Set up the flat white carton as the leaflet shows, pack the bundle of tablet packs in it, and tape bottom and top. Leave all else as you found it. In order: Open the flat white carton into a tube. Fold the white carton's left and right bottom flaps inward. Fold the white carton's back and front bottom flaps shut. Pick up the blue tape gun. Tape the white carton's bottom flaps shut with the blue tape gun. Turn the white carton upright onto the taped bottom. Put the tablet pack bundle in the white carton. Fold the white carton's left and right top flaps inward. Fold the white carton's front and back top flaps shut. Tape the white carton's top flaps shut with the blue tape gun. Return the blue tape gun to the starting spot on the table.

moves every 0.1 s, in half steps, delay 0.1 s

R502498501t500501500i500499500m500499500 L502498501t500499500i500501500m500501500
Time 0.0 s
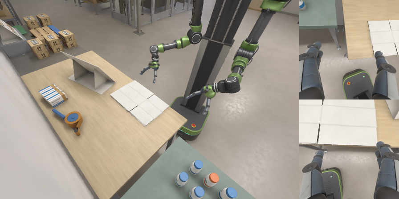C548 R505700500455579459423489563126t500425646i512574647m488574647e596622541 L582672399446578469444493582126t500575645i512426647m488426647e669623474

R504482491496504495500t500509500i500491500m500491500 L492484497500498500500t500491500i500509500m500509500
R508458477491510487500t500512500i500488500m500488500 L480462490498494499500t500488500i500512500m500512500
R513436454485518479500t500511500i500489500m500489500 L464446482497492498500t500489500i500511500m500511500
R519426434481522471500t500510499i500490499m500490499 L448442474497490498500t500489500i500510500m500510500
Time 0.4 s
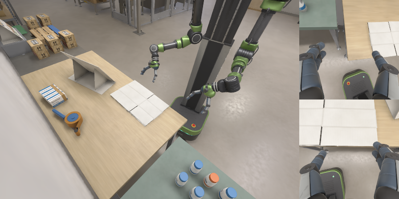C548 R505695497457580459426495567109t500436646i512562647m488562647e597622541 L579669397447578468442494581110t500564646i512437647m488437647e668623473

R525422414477526466500t500511500i500489500m500489500 L437448469498488496500t500496501i500503501m500503501
R528422397474528462500t500511500i500489500m500489500 L430454465498488496500t500484501i500512501m500512501
R531422385474528462500t500512500i500488500m500488500 L424460463497488498500t500499500i500501500m500501500
R536424378473526464500t500511500i500489500m500489500 L424464463497490498500t500488500i500510500m500510500
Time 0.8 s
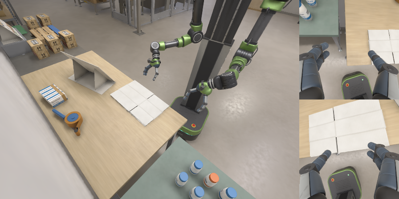C548 R509684483466583455437516576084t500449646i512550647m488550647e598622545 L569661392451579464437496577089t500552647i512446648m488446648e662622466

R537426372475526465500t500511500i500489500m500489500 L422468462497490498500t500503499i500497499m500497499
R538428370476526468500t500511500i500488500m500488500 L423470460497490498500t500504499i500498499m500498499
R539430366476526468500t500512500i500488500m500488500 L422472459497490498500
R539432366476524468500t500512500i500488500m500488500 L421474461497490498500
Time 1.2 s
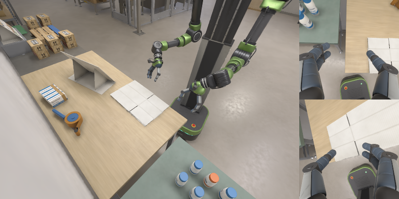C548 R515673463474582450453535581057t500462646i512536647m488536647e595622548 L557657385454579460433498574094t500556646i512445647m488445647e653619459

R539434366476524468500t500504499i500497499m500497499 L419476460497490498500
R540436364476524468500t500515496i500488497m500488497 L419478460497490498500
R539436366475526465500t500505499i500496499m500496499 L420480458498490496500
R539438366475528465500t500514497i500489498m500489498 L419480460497490498500
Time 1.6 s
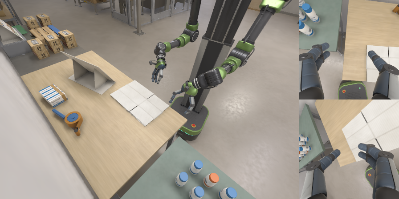C548 R521663442481580443471551581034t500475644i512526645m488526645e588623548 L545654379457579456429501570096t500557646i512444647m488444647e643614451

R537442372473528464500t500498501i500502501m500502501 L420480458497490498500
R534448381473528464500t500495502 L421482461497490498500
R530454394473528464500i500505502m500505502 L421482461498488496500
R528458404475528465500 L421484461496486495500
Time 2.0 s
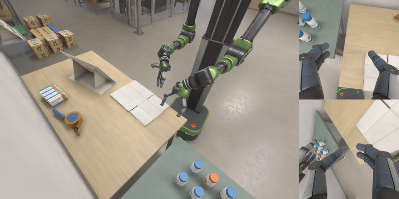C548 R526655423487575435494564576038t500472645i512527646m488527646e582624543 L532652372461579453425503566096t500557646i512444647m488444647e632607444

R523468427480522473500 L435486468495488497500
R515478455488514482500 L458490480497492498500
hold
hold
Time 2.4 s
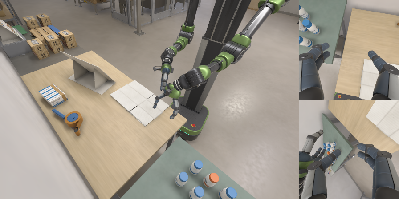C548 R528652414490571431510570571040t500471646i512528647m488528647e580624540 L524650368465579450422505562096t500557646i512444647m488444647e624600440

R503496499498502499500
hold
hold
hold
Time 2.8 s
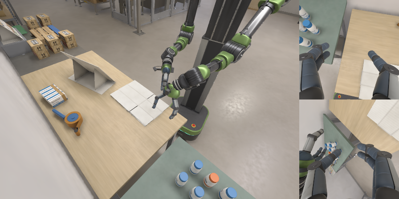C548 R528651414490571430511570570040t500471646i512528647m488528647e580624540 L524650368465579450422505562096t500557646i512444647m488444647e624600440

hold
R503498502
L505496503
hold
hold
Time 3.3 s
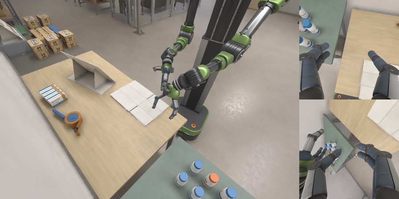C548 R528651414490571430511570570040t500471646i512528647m488528647e580624540 L524650368465579450422505562096t500557646i512444647m488444647e624600440

hold
hold
B499500499
B494499490
B484496474
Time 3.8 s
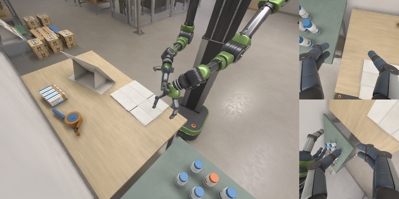C548 R528651414490571430511570570040t500471646i512528647m488528647e580624541 L524650368465579450422505562096t500557646i512444647m488444647e624600441

R503496507 B473494456
B464493443
B459493434
B457493430
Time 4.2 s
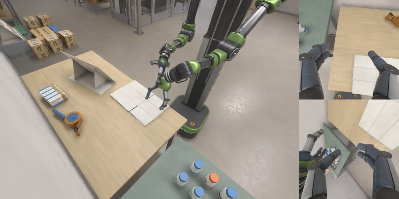C548 R519651440480571432520570568040t500471646i512528647m488528647e589624563 L508650395459579455431505572096t500557646i512444647m488444647e617601457

B458493432
B463493440
B471494453
L501502491 B481497468
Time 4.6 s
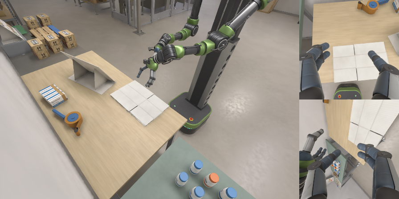C548 R513651480468571437532571563040t500471646i512528647m488528647e602624584 L494649438451579463445506583096t500557646i512444647m488444647e611600475

hold
hold
hold
hold
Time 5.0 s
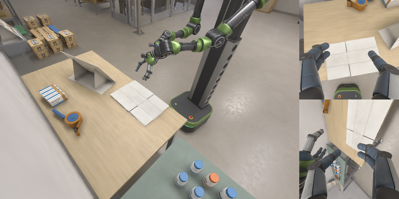C548 R512651487466571438535571562040t500471646i512528647m488528647e604624587 L491650445450579465448505586096t500557646i512444647m488444647e610600478

hold
hold
hold
hold
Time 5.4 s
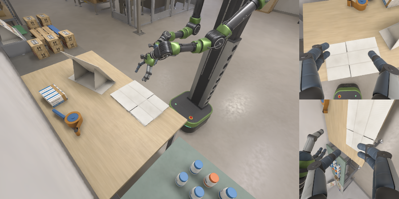C548 R512651487466571438535571562040t500471646i512528647m488528647e604624587 L491650446450579465449505586096t500557646i512444647m488444647e611600478

hold
hold
R503502499 L503502499
R503508502e498510499 L503508502e498508499
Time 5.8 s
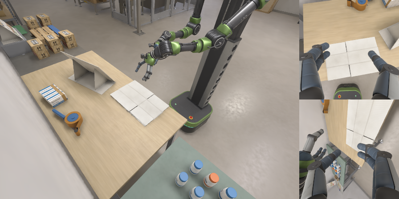C548 R512651487466571438535570562040t500471646i512528647m488528647e604624587 L491650445450579465449505586096t500557646i512444647m488444647e610600478

R505518503e498520499 L505518503e498520499
R503532502e497536498 L503530502e497532498
R502546501e497548498 L502544501e497544498
R501560498e497556498 L503558499e497552498
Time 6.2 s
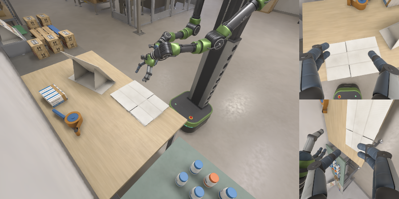C548 R512654487466571438535570562040t500471646i512528647m488528647e604628587 L491653446450579465449505586096t500557646i512444647m488444647e611604478

R501570498e497558498 L503570499e497556498
R503568499e497558498 L503570499e497556498
R503564502e498558499 L503564502e497556498
R503558502e498558499 L503558502e497556498
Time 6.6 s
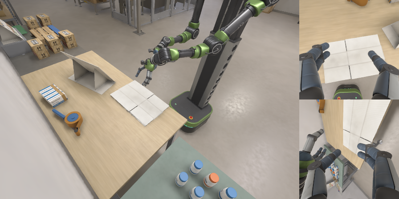C548 R512665487466571438535570562040t500471646i512528647m488528647e604637587 L491664445450579465449505586096t500557646i512444647m488444647e611613478

R502556501e497558498 L503554502e497556498
R502556501e497558498 L503556499e497554498
R502554501e497558498 L503554499e497554498
R502554501e497558498 L501554498e497554498
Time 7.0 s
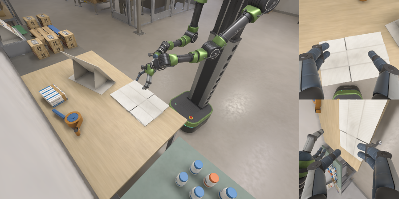C548 R512674487466571438535570562040t500471646i512528647m488528647e604646587 L491673446450579465449505586096t500557646i512444647m488444647e611622478

R503556499e497558498 L502554501e497556498
R503558499e497560498 L502558501e497556498
R503556499e497560498 L502556501e497558498
R502560501e497560498 L502560501e497558498
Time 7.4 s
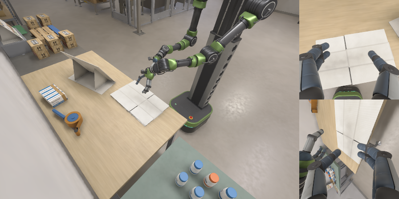C548 R512683487466571438535570562040t500471646i512528647m488528647e604654587 L491681445450579465449505586096t500557646i512444647m488444647e610631478

R502558501e497560498 L503558499e497558498
R502558501e497560498 L503558499e498558499
R502558501e497560498 L503558499e498558499
R503556499e497560498 L503556502e498558499
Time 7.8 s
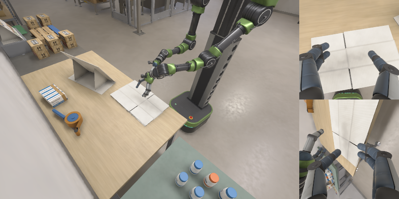C548 R512692487466571438535570562040t500471646i512528647m488528647e604664587 L491691445450579465449505586096t500557646i512444647m488444647e610640478

R503558499e497560498 L503556502e498558499
R503556499e497560498 L503556502e498558499
R502554501e497560498 L502554501e497558498
R502548501e498560499 L503548499e498558499
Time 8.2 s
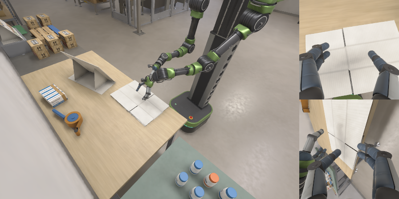C548 R512701487466571438535570562040t500471646i512528647m488528647e604673587 L491699446450579465449505586096t500557646i512444647m488444647e611649478

R502536501e498550499 L503536499e498548499
R502524501e498534499 L503522499e498532499
hold
hold
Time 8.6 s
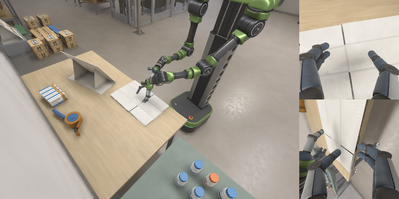C548 R512706487466571438535570562040t500471646i512528647m488528647e604679587 L491705445450579465449505586096t500557646i512444647m488444647e611656478

hold
hold
L498526499
R501498498 L496552500
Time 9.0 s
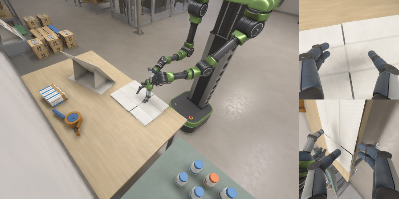C548 R512707487466571438535570562040t500471646i512528647m488528647e604679587 L491706445450579465449505586096t500557646i512444647m488444647e611656478

R499498497 L497568501
L500566500
R498500499 L502556501
R500500500499498502500 L503546499
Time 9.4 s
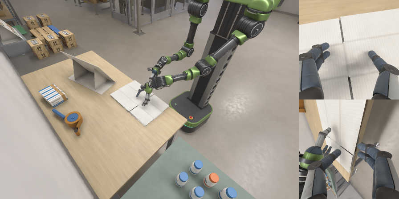C548 R512707486466571438535570562040t500471646i512528647m488528647e604679587 L491716445450579465449505586096t500557646i512444647m488444647e608654477

L503530499
hold
R498502499500500500500
hold
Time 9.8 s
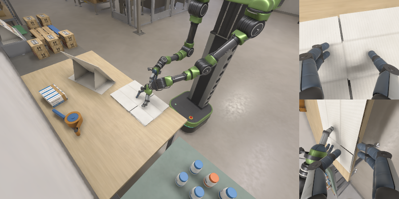C548 R512706487466570438534571562040t500471646i512528647m488528647e604679586 L490717445448578465449505586096t500557645i512444647m488444646e607652477

hold
R500500500
R500502500
R494522494 Lm500501501
R487544487
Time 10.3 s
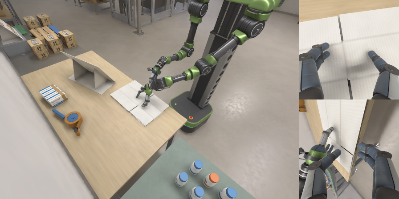C548 R511707486466570438534571562040t500471646i512528647m488528647e603679586 L490717445449578465449504586096t500557645i512444647m488444646e607652476

R481556481
R476554478
R474538478
R474524481
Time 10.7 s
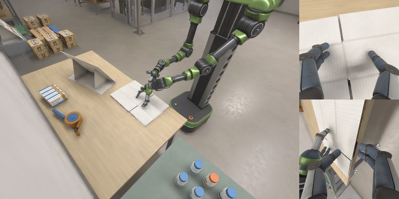C548 R508715483466570438534571562040t500471646i512528647m488528647e599679583 L490717445449578465449505586096t500557645i512444647m488444646e607652476

R473510490 Lm500501502
R475504498
R478498505
R480490506
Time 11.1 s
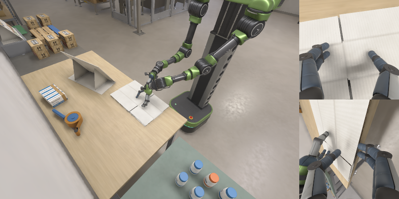C548 R505716483466571438534571562041t500471646i512530647m488528647e597679581 L490717445449578465448505585096t500557645i512444647m488444647e607652477

R483482504
R486478503i500496499
R492480502i500495499
R494486501i500494499 Lt500500501
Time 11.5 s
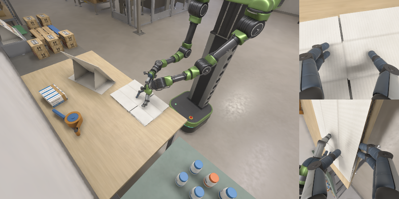C548 R503714483466571438534571562042t500471646i512532647m488528647e596679581 L490717445449578464448505585096t500557645i512444647m488444647e607652477

Ri500493499
Ri500492498 Lm500501500
L507524500
Ri500492498 Li500501500m500499500
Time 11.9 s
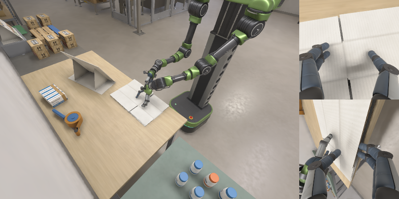C548 R502713483466571438534571562041t500471646i512531647m488528647e596679581 L490717445449578465448505585096t500557646i512444647m488444647e607652477

Ri500492498 Lt500496500i500504500m500502500
R497498501i500491498 Lt500493501i500506501m500504501
R490498508 Li500504501
R479500518i500491498 Lt500495500i500501500
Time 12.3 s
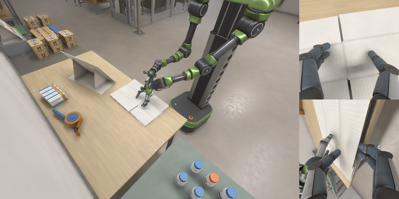C548 R502713484466571438534571562041t500471646i512529647m488528647e596679581 L490717445449578465448504586094t500556646i512449647m488443646e607652477

R469500525i500491498 Lt500497500i500498500m500504501
R464500527 Lt500498500
R461498527 Li500498500m500503501
R461496527i500492498 Lt500499501i500498500
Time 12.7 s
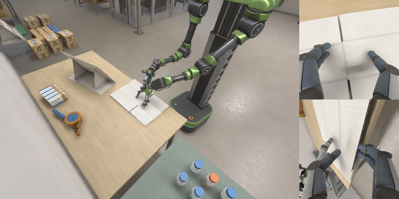C548 R498714487466570438534571562040t500471646i512528646m488528647e594679580 L490717445449578465448505585095t500557645i512447647m488443646e607652477

R460496529 Lm500502501
R460496529
R457494527499498502500
R455490526499496502500i500493498 Lt500499500
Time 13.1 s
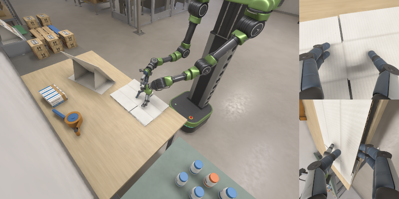C548 R492713492466570437534571562040t500471646i512528646m488528647e591678579 L490717445449578465448505585095t500557646i512446647m488444646e607653477

R450490525495490504500
R450488525492484505500 Li500499499
R452488524491476503500
R455488521490470501500t500502500i500496499m500497500
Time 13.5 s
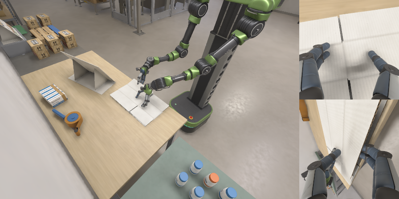C548 R485712495470568433529574561040t500471646i512529647m488528647e585677578 L490717445449578464448505585096t500557645i512445647m488444646e607652477

R458492521485476493500t500505499m500496499 Li500499500
R463498521480488483500t500511497i500491498m500492498
R467504522475500472500t500518494i500483496m500485496
R472506522474506467500t500524489i500476493m500477492
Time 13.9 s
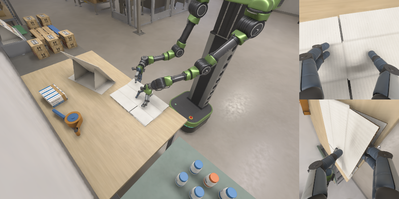C548 R479712498480563425529577557029t500481643i512527646m488526647e576675577 L490717445449578464447505585096t500557645i512444647m488444646e607652477

R478504516480506473500t500516493i500481494m500480494 Lm500501500
Rt500487505i500502501m500501501
Rt500487509i500507503
Rt500491507
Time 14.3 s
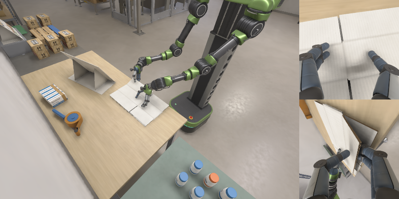C548 R476713500485558420539578549021t500484643i512521646m488523647e572673577 L489717445449578464447504585096t500557645i512444647m488443646e607652477

Rt500500503
Rt500504500m500498499
Rt500504500i500499500
Rt500505500m500498499
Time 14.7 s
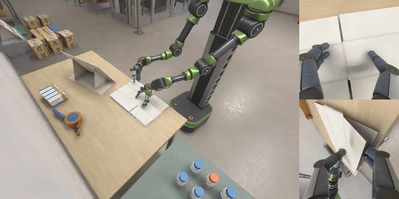C548 R476713500485558420540578549023t500485645i512524647m488527647e572673577 L489717445449578464447504585096t500557645i512444647m488443646e607652477

Rt500505500
Rt500505500m500498499
Rt500505500
Rt500505500m500498499
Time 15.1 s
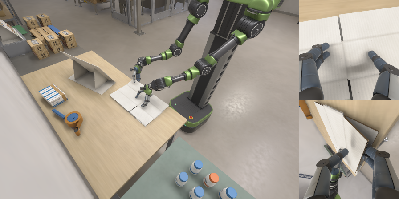C548 R476713500485558420540578549018t500491645i512525647m488528647e572673577 L489717445449578464447504585096t500557645i512444647m488443646e607652477

Rt500505497i500494498m500493498
Rt500513493i500486496m500485496
Rt500520486i500477492m500477493
Rt500521486i500476491m500476492
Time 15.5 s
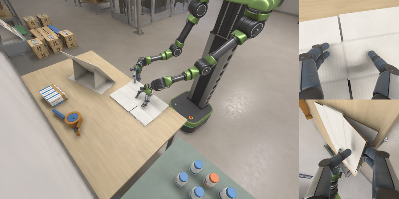C548 R476713500486558420540578549000t500504639i512518645m488521645e572673577 L489717445449578464447504585096t500557645i512444647m488443646e607653477

Rt500515490i500479492m500479492
hold
Rt500513492
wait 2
L512480503
L512444503
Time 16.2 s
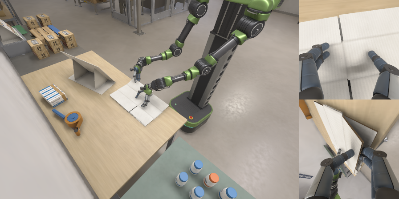C548 R476713500486558420540578549000t500505639i512517645m488520645e572673577 L490717445449578464447504585096t500557645i512444647m488444646e607653477

L511436502m500501501
L504444500t500501500
Lt500501500
hold
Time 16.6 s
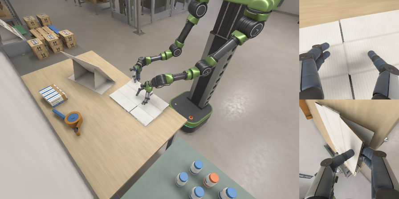C548 R476713500486558420539578549000t500505639i512516645m488520645e572673577 L491709445450579465448505586096t500557645i512444647m488444647e610655477

hold
L503498499
Lt500499500
Lt500486505i500505503m500505503
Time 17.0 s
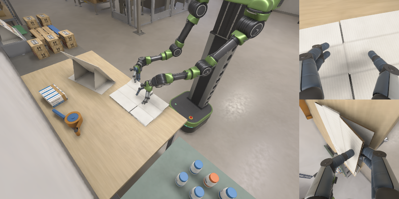C548 R476713500486558420539578549000t500505639i512516645m488520645e572673577 L491709445450579465449505586096t500557645i512444647m488445647e610655477

Lt500460507i500521508m500520508
Lt500436502i500536509m500536509
Lt500423485i500539506m500539506
Lt500436477i500528502m500528502
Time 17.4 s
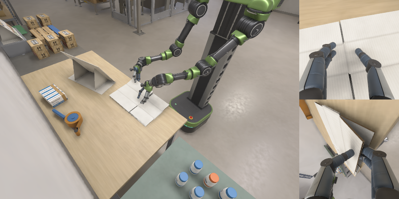C548 R476713500485558420539578549000t500505639i512516645m488520645e572673577 L491709445450579465449505586012t500500651i512471656m488471656e610655477

Lt500460478
Lt500482488m500507500
Lt500486490i500510499
L504496500497500501500i500510499m500509499
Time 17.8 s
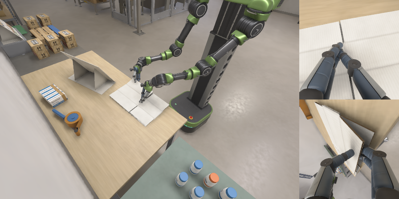C548 R476713500485558420539578549000t500505639i512516645m488520645e572673577 L491709445450579465449505586000t500478643i512476657m488475658e610655477

L505490503486506500500t500487490i500509500m500508500
L507484507474512500500m500507500
L510484511462516497500i500509500m500508500
L510486511456518498500t500486489i500511499m500506500
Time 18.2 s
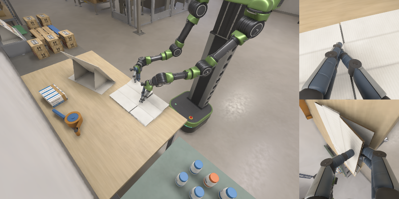C548 R476713500486558420539578549000t500505639i512516645m488520645e572673577 L491707446448575459452514587000t500479643i512475658m488474658e611657479

L510490511453520496500t500485488i500512499m500508499
L510494511452522497500i500513499
L511492509452522497500t500485487m500509499
L511494512453522496500m500509499
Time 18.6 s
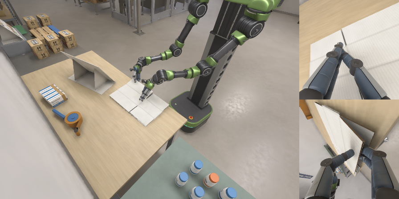C548 R476713500486558420539578549000t500505639i512516645m488520645e572673577 L492706447444565448462537585000t500480644i512477658m488476658e614660483

L512492510451522495500t500481483
L513492513451524495500
L515494514452524493500t500483485m500507499
L516494513454524494500
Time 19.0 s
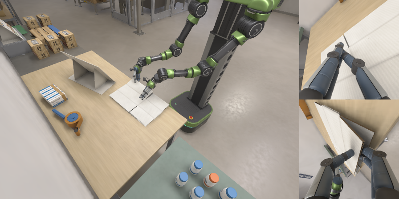C548 R476713500486558420539578549000t500505639i512516645m488520645e572673577 L494705449439552440474558577000t500481643i512478658m488477658e617663487

L515494514454524494500i500510499m500506499
L516494513454524494500t500483485i500509499
L516494513452524493500
L516494513453526491500t500483484i500508499
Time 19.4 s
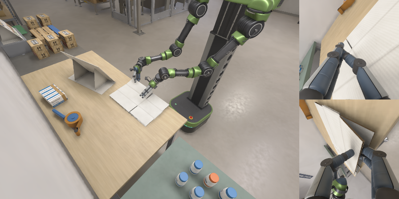C548 R476713500486558420539578549000t500505639i512516645m488520645e572673577 L495704451433539437485576563000t500482642i512479658m488478658e621666489

L516494515453526491500m500505500
L516494515454526490500t500483484m500504500
L516494515454524490500t500483484i500507499
L516494515454524490500
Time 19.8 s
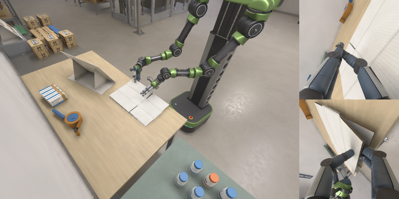C548 R476713500486558420539578549000t500505639i512516645m488520645e572673577 L497703453426527439497590544000t500482641i512479658m488478658e625668492

Rt500513492i500481491 L516494515454526490500t500484484
L519496515454526490500
L519494515454526490500
L519494515454524490500t500483484
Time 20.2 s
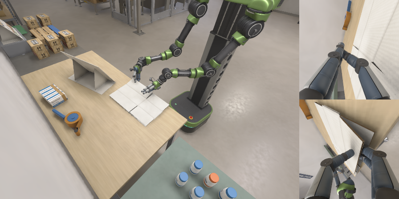C548 R476713500486558420539578549000t500505639i512516645m488520645e572673577 L499702455419518444507598521000t500483641i512480657m488479658e629670493

L518494516455524488500t500483484
L518494516455524488500
L520496517455526488500
L521496516455524488500
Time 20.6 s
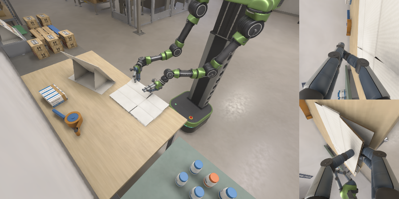C548 R476713500486558420539578549000t500505639i512516645m488520645e572673577 L502702458413511452515599496000t500483640i512480657m488479658e634672494

L521494516455524485500t500483485m500502500
L519494515455524485500t500484485
L518494516455524485500
L518494516455524485500t500484486
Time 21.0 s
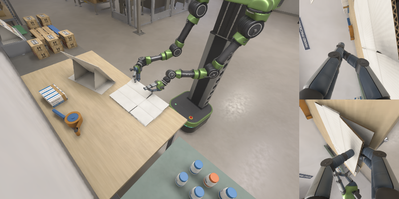C548 R476713500486558420539578549000t500505639i512516645m488520645e572673577 L504701461408507461520593471000t500483640i512480657m488479658e638674495

L520494517455524485500i500505499
L520494517455522485500
L520496517455522485500t500484487
L518496516455522485500
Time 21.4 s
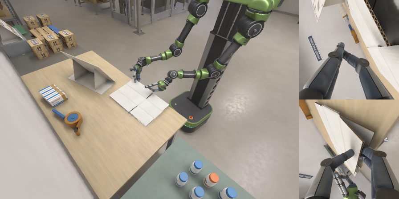C548 R476713500486558420539578549000t500504639i512516645m488520645e572673577 L507700464404507471522582447000t500483640i512480657m488479658e642675496

L518496516456522484500t500485487
Rt500512493m500479491 L520494517454522482500t500485488
L520494517454522482500
L521496516453520484500i500505499
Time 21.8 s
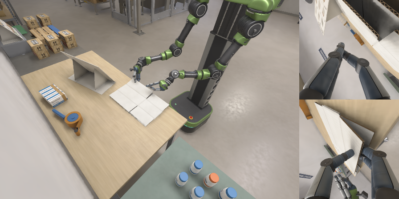C548 R476713500485558420539578549000t500504639i512516645m488520645e572673577 L509700467402510481521565427000t500483641i512480657m488479658e646676496

L519496515453520484500t500485489i500505498
L516496515456518484500i500505498
L514496511467514488500i500505498
Lt500485488
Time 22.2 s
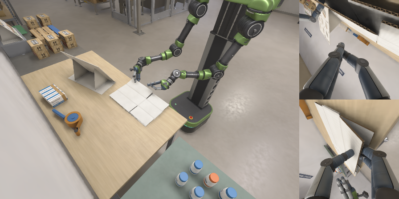C548 R476713500485558420539578549000t500504639i512516645m488519645e572673577 L511699469402515488518544412000t500483641i512480657m488479658e649677497

hold
hold
hold
L507498504487506494500
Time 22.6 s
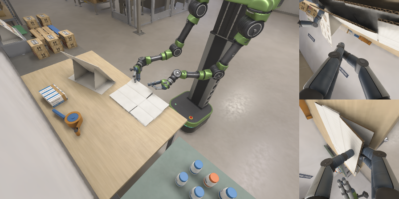C548 R476713500485558420539578549000t500504639i512516645m488519645e572673577 L512699469402516489517541410000t500483641i512480657m488479658e650677497

L512498510473510490500t500484487
L516496515462514485500
L517496518456516484500
L517496518454518482500
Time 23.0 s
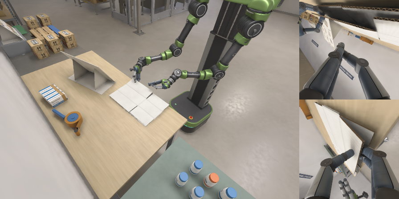C548 R476713500485558420539578549000t500504639i512516645m488519645e572673577 L513699471403521492513525404000t500483641i512480657m488478658e652678497

L515498517453518481500
L516498515451516483500
L516498515451516483500
L516498515451514483500t500484486
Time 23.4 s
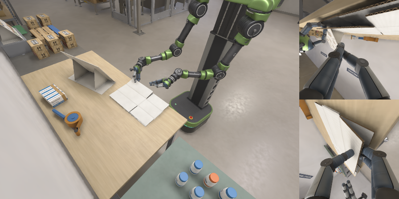C548 R476713500485558420539578549000t500504639i512516645m488519645e572673577 L515699474404529494506499400000t500483641i512480657m488478658e654678497

L515498517451514483500
L515498517451514483500
L515498517451514483500t500484487
L516500515451512483500
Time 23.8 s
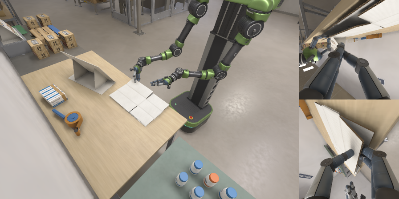C548 R476713500485558420539578549000t500504639i512516645m488519645e572673577 L518700476407536493497474404000t500483641i512480657m488478658e657678498

L515500514451512483500
L515500514451512483500t500484488
L514500516452512486500
L514500516452510486500
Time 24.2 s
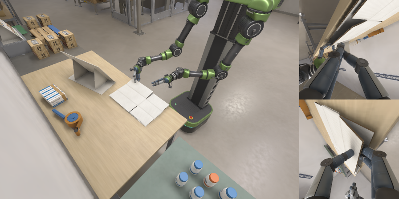C548 R476713500485558420539578549000t500504639i512516645m488519645e572673577 L520700479410542489488451414000t500483641i512480657m488478658e658679498

L512502515450510485500
L513504513450510485500
L513504513449510486500
L511504512449508486500
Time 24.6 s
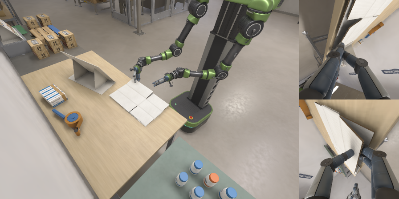C548 R476713500485558420539578549000t500504639i512516645m488519645e572673577 L521701481413546482479431430000t500482641i512480657m488478658e660679498

L511504512449508486500t500484487
L509504513449508486500
L509506513448508488500
L510506511448506488500
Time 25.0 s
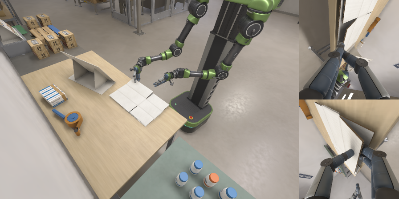C548 R476713500485558420539578549000t500504639i512516645m488519645e572673577 L522701482415546473471417452000t500482641i512479657m488478658e660679499

L510508511450506489500t500484486
L511516512452504490500
L511524512458504492500
L510522511470504495500t500484487
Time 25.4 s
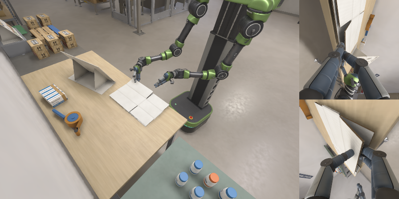C548 R476713500485558420539578549000t500504639i512516645m488519645e572673577 L524704484417542463465410476000t500482641i512479657m488478658e661679499

hold
hold
Lt500485488
hold
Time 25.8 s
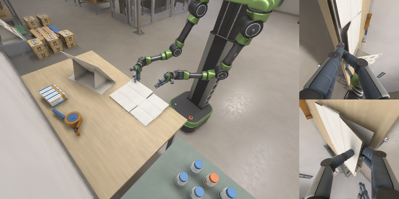C548 R476713500485558420539578549000t500504639i512516645m488519645e572673577 L524706485417541461463409483000t500482641i512479657m488478658e661679499

hold
L485514486500498500500t500484487
L470528473500496500500
L457532463
L455528459
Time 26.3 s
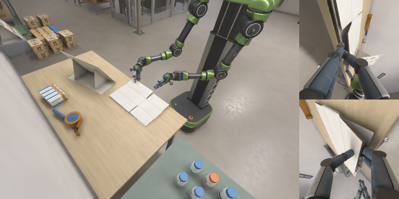C548 R476713500485558420539578549000t500504639i512516645m488519645e572673577 L521709482418541460463409482000t500482641i512479657m488478658e656678499

L458518459500498500500
L464510460
L468512465
L475520469t500484486
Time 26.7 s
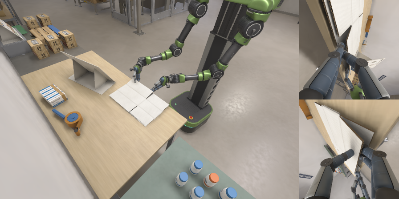C548 R476713500485558420539578549000t500504639i512516645m488519645e572673577 L514712475418541460464409482000t500482641i512479657m488478658e649677499

L481530478
L488536485
L494528491t500484487
hold
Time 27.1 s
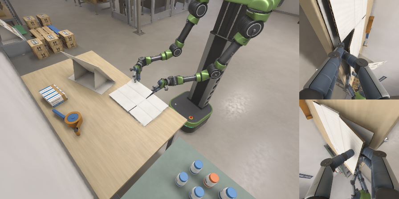C548 R476713500485558420539578549000t500504639i512516645m488520646e572673577 L512716473418540459464408482000t500483641i512480657m488480658e644676498

Lt500481486i500506499m500502500
Lt500478485i500506499m500503500
Lt500475483i500507499
Lm500503500
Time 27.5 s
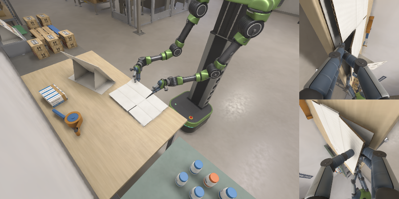C548 R476713500485558420539578549000t500504639i512516645m488520646e572673577 L512716473418540459464408482000t500481642i512481657m488481657e643676498

R503496499 Lt500480486i500508499m500504499
R506482502501496498500 Lt500482488
R511466502 Lm500505499
R517448499501496498500
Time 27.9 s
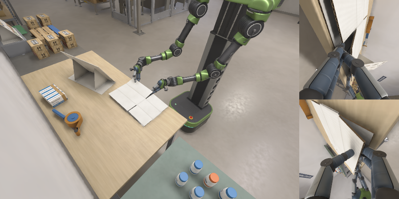C548 R477711500486558420539578549000t500504639i512516645m488520646e572673577 L511716473418540459464408482000t500481644i512481657m488481657e643676498

R522434492 Lt500480486i500509498
R529422485 Lt500479484
R535414475 Lt500480486i500510498m500505499
R542410468 Li500507499
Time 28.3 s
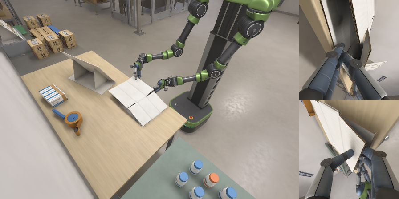C548 R479701499486558420538578550000t500504639i512516645m488520646e576675578 L511716472418540459464408482000t500479643i512481657m488481657e643676498

R548410459 Li500506499m500506499
R556410450 Lt500482487m500507499
R563414443t500511494i500480491 Lm500506499
R570422436
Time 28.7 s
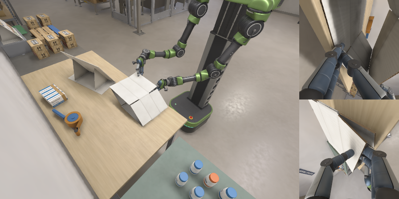C548 R487685492486558420538578550000t500504639i512516645m488520646e581676578 L511716472418540459464408482000t500479644i512481657m488481657e643675498

R577432428
R582444424
R587454420
R588468419500498496500
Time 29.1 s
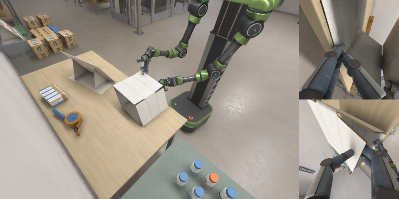C548 R497677482486558420538578549000t500504639i512516645m488520646e586677577 L511716472418540459464408482000t500479644i512481657m488481657e643675498

R589478417
R590490415503498495500m500477489
R591502414
R589516417
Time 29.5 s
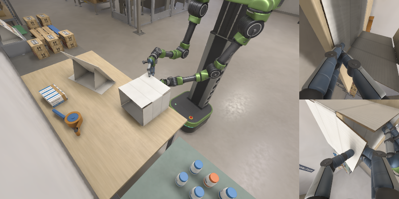C548 R510674470487558420539578550000t500504639i512516645m488521647e590678575 L511716472418540459464408482000t500479644i512481657m488481657e643675498

R587526420503498495500
R581536426
R574544433
R567550441
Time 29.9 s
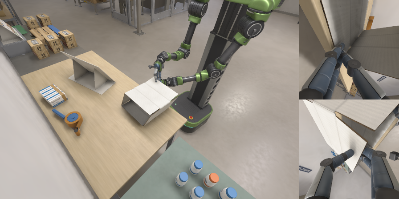C548 R522678458487559420539577550000t500503639i512516645m488521647e592678574 L511716472418540459464408482000t500479644i512481657m488481657e643675498

R561552449503500495500
R553552455 Lm500507499
R545550463 Lm500506499
R533542474
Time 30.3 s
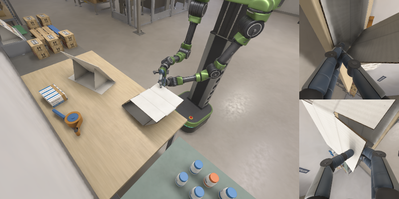C548 R531685450487559420540577551000t500503640i512516646m488521647e594678573 L511716473418540460464408482000t500479644i512481657m488481657e643675498

R524532482
hold
R506512499
R494498510
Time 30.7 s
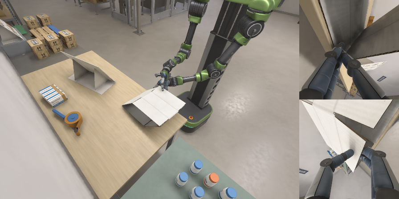C548 R533687448487559420540577551000t500503640i512516646m488521647e595678573 L511716473418540459464408482000t500479644i512481657m488481657e643675498

R480484523
R461466542501498498500
R443454559499498502500
R429454573494500506500i500482491m500476488
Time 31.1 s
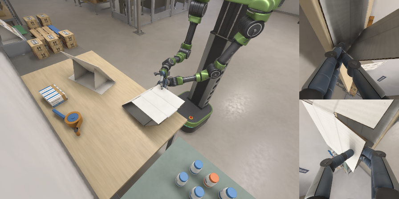C548 R529683452488559420539577550000t500503640i512516646m488521647e594678574 L511716473418540460464408482000t500479644i512481657m488481657e643675498

R422460581490500508500
R418470583487500513500
R415482583486500515500
R414494585485500516500
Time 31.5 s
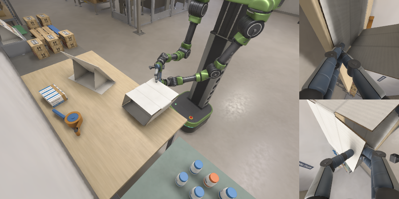C548 R517676464484552416534583545000t500503640i512516645m488520647e593678577 L511716473418540460464408482000t500479644i512481657m488481657e643675498

R416504582483500515500t500509496i500486494m500482492
R437508561t500503499i500495499m500494498
R462508537t500499500i500501500m500502500
Rt500498500i500502500m500503500
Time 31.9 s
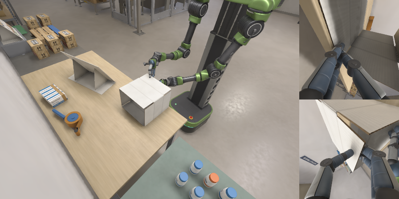C548 R507677475481544412528588539000t500502640i512517646m488521647e592678579 L511716473418540459464408482000t500479644i512481657m488481657e643675498

R494502506499502502500t500496500i500504500m500504500
Rt500496500i500504500m500505500
Rt500476504i500512501m500511500
R500500500500500500500t500470504i500509500m500507500
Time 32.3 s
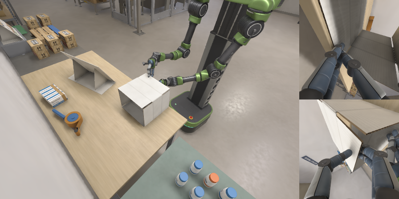C548 R506677475480544412528588538012t500495641i512521646m488526647e592678579 L511716473418540460464408482000t500479644i512481657m488481657e643675498

Rt500469504i500505500m500503500
Rt500488502m500497500
Rt500499501m500496500
hold
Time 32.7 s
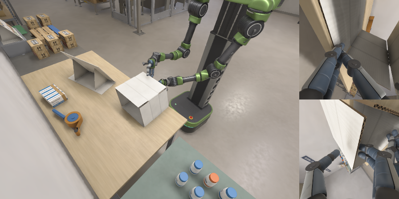C548 R506677475481544412528588538041t500470645i512527646m488528647e592678579 L511716473418540459464408482000t500479644i512481657m488481657e643675498

Rt500503500m500498500
hold
hold
R516498515 L506488502
R533498533 L512470508
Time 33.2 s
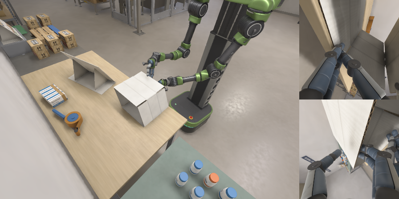C548 R506677475481544412528588538037t500472645i512527646m488527647e593678579 L511716473418540459464408482000t500479644i512481657m488481657e643676498

R552494552 L533458531m500506499
R564488563 L552452555
R559486557 L567438569
R544490543 L568424568
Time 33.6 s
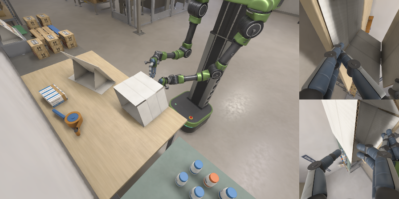C548 R513676482481544412528588538037t500473645i512527646m488526647e602679585 L516711477418541459463409482000t500478643i512479657m488477658e652678499

R529496528 L563408562
R519500519 L555404555
L539426539
L524454525
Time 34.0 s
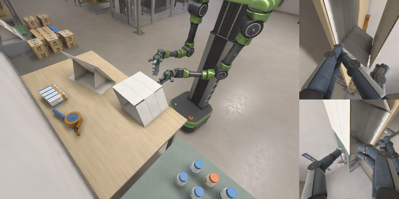C548 R517675487481544412528588538037t500473645i512527646m488526647e606679588 L525697487418541459463409482000t500478643i512479657m488477658e663679499

Lt500484489i500507500m500509498
Lm500508498
Lm500508497
Lt500486490i500506500
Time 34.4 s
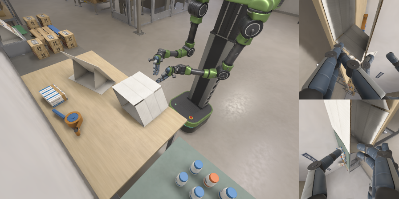C548 R518675488481544412528588538037t500473645i512527646m488526647e606679588 L527694489418541460463409482000t500477643i512476658m488477658e664679499

R504498500 Lt500491494i500512499m500508496
Lt500506503i500501500m500500498
Lt500537513i500482499m500478499
Lt500567513i500466496m500463497
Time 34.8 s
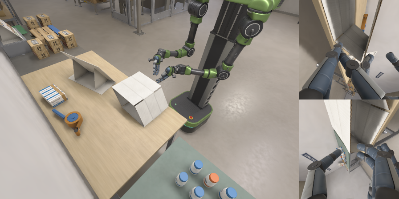C548 R518675488481544412528588538037t500473645i512527646m488526647e606679588 L527694489418541460463409482000t500477643i512474658m488480655e664679499

Lt500592504i500451489m500449492
Lt500572493i500462490m500465492
Li500479493m500479493
Rm500509502 Lt500527491i500489496m500489496
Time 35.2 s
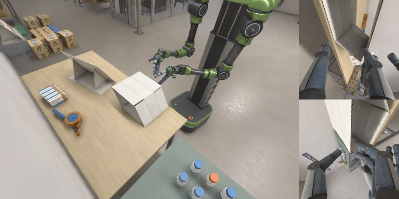C548 R518674488481544412528588538031t500473645i512527646m488515643e606679588 L527695488418541459463409482107t500558652i512435652m488433649e664679499

R504506498m500516504 Lt500521491i500491496
Ri500501500m500515505 L499484502t500511493i500497496m500502498
R503504499502502504500t500501500i500498500m500518506 L499460502502500501500t500497496i500507497m500511499
R503502499502502508500m500521507 L500436500506500499500t500496497m500511500
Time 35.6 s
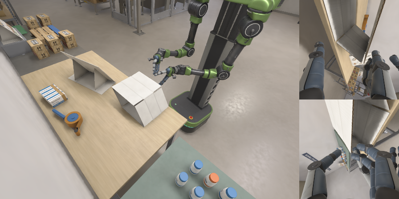C548 R517674488481544412528588538029t500473645i512527646m488511641e606679588 L527695488419541459463409481120t500567649i512430650m488429647e664679499

R503500499501504513500m500525507 L501424498516502498500t500497497i500505497m500512500
R504502498500504514500m500527507 L501426498528504497500t500497497i500507498m500513500
R504504498502504516500m500526505 L501434498540504497500t500496497i500509499m500512500
R499500502502504516500m500500499 L505448492547504497500t500491499i500510499m500512500
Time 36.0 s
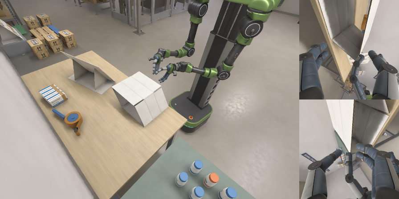C548 R517675488477543413523589538039t500473645i512525646m488533649e607679589 L527685488419546464462412472097t500557646i512441647m488445646e664679499

R498500503502504516500m500490498 L506454490550502496500t500489500i500511500m500513500
R498500503502506516500m500488498 L506458490552502498500t500488500i500512500m500512500
R498502503502506516500 L506460490552502498500t500488500i500513500m500512500
R497502505502506516500 L508462488553500499500t500488500i500512500m500512500
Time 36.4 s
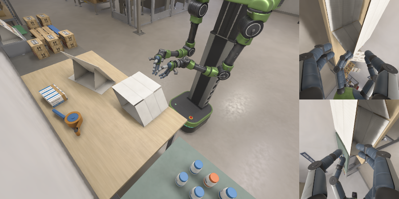C548 R517675488471542414517591539036t500473645i512525646m488527647e608679589 L528678486419555478460423451071t500544646i512454647m488459646e664679498

R497504505502504516500 L509466487552500500500t500488500i500512500m500512500
R497504505502504516500m500499500 L509468487552500500500t500488500i500512500m500511500
R497506505502504516500 L510472485552498500500t500495500i500512500m500505500
R497506505502506516500 L510472485554498501500t500495500i500505500m500504500
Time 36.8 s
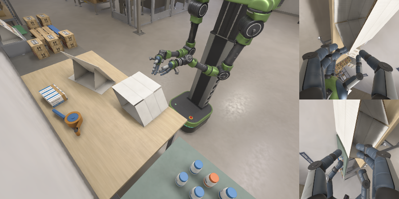C548 R516675489465541415511591539035t500473645i512525646m488526647e609679590 L529673485419559494460439431043t500530646i512468647m488472647e662679498

R497506505502506516500 L509474482554498501500t500497500i500505500
R495506504501506517500 L509476482553498503500t500496499i500501500m500503500
R494508506501504517500 L509478482553496503500t500491498i500506499m500507499
R494508506502504516500 L511482483553496503500t500497500i500502500m500502500
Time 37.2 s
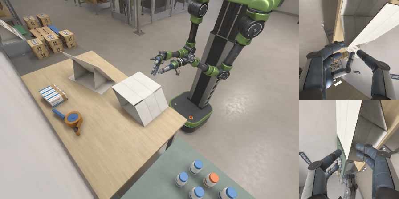C548 R515677490459538417503592540034t500473645i512525646m488525647e610679591 L530669482419557512462463415033t500525645i512474646m488476646e661679497

R494510506502504516500 L511482483552494505500t500501500m500499500
R494510506502506516500 L512484482552494505500t500504501
R494510506502506516500 L512488482552494505500
R494510506502506516500 L511488479552494505500
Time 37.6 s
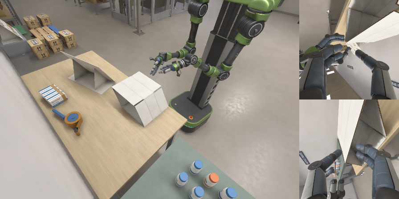C548 R513678490455535418498591541034t500473645i512525646m488525647e610679591 L531667480417551523465484408033t500525645i512475647m488476646e661679496

R493510507504506517500 L511492479552494505500
R493512507502504516500 L511492479552492507500
R493512507502504516500 L513494480552492507500
R493512507502504516500 L512496482552490507500
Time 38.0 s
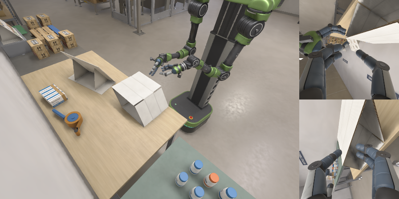C548 R512680491450533420491590542034t500473645i512525646m488525647e611679591 L533666477415541533468509406034t500526645i512475647m488475646e661679496

R493512507502506516500 L513498480551490506500
R493514507502506516500 L513500480551490506500
R493514507502506516500 L513500480551490506500
R493512507501504517500 L512502482552490507500
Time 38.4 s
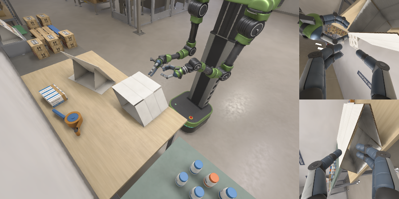C548 R510682492445529422485589543034t500473645i512525646m488525647e611679591 L534665474412528538472533410034t500526645i512475647m488475646e663679495

R493514507502504516500 L512504482551490509500
R493512507502504516500 L512506482551488509500
R491514506502506516500 L513506480551488509500
R493514507502506516500 L512506482551488509500
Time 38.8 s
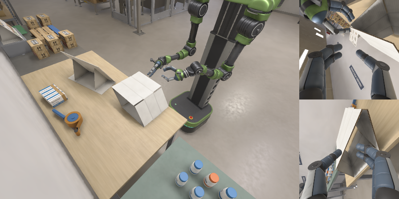C548 R509684494440524423478587545034t500473645i512525646m488525647e610679591 L536666471408511538475558422034t500526645i512475647m488475646e666679496

R491514506502506516500 L514510483551488509500
R493514507502504516500 L514510483550486508500
R491514506502504516500 L514512483550486508500
R493514507502504516500 L512512482550486508500
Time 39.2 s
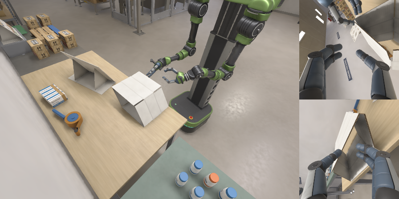C548 R507686494437521425473585546034t500473645i512525646m488525647e610679591 L537667468406499534477574436034t500526645i512475647m488475646e668679497

R491514506502506516500 L513516484550486511500
R492514509502506516500 L511514483550486511500
R490514508502506516500 L513516484550484511500
R493514507502504516500 L511516486550484511500
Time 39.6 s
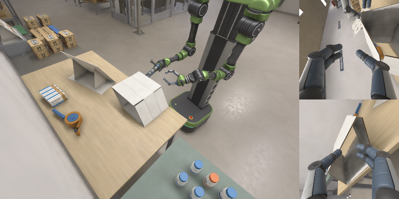C548 R506689495433516427467582548034t500473645i512525646m488525647e609679590 L539669465404486525476587456034t500526645i512475647m488475646e671679499

R491514506502504516500 L511518486548484510500
R493514507502504516500 L510518488547486509500
R494510506501504513500 L508514491536490507500
L506508494521494504500
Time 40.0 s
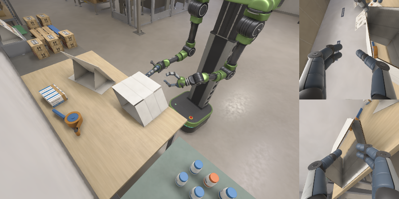C548 R504691496431511429462578549034t500473645i512525646m488525647e608679589 L540671463403477512475594477034t500526645i512475647m488475646e674679500

hold
hold
hold
hold
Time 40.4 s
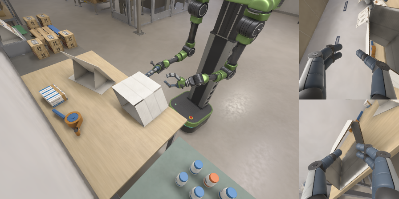C548 R504691497430510429461577550034t500473645i512525646m488525647e608679589 L540672462404475509474595483034t500526645i512475647m488475646e675679501

hold
hold
L501498503
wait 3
R501502503500502504500 L504504498514494504500
R497506505502502508500 L507512493529490507500
R494510506501504513500 L509520489542486508500
R493512507502504516500 L510522488547484509500
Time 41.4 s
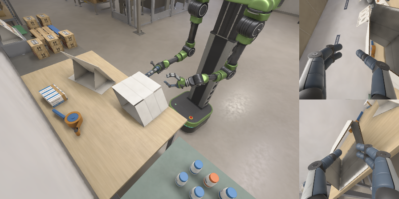C548 R504692497429508430459576551034t500473645i512525646m488525647e607679589 L541673461404473504472596490034t500526645i512475647m488475646e676679501

R494512506502504516500 L509524489548482510500
R494514506502506516500 L509524489548482510500
R494512506502506516500 L509526489549482513500
R494512506502506516500 L508526491549482513500
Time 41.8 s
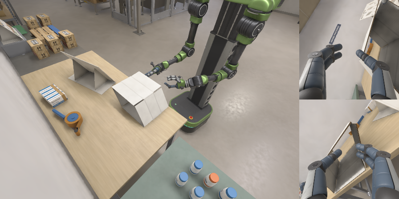C548 R502694498427503432454572552034t500473645i512525646m488525647e605679588 L542676459406469488468594511034t500526645i512475647m488475646e678679502

R494510506502504516500 L508526491549482513500
R494510506502504516500 L508528491548482510500
R494510506502504516500 L507528493548482510500
R495510504502506516500 L507530493547482511500
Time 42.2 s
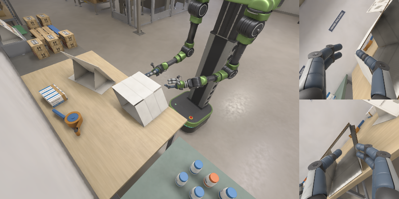C548 R501696499425498434450568554034t500473645i512525646m488525647e604679586 L543681457410469470460586531034t500526645i512475647m488475646e680679502

R495510504502506516500 L506530494549482513500
R495510504502506516500 L506530494549482513500
R495510504502504516500 L506530494549482513500
R495508504502504516500 L505532496547482511500
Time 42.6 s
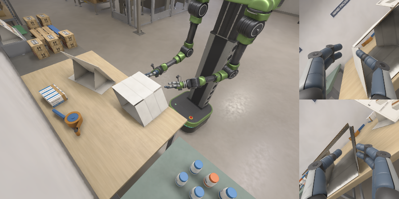C548 R500697499424492436446563556034t500473645i512525646m488525647e601679585 L544685456415473454451573548034t500526645i512475647m488475646e681679502

R495508504502504516500 L505540496546482510500
R498508503502504516500 L505548496541484510500
R497508505502506516500 L505560496529490507500
R497508505502506516500 L505564496
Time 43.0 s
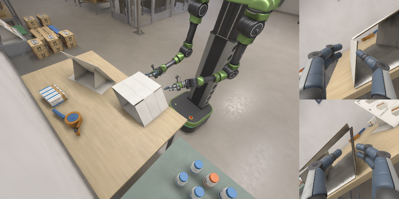C548 R499699500423487437443558558034t500473645i512525646m488525647e599679584 L544692454421481441442557558034t500526645i512475647m488475646e680679501

R495506504 L505552496
L504530498502498501500
R501502503501500503500
R502500501
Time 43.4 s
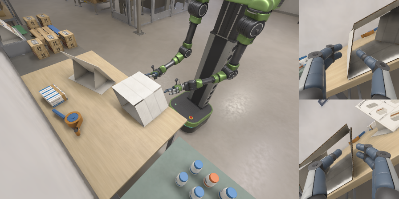C548 R498700500423483439441554560034t500473645i512525646m488525647e597679583 L545699454423482439441554560034t500526645i512475647m488475646e679679501

L502500501
hold
hold
R479500484498498499500i500501500m500499500 L483500486498500499500
R458500468497498498500t500505499i500497500m500496499 L462500473498498496500t500496500i500504500m500504500
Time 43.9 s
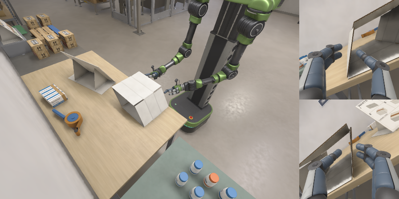C548 R498700500423482439440554560034t500473645i512525646m488525647e597679583 L545700454423482439440554560034t500526645i512475647m488475646e679679500

R449500458t500503501i500498501m500497500 L453500462
R450500456t500504500i500496500m500495500 L453502458t500495500i500505500m500504500
R456500457t500503500i500496500m500496500 L458500459t500495500i500505500m500504500
R463498462501498498500t500505500i500495500m500495500 L463498462t500495500i500505500m500504500
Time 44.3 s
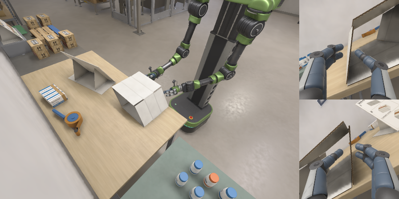C548 R491700494423482439440555558028t500477645i512522646m488521647e587677577 L538700448423483438441555559026t500522645i512479647m488479646e670679498

R475496472i500495500m500495500 L475500472m500504500
Rt500504500i500496500 Lt500497499m500502499
R494498494500500500500t500506498i500495499m500495499 Lt500492497i500506498m500506498
Rt500503500i500497500m500497500 Lt500496500i500505500m500504500
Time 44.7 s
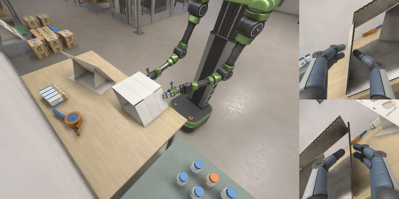C548 R487700490424483438440555558018t500482645i512517646m488516646e583676574 L534700444423483438441555559017t500517645i512483646m488483646e666679497

Rt500504500i500496500m500496500
Rt500502501i500496500m500496500 Lt500499502i500503501m500502502
Rt500503500i500496500m500496500 Lt500497501i500504501m500503501
Rt500504500i500496500m500496500 Lt500496500i500505500m500504500
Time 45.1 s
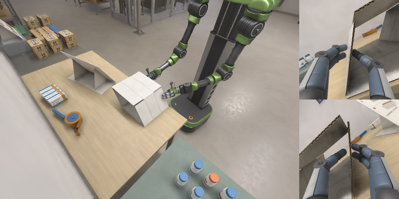C548 R487700490423483438440555558009t500486645i512513646m488512646e582676574 L534700444423483438441555559009t500513645i512488647m488486647e666679497

Rt500504500i500496500m500496500 Lt500495500i500505500m500506500
Rt500504500i500496500m500495500 Lt500495500i500506500m500506500
Rt500504500i500496500m500495500 Lt500500499i500501500m500505500
Rt500499500i500495500m500501500 L502498501t500495497i500505497m500504498
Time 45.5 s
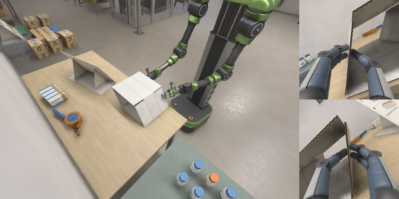C548 R487700490423483438440555558002t500490645i512509647m488509647e582676574 L534700444423483438441555559001t500509646i512492648m488491647e666679497

Rt500506497i500495498m500495497 Lt500483491i500514493m500512494
Rt500517491i500488494m500486493 Lt500473485i500521489m500519490
Rt500526484i500481489m500479489 Lt500471482i500523487m500521488
Rt500527483i500479488m500478488 Lt500473483
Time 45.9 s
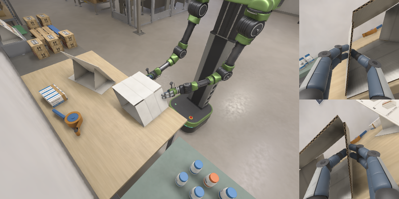C548 R487700490423483438440555558000t500492644i512507646m488507646e582676574 L534700444423483438441555559000t500507645i512493646m488493646e666679497

hold
Rt500525485
Rm500479489
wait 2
R503466499504500498500 L502466501504500498500
R504434498509498497500 L502432501509500497500
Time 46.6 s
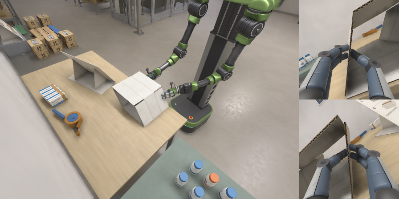C548 R486700490423483438441555558000t500492644i512507646m488507646e583676574 L534700444423483438441555559000t500507644i512493646m488493646e666679497

R506406494520498491500 L503404499519500493500
R510392495529496488500 L508392495529498488500
R514388493539496484500 L514392493538496482500
R518390490542496482500 L522394488544494480500
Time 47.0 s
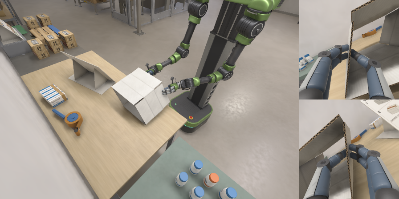C548 R487686488424496435442550564000t500492644i512507646m488507646e592678579 L534685444422495437444550566000t500507644i512493646m488493646e668679497

R523392491545496482500 L526398486545492479500
R525398490544494480500 L530400486546490480500
R528402490544494480500 L533406486547490478500
R532410487545492479500 L538410486547490478500
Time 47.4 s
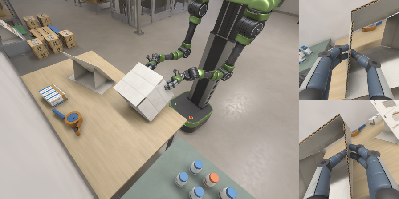C548 R491671486427519434444540573000t500492644i512507646m488507646e595679581 L538671441426519435445540574000t500507644i512493646m488493646e665679496

R536418485545492479500 L540418485546490477500
R537424483546492477500 L541422484545490479500
R537432483546490477500 L542428482545488479500
R538440482546490477500 L542436479546488477500
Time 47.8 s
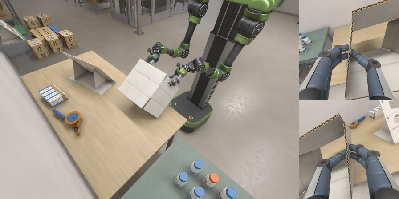C548 R497660483434542438444527578000t500492644i512507646m488507646e588677576 L544660439433542439445527579000t500507644i512493646m488493646e656678491

R537446479544488476500 L542444479546486477500
R538450477544488476500 L543448478544486476500
R537456476544486476500 L540454478544486476500
R535466472542484475500 L536464473542486475500
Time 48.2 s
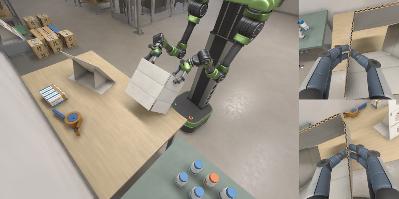C548 R502653480444563446442516580000t500492644i512507646m488507646e577673566 L550653436444563447441516580000t500507644i512493646m488493646e645675483

R531476470542484475500 L533474471542484475500
R529480469541482474500 L530480472541484474500
R525488469541482474500 L527486470541482474500
R519494467541482474500 L521494468539482473500
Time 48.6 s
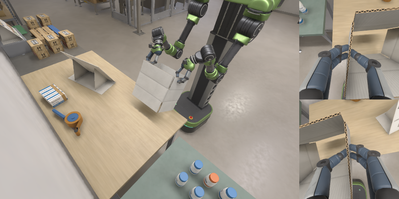C548 R507650475458580458436507577000t500492644i512507646m488507646e566665554 L555650431458581458436507577000t500507644i512493646m488493646e636670474

R513502465540482471500 L513502468539482473500
R507508464540480471500 L510508466540480471500
R499516464538480470500 L501516465538480470500
R493522462536480471500 L494522465538480470500
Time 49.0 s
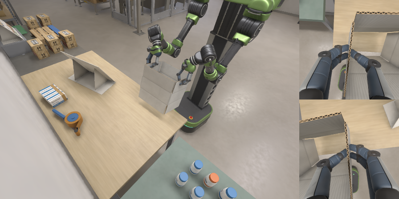C548 R508652470475593473429501571000t500492644i512507646m488506646e558655543 L557651426474593473429501571000t500507644i512493646m488493646e629664465

R491520470530484476500 L492522471530484476500
R493512481
R497504493508494491500i500478487
R502500501 L500500500
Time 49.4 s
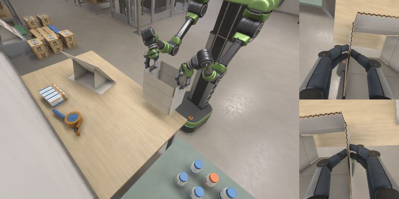C548 R507655466486598484425500566000t500492644i512507646m488506646e553648537 L556655422486598484425500566000t500507644i512493646m488493646e626660461

hold
L501498503500500500500
Lt500475485i500524487m500522488
hold
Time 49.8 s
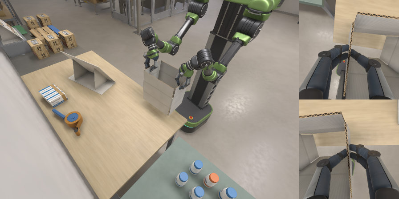C548 R507655466487598484425500566000t500492644i512507646m488506646e553648537 L556655423486598484425500566000t500507644i512493646m488493646e625660460

R502496501 L502496501
R502488501e498486499 L502488501e497486498
R502470501e498470499 L502472501e497470498
R502452501e497452498 L501452503e497452498
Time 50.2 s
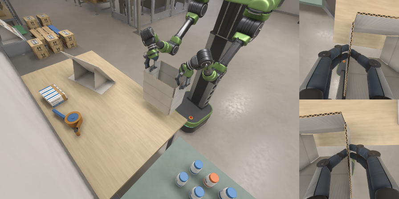C548 R507654466487598484425500566000t500492644i512507646m488506646e553646537 L556653422486598484425500566000t500507644i512493646m488493646e625658460

R503434502e496440495 L502434504e493440496
R502432504e496436495 L502430504e493436496
R502432504e497436498 L502432504e493436496
R501436503e497436498 L501436503e495436497
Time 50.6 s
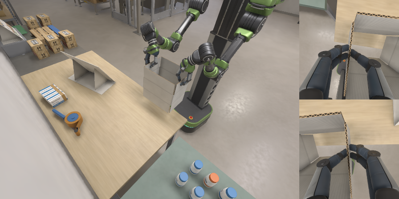C548 R507644466487598484425500566000t500492644i512507646m488506646e553637537 L556644423486598484425500566000t500507644i512493646m488493646e625649460

R502438501e498438499 L502440501e497438498
R502442501e498440499 L502442501e498440499
R503452502e502444501 L502452501e503444502
hold
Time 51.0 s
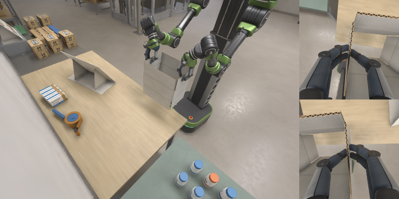C548 R507635466487598484425500566000t500492644i512507646m488506646e553629537 L556635422486598484425500566000t500507644i512493646m488493646e625641460

hold
hold
hold
hold
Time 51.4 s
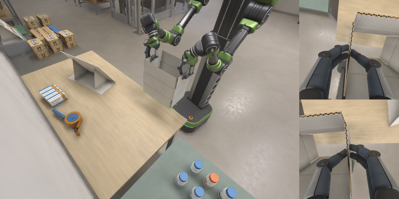C548 R507634466487598484425500566000t500492644i512507646m488506646e553626537 L556633422486598484425500566000t500507644i512493646m488493646e625638460

B502499502
B508495506
B517490513
B526485521
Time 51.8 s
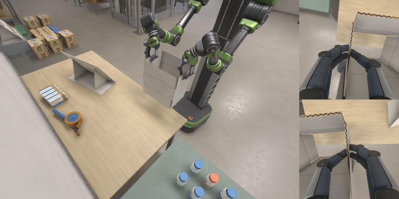C548 R506633463487598484423500564000t500492644i512507646m488506646e550626535 L556633421486598484424500564000t500507644i512493646m488493646e623638459

L492502502501500498500 B534481528
R493502500 B541477533
B547474537
B550472541
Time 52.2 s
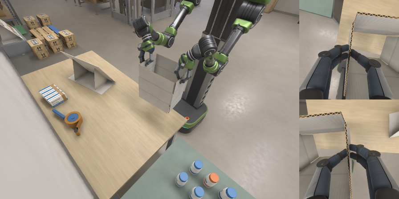C548 R495634447489598483418500557000t500492644i512507646m488506646e533626523 L549633409488598483418500557000t500507644i512493646m488493646e613638454

B552472542
B552472542
L503496502 B551472541
B547474539
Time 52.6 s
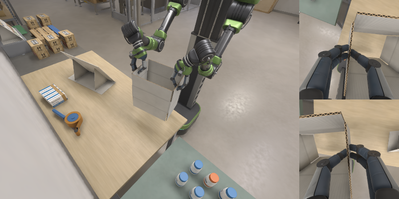C548 R484634422491598482411500545000t500492644i512507646m488506646e514626505 L543633392491598482411500546000t500507644i512493646m488493646e602638447

B543477534
B536480529
B528484523
B519489516
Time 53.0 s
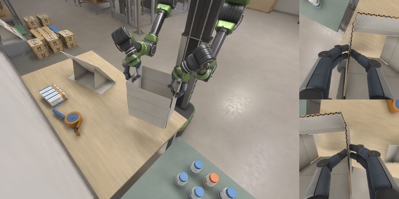C548 R479634408493598481408501539000t500492644i512507646m488506646e501626490 L540634382492598481408500539000t500507644i512493646m488493646e594638440

B510494508
hold
hold
hold
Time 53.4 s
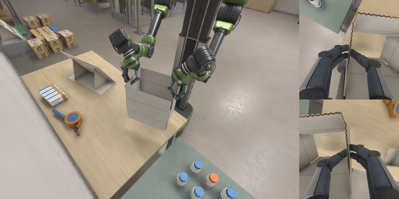C548 R479633406493598481407500537000t500492644i512507646m488506646e500626488 L540633381492598481407500538000t500507644i512493646m488493646e593638439

hold
hold
hold
hold
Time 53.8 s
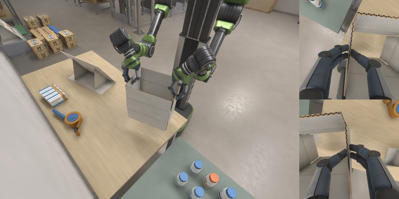C548 R479634405493598481407500538000t500492644i512507646m488506646e499626488 L540633380492598481407500538000t500507644i512493646m488493646e593638439

hold
R502502504 L502502504
R501528506 L501528506
R500560507 L501560506
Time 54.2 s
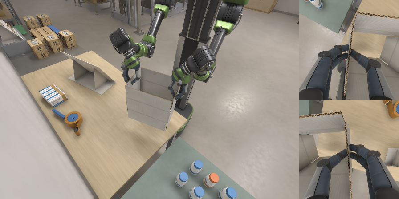C548 R479634406493598481407500537000t500492644i512507646m488506646e499627488 L540634381492598481407500538000t500507644i512493646m488493646e593638439

R501584510 L500586507
R500596512 L501598510
R501598513499500502500 L502600511
R501596513 L502596511
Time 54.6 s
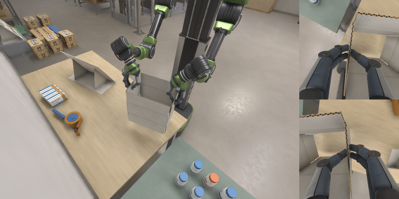C548 R479648407493598481407500538000t500492644i512507646m488506646e502632493 L540648382492598481407500538000t500507644i512493646m488493646e597644446

R501580510t500524486i500477487m500480490 L503580507
R501562506 L501562506
R501538503 L501538503
hold
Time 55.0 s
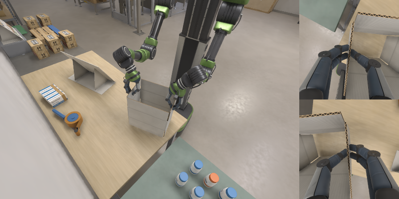C548 R479659408492598481407500538000t500492644i512507646m488506646e504636497 L540659382492598481407500538000t500507644i512493646m488493646e599647451

hold
hold
hold
hold
R518500497501498506500 L486500507496498495500
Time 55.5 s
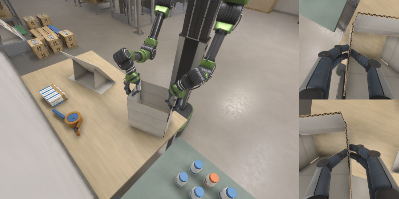C548 R479660408492598481407500538000t500492644i512507646m488506646e504636497 L540660382492598481407500538000t500507644i512493646m488493646e600647451

R534502491502494511500 L471502515495496490500
R547508485505494515500 L458508521494496487500
R552512481506494513500t500519490i500482490m500484492 L452514524494496487500t500481490i500519490m500518491
R551516480503498509500t500507497i500494497m500494498 L453518522497498491500t500493497i500507497m500507497
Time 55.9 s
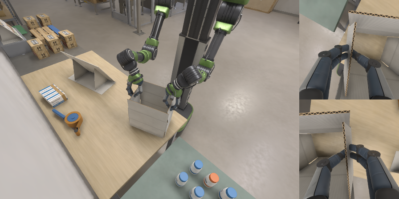C548 R484661406486598483407493536000t500492644i512507646m488507646e507637496 L536661384499598478407507536000t500507645i512493646m488492646e597647452

R550516482t500499500i500501500m500499500 L455518521t500501500i500499500m500501500
R540510485500502500500t500498499i500502500m500501500 L464512519501502498500t500501499i500498500m500499500
R534504488500504496500t500501499i500499500m500497499 L471506515502504504500t500498499i500499500m500501500
R524500492500506493500t500500499i500499499m500496498 L478502512504506505500t500499498i500500499m500502499
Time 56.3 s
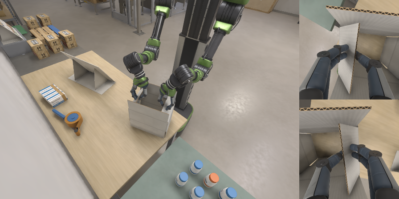C548 R489663404484597484407491536006t500490644i512511647m488514648e510637495 L530663386501597478407510536006t500510645i512489647m488486647e594646453

R522500492499506490500t500496500i500502499m500499498 L481502511506506509500t500503499i500497499m500500498
R524504492493504481500t500488501i500508499m500504497 L478506512509506520500t500511499i500491498m500495498
R528512490487502472500t500487501i500509499m500503497 L477514514511504531500t500514500i500491498m500495498
R527524491481502464500t500493501i500507499m500500497 L480526513513502539500t500509501i500493499
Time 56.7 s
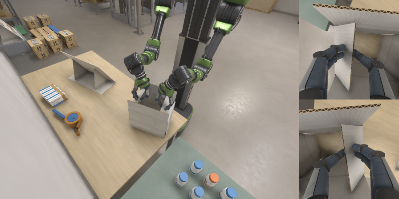C548 R492664402491598482408498538024t500481645i512519647m488524647e510637495 L527664388494598481408501539023t500518644i512481646m488477647e594646453

R522534495477502459500t500497500i500505499m500497497 L484534511513500546500m500500499
R506536502475502458500i500501500m500494497 L500538504515498547500i500500501m500502499
R489534510476502460500t500496500i500503500m500496498 L516534498511498545500t500503500i500498500m500500499
R470526517480502475500t500496500i500502501 L533526490504498531500t500503500i500498500
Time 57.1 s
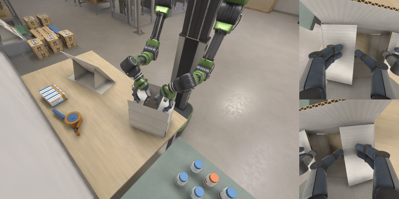C548 R495668401510595471410521538030t500477645i512523646m488525645e508640500 L525668388472595488410478538029t500523645i512477646m488477645e601650456

R458520521488502492500t500493500i500506500m500502500 L545520486497498512500t500506500i500495500m500494501
R453516525499502513500t500494500m500507502 L550516482489498491500t500506500i500494500m500488502
R452514524507502530500i500504500m500512503 L550514482484498473500m500486503
R452514524513500542500t500497499i500507500m500517503 L548512481480500461500t500507500i500492500m500480503
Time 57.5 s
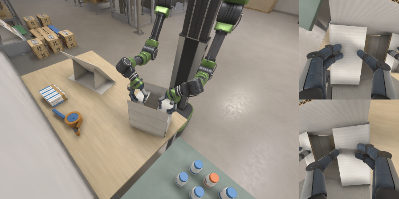C548 R489670404509594467410522538042t500466646i512528646m488522643e506641503 L532671386470594484410478538041t500530645i512472646m488472645e605651458

R453512522517500544500t500498500m500518504 L544508483479500458500t500507500m500489501
R464508519513500535500m500517503 L532504487484500466500t500506500m500497500
Rm500512502 Lm500503500
R487502509t500505499i500497500m500497500
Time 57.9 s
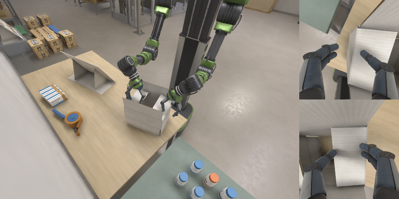C548 R482672406491596474408502539060t500460646i512534646m488541647e508641503 L537671383487596476408498539056t500537645i512466646m488463646e603651458

Rt500514498i500490499m500485498
Rt500525494i500482496m500475495 Lt500500501
Rt500528492i500480495m500475494 L501504503t500500501
Rt500494501i500509501m500506501 Lt500499500
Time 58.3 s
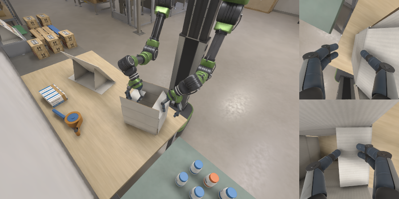C548 R482672407490596474408500539022t500480641i512519643m488520643e508641503 L538672383489596475408500539055t500537646i512466646m488465646e603651458

Rt500482504m500516503 Lt500498500
Rt500476506m500522505
R502500504t500490502m500519503 L501496503
R501498503t500499500m500515502 L500494500
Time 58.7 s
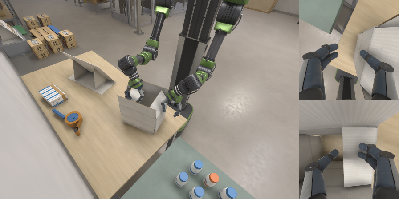C548 R482671407489596475408500539054t500461646i512533646m488533646e508641503 L538672383489596475408500539053t500535646i512466646m488465646e603651458

R499498502t500503499m500512501 L500492500
R499496502 L499490502
Rt500502500m500504501
Rm500501501
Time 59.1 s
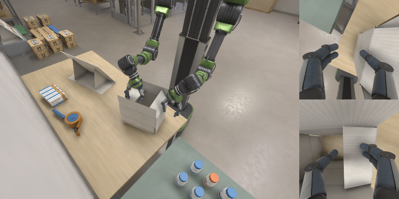C548 R482670407489596475408499539057t500464645i512534646m488542647e508641503 L538671383489596475408500539053t500535646i512466646m488465646e603651458

Rm500499501
Rm500497501
Rm500496500
Rm500494500
R502512501m500493500 L502508501
R503530502m500492500 L502526501
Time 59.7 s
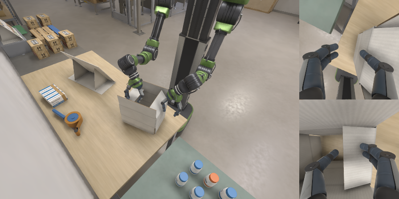C548 R481670407489596475408499539055t500465645i512534646m488541647e508641503 L538671383489596475408500539053t500535646i512466646m488465646e603651458

R502550501m500491500 L503546502
R500564504m500491500 L506558499
R493574507m500491500 L511562498
R484570511m500492500 L519562493
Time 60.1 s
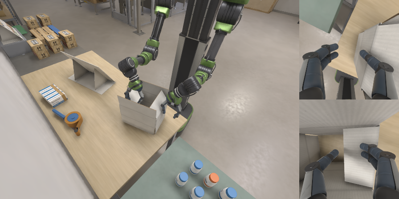C548 R481678407488596475408499539051t500465645i512534646m488532646e508642504 L539679383490596475408500539053t500535646i512466646m488465646e604652460

R474560514 L527554491
R466550519 L534544488
R466538519m500505501 L534532488
R475524513m500506501
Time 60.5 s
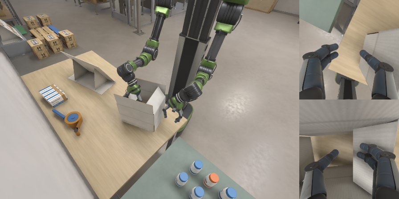C548 R477686409489596475408500539048t500465645i512534646m488527646e507643506 L543686381489596475408500539053t500535646i512466646m488465646e607653461

Rm500507501
Rm500507501 L506502499
Rm500507501
Rm500507501
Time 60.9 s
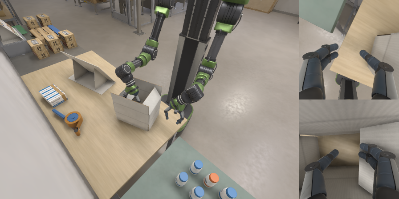C548 R475687410489596475408500539051t500465645i512534646m488532647e506643506 L544687380489596475408500539053t500535646i512466646m488465646e607653462

hold
L501498503
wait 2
R517474496 L485474509
R530448491 L470446514
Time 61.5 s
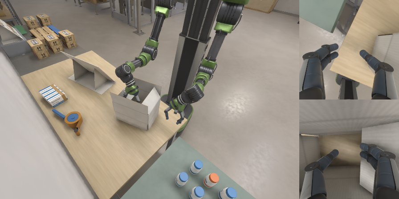C548 R475687410489596475408500539052t500465645i512534646m488535647e506643506 L545687380489596475408500539053t500535646i512466646m488465646e607653462

R534418488m500502500 L466416516
R524400492 L475400513
R515380495m500500499 L487382509
R508366498t500504500i500496500m500496499 L494368506499500502500t500496500i500504500m500504500
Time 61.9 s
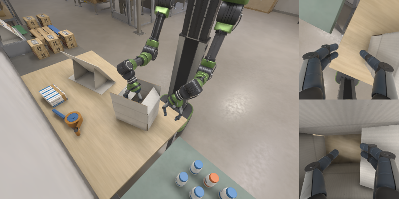C548 R480674408489596475408500539053t500465645i512534646m488536647e507642504 L540673382489596475408500539053t500535646i512466646m488466646e604651459

R505360496499500494500t500505500m500495499 L497362508501500506500t500495500m500505500
R505364492496500488500t500509500i500492500m500491500 L497366515501498513500t500491500i500508500m500509500
R509376482492500476500t500512500i500489500m500488500 L498378529505498525500t500488500i500511500m500512500
R515392469488500466500t500505500i500496500m500495500 L491394547508498536500t500495500i500504500m500505500
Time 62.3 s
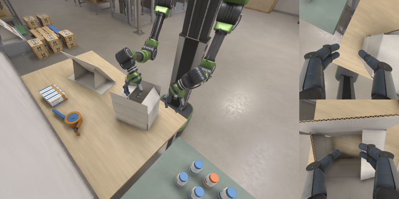C548 R480655407492596473408503539041t500471646i512529646m488530646e504637498 L539655383486596475408496539041t500529646i512471646m488472647e601648453

R525418450485498457500t500505500i500496500m500495500 L486420574510498544500t500495500i500504500m500505500
R535442430484498454500t500505500i500496500m500495500 L476444601509498549500t500495500i500504500m500505500
R544464414484498454500 L470466621509496549500
R550476404483500456500t500505500i500496500m500495500 L466480635507496548500t500495500i500504500m500505500
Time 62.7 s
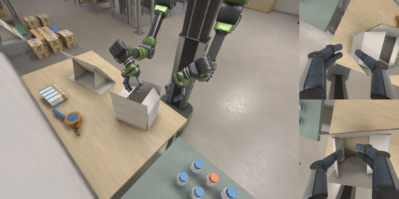C548 R485643398513593467411525537027t500479646i512523646m488523646e499630492 L536643394465591479411475537026t500521646i512477646m488479647e606652460

R553492399484500461500t500505500i500496500m500495500 L461494642508496543500t500495500i500504500m500505500
R555504395486500467500t500505500i500496500m500495500 L462504644507498538500t500495500i500504500m500505500
R557512394486500470500t500505500i500496500m500495500 L461512646507498533500t500495500i500504500m500505500
R555516400488500474500t500505500i500496500m500495500 L463514638507498530500t500494500i500504500m500505500
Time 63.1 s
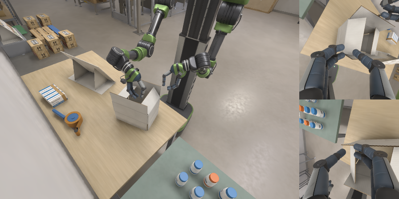C548 R493642383531586461418546534016t500485646i512518646m488517646e498622485 L529642415446582481418454534015t500515646i512482646m488484647e615657479

R540512426491502480500t500505500i500496500m500495500 L473512601505500522500t500495500i500504500m500505500
R525508457t500505500i500496500m500495500 L485506560t500494500i500504500m500505500
R511504483496502495500t500505500i500496500m500495500 L495502526500500507500t500494500i500504500m500505500
Rt500505500i500496500m500495500 Li500504500m500505500
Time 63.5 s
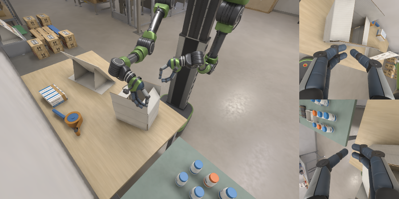C548 R499643371540581457423555533005t500491646i512514646m488512647e499616479 L525644430438576482423445532004t500509646i512486646m488490647e622658489

Ri500496500m500495500 Li500504501m500505500
Ri500496500m500495500 Li500504501m500504500
R497498508t500493500i500501500m500503500 L498500499t500506500i500500501m500496500
R476500534503500507500m500505500 L491500480500502493500t500507500i500498500m500494500
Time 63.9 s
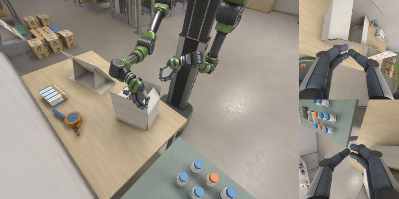C548 R499643371540580456424556532000t500494646i512509646m488507647e499616480 L525644430437576482424444532000t500506646i512490647m488494647e622658489

R449502565506502513500t500495500i500501500m500504500 L483502460500504486500t500504500i500500499m500496500
R427504591508502517500t500493500i500506500m500507500 L476502442500506478500t500508500i500494499m500492500
R415502602509502520500t500496500i500504500m500504500 L474502433499506476500t500503500i500497500m500497500
R412504607509502520500t500491500i500509500m500509500 L473500431499506476500t500509500i500491500m500491500
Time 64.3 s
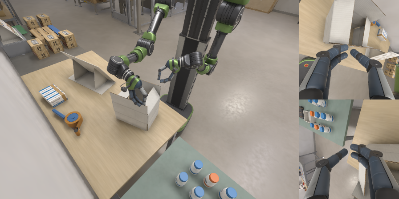C548 R492644379535584458421550534009t500486646i512513646m488513647e497623486 L523644425442580483421449534009t500514646i512488646m488488647e615657480

R414502608509502520500t500497500i500503500m500504500 L473500431499506476500t500503500i500497500m500497500
R415504610510502521500t500491500i500509500m500509500 L473498431499506476500t500510500i500490500m500490500
R415502610510502521500t500497500i500503500m500504500 L474500429497506475500t500503500i500497500m500497500
R414504608510502521500t500490500i500510500m500510500 L474500429497506475500t500510500i500490500m500489500
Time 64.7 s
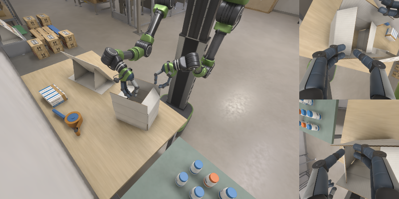C548 R478645395525589461416540537024t500479646i512520646m488520647e494629494 L519645414452587485416460537024t500521646i512481647m488481647e604654468

R412504607509502523500t500497500i500503500m500503500 L474500429497506475500t500502500i500497500m500497500
R414504608509502523500t500490500i500510500m500510500 L472500429499506476500t500510500i500490500m500490500
R416506605510502521500t500497500i500503500m500503500 L472502432498506477500t500502500i500497500m500497500
R432522587510502521500t500492500i500508500m500508500 L479512444499504480500t500509500i500491500m500491500
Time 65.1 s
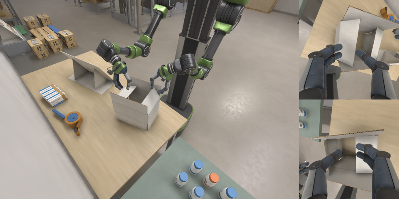C548 R464646412514593465413528540039t500471646i512527647m488528647e490633502 L514646402464592486413472540038t500528646i512473647m488473647e595648456

R452542564511502519500 L485522460498504484500
R473566538510500518500 L494534477498502489500
R490584520510500518500 L499544487497500493500
R499594509510500518500 L500550496496500495500
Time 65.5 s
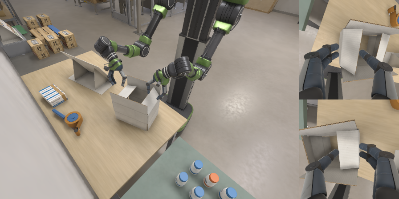C548 R456653421505595470411518542051t500465646i512533646m488533647e491636506 L512649396471595486411480542051t500535646i512467647m488467647e592645453

R505596503508500517500 L503554499496500495500
R504580500506500516500 L502554501497500493500
R503560502504500512500 L501554503495500492500
R502540501503500509500 L498552503497500491500
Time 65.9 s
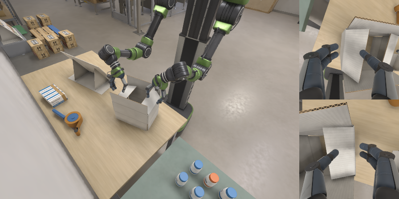C548 R456667422496596474410508542051t500465646i512534646m488534647e495640508 L512657395474595484411483542052t500535646i512466647m488466647e593647455

R503530502503500507500 L500552504495500490500
R502522501503500507500 L497552505494500487500
R503518502503500507500 L498554503491500485500
R502516501503500507500 L497554505490500482500t500500499
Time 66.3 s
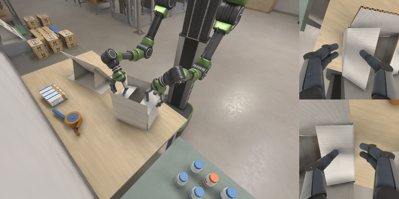C548 R456671422493597475409504542052t500465646i512534646m488534647e497641508 L512665396480596482410489542052t500535646i512466647m488466647e593648457

R502514501503500507500 L497552505490500482500
L498540503493500486500
R502506501502500504500
Rt500501499
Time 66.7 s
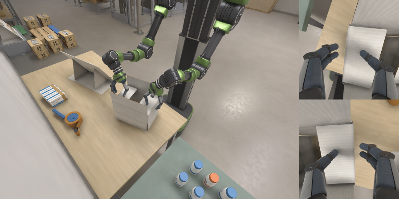C548 R456673422490597476409501542052t500464646i512534646m488534647e497641508 L511672396487597477410498543053t500536645i512466647m488466647e592648459

hold
Lt500499501
Rt500501500
hold
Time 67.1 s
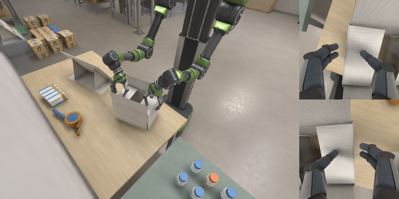C548 R456674422489597477409500542052t500465645i512534646m488534647e498641508 L511673396488597477410499543053t500536645i512466647m488466647e592648459

hold
R502518501499500502500 L506522502
R501536503496498502500 L511540502497498501500t500498500
R495554504 L516556501
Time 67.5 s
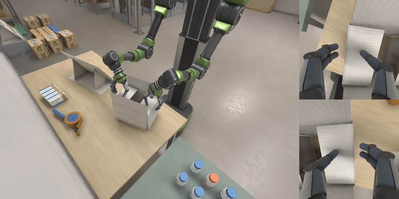C548 R456676422489596476409500542051t500465645i512534646m488534647e498641509 L511676396488596476409499542053t500536646i512466647m488466647e592648459

R487560509t500500501 L521562497
R478558512 L529560492
R471552515 L535554487t500498500
R470540517 L535544487
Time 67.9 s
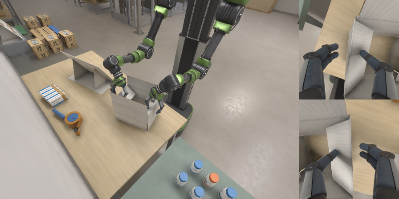C548 R453684423489596475409500541052t500465646i512534646m488534647e498642511 L514683395488596476409499542052t500535645i512466647m488466647e596650462

R474528514 L531532489
L522518492
R495506504 L516508494t500497500
R513500494t500503500 L525502490
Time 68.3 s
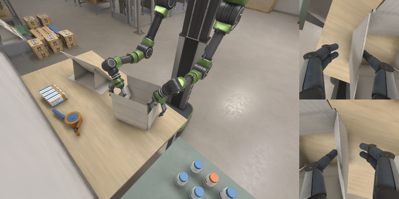C548 R450687425489596475409501541053t500463646i512534646m488534647e497642511 L518687394488596476409499542053t500536646i512466647m488466647e598651462

R533498486 L542498482t500496500
R553496477 L560498474
R569496471 L573498468t500495500
R577498466t500504499 L580498464t500494500
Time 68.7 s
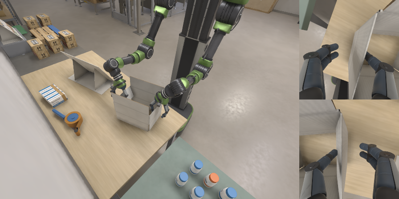C548 R456687422489596475409500541053t500463646i512534646m488534647e500643511 L524687391488596476409499542054t500537646i512466647m488466647e601652462

R580498464 L584498461
R579498465t500505499 L584498461t500493499
R575498468 L582500465
R569500471t500505499 L574502467
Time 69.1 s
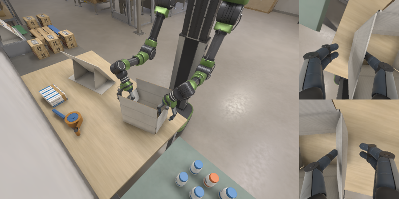C548 R469687416489596476409500541053t500463646i512534646m488534647e505644510 L536687385488596476409499542053t500536646i512466647m488466647e605653462

R558502476 L563502472t500493499
R539500484t500506499 L545502482
R522500492
hold
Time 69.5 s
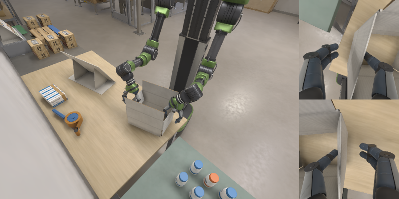C548 R476687413489596476409500541052t500464645i512534646m488534647e508645509 L544687382488596476409499542052t500535646i512466647m488466647e607653462

hold
hold
R518474495 L491476506
R533448490 L480450513
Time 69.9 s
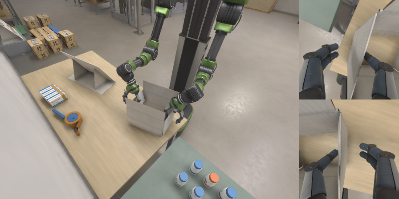C548 R476687413489596475409500542051t500465645i512534646m488534647e508645509 L544687382488596476409499542052t500535646i512466647m488466647e607653462

R536418488 L476420515t500494499
R527398491t500503500 L481400514t500496499
R516380498t500500501 L489380510t500500499
R507368500t500502501i500496500m500496500 L493368507t500499501i500504500m500505500
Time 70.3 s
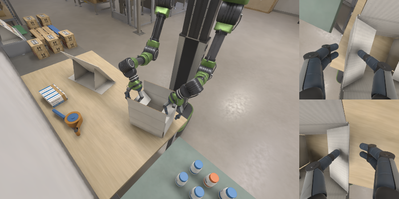C548 R481674411488596475409500542048t500469645i512534646m488534647e509644507 L541674384488596476409500542047t500530645i512466647m488466647e605652459

R504362498499500494500t500503500i500497500m500497500 L496360507502500504500t500498500i500503499m500503499
R505364492498500489500t500511498i500492499m500491499 L499364513503498509500t500491499i500507499m500507499
R509376482492500478500t500507500i500494500m500494500 L497376527505498522500t500494500i500506500m500506500
R514392471487500468500t500504500m500495500 L492392545508498536500t500497501
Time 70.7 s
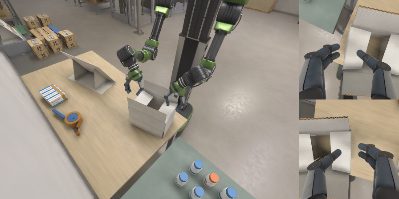C548 R482654409493596474409504542034t500476645i512528646m488527646e505639501 L540653385484596476409495541035t500524644i512472646m488472646e601649453

R524416451484500459500t500503501i500496500m500496500 L486418574510498544500t500498501i500504500m500504500
R533438431482498455500t500504500i500496500m500495500 L479440599509496549500t500497501i500505500m500505500
R540460412480498454500i500495500m500495500 L473462620511496550500t500495500i500505500m500505500
R546476399480500456500t500505500m500495500 L468478634509496549500t500495500i500504500m500505500
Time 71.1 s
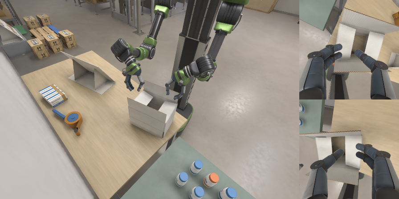C548 R487642400514593466412528540026t500479645i512523646m488522646e501633495 L536642398463591480412472539027t500521646i512477646m488477647e606652460

R549492394483500460500t500504500i500496500m500495500 L464492641510498544500t500495500i500504500m500505500
R552504390484500466500t500504500i500496500m500495500 L465504644508498539500t500495500i500505500m500505500
R553512392485500469500t500504500i500496500m500495500 L465512644507498533500t500495500m500505500
R551516395487500472500t500504500i500496500m500495500 L466516638507498530500t500495500i500504500m500505500
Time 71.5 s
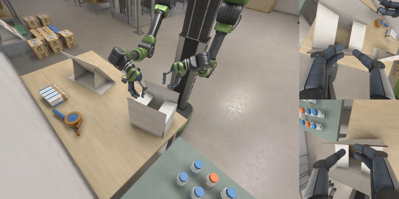C548 R494642383532585459420547536016t500484645i512519646m488517646e500626487 L530642419444581483420453536016t500515646i512482646m488483647e615657478

R538514422490502479500t500504500i500496500m500495500 L476512604505498522500t500495500i500505500m500505500
R524508456t500504500i500496500m500495500 Lt500495500m500505500
Rt500504500i500496500m500495500 Lt500495500i500505500m500505500
Rt500504500i500496500m500495500 Lt500495500i500505500m500505500
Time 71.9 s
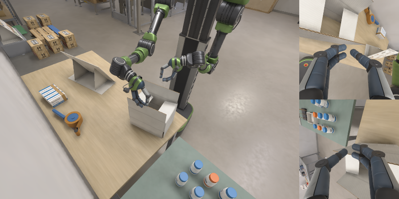C548 R499643373539581456425556535007t500489645i512514646m488511647e500620483 L527643431437576484424445534005t500509646i512486646m488488647e623658489

Rt500504500i500496500m500495500 Lt500496500i500505500m500505500
Rt500504500i500496500m500495500 Lt500497500i500505500m500505500
R502502501t500504500i500496500m500495500 L501504503499502502500i500505500m500505500
R499524502500502500500i500495500 L504524498499504502500i500505500
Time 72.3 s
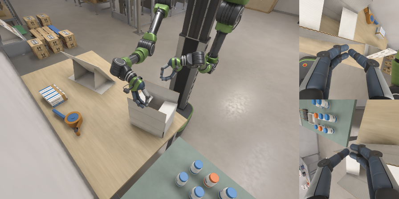C548 R499644373539580455425556535000t500493645i512510646m488506647e500621483 L527644432437576484424444535000t500505646i512492647m488493647e623658489

R497548501500506500500i500495500m500498500 L507548493500508500500t500495498i500503499m500504499
R494568501500510500500i500495500 L510566488500510500500t500488494i500508496m500509496
R493570503499510502500t500508497i500495498m500493497 L511570483500510500500t500483490i500512494m500514493
R502550516499508502500t500516492i500490495m500487494 L501550477t500487492i500510495m500511494
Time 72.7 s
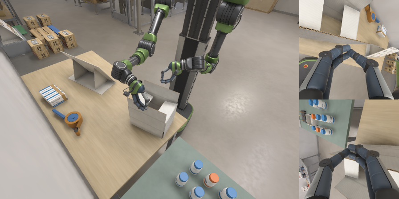C548 R499652373538580454426556538000t500495645i512505647m488504647e501623484 L528652430436576487426444538000t500502644i512495645m488496646e624658492

R510524528499506502500t500515492 L492526469t500492496i500506497m500508496
R519506541499504502500t500507496i500496498m500493497 L483508463497500501500t500498500i500501500m500503499
R525500547t500502499i500499500m500497499 L479502458t500501501i500499501m500501500
R526504548497502501500t500499501i500502501m500500499 L478506457496498502500m500501500
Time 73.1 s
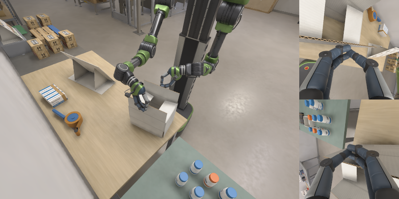C548 R500655377535581452427555539000t500497644i512504646m488503646e503629489 L526655425436575488427444539000t500503645i512496645m488496646e622658489

R526510548494502501500t500499500m500500499 L475510453496496502500t500500499i500498500m500500499
R526518548494504501500i500501500 L474520455495496504500t500500499m500500499
R526526548494504501500 L476528456493496503500t500499499i500498500m500501499
R526532548494504501500t500501499i500499499 L477536459493496503500i500498501
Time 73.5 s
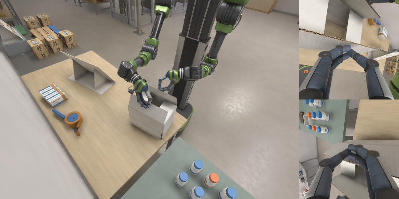C548 R504657383534580450427556539000t500496645i512506646m488503646e507637496 L522657418435574485427444539000t500504644i512497644m488495646e619658485

R526534545496504502500m500499500 L478538460493496503500
R519526534 L483532470
hold
R508508510
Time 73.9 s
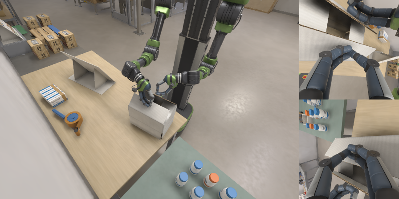C548 R506661389532579447427556539000t500495644i512505646m488502646e510642503 L519662413434573482427444540000t500504644i512498644m488496646e618658483

Lt500499500
R506504506500500500500 Li500496502
hold
Rm500501500 Lt500499499m500502500
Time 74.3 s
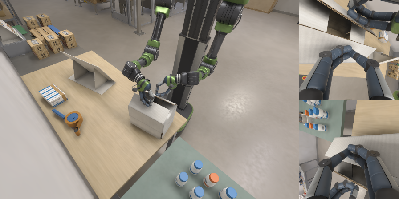C548 R506661389532579447427556539000t500495644i512505646m488502646e510642503 L519662413434573482427444540000t500505645i512498644m488496646e618658483

L500504500
R508516510498500499500 L498518496500498500500i500495502
R511534519497502501500 L495536490497496501500
R515552524494504501500 L493548486496494502500
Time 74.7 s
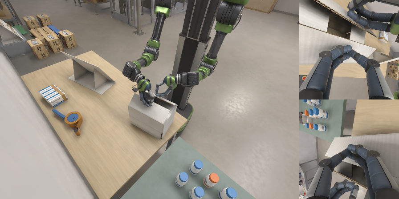C548 R507662390531578447427556539000t500495644i512505646m488502645e511643505 L519664412434572481427444540000t500505644i512498643m488497646e618658483

R515562524493506503500t500501499 L493554488493494503500
R512562518 L494552491t500499500
R510560514495504504500m500502501 L496548495494496501500
R506546509 L497540498t500499499i500498501m500497501
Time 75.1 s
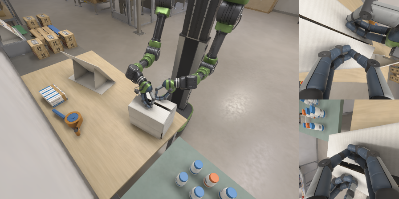C548 R509671393529577443427556539000t500495644i512505646m488502645e513647510 L518670410433571477427444539000t500506645i512494645m488500644e618658484

Rt500501500
Lt500499499i500501500
Rm500504502
Rt500501499m500505502
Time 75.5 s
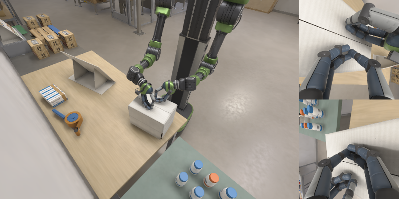C548 R509673393528577442427556539000t500494645i512505646m488499644e514647511 L518672409433570475427445539000t500507644i512494646m488501644e619658484

Lm500495501
Lt500499499m500495502
Rm500506502
Rt500501499 Li500501500
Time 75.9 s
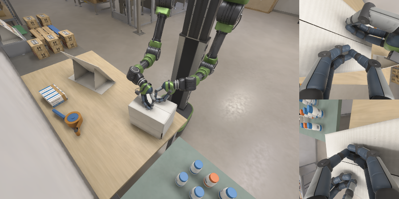C548 R509673393528577442427556539000t500493644i512505646m488499643e514647511 L518672409434571475427445539000t500507644i512494645m488501644e619658484

hold
R504510500 L499510502t500499500
R500488500m500507503 L503494502m500494502
R493458500t500501500 L508472503
R480426501 L512450503t500499499
R468402506 L517432504
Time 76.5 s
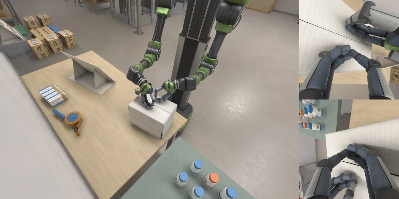C548 R508669393528577443427556539000t500493644i512505646m488502645e513647510 L519669409434571476427445539000t500507644i512495645m488499644e619658484

R460388515498500503500 L525422502499500502500
R453382525496502507500 L534414496
R447392542492506516500t500508495i500494497m500495497 L540410490496500500500t500508502i500492502m500491502
R443406559488508526500t500519489i500486493m500485492 L543408485491500499500t500511503
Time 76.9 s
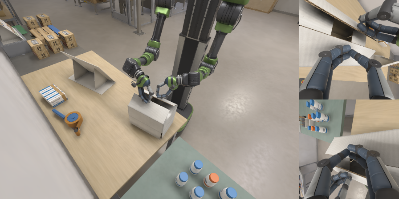C548 R502654395526577442426555539000t500493644i512505646m488505646e510646509 L522659409433570475427444539000t500507643i512495645m488495646e618658483

R437424576486512534500t500525483i500480489m500480488 L545418479482500495500t500515502i500487501m500486501
R428434589483512537500t500519488i500485492m500485491 L547430471475500494500t500519501i500481500m500481500
R420444598485512538500t500510494i500491495m500491495 L553444463469500492500t500523500i500476500m500475500
R415450602486510536500t500502499i500497499m500497499 L559454452466500490500t500526500i500472500m500472500
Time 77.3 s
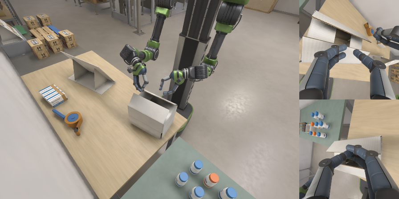C548 R491642406510575435420545540000t500501640i512501644m488501643e510649516 L529647405435569469426449544029t500525646i512479647m488479647e617658480

R413456606486510534500t500497502i500502501m500502501 L568464446466502490500t500527500i500471500m500471500
R412460607487510532500t500493503i500504502m500504502 L572472439466502490500t500522499i500477499m500477499
R412464607487510532500t500494503i500504502m500504502 L576478437466500490500t500513499i500485499m500486499
R412466607487510532500i500503501 L579482437466500490500
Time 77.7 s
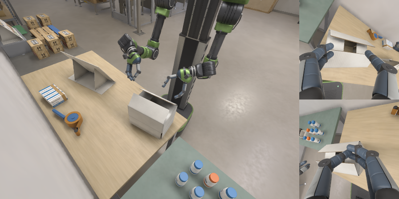C548 R476634423491569428415532541000t500497641i512504645m488504645e510652525 L540641395438565456424464554093t500556646i512447647m488446647e617657477

R412468607487510532500 L579486437464500489500
R411470609487512535500t500501499i500499499m500498499 L579490437463500491500
R410472606486512536500t500513493i500490495m500488495 L575492439463500491500
R413474606485512538500t500523485i500482490m500480489 L570494443465500492500
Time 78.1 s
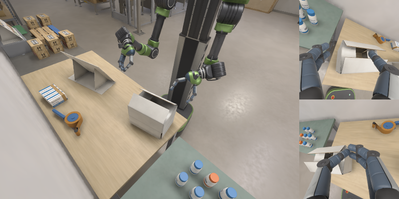C548 R463630437478562425413522544000t500494643i512505646m488505646e510654533 L551639386441560446423476559096t500557645i512444646m488444647e618657475

R418478597484512540500t500523486i500482490m500480489 L564496448466500490500
R428482589484512540500t500514492i500488494m500487493 L558498454466500490500
R448486566488510530500t500506497i500494497m500493497 L545500467472500492500
Rt500500501i500499500m500498500 L527500480
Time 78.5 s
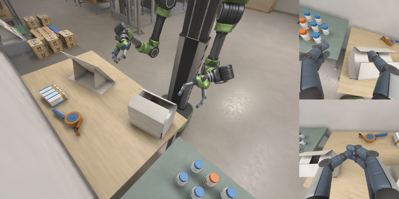C548 R450627452462549422412508548000t500501639i512502644m488501644e513656540 L561638378443552436422491562096t500557645i512444646m488444647e620657475

Rt500494503i500504502m500503502
R496498507t500494503i500504502m500504502
Rm500503501
Rt500495502
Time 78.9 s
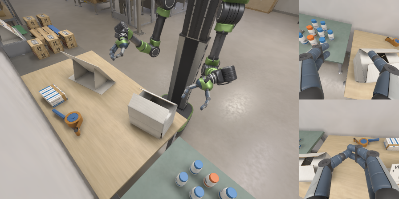C548 R448626455458545422413504549000t500498641i512505646m488504646e513656541 L563638376444549433422496562096t500557645i512444646m488444647e620657475

hold
Rt500498501 B503497506
Rt500508496i500494497m500493497 B510490518
Rt500519490i500485493m500484492 B518482534
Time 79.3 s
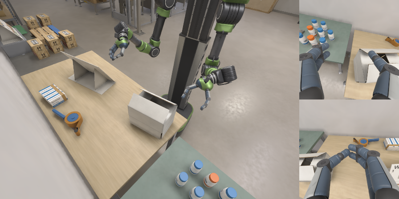C548 R448625453458545421413504548000t500494643i512506646m488505646e511656539 L564638376445549433421496562096t500557645i512444646m488444647e619657475

Rt500525484i500480489m500479488 B526475548
Rt500518489i500485492m500484491 B533469559
Rt500509495i500491496m500490495 B539464568
Rt500503498i500497498m500496498 B542461574
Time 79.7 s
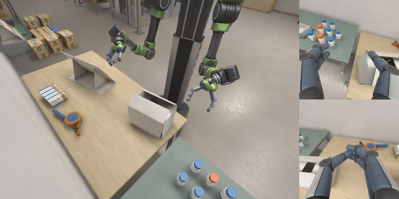C548 R446626430470545416407504535000t500501640i512502644m488501644e494656522 L572638370455549425413496550096t500557645i512444646m488444647e611657476

Rt500497502i500502501m500501501 B542461576
Rt500493503i500505502m500504502 B541462574
L505498503 B538465569
B533469560
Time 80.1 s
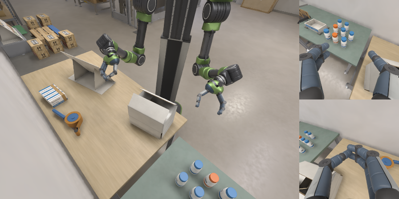C548 R448626396489546412401504514000t500498641i512505646m488503646e477656497 L584638364472549418405496530096t500557645i512444646m488444647e601657477

B527475549
Ri500500499 B519482535
Rt500507496i500493497m500494497 B510490520
Rt500518489i500485492m500485492
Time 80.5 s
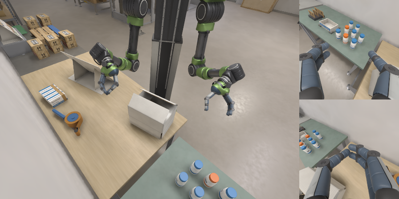C548 R454626375501546411400504502000t500494643i512507646m488505647e471656483 L593638361483549415402496517096t500557645i512444646m488444647e596657476

Rt500525484i500480489m500479488
Rt500517490i500486493m500485492
Rt500508496i500492497m500492496
Rt500501500i500498500m500497499
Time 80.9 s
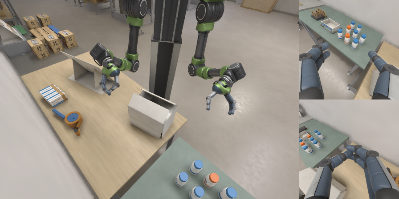C548 R455625376501545411400504501000t500501639i512502644m488501644e471656483 L595638363483549414402496517096t500557645i512444646m488444647e596657476

Rt500495502i500502501m500502501
Rt500493503i500504502m500504502
hold
Ri500503501
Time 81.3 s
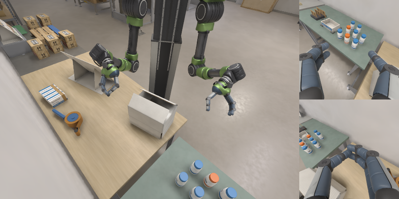C548 R455626375501546411400504501000t500498641i512504646m488503646e471656482 L594638362483549415402496517096t500557645i512444646m488444647e596657476

hold
hold
Rt500510495i500492496m500492496
Rt500520489i500483492m500483491
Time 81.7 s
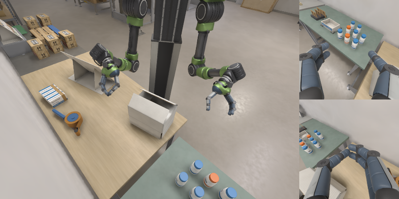C548 R455626375501546411400504501000t500494642i512507646m488505647e471656482 L594638362483549415402496517096t500557645i512444646m488444647e596657476

Rt500524485i500480489m500479488
R501502503t500516491i500486493m500485492 L501502503
R501512503t500508496i500492496m500492496e500514500 L501512503e501514498
R501530503t500501499i500498499m500497499e498530499 L501530503e501530498
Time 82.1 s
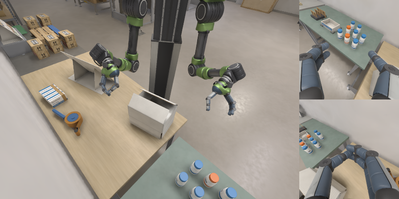C548 R455626375501546411400504501000t500501639i512502644m488501645e471656483 L594639362483549414402496517096t500557645i512444646m488444647e596657476

R501548503t500496502i500503501m500502501e500548500 L501548503e500548500
R501564503t500493503i500505502m500504502e502558504 L501564503e498558503
R499568502e502562504 L501568503e498560503
R499568502e502562504 L501568503e498560503
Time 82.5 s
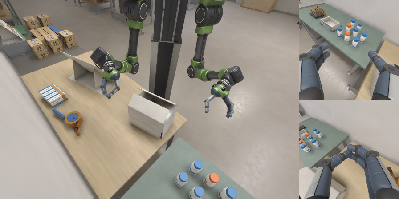C548 R455634375501546411400504501000t500498641i512505646m488503646e471664483 L594646362483549415402496517096t500557645i512444646m488444647e596665477

R501562503e500560500 L501562503e500560500
R501560503i500500499e500560500 L499560502e500560500
R501558503t500507497i500494497m500494497e500560500 L499558502e501560498
R501556503t500518490i500486493m500485492e499560497 L499556502e501560498
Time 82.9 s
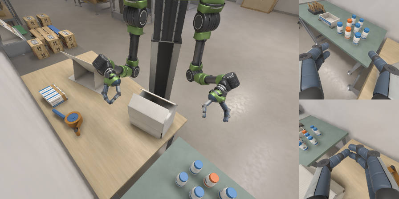C548 R455643375501546411400504501000t500494643i512507646m488505647e471673484 L594656362483549414402496517096t500557645i512444646m488444647e596674477

R501556503t500525484i500480489m500479487e499560497 L502556501e501560498
R501552503t500519487i500484491m500483490e496558495 L502552501e502560494
R499540502t500510494i500490495m500489495e495554490 L502542501e503554492
R500524500t500504498i500496498m500495498
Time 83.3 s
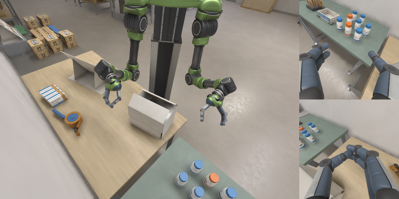C548 R455652375501546411400504501000t500502639i512502644m488501644e471682483 L594665362483549414402496517096t500557645i512444646m488444647e596683477

Rt500498502i500501501m500500501
Rt500493503i500505502m500504502
Ri500504502
hold
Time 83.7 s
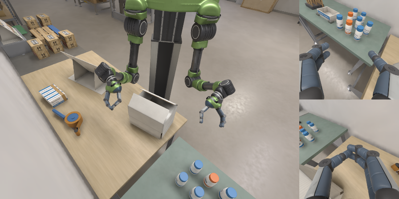C548 R455654375501545411400504501000t500499641i512505645m488503646e471684482 L594667362483549414402496517096t500557645i512444646m488444647e596685476

hold
R501500503
R498494503500502500500t500498501
R491474506502506497500t500491502i500508501m500509501
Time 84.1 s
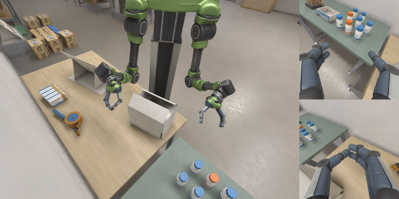C548 R455654375501546411400504501000t500494642i512507646m488505647e471684482 L594667362483549415402496517096t500557645i512444646m488444647e596686476

R483456508507514493500t500478503i500520501m500522502
R476448508511524486500t500471502i500525501m500525501
R467454510516534482500i500521500m500523500
R460464510519540479500m500514499
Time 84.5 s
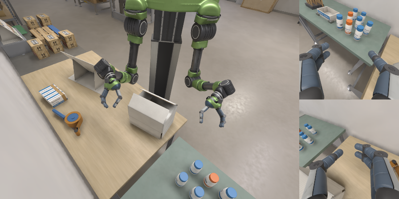C548 R451648376495550414401509512043t500468645i512529648m488528648e468683478 L594667362483549414402496517096t500557645i512444646m488444647e596686476

R454472513520544480500
R448480514521544478500t500499500
R441484517521544478500m500501499
R434492517520544477500m500500499
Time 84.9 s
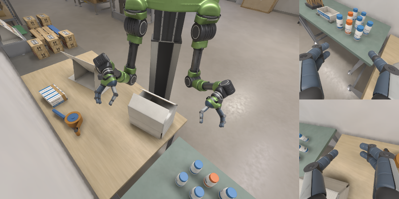C548 R444645378482561423408518535053t500464645i512534647m488535647e465681473 L594667362483549414402496517096t500557645i512444646m488444647e596686476

R428496520520546477500t500501500m500499499
R423504520521546478500
R418508521521544478500
R413512520520544480500
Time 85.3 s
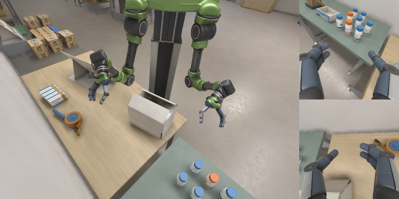C548 R432645381474572435421523557052t500465645i512534647m488534646e461679469 L594667362483549414402496517096t500557645i512444646m488444647e596686476

R409516523520544480500
R407522523521544478500
R404526524521544478500
R403530525521546478500
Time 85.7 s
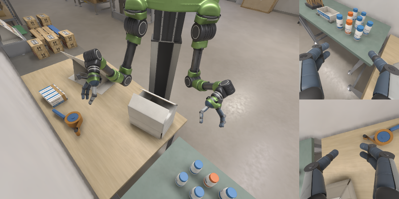C548 R418649384469581450439524576052t500465645i512534647m488534646e455677466 L594667362483549414402496517096t500557645i512444646m488444647e596686476

R401532524521546478500
R401536524521544478500
R401540524520544480500 L501498503
R400544526520544480500
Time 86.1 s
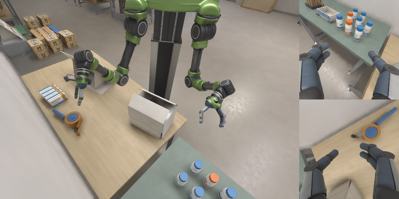C548 R402655388470590467462520590052t500465645i512534647m488534646e449673464 L594667362483549414402496517096t500557645i512444646m488444647e596686476

R400546526520544480500
R401548524521544478500
R402550523521544478500
R405552522521544478500
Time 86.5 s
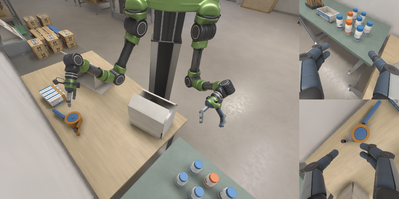C548 R387662392475596484486512598052t500465645i512534647m488534646e443670462 L594667362483549414402496517096t500557645i512444646m488444647e596686476

R409554523520544480500
R412556522520544480500
R415558521520544480500
R418558521520544480500
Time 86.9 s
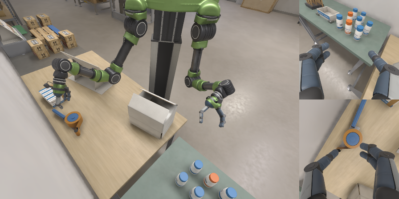C548 R373671395485599500510501600052t500465645i512534647m488534646e436665460 L594667362483549414402496517096t500557645i512444646m488444647e596686476

R423560520520544480500
R430560517520544480500
R435562515520544480500
R441562514522544481500
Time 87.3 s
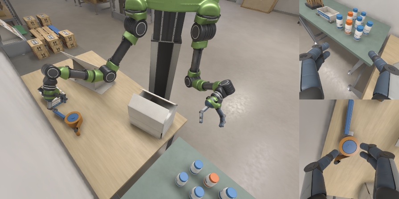C548 R362681398499599513532488594052t500465645i512534647m488534646e429658457 L594667362483549414402496517096t500557645i512444646m488444647e596686476

R446568513520542480500
R453582515518536483500
R461590513513528487500
R475572510507518493500
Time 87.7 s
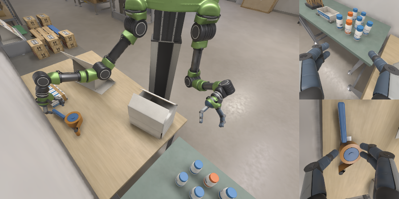C548 R354693400513597522548474584052t500465645i512534647m488534646e423650454 L594667362483549414402496517096t500557645i512444646m488444647e596686476

R487542506
hold
hold
hold
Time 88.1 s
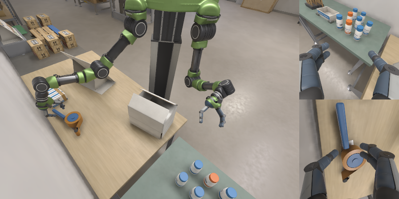C548 R352698400515596523551472581052t500465645i512534647m488534646e421649454 L594667362483549414402496517096t500557645i512444646m488444647e596686476

hold
hold
hold
R503496502
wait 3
R502526504
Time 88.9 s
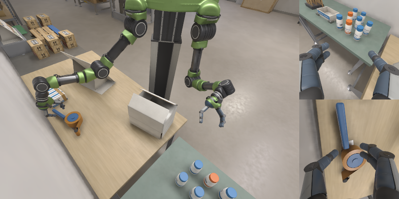C548 R352698400515596523551473581052t500465645i512534647m488534646e421649454 L594667362483549414402496517096t500557645i512444646m488444647e596686476

R503552507t500503500i500497499m500497500
R502572508500498500500t500505500i500495499m500496500
R502574508t500503500i500496499m500497500
R501572506t500504500i500496500m500496500
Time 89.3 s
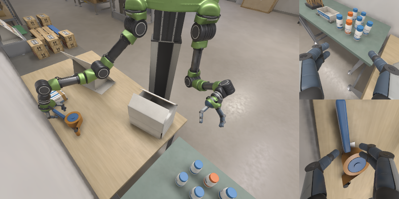C548 R352707401515596523551472582046t500468645i512531646m488531646e422650455 L594667362483549415402496517096t500557645i512444646m488444647e596686476

R502564504t500509498i500494499m500493499
R502544504t500502500i500498500m500497500
R503524502t500507499i500494499m500494499
Rt500497502i500501501m500501501
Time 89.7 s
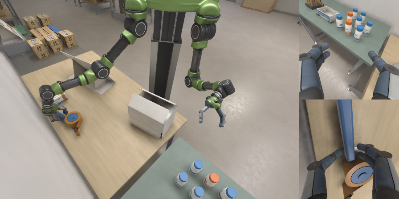C548 R352716401515596523551472582036t500473644i512527646m488527646e422650455 L594667362483549415402496517096t500557645i512444646m488444647e596686476

Rt500502501i500498501m500497501
Rt500503501i500497501m500496501
hold
Rt500505500i500495500m500494500
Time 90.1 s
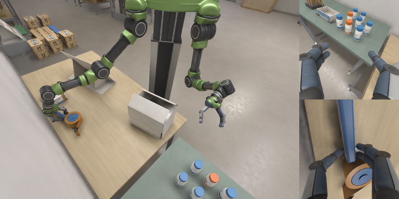C548 R352716401515596523551473582030t500476645i512524647m488523647e422650455 L594667362483549414402496517096t500557645i512444646m488444647e596686476

Rt500505500i500495500m500494500
Rt500505500i500495500m500494500
Rt500505500i500495500m500497500
Rt500505500i500495500m500500499
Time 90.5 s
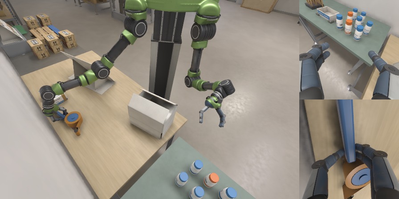C548 R352716401515596523551473582020t500482646i512519647m488519647e422650455 L594667362483549414402496517096t500557645i512444646m488444647e596686476

Rt500505498i500496499m500494498
Rt500516493i500488495m500485494
Rt500526486i500479490m500476490
Rt500528484i500477489m500475489
Ri500477490m500475489
Rt500527486
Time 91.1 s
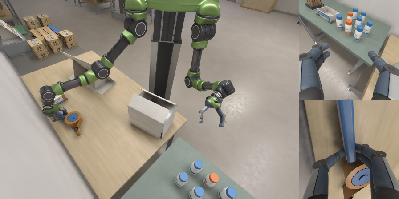C548 R352716401515596523551473582016t500484644i512517646m488518646e422650455 L594667362483549415402496517096t500557645i512444646m488444647e596686476

Rt500526486
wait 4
R501494503
hold
hold
R500472493507496512500
R498448484513490525500
R502428475519486536500
R504420472522482540500
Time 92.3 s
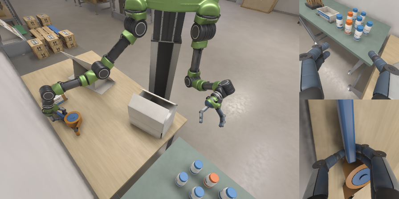C548 R352713400507596526550473582016t500484644i512517646m488518646e425652454 L594667362483549414402496517096t500557645i512444646m488444647e596686476

R509418468523482541500
R512420467522482540500
R514420464522482540500
R516422465522484540500
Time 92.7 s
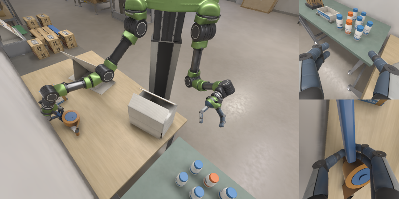C548 R352700394481591538548475584016t500484644i512518646m488518647e431655450 L594667362483549415402496517096t500557645i512444646m488444647e596686476

R524426463523484541500
R529428462523484541500
R536430459523482541500
R536432459523482541500
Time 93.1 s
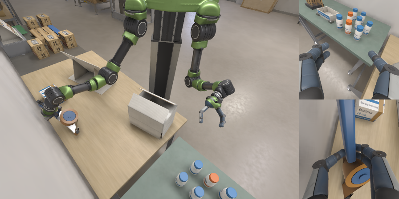C548 R354690390461581544546475585016t500484644i512518646m488518647e439656446 L594667362483549415402496517096t500557645i512444646m488444647e596686476

R540434459522482540500
R543436459522482540500
R550438459522482540500
R554442456521482542500
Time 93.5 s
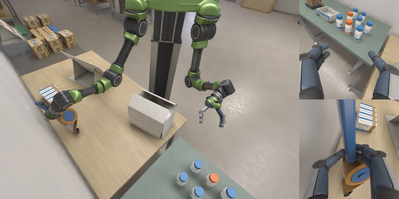C548 R359680383441565548543475587016t500484644i512517646m488517647e446659443 L594667362483549415402496517096t500557645i512444646m488444647e596686476

R559444457522482540500
R559444457522482540500
R560444458522482540500
R562448459523482541500t500526487i500476489m500475489
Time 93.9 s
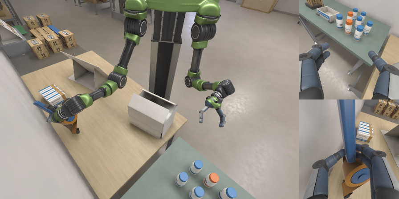C548 R367672376424545547540475588016t500484644i512517646m488517647e454661442 L594667362483549415402496517096t500557645i512444646m488444647e596686476

R564452460522482543500
R568456461522482543500
R569460463522482540500
R570460464522482540500
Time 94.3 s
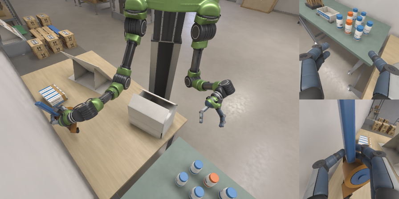C548 R376664370412521543537473589016t500484644i512517646m488517647e461664442 L594667362483549415402496517096t500557645i512444646m488444647e596686476

R570460464522482540500
R569462466522484540500
R551472476517488530500
R530482486
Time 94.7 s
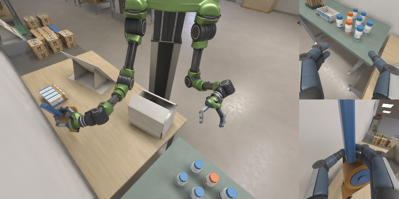C548 R387658364407498536535471589016t500484644i512517646m488517646e467666443 L594667362483549415402496517096t500557645i512444646m488444647e596686476

hold
hold
R501496503502500501500
hold
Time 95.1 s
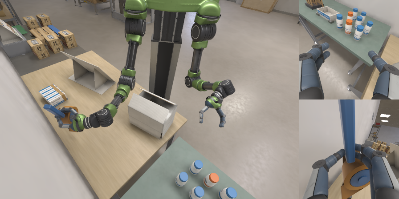C548 R389657362406492534535470589016t500484644i512517646m488516646e468666443 L594667362483549415402496517096t500557645i512444646m488444647e596686476

R501494503500498500500
R500482504490494494500
R500470507480488487500
R499462509471482482500
R498464511466478478500
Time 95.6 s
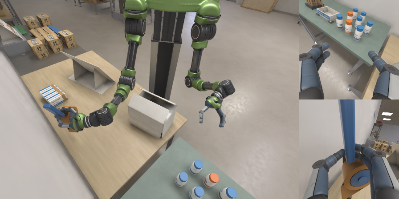C548 R389655363405497531531475592016t500484644i512517646m488517646e468668445 L594667362483549415402496517096t500557645i512444646m488444647e596686476

R497464512463476476500
R496468514461474475500
R494468513461474475500
R494470513461474475500
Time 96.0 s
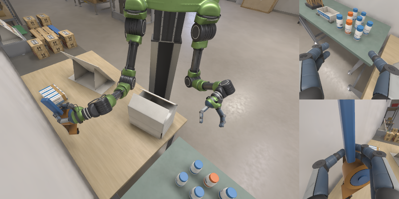C548 R388651364403514518516490598016t500484644i512517646m488517646e467671450 L594667362483549415402496517096t500557645i512444646m488444647e596686476

R493470515461476475500
R495470516461476475500
R492470516461476475500
R492472516461476475500
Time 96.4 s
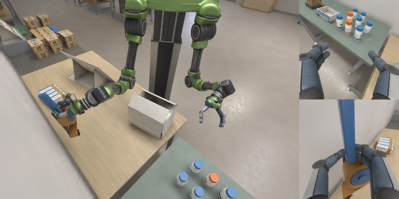C548 R387647365404529500503509600016t500484644i512517646m488517646e465674455 L594667362483549415402496517096t500557645i512444646m488444647e596686476

R491472518461476475500
R491472518459476476500
R490474520459474476500
R490474520459474476500
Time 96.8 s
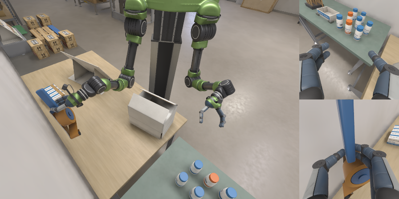C548 R385644367410540481493530595016t500484644i512517646m488517647e463676460 L594667362483549415402496517096t500557645i512444646m488444647e596686476

R490476520461474475500
R490478520461476475500
R491478518461476475500
R491478518460476474500
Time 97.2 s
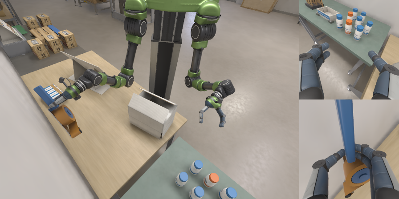C548 R384641369420545461486550585016t500484644i512517646m488517647e461678466 L594667362483549415402496517096t500557645i512444646m488444647e596686476

R491480518460476474500
R489480517460474474500
R489482517460474474500
R489484517460476474500
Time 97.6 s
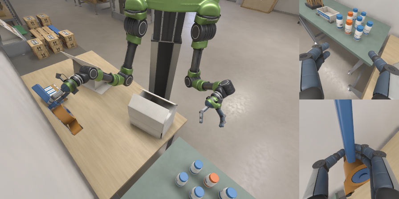C548 R382639370432545442484568571016t500484644i512517646m488517647e458679471 L594667362483549415402496517096t500557645i512444646m488444647e596686476

R489484517460476474500
R492486516460476474500
R490488515460476474500
R493490515460476474500
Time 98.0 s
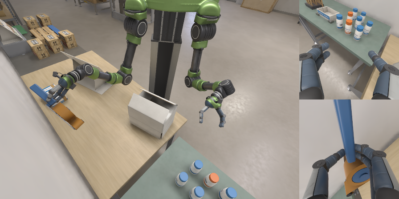C548 R381637372447539425486583554016t500484644i512516645m488518647e457680475 L594667362483549415402496517096t500557645i512444646m488444647e596686476

R492490512460474474500
R495492511461476475500t500526487i500478490m500474488
R496492509470482481500
hold
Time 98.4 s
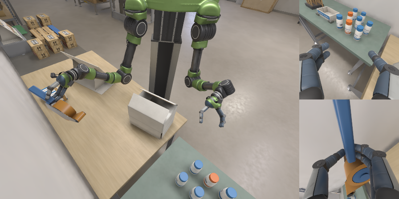C548 R380636373462529412492593535016t500484644i512516645m488518647e456680478 L594667362483549415402496517096t500557645i512444646m488444647e596686476

hold
hold
hold
hold
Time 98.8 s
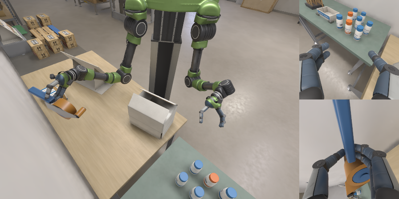C548 R380636373466525410494595529016t500484644i512516645m488518647e456680478 L594667362483549415402496517096t500557645i512444646m488444647e596686476

R501494503
R501484503497500498500e498490499 L501488503e501490498
R501470503e498474499 L501474503e501474498
R502454504e500458500 L502456501e501458498
R502448504e500450500 L503450502e500450500
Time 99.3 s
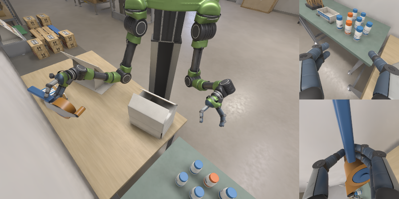C548 R380633373466525409494596528016t500484644i512516645m488518647e455678478 L594664362483549415402496517096t500557645i512444646m488444647e596683476

R502454504e500456500 L503458502e500456500
R503470502 L502474504
R503484502
hold
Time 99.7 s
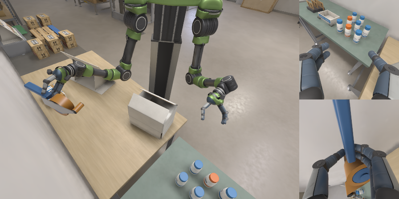C548 R380628373466525409494596528016t500484644i512516645m488518647e456672478 L594659362483549415402496517096t500557645i512444646m488444647e596677476

L502496501
hold
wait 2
B500501500
Ri500479491m500473487 B499506498
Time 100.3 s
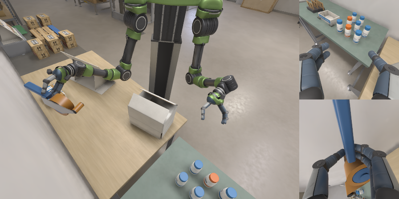C548 R380627373466525409494596528016t500484644i512516645m488518647e456672478 L594659362483549415402496517096t500557645i512444646m488444647e596677476

B498514495
B496524492
B494534489
B493543486
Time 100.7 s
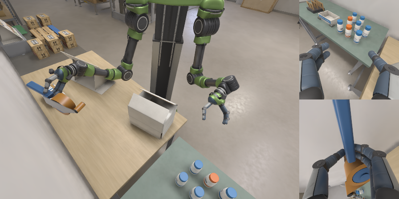C548 R384628376464525410495596528016t500484644i512516645m488518647e464672481 L598659361482549415402496518096t500557645i512444646m488444647e604677476

B492550484
B491556482
B490562480
B490567478
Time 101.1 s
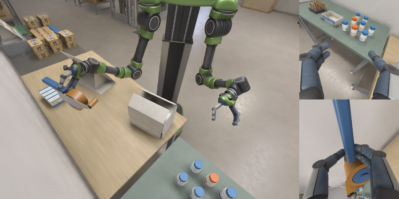C548 R400628385460525412496596529016t500484644i512516645m488518647e485672486 L613659360478549416403496523096t500557645i512444646m488444647e625677473

B490570477
B490571476
B489572476
R501498503499500497500 B489571477
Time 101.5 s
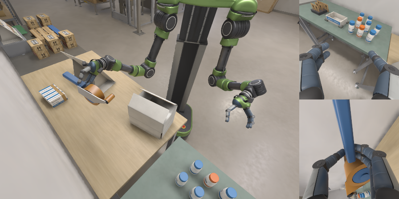C548 R421627396454525415498596529016t500484644i512516645m488518647e513672490 L632659357472549417405496530096t500557645i512444646m488444647e652677469

R501496503 B489569478
B490565479
B491560480
B492554482
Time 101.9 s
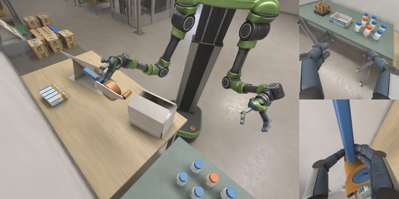C548 R442627405449525418500596529016t500484644i512516645m488518647e539672493 L650659352467549419407496536096t500557645i512444646m488444647e677677463

B493548484
B494540487
B495531490
B496522493
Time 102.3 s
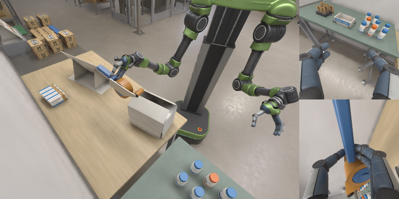C548 R457627410445525420502596529016t500484644i512516645m488518647e556672494 L662659348463549421408495540096t500557645i512444646m488444647e692677458

B498512496
hold
hold
R477484528 L462492514502512494500
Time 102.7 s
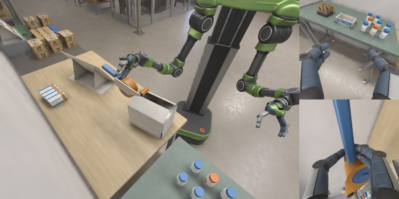C548 R460627411444525421502596529016t500484644i512516645m488518647e559672494 L665659348463549421409496541096t500557645i512444646m488444647e695677458

R463470554 L433488523504526491500
R447486582 L400482533506536487500
R437524595 L381482540507540485500
R432562599 L368480543507538485500
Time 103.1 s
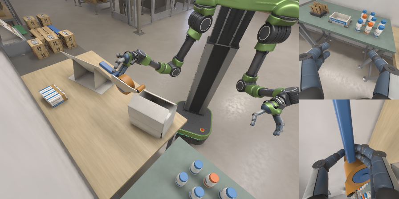C548 R454625419445525421502596529016t500484644i512516645m488518647e554671496 L654657351456552427414499551096t500558645i512444646m488444647e693676453

R431586596 L361480546507536485500
R436600592t500525488m500472486 L361480546506532487500
R442610586 L361480546505530489500
R450616582 L363480547504528491500
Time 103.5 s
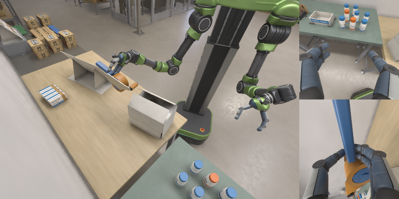C548 R443639433445525421502596529016t500484644i512516645m488517647e553671501 L632655357448559438425503566096t500558645i512444646m488444647e687675446

R456622576 L361480546504528491500
R463626569 L361482546504528491500
R467632562 L361482546504526491500
R476638551498500499500 L361482546504526491500
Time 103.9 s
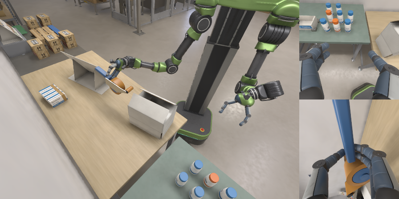C548 R435660445445525420502596529016t500483645i512516645m488517647e552671505 L608652365443563448437506577096t500558645i512444646m488444647e679672440

R487642542 L361482546504526491500
R502644527 L361482546504526491500
R512638515 L361482546505526492500
R515600507 L361484546505526492500
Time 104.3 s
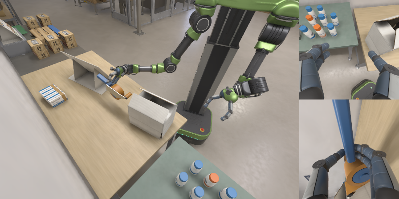C548 R433680450445524420502596528016t500483645i512516645m488517647e550670506 L589650371440567456447508584096t500558645i512444646m488444647e667667434

R512558503 L361484546504526491500
L361484546504526491500
L363486547504528491500
L363488547505528489500
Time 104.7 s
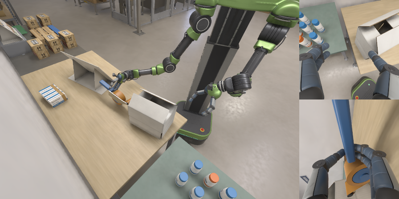C548 R434690450445525420502596528016t500483645i512516645m488517647e549669506 L567648378439572466459508591096t500558645i512444646m488444647e653659430

L361490546505530489500
Rt500526487i500480492 L361492546506532487500
L361496546506536487500
L368506543506538487500
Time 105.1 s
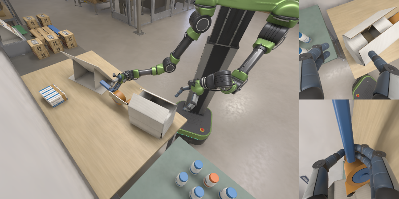C548 R435691450445525420502596529016t500483645i512516645m488517647e549669506 L545647385439576478474507596096t500558645i512444646m488444647e638646427

L381514540506536487500
L418514531
L456508520502514497500
hold
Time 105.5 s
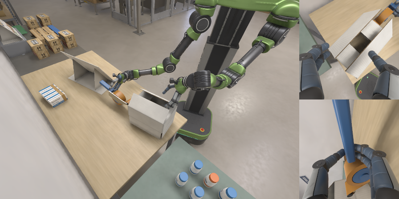C548 R434691450445525420502596529016t500483645i512516645m488517647e549669506 L527649390442581491492506599096t500558645i512444646m488444647e627633425

hold
hold
L503498499500500500500
hold
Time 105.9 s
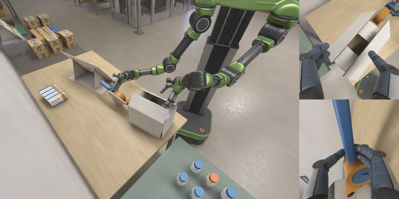C548 R435691450445525420502596529016t500483645i512516645m488517647e549669506 L526650391442581492493505600096t500558645i512444646m488444647e627633425

hold
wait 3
L506496502
R504496500 L507496500
hold
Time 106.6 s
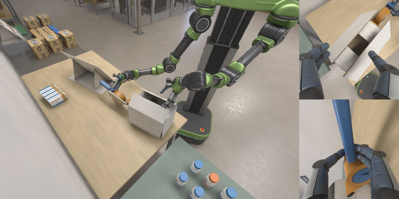C548 R435691450445525420502596529016t500483645i512516645m488517647e549669506 L526650391442581492493505600096t500558645i512444646m488444647e627632425

L506498502
hold
hold
hold
L507528500
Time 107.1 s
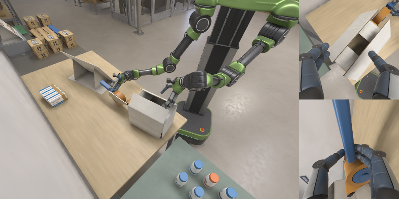C548 R435691450445525420502596529016t500483645i512516645m488517647e549670506 L527650391442581492493505600096t500558645i512444646m488444647e627633425

L509556497
L509572497
L508568498
L507560500
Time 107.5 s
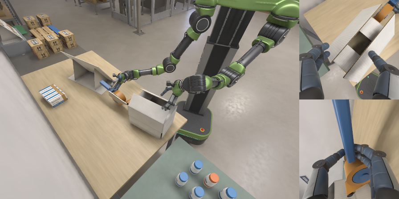C548 R435691450445525420502596529016t500483645i512516645m488517647e549670506 L527657390442581492493505600096t500558645i512444646m488444647e629636426

L504554500
L503542502t500499500
hold
R503496502 Lm500501500
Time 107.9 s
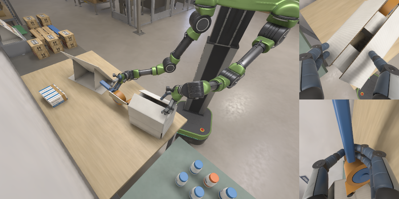C548 R435691450445525420502596529016t500483645i512516645m488517647e549669506 L527665390442581492493505600097t500557645i512444646m488443646e630638427

hold
Ri500481493m500472485 Lt500500501
hold
L504506500
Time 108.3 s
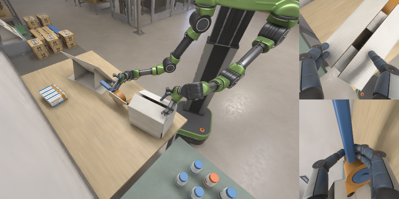C548 R435691450445525420502596529016t500483645i512516645m488517646e549670506 L527666390442581492493505600096t500557645i512444646m488443646e630638427

L503516502
L503530502m500501501
L503542502
L505548503m500502501
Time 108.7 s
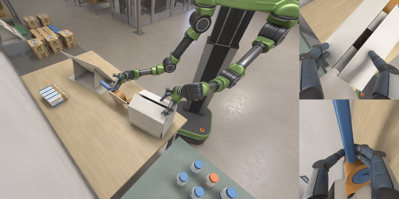C548 R435691450445525420502596528016t500484645i512516646m488517646e549670506 L527667390441581492493506600097t500557646i512444646m488443646e630638427

L506542502
hold
hold
Lt500500499
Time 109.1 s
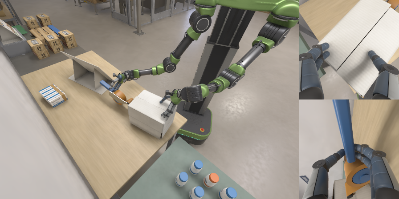C548 R435691450445525420502596528016t500484645i512516646m488517646e549669506 L527671390441580491493506600096t500557646i512444646m488444647e631639427

Lm500502500
hold
Lm500502501
R503496499
R516500489492494495500
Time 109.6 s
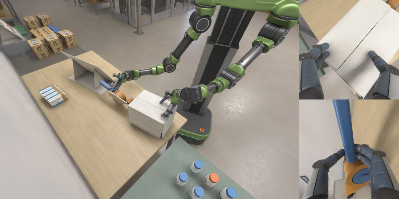C548 R435691450445525420502596528016t500484645i512516646m488517646e549670506 L527672390441580491493506600096t500557645i512444646m488444646e631639427

R532506476484488487500 Lm500503501
R543508470483488486500 Lt500500501
R543506470486490489500
R536494478491494492500
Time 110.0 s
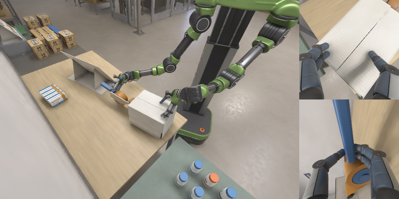C548 R439692447450522416505597523016t500484645i512516646m488517646e551670505 L527672390441580491493506600096t500557645i512444646m488444647e631639427

R527482484
R517468492 Lm500502501
R510454495
R509446494 L502512504
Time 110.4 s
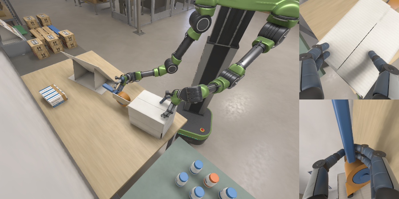C548 R442690445451521415507598521016t500484645i512516646m488518646e554672505 L527672390441581491493506600096t500556646i512444646m488443647e631639427

R508440495
R508440495
R508438495 Lt500502500m500504501
R508436495497498501500
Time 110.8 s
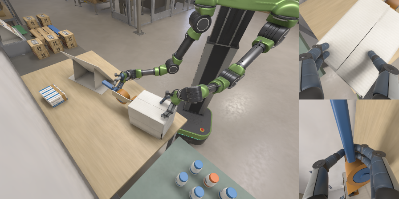C548 R442682445451522415507598521016t500484645i512516645m488518646e556672505 L527672390441581491493506600095t500556646i512444646m488443647e631639427

R509434497501498503500
R510426495507498514500
R508418498514500526500 Lt500502499m500504500
R508412498522500536500 Lm500504500
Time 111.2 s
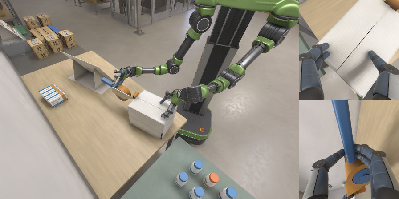C548 R444672444451521415503597523016t500484645i512516646m488517646e557673505 L527672390441580491493506600096t500557646i512444646m488444647e631639427

R511408498523500541500
R513406494525500542500 Lt500502500
R516408494527500543500
R525414487527500543500
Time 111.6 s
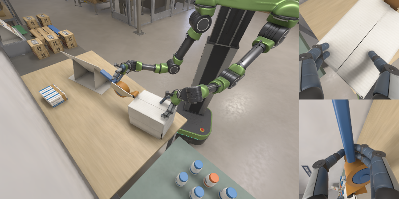C548 R445659443447521418482592535016t500483645i512516646m488517646e557673505 L527672390441581491493506600096t500557645i512444646m488444646e631639427

R532422483527500543500 Lm500504501
R540428478527500543500
R542430475526500545500
R545430474526500545500
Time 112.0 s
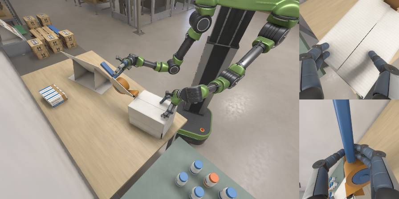C548 R449647441441520421462579548016t500483645i512516646m488517646e558673505 L527672390441581491493506600096t500557645i512444646m488444646e631639427

R545432474526500545500
R548434474527500543500
R550440470527498543500 Lm500504501
R557448467527498543500 Lm500504502
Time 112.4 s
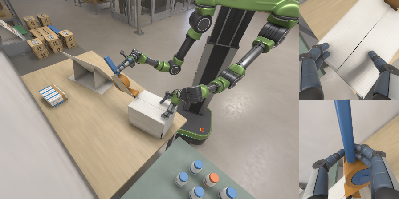C548 R455637437437517424446560559016t500483645i512516646m488517646e559673503 L527672390441581491493506600096t500557645i512444646m488444646e631639427

R563456462527498543500
R568464461528500544500
R570466457528500544500
R572468458527500546500
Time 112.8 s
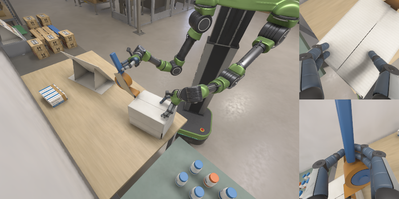C548 R464631431434513426434537566016t500483645i512516646m488517646e562674502 L528672390442581491493506600096t500557645i512444646m488444647e631639427

R572468458527498546500 Lt500502501
R572468458528498544500 Lm500504501
R568468461527498543500
R553474470520500532500i500480492m500474488
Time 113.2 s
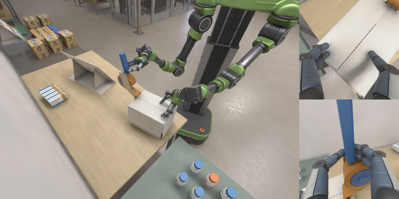C548 R475626424432507428428510569016t500483645i512516646m488516645e566675500 L528672390441581491493506600096t500557646i512444646m488444647e631639427

Lt500499500i500502501m500502500
R514492493506500509500 Lt500495500i500506501m500504500
Lt500490500i500509501m500508500
Lt500489501i500508501m500509501
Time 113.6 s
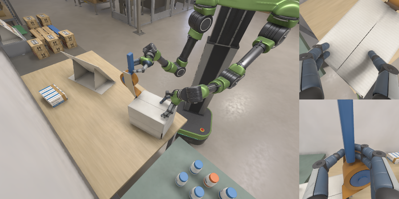C548 R480624421431505428428497569016t500483645i512516646m488516645e567675500 L527672390441581491493506600094t500556646i512447647m488443647e631639427

Lt500492500i500503500m500509501
Lt500496500i500498500m500507501
Lt500499500i500496500m500505501
R503498499 Lt500501500i500495499m500504500
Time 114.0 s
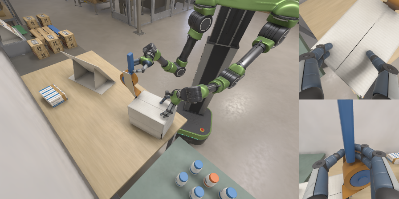C548 R480624421431505428428497569016t500483645i512516646m488516645e567675500 L527672390441580491493506600088t500552646i512450648m488444646e631639427

Lt500502500m500503500
R503500499 Li500497499m500502500
Lt500502500m500501501
R503498499501500503500 Lt500502500i500498500
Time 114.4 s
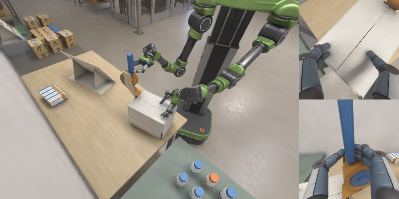C548 R480624421431505428428497569016t500483645i512516646m488516645e567675500 L527672390441580492493506600091t500553646i512447647m488445646e631639427

hold
L505512503
Lt500503500
R502500501499498502500 Li500499500
R502504501496494507500
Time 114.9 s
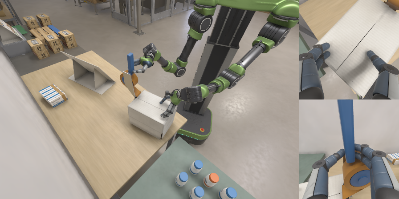C548 R480624421431504428428496569016t500483645i512516646m488516645e567675500 L527672390441580491493506600091t500554646i512445647m488445647e631639427

R503510502494494510500 Lm500499500
R508512498
R516512494
R524512489501498503500
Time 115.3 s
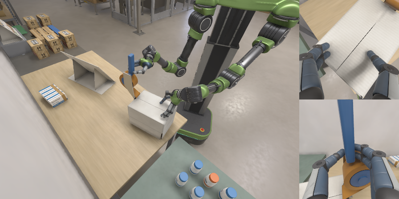C548 R481626421433500426426496567016t500483645i512516646m488516645e570676501 L527672390441580491493506600092t500554646i512445647m488445646e631639427

R532510483
R540506478
R547506471
R554506468t500527486i500479491m500475489
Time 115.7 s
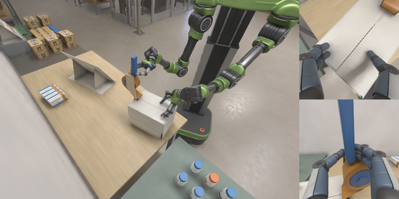C548 R486627418433499426426495567016t500483645i512517646m488516645e573677501 L527672390441580491493506600092t500554646i512445647m488445646e631639427

R559506464 L503506502
R560506462 L503492499
R554506468 L507472497
R538506477 L513446491
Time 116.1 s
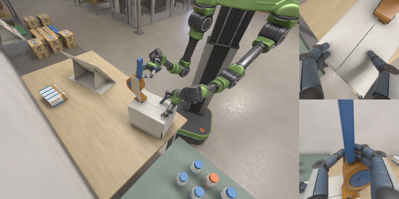C548 R494627412433499426426495567016t500483645i512517646m488516645e578678502 L528671390442581492493506600094t500556646i512445647m488445647e631639427

L524426485499496502500t500501500i500499500
L536426478500492504500t500501500
L548432474498488506500
L557436467499486509500
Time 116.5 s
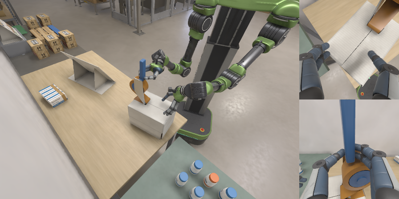C548 R496627411433499426426495567016t500483645i512517646m488516645e579678502 L532661387441580489490506599095t500557646i512444647m488444647e632640426

L563436462498482511500t500493500i500507500m500508500
L568434458497480512500t500489500i500511500m500512500
L571434456497480512500t500489500i500511500m500512500
L574430452497480512500t500489500i500512500m500512500
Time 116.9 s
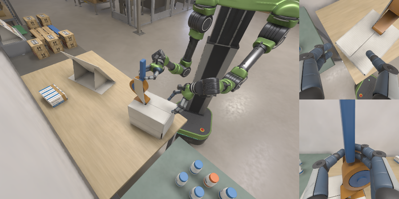C548 R497627411433499426426495567016t500483645i512517646m488516645e579678502 L542650380437576481479506598075t500547646i512454647m488455647e638644424

L576430452497480512500t500489500i500512500m500512500
L579428448497480512500t500488500i500512500m500512500
L581432448497480512500t500488500i500512500m500512500
Ri500478490m500476490 L582430446497480512500t500497500i500503500m500503500
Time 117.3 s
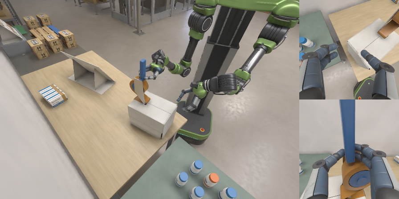C548 R496627411433499426426495567016t500483645i512517646m488516645e579678502 L553640372435572474469506595051t500535646i512466647m488467647e644647421

L582430446497480512500t500487497i500510498m500510498
L582432446496478509500t500498500i500501500m500501500
L580434447496478509500t500488497i500509498m500509498
L579436448497480512500t500502501i500500501m500499501
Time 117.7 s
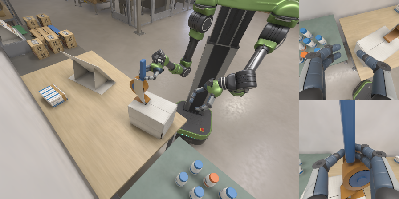C548 R497627411433499426426495567016t500483645i512517646m488516646e579678502 L565630364435568466459506591038t500527645i512472646m488473646e649648418

L576440449497480512500
L575442451497480512500i500498501
L570446455497478512500
L565448458497480512500
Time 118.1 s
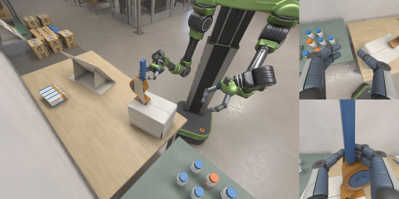C548 R497627411433499426426495567016t500483645i512517646m488516646e579678502 L576621356434563458449504586039t500529645i512472647m488472647e654647414

L558454461497480512500
L553458465497480512500
L547464471495480511500
L541470474495480511500
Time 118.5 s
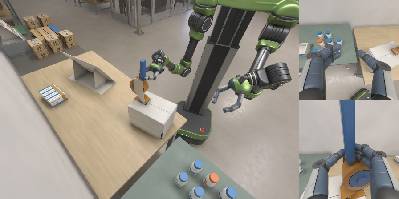C548 R497627411433499426426495567016t500483645i512517646m488516646e579678502 L584614350435558450440502580040t500529645i512472647m488472647e658648412

L532476480496482509500
L524482485
L517488492
hold
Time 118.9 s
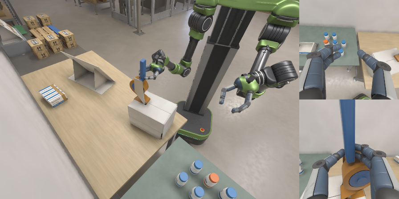C548 R497627411433499426426495567016t500483645i512517646m488516646e579678502 L588611347437555444434501575040t500529645i512472647m488472647e660648411

L506496499
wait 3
Rm500477490
hold
L499500502
hold
hold
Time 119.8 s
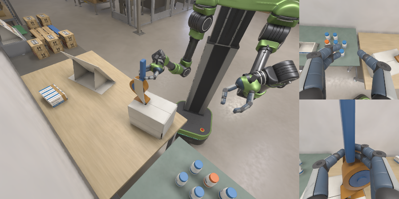C548 R497627411433499426426495567016t500483645i512517646m488516646e579678502 L589611346437555444434501575040t500529645i512472647m488472647e660648411

hold
hold
R516504494501502503500
R532504483502502504500
R553504470
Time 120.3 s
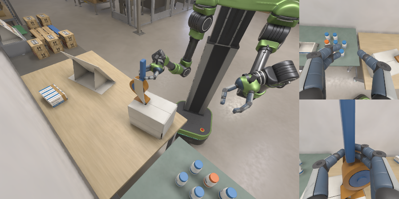C548 R497627410433499426426495567016t500483645i512517646m488516646e580678503 L588611347437555444434501575040t500529645i512472647m488472647e660648411

R565504461502500504500
R573504457
R577506454
R579504455
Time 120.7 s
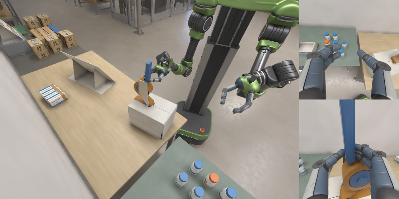C548 R506627405432498426427494568016t500483645i512517646m488516646e584678504 L588611346437555444434501575040t500529645i512472647m488472647e660648411

R580506454
R580506454
R580506454
R578504453
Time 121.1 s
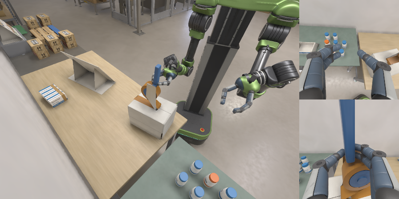C548 R518627398432497426427493568016t500483645i512517646m488516646e586678505 L588611347437555444434501575040t500529645i512472647m488472647e660648411

R578504453i500477489m500478491
R578504453
R580506454503500502500
R581506452510500514500
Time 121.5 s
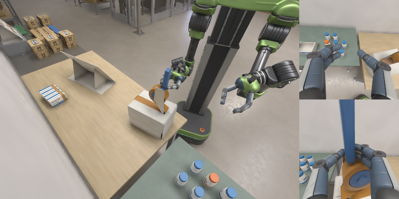C548 R529627390432498426427493568016t500483645i512517646m488516646e587678505 L588611346437555444434501575040t500529645i512472647m488472647e660648411

R585506450519500526500
R586506448525498535500
R586508448529498540500
R586508448530500543500
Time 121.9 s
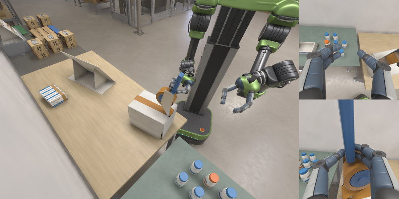C548 R542626383433495426429479567016t500483645i512517646m488516646e587678501 L588611347437554444434501575040t500529645i512472647m488472647e660648411

R586508448530500546500
R584508452528500544500
R581510452528500544500
R576520456528500544500
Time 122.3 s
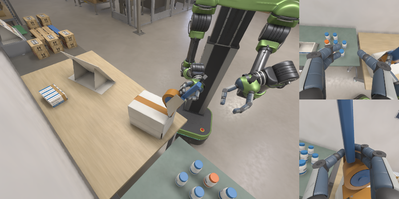C548 R554628375434491425436453561016t500483645i512517646m488516646e588677495 L588611346437555444434501575040t500529645i512472647m488472647e660648411

R571532460527498546500
R569542463528498544500
R566548464528498544500
R564550463528500544500
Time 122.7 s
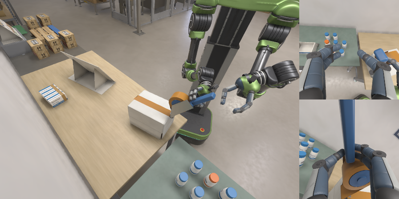C548 R565634368437487423450432553016t500483645i512517646m488516646e590677492 L588611346437555444434501575040t500529645i512472647m488472647e660648411

R564550463527500546500
R564552463527500546500
R564552463527498546500
R558560469530498546500
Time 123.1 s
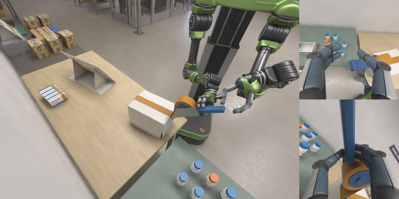C548 R575642362440484421468415542016t500483645i512517646m488515646e592676489 L588611346437555444434501575040t500529645i512472647m488472647e660648411

R551568473530500546500
R540578478530500546500
R536582481527500546500
R534584481527500546500t500528485m500480492
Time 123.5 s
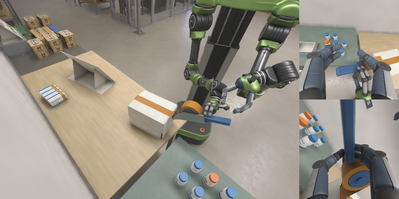C548 R582652357445482419489405528016t500483645i512517646m488515646e594676487 L588611346437555444434500575040t500529645i512472647m488472647e660648411

R534582484527500543500
R525560487522500533500
hold
hold
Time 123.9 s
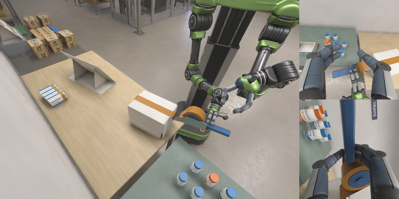C548 R587664355448481416509402516016t500483645i512517646m488515646e596675486 L588611346437555444434500575040t500529645i512472647m488472647e660648411

hold
hold
hold
hold
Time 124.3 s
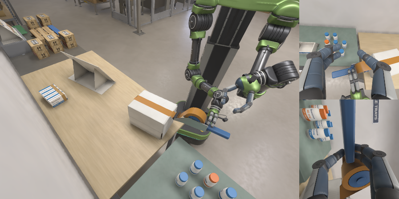C548 R587665354449482416511402514016t500483645i512517646m488515646e596675486 L588611346437555444434500575040t500529645i512472647m488472647e660648411

R501498503501500503500
R500498504
hold
hold
R498496503
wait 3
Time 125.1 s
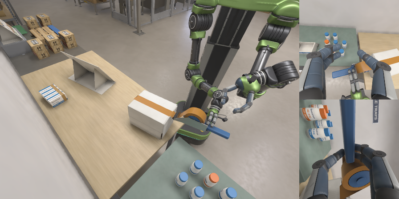C548 R587665355449482416512402514016t500483645i512517646m488515646e595675486 L588611346437555444434500575040t500529645i512472647m488472647e660648411

L475474505503504499500
L448452507505506496500
L411446512507512493500
L387458517511514490500
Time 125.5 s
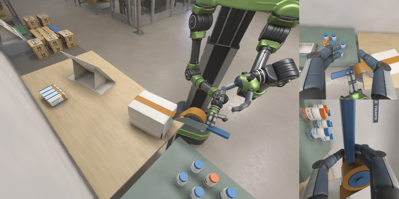C548 R587665355449482416512402514016t500483645i512517646m488515646e595675486 L583606347437557447436500577040t500529645i512472647m488472647e656643408

L368480527512518489500
L363494535513518487500
L365510544511518486500
L368522550511518486500
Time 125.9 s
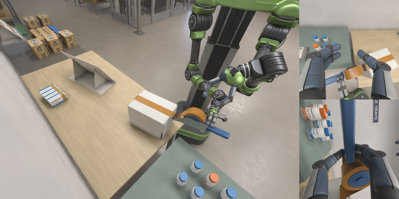C548 R587665355449482416511402514016t500483645i512517646m488515646e595675486 L562605351436564457443498582040t500529645i512472647m488472647e644632407

L374536559511518486500
L382548565510518485500
L391560570509518487500
L397568574507518485500
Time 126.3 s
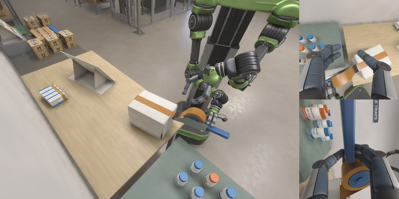C548 R587665355449482416511402515016t500483645i512517646m488515646e595675486 L543611360438571467451498587040t500529645i512472647m488472647e634626411

L407578578507518485500
L415584581504516486500
L424590582504516486500
L431596582504516486500
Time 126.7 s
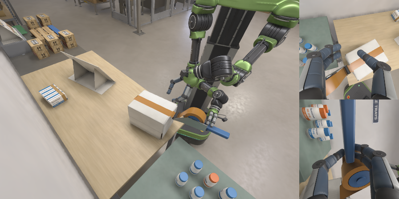C548 R587665355449482416511402515016t500483645i512517646m488515646e595675486 L529624371441577475459498591040t500529645i512472647m488472647e627624418

L438600581503516488500
L445604581503514488500
Ri500477489m500481493 L452610581503514488500
L456612579503512488500
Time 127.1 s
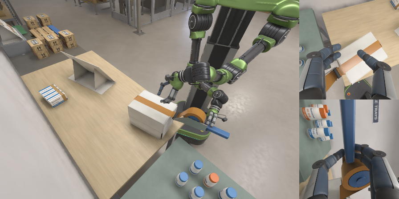C548 R587665355449482416511402515016t500483645i512517646m488515646e595675486 L520640383445581481466499594040t500529645i512472647m488472647e623625424

L464618574502512489500
R502498501 L471620567501510491500
R500508504 L482618550
R496518507502500504500 L492610531
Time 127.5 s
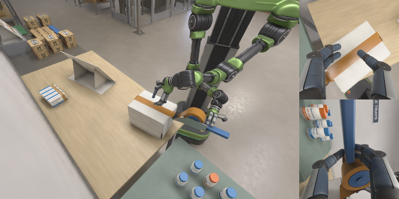C548 R587666355449482416511402515016t500483645i512517646m488515646e595675486 L514659394449585485471500596040t500529645i512472647m488472647e621627429

R492524509 L499592516500502500500
R486524510 L503574507
R482516512 L505550503
R481510514501500503500 L503526502
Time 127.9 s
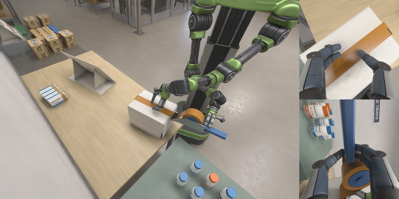C548 R585669356449482416512402514016t500483645i512517646m488515646e594676488 L514671395449585485472500596040t500529645i512472647m488473646e622630431

R484514514
R486522510
R488532507
R490538505 Lm500498502
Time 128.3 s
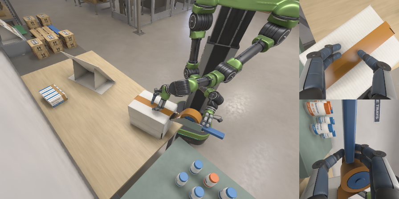C548 R583672357449481416512402514016t500483645i512517646m488515646e594676490 L514671395448584484472501596039t500529645i512472647m488474645e622630431

R492540505 Lm500497502
R492538505 Lm500496503
R494530506 Lm500495503
Lm500494503
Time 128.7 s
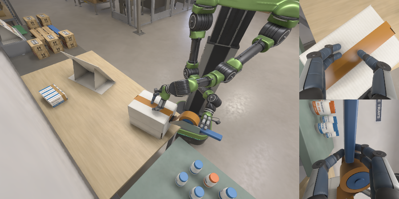C548 R583678357449481416512402515016t500483645i512517646m488515646e593677491 L514671395448584484472501596038t500529645i512472647m488475645e622630431

hold
Lm500493503
Ri500476489m500483494
Lm500492503
R497496501
R513484491503498502500 Lm500491503
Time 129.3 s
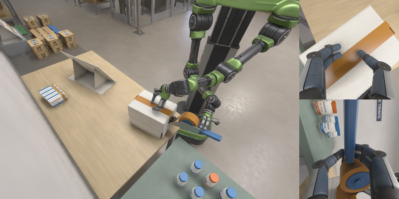C548 R583679358449481416512402515016t500483645i512517646m488514646e593677491 L514671395448584484472501596039t500529645i512472647m488474646e622630431

R531470482503496502500 L503512502
R540462476503494502500 L503502502m500491504
R540464476504496500500 L507486500
R530474483503496502500 L517456492m500492503
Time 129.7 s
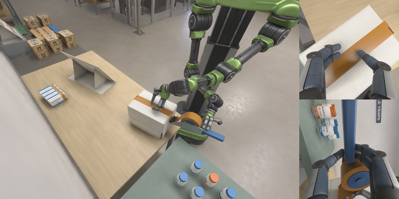C548 R587675355451482415511402514016t500483645i512517646m488515646e595676488 L513671396449585484472501596040t500529645i512472647m488471648e622630431

R518484490503498502500 L531426482502498501500
L554404468498494506500m500500499
R506494502 L576402459495488511500m500506498
L592408450493484515500m500507497
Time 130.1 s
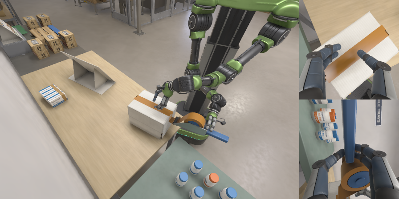C548 R589674353452483414511401513016t500483645i512517646m488515646e595675486 L519659391448583483470501595042t500529645i512472647m488467649e625634429

L601414443490482515500
L604418438491484513500
L605422437491484513500
L606422435493484515500
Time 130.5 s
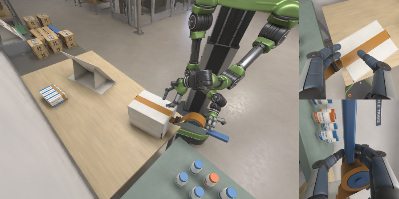C548 R589674353452483414511401513016t500483645i512517646m488515646e595675486 L534646382443578474461502592040t500529645i512472647m488472646e634642427

L606424435493484515500
L608426436492484512500
L607428433492486512500
L607428433492486512500
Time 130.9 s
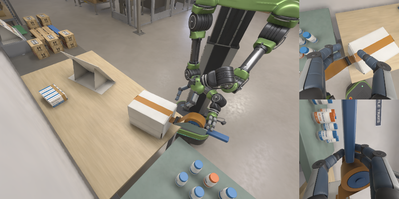C548 R589674353452483414511401513016t500483645i512517646m488515646e595675486 L550635372440573467454502589040t500529645i512472647m488472646e642646423

L607430433491484513500
L609430434491484513500
L609432434493482515500
L609432434492482516500
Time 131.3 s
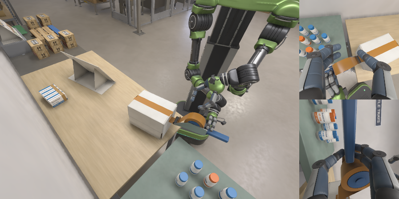C548 R589674353452483414511401513016t500483645i512517646m488515646e595675487 L567624361438567459446502584040t500529645i512472647m488472646e649647417

L607434433491480518500
L607434433488478518500
L602438437488476518500
L577454454490482515500
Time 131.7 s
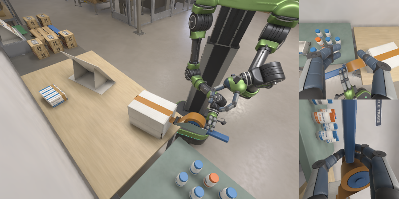C548 R589674353452483414511401513016t500483645i512517646m488515646e595675487 L583614350437558449437501578040t500529645i512472647m488472646e657648412

L547472475
hold
hold
hold
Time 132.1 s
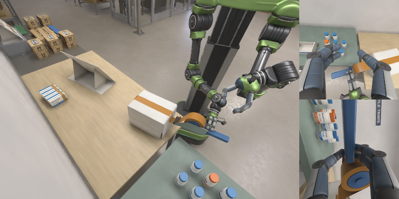C548 R589674353452483414512401513016t500483645i512517646m488515646e595675487 L589611347437555445434500575040t500529645i512472647m488472646e660648411

hold
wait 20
R498490503498500499500
R495480504496500495500
R486448510489500484500
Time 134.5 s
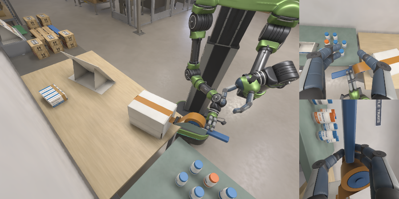C548 R589673353452483414511401513016t500483645i512517646m488515646e595676487 L589611346437555444434500575040t500529645i512472647m488472646e660648411

R479414515482500472500
R473386520478500464500
R469374523474500459500
R468370524472500458500
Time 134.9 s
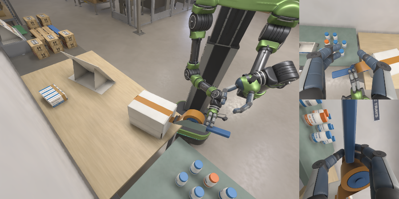C548 R586662355449483416496402521016t500483645i512517646m488515646e594676488 L589611346437555444434500575040t500529645i512472647m488472646e660648411

R465370525470500457500
R457378530472500458500
R448388536472500458500
R437404543472500458500
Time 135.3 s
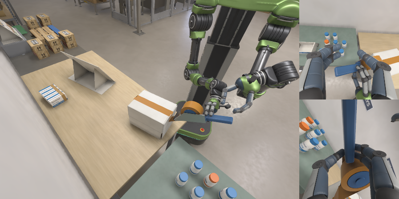C548 R580643359445484418474410535016t500483645i512517646m488515646e593676487 L589611346437555444434500575040t500529645i512472647m488472646e660649411

R427416551470500457500
R420424553470500457500t500529484i500476488
R417426556470500457500
R414426556470502457500
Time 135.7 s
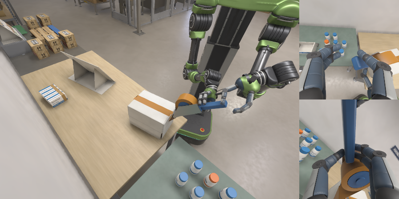C548 R569631366442485420454425547016t500483645i512515645m488516647e590676489 L588611347437554445434500575043t500532646i512472647m488472646e660648411

R414422556470502457500i500480490m500479491 Lt500495499
R414420556469502456500i500484493m500477490 Lt500495499
R420430553470500457500i500478490m500482492 Lt500498500
R442448541477500469500 Lt500500501
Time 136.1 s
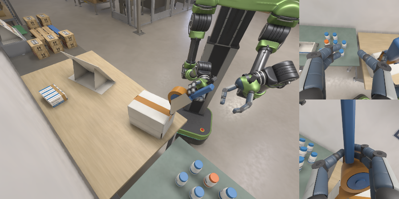C548 R556620374438488423439445557016t500483644i512516645m488515646e586676489 L588611347437555444434500575039t500529645i512472647m488472646e660649411

R467468526 Lt500501500
hold
hold
hold
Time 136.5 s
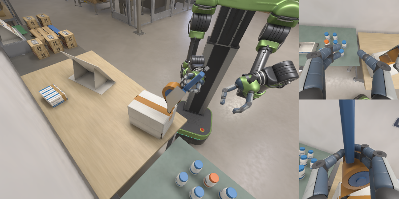C548 R550615378437489423433457561016t500483644i512516645m488515647e585676490 L588611347437555444434500575040t500529645i512472647m488472646e660649411

hold
L501496503
R501486503e499488494 L501488503e500488500
R502470501e499472494 L501470503e500472500
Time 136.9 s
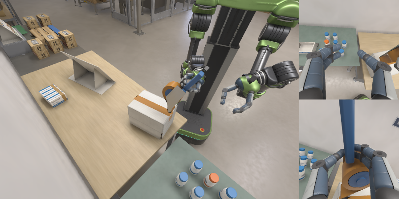C548 R550615378437489424434457561016t500483644i512516645m488515647e585676490 L588611347437555444434500575040t500529645i512472647m488472646e660648411

R502450501e498454492 L502452501e499454497
R503438502e498444492 L503440502e499444497
R502438504e499440494 L502438504e501440498
R502446504e500444500 L502448504e502448501
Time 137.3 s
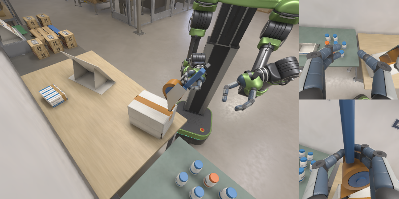C548 R550608377437489424434457561016t500483644i512516645m488515647e585669489 L588604346437554444434500575040t500529645i512472647m488472646e660641411

Re501462503
hold
hold
hold
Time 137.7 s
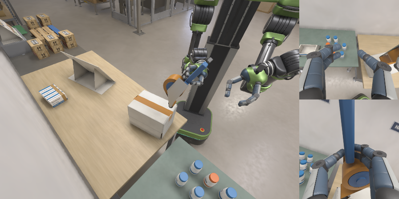C548 R550603378437489424434457561016t500483644i512516645m488515647e585664490 L588599347437555444434500575040t500529645i512472647m488472646e660637411

L502496501
hold
Rt500528485i500478490m500481492
hold
B499494498
B498482494
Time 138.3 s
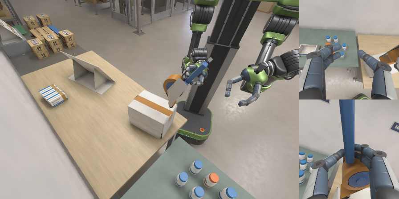C548 R550603378437489424434457561016t500483644i512516645m488515647e585664490 L588599346437555444434500575040t500529645i512472647m488472646e660637412

B496467489
B495454485
R484498511 B494445482
B493440481
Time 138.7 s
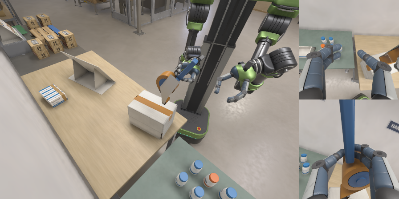C548 R533603387434489426436457564016t500483644i512516645m488515647e568664500 L570599355435554447437500577040t500529645i512472647m488472646e640636419

B492438480
B492439481
B493445482
B495453485
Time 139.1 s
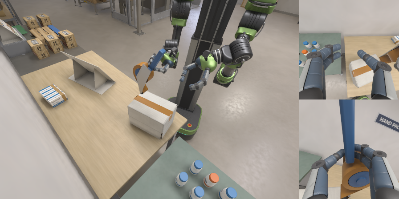C548 R502603406430489430439457567016t500483644i512516645m488515647e546664516 L538599372433555450441501581040t500529645i512472647m488472646e613637431

R507496500502500501500 L507498500 B496464488
Rt500528486i500478491m500480492 B498477492
hold
hold
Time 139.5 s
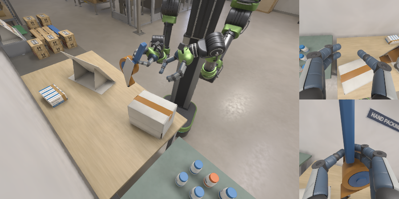C548 R486603417428489432441457569016t500483644i512516645m488515647e536664523 L521599382431555452443501582040t500529645i512472647m488472646e602637436

hold
R504496500
hold
hold
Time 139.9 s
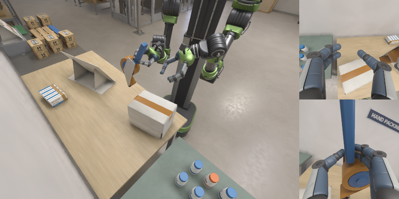C548 R489603415428489432441457569016t500483644i512517645m488515647e537664523 L524599380431554452443500582040t500529645i512472647m488472646e602637436

Rm500479491
hold
hold
hold
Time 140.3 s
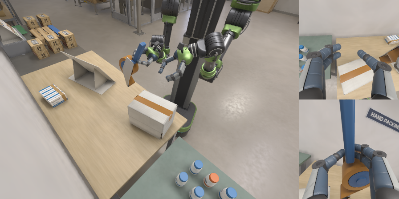C548 R488603416428489432441457569016t500483644i512517645m488515647e536664523 L522599381431555452443500582040t500529645i512472647m488472646e602636436

hold
hold
R497502505502500501500
R470524514513496501500
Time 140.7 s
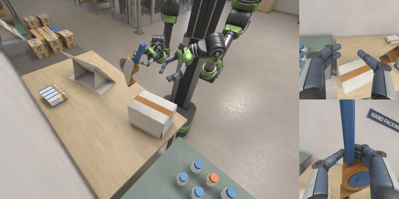C548 R488603416428489432441457569016t500483644i512517645m488515647e536664523 L522599381431555452443500582040t500529645i512472647m488472646e602636436

R440552526525494502500
R420578539531490501500
R414594549532488499500
R418604561529486495500
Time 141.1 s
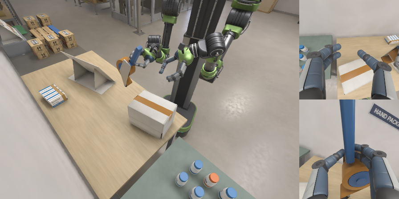C548 R480611419430497428439450562016t500483644i512517645m488515647e535665526 L522599381431555452443500582040t500529645i512472647m488472646e602636436

R424608570526484493500
R434608581520482491500
R441606588514482490500
R451602599505482489500
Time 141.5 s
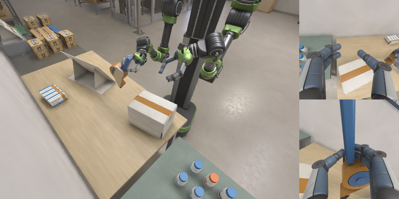C548 R468628429437509423432445549016t500483644i512517645m488515647e536666535 L522599381431555452443500582040t500529645i512472647m488472646e602636436

R458598609499482487500
R466592619489484488500
R474582626479486489500
R483570634469490492500m500478490
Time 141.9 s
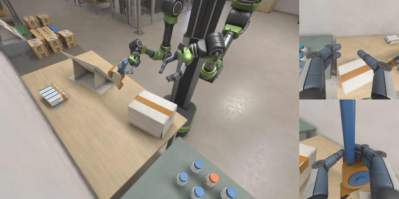C548 R461644446446512417424451542016t500483644i512517645m488515647e544666543 L522599381431555452443500582040t500529645i512472647m488472646e602636436

R488560633463496495500
R493556607472500496500
R493556567486500496500
R490554512509500494500
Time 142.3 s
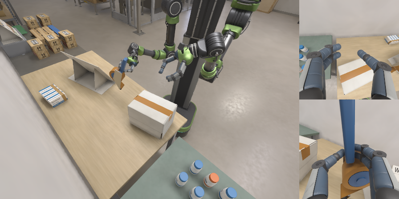C548 R459654464449500414421462547016t500483644i512517645m488515647e554666545 L522599381431555452443500582040t500529645i512472647m488472646e602636436

R486550467529498492500
R483546437543498489500
R484544425548496488500
R483544423551496488500
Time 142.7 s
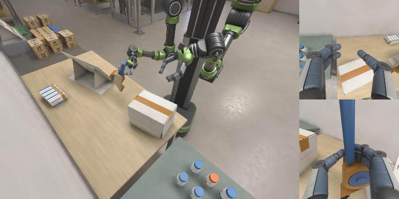C548 R456663460450514414418460541016t500483644i512516645m488515647e548666544 L522599381431555452443500582040t500529645i512472647m488472646e602636436

R484546425553496489500
R486550426553496489500
R487552428553498489500
R487554428553498489500
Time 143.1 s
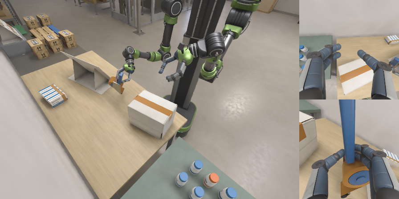C548 R454671448454540421415456528016t500483644i512516645m488515647e535666537 L522599381431555452443500582040t500529645i512472647m488472646e602636436

R489556429553498489500
R490558434553496489500
R492562438553496489500
R494564444553496489500t500527487i500478491m500477488
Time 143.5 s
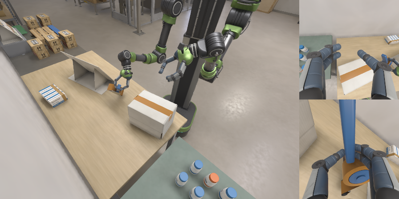C548 R451682438458562434411456514016t500483644i512517645m488516647e523663527 L522599381431555452443500582040t500529645i512472647m488472646e602636436

R494564446553496489500
R498568451553496489500
R498572456553496489500
R500576460551496490500
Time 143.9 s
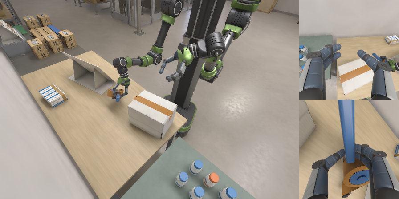C548 R450693430464581453408460501016t500484644i512517645m488516647e514657514 L522599381431555452443500582040t500529645i512472647m488472646e602637436

R501578465551496490500
R504576472549498491500
R505572477548498493500
R505568484542498494500
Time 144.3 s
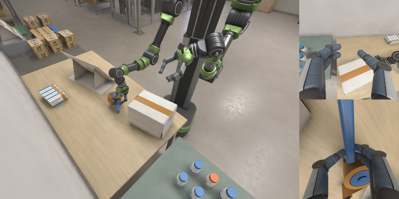C548 R450706424470592476406467489016t500484644i512517646m488516647e507649500 L522599381431555452443500582040t500529645i512472647m488472646e602637436

R508560488538496496500
R508542495527498498500
hold
Rt500525488m500475488
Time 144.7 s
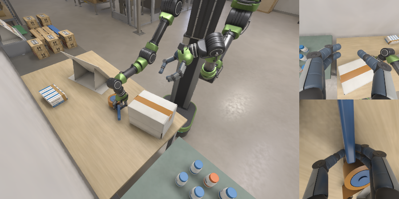C548 R451715423472596494406472482016t500484644i512517646m488517647e502640490 L522599381431555452443500582040t500529645i512472647m488472646e602637436

hold
hold
hold
hold
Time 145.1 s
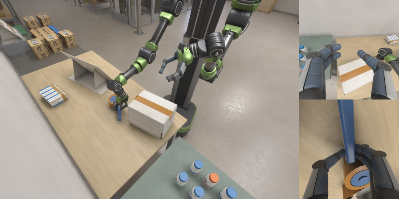C548 R451716423472596495406472482016t500484644i512517646m488517647e502639490 L522599381431555452443500582040t500529645i512472647m488472646e602637436

R502498501498500499500t500513495i500488496m500487495
Rt500501500i500499500m500499500
Rt500498500i500501500m500501500
Rt500497500i500502499m500502499
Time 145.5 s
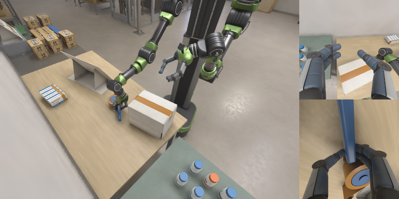C548 R451716423473596495406473482019t500483644i512519647m488519648e501639489 L522599381431555452443500582040t500529645i512472647m488472646e602637436

Rt500497500i500503499m500503499
Rt500492500i500508499m500510499
Rt500485501i500514500m500515499
Rt500487501i500511501m500512500
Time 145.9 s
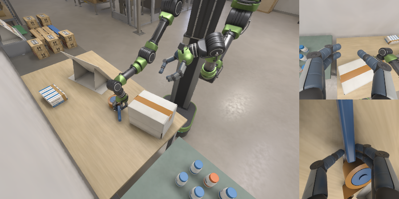C548 R451716423473596495406472482035t500475644i512526646m488527647e502639490 L522599381431555452443500582040t500529645i512472647m488472646e602637436

Rm500507500
Rm500502500
Ri500501500
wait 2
R503466502499500502500 L503496502504500498500t500509500i500491500m500491500
R503436502495500504500 L504494500508500498500t500504500i500495500m500495500
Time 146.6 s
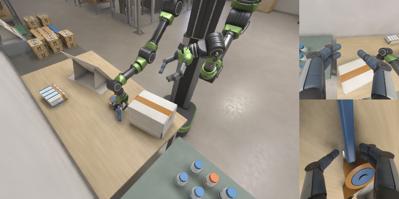C548 R451716423473596495406472482049t500466645i512533647m488533647e502639490 L522599381431555452443500582040t500530645i512472647m488472646e602636436

R503416502486504510500 L506494502512498496500t500511500i500488500m500488500
R507414504475510517500 L508496503515498495500t500516500i500483500m500483500
R510414506466514523500 L509502504520498494500t500524500i500476500m500476500
R509410508461516527500 L511510502526498493500t500526500i500474500m500474500
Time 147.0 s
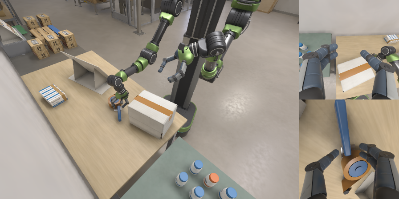C548 R451705423468594488407466486050t500466645i512533647m488533647e507647497 L523599381433559455443496582070t500544645i512457647m488457647e601634434

R509392508459516526500 L511518502529498492500t500518500
R505378503460514524500t500495500i500504500m500504500 L513528501530496491500
R500374488465514518500t500487500i500513500m500512500 L513534501530496491500
R492380471473514509500t500496500i500504500m500504500 L515540503530496491500
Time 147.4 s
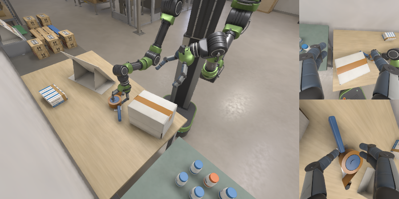C548 R452689423454585473412453502053t500464645i512534647m488535647e514654505 L524602381436568464441487580113t500565646i512436647m488436647e601633433

R486392451482514495500t500491500i500509500m500509500 L515546503530498491500
R486402436486514484500t500487500i500514500m500514500 L517552504530498491500
R489412431491516473500t500478500i500522500m500522500 L518556502530498491500
R497416431492518464500t500480500i500520500m500520500 L518560502531498492500
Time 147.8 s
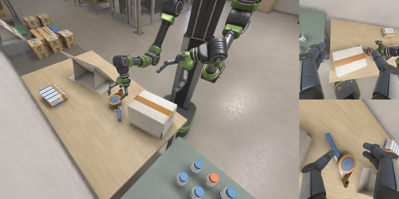C548 R450672416454582467411456514080t500451646i512548647m488548647e509649499 L526609382440576474439477576114t500566646i512435647m488435647e603634433

R507420438493520460500i500513499 L519562503531496492500
R515424443492520457500 L518566505531496492500
R526428452495520456500 L518568505530496491500
R533434457496518455500 L518570505530498491500
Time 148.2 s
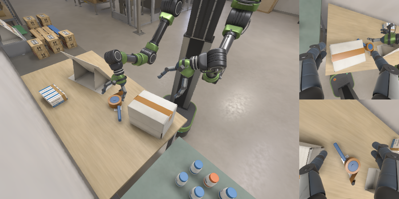C548 R451661406468589468406475525112t500435646i512564647m488564647e501639490 L529619382444582486437468570114t500566646i512435647m488435647e606636433

R540440464499518454500 L519572503530498491500
R546448470499516454500 L519574503530498491500
R552454479499516454500 L519574503530496491500
R556462486501514453500 L517572504530496491500
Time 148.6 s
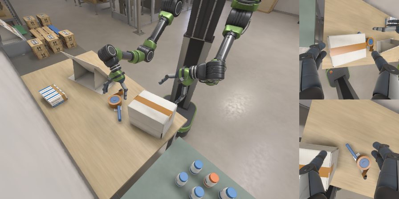C548 R457652400487595470406498534113t500434645i512565646m488564647e497632485 L531631382448585499434461564114t500566646i512435647m488435647e608638434

R560470496503512452500 L517570504530496491500
R563478502504512453500 L515568503530498491500
R565488511504510453500 L515566503530498491500
R565498518505510451500 L515566503530498491500
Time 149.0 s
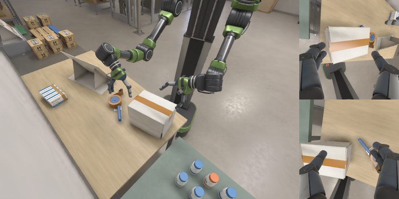C548 R466648399509595472411520541113t500434645i512565646m488564647e496631485 L534642383452587512431454556114t500566646i512435647m488435647e610640435

R565508528507508452500 L513562501530496491500
R565518535507506452500 L512558503530496491500
R563528546509504453500 L511552502526498493500
R561538553508502458500 L508546503520498494500
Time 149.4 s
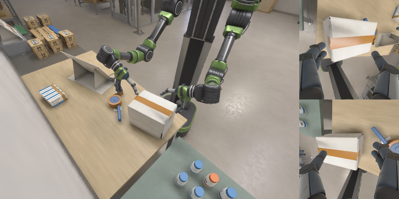C548 R476649403531591474420540545113t500434645i512565646m488564647e498636489 L536651383456586525428449547114t500566646i512435647m488435647e611639434

R557550563507502467500 L508542503515498495500
R554558568505502477500 L506536502509498497500
R539546554 L506526502
R526526533502500494500 L503514502503500499500
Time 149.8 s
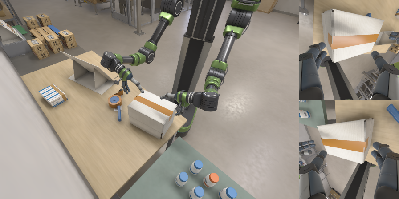C548 R485657412546586477429551548113t500434645i512565646m488564647e502644497 L536658384458585532426447542114t500566646i512435647m488435647e612639434

R512510515
hold
hold
hold
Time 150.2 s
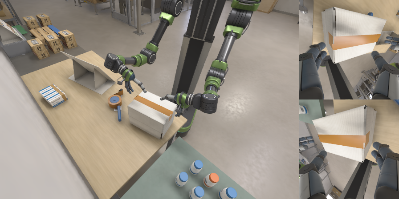C548 R487659414548585477430552548113t500434645i512565646m488564647e503646498 L536659384458585533426447542114t500566646i512435647m488435647e612639434

hold
L503498502
R502512501 L503512502
R504538500 L501538503
R506564499 L498564503
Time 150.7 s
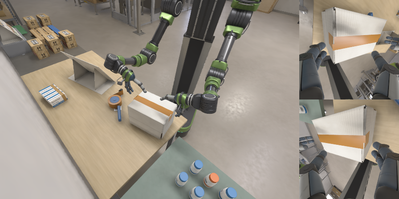C548 R487661414548585477430552548113t500434645i512565646m488564647e504646498 L537661384458585533426447542114t500566646i512435647m488435647e612640434

R507582500 L497582505
R506574499 L497574505
R504550500 L500550504
hold
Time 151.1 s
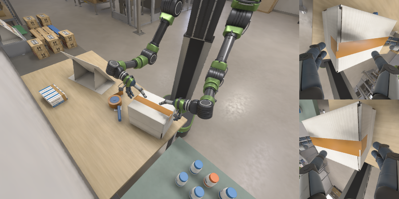C548 R488672414548585477430552548113t500434645i512565646m488564647e505648500 L536672384458585533426447542114t500566646i512435647m488435647e612641435

hold
R503500502
hold
hold
R513500494 L492500509
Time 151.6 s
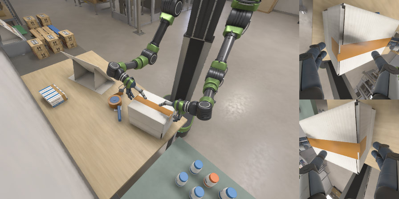C548 R488673414548585477430552548113t500434645i512565646m488564647e505648500 L536673384458585533426447542114t500566646i512435647m488435647e612641435

R522504488 L480504516
R532506483 L472506522
R535506482 L469506523
R529504485 L474504519
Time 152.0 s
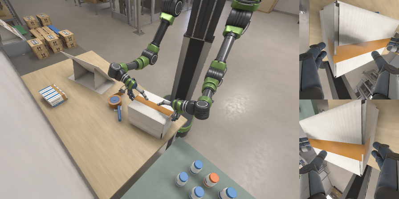C548 R491674412548585477430552548113t500434645i512565646m488564647e507648499 L532674386458585533426447542114t500566646i512435647m488435647e611641437

R520500491497500501500 L484500514499500502500
R517484504490500505500 L498484518491500506500
R518466516481498511500 L508466524481498511500i500501500
R522456528470498517500m500498500 L516456534471498519500m500503501
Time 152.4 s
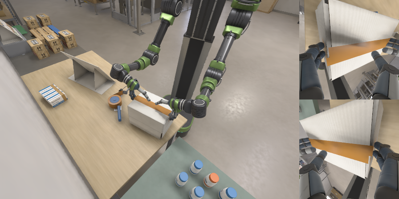C548 R494673411546585474428552546116t500434645i512567646m488567646e509650500 L530673388457585530427447543116t500566646i512433646m488432646e611644439

R524454537463498521500i500496501 L522454543463498524500i500504500m500504501
R526462541459498523500m500496500 L526462548459498526500m500505501
R526472541458496525500i500495502m500496501 L526472548458498528500i500505501m500506501
R526482541455496526500m500495501 L525482547458498528500
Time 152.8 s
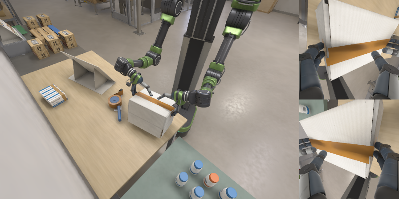C548 R497667416536583458422551535116t500434645i512567646m488567646e516656509 L534667394446584512432449553116t500566646i512433646m488433646e617653450

R526492538455496526500i500494502 L523492546458498528500i500505501m500506501
R524500537455496526500i500493502m500494502 L521500545457498527500
R524506537455496526500 L521506545456498528500m500506502
R524510537455496526500i500492502m500494502 L520512544456500528500i500505502m500507502
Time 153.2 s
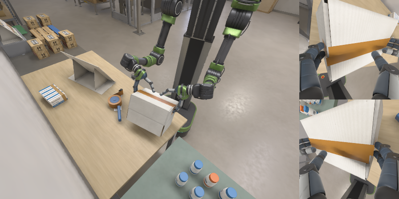C548 R500667421525576440414546523115t500434645i512567646m488567646e524662520 L537667400436576493438453563115t500566646i512434646m488433646e625660463

R522516536456496524500m500494502 L519516541456500528500i500506502
R521524535456496524500i500492502m500493502 L517524540457500527500
R518532531454496523500i500491502 L516532539457498527500m500508502
R518538528453496525500 L514538538457498527500i500507502
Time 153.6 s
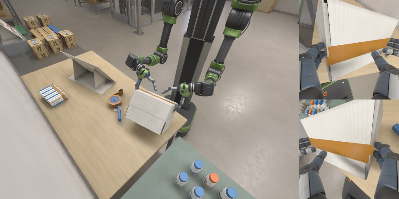C548 R502670426517563425409539512115t500434645i512567646m488566646e533665531 L539670405426563476443461573115t500566646i512434646m488433646e633665477

R518544528453496525500i500491501m500493501 L513542535455498526500m500509502
R515550524453496525500i500490501 L513550532455500526500i500508502
R514556523454496523500 L511556531455500526500
R511564519454496523500m500493502 L509562527455500526500m500510503
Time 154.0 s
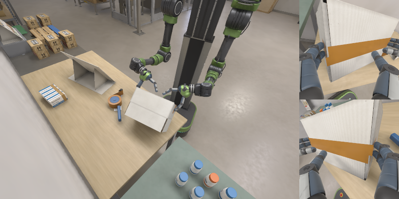C548 R503677430511546412404528502114t500434645i512565646m488565646e541666540 L541677409420546462447472580115t500566646i512434646m488434646e640666489

R512568518454496523500i500491502 L505568525455498526500i500509502
R510572514453496525500 L505572522455498526500m500511503
R509578513453496525500 L505578522455500526500
R508594510455496526500i500490503 L504594519455500526500i500509502m500511502
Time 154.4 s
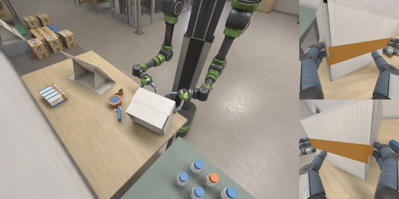C548 R504687432508525403401516496114t500434645i512566646m488565646e545666544 L542687411416526453448485584115t500566646i512434647m488434647e644666496

R508604510457496522500m500492502 L502604516456500524500m500511502
R507584507468496517500 L500584512468500517500i500509501
R507552504i500489503 L499552509i500509501m500511502
hold
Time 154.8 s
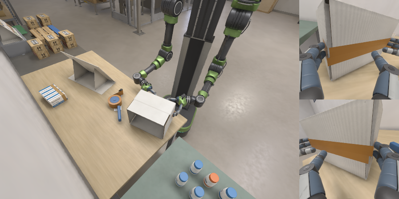C548 R504700433507507400400505493114t500434645i512566646m488566646e543666542 L543700413415508448448496585113t500566646i512436646m488435647e643666495

Ri500488502m500491502 L498506506496502502500
hold
Li500507502
Rm500491502
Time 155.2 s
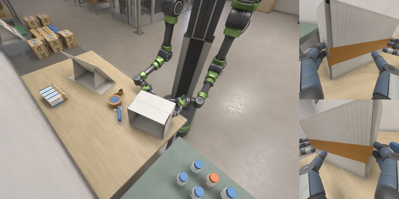C548 R504700433507506400400504494113t500434645i512565646m488565647e542666542 L543700413415506448448497585113t500566646i512436646m488436647e643666495

R502498501 L499498502
R484494511 L519494493i500507502
R465482521 L537482483503504499500
R467448522508498495500 L540448483509502497500
R478412516518498490500i500496501m500501499 L529410488520502491500i500499500m500502501
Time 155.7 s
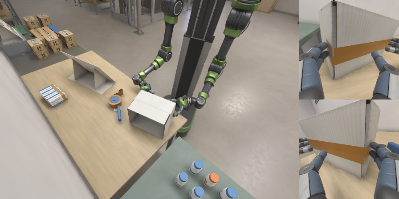C548 R501698435508506401400504493105t500434645i512556648m488557648e541666541 L547698411414507449449496586106t500566646i512442648m488444648e643666496

R490390508530500486500i500506499m500506499 L515390495530500486500i500494499m500494499
R496384502538500482500i500509499m500507499 L507384497539500480500m500491498
R496388495543500478500i500509498 L500388493543500478500i500495499
R495394490545500474500m500503499 L497394486546500477500
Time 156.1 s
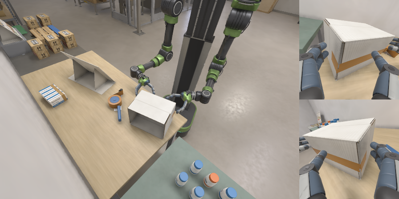C548 R499682436509523403401514494111t500434645i512562647m488563647e543666543 L548682410415524452448485584112t500566646i512437647m488438647e644666498

R492402483547500475500 L493402481547500475500
R490406482547500475500 L491408480547498475500
R488412478547500475500 L491414477547498475500
R488420478547500475500 L489420476548500476500
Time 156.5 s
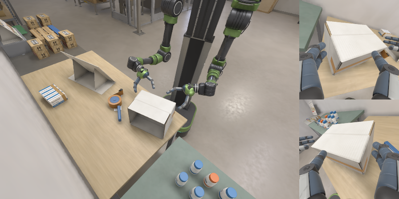C548 R498668433514545412404528499113t500434645i512564646m488565647e537666537 L547668407420545460445472579113t500566646i512436647m488436647e640666490

R486428474548500474500 L488428474550500475500
R485436471548500474500 L486436470550500475500
R485446469548500474500 L485446469548500474500
R485454469547500475500 L485454469548500474500
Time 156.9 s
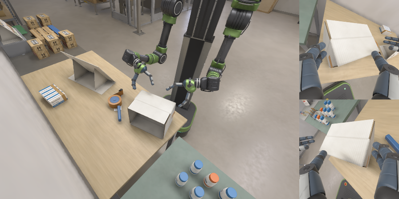C548 R495659429521563426409540508113t500434645i512564646m488565647e526664526 L545659403427564475441460570113t500566646i512436647m488436647e633664475

R483464470547500475500 L485464469547500475500
R483474470547500475500 L486474470547500475500
R483486470548500476500 L486488470547500475500
R483498470548500476500 L486498470547500475500
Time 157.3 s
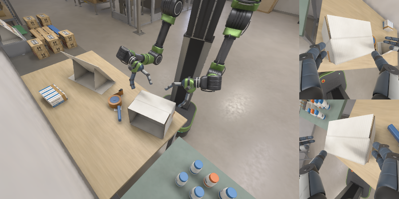C548 R492655424532578446415549520113t500434645i512564646m488565647e515658514 L542655398438578495434451558113t500566646i512436647m488436647e625659461

R485510471548500476500 L486512470548500476500
R487524472547500475500 L487524472548500476500
R487538475547500475500 L489540476548500474500
R490554479546500477500 L490556479545500474500
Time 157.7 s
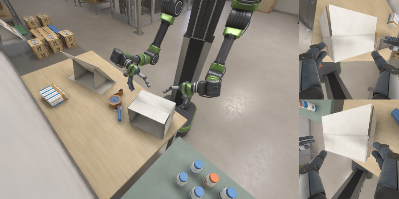C548 R490658420541584464421553531113t500434645i512564646m488565647e508652505 L540658394447584513429447546113t500566646i512436647m488436647e620653450

R492582483539500480500 L492584483537500479500
R494604487530500486500 L494604487529498485500
R497590493520502491500 L497588493518498490500
R499556497 L501556498
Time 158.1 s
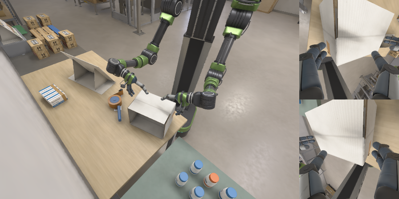C548 R489672418550585480426553541113t500434645i512564646m488565647e505648500 L539672392455585529423447536113t500566646i512436647m488436647e617650445

hold
hold
hold
hold
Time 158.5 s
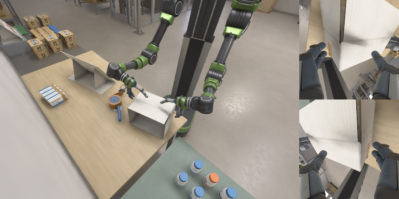C548 R489675418550585481426553543113t500434645i512564646m488565647e505648500 L539675392456585530423447535113t500566646i512436647m488436647e617650445

hold
hold
L500496500
hold
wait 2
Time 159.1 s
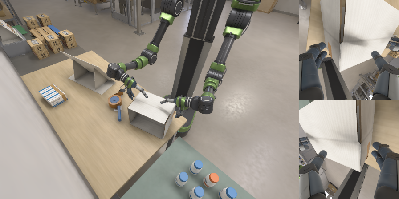C548 R489675417550585481426553543113t500434645i512564646m488565647e505648500 L539675392456585530423447535113t500566646i512436647m488436647e617650445

hold
R512502496 L490502508
R523504491 L480504513
R533506486 L469506518
R537506483 L468506520
R530504486 L473504516
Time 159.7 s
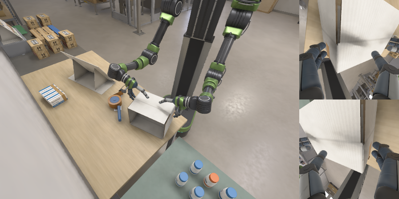C548 R492676416550585481426553543113t500434645i512564646m488565647e507649500 L536676393456585530423447535113t500566646i512436647m488436647e616650446

R522500492497500501500 L484500514499500502500
R516484505490498505500 L496486517490500505500
R517470518479498510500 L505470525479500510500i500501500
R519462529469498515500i500497501m500497501 L512462534468498517500i500503500
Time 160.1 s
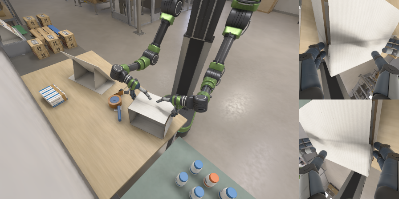C548 R495676415549585480425552541116t500434645i512567646m488567646e509650501 L533675395455585528423448536116t500566646i512433646m488433646e616651448

R522462536461498520500m500496501 L516462541463498521500m500503501
R523470538455498521500i500496502m500495501 L520470546459498523500i500505501m500504502
R522480540454496520500i500495502 L520480546456498524500m500505502
R521490537454496520500i500494502m500494502 L520490544456498524500i500506502m500506502
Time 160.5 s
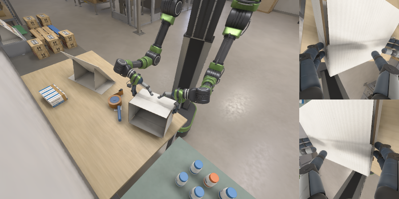C548 R497670419540584463420551530116t500434645i512568646m488568646e516657510 L535670400447584510428448546117t500566646i512432646m488432646e622658459

R518498535454496520500i500493502m500493502 L516498541454498523500i500507502m500507502
R519506534454496520500m500493502 L517506540454498523500
R517512532453496522500i500493502m500492502 L515512540453498525500i500508502m500508502
R517518532453496522500i500492502 L515516540453500525500
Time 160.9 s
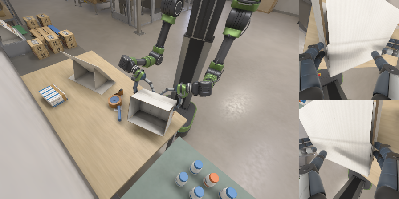C548 R499670424532577445414548517116t500434645i512567646m488567646e523662521 L538670405438578490432453557116t500566646i512433646m488433646e629663472

R515522531453496522500m500492502 L512522536453500525500i500508502m500508502
R515530529454496520500i500492502m500491502 L512530534454500523500i500509502m500509502
R513536525454496520500i500491502 L508536531454498523500
R512542522454496520500m500491502 L508542529454498523500i500509502
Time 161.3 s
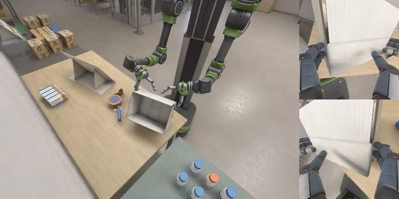C548 R501674428524565428408540505115t500434645i512567646m488566646e531665530 L540674410429565472437460567115t500566646i512433646m488434646e637666485

R513548520453496522500i500491502m500491502 L508546529453498525500i500509502m500509502
R511554516451496521500i500490502 L505552525453500525500i500510502
R510560514451496521500m500490502 L505558522454500523500m500510502
R508564510452496519500 L503564518454500523500
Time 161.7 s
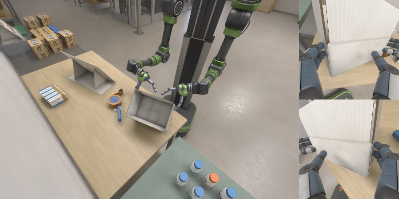C548 R501681431519548414404529496115t500434645i512566646m488566646e538666537 L541680413423548457440471574115t500566646i512434646m488434646e644666496

R506568509452496519500i500490501 L501568517453500522500i500511502
R506574506454496520500i500489501 L499574516453500522500
R506578506454496520500m500490503 L499578513453498522500m500510502
R505594503454496520500 L496594509453498522500i500511502
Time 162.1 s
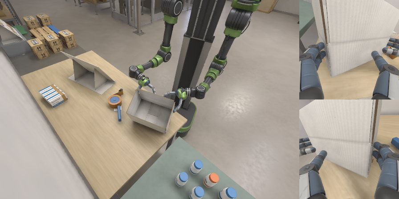C548 R501691432515528405402517489114t500434645i512565646m488565646e540666539 L541690415420528447442483579115t500566646i512434646m488434646e647666500

R504602500455494518500i500490502 L497602505455498521500
R504582498465496513500m500489502 L497582505467500514500i500511502m500510502
R506550499i500489503 L498550503m500511502
L498520503491502503500
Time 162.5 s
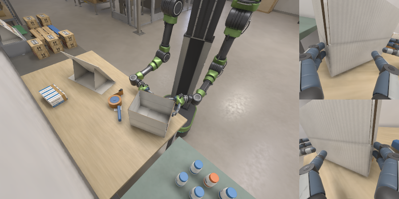C548 R501705432515507401401505486113t500434645i512565646m488565647e535666536 L541705415419508441441495581114t500566646i512435646m488435646e644666497

hold
hold
R507502500500496500500 Li500510503
hold
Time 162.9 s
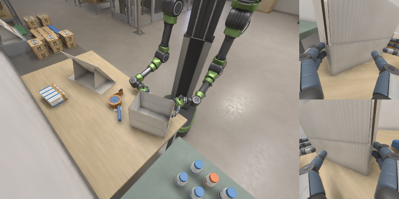C548 R501705432514506401401504486113t500434646i512564647m488565647e535666535 L541705415419506441441497581113t500566646i512436646m488436646e644666496

hold
R482502510 L522502492
R459494519t500504500i500495501m500495501 L544494483t500496500i500505501m500506501
R455462518t500512500i500499500m500499500 L545462482t500488500i500500499m500501500
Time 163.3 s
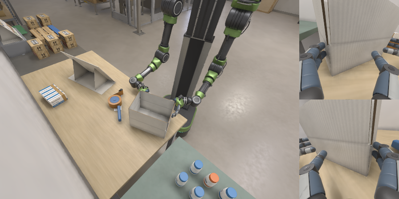C548 R500705433515506401401503485110t500434646i512561647m488561647e533666534 L542705415419506441441497581110t500566646i512439648m488439647e644666496

R466422512503498499500t500512500i500505499m500505499 L532422487504502500500i500495499m500495499
R487390501509500497500t500512500 L512390496509500497500t500489500i500494499
R500374493516502494500t500512500 L500376500516498494500t500489500
R507372485521504490500t500512500 L492374502523498491500t500488500
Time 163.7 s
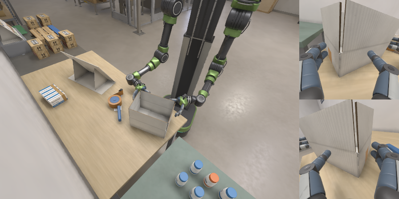C548 R495695434516508402401505485098t500448646i512563647m488563647e535666536 L547695412419509443442495581100t500553646i512436647m488437647e647666501

R509376479524506489500t500512500 L487376501527496491500t500489500
R510382473526506488500t500512500 L482382503530496491500t500488500
R513388468528506487500t500512500 L479388503530496491500t500488500
R514394464528506487500t500512500 L476394504531496489500t500488500
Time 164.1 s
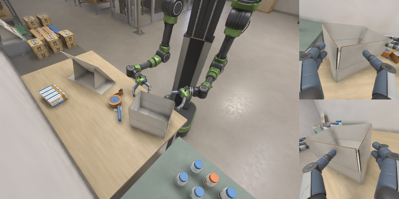C548 R496677430514521403401512488084t500462646i512564647m488564647e537666537 L545677412420521443440487579086t500539646i512435647m488437647e648666502

R515400462528506487500t500512500 L475400503533496490500t500488500
R515408458526506488500t500512500 L472408503533496490500t500488500
R516416456528506487500t500503499i500496501m500496501 L469414504533496490500t500497500m500501500
R517422451528506487500t500511496i500486501m500486501 L467422503531498489500t500493497i500509501m500510501
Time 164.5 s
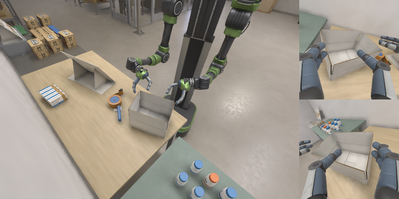C548 R498662424513534407402520494070t500476646i512564647m488564647e533666533 L540662413423535446438477575072t500525646i512435647m488437647e644666496

R517428451528506487500t500504500i500494500m500493500 L466428504531498489500t500496500i500502500m500503500
R518434450529504488500t500503501i500491499m500490499 L465436503531496489500t500495500i500509499m500510500
R519442448529504488500i500491499m500491499 L463444505531496489500i500509499m500510499
R519450445528506490500i500490499m500490499 L462450504531496489500i500510499m500511499
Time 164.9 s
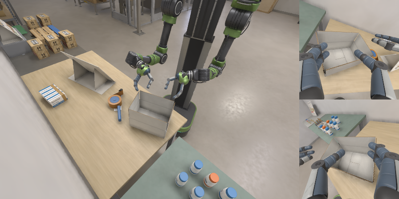C548 R500652417513547413404527500055t500481645i512553647m488553647e527663524 L535652413426547452435469569060t500520645i512442647m488444647e637666487

R520456446526506488500i500489500m500488500 L463456502531498489500t500499500i500512500m500512500
R519464445526506488500i500488500m500488500 L463464502533498490500i500512500m500513500
R519472445528506487500i500488500m500488500 L463472502533498490500i500512500m500513500
R519480445529506488500i500488500m500488500 L465480503531496489500i500512500m500512500
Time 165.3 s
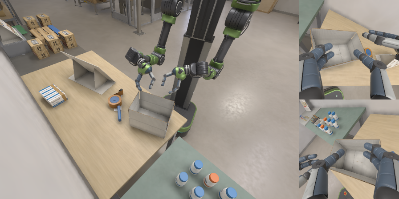C548 R503646408514559420406532508042t500480646i512540647m488539647e522660514 L529646413430559460432462563045t500519645i512456647m488459646e629665479

R519486448529506488500i500488500m500488500 L463488505531496489500i500512500m500512500
R518494450529506488500i500488500m500488500 L465496503531496489500i500512500m500512500
R518502450529506488500i500488500m500488500 L465502503531496489500i500512500m500512500
R517510451529506488500t500506498i500496499m500496499 L467510503531498489500i500512500m500511500
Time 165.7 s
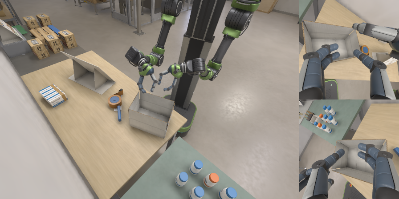C548 R505645400516570430408537516028t500480646i512526647m488526647e519655504 L523644414435569469428456554031t500519645i512469647m488473646e622662472

R516518453529506488500t500517493i500489497m500489497 L470518502531498489500i500511500m500505500
R514526459528506490500t500501500i500498500m500499500 L473528502531498489500i500505500m500504500
R513534461528506490500t500505498i500493499m500493499 L475536503531496489500t500498500
R513542465526506488500t500490504i500500502m500500502 L477544502531496489500t500488496i500507497m500509497
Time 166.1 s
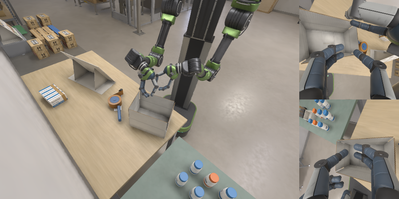C548 R507648393518579441411539525012t500489643i512519646m488518645e518651496 L518648414439577480425452546022t500519645i512480647m488481647e617660468

R511552469528504487500t500493502m500500501 L480552501531496489500t500501500i500502500m500501500
R510560473524504489500i500501501 L483560501528498490500t500503501
R507568478523504491500 L486568500523498491500
R507576485 L490578501516498494500
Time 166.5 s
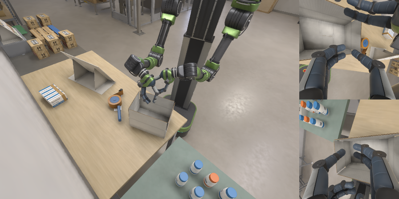C548 R509656388523585452415541532019t500481645i512518647m488518646e517648492 L515656414444583492421450537018t500518645i512482646m488483646e615659466

R505580492 L493580503
R505562496 L498562503
R503538499 L501536503
hold
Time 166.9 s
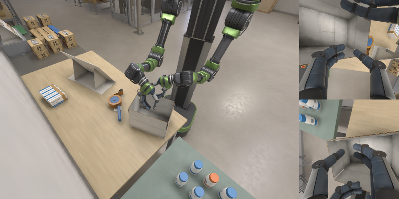C548 R509667387524587457416540535020t500481645i512518647m488518646e518649492 L514667414446584496420450533020t500519646i512482647m488482646e616660468

hold
hold
hold
R502522501 L502512501
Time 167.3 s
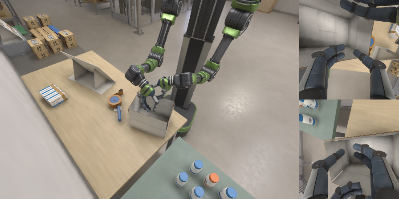C548 R509669387523587457416540535020t500481645i512518647m488518646e518649492 L514669415446584496420450533020t500519646i512482647m488482646e616660468

R502546501 L501524503
R502568501 L501536503
R502576501 L501538503
R502576501 L502538504
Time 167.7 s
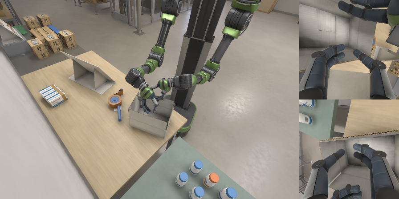C548 R509677386524587457416540535020t500481645i512518647m488518646e519650494 L514673415446584496420450533020t500519646i512482647m488482646e617660469

R501570498 L506534509499500502500
R497542491 L513518528493496503500
R491514480 L521502549490494505500
R491494477 L528494568483490508500
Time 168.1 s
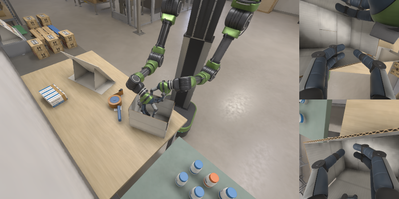C548 R509685385524587456416541535020t500481645i512518647m488518646e519649493 L515677417445584494420450533020t500519646i512482647m488482646e620662473

R493488481 L532496575480486509500
L533506578476484511500
R497492493 L534514577476484511500
L531520570477486509500
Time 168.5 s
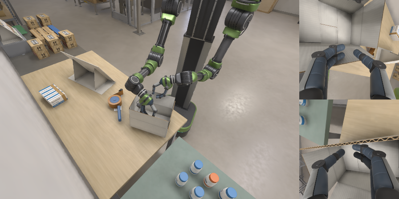C548 R508684383524587457416540535019t500481645i512516646m488518646e518648491 L520678429442578479420450534020t500519646i512482647m488482646e631666484

Ri500503501 L527520558481488507500
R498496496 L517516540487492506500
Ri500504501 L509510523495496504500
L502502501502500501500m500498501
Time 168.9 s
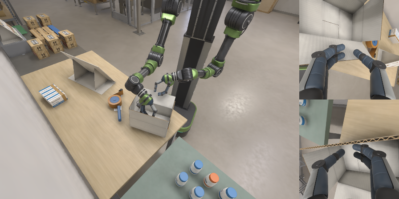C548 R508684383524587457416540535019t500481645i512517646m488518646e518647491 L522679434441575471420450534020t500519646i512482647m488483646e639666491

R498496499 L492492483509504497500
R503494509i500503501 L480478454519510493500
R509488520i500502501 L468462427526514488500
R512464526500500500500 L468446420526516488500
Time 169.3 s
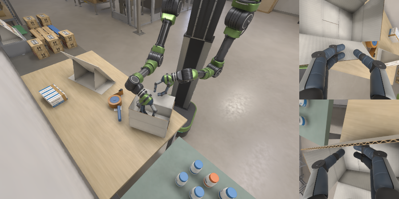C548 R508684383523587456416540535021t500481645i512519647m488518646e518648491 L520677430442579479420450534020t500519646i512482647m488482647e633666486

R510434525 L473430431520512491500m500498500
R509400520i500499500 L484418451513508494500
R507382512i500498499 L492416471m500500499
R505404508 L497434486
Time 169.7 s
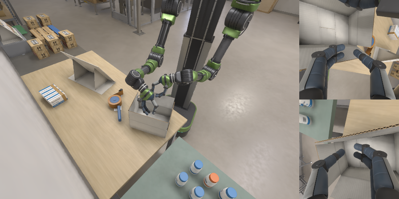C548 R509672386523587456416540535021t500481645i512520647m488518646e519649493 L516667421444582490420450533021t500519646i512482647m488481647e621662474

R505440503 Lm500501500
hold
R502490501
hold
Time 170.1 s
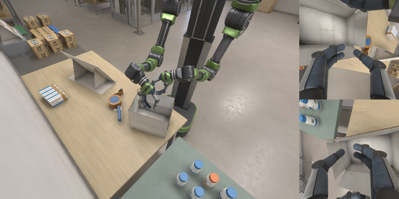C548 R509665386523587457416540535020t500481645i512518646m488518646e518648492 L516662420444583490420450533021t500519646i512482647m488482647e619662472

L502498501
R500496504500502500500t500495500i500504500m500505500 L504496500t500504500i500496500m500496500
R488482518502512501500t500487500i500513500m500513500 L511484498496500500500t500505500i500495500m500495500
R473468535506522502500t500479500i500521500m500521500 L520470491491500499500i500496500
R459462552508534503500t500475500i500526500m500526500 L529462485486498500500
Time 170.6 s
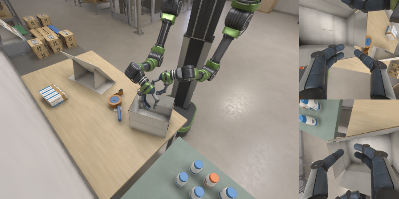C548 R508664387522587456417540538034t500473645i512525647m488525647e518649493 L517661419445583489420451534027t500523646i512478647m488478647e619662472

R447464564511544502500t500473500i500528500m500528500 L538462482481498500500
R438468574511548502500t500472500i500528500m500528500 L545468479479498499500
R429472585512550503500t500473500i500529500m500528500 L552472474478498498500
R419474596512550503500t500480500i500517500m500517500 L554474471479498499500
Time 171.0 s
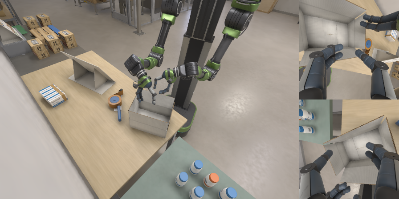C548 R500658397512590457427537557099t500441646i512558647m488557647e518653500 L522656416445581481419454537030t500524646i512477647m488477647e621662473

R411476605512550503500t500488499i500512499m500512499 L557478470481498497500
R406478609512550503500 L558480469482498498500
R404480612512548503500 L560482470482498498500
R401482613512546503500 L561484468482498498500
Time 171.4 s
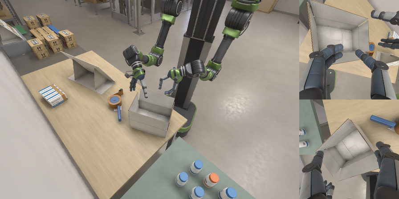C548 R484655414498593462446531578126t500425645i512574646m488574647e518656507 L532652411446579471419459541030t500524646i512477647m488477647e624663473

R401484613509544504500 L561486468482498498500
R401484613509542504500 L559486467485498497500
R401486613509540504500 L559488467485498497500
R400486614511538502500 L559488467485500497500
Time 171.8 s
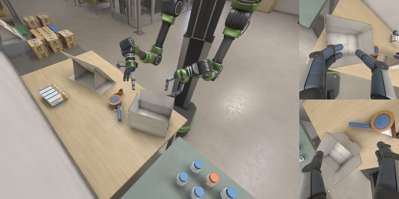C548 R470653429490594467463527589126t500425645i512575646m488574647e515658514 L539650406447577465418463544030t500524646i512477647m488477647e627663474

R400486614511538502500 L561490468485500497500
R400488614511538502500 L562490466485498497500
R400488614509538504500 L561490468487498499500
R400488614509538504500 L561490468487498499500
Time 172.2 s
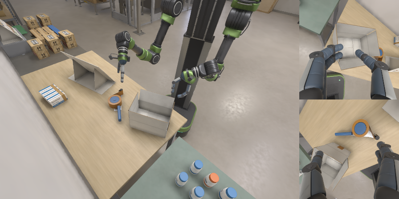C548 R454651447484595475481522596126t500425645i512575646m488574647e511658518 L548649401448575459417468546030t500524646i512477647m488477647e630664474

R400488614509538504500 L562492466487498499500
R400490614509538504500 L562492466487498499500
R401490613511536502500 L562492466484498499500
R401492613511536502500 L562492466484498499500
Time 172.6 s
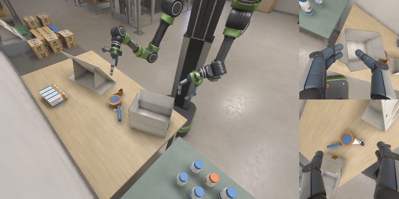C548 R439650464478596483500518598126t500425645i512575646m488574647e506657522 L558648395449572453417472548030t500524646i512477647m488477647e633664475

R401490613511538502500 L561494468485500497500
R400492614509538504500 L562494466485498497500
R400492614509538504500 L562494466487498499500
R399492613509540504500 L562494466487498499500
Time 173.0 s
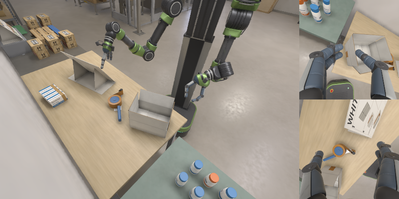C548 R423649481475597492519513597126t500425645i512575646m488574647e499654526 L567647390450568447416476549030t500524646i512477647m488477647e635665475

R400492614511540505500 L561494468485498497500
R399492613511542505500 L561496468484498499500
R400492614512542503500 L562496466484498499500
R401492613512544503500 L562496466482498498500
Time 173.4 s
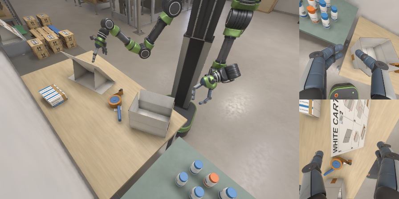C548 R405648500473596504542508591126t500425645i512575646m488574647e492651530 L577646384450564441416481550030t500524646i512477647m488477647e637665475

R401492613512546503500 L562496466482498498500
R404494609511548505500 L562496466482498498500
R407492604513550506500 L562498466481498497500
R412494596513550506500 L561498468479498499500
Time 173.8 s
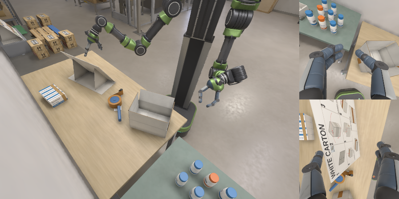C548 R391647515475596515560504580126t500425645i512575646m488574647e484645533 L585645379451559436415486551030t500524646i512477647m488477647e639665475

R419494588514550504500 L561498468478498498500
R424494584513548506500 L557498470478498498500
R431494577511544505500 L553498473481498497500
R450494556508532505500 L538498482487498499500
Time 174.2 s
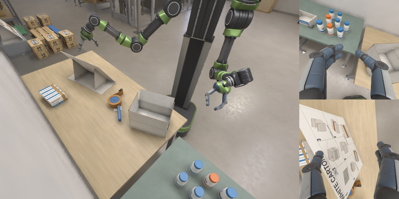C548 R379647529479594527579500562126t500425645i512575646m488574647e477639534 L593645374453552429415493552030t500524646i512477647m488477647e641665476

R471496534505518503500 L524500489
hold
hold
hold
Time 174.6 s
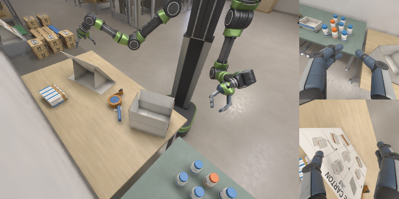C548 R373647535481593532585499553126t500425645i512575646m488574647e474637535 L597645372453549426414496551030t500524646i512477647m488477647e641665476

hold
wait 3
R506496499
L504500500
hold
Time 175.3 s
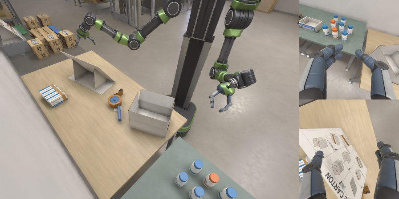C548 R373646535480593532585500553126t500425645i512575646m488574647e474637535 L597645372454549426414496551030t500524646i512477647m488477647e641665477

hold
R502498501
L503498502
hold
R502492501 L503494502
R503478502e498480499 L503480502e500482500
R504460500e498462499 L504462500e500464500
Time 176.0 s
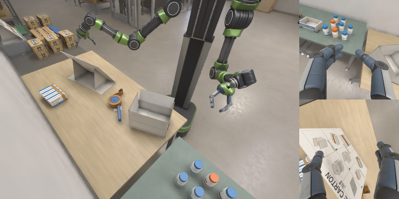C548 R373646535480593532585499553126t500425645i512575646m488574647e474636535 L597645372454549426414496551030t500524646i512477647m488477647e641665476

R504444500e498446499 L503444499e499446497
R504438500e498440499 L504440500e499440497
R503442502e500442500 L503444502e499442502
R503458502e500456500 L503460502e499456502
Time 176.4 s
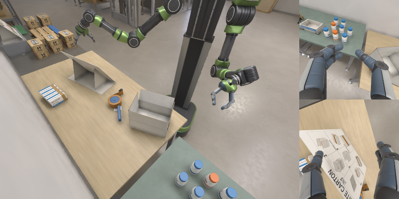C548 R373638535480593532585499553126t500425645i512575646m488574647e474628535 L597637372454549426414496551030t500524646i512477647m488477647e641657476

R502476501
hold
hold
hold
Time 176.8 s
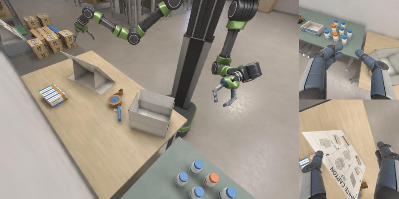C548 R373635535480593532585499553126t500425645i512575646m488574647e474625535 L597633372454549426414496551030t500524646i512477647m488477647e641653477

hold
hold
B501497502
B504490507
B508479515
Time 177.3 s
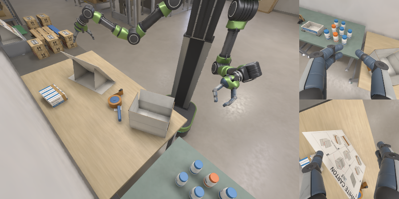C548 R373634534480593532585500553126t500425645i512575646m488574647e473625534 L598633372454549426414496551030t500524646i512477647m488477647e640653477

B512468523
B516458529
B519451534
B522445539
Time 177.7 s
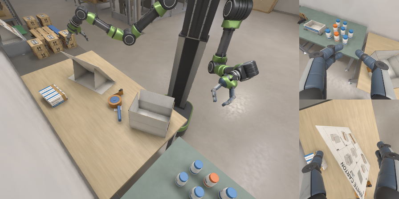C548 R359634519478593531581500559126t500425645i512575646m488574647e456625525 L594633373459549423411495545030t500524646i512477647m488477647e627653482

B523442542
B524440543
B524440543
B524442542
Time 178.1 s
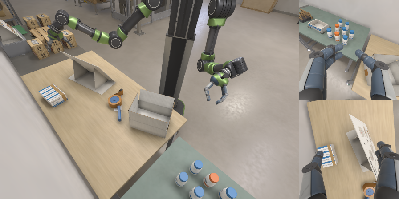C548 R336635492475593528573499568126t500425645i512575646m488574647e432625509 L587633375469549419406496534030t500524646i512477647m488477647e607653487

B522446539
B519452534
B515460529
B512469522
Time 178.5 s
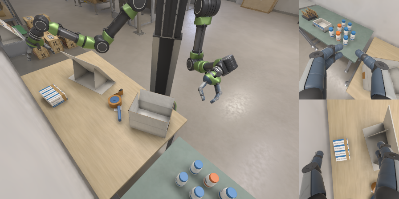C548 R318635465472593525565499576126t500425645i512575646m488574647e414625493 L580633376478549416403496523030t500524646i512477647m488477647e590653489

B508479515
B504490507
hold
R507494504
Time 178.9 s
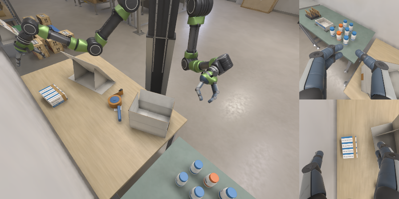C548 R313635455471593524562499578126t500425645i512575646m488574647e409625489 L579633376481549415402496520030t500524646i512477647m488477647e586653490

hold
hold
hold
hold
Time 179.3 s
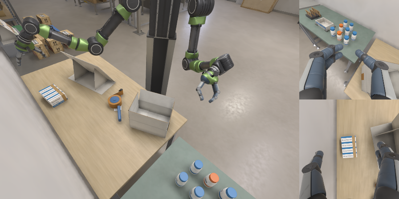C548 R314634456471593524562500578126t500425645i512575646m488574647e409625489 L579633377481549415402496520030t500524646i512477647m488477647e586653490

hold
hold
hold
hold
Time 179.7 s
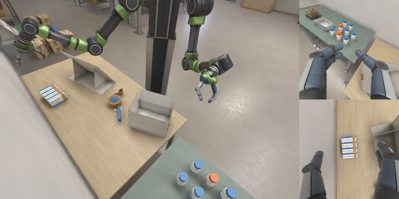C548 R314635456471593524562499578126t500425645i512575646m488574647e409625489 L579633376481549415402496520030t500524646i512477647m488477647e586653490

hold
hold
hold
R504534498 L505498503
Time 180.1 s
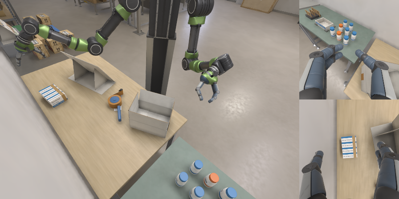C548 R314635456471593524562499578126t500425645i512575646m488574647e409625489 L579633376481549415402496520030t500524646i512477647m488477647e586653490

R506570494
R506610490500498500500 L508496503
R506628490 L508496503500498500500
R505640492 L509496504
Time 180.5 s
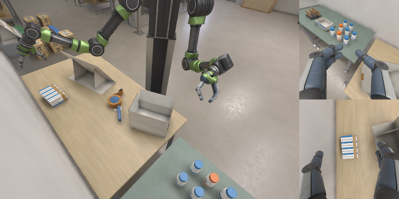C548 R314645454471593524562499578126t500425645i512575646m488574647e413629490 L579633377481549415402496520030t500524646i512477647m488477647e586653489

R505644492 L509498504
R505646492499498502500 L509498504
R507646493 L509498504
R506646494 L509500504497498501500
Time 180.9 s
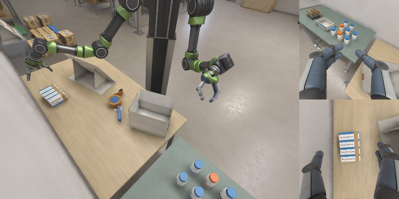C548 R314667453471593524562499579126t500425645i512574646m488574647e418633492 L580633377481549415402496519030t500524646i512477647m488477647e586653490

R506638494497498501500
R504602498 L508502503
R504560500 L505500503
hold
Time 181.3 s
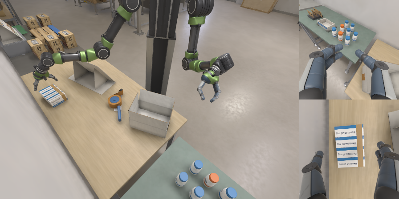C548 R315687452471593523561500579126t500425645i512574646m488574647e419634492 L581633377482548414402496518030t500524646i512477647m488477647e586653490

hold
hold
hold
R496534507
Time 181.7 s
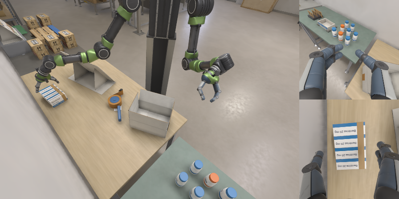C548 R315689452470593523561500579126t500425645i512574646m488574647e419635493 L582633377482548414402496518030t500524646i512477647m488477647e586653490

R491568511500502500500
R489594514
R490598512
R494592510
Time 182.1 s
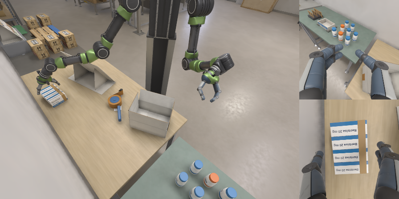C548 R313699453471593523561500579126t500425645i512574646m488574647e416632492 L582633377482548414402496518030t500524646i512477647m488477647e586653490

R498582506
R501556503
R503532502
hold
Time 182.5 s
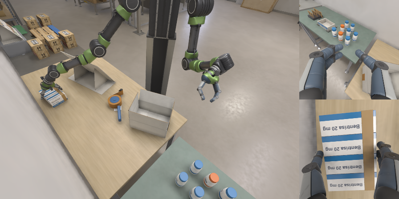C548 R312711454471593523562500579126t500425645i512574646m488574646e412628490 L581633377482548414402496518030t500524646i512477647m488477647e586653490

Ri500495500
hold
Ri500495500
Ri500495500
Ri500495500
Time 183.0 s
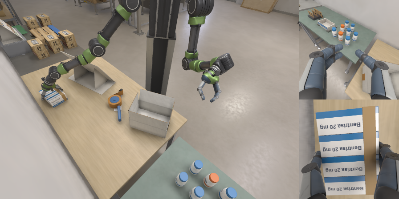C548 R313712454471593523562500579126t500424645i512568646m488576646e412628490 L582633377482548414402496518030t500524646i512477647m488477647e586653490

Rt500508503i500496502m500493503
Rt500522507i500487504m500483506
Rt500535508i500476505m500472507
Rt500537507i500471504m500470507
Rt500535506
Ri500471503
Ri500470504
hold
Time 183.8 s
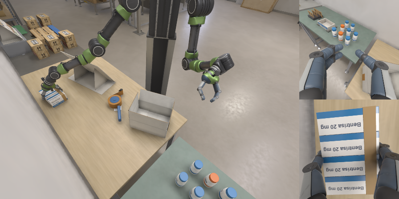C548 R313712454471593523562500579123t500429647i512567647m488572647e412628490 L582633377482548414402496518030t500524646i512477647m488477647e586653490

hold
R503472502
R503442502
R501408503
R501380503
R505368503
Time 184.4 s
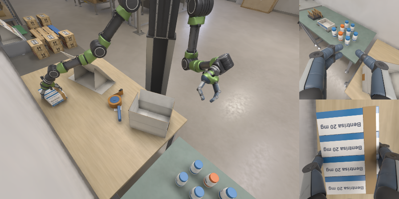C548 R312705454471593523562500579123t500430647i512567647m488572647e416632492 L581633377482548414402496518030t500524646i512477647m488477647e586653490

R503362502
R503364502
R502364501
R502366501
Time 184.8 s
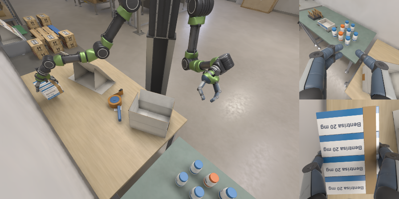C548 R313683454470593523561500579123t500430647i512567647m488572647e418634493 L581633377482548414402496518030t500524646i512477647m488477647e586653490

R502366501
R502364501
R504364500
R512366496
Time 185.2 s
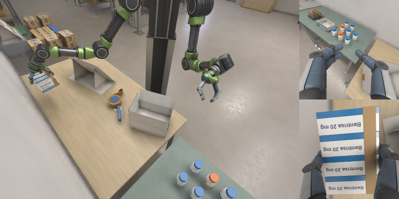C548 R313666454470593523561500579123t500430647i512567647m488572647e416632492 L581633377482548414402496518030t500524646i512477647m488477647e586653490

R525372490500496500500
R555388474500490500500
R586410458500482500500
R614432445500478500500
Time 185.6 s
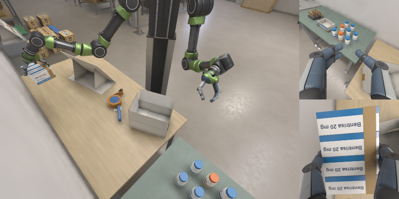C548 R317648452470593522559501580123t500430647i512567647m488572647e416631490 L581633377482548414402496518030t500524646i512477647m488477647e586653490

R628450437500478500500
R635460435501480498500
R638470434501482498500
R639474432501482498500t500532505i500469504
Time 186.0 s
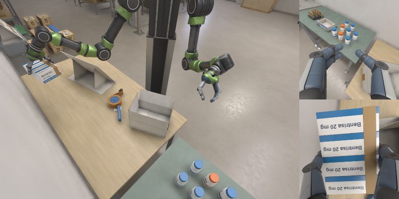C548 R335640442467593518550501587123t500430647i512567647m488572647e424636487 L582633377482548414402496518030t500524646i512477647m488477647e586653490

R637478431500484500500
R639480432500484500500
R639482432500484500500
R640484431501484498500
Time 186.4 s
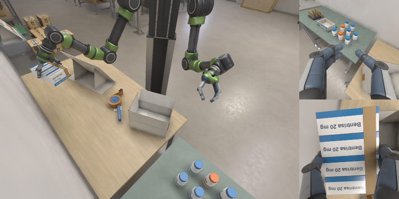C548 R355638432465592516542500591122t500430647i512567647m488571647e434640484 L581633377482548414402496518030t500524646i512477647m488477647e586653490

R639484432501484498500
R639486432499484497500
R639486432498484499500
R639488432498482499500
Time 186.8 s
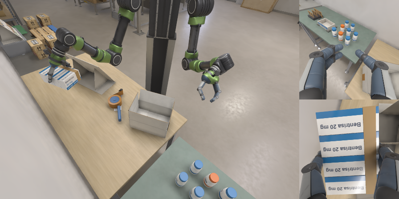C548 R376636421465593513534500594122t500430647i512567647m488571647e443642481 L582633377482548414402496518030t500524646i512477647m488477647e586653490

R639488432500480500500
R638490434501478498500
R631492437501476498500
R599492454
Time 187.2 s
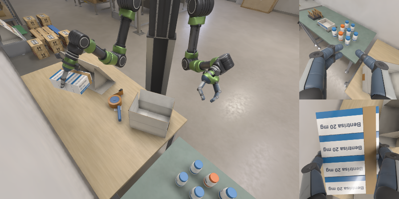C548 R397635410463593509524500597122t500430647i512567647m488571647e451643477 L582633377482548414402496518030t500524646i512477647m488477647e586653491

hold
hold
R507496500
hold
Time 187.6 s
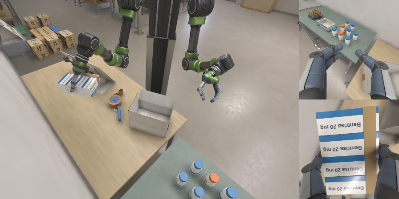C548 R406635405463593507518500598122t500430647i512567647m488571647e454643476 L582633377482548414402496518030t500524646i512477647m488477647e586653491

hold
hold
hold
Ri500468504 B500502500
B500507499
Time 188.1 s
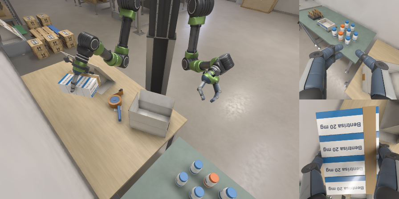C548 R406635405463593507518500598122t500430647i512567647m488571647e454643476 L582633377482548414402496518030t500524646i512477647m488477647e586653490

B500516497
B499525495
B499533493
B499541492
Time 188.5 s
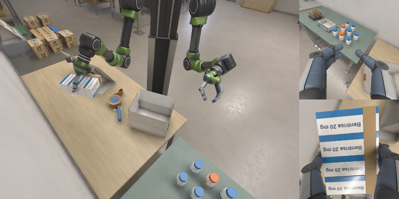C548 R411635406464593507519500598122t500430646i512567647m488571647e462643476 L587633376481548414402496519030t500524646i512477647m488477647e594653489

B499548491
B499554490
B499559489
B500564487
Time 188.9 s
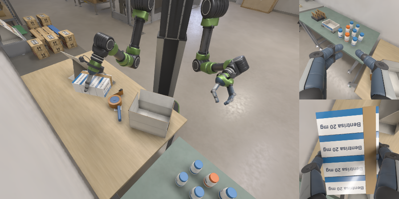C548 R429635407464593508522500598122t500430646i512567647m488571647e482643476 L603633372479548415402496522030t500524646i512477647m488477647e615653484

B499568487
B499570486
B499572486
B500572486
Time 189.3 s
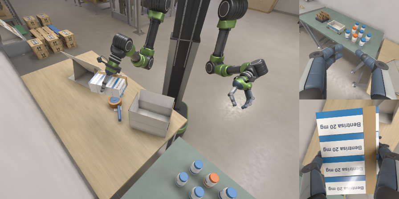C548 R453635407464593510526500597122t500430646i512567647m488571647e509643474 L625633366476548416403496526030t500524646i512477647m488477647e641653478

B499572487
B499570487
B499568487
B499564487
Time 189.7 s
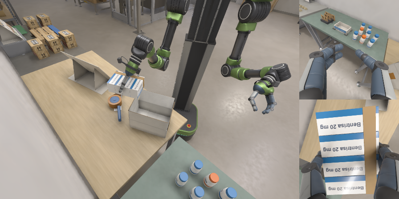C548 R477635407464593511530500596122t500430646i512567647m488571647e536643471 L648633358472548417405496529030t500524646i512477647m488477647e668653470

B499559488
B499553490
Rt500530506i500467504 B499547491
B499540492
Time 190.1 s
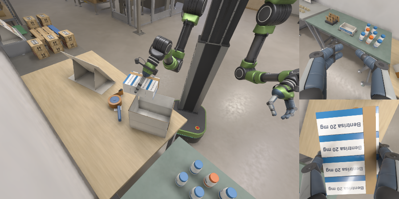C548 R498635406465593512533500595122t500430646i512567647m488571647e556643469 L667633352470548418406496532030t500524646i512477647m488477647e689653463

B500532494
B500524496
B500515497
hold
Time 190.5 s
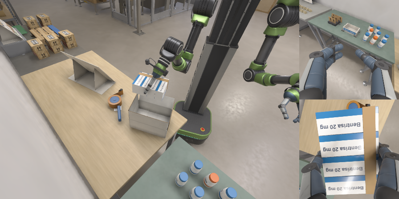C548 R508635404465593513534500594122t500429646i512566647m488571647e566643467 L676633348468548418406495534030t500524646i512477647m488477647e699653459

hold
hold
hold
hold
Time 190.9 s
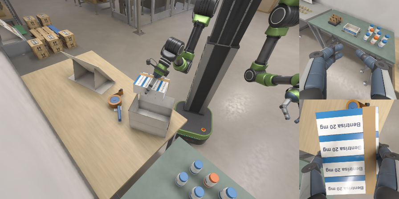C548 R507635405465593513534500594122t500429646i512566647m488571647e566643467 L676633348468548418406496534030t500524646i512477647m488477647e699653459

hold
hold
hold
hold
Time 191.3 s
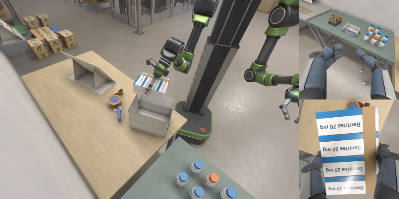C548 R508635405465593513534500594122t500429646i512566647m488571647e566643467 L676633348468548418406496534030t500524646i512477647m488477647e699653459

hold
R501500503 L501502503
R503512502e499514497 L503516502e499516497
R503530502e499532497 L503534502e501534498
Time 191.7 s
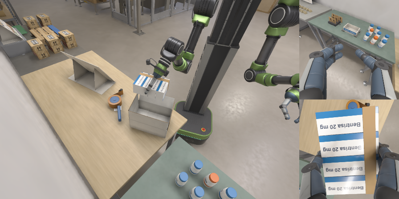C548 R508635405465593513534500594122t500429646i512566647m488571647e566643467 L676633348468548418406496534030t500524646i512477647m488477647e699654459

R503546502e499550497 L503552502e500550500
R502554501e499556497 L501558503e500558500
R502552501e498556496 L501554503e500558496
R502538501e497544493 L501540503e500546496
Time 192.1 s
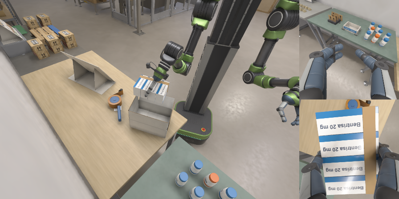C548 R508643405465593513534500594122t500429646i512566647m488571647e566651467 L676641348468548418406496534030t500524646i512477647m488477647e699662460

hold
hold
hold
R502496504
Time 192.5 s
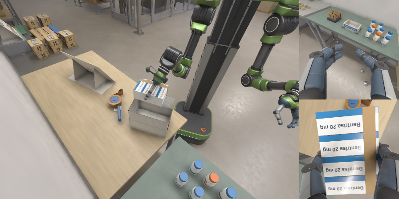C548 R508646405465593513534500594122t500429646i512566647m488571647e566655467 L676644348468548418406496534030t500524646i512477647m488477647e699665459

hold
hold
R517534496500498500500
R530566491
R533568490500496500500
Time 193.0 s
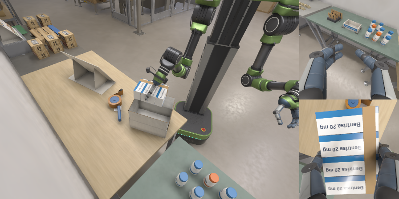C548 R509651404465593513534500594122t500429646i512566647m488571647e568656469 L676645348468548418406496534030t500524646i512477647m488477647e699665459

hold
hold
hold
hold
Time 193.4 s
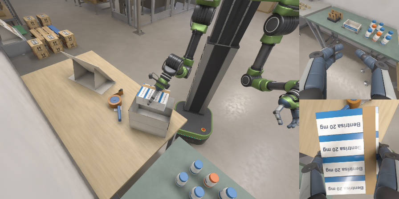C548 R512656403465593512533500595122t500429646i512566647m488571647e571658472 L676645348468548418406496534030t500524646i512477647m488477647e699665459

hold
R502528501
R501558503
R502584504i500467504m500475506
R502592504
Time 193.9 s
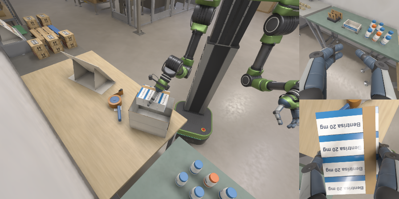C548 R512661403465593513533500595122t500429646i512566647m488571647e573660475 L676645348468548418406496534030t500524646i512477647m488477647e699665459

R503584502
R503572502
R503562502
R502552501
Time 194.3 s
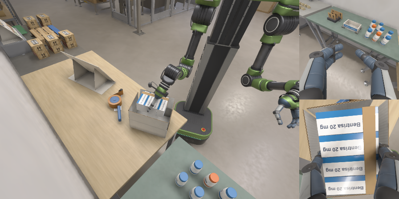C548 R512675403465593513533500595122t500429646i512566648m488571647e576662480 L676645348468548418406496534030t500524646i512477647m488477647e699665459

R501538503
hold
hold
hold
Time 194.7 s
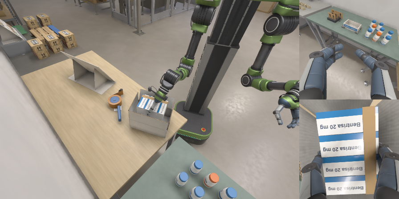C548 R512681403465593513533500595122t500429646i512566648m488571647e577662482 L676645348468548418406496534030t500524646i512477647m488477647e699665459

R503496502
hold
R503498502
R502508501
R502522501
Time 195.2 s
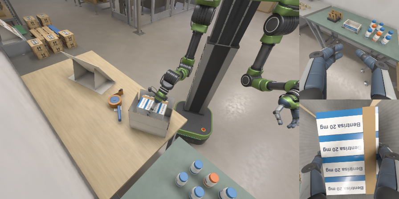C548 R512682403465593512533500595122t500429646i512566648m488571647e577663483 L676645348468548418406496534030t500524646i512477647m488477647e699665459

R502534504
R502542504
R502544504
R502540504
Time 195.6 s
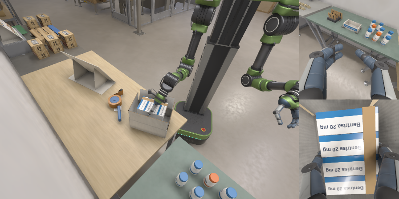C548 R512688403465593512533500595122t500429646i512566648m488571647e578663484 L676645348468548418406496534030t500524646i512477647m488477647e699665459

R502528504
hold
R502504501
hold
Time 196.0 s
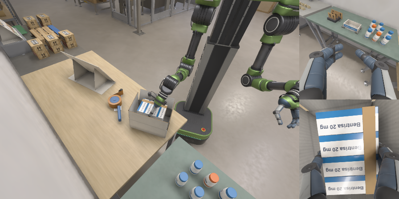C548 R512692403465593512533500595122t500429646i512566648m488570647e579664486 L676645348468548418406496534030t500524646i512477647m488477647e699665459

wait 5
R501494503
hold
Ri500466504
hold
hold
R499516494
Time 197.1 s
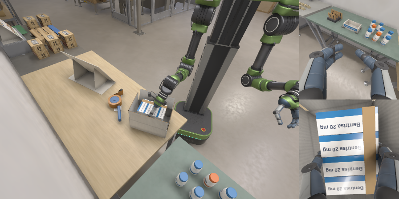C548 R512692403465593512533500595122t500429646i512566648m488570647e579664486 L676645348468548418406496534030t500524646i512477647m488477647e699665459

R496538488
R495556482
R494562480
R496560483
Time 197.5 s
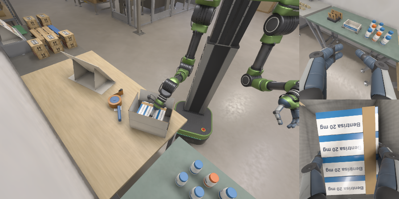C548 R511699401465593513533500594122t500429646i512566648m488570647e578663485 L676645348468548418406496534030t500524646i512477647m488477647e699665459

R499554487
R500548493
R501542498
R502528501
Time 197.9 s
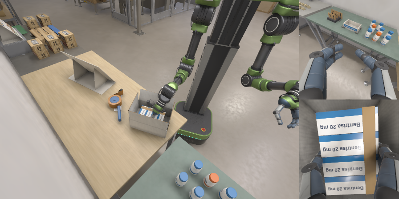C548 R510708399465593513533499595122t500429646i512566648m488570647e578663484 L676645348468548418406496534030t500524646i512477647m488477647e699665459

hold
hold
hold
hold
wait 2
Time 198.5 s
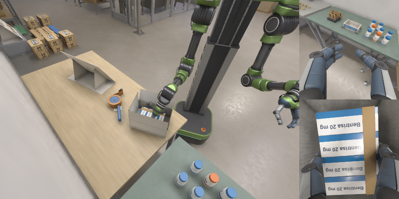C548 R510710399465593513533499595126t500427645i512568648m488573647e578663484 L676645348468548418406496534030t500524646i512477647m488477647e699665459

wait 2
R501502503t500515504i500483503m500488503
Rt500501500i500500501m500500501
R501490503t500501500i500499500m500499500
R502468501
R500442500t500504502i500499500m500496501
R501422503t500508503i500497501m500495502
R503418507t500516504i500489502m500489503
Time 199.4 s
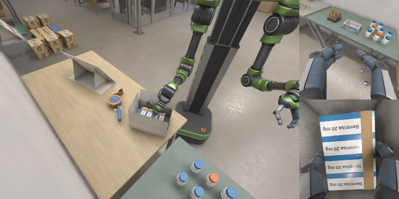C548 R510704399465593512533500595121t500430647i512567647m488569648e578663484 L676645348468548418406496534030t500524646i512477647m488477647e699665459

R506426516t500527504i500479503m500480504
R506432523t500524503m500481503
R509434527t500490496i500506498m500507497
R506420523t500489495i500504497m500505496
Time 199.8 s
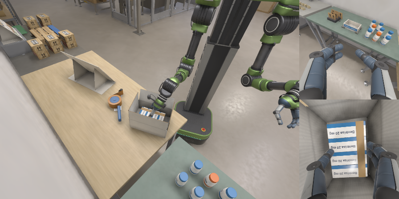C548 R511693402465593512532500595082t500452650i512550650m488553651e578663485 L676645348468548418406496534030t500524646i512477647m488477647e699665459

R505398515t500493495i500500497m500503496
R502378508t500504498i500495498m500495498
R502366504t500509499i500491499m500491499
R501384503t500511499i500490499m500490499
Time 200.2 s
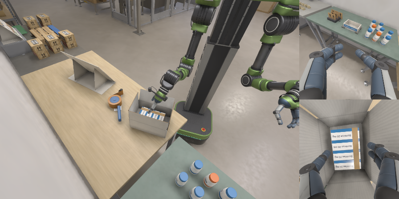C548 R512674403465593512532500595086t500448646i512549647m488553647e576662481 L676645348468548418406496534030t500524646i512477647m488477647e699665459

R501422503t500511500i500490500m500489500
Rt500505500i500495500m500490500
R501484503t500505500i500497500m500495500
Rt500504500i500497500
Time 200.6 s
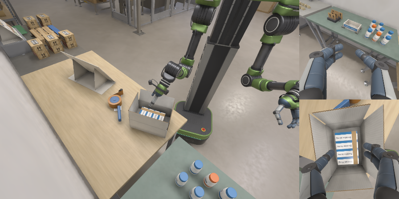C548 R512667404465593512532500595070t500455646i512542647m488543647e574661477 L676645348468548418406496534030t500524646i512477647m488477647e699665459

Rt500510499i500492499m500495499
Rt500501500i500499500m500499500
R503488499499490502500t500506500i500493500m500492500 L491490503503500499500
R507472493499476502500t500512500i500488500m500488500 L471476505509498497500
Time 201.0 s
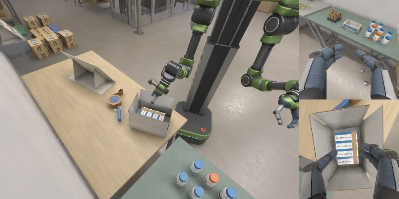C548 R512667403465593512532500595061t500461645i512538646m488540646e574660477 L676644348468548419406496534030t500524646i512477647m488477647e699665459

R512460489498462503500t500512500i500488500m500488500 L449468510515496495500
R514460485498452503500t500511500i500489500m500488500 L430472512519494493500
R516466482497448505500t500503500i500497500m500497500 L418484514519494493500
R519474479497446505500t500513496i500490498m500490498 L412494515519496493500
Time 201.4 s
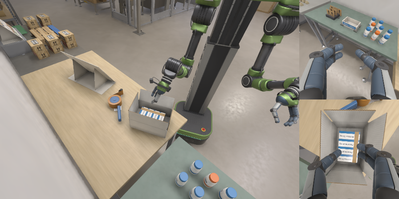C548 R514661401461592502507501600035t500474645i512525646m488527646e573660477 L665641349472557423405496531030t500524646i512477647m488477647e697664455

R521478475497446505500t500501500i500499500m500499500 L409502515516496494500
R523482472498448503500t500510497i500492498m500492498 L411508516516496494500
R525486469498448503500t500496502i500502501m500500501 L411514516515496495500
R526488467498448503500 L411516516515498495500
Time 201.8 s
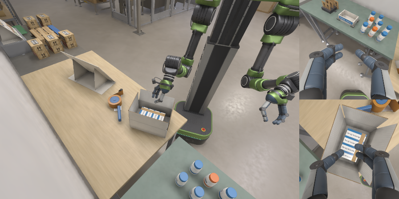C548 R517658396460591491483502598022t500481643i512520645m488521645e573660477 L653642351476564427404497529030t500524646i512477647m488477647e693664452

R527490465498446503500 L412518515512498496500
R528492463496446502500 L412518515512498496500
R529494462496446502500 L414520516512498496500
R529498462496446502500 L414520516512498496500
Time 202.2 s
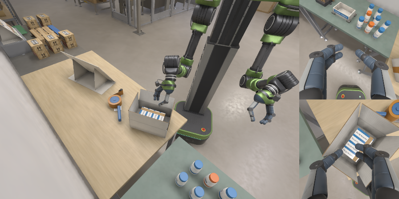C548 R521657390462590479456503590030t500476645i512523646m488523646e571660476 L640645353478569431404497527030t500524646i512477647m488477647e689663450

R529498462497446505500 L414522516512496496500
R529500462497446505500 L414522516512496496500
R529500462497446505500 L414524516512496496500
R528500463498446503500 L414524516515498495500
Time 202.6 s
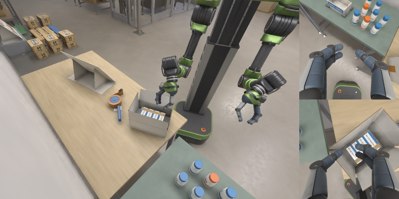C548 R525657384468589467432502573030t500476645i512523646m488523646e570658474 L627649355482574436403498525030t500524646i512477647m488477647e683662448

R526502467498448503500 L414524516515498495500
R523502467496448502500 L415526514515498495500
R522502469496446502500 L415526514515496495500
R520502472496446502500 L415526514515496495500
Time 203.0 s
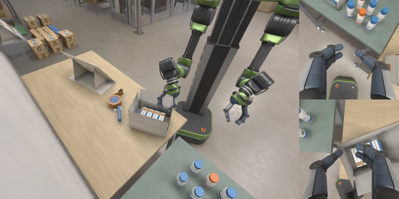C548 R529658378477588459415502552030t500476645i512523646m488523646e567657471 L613653357485580442403498523030t500524646i512477647m488477647e677660445

R519500474498446503500 L415526514518496495500
R517502478498448503500 L415526514519496493500
R515502481498456503500 L428522513518496495500
L454514509
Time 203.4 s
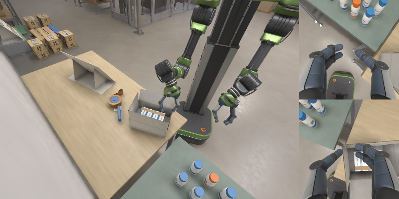C548 R532659374487587452404500527030t500476645i512523646m488523646e564654467 L600658359489585449402500521030t500524646i512477647m488477647e670656441

R508500495499484502500
hold
L501498503
hold
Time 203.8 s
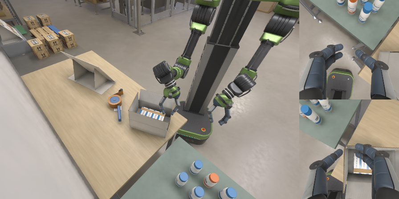C548 R533659374490587451402500520030t500476645i512523646m488523646e563653466 L597659360490587451402500520030t500524646i512477647m488477647e668655440

R502498501
B499497499
B497487495
B495473489
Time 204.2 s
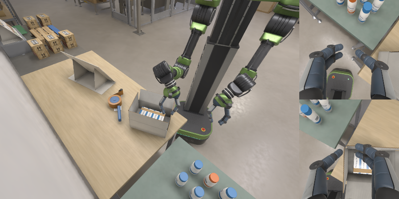C548 R531659374489587452402500520030t500476645i512523646m488523646e561653468 L596659360489587452402499521030t500524646i512477647m488477647e666655441

B492460483
B489450479
B488445477
B488444476
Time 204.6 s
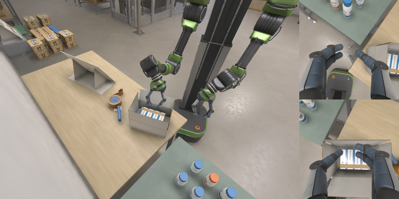C548 R505659392487587452403500526030t500476645i512523646m488523646e542653482 L569659374487587452404500526030t500524646i512477647m488477647e645655450

B489448478
B490456481
B493467486
B496481491
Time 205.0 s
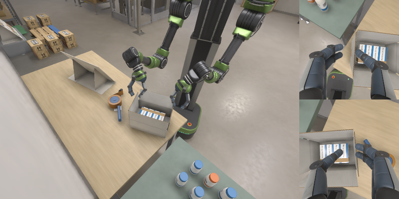C548 R482659409485587453405500531030t500476645i512523646m488523646e524653497 L545659388484587453405500531030t500524646i512477647m488477647e625655459

hold
hold
hold
hold
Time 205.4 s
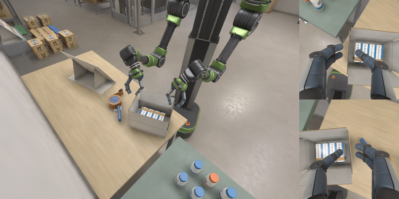C548 R482659410484587453405500532030t500476645i512523646m488523646e523653499 L544659388484587453405499532030t500524646i512477647m488477647e623655460

hold
hold
hold
hold
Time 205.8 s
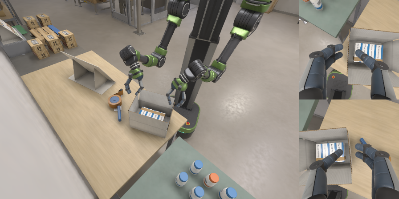C548 R480659411484587453405500532030t500476645i512523646m488523646e522653499 L543659389484587453405500532030t500524646i512477647m488477647e623655460

hold
hold
hold
hold
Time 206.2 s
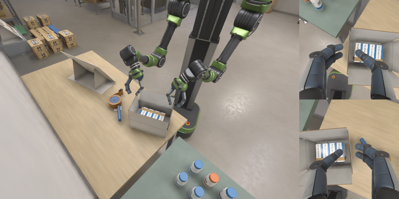C548 R481659410484587453405500532030t500476645i512523646m488523646e522653499 L543659389484587453405500532030t500524646i512477647m488477647e623655460

R500534500 L499534502
R498564499 L497564501
R498568499 L499568502
hold
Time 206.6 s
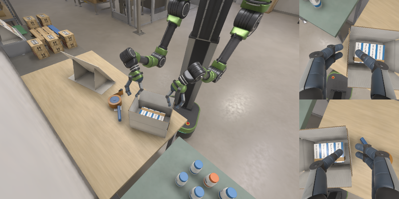C548 R480666410484587453405500532030t500476645i512523646m488523646e524655501 L543666389484587453405500532030t500524646i512477647m488477647e625657462

R502518501 L502518501
hold
hold
hold
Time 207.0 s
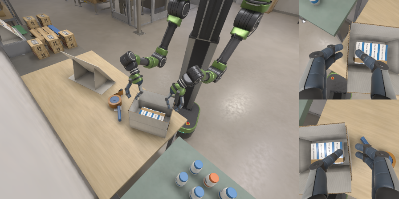C548 R480668410484587453405500532030t500476645i512523646m488523646e525655501 L543668389484587453405500532030t500524646i512477647m488477647e626657463

hold
hold
hold
R504496500
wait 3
R503518502 L506518502
R505536503499502502500t500503500i500497500m500497500 L510538499t500499500m500501500
R507550504t500505499i500496499m500496499 L510550499t500495499i500503499m500504499
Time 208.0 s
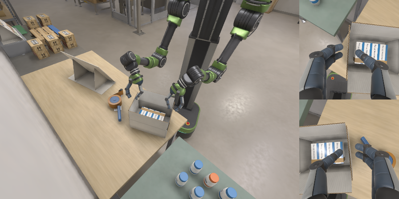C548 R480669410484587453405500532030t500476645i512523646m488523646e525656502 L543669389484587453405500532030t500524646i512477647m488477647e626658464

R505548503t500503500i500497500m500497500 L507548500t500496500i500503500m500504500
R505544503t500503499i500498499m500498499 L504544500t500495500i500505500m500505500
R503540502500500500500t500511496i500492498m500492498 L503542502t500495500m500505500
R503540502t500504500i500496500m500496500 L503540502t500495500i500505500m500505500
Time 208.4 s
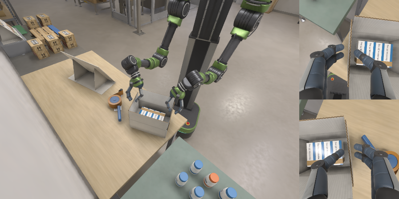C548 R481677410483586453405500533022t500480645i512519646m488519646e527657504 L544677389484587453405500532022t500519646i512481647m488481647e629659465

R502536501t500502501 L502536501t500499500i500501500m500501500
R502526501t500499503i500498502m500499502 L502526501t500493497i500506498m500506498
R502514501t500506498i500495499m500495499 Lt500499500i500503500m500502500
Rt500501500i500498500m500498500 Lt500495499i500503499m500504499
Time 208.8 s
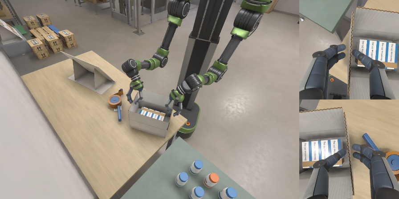C548 R481682410484587453405500533014t500484645i512515647m488516646e528658505 L544682389484587453405500532012t500514644i512485646m488486646e630660466

Rt500506497i500495498m500495498 Lt500500501i500501501m500501501
Rt500500502i500499501m500499501 Lt500497501i500503501m500504501
Rt500502501i500497501m500497501 Lt500502501i500503501
Rt500501502i500498501m500498501 Li500505500m500505500
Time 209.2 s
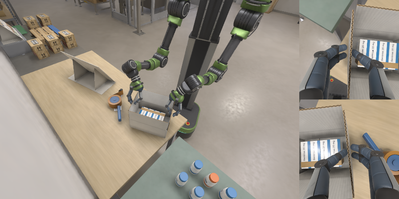C548 R481683410484587453405500533006t500489644i512511646m488512646e528658505 L543683389484587453405500532008t500512645i512487647m488488647e630660466

Rt500504500i500496500m500496500 Li500505500m500506500
Rt500504500i500495500m500495500 Li500505500m500506500
Rt500505500i500495500m500495500 Li500505500
Rt500504498i500497498m500497498 Lt500490496i500506497m500506497
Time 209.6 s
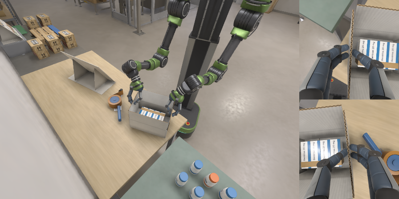C548 R481683410484587453405500533001t500491646i512508647m488509647e528658505 L544683389484587453405500532004t500515646i512493647m488494647e630660466

Rt500515492i500489494m500488494 Lt500480490i500513493m500514492
Rt500525484i500481489m500480489 Lt500471483i500520488m500521487
Rt500527482i500478488m500478488
Rt500526483m500478488 L503496502t500474485
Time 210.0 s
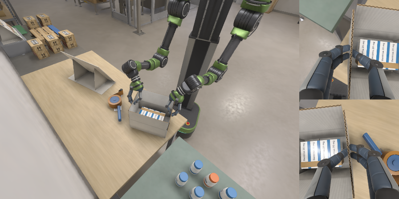C548 R481683410484587453405500533000t500493644i512507646m488508646e528658505 L543683389484587453405500532000t500510644i512496645m488496646e630660466

R503496502
Rt500525484
Lt500475486m500521488
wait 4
R503494502 L503494502
L502492501500502500500
hold
hold
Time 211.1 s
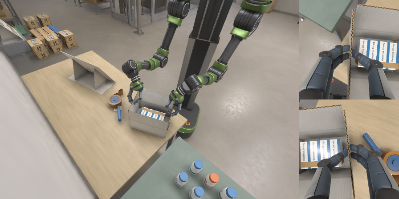C548 R481683410483587453405500533000t500493644i512507646m488508646e528658505 L544682389484587453405500533000t500510644i512496645m488496646e630660466

L502496504
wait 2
R518498497501500506500 L487498509498500496500
R533500493503500509500 L471500512495500492500
R545504489504500512500 L458504518494500487500
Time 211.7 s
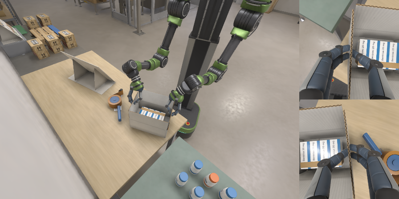C548 R482683410482587453406498533000t500493644i512507646m488508646e529658505 L542683389485587452406502533000t500510644i512496645m488496646e628659466

R550510485504500512500 L452508519494500487500
R553514484502500511500t500525485m500476488 L451512521497500491500
R552516486502500508500t500519489i500484492m500481491 L454516520497500493500t500481490i500515492m500519490
R544514488501498503500t500507497i500495498m500492498 L462512518t500493497i500505498m500508497
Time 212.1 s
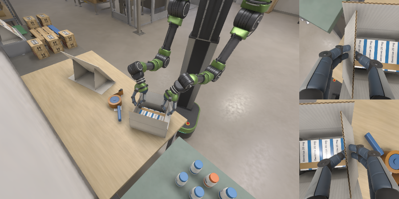C548 R488684408475586456406490533000t500493645i512506645m488511646e534659506 L536684391492586450406510532000t500510644i512496645m488492646e623657465

R537508491499498497500t500500499i500501500m500499500 L469506515502502504500t500500499i500499500m500502500
R530504491498498492500t500499499i500503500m500499500 L477502514503502509500t500501499i500498500m500502500
R524502492497500491500t500500499i500500499m500495499 L482500510504500512500t500500499i500501499m500506498
R523504494494500484500t500499499i500500499m500495498 L484504511504500517500t500501499i500500499m500506497
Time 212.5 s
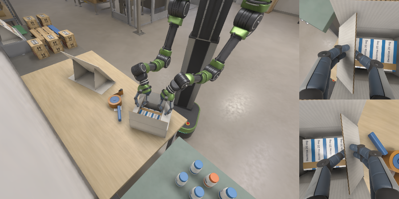C548 R492685407477586455406492533007t500491644i512510646m488519649e535660506 L532685393490586451406508532008t500513644i512492646m488484649e621656465

R526508493491500477500t500493500i500505500m500498498 L479508510508500522500t500506500i500492500m500501497
R529518492487500468500t500487501i500510500m500500497 L475518513511500531500t500512500i500487499m500497496
R533530490485500460500t500486501i500512500m500498496 L472530513515500540500t500513501i500486500
R531544492486500455500t500493501i500507500m500494496 L475544513517500544500t500506501i500493500m500504495
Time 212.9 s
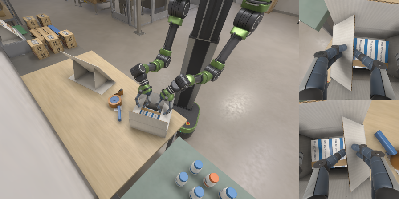C548 R496687406488586451406505533025t500480645i512518646m488528648e535660507 L528686394479586454406495533028t500522644i512482646m488473648e623657466

R529554492484500454500i500502500m500491496 L479556510516500546500t500499501i500498501m500508496
R519558496487500458500t500501500m500489497 L486560507516500541500m500509497
R513558499488500464500t500501500m500491498 L495560504512500536500m500508498
R506544502 L501544503510500525500m500505500
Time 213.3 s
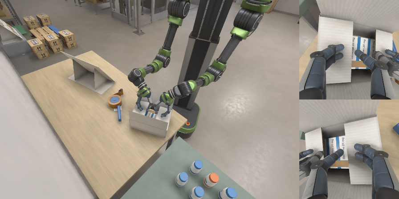C548 R499694404506583445409528531024t500478645i512520646m488518644e533660508 L524694395461583461409472532024t500522645i512480646m488481643e628659468

R503528502495500485500m500498501 L503528502m500503501
R503514502m500501502 Lm500500502
Rm500503503 Lm500498503
Rm500504503 Lm500496503
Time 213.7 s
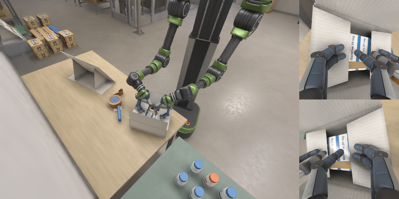C548 R500697404511581443411534531022t500479645i512520646m488515644e532660508 L524697396456581462411466531022t500521645i512480647m488486644e630660468

Rm500505503 Lm500495503
Rm500506503 Lm500494503
Rm500507503 Lm500493503
Rm500508502 Lm500492503
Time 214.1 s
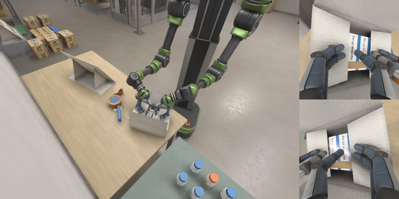C548 R500697404512581443411534531023t500479645i512520646m488516646e532660508 L524697396455581463411466531022t500521645i512480647m488484646e630660468

Rm500508502
Rm500509502 Lm500492502
Rm500509502 Lm500491502
R501498503m500509502 L504500500m500491502
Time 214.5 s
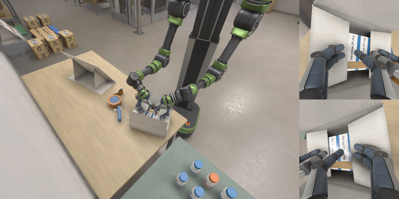C548 R500697404512581443411534531024t500479645i512520646m488518646e532660508 L524697396455581463411466531023t500521645i512480647m488483646e630660468

R497474505m500509502 L507478500m500491502
R491446506m500509502 L511454498m500490502
R476426511 L520434494
R464418515m500506501 L533428490
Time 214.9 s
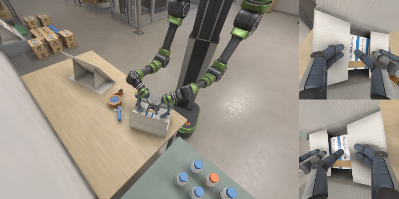C548 R498692405512581443411534531026t500479645i512520646m488524648e532660508 L525692395455581463411466531026t500521645i512480647m488477647e630660468

R455416518m500504500 L546432487m500496501
R454414516t500504500i500497501m500495500 L553436484m500498500
R465410503503500502500t500505500i500496501m500492499 L544430488501500498500m500501500
R479410489508498503500t500505500 L523420498502500494500m500505499
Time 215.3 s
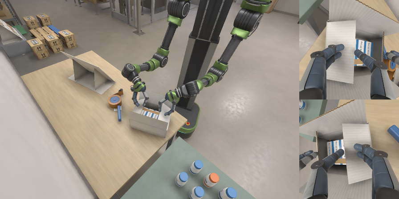C548 R492679407511582443411534531022t500481645i512518647m488523648e527658506 L532682393456581463411466531028t500521645i512480647m488474648e633661468

R483420460514496504500t500505500i500494500m500492499 L495426511505502484500m500506499
R481434433518496505500t500505500i500494500m500493499 L473444528510502473500
R475452406523494508500t500505500i500494499m500493499 L454464542514504466500m500503499
R472464389525494509500t500505500i500494500m500494500 L443480551517504463500
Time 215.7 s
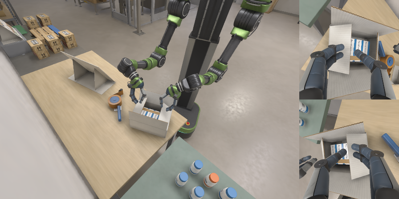C548 R488668399511586451410529532009t500487645i512512647m488515647e520650495 L529673396464587467409474531025t500521645i512480647m488479647e626658464

R470478383525494509500t500505500i500494500m500495500 L436488559517504463500
R472488389525494509500t500505500i500495500m500495500 L435494560516504460500
R479500408522496507500t500505500i500495500m500495500 L439498558516504460500
R484510428519496507500m500495500 L446500551515504462500
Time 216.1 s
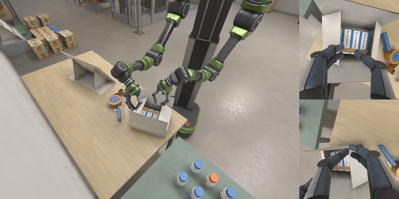C548 R483667381509593463408521532000t500493646i512506647m488509647e512634477 L520672405482595475406490531024t500521645i512480647m488480647e613651460

R492512457t500501500i500499500m500497500 L463500538
Rt500508496i500493497m500494497 L480498523507502485500
Rt500516491i500486493m500488494
Rt500526483i500478488m500480489
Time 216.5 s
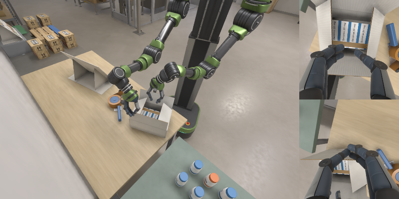C548 R482668376507595468407518532000t500498643i512503646m488504645e511626471 L515672409493598480405500532024t500521645i512480647m488480647e605646459

R504496500t500519488i500483491m500485492
Rt500512494i500489495m500491496
Rt500504499i500496498m500497499
Rt500498501i500501500m500502501
Rt500497501i500501500m500502501 L503500499
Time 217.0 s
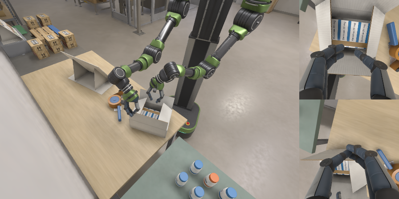C548 R482668376507595468407517532000t500498644i512503646m488505646e511626471 L515673409493598480405500532024t500521645i512480647m488480647e605645459

R503500502
hold
Rt500499500
hold
Ri500501500
hold
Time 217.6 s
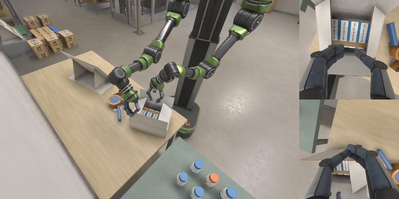C548 R482669376507595468407517532000t500497643i512504646m488505646e511626471 L515673409493598480405500532024t500521645i512480647m488480647e605645459

Rt500499500
Lt500504501i500496501m500496501
Lt500525504i500475504m500475504
Lt500553498i500445498m500449499
Lt500566488i500433488m500435490
Lt500555481i500442480m500447484
Rt500499500 Lt500536480i500463480m500461480
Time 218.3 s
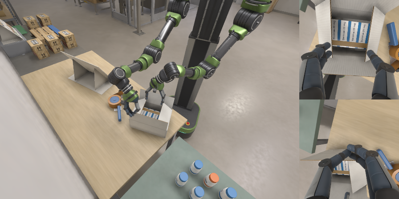C548 R482669376507595468407517532000t500497643i512504646m488505646e511626471 L515673409493598480405500532126t500577643i512424645m488426646e605645459

Lt500518487
hold
Rm500500499
L503502502t500495503i500505503m500504502
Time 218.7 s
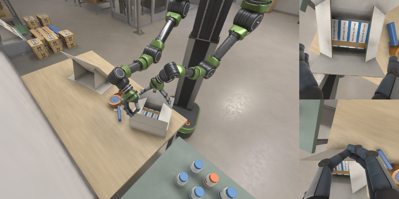C548 R482669376507595468407517532000t500496643i512504646m488505646e511626471 L515673409493598480405500532126t500603627i512398629m488399630e605645459

R503502502t500499501m500499500 L503510502
R503506502 L503518502t500494504i500503502m500503502
R503508502 L504522500t500494504i500506504m500505503
R503508502 L503524499t500497502i500504502m500503501
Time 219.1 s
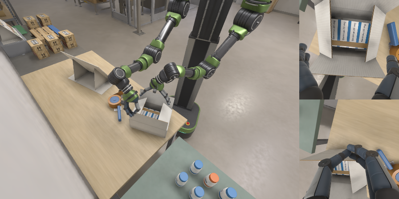C548 R482669376507595468407517532000t500496643i512504646m488505646e511626471 L515674409493598480405500532126t500596631i512403632m488403632e606646459

R503508502t500499500 L503524499t500492506i500512508m500512508
R503508502 L503524499t500488508i500511507m500511507
R502510501 L503524502t500487509i500511508m500511508
R502510501 L503526502t500488508i500512508m500513508
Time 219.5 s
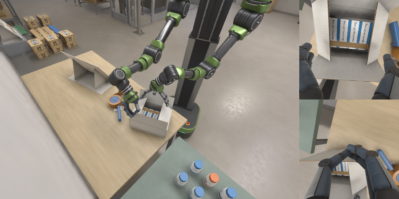C548 R482671376507595468407518532000t500496643i512504646m488505646e511626471 L515678409493598480405500532126t500587638i512414639m488413639e606646459

R502508501t500499500 L503528502t500495503i500506503m500506503
R503508502 L503536502i500504502m500504502
R503508502 L504544500t500494503i500506503m500504502
R503510502 L503550499t500483506i500514505m500512505
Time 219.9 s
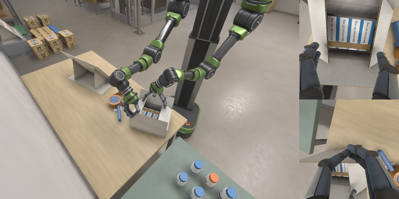C548 R482673376507595468407517532000t500496643i512504646m488504646e511626471 L515683409493598480405500532126t500579643i512422644m488421644e607647460

R504510500 L503554499t500499500i500501500m500500501
R504510500 L503556502t500503499i500498500m500500501
R504510500 L503558502t500508497i500494498m500497499
R503510502 L503558502t500505499
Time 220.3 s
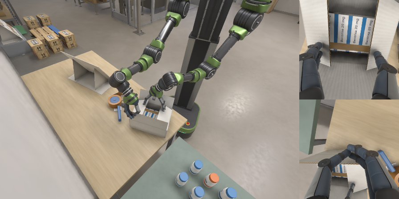C548 R482675376507595468407517532000t500496643i512504646m488504646e511626471 L515691409493598480405500532126t500576645i512425646m488423645e608648461

R503510502 L503560502t500503499
L503552502
R502504501 L503538502t500501500
Lt500499500
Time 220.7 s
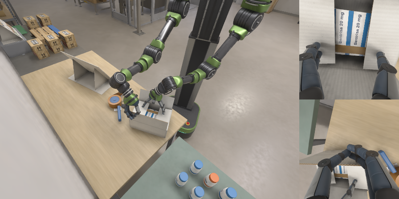C548 R482676376507595468407517532000t500496643i512504646m488504646e511626471 L515699409493598480405500532126t500579644i512424645m488424645e609648461

L506516502
hold
hold
hold
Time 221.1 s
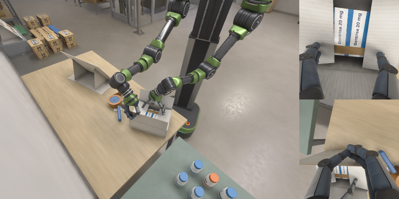C548 R482677376507595468407517532000t500496643i512504646m488504646e511626471 L515699409494598480405501532126t500579643i512424645m488422645e608648461

Lt500495502i500503501m500504501
R505498503 Lt500490504i500506502m500508503
R510496518 Lt500486505i500509503m500511504
R517496537 Lt500486505i500508503
R520502551 Lt500491503i500504502
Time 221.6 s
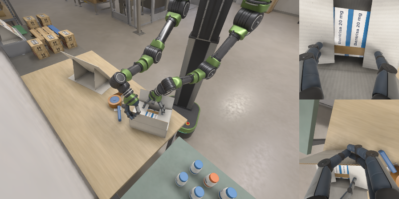C548 R483676378507595468407517532000t500496643i512504646m488504646e512629473 L515699409494598480405501532126t500570647i512432648m488423644e608648461

R523510557 Lt500498501i500499500m500508503
R521522559 L506514502501502503500t500502500i500496499m500506503
R524534558 Lt500504499i500495498m500505502
R523544557 Lt500505498m500504502
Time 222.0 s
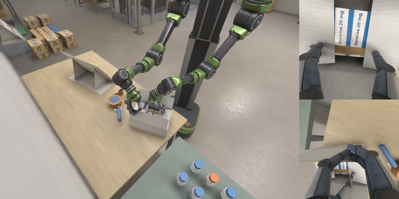C548 R486678386506594468407517532000t500495643i512504646m488504646e515638480 L515699409494598480405501532125t500569648i512430648m488424645e608648461

R521550552 Lt500505498i500497499m500503502
R516540539 Lt500505498i500497499m500502501
R511528524
Lt500504498
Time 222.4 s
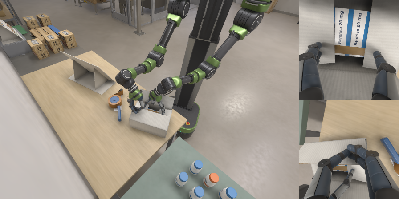C548 R488683392507594468407517532000t500495643i512504646m488503645e518644485 L515699409494598479405502533126t500572646i512426647m488423645e608648461

Ri500499500 Lm500502501
Lt500503499
Rm500502501
R504508505
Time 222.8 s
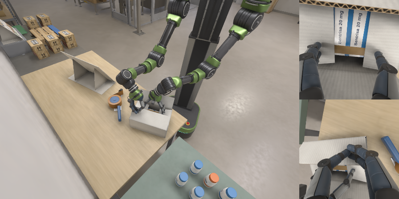C548 R488684393507594468407517532000t500495643i512503646m488502645e518644486 L515699409495598480405502533126t500574645i512426646m488423645e608648461

R507522512
R510538521 Li500499499
R511552524
R511558524
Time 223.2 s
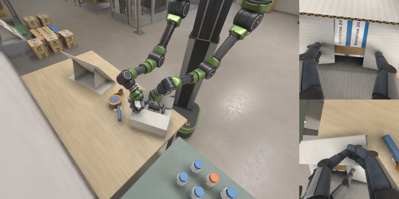C548 R489687395507594468407518532000t500495643i512503646m488502644e520646488 L515699409495598479406502533126t500575645i512426646m488423645e608648461

R508554517 Li500499500
R507548512
R505534508
hold
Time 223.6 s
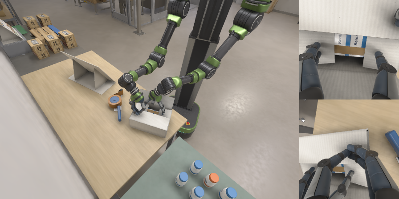C548 R489694397507594468407518532000t500495643i512503646m488502644e521648490 L515699409495598480406502533126t500575645i512424646m488423645e608648461

hold
hold
L506468502
Ri500499499 L506424502t500496502i500505502m500506503
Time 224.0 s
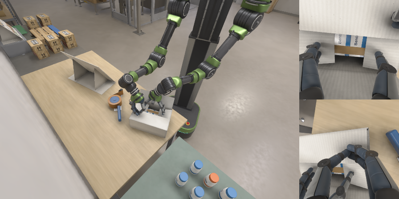C548 R489695397507594468407518532000t500495643i512503646m488502644e521648490 L515699409495598480406502533126t500576645i512424646m488424645e608648461

L504384500t500485505i500513504m500513505
Ri500499500m500503502 L504366500t500472506i500522506m500522506
Ri500499500 L508376503498506503500t500464505i500528506m500528506
L516400505495514504500t500508496i500496497m500496497
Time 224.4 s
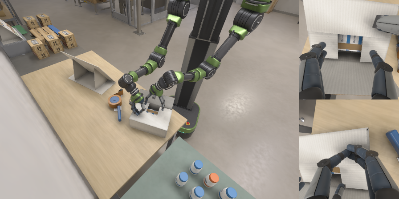C548 R489695397507594468407518532000t500494643i512503646m488502644e521648490 L515681409493598480406500534090t500551651i512444651m488443651e607647460

L525432509490526508500t500511494i500496495m500495495
Rm500504502 L535460513486538510500t500511494i500494495m500494495
L541480514485544512500i500503497m500504497
L545488515484548514500t500492501i500505501m500505501
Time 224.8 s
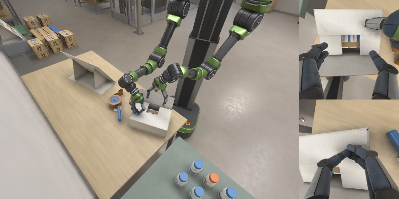C548 R489695397507594468407518532000t500494643i512503646m488502644e521648490 L519673411484596476413498549100t500558646i512442647m488442647e611650461

Ri500498500 L545490515484548514500t500477500i500518501m500518501
Rt500499500 L539492513485544512500t500496500i500503500m500503500
L528494508490530508500t500489499i500509499m500509499
Ri500499499 L516498505t500513499i500492499m500492499
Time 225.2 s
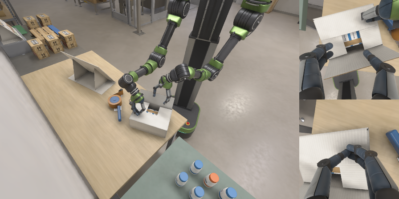C548 R489695397507594468407518532000t500494643i512502646m488502644e521648490 L525672412472592473426498567079t500547646i512451648m488451648e618654463

Rt500501500 Li500493499m500493499
Rt500501500 Lt500511499
hold
R502498501500500500500
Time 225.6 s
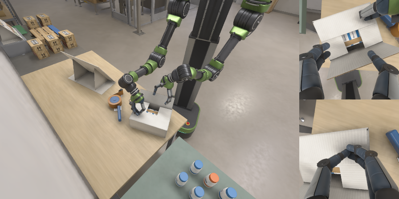C548 R489695397507594468407518532000t500494643i512502646m488502644e521648490 L525672413471592473428498570095t500557646i512445647m488445647e618654463

hold
hold
L502498501
hold
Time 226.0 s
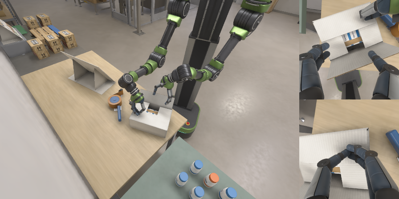C548 R489694397507594468407518532000t500494643i512502646m488502644e521648490 L525672413471592473428498569096t500557645i512444647m488444647e618654463

hold
L503498502499502502500
L506498502499504502500
L516498505495514504500
L526496507490526508500
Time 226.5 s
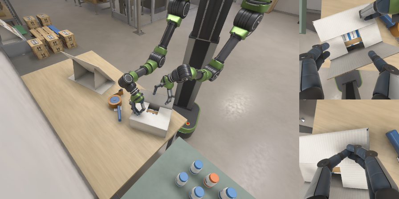C548 R489694397507594468407518532000t500494643i512502646m488502644e521648490 L526671413470592473429497570096t500557645i512444647m488444647e619655463

L536494511485538512500
L542492513484544514500
L543492514483548515500
L543492514483550515500
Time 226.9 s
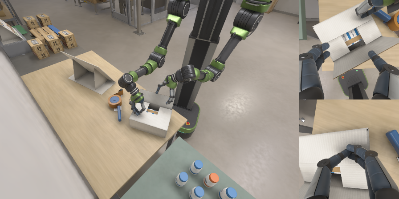C548 R489694397507594468407518532000t500494643i512502646m488502644e521648490 L530671414460588473443499582096t500557645i512444647m488444647e624657465

L543496514484548514500
L539502513485544512500
L531520511489534510500
L520542506
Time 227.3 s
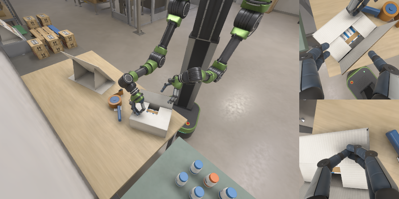C548 R489694397507594468407518532000t500494643i512502646m488502644e521648490 L536670416448582477465504594096t500557645i512444647m488444647e630659466

L509556501
L502560497
L495544482
L490522467
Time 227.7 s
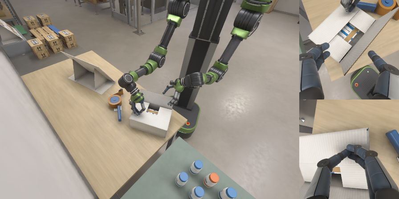C548 R489694397507594468407518532000t500494643i512502646m488502644e521648490 L537678416445581479471505596096t500557645i512444647m488444647e632661468

L485500453
L482486446
L482486443
L482490443
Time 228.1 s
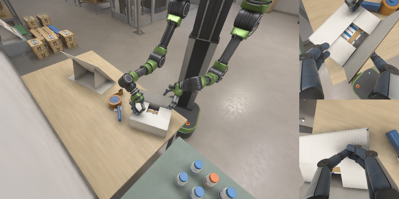C548 R489694397507594468407518532000t500494643i512502646m488502644e521648490 L535679409445581480471505596097t500558645i512444647m488444647e628658462

L482502443
L481512445
L481524448t500497501
L484536451t500496501
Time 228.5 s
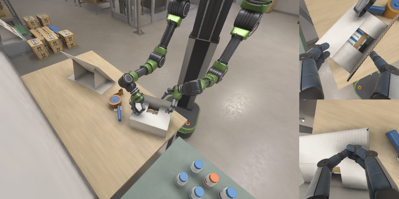C548 R489694397507594468407518532000t500494643i512502646m488502644e521648490 L532680400445581480472505596098t500559645i512444647m488444647e624654456

L489534462
L493526474498498499500t500495501
hold
Lt500494501
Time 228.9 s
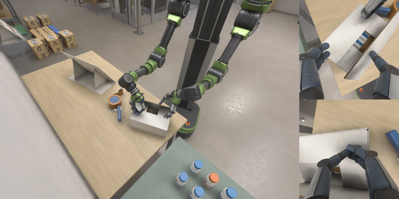C548 R489694397507594468407518532000t500494643i512502646m488502644e521648490 L530683395444581480472504596098t500559645i512444647m488444647e622652453

Rm500503502
L502506501
Lt500494501
L499518497
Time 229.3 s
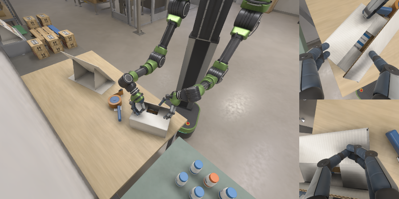C548 R489694397507594468407518532000t500494643i512502646m488502644e521648490 L530683395445581480472504596097t500558645i512444647m488444647e622652453

L499534490
L497550486
L499560487
L500560493
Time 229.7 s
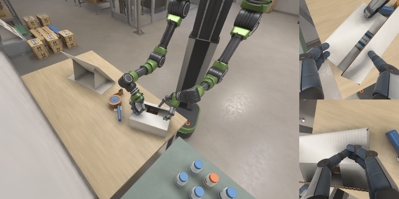C548 R489694397507594468407518532000t500494643i512502646m488502644e521648490 L529688393444581480471504596094t500555645i512444647m488444647e622651452

L503554499
L503542502t500499501
hold
L506518506t500501501
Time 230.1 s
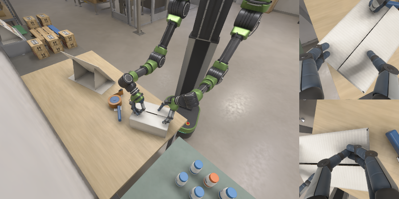C548 R489694397507594468407518532000t500494643i512502646m488503645e521648490 L529694392444581480471504596092t500554646i512444647m488444647e622651452

hold
Lt500502500
Rt500501500m500502501 Lt500503499
Lt500504499
R498482503 Lt500504499
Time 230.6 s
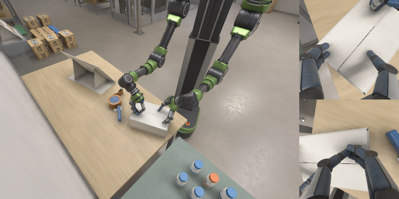C548 R489694397507594468407518532000t500494643i512502646m488503645e521648490 L529694392444580479471505596093t500554646i512444647m488444646e622652452

R491452503 Lt500504499
R478424493501500503500t500498500i500501500m500503501 Lt500505499
R466406476500498507500t500494501i500505501m500505501
R456404457501496513500t500487502i500512501m500511501 Lt500505500
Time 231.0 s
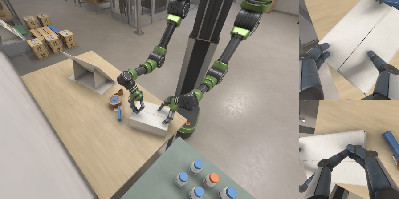C548 R486684396505595468406516532000t500491644i512505646m488507646e519646488 L529694392445580478471506596094t500556645i512444647m488445646e622652452

R448406445501494520500t500479502i500520501m500519501
R442416446502492523500t500475501i500526500m500524500 Lm500498501
R435426453503490528500t500480500i500522500m500521500 Lt500504499
R431444470504490531500t500489500
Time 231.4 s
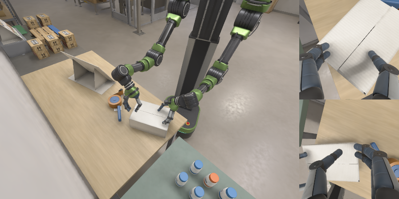C548 R478673388497595469404506528043t500468646i512527647m488528647e513636479 L529694392445580478471506596096t500558646i512444647m488445647e622652452

R427460488506488532500 Lm500498500
R427478506506488532500 L504514505m500498500
R426492519506486532500
R429506533508486531500
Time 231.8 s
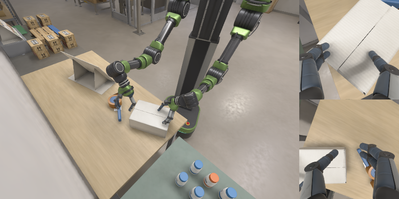C548 R466668388483594471403489522053t500464646i512534647m488534647e510630476 L529694392445580478471506596097t500558645i512444647m488445647e622652452

R431516544508486531500t500501500 Lt500502500
R437530554509484530500
R443542566509484530500 Lm500497500
R454554575512484529500 Lt500501500
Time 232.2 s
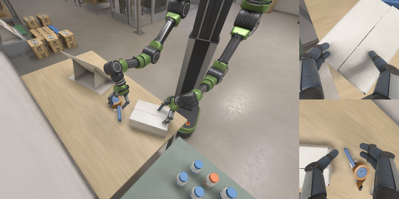C548 R455672395471592473405473513052t500465646i512534647m488534647e508632479 L529694392445580478471506596097t500558645i512444647m488445647e622652452

R464566586513484528500
R475576591513484525500
R486584596512486522500
R500592600511488519500
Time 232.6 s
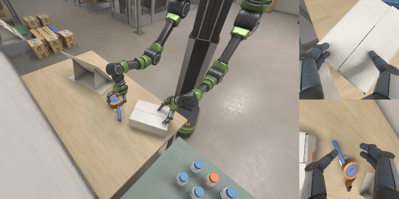C548 R450683408461588475408460503052t500465646i512534647m488534647e512641487 L529694392445580478471506596097t500558645i512444647m488444647e622652452

R511598602511490516500 Lm500497499
R515582584507492512500
R513554554 Lt500501501
R509526527502498504500 Lt500500501
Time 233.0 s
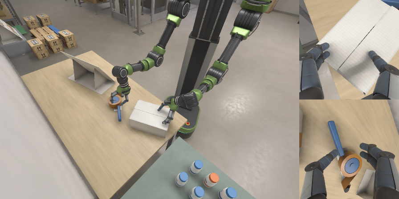C548 R451696421456586477411454497052t500465646i512534647m488534647e519651497 L529694392445580479471506596097t500558645i512444647m488444646e622651452

hold
Lm500498500
R502500501
Lm500498501
hold
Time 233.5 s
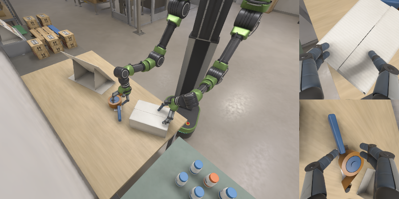C548 R451697423455586477412453497052t500465646i512534647m488534647e519651498 L529694392445580479471506596097t500557646i512444647m488444647e622651452

hold
R501500498 Lt500500499
hold
hold
Lm500499500
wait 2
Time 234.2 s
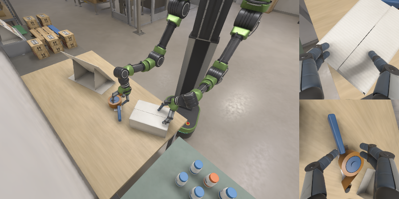C548 R451697423455586477412453497052t500465646i512534647m488534647e519651497 L529694392445581478471506596097t500558645i512444647m488443646e622652452

R503498499 L507514504
R508498498 L512514503 B502498499
R518498497500498500500 L523514505t500499501 B504496497
R529500495 L533512504501498498500 B506493495
R536502492500496500500 L540512504 B508492494
R543500492 L546512503501496498500m500500501 B509490493
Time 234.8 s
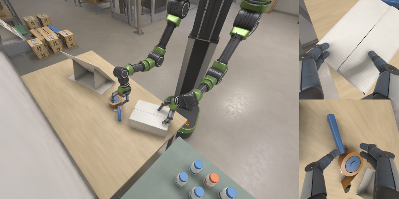C548 R450697423455586477412453497052t500465646i512534647m488534647e518652498 L529694392445581479472506596097t500557645i512444647m488443646e620653452

R544500490500496500500 L547514504m500501501 B509490493
R543500492 L546514503500496500500 B508491493
R535500494 L539514506m500503501 B506494495
R527498496500498500500 L528514504 B504496497
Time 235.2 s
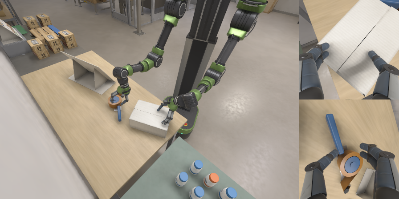C548 R450697423455586477412453497052t500465646i512534647m488534647e516654499 L528694392445581479472506596097t500557646i512444647m488441646e619656453

Lm500504501
Lm500504501
Lm500505501
hold
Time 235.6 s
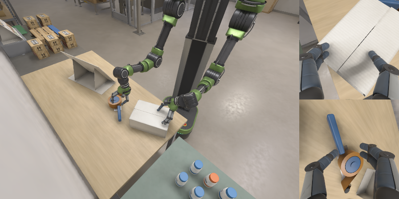C548 R451697423455586477412453497052t500465646i512534647m488534647e516655499 L528694392444580479472506596098t500558646i512444647m488442647e619657454

hold
Lm500505500
Lt500498500
Lm500505500
Lm500506501
L508512505t500497501
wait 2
R500516500510496492500 L503500499500500500500m500506501
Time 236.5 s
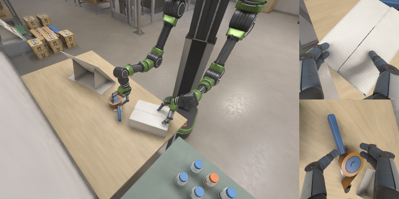C548 R451697422455586477412453497052t500465646i512534647m488534647e516655499 L528694392444580479471506596097t500558646i512444647m488443646e619657454

R500532500521492482500 Lt500497500
R498548499531490475500 Lm500506501
R498552499535490472500i500499500 L502502501t500496500
R500556500530490476500t500505499i500496499m500496499
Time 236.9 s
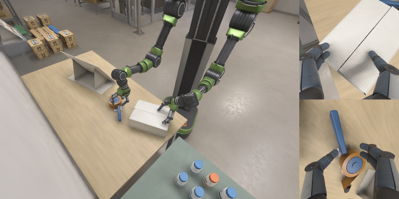C548 R451702422463592485408461489052t500465646i512534647m488534647e511649493 L529693392444580478471506596097t500558645i512444647m488444647e619656454

R502558501521494482500t500504500i500496500m500497500
R503560502t500505500i500495500m500495500
R502558501t500501500i500499500m500499500
R502542501t500510498i500493499m500493499
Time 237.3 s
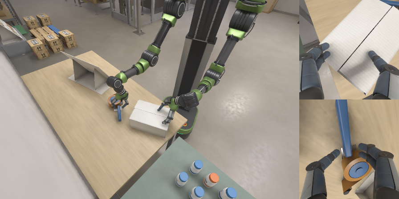C548 R451712423472596494406472482044t500469645i512530647m488531646e506644487 L529693392444580478471506596096t500557645i512444647m488445647e619656454

R502524501t500501500i500498500m500498500 Lt500497501m500504501
R502508501500498500500t500506499i500495499m500496500
Rt500502501i500497501m500498501
Rt500504501i500496501m500496501
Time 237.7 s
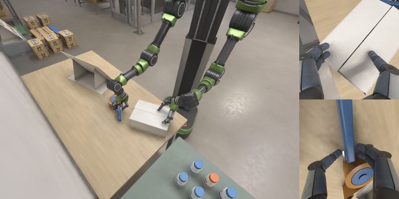C548 R451716423473596495406472482035t500474645i512526646m488527646e505643487 L529693392444580478471506596095t500557646i512444647m488444647e619656454

R502500501500500500500t500503501i500496501m500496501 L501508503
Rt500504500i500495500m500495500
Rt500505500i500494500m500494500
Rt500505500i500494500m500494500
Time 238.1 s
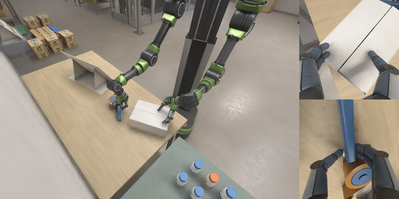C548 R451716423473596495406472482026t500478646i512521647m488522647e505643487 L529693392444580478471506596095t500557646i512444647m488444647e619656454

Rt500505500i500494500m500494500
Rt500502500i500499499m500494499 Lm500504501
Rt500506498i500494498m500495498
Rt500517492i500485494m500486494
Rt500527485i500477490m500478490
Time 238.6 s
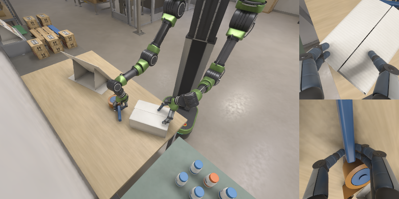C548 R451716423473596495406472482018t500482645i512518647m488518647e505643487 L529693392444580478471506596095t500557646i512444647m488444647e619656454

Rt500529484i500475489m500477489 Lm500503500
Rt500527485
Rm500476490 Lt500498500
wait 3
R498474503486502503500 Lt500498501m500503501
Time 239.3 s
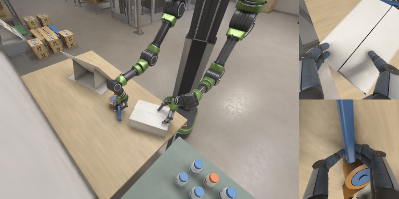C548 R451716423473596495406472482016t500484644i512517647m488518646e505643487 L528693392444580478472506596096t500557645i512444647m488444646e619656454

R497450508471504508500
R497428515460504510500
R499420521454504513500
R500416526452506512500
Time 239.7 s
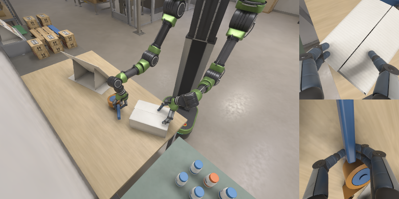C548 R450710423470594482406468487016t500484644i512518647m488518647e510651496 L529693392444580478472506596095t500557646i512444647m488444646e619656454

R502418530452506512500
R503418533452506512500 Lt500499500
R503422535451504514500
R505426541451506514500
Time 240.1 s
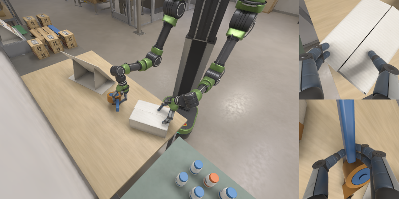C548 R450697427464584460408461499016t500484644i512518647m488518647e518658508 L529693392444580478472506596095t500557646i512444647m488444647e619656454

R504428545453506515500t500526487i500475489m500476489
R506430549454506513500
R507432552454506513500 Lt500499500
R509434556454506513500
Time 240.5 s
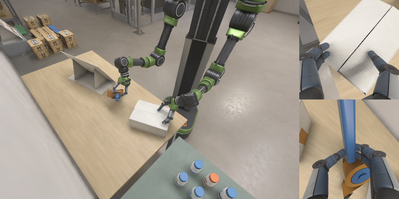C548 R450686433458569442411456513016t500484644i512518647m488518647e526663519 L528693392444580478472506596095t500557646i512444647m488444647e619656454

R510438561453506515500
R513438565453506515500
R513440568451506514500 Lm500502501
R513440568452506512500
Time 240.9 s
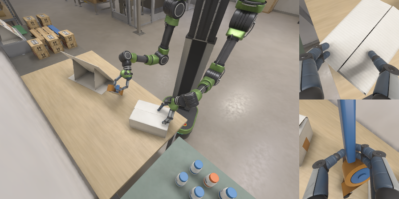C548 R451677442452550428414456527016t500484644i512517647m488517647e537666529 L528693392444580478471506596096t500557645i512444647m488444647e619656454

R513442568454506513500
R515446569454506513500
R516450572453506515500
R516452575453506515500 Lt500500501
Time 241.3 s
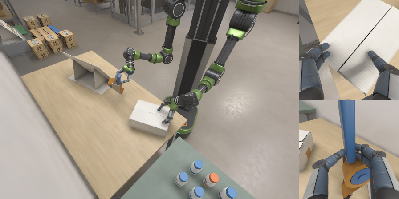C548 R453668452447527419418460540016t500484644i512518647m488517647e548666534 L528693392444580478471506596095t500557645i512444647m488444647e619656454

R518454576453506515500
R518454576454506513500
R518456571455506511500
R513466554466506509500
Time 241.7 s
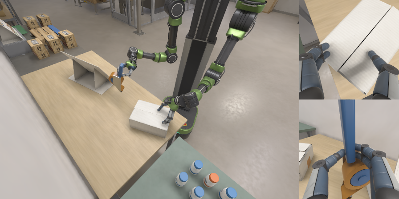C548 R455660464444503417421466552016t500484644i512517647m488517646e557666536 L529693392444580478472506596096t500557646i512444647m488445647e619656453

Lt500500499
hold
R502496504496500502500
hold
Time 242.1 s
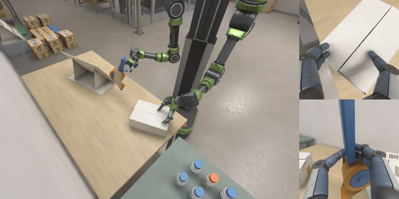C548 R456657469442492419423471557016t500484644i512517647m488517646e560665536 L528693392444580478471506596096t500557645i512444647m488444647e619656453

Lm500501500
R502498501501500503500
hold
Lt500500501
R500498500500500500500 L502508504
R494496491496500488500 L506514506501500498500
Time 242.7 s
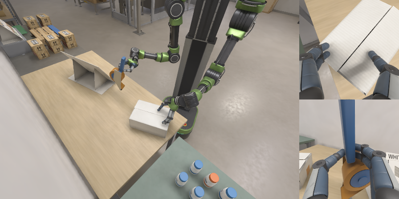C548 R456657469443491419423471557016t500484644i512517647m488517646e560665536 L528693392444580478472506596096t500557645i512444647m488444647e619656453

R483496482490500475500 L507520507502500497500
R474500474486500462500 L507522507
R467504467483498456500
R463512462482498455500 L507516507
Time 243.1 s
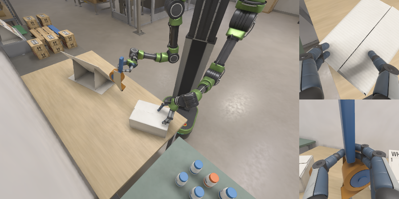C548 R453657466442495419420484558016t500484644i512517647m488517646e556666536 L528694392444580478472506596095t500556646i512444647m488444646e619656453

R457518456482498455500
R454524449482500455500
R450530444483500453500
R450536441481500452500 Lt500502500
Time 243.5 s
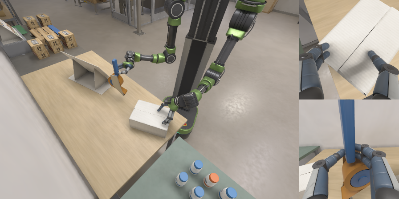C548 R447661460442502419419509558016t500484644i512517647m488517646e548666534 L528694392444580479472506596095t500556646i512444647m488444646e619656454

R448540440481500452500 Lt500502499
R447542438482500455500
R447544438482500455500
R450548437483500453500
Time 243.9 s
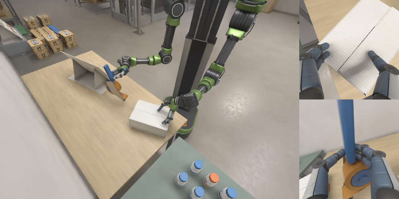C548 R438667450443508418424535556016t500484644i512517647m488517646e538666531 L528694392444580478472506596095t500556645i512444647m488444646e619656454

R455550437483500453500 Lt500502500
R460552441483500453500
R466554442483500453500 Lt500503500
R474554448481500452500
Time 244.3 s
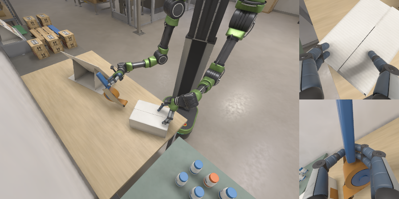C548 R431676441446514417436557551016t500484644i512517646m488517646e528664527 L528694392444580478472506596095t500556645i512444647m488444646e619656454

R483556449481500452500 Lm500501501
R498564451482500455500
R509572453485500460500
R514558466490500472500
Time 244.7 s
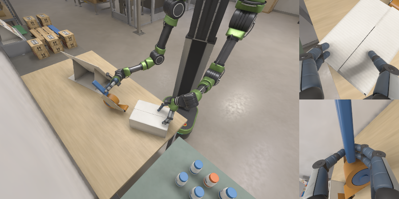C548 R428685432451518415452576544016t500484644i512517646m488518646e522662522 L529694392444580478472506596096t500557645i512444647m488444647e619656454

hold
hold
hold
R503498499499500497500
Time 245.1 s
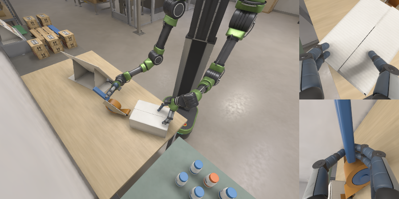C548 R429692429452520414459581542016t500484644i512517646m488518646e520662521 L529694392444580478472506596096t500557645i512444647m488444647e619657454

hold
R506498499498498496500
R520506494495492490500 Lt500503500m500501500
R535514489490488482500
R542514487492488483500t500525488i500476489m500475489
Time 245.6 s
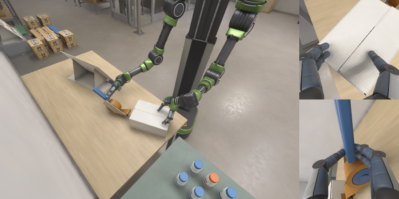C548 R431692429455520413461583540016t500484644i512517646m488518646e520662520 L529694392444580478472506596096t500557645i512444647m488444647e619656454

R539510487
R530502491497496493500
R520498494498498496500
R508502498496498488500
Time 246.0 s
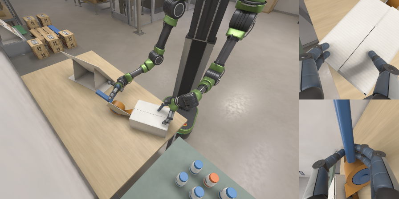C548 R436694427459521411464586536016t500484644i512516646m488518646e522662521 L529694392444580479472506596096t500557646i512444647m488444647e619656454

R501510503492500476500
R495520504488500464500
R492526505485500457500t500527487i500479491
R495532504484500451500
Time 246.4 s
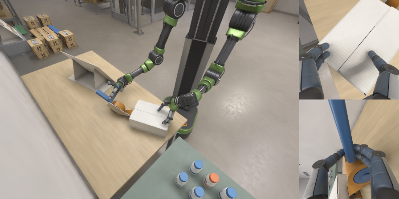C548 R435695427462521410474591533016t500483645i512515645m488518646e520662520 L529694392444580479472506596096t500557646i512444647m488444647e619656454

R499532502482500450500
R502520501485500457500
R507500500490498467500
R511472498496498483500
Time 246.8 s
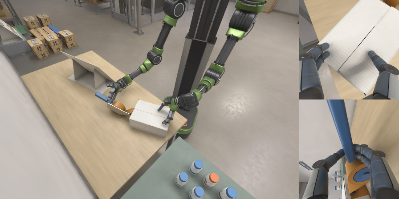C548 R433699428466521408494597525016t500483645i512515645m488518647e517661519 L529694392444580479472506596096t500557646i512444647m488444646e619656454

R514448497502498501500
R517428496507498519500m500473487
R518416495511500531500
R520410494513500539500
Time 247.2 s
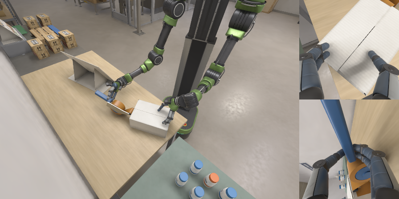C548 R434692428466522409492596526016t500484645i512515645m488519647e522662521 L529694392444580479472506596096t500557646i512444647m488444646e619657454

R520406494515500543500
R523408494516498546500
R526412493515498547500
R531418492516500549500
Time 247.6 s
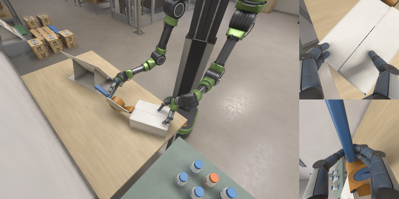C548 R437679426461522410471589534016t500483645i512515646m488518646e528664524 L529694392444580479472506596096t500557646i512444647m488444646e619656454

R538424489516500549500
R545428486516500549500 Lt500503499
R549430484516500549500
R549432484516500549500
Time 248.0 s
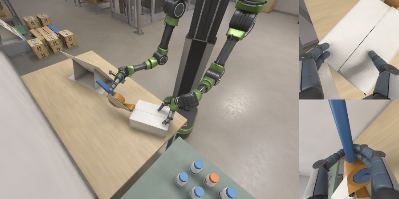C548 R442668425456519412449575542016t500483645i512515646m488518646e532665525 L529694392444580479472506596096t500557645i512444647m488444646e619656454

R550432485516500549500
R555438481516498549500
R561444480516498549500
R567452477516498549500
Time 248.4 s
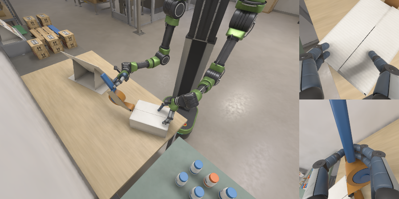C548 R449658422451515414432555548016t500483645i512515646m488518646e536666527 L529694392445580478471506596096t500558645i512444647m488444646e619657454

R573458476516500549500 Lt500502500
R576462475516500549500 Lm500501501
R577464476515500550500
R577464476517498551500
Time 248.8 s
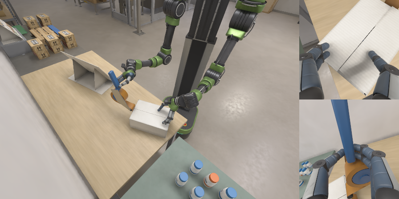C548 R460652418448510415421532552016t500483645i512515646m488517646e541666529 L529694392445580478471506596096t500557645i512444647m488444647e619657454

R573466476516498549500
R555474481512498536500
Lt500502501
R515492495503500509500
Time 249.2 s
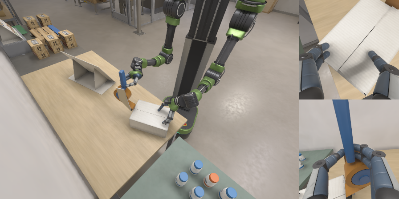C548 R470647415447504415416508553016t500483645i512516646m488517646e544666531 L529694392445580478471506596096t500557645i512444647m488444647e619657454

Rt500527485i500479491m500476489
R503496502 Lt500502500
hold
hold
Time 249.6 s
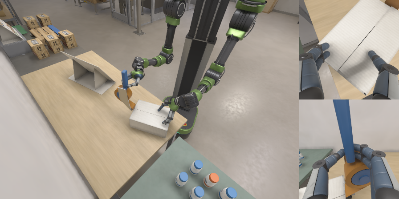C548 R471647414447504415415506553016t500483645i512516646m488517646e544666531 L529694392444580479472506596096t500557646i512444647m488444647e619656454

R517498496501496506500
R529498492502494511500 Lt500502499
R535500489503492514500
R535504489502492511500 Lm500501500
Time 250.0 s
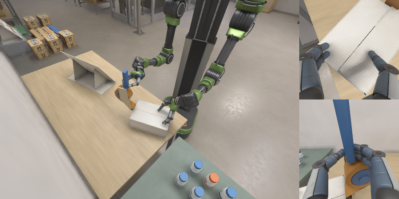C548 R473647414448503414414503552016t500483645i512516646m488517646e544666532 L529694392444580479472506596096t500557646i512444647m488444647e619656454

R530508491502494508500
R529512492
R529514492
R531512492
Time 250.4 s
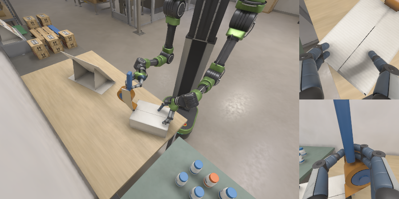C548 R478648412451502413413499549016t500483645i512516646m488517646e545666533 L529694392444580478472506596096t500557645i512444647m488444646e619656454

R538512489
R549512484 L506512506
R558512480 L504498505
R565510477 L504482505
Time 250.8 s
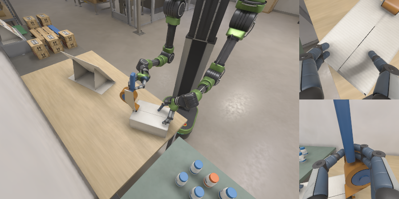C548 R483649410451500413413499549016t500483644i512516646m488517646e547666535 L529694392444580478472506596096t500557645i512444647m488444646e619656454

R566510478 L511458502
R565510480 L518434495t500499500
R549508486 L530428486500496504500
L544430480498494506500m500499500
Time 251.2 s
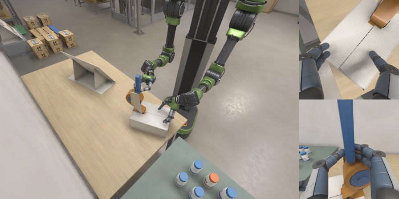C548 R492649407451501413413499549016t500484644i512516646m488517645e548666537 L531688392445581479472506596097t500558645i512444647m488445647e620656453

L552436474496490509500
L558436469495488511500t500495500i500504500m500504500
L563436462496486514500t500487500i500512500m500511500
L568434458496486514500t500487500i500512500m500511500
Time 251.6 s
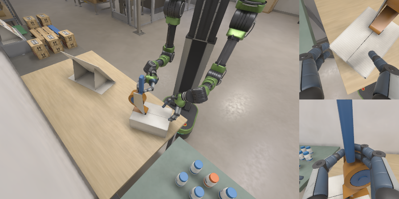C548 R495649406451501413413499549016t500484644i512516646m488517645e548666537 L538678388442578475466506594093t500556645i512446647m488446647e624658453

L571432453495486516500t500487500i500512500m500511500
L573432449495486516500t500487500i500512500m500512500
L575432446495486516500t500488500i500512500m500512500
L576432444496486514500t500488500i500512500m500512500
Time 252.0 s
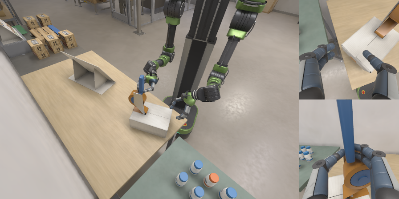C548 R495649406451501413413499549016t500484644i512516646m488517645e548666537 L549668380438572468459505591062t500539645i512461647m488460647e628658452

L577432443494486513500t500497500i500502500m500502500
L576432442494486513500t500487497i500510498m500510498
L576432442493486515500t500499500i500501500m500502500
L576434442495486516500t500489497i500510498m500510498
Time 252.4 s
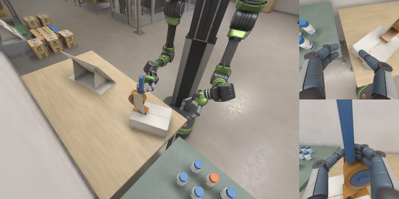C548 R495649406451501413413499549016t500484644i512516646m488517645e548666537 L560657371436567462452504588041t500528644i512470646m488469646e632657449

L573436442495486516500t500503502i500501501m500501501
L572438444496486514500t500494499i500505499m500505499
L569440445496486514500t500505502i500498501m500498501
L565444447493486515500t500503501
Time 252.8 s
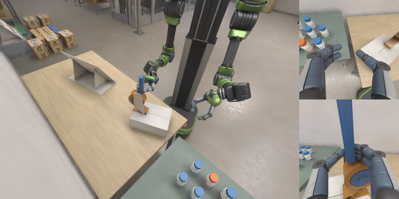C548 R495649406451501413413499549016t500484644i512516646m488517645e548666537 L571648362434560456446502584034t500525644i512474646m488474646e636656444

L560448451493486515500m500498501
L555454455493486515500
Rt500527486m500477490 L549456460495486516500
L545462463495486516500
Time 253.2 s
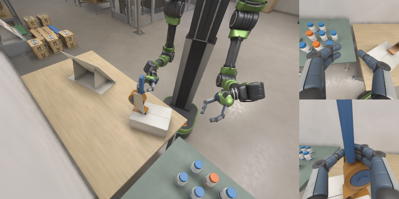C548 R495649406451501413413499549016t500484644i512516646m488517645e548666537 L580640354433554449440500580039t500529646i512473646m488472647e640654441

L538468470496486514500
L531474475494486513500
L524480482
L515486488
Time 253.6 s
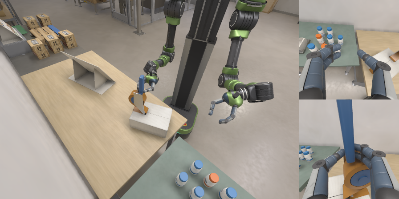C548 R495649406451501413413499549016t500484644i512516646m488517645e548666537 L586635349433548443434498575040t500529646i512473646m488472647e642654440

L509490494
hold
hold
hold
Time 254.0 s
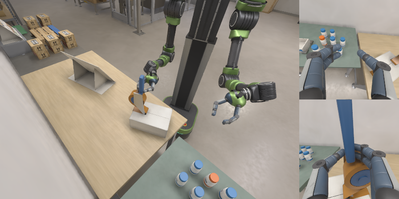C548 R495649406451501413413499549016t500484644i512516646m488517645e548666537 L588633348433546442433497574040t500529646i512473646m488472647e642654440

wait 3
L499500502
hold
hold
R517508496502500504500
R533508490503500507500
R554508482
R569508478
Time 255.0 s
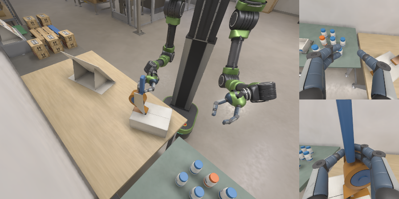C548 R497649405451500413413498549016t500484644i512516646m488517645e548666538 L588633348433546441433497574040t500529646i512473646m488472647e642654440

R578508474
R584508473
R584508473
R586508474502498501500
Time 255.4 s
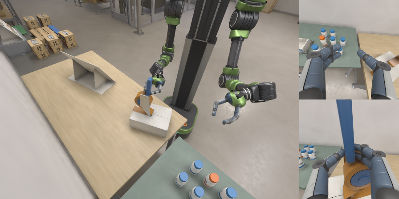C548 R509649401450500413413497549016t500484644i512516646m488517645e548666538 L588633348433546441433497574040t500529646i512473646m488472647e642654440

R586508474
R587508473
R587508473
R585508471
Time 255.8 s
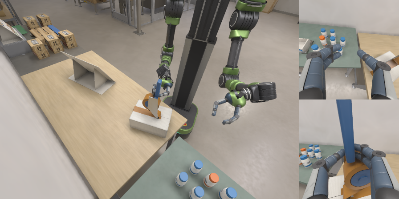C548 R521649397451499413413496549016t500484644i512516646m488517645e547666537 L588633348433546441433497574040t500529646i512473646m488472647e642654440

R585508471
R587508473503500502500
R589508472506500513500
R592508471512500526500
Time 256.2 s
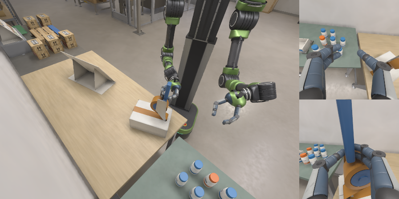C548 R535649392451499413413495549016t500484644i512516646m488517645e546666533 L588633348433546441433497574040t500529646i512473646m488472647e642654440

R593510470516498539500
R594510468518498545500
R594510468519500548500
R592510469519500548500
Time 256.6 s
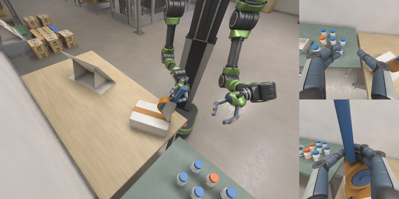C548 R548649387452496413416476548016t500484644i512516646m488517646e547666527 L588633348433546441433497574040t500529646i512473646m488472647e642654440

R591510470519500548500 L498498503
R587512473517500547500
R583520475516500549500
R576532478518500550500
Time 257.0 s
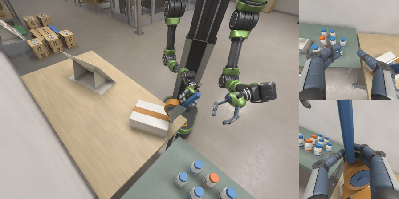C548 R562651382453492412425451545016t500483644i512516646m488517646e551665519 L587633347433546442433497574040t500529646i512473646m488472647e642654440

R573542478518500550500
R571548479518500550500
R569550478518498550500
R569550478518498550500
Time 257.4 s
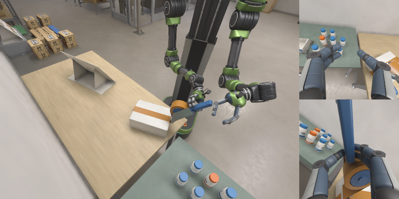C548 R573658378455488411440430540016t500483644i512516646m488516646e555664513 L588633348433546441433497574040t500529646i512473646m488472647e642654440

R568550479518498550500i500477490m500478491
R568550479517500551500
R560558481517500551500
R552568486518500550500
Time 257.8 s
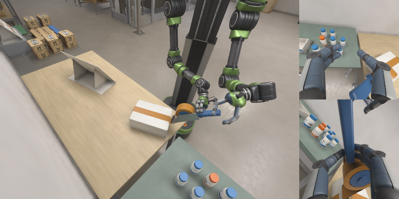C548 R583666375459485410461414532016t500483644i512516646m488516646e561661507 L587633347433546442433497574040t500529646i512473646m488472647e642654440

R544578488520500551500
R540582490520500551500
R535584489520500551500
R534580491517500547500
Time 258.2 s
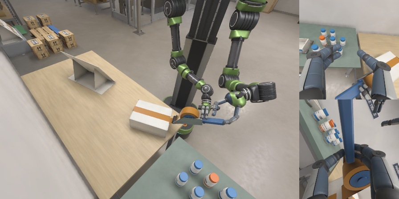C548 R591680372463483408488403523016t500483644i512516646m488516645e566658501 L587633347433546442433497574040t500529646i512473646m488472647e642654440

R525558495513500535500
hold
R506512502
hold
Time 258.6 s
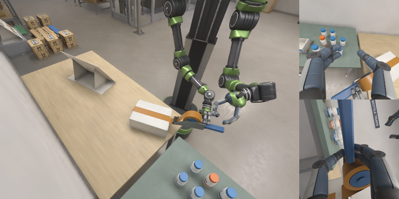C548 R595687371466483408502402518016t500483644i512516646m488516645e570655496 L588633347433546442433497574040t500529646i512473646m488472647e642654440

hold
R499496502501500503500
hold
hold
R498496503501500503500 L474476500506502499500
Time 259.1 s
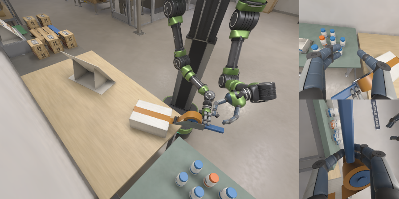C548 R595688371466483408502402517016t500483644i512516646m488516645e570655496 L587633347433546442433497574040t500529646i512473646m488472647e642654440

L446458496509504497500
L406456494517506492500
R499498502 L379470496521506490500
L360490503523508486500
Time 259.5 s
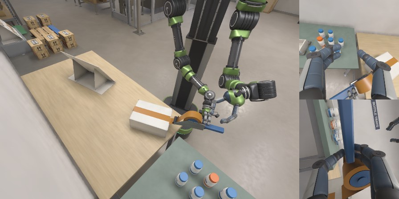C548 R595687371466483407503402517016t500483644i512516646m488516645e570655496 L579629346433551446435495575040t500529646i512473646m488472647e637649433

L355502511521508485500
L354512523521508482500
R500496504 L356520531521508482500
L357528541519508481500
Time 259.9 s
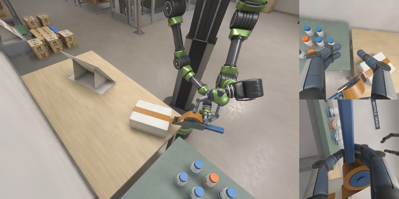C548 R595688371466483407503402517016t500483644i512516646m488516645e570655496 L558630348436562455437490577040t500529646i512473646m488472647e625643428

L362536549516510482500
Rm500480492 L367542555515510481500
L373548561513510480500
L380556568513510480500
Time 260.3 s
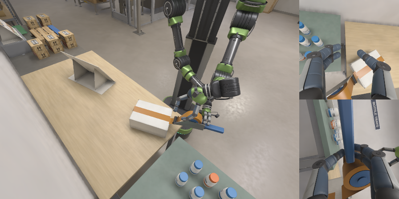C548 R595688371466483407503402517016t500483644i512516646m488516646e570655496 L537636354440572464440489579040t500529646i512473646m488472647e614639428

L386562574510510480500
L393568578509510479500
L398572582507510481500
L403578585506510480500
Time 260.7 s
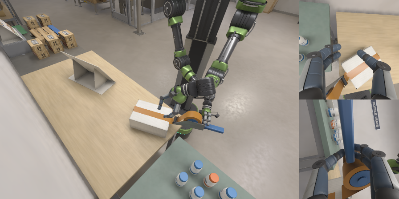C548 R595688371466483407503402517016t500483644i512516646m488516646e570655496 L519646365447580472443491582040t500529646i512473646m488472647e605637431

L409582586506510480500
L417588589503510481500
L423590591503510481500
L429594592502510482500
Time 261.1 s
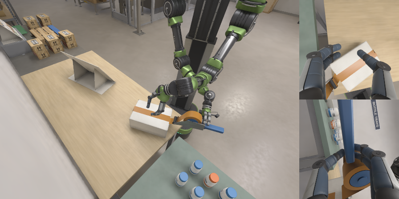C548 R595688371466483407503402517016t500483644i512516646m488516646e570655496 L504661379455587477447495585040t500529646i512473646m488472647e597636437

L434598591502510482500
L442604586501510484500
R499500502501500503500 L450610577500508486500
R496508502501498503500 L467612559
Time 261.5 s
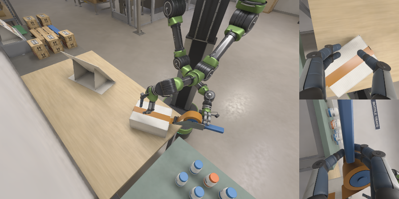C548 R594688371466483407503402517016t500483644i512516646m488516646e570655496 L496675391462590480451498587040t500529646i512473646m488472647e591635442

R492518505502498504500 L482608539
R487524506 L494594520
R486524507501498506500 L499576509
R480518509 L502550504
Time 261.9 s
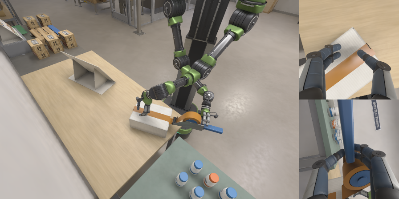C548 R593691371467483407503401516016t500483644i512516646m488516646e569655496 L492691396464591481452500588040t500529646i512473646m488472647e590635444

R477510509
R477514509
R481520507
R488530504
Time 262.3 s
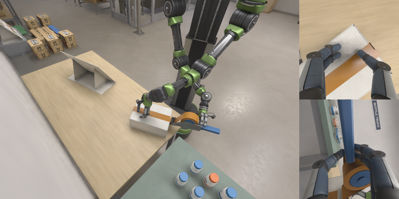C548 R590693372468483407504402517016t500483644i512516646m488516646e568656497 L492694396464591479452501588039t500529646i512473646m488473645e589634444

R491536503502500501500
R491542503 Lm500498502
R491540503 L503516507503500499500
R492530505 Lm500497503
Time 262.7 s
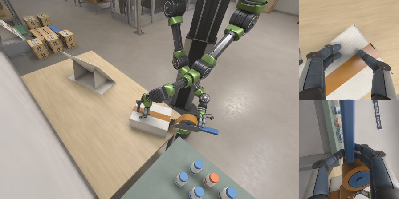C548 R590698372468483407504401517016t500483644i512517646m488516645e569655496 L492694396464591479452501588039t500529646i512473646m488474645e589634444

Lm500496503
hold
R493502503 Lm500496503
hold
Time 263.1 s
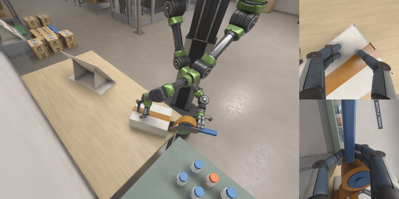C548 R590701373468483407503401517016t500483644i512517646m488515645e569655495 L492694396464591479452501588039t500529646i512473646m488473646e589634444

Lm500495504
R497498501
R515486495
R534472488 L502514504
R546464484499500502500 L502502504m500494503
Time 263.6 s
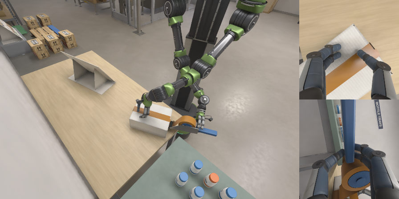C548 R591700372468483407504401516016t500483644i512516646m488516646e570654494 L492693396465591479452502588039t500529646i512473646m488473647e589634444

R544464483499500502500 L505484503
R531474489 L519454496
L538424486500500504500m500495501
L564404475495496511500m500501499
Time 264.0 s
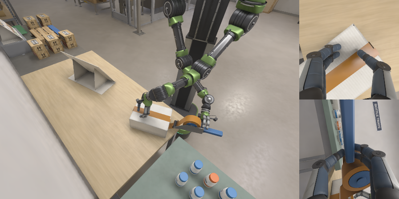C548 R596696370468483407503402517016t500483644i512516646m488516646e574652491 L494689395464591480452500588042t500529646i512473646m488468649e591636444

L590406467489494517500m500503498
L608412458487492520500m500504498
L617420452487492520500
R499498502 L618424445487492520500m500501499
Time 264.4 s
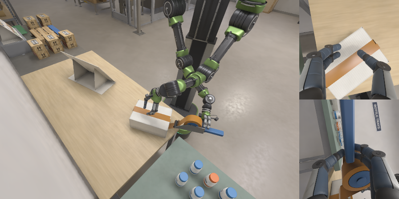C548 R597696370468483407504402517016t500483644i512516646m488516646e574652491 L508675389457586474449501586040t500529646i512473646m488472647e603646447

L619428444488492518500
Rt500528485i500476489m500481493 L619430444488492518500
L621432442489492517500
L621434442489492517500
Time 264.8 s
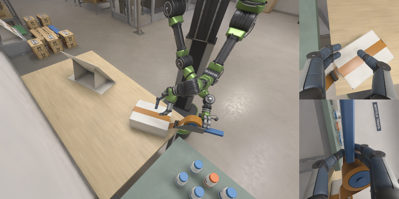C548 R597696370468483407504402517016t500483644i512516646m488516646e574652491 L526664380449580467445500584039t500529646i512473646m488472647e614652447

L621436442489492517500
L619436441489492517500
L621438442487492516500
L619438441487492516500
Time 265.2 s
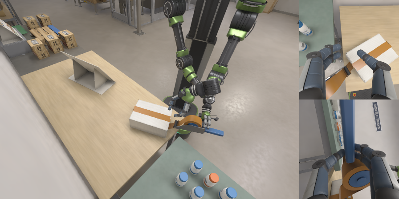C548 R597696370468483407504402517016t500483644i512516646m488516646e574652491 L544654370444573460442500581040t500529646i512473646m488472647e623654446

L622438440486492517500
L620440439488492518500
L622440440487492520500
L620442439487492520500
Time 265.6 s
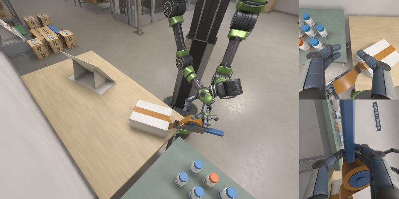C548 R597696370468483407504402517016t500483644i512516646m488516646e574652491 L563645361439564453439499579040t500529646i512473646m488472647e631655443

L620442439486490522500
L620442439484488525500
L615446443483488527500
L585460460484490521500
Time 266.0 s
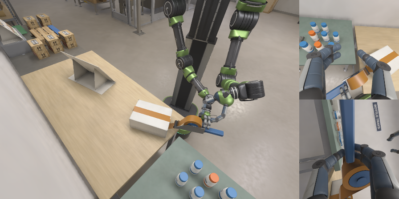C548 R597696370468483407504402517016t500483644i512516646m488516646e574652491 L581636351434552445435497576040t500529646i512473646m488472647e639654440

L550476478
hold
hold
hold
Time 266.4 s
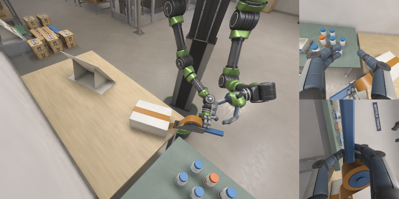C548 R597696370468483407504402517016t500483644i512516646m488516646e574652491 L587634347433546442433497574040t500529646i512473646m488472647e642654440

L501498503
hold
hold
hold
hold
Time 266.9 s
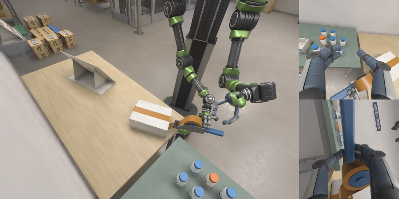C548 R597696370468483407504402517016t500483644i512516646m488516646e574652491 L588634347433546441433497574040t500529646i512473646m488472647e642654440

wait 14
R498490503500500500500
R494480506498500496500
R485448509492500483500
R474414512489500469500
R467386514484500459500
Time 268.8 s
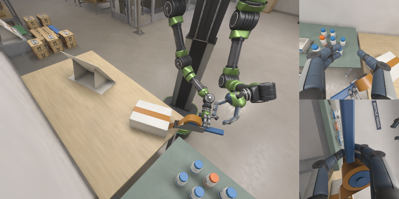C548 R595691370466483407496402519016t500483644i512516646m488516646e570655495 L588634347433546442433497574040t500529646i512473646m488472647e642654440

R463372517483500453500
R463368517481500452500
R460368517481500452500
R452376519480500454500
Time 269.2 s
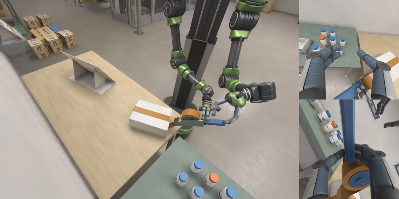C548 R590672372462484409471408528016t500483644i512516646m488516646e564660503 L587634347433546442433497574040t500529646i512473646m488472647e642654440

R442386524480500454500
R427402529481500452500
R417414532481500452500
R408422536481500452500
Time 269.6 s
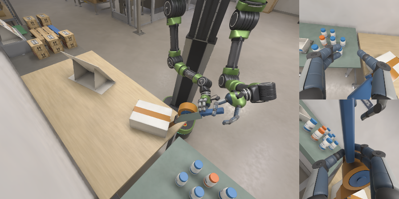C548 R580657376458487410449422536016t500483644i512516646m488516646e558663510 L588634347433546442433497574040t500529646i512473646m488472647e642654440

R405424536481500452500
R405426536481500452500
R405426536481500452500
R405428536481502452500
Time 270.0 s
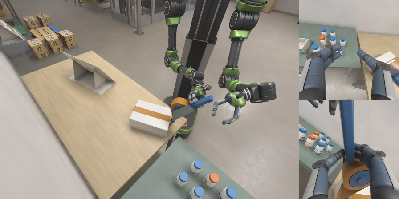C548 R566646381455490411430442542016t500483644i512516646m488516646e552665517 L588634347433546441433497574040t500529646i512473646m488472647e642654440

R410430537482502455500
R432448528486502467500
hold
hold
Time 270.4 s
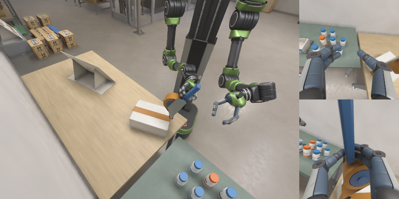C548 R554638385453493412421461546016t500483644i512516646m488516646e549666521 L587634347433546441433497574040t500529646i512473646m488472647e642654440

hold
hold
R500496504
hold
hold
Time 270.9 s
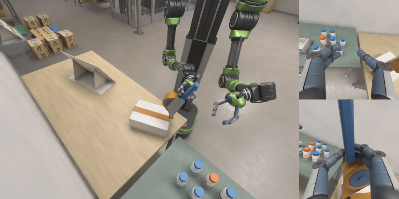C548 R553637385452492412420462547016t500483644i512516646m488516646e549666521 L588634347433546441433497574040t500529646i512473646m488472647e642654440

R500496504
R498496506 L498496506
hold
Ri500475488m500480492
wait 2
R478476512500512500500 L503490507500498500500
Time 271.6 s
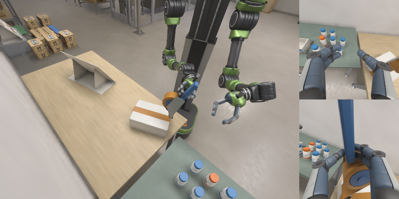C548 R553637386452492412420462547016t500483644i512516646m488516646e549666522 L587633348433546441433497574040t500529646i512473646m488472647e642654440

R456456520499526502500 L507482512503494499500
R434442529497538501500 L511482516503490499500
R417444537497546501500 L514488519503490499500
R399448542497550501500 L515500521501488498500
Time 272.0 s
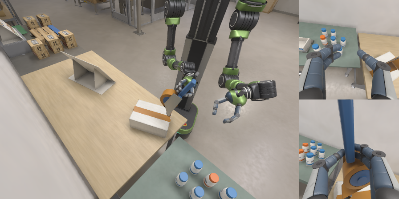C548 R547632388442492419427462556016t500483644i512516646m488516646e549665520 L589632349435547440431496572040t500529646i512473646m488472647e643655441

R386452548497552501500 L516508522501490498500
R374454552497552501500 L516516522501490498500
R367456555497550501500 L518520521503490499500
R363458557499548502500 L518522521503492499500
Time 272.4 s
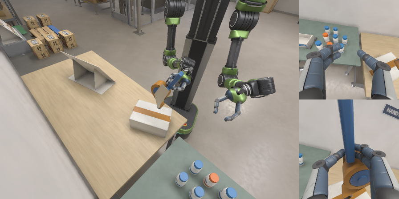C548 R529625395423491437444463574016t500483644i512516646m488516646e549665518 L591633352439548437427496568040t500529646i512473646m488472647e643657446

R363460557499546502500 L516524520503492499500
R363464557500544500500 L516526520501492498500
R362464556500542500500 L514528519501492498500
R362468556500540500500 L514526519
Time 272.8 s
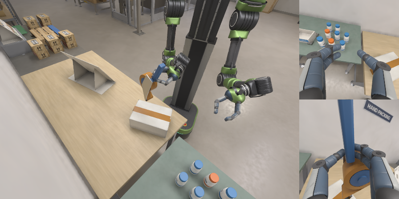C548 R506619404409491459465464586016t500483644i512516646m488516646e547665515 L594638354442549435423496564040t500529646i512473646m488472647e644660451

R361468558499540502500 L514526519501494498500
R362468556499538502500 L514526519501494498500
R361468558499538502500 L514528519501494498500
R361470558500538500500 L514528519501494498500
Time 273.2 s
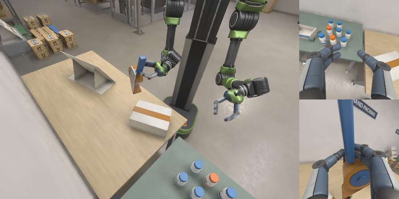C548 R487615412403491476480464591016t500483644i512516646m488516646e544664511 L596642356445550433422496562040t500529646i512473646m488472647e644661456

R362470556500538500500 L515528517502494501500
R362472556500540500500 L515528517502494501500
R362472556500540500500 L515528517502494501500
R362472556497540501500 L515528517501494498500
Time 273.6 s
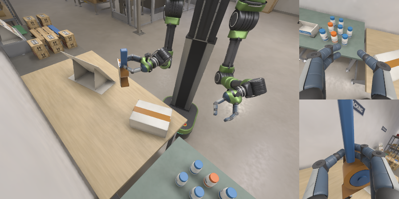C548 R466611420400491496499465594016t500483644i512516646m488516646e538661505 L598646359447550432420495560040t500529646i512473646m488472647e645663461

R360472555500540500500 L514528516501492498500
R360472555500542500500 L512528518501492498500
R359474557500544500500 L514528516501492498500
R362474556500546500500 L514530516501492498500
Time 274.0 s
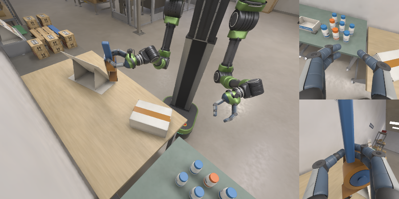C548 R444607429402491517519466592016t500483644i512516646m488516646e529657497 L600651361450551430418496556040t500529646i512473646m488472647e645664466

R363474554498548499500 L514530516
R372474551498550499500 L514530516503492499500
R380478546498550499500 L515528517503492499500
R392480542500548500500 L515528517503492499500
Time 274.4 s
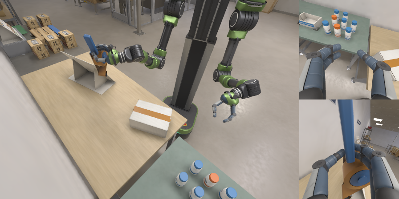C548 R424604437409492542542467584016t500483644i512516646m488516646e518650489 L602655363453552429415496553040t500529646i512473646m488472647e646665471

R405482536500542500500 L514528516501492498500
R433484526500530500500 L511520512
L507512507500496500500
R487492509
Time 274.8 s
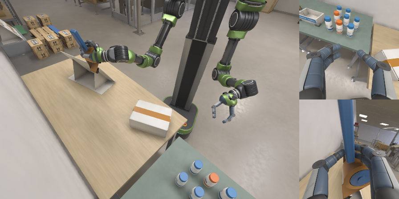C548 R410602442420492560559467574016t500483644i512516646m488516646e509642483 L604660365456553428413496550040t500529646i512473646m488472647e646666476

hold
hold
hold
hold
hold
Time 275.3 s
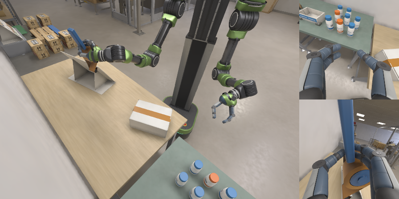C548 R409602443421492561560467573016t500483644i512516646m488516646e508642483 L604660365456553428413495549040t500529646i512473646m488472647e646666476

R503496499 L503498502
L504498500
R506496499
R504496500
hold
R503496502501500498500
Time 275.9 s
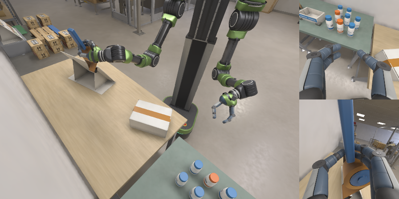C548 R409602442421492561560467573016t500483644i512516646m488516646e508641482 L604660365456553428413495549040t500529646i512473646m488472647e646666476

hold
hold
B501497502
B506490509
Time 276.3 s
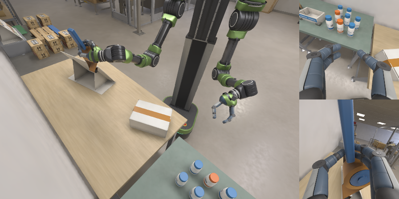C548 R409602442421493561560467573016t500483644i512516646m488516646e508641482 L604660365456553428413495549040t500529646i512473646m488472647e645666476

B513479520
B520468530
R488506500 L491500499 B526458539
B531451545
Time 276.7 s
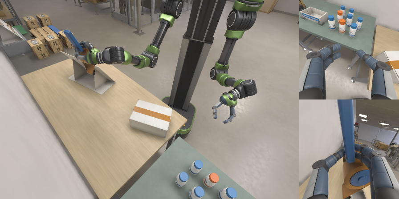C548 R405601429418493556555467577016t500483644i512516646m488516646e498641473 L605660364460553425410495544040t500529646i512473646m488472647e636666477

Rt500527486m500479491 B534446550
B536444553
B536444553
B534447550
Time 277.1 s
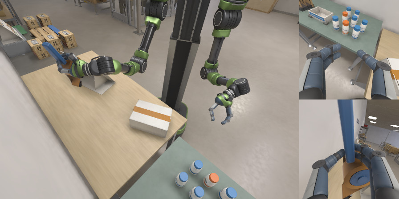C548 R393602397410493544543467584016t500483644i512516646m488516646e481641454 L601660361472553420405496530040t500529646i512473646m488472647e616666478

B530452546
R505494503502500501500 B526459539
B520467531
B514478521
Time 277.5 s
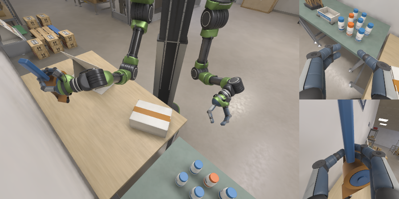C548 R389602368406493532533467588016t500483644i512516646m488516646e469641437 L599660359482553417402496518040t500529646i512473646m488472647e601666477

B506489510
hold
hold
hold
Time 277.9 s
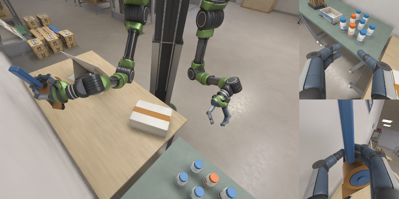C548 R389602362405492529530467589016t500483644i512516646m488516646e468642435 L599660359485553417401495515040t500529646i512473646m488472647e599666477

hold
hold
hold
hold
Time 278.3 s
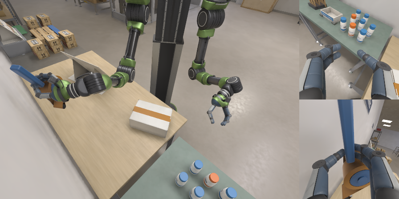C548 R389602362405492529530466589016t500483644i512516646m488516646e468641435 L599660358484553417401495516040t500529646i512473646m488472647e599666477

hold
hold
hold
hold
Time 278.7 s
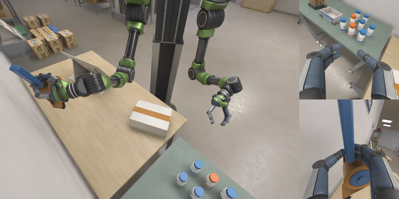C548 R389601362405492529530467589016t500483644i512516646m488516646e468641435 L599660359484553417401495515040t500529646i512473646m488472647e599666477

hold
hold
hold
R502502504e499506497 L502506504e501506498
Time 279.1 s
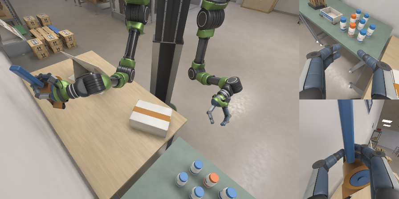C548 R389602362405492529530467589016t500483644i512516646m488516646e468641435 L599660359485553417401495515040t500529646i512473646m488472647e599666477

R502518504e499520497 L501520503e501522498
R501538503e501538498 L501540503e501540498
R501556503e500552500 L502558501e500552500
R501566503e502558501 L502566501e499558502
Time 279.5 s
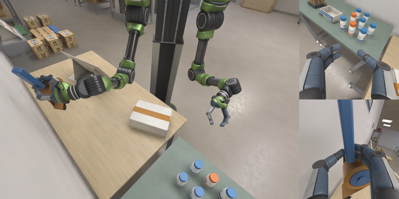C548 R389608362405492529530467589016t500483644i512516646m488516646e468646435 L599666359484553417401495516040t500529646i512473646m488472647e599670477

R501564503e502560501 L502566501e500558500
R502560504e500558500 L501562503e500558500
R502550504e499554497 L501554503e502558497
R502536504e498548492 L501540503e503554492
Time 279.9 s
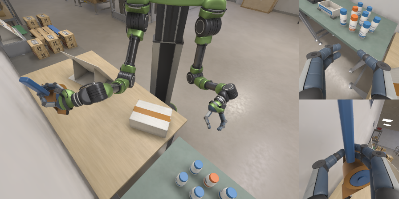C548 R389617362405492529530467589016t500483644i512516646m488516646e468655435 L599675359484553417401495515040t500529646i512473646m488472647e599679478

hold
hold
hold
R501498503
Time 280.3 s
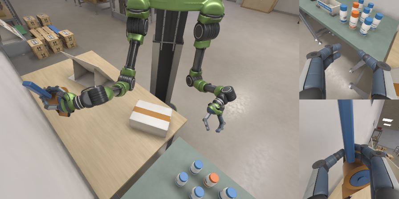C548 R389619362405492529530467589016t500483644i512516646m488516646e468659435 L599678359485553417401495515040t500529646i512473646m488472647e599684477

hold
hold
R501534503
R502570504
R502610504
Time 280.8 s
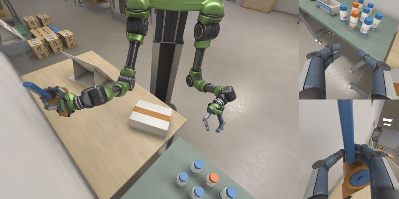C548 R389623362405493530530467589016t500483644i512516646m488516646e468660436 L599678359484553417401495515040t500529646i512473646m488472647e599684477

R502632504
R502646504
R500650504499500497500
R488632511497502491500
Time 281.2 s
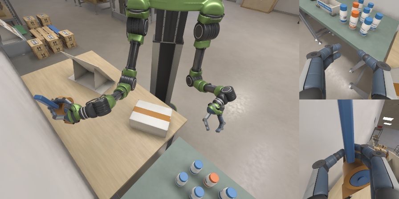C548 R389644362405493530530467589016t500483644i512516646m488516646e470666442 L599678359484553417401495515040t500529646i512473646m488472647e599684477

R473608520492506483500
R454580530487512472500
R440558538482516465500
R431542541479518458500
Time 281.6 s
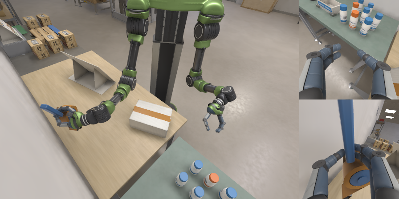C548 R383660366406505534531469590016t500483644i512516646m488516646e468666444 L599678359484553417401495515040t500529646i512473646m488472647e599684477

R429538544478518457500
R430538545477518454500
R432540547477520454500
R436544547477520454500
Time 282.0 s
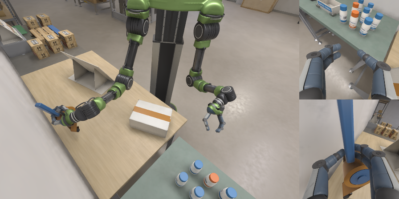C548 R372667372414531541533472590016t500483644i512516646m488516646e461664443 L599678359484553417401495516040t500529646i512473646m488472647e599684477

R438546548479520455500
R441548548479520455500
R443550549479520455500
R447552549477520454500
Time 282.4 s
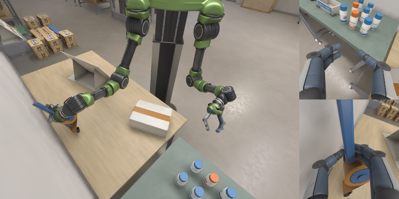C548 R362677380431557545537474589016t500483644i512516646m488516647e453661443 L599678359484553417401495516040t500529646i512473646m488472647e599684477

R451554550477520454500
R456556550477520454500
R461558549479520455500
R464562548479520455500
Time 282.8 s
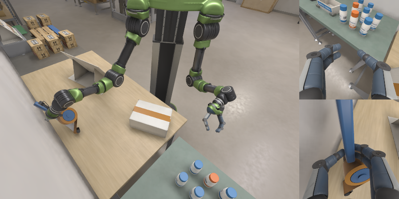C548 R356685387449574544540476588016t500483644i512516646m488517647e444657445 L599678359484553417401495516040t500529646i512473646m488472647e599684477

R468564546479520455500
R475568546477520454500
R481572545477520454500
R486574543479520455500
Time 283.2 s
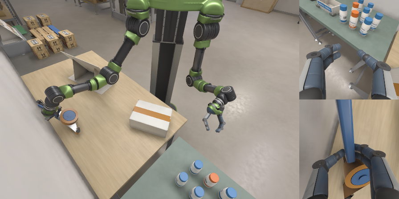C548 R352697393473588538544476587016t500483644i512516646m488517647e436654448 L599678359484553417401496516040t500529646i512473646m488472647e599684477

R489574543479520455500t500526487m500478490
R495568537482518458500
R499564531484518461500
R504560527485516464500
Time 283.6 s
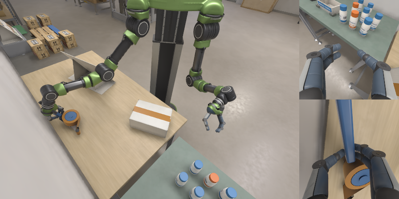C548 R351708399497595531547474585016t500483644i512516646m488517647e428650451 L599678359484553417401496516040t500529646i512473646m488472647e599684477

R505554525487514468500
R505538518491510477500
R504520512494506487500
hold
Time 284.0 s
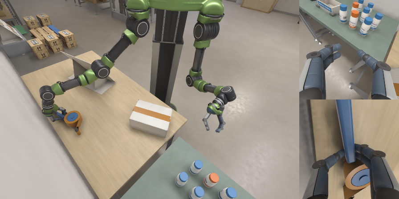C548 R352716401513596524548472583016t500483644i512516646m488517647e423646452 L599678359485553417401496515040t500529646i512473646m488472647e599684477

hold
hold
hold
hold
R503498502500500500500t500520491i500481492m500482493
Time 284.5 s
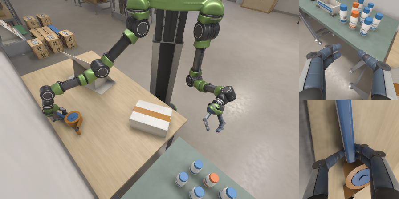C548 R352716401514596524548473583016t500484644i512516646m488517647e423646452 L599678359485553417401496515040t500529646i512473646m488472647e599684477

Rt500507498i500493498m500494498
Rt500499500i500501500m500501500
Rt500498500i500502500m500502500
Rt500497500i500503499m500502500
Rt500496500i500503499m500503499
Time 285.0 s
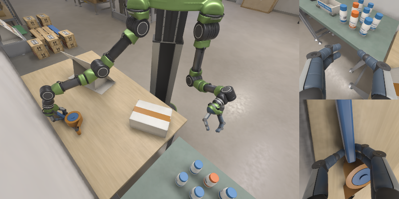C548 R352716401514596524548473583021t500481644i512519647m488520647e423646452 L599678359485553417401496515040t500529646i512473646m488472647e599684477

Rt500486500i500512499m500512499
Rt500485501i500513500m500513500
Rt500489501
Rm500505500
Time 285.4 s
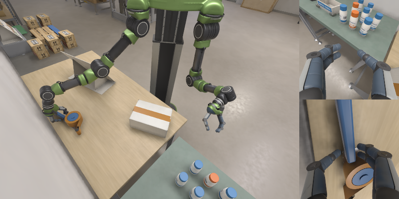C548 R352716401514596524548472583047t500467645i512531646m488531647e423646452 L599678359485553417401496515040t500529646i512473646m488472647e599684477

hold
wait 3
R502466501
R502434501
R500400500
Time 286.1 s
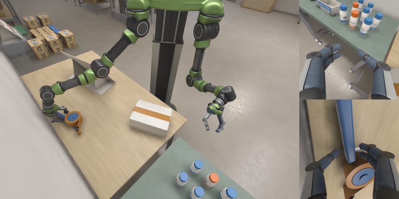C548 R352715401514596524548472583049t500466645i512533646m488533647e423646453 L599678359485553417401496515040t500529646i512473646m488472647e599684477

R500384504
R504388531
R505402565
R510416595
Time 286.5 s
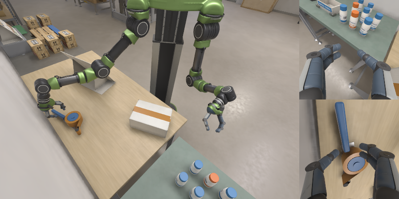C548 R352698403513596523548473583049t500466645i512533646m488533647e424648455 L599678359485553417401496515040t500529646i512473646m488472647e599684477

R513428606
R511448583
R508470550
hold
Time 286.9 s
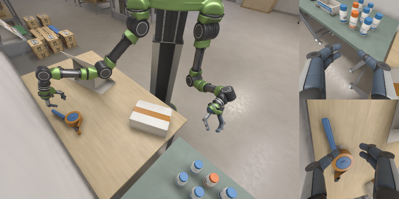C548 R353688417513596523548473583049t500466645i512533646m488533647e425654461 L599678359485553417401496515040t500529646i512473646m488472647e599684477

hold
hold
hold
hold
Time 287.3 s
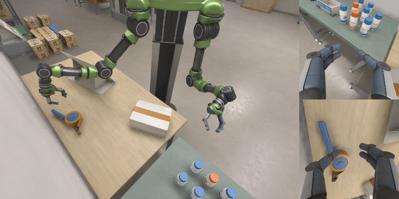C548 R353688418514596524548472583049t500466645i512533646m488533647e425654461 L599678358485553417401496515040t500529646i512473646m488472647e599684477

R502496504
hold
hold
hold
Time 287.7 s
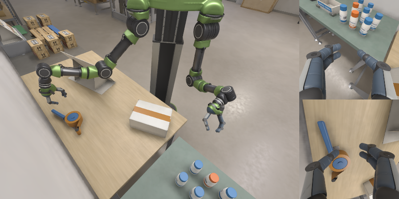C548 R353687418514596524548472583049t500466645i512533646m488533647e425654461 L599678359485553417401496515040t500529646i512473646m488472647e599684477

hold
hold
hold
hold
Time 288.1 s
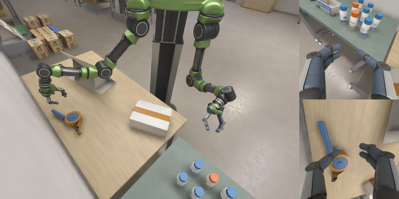C548 R353687418514596524548472583049t500466645i512533646m488533647e425654462 L599678359485553417401496515040t500529646i512473646m488472647e599684477

done
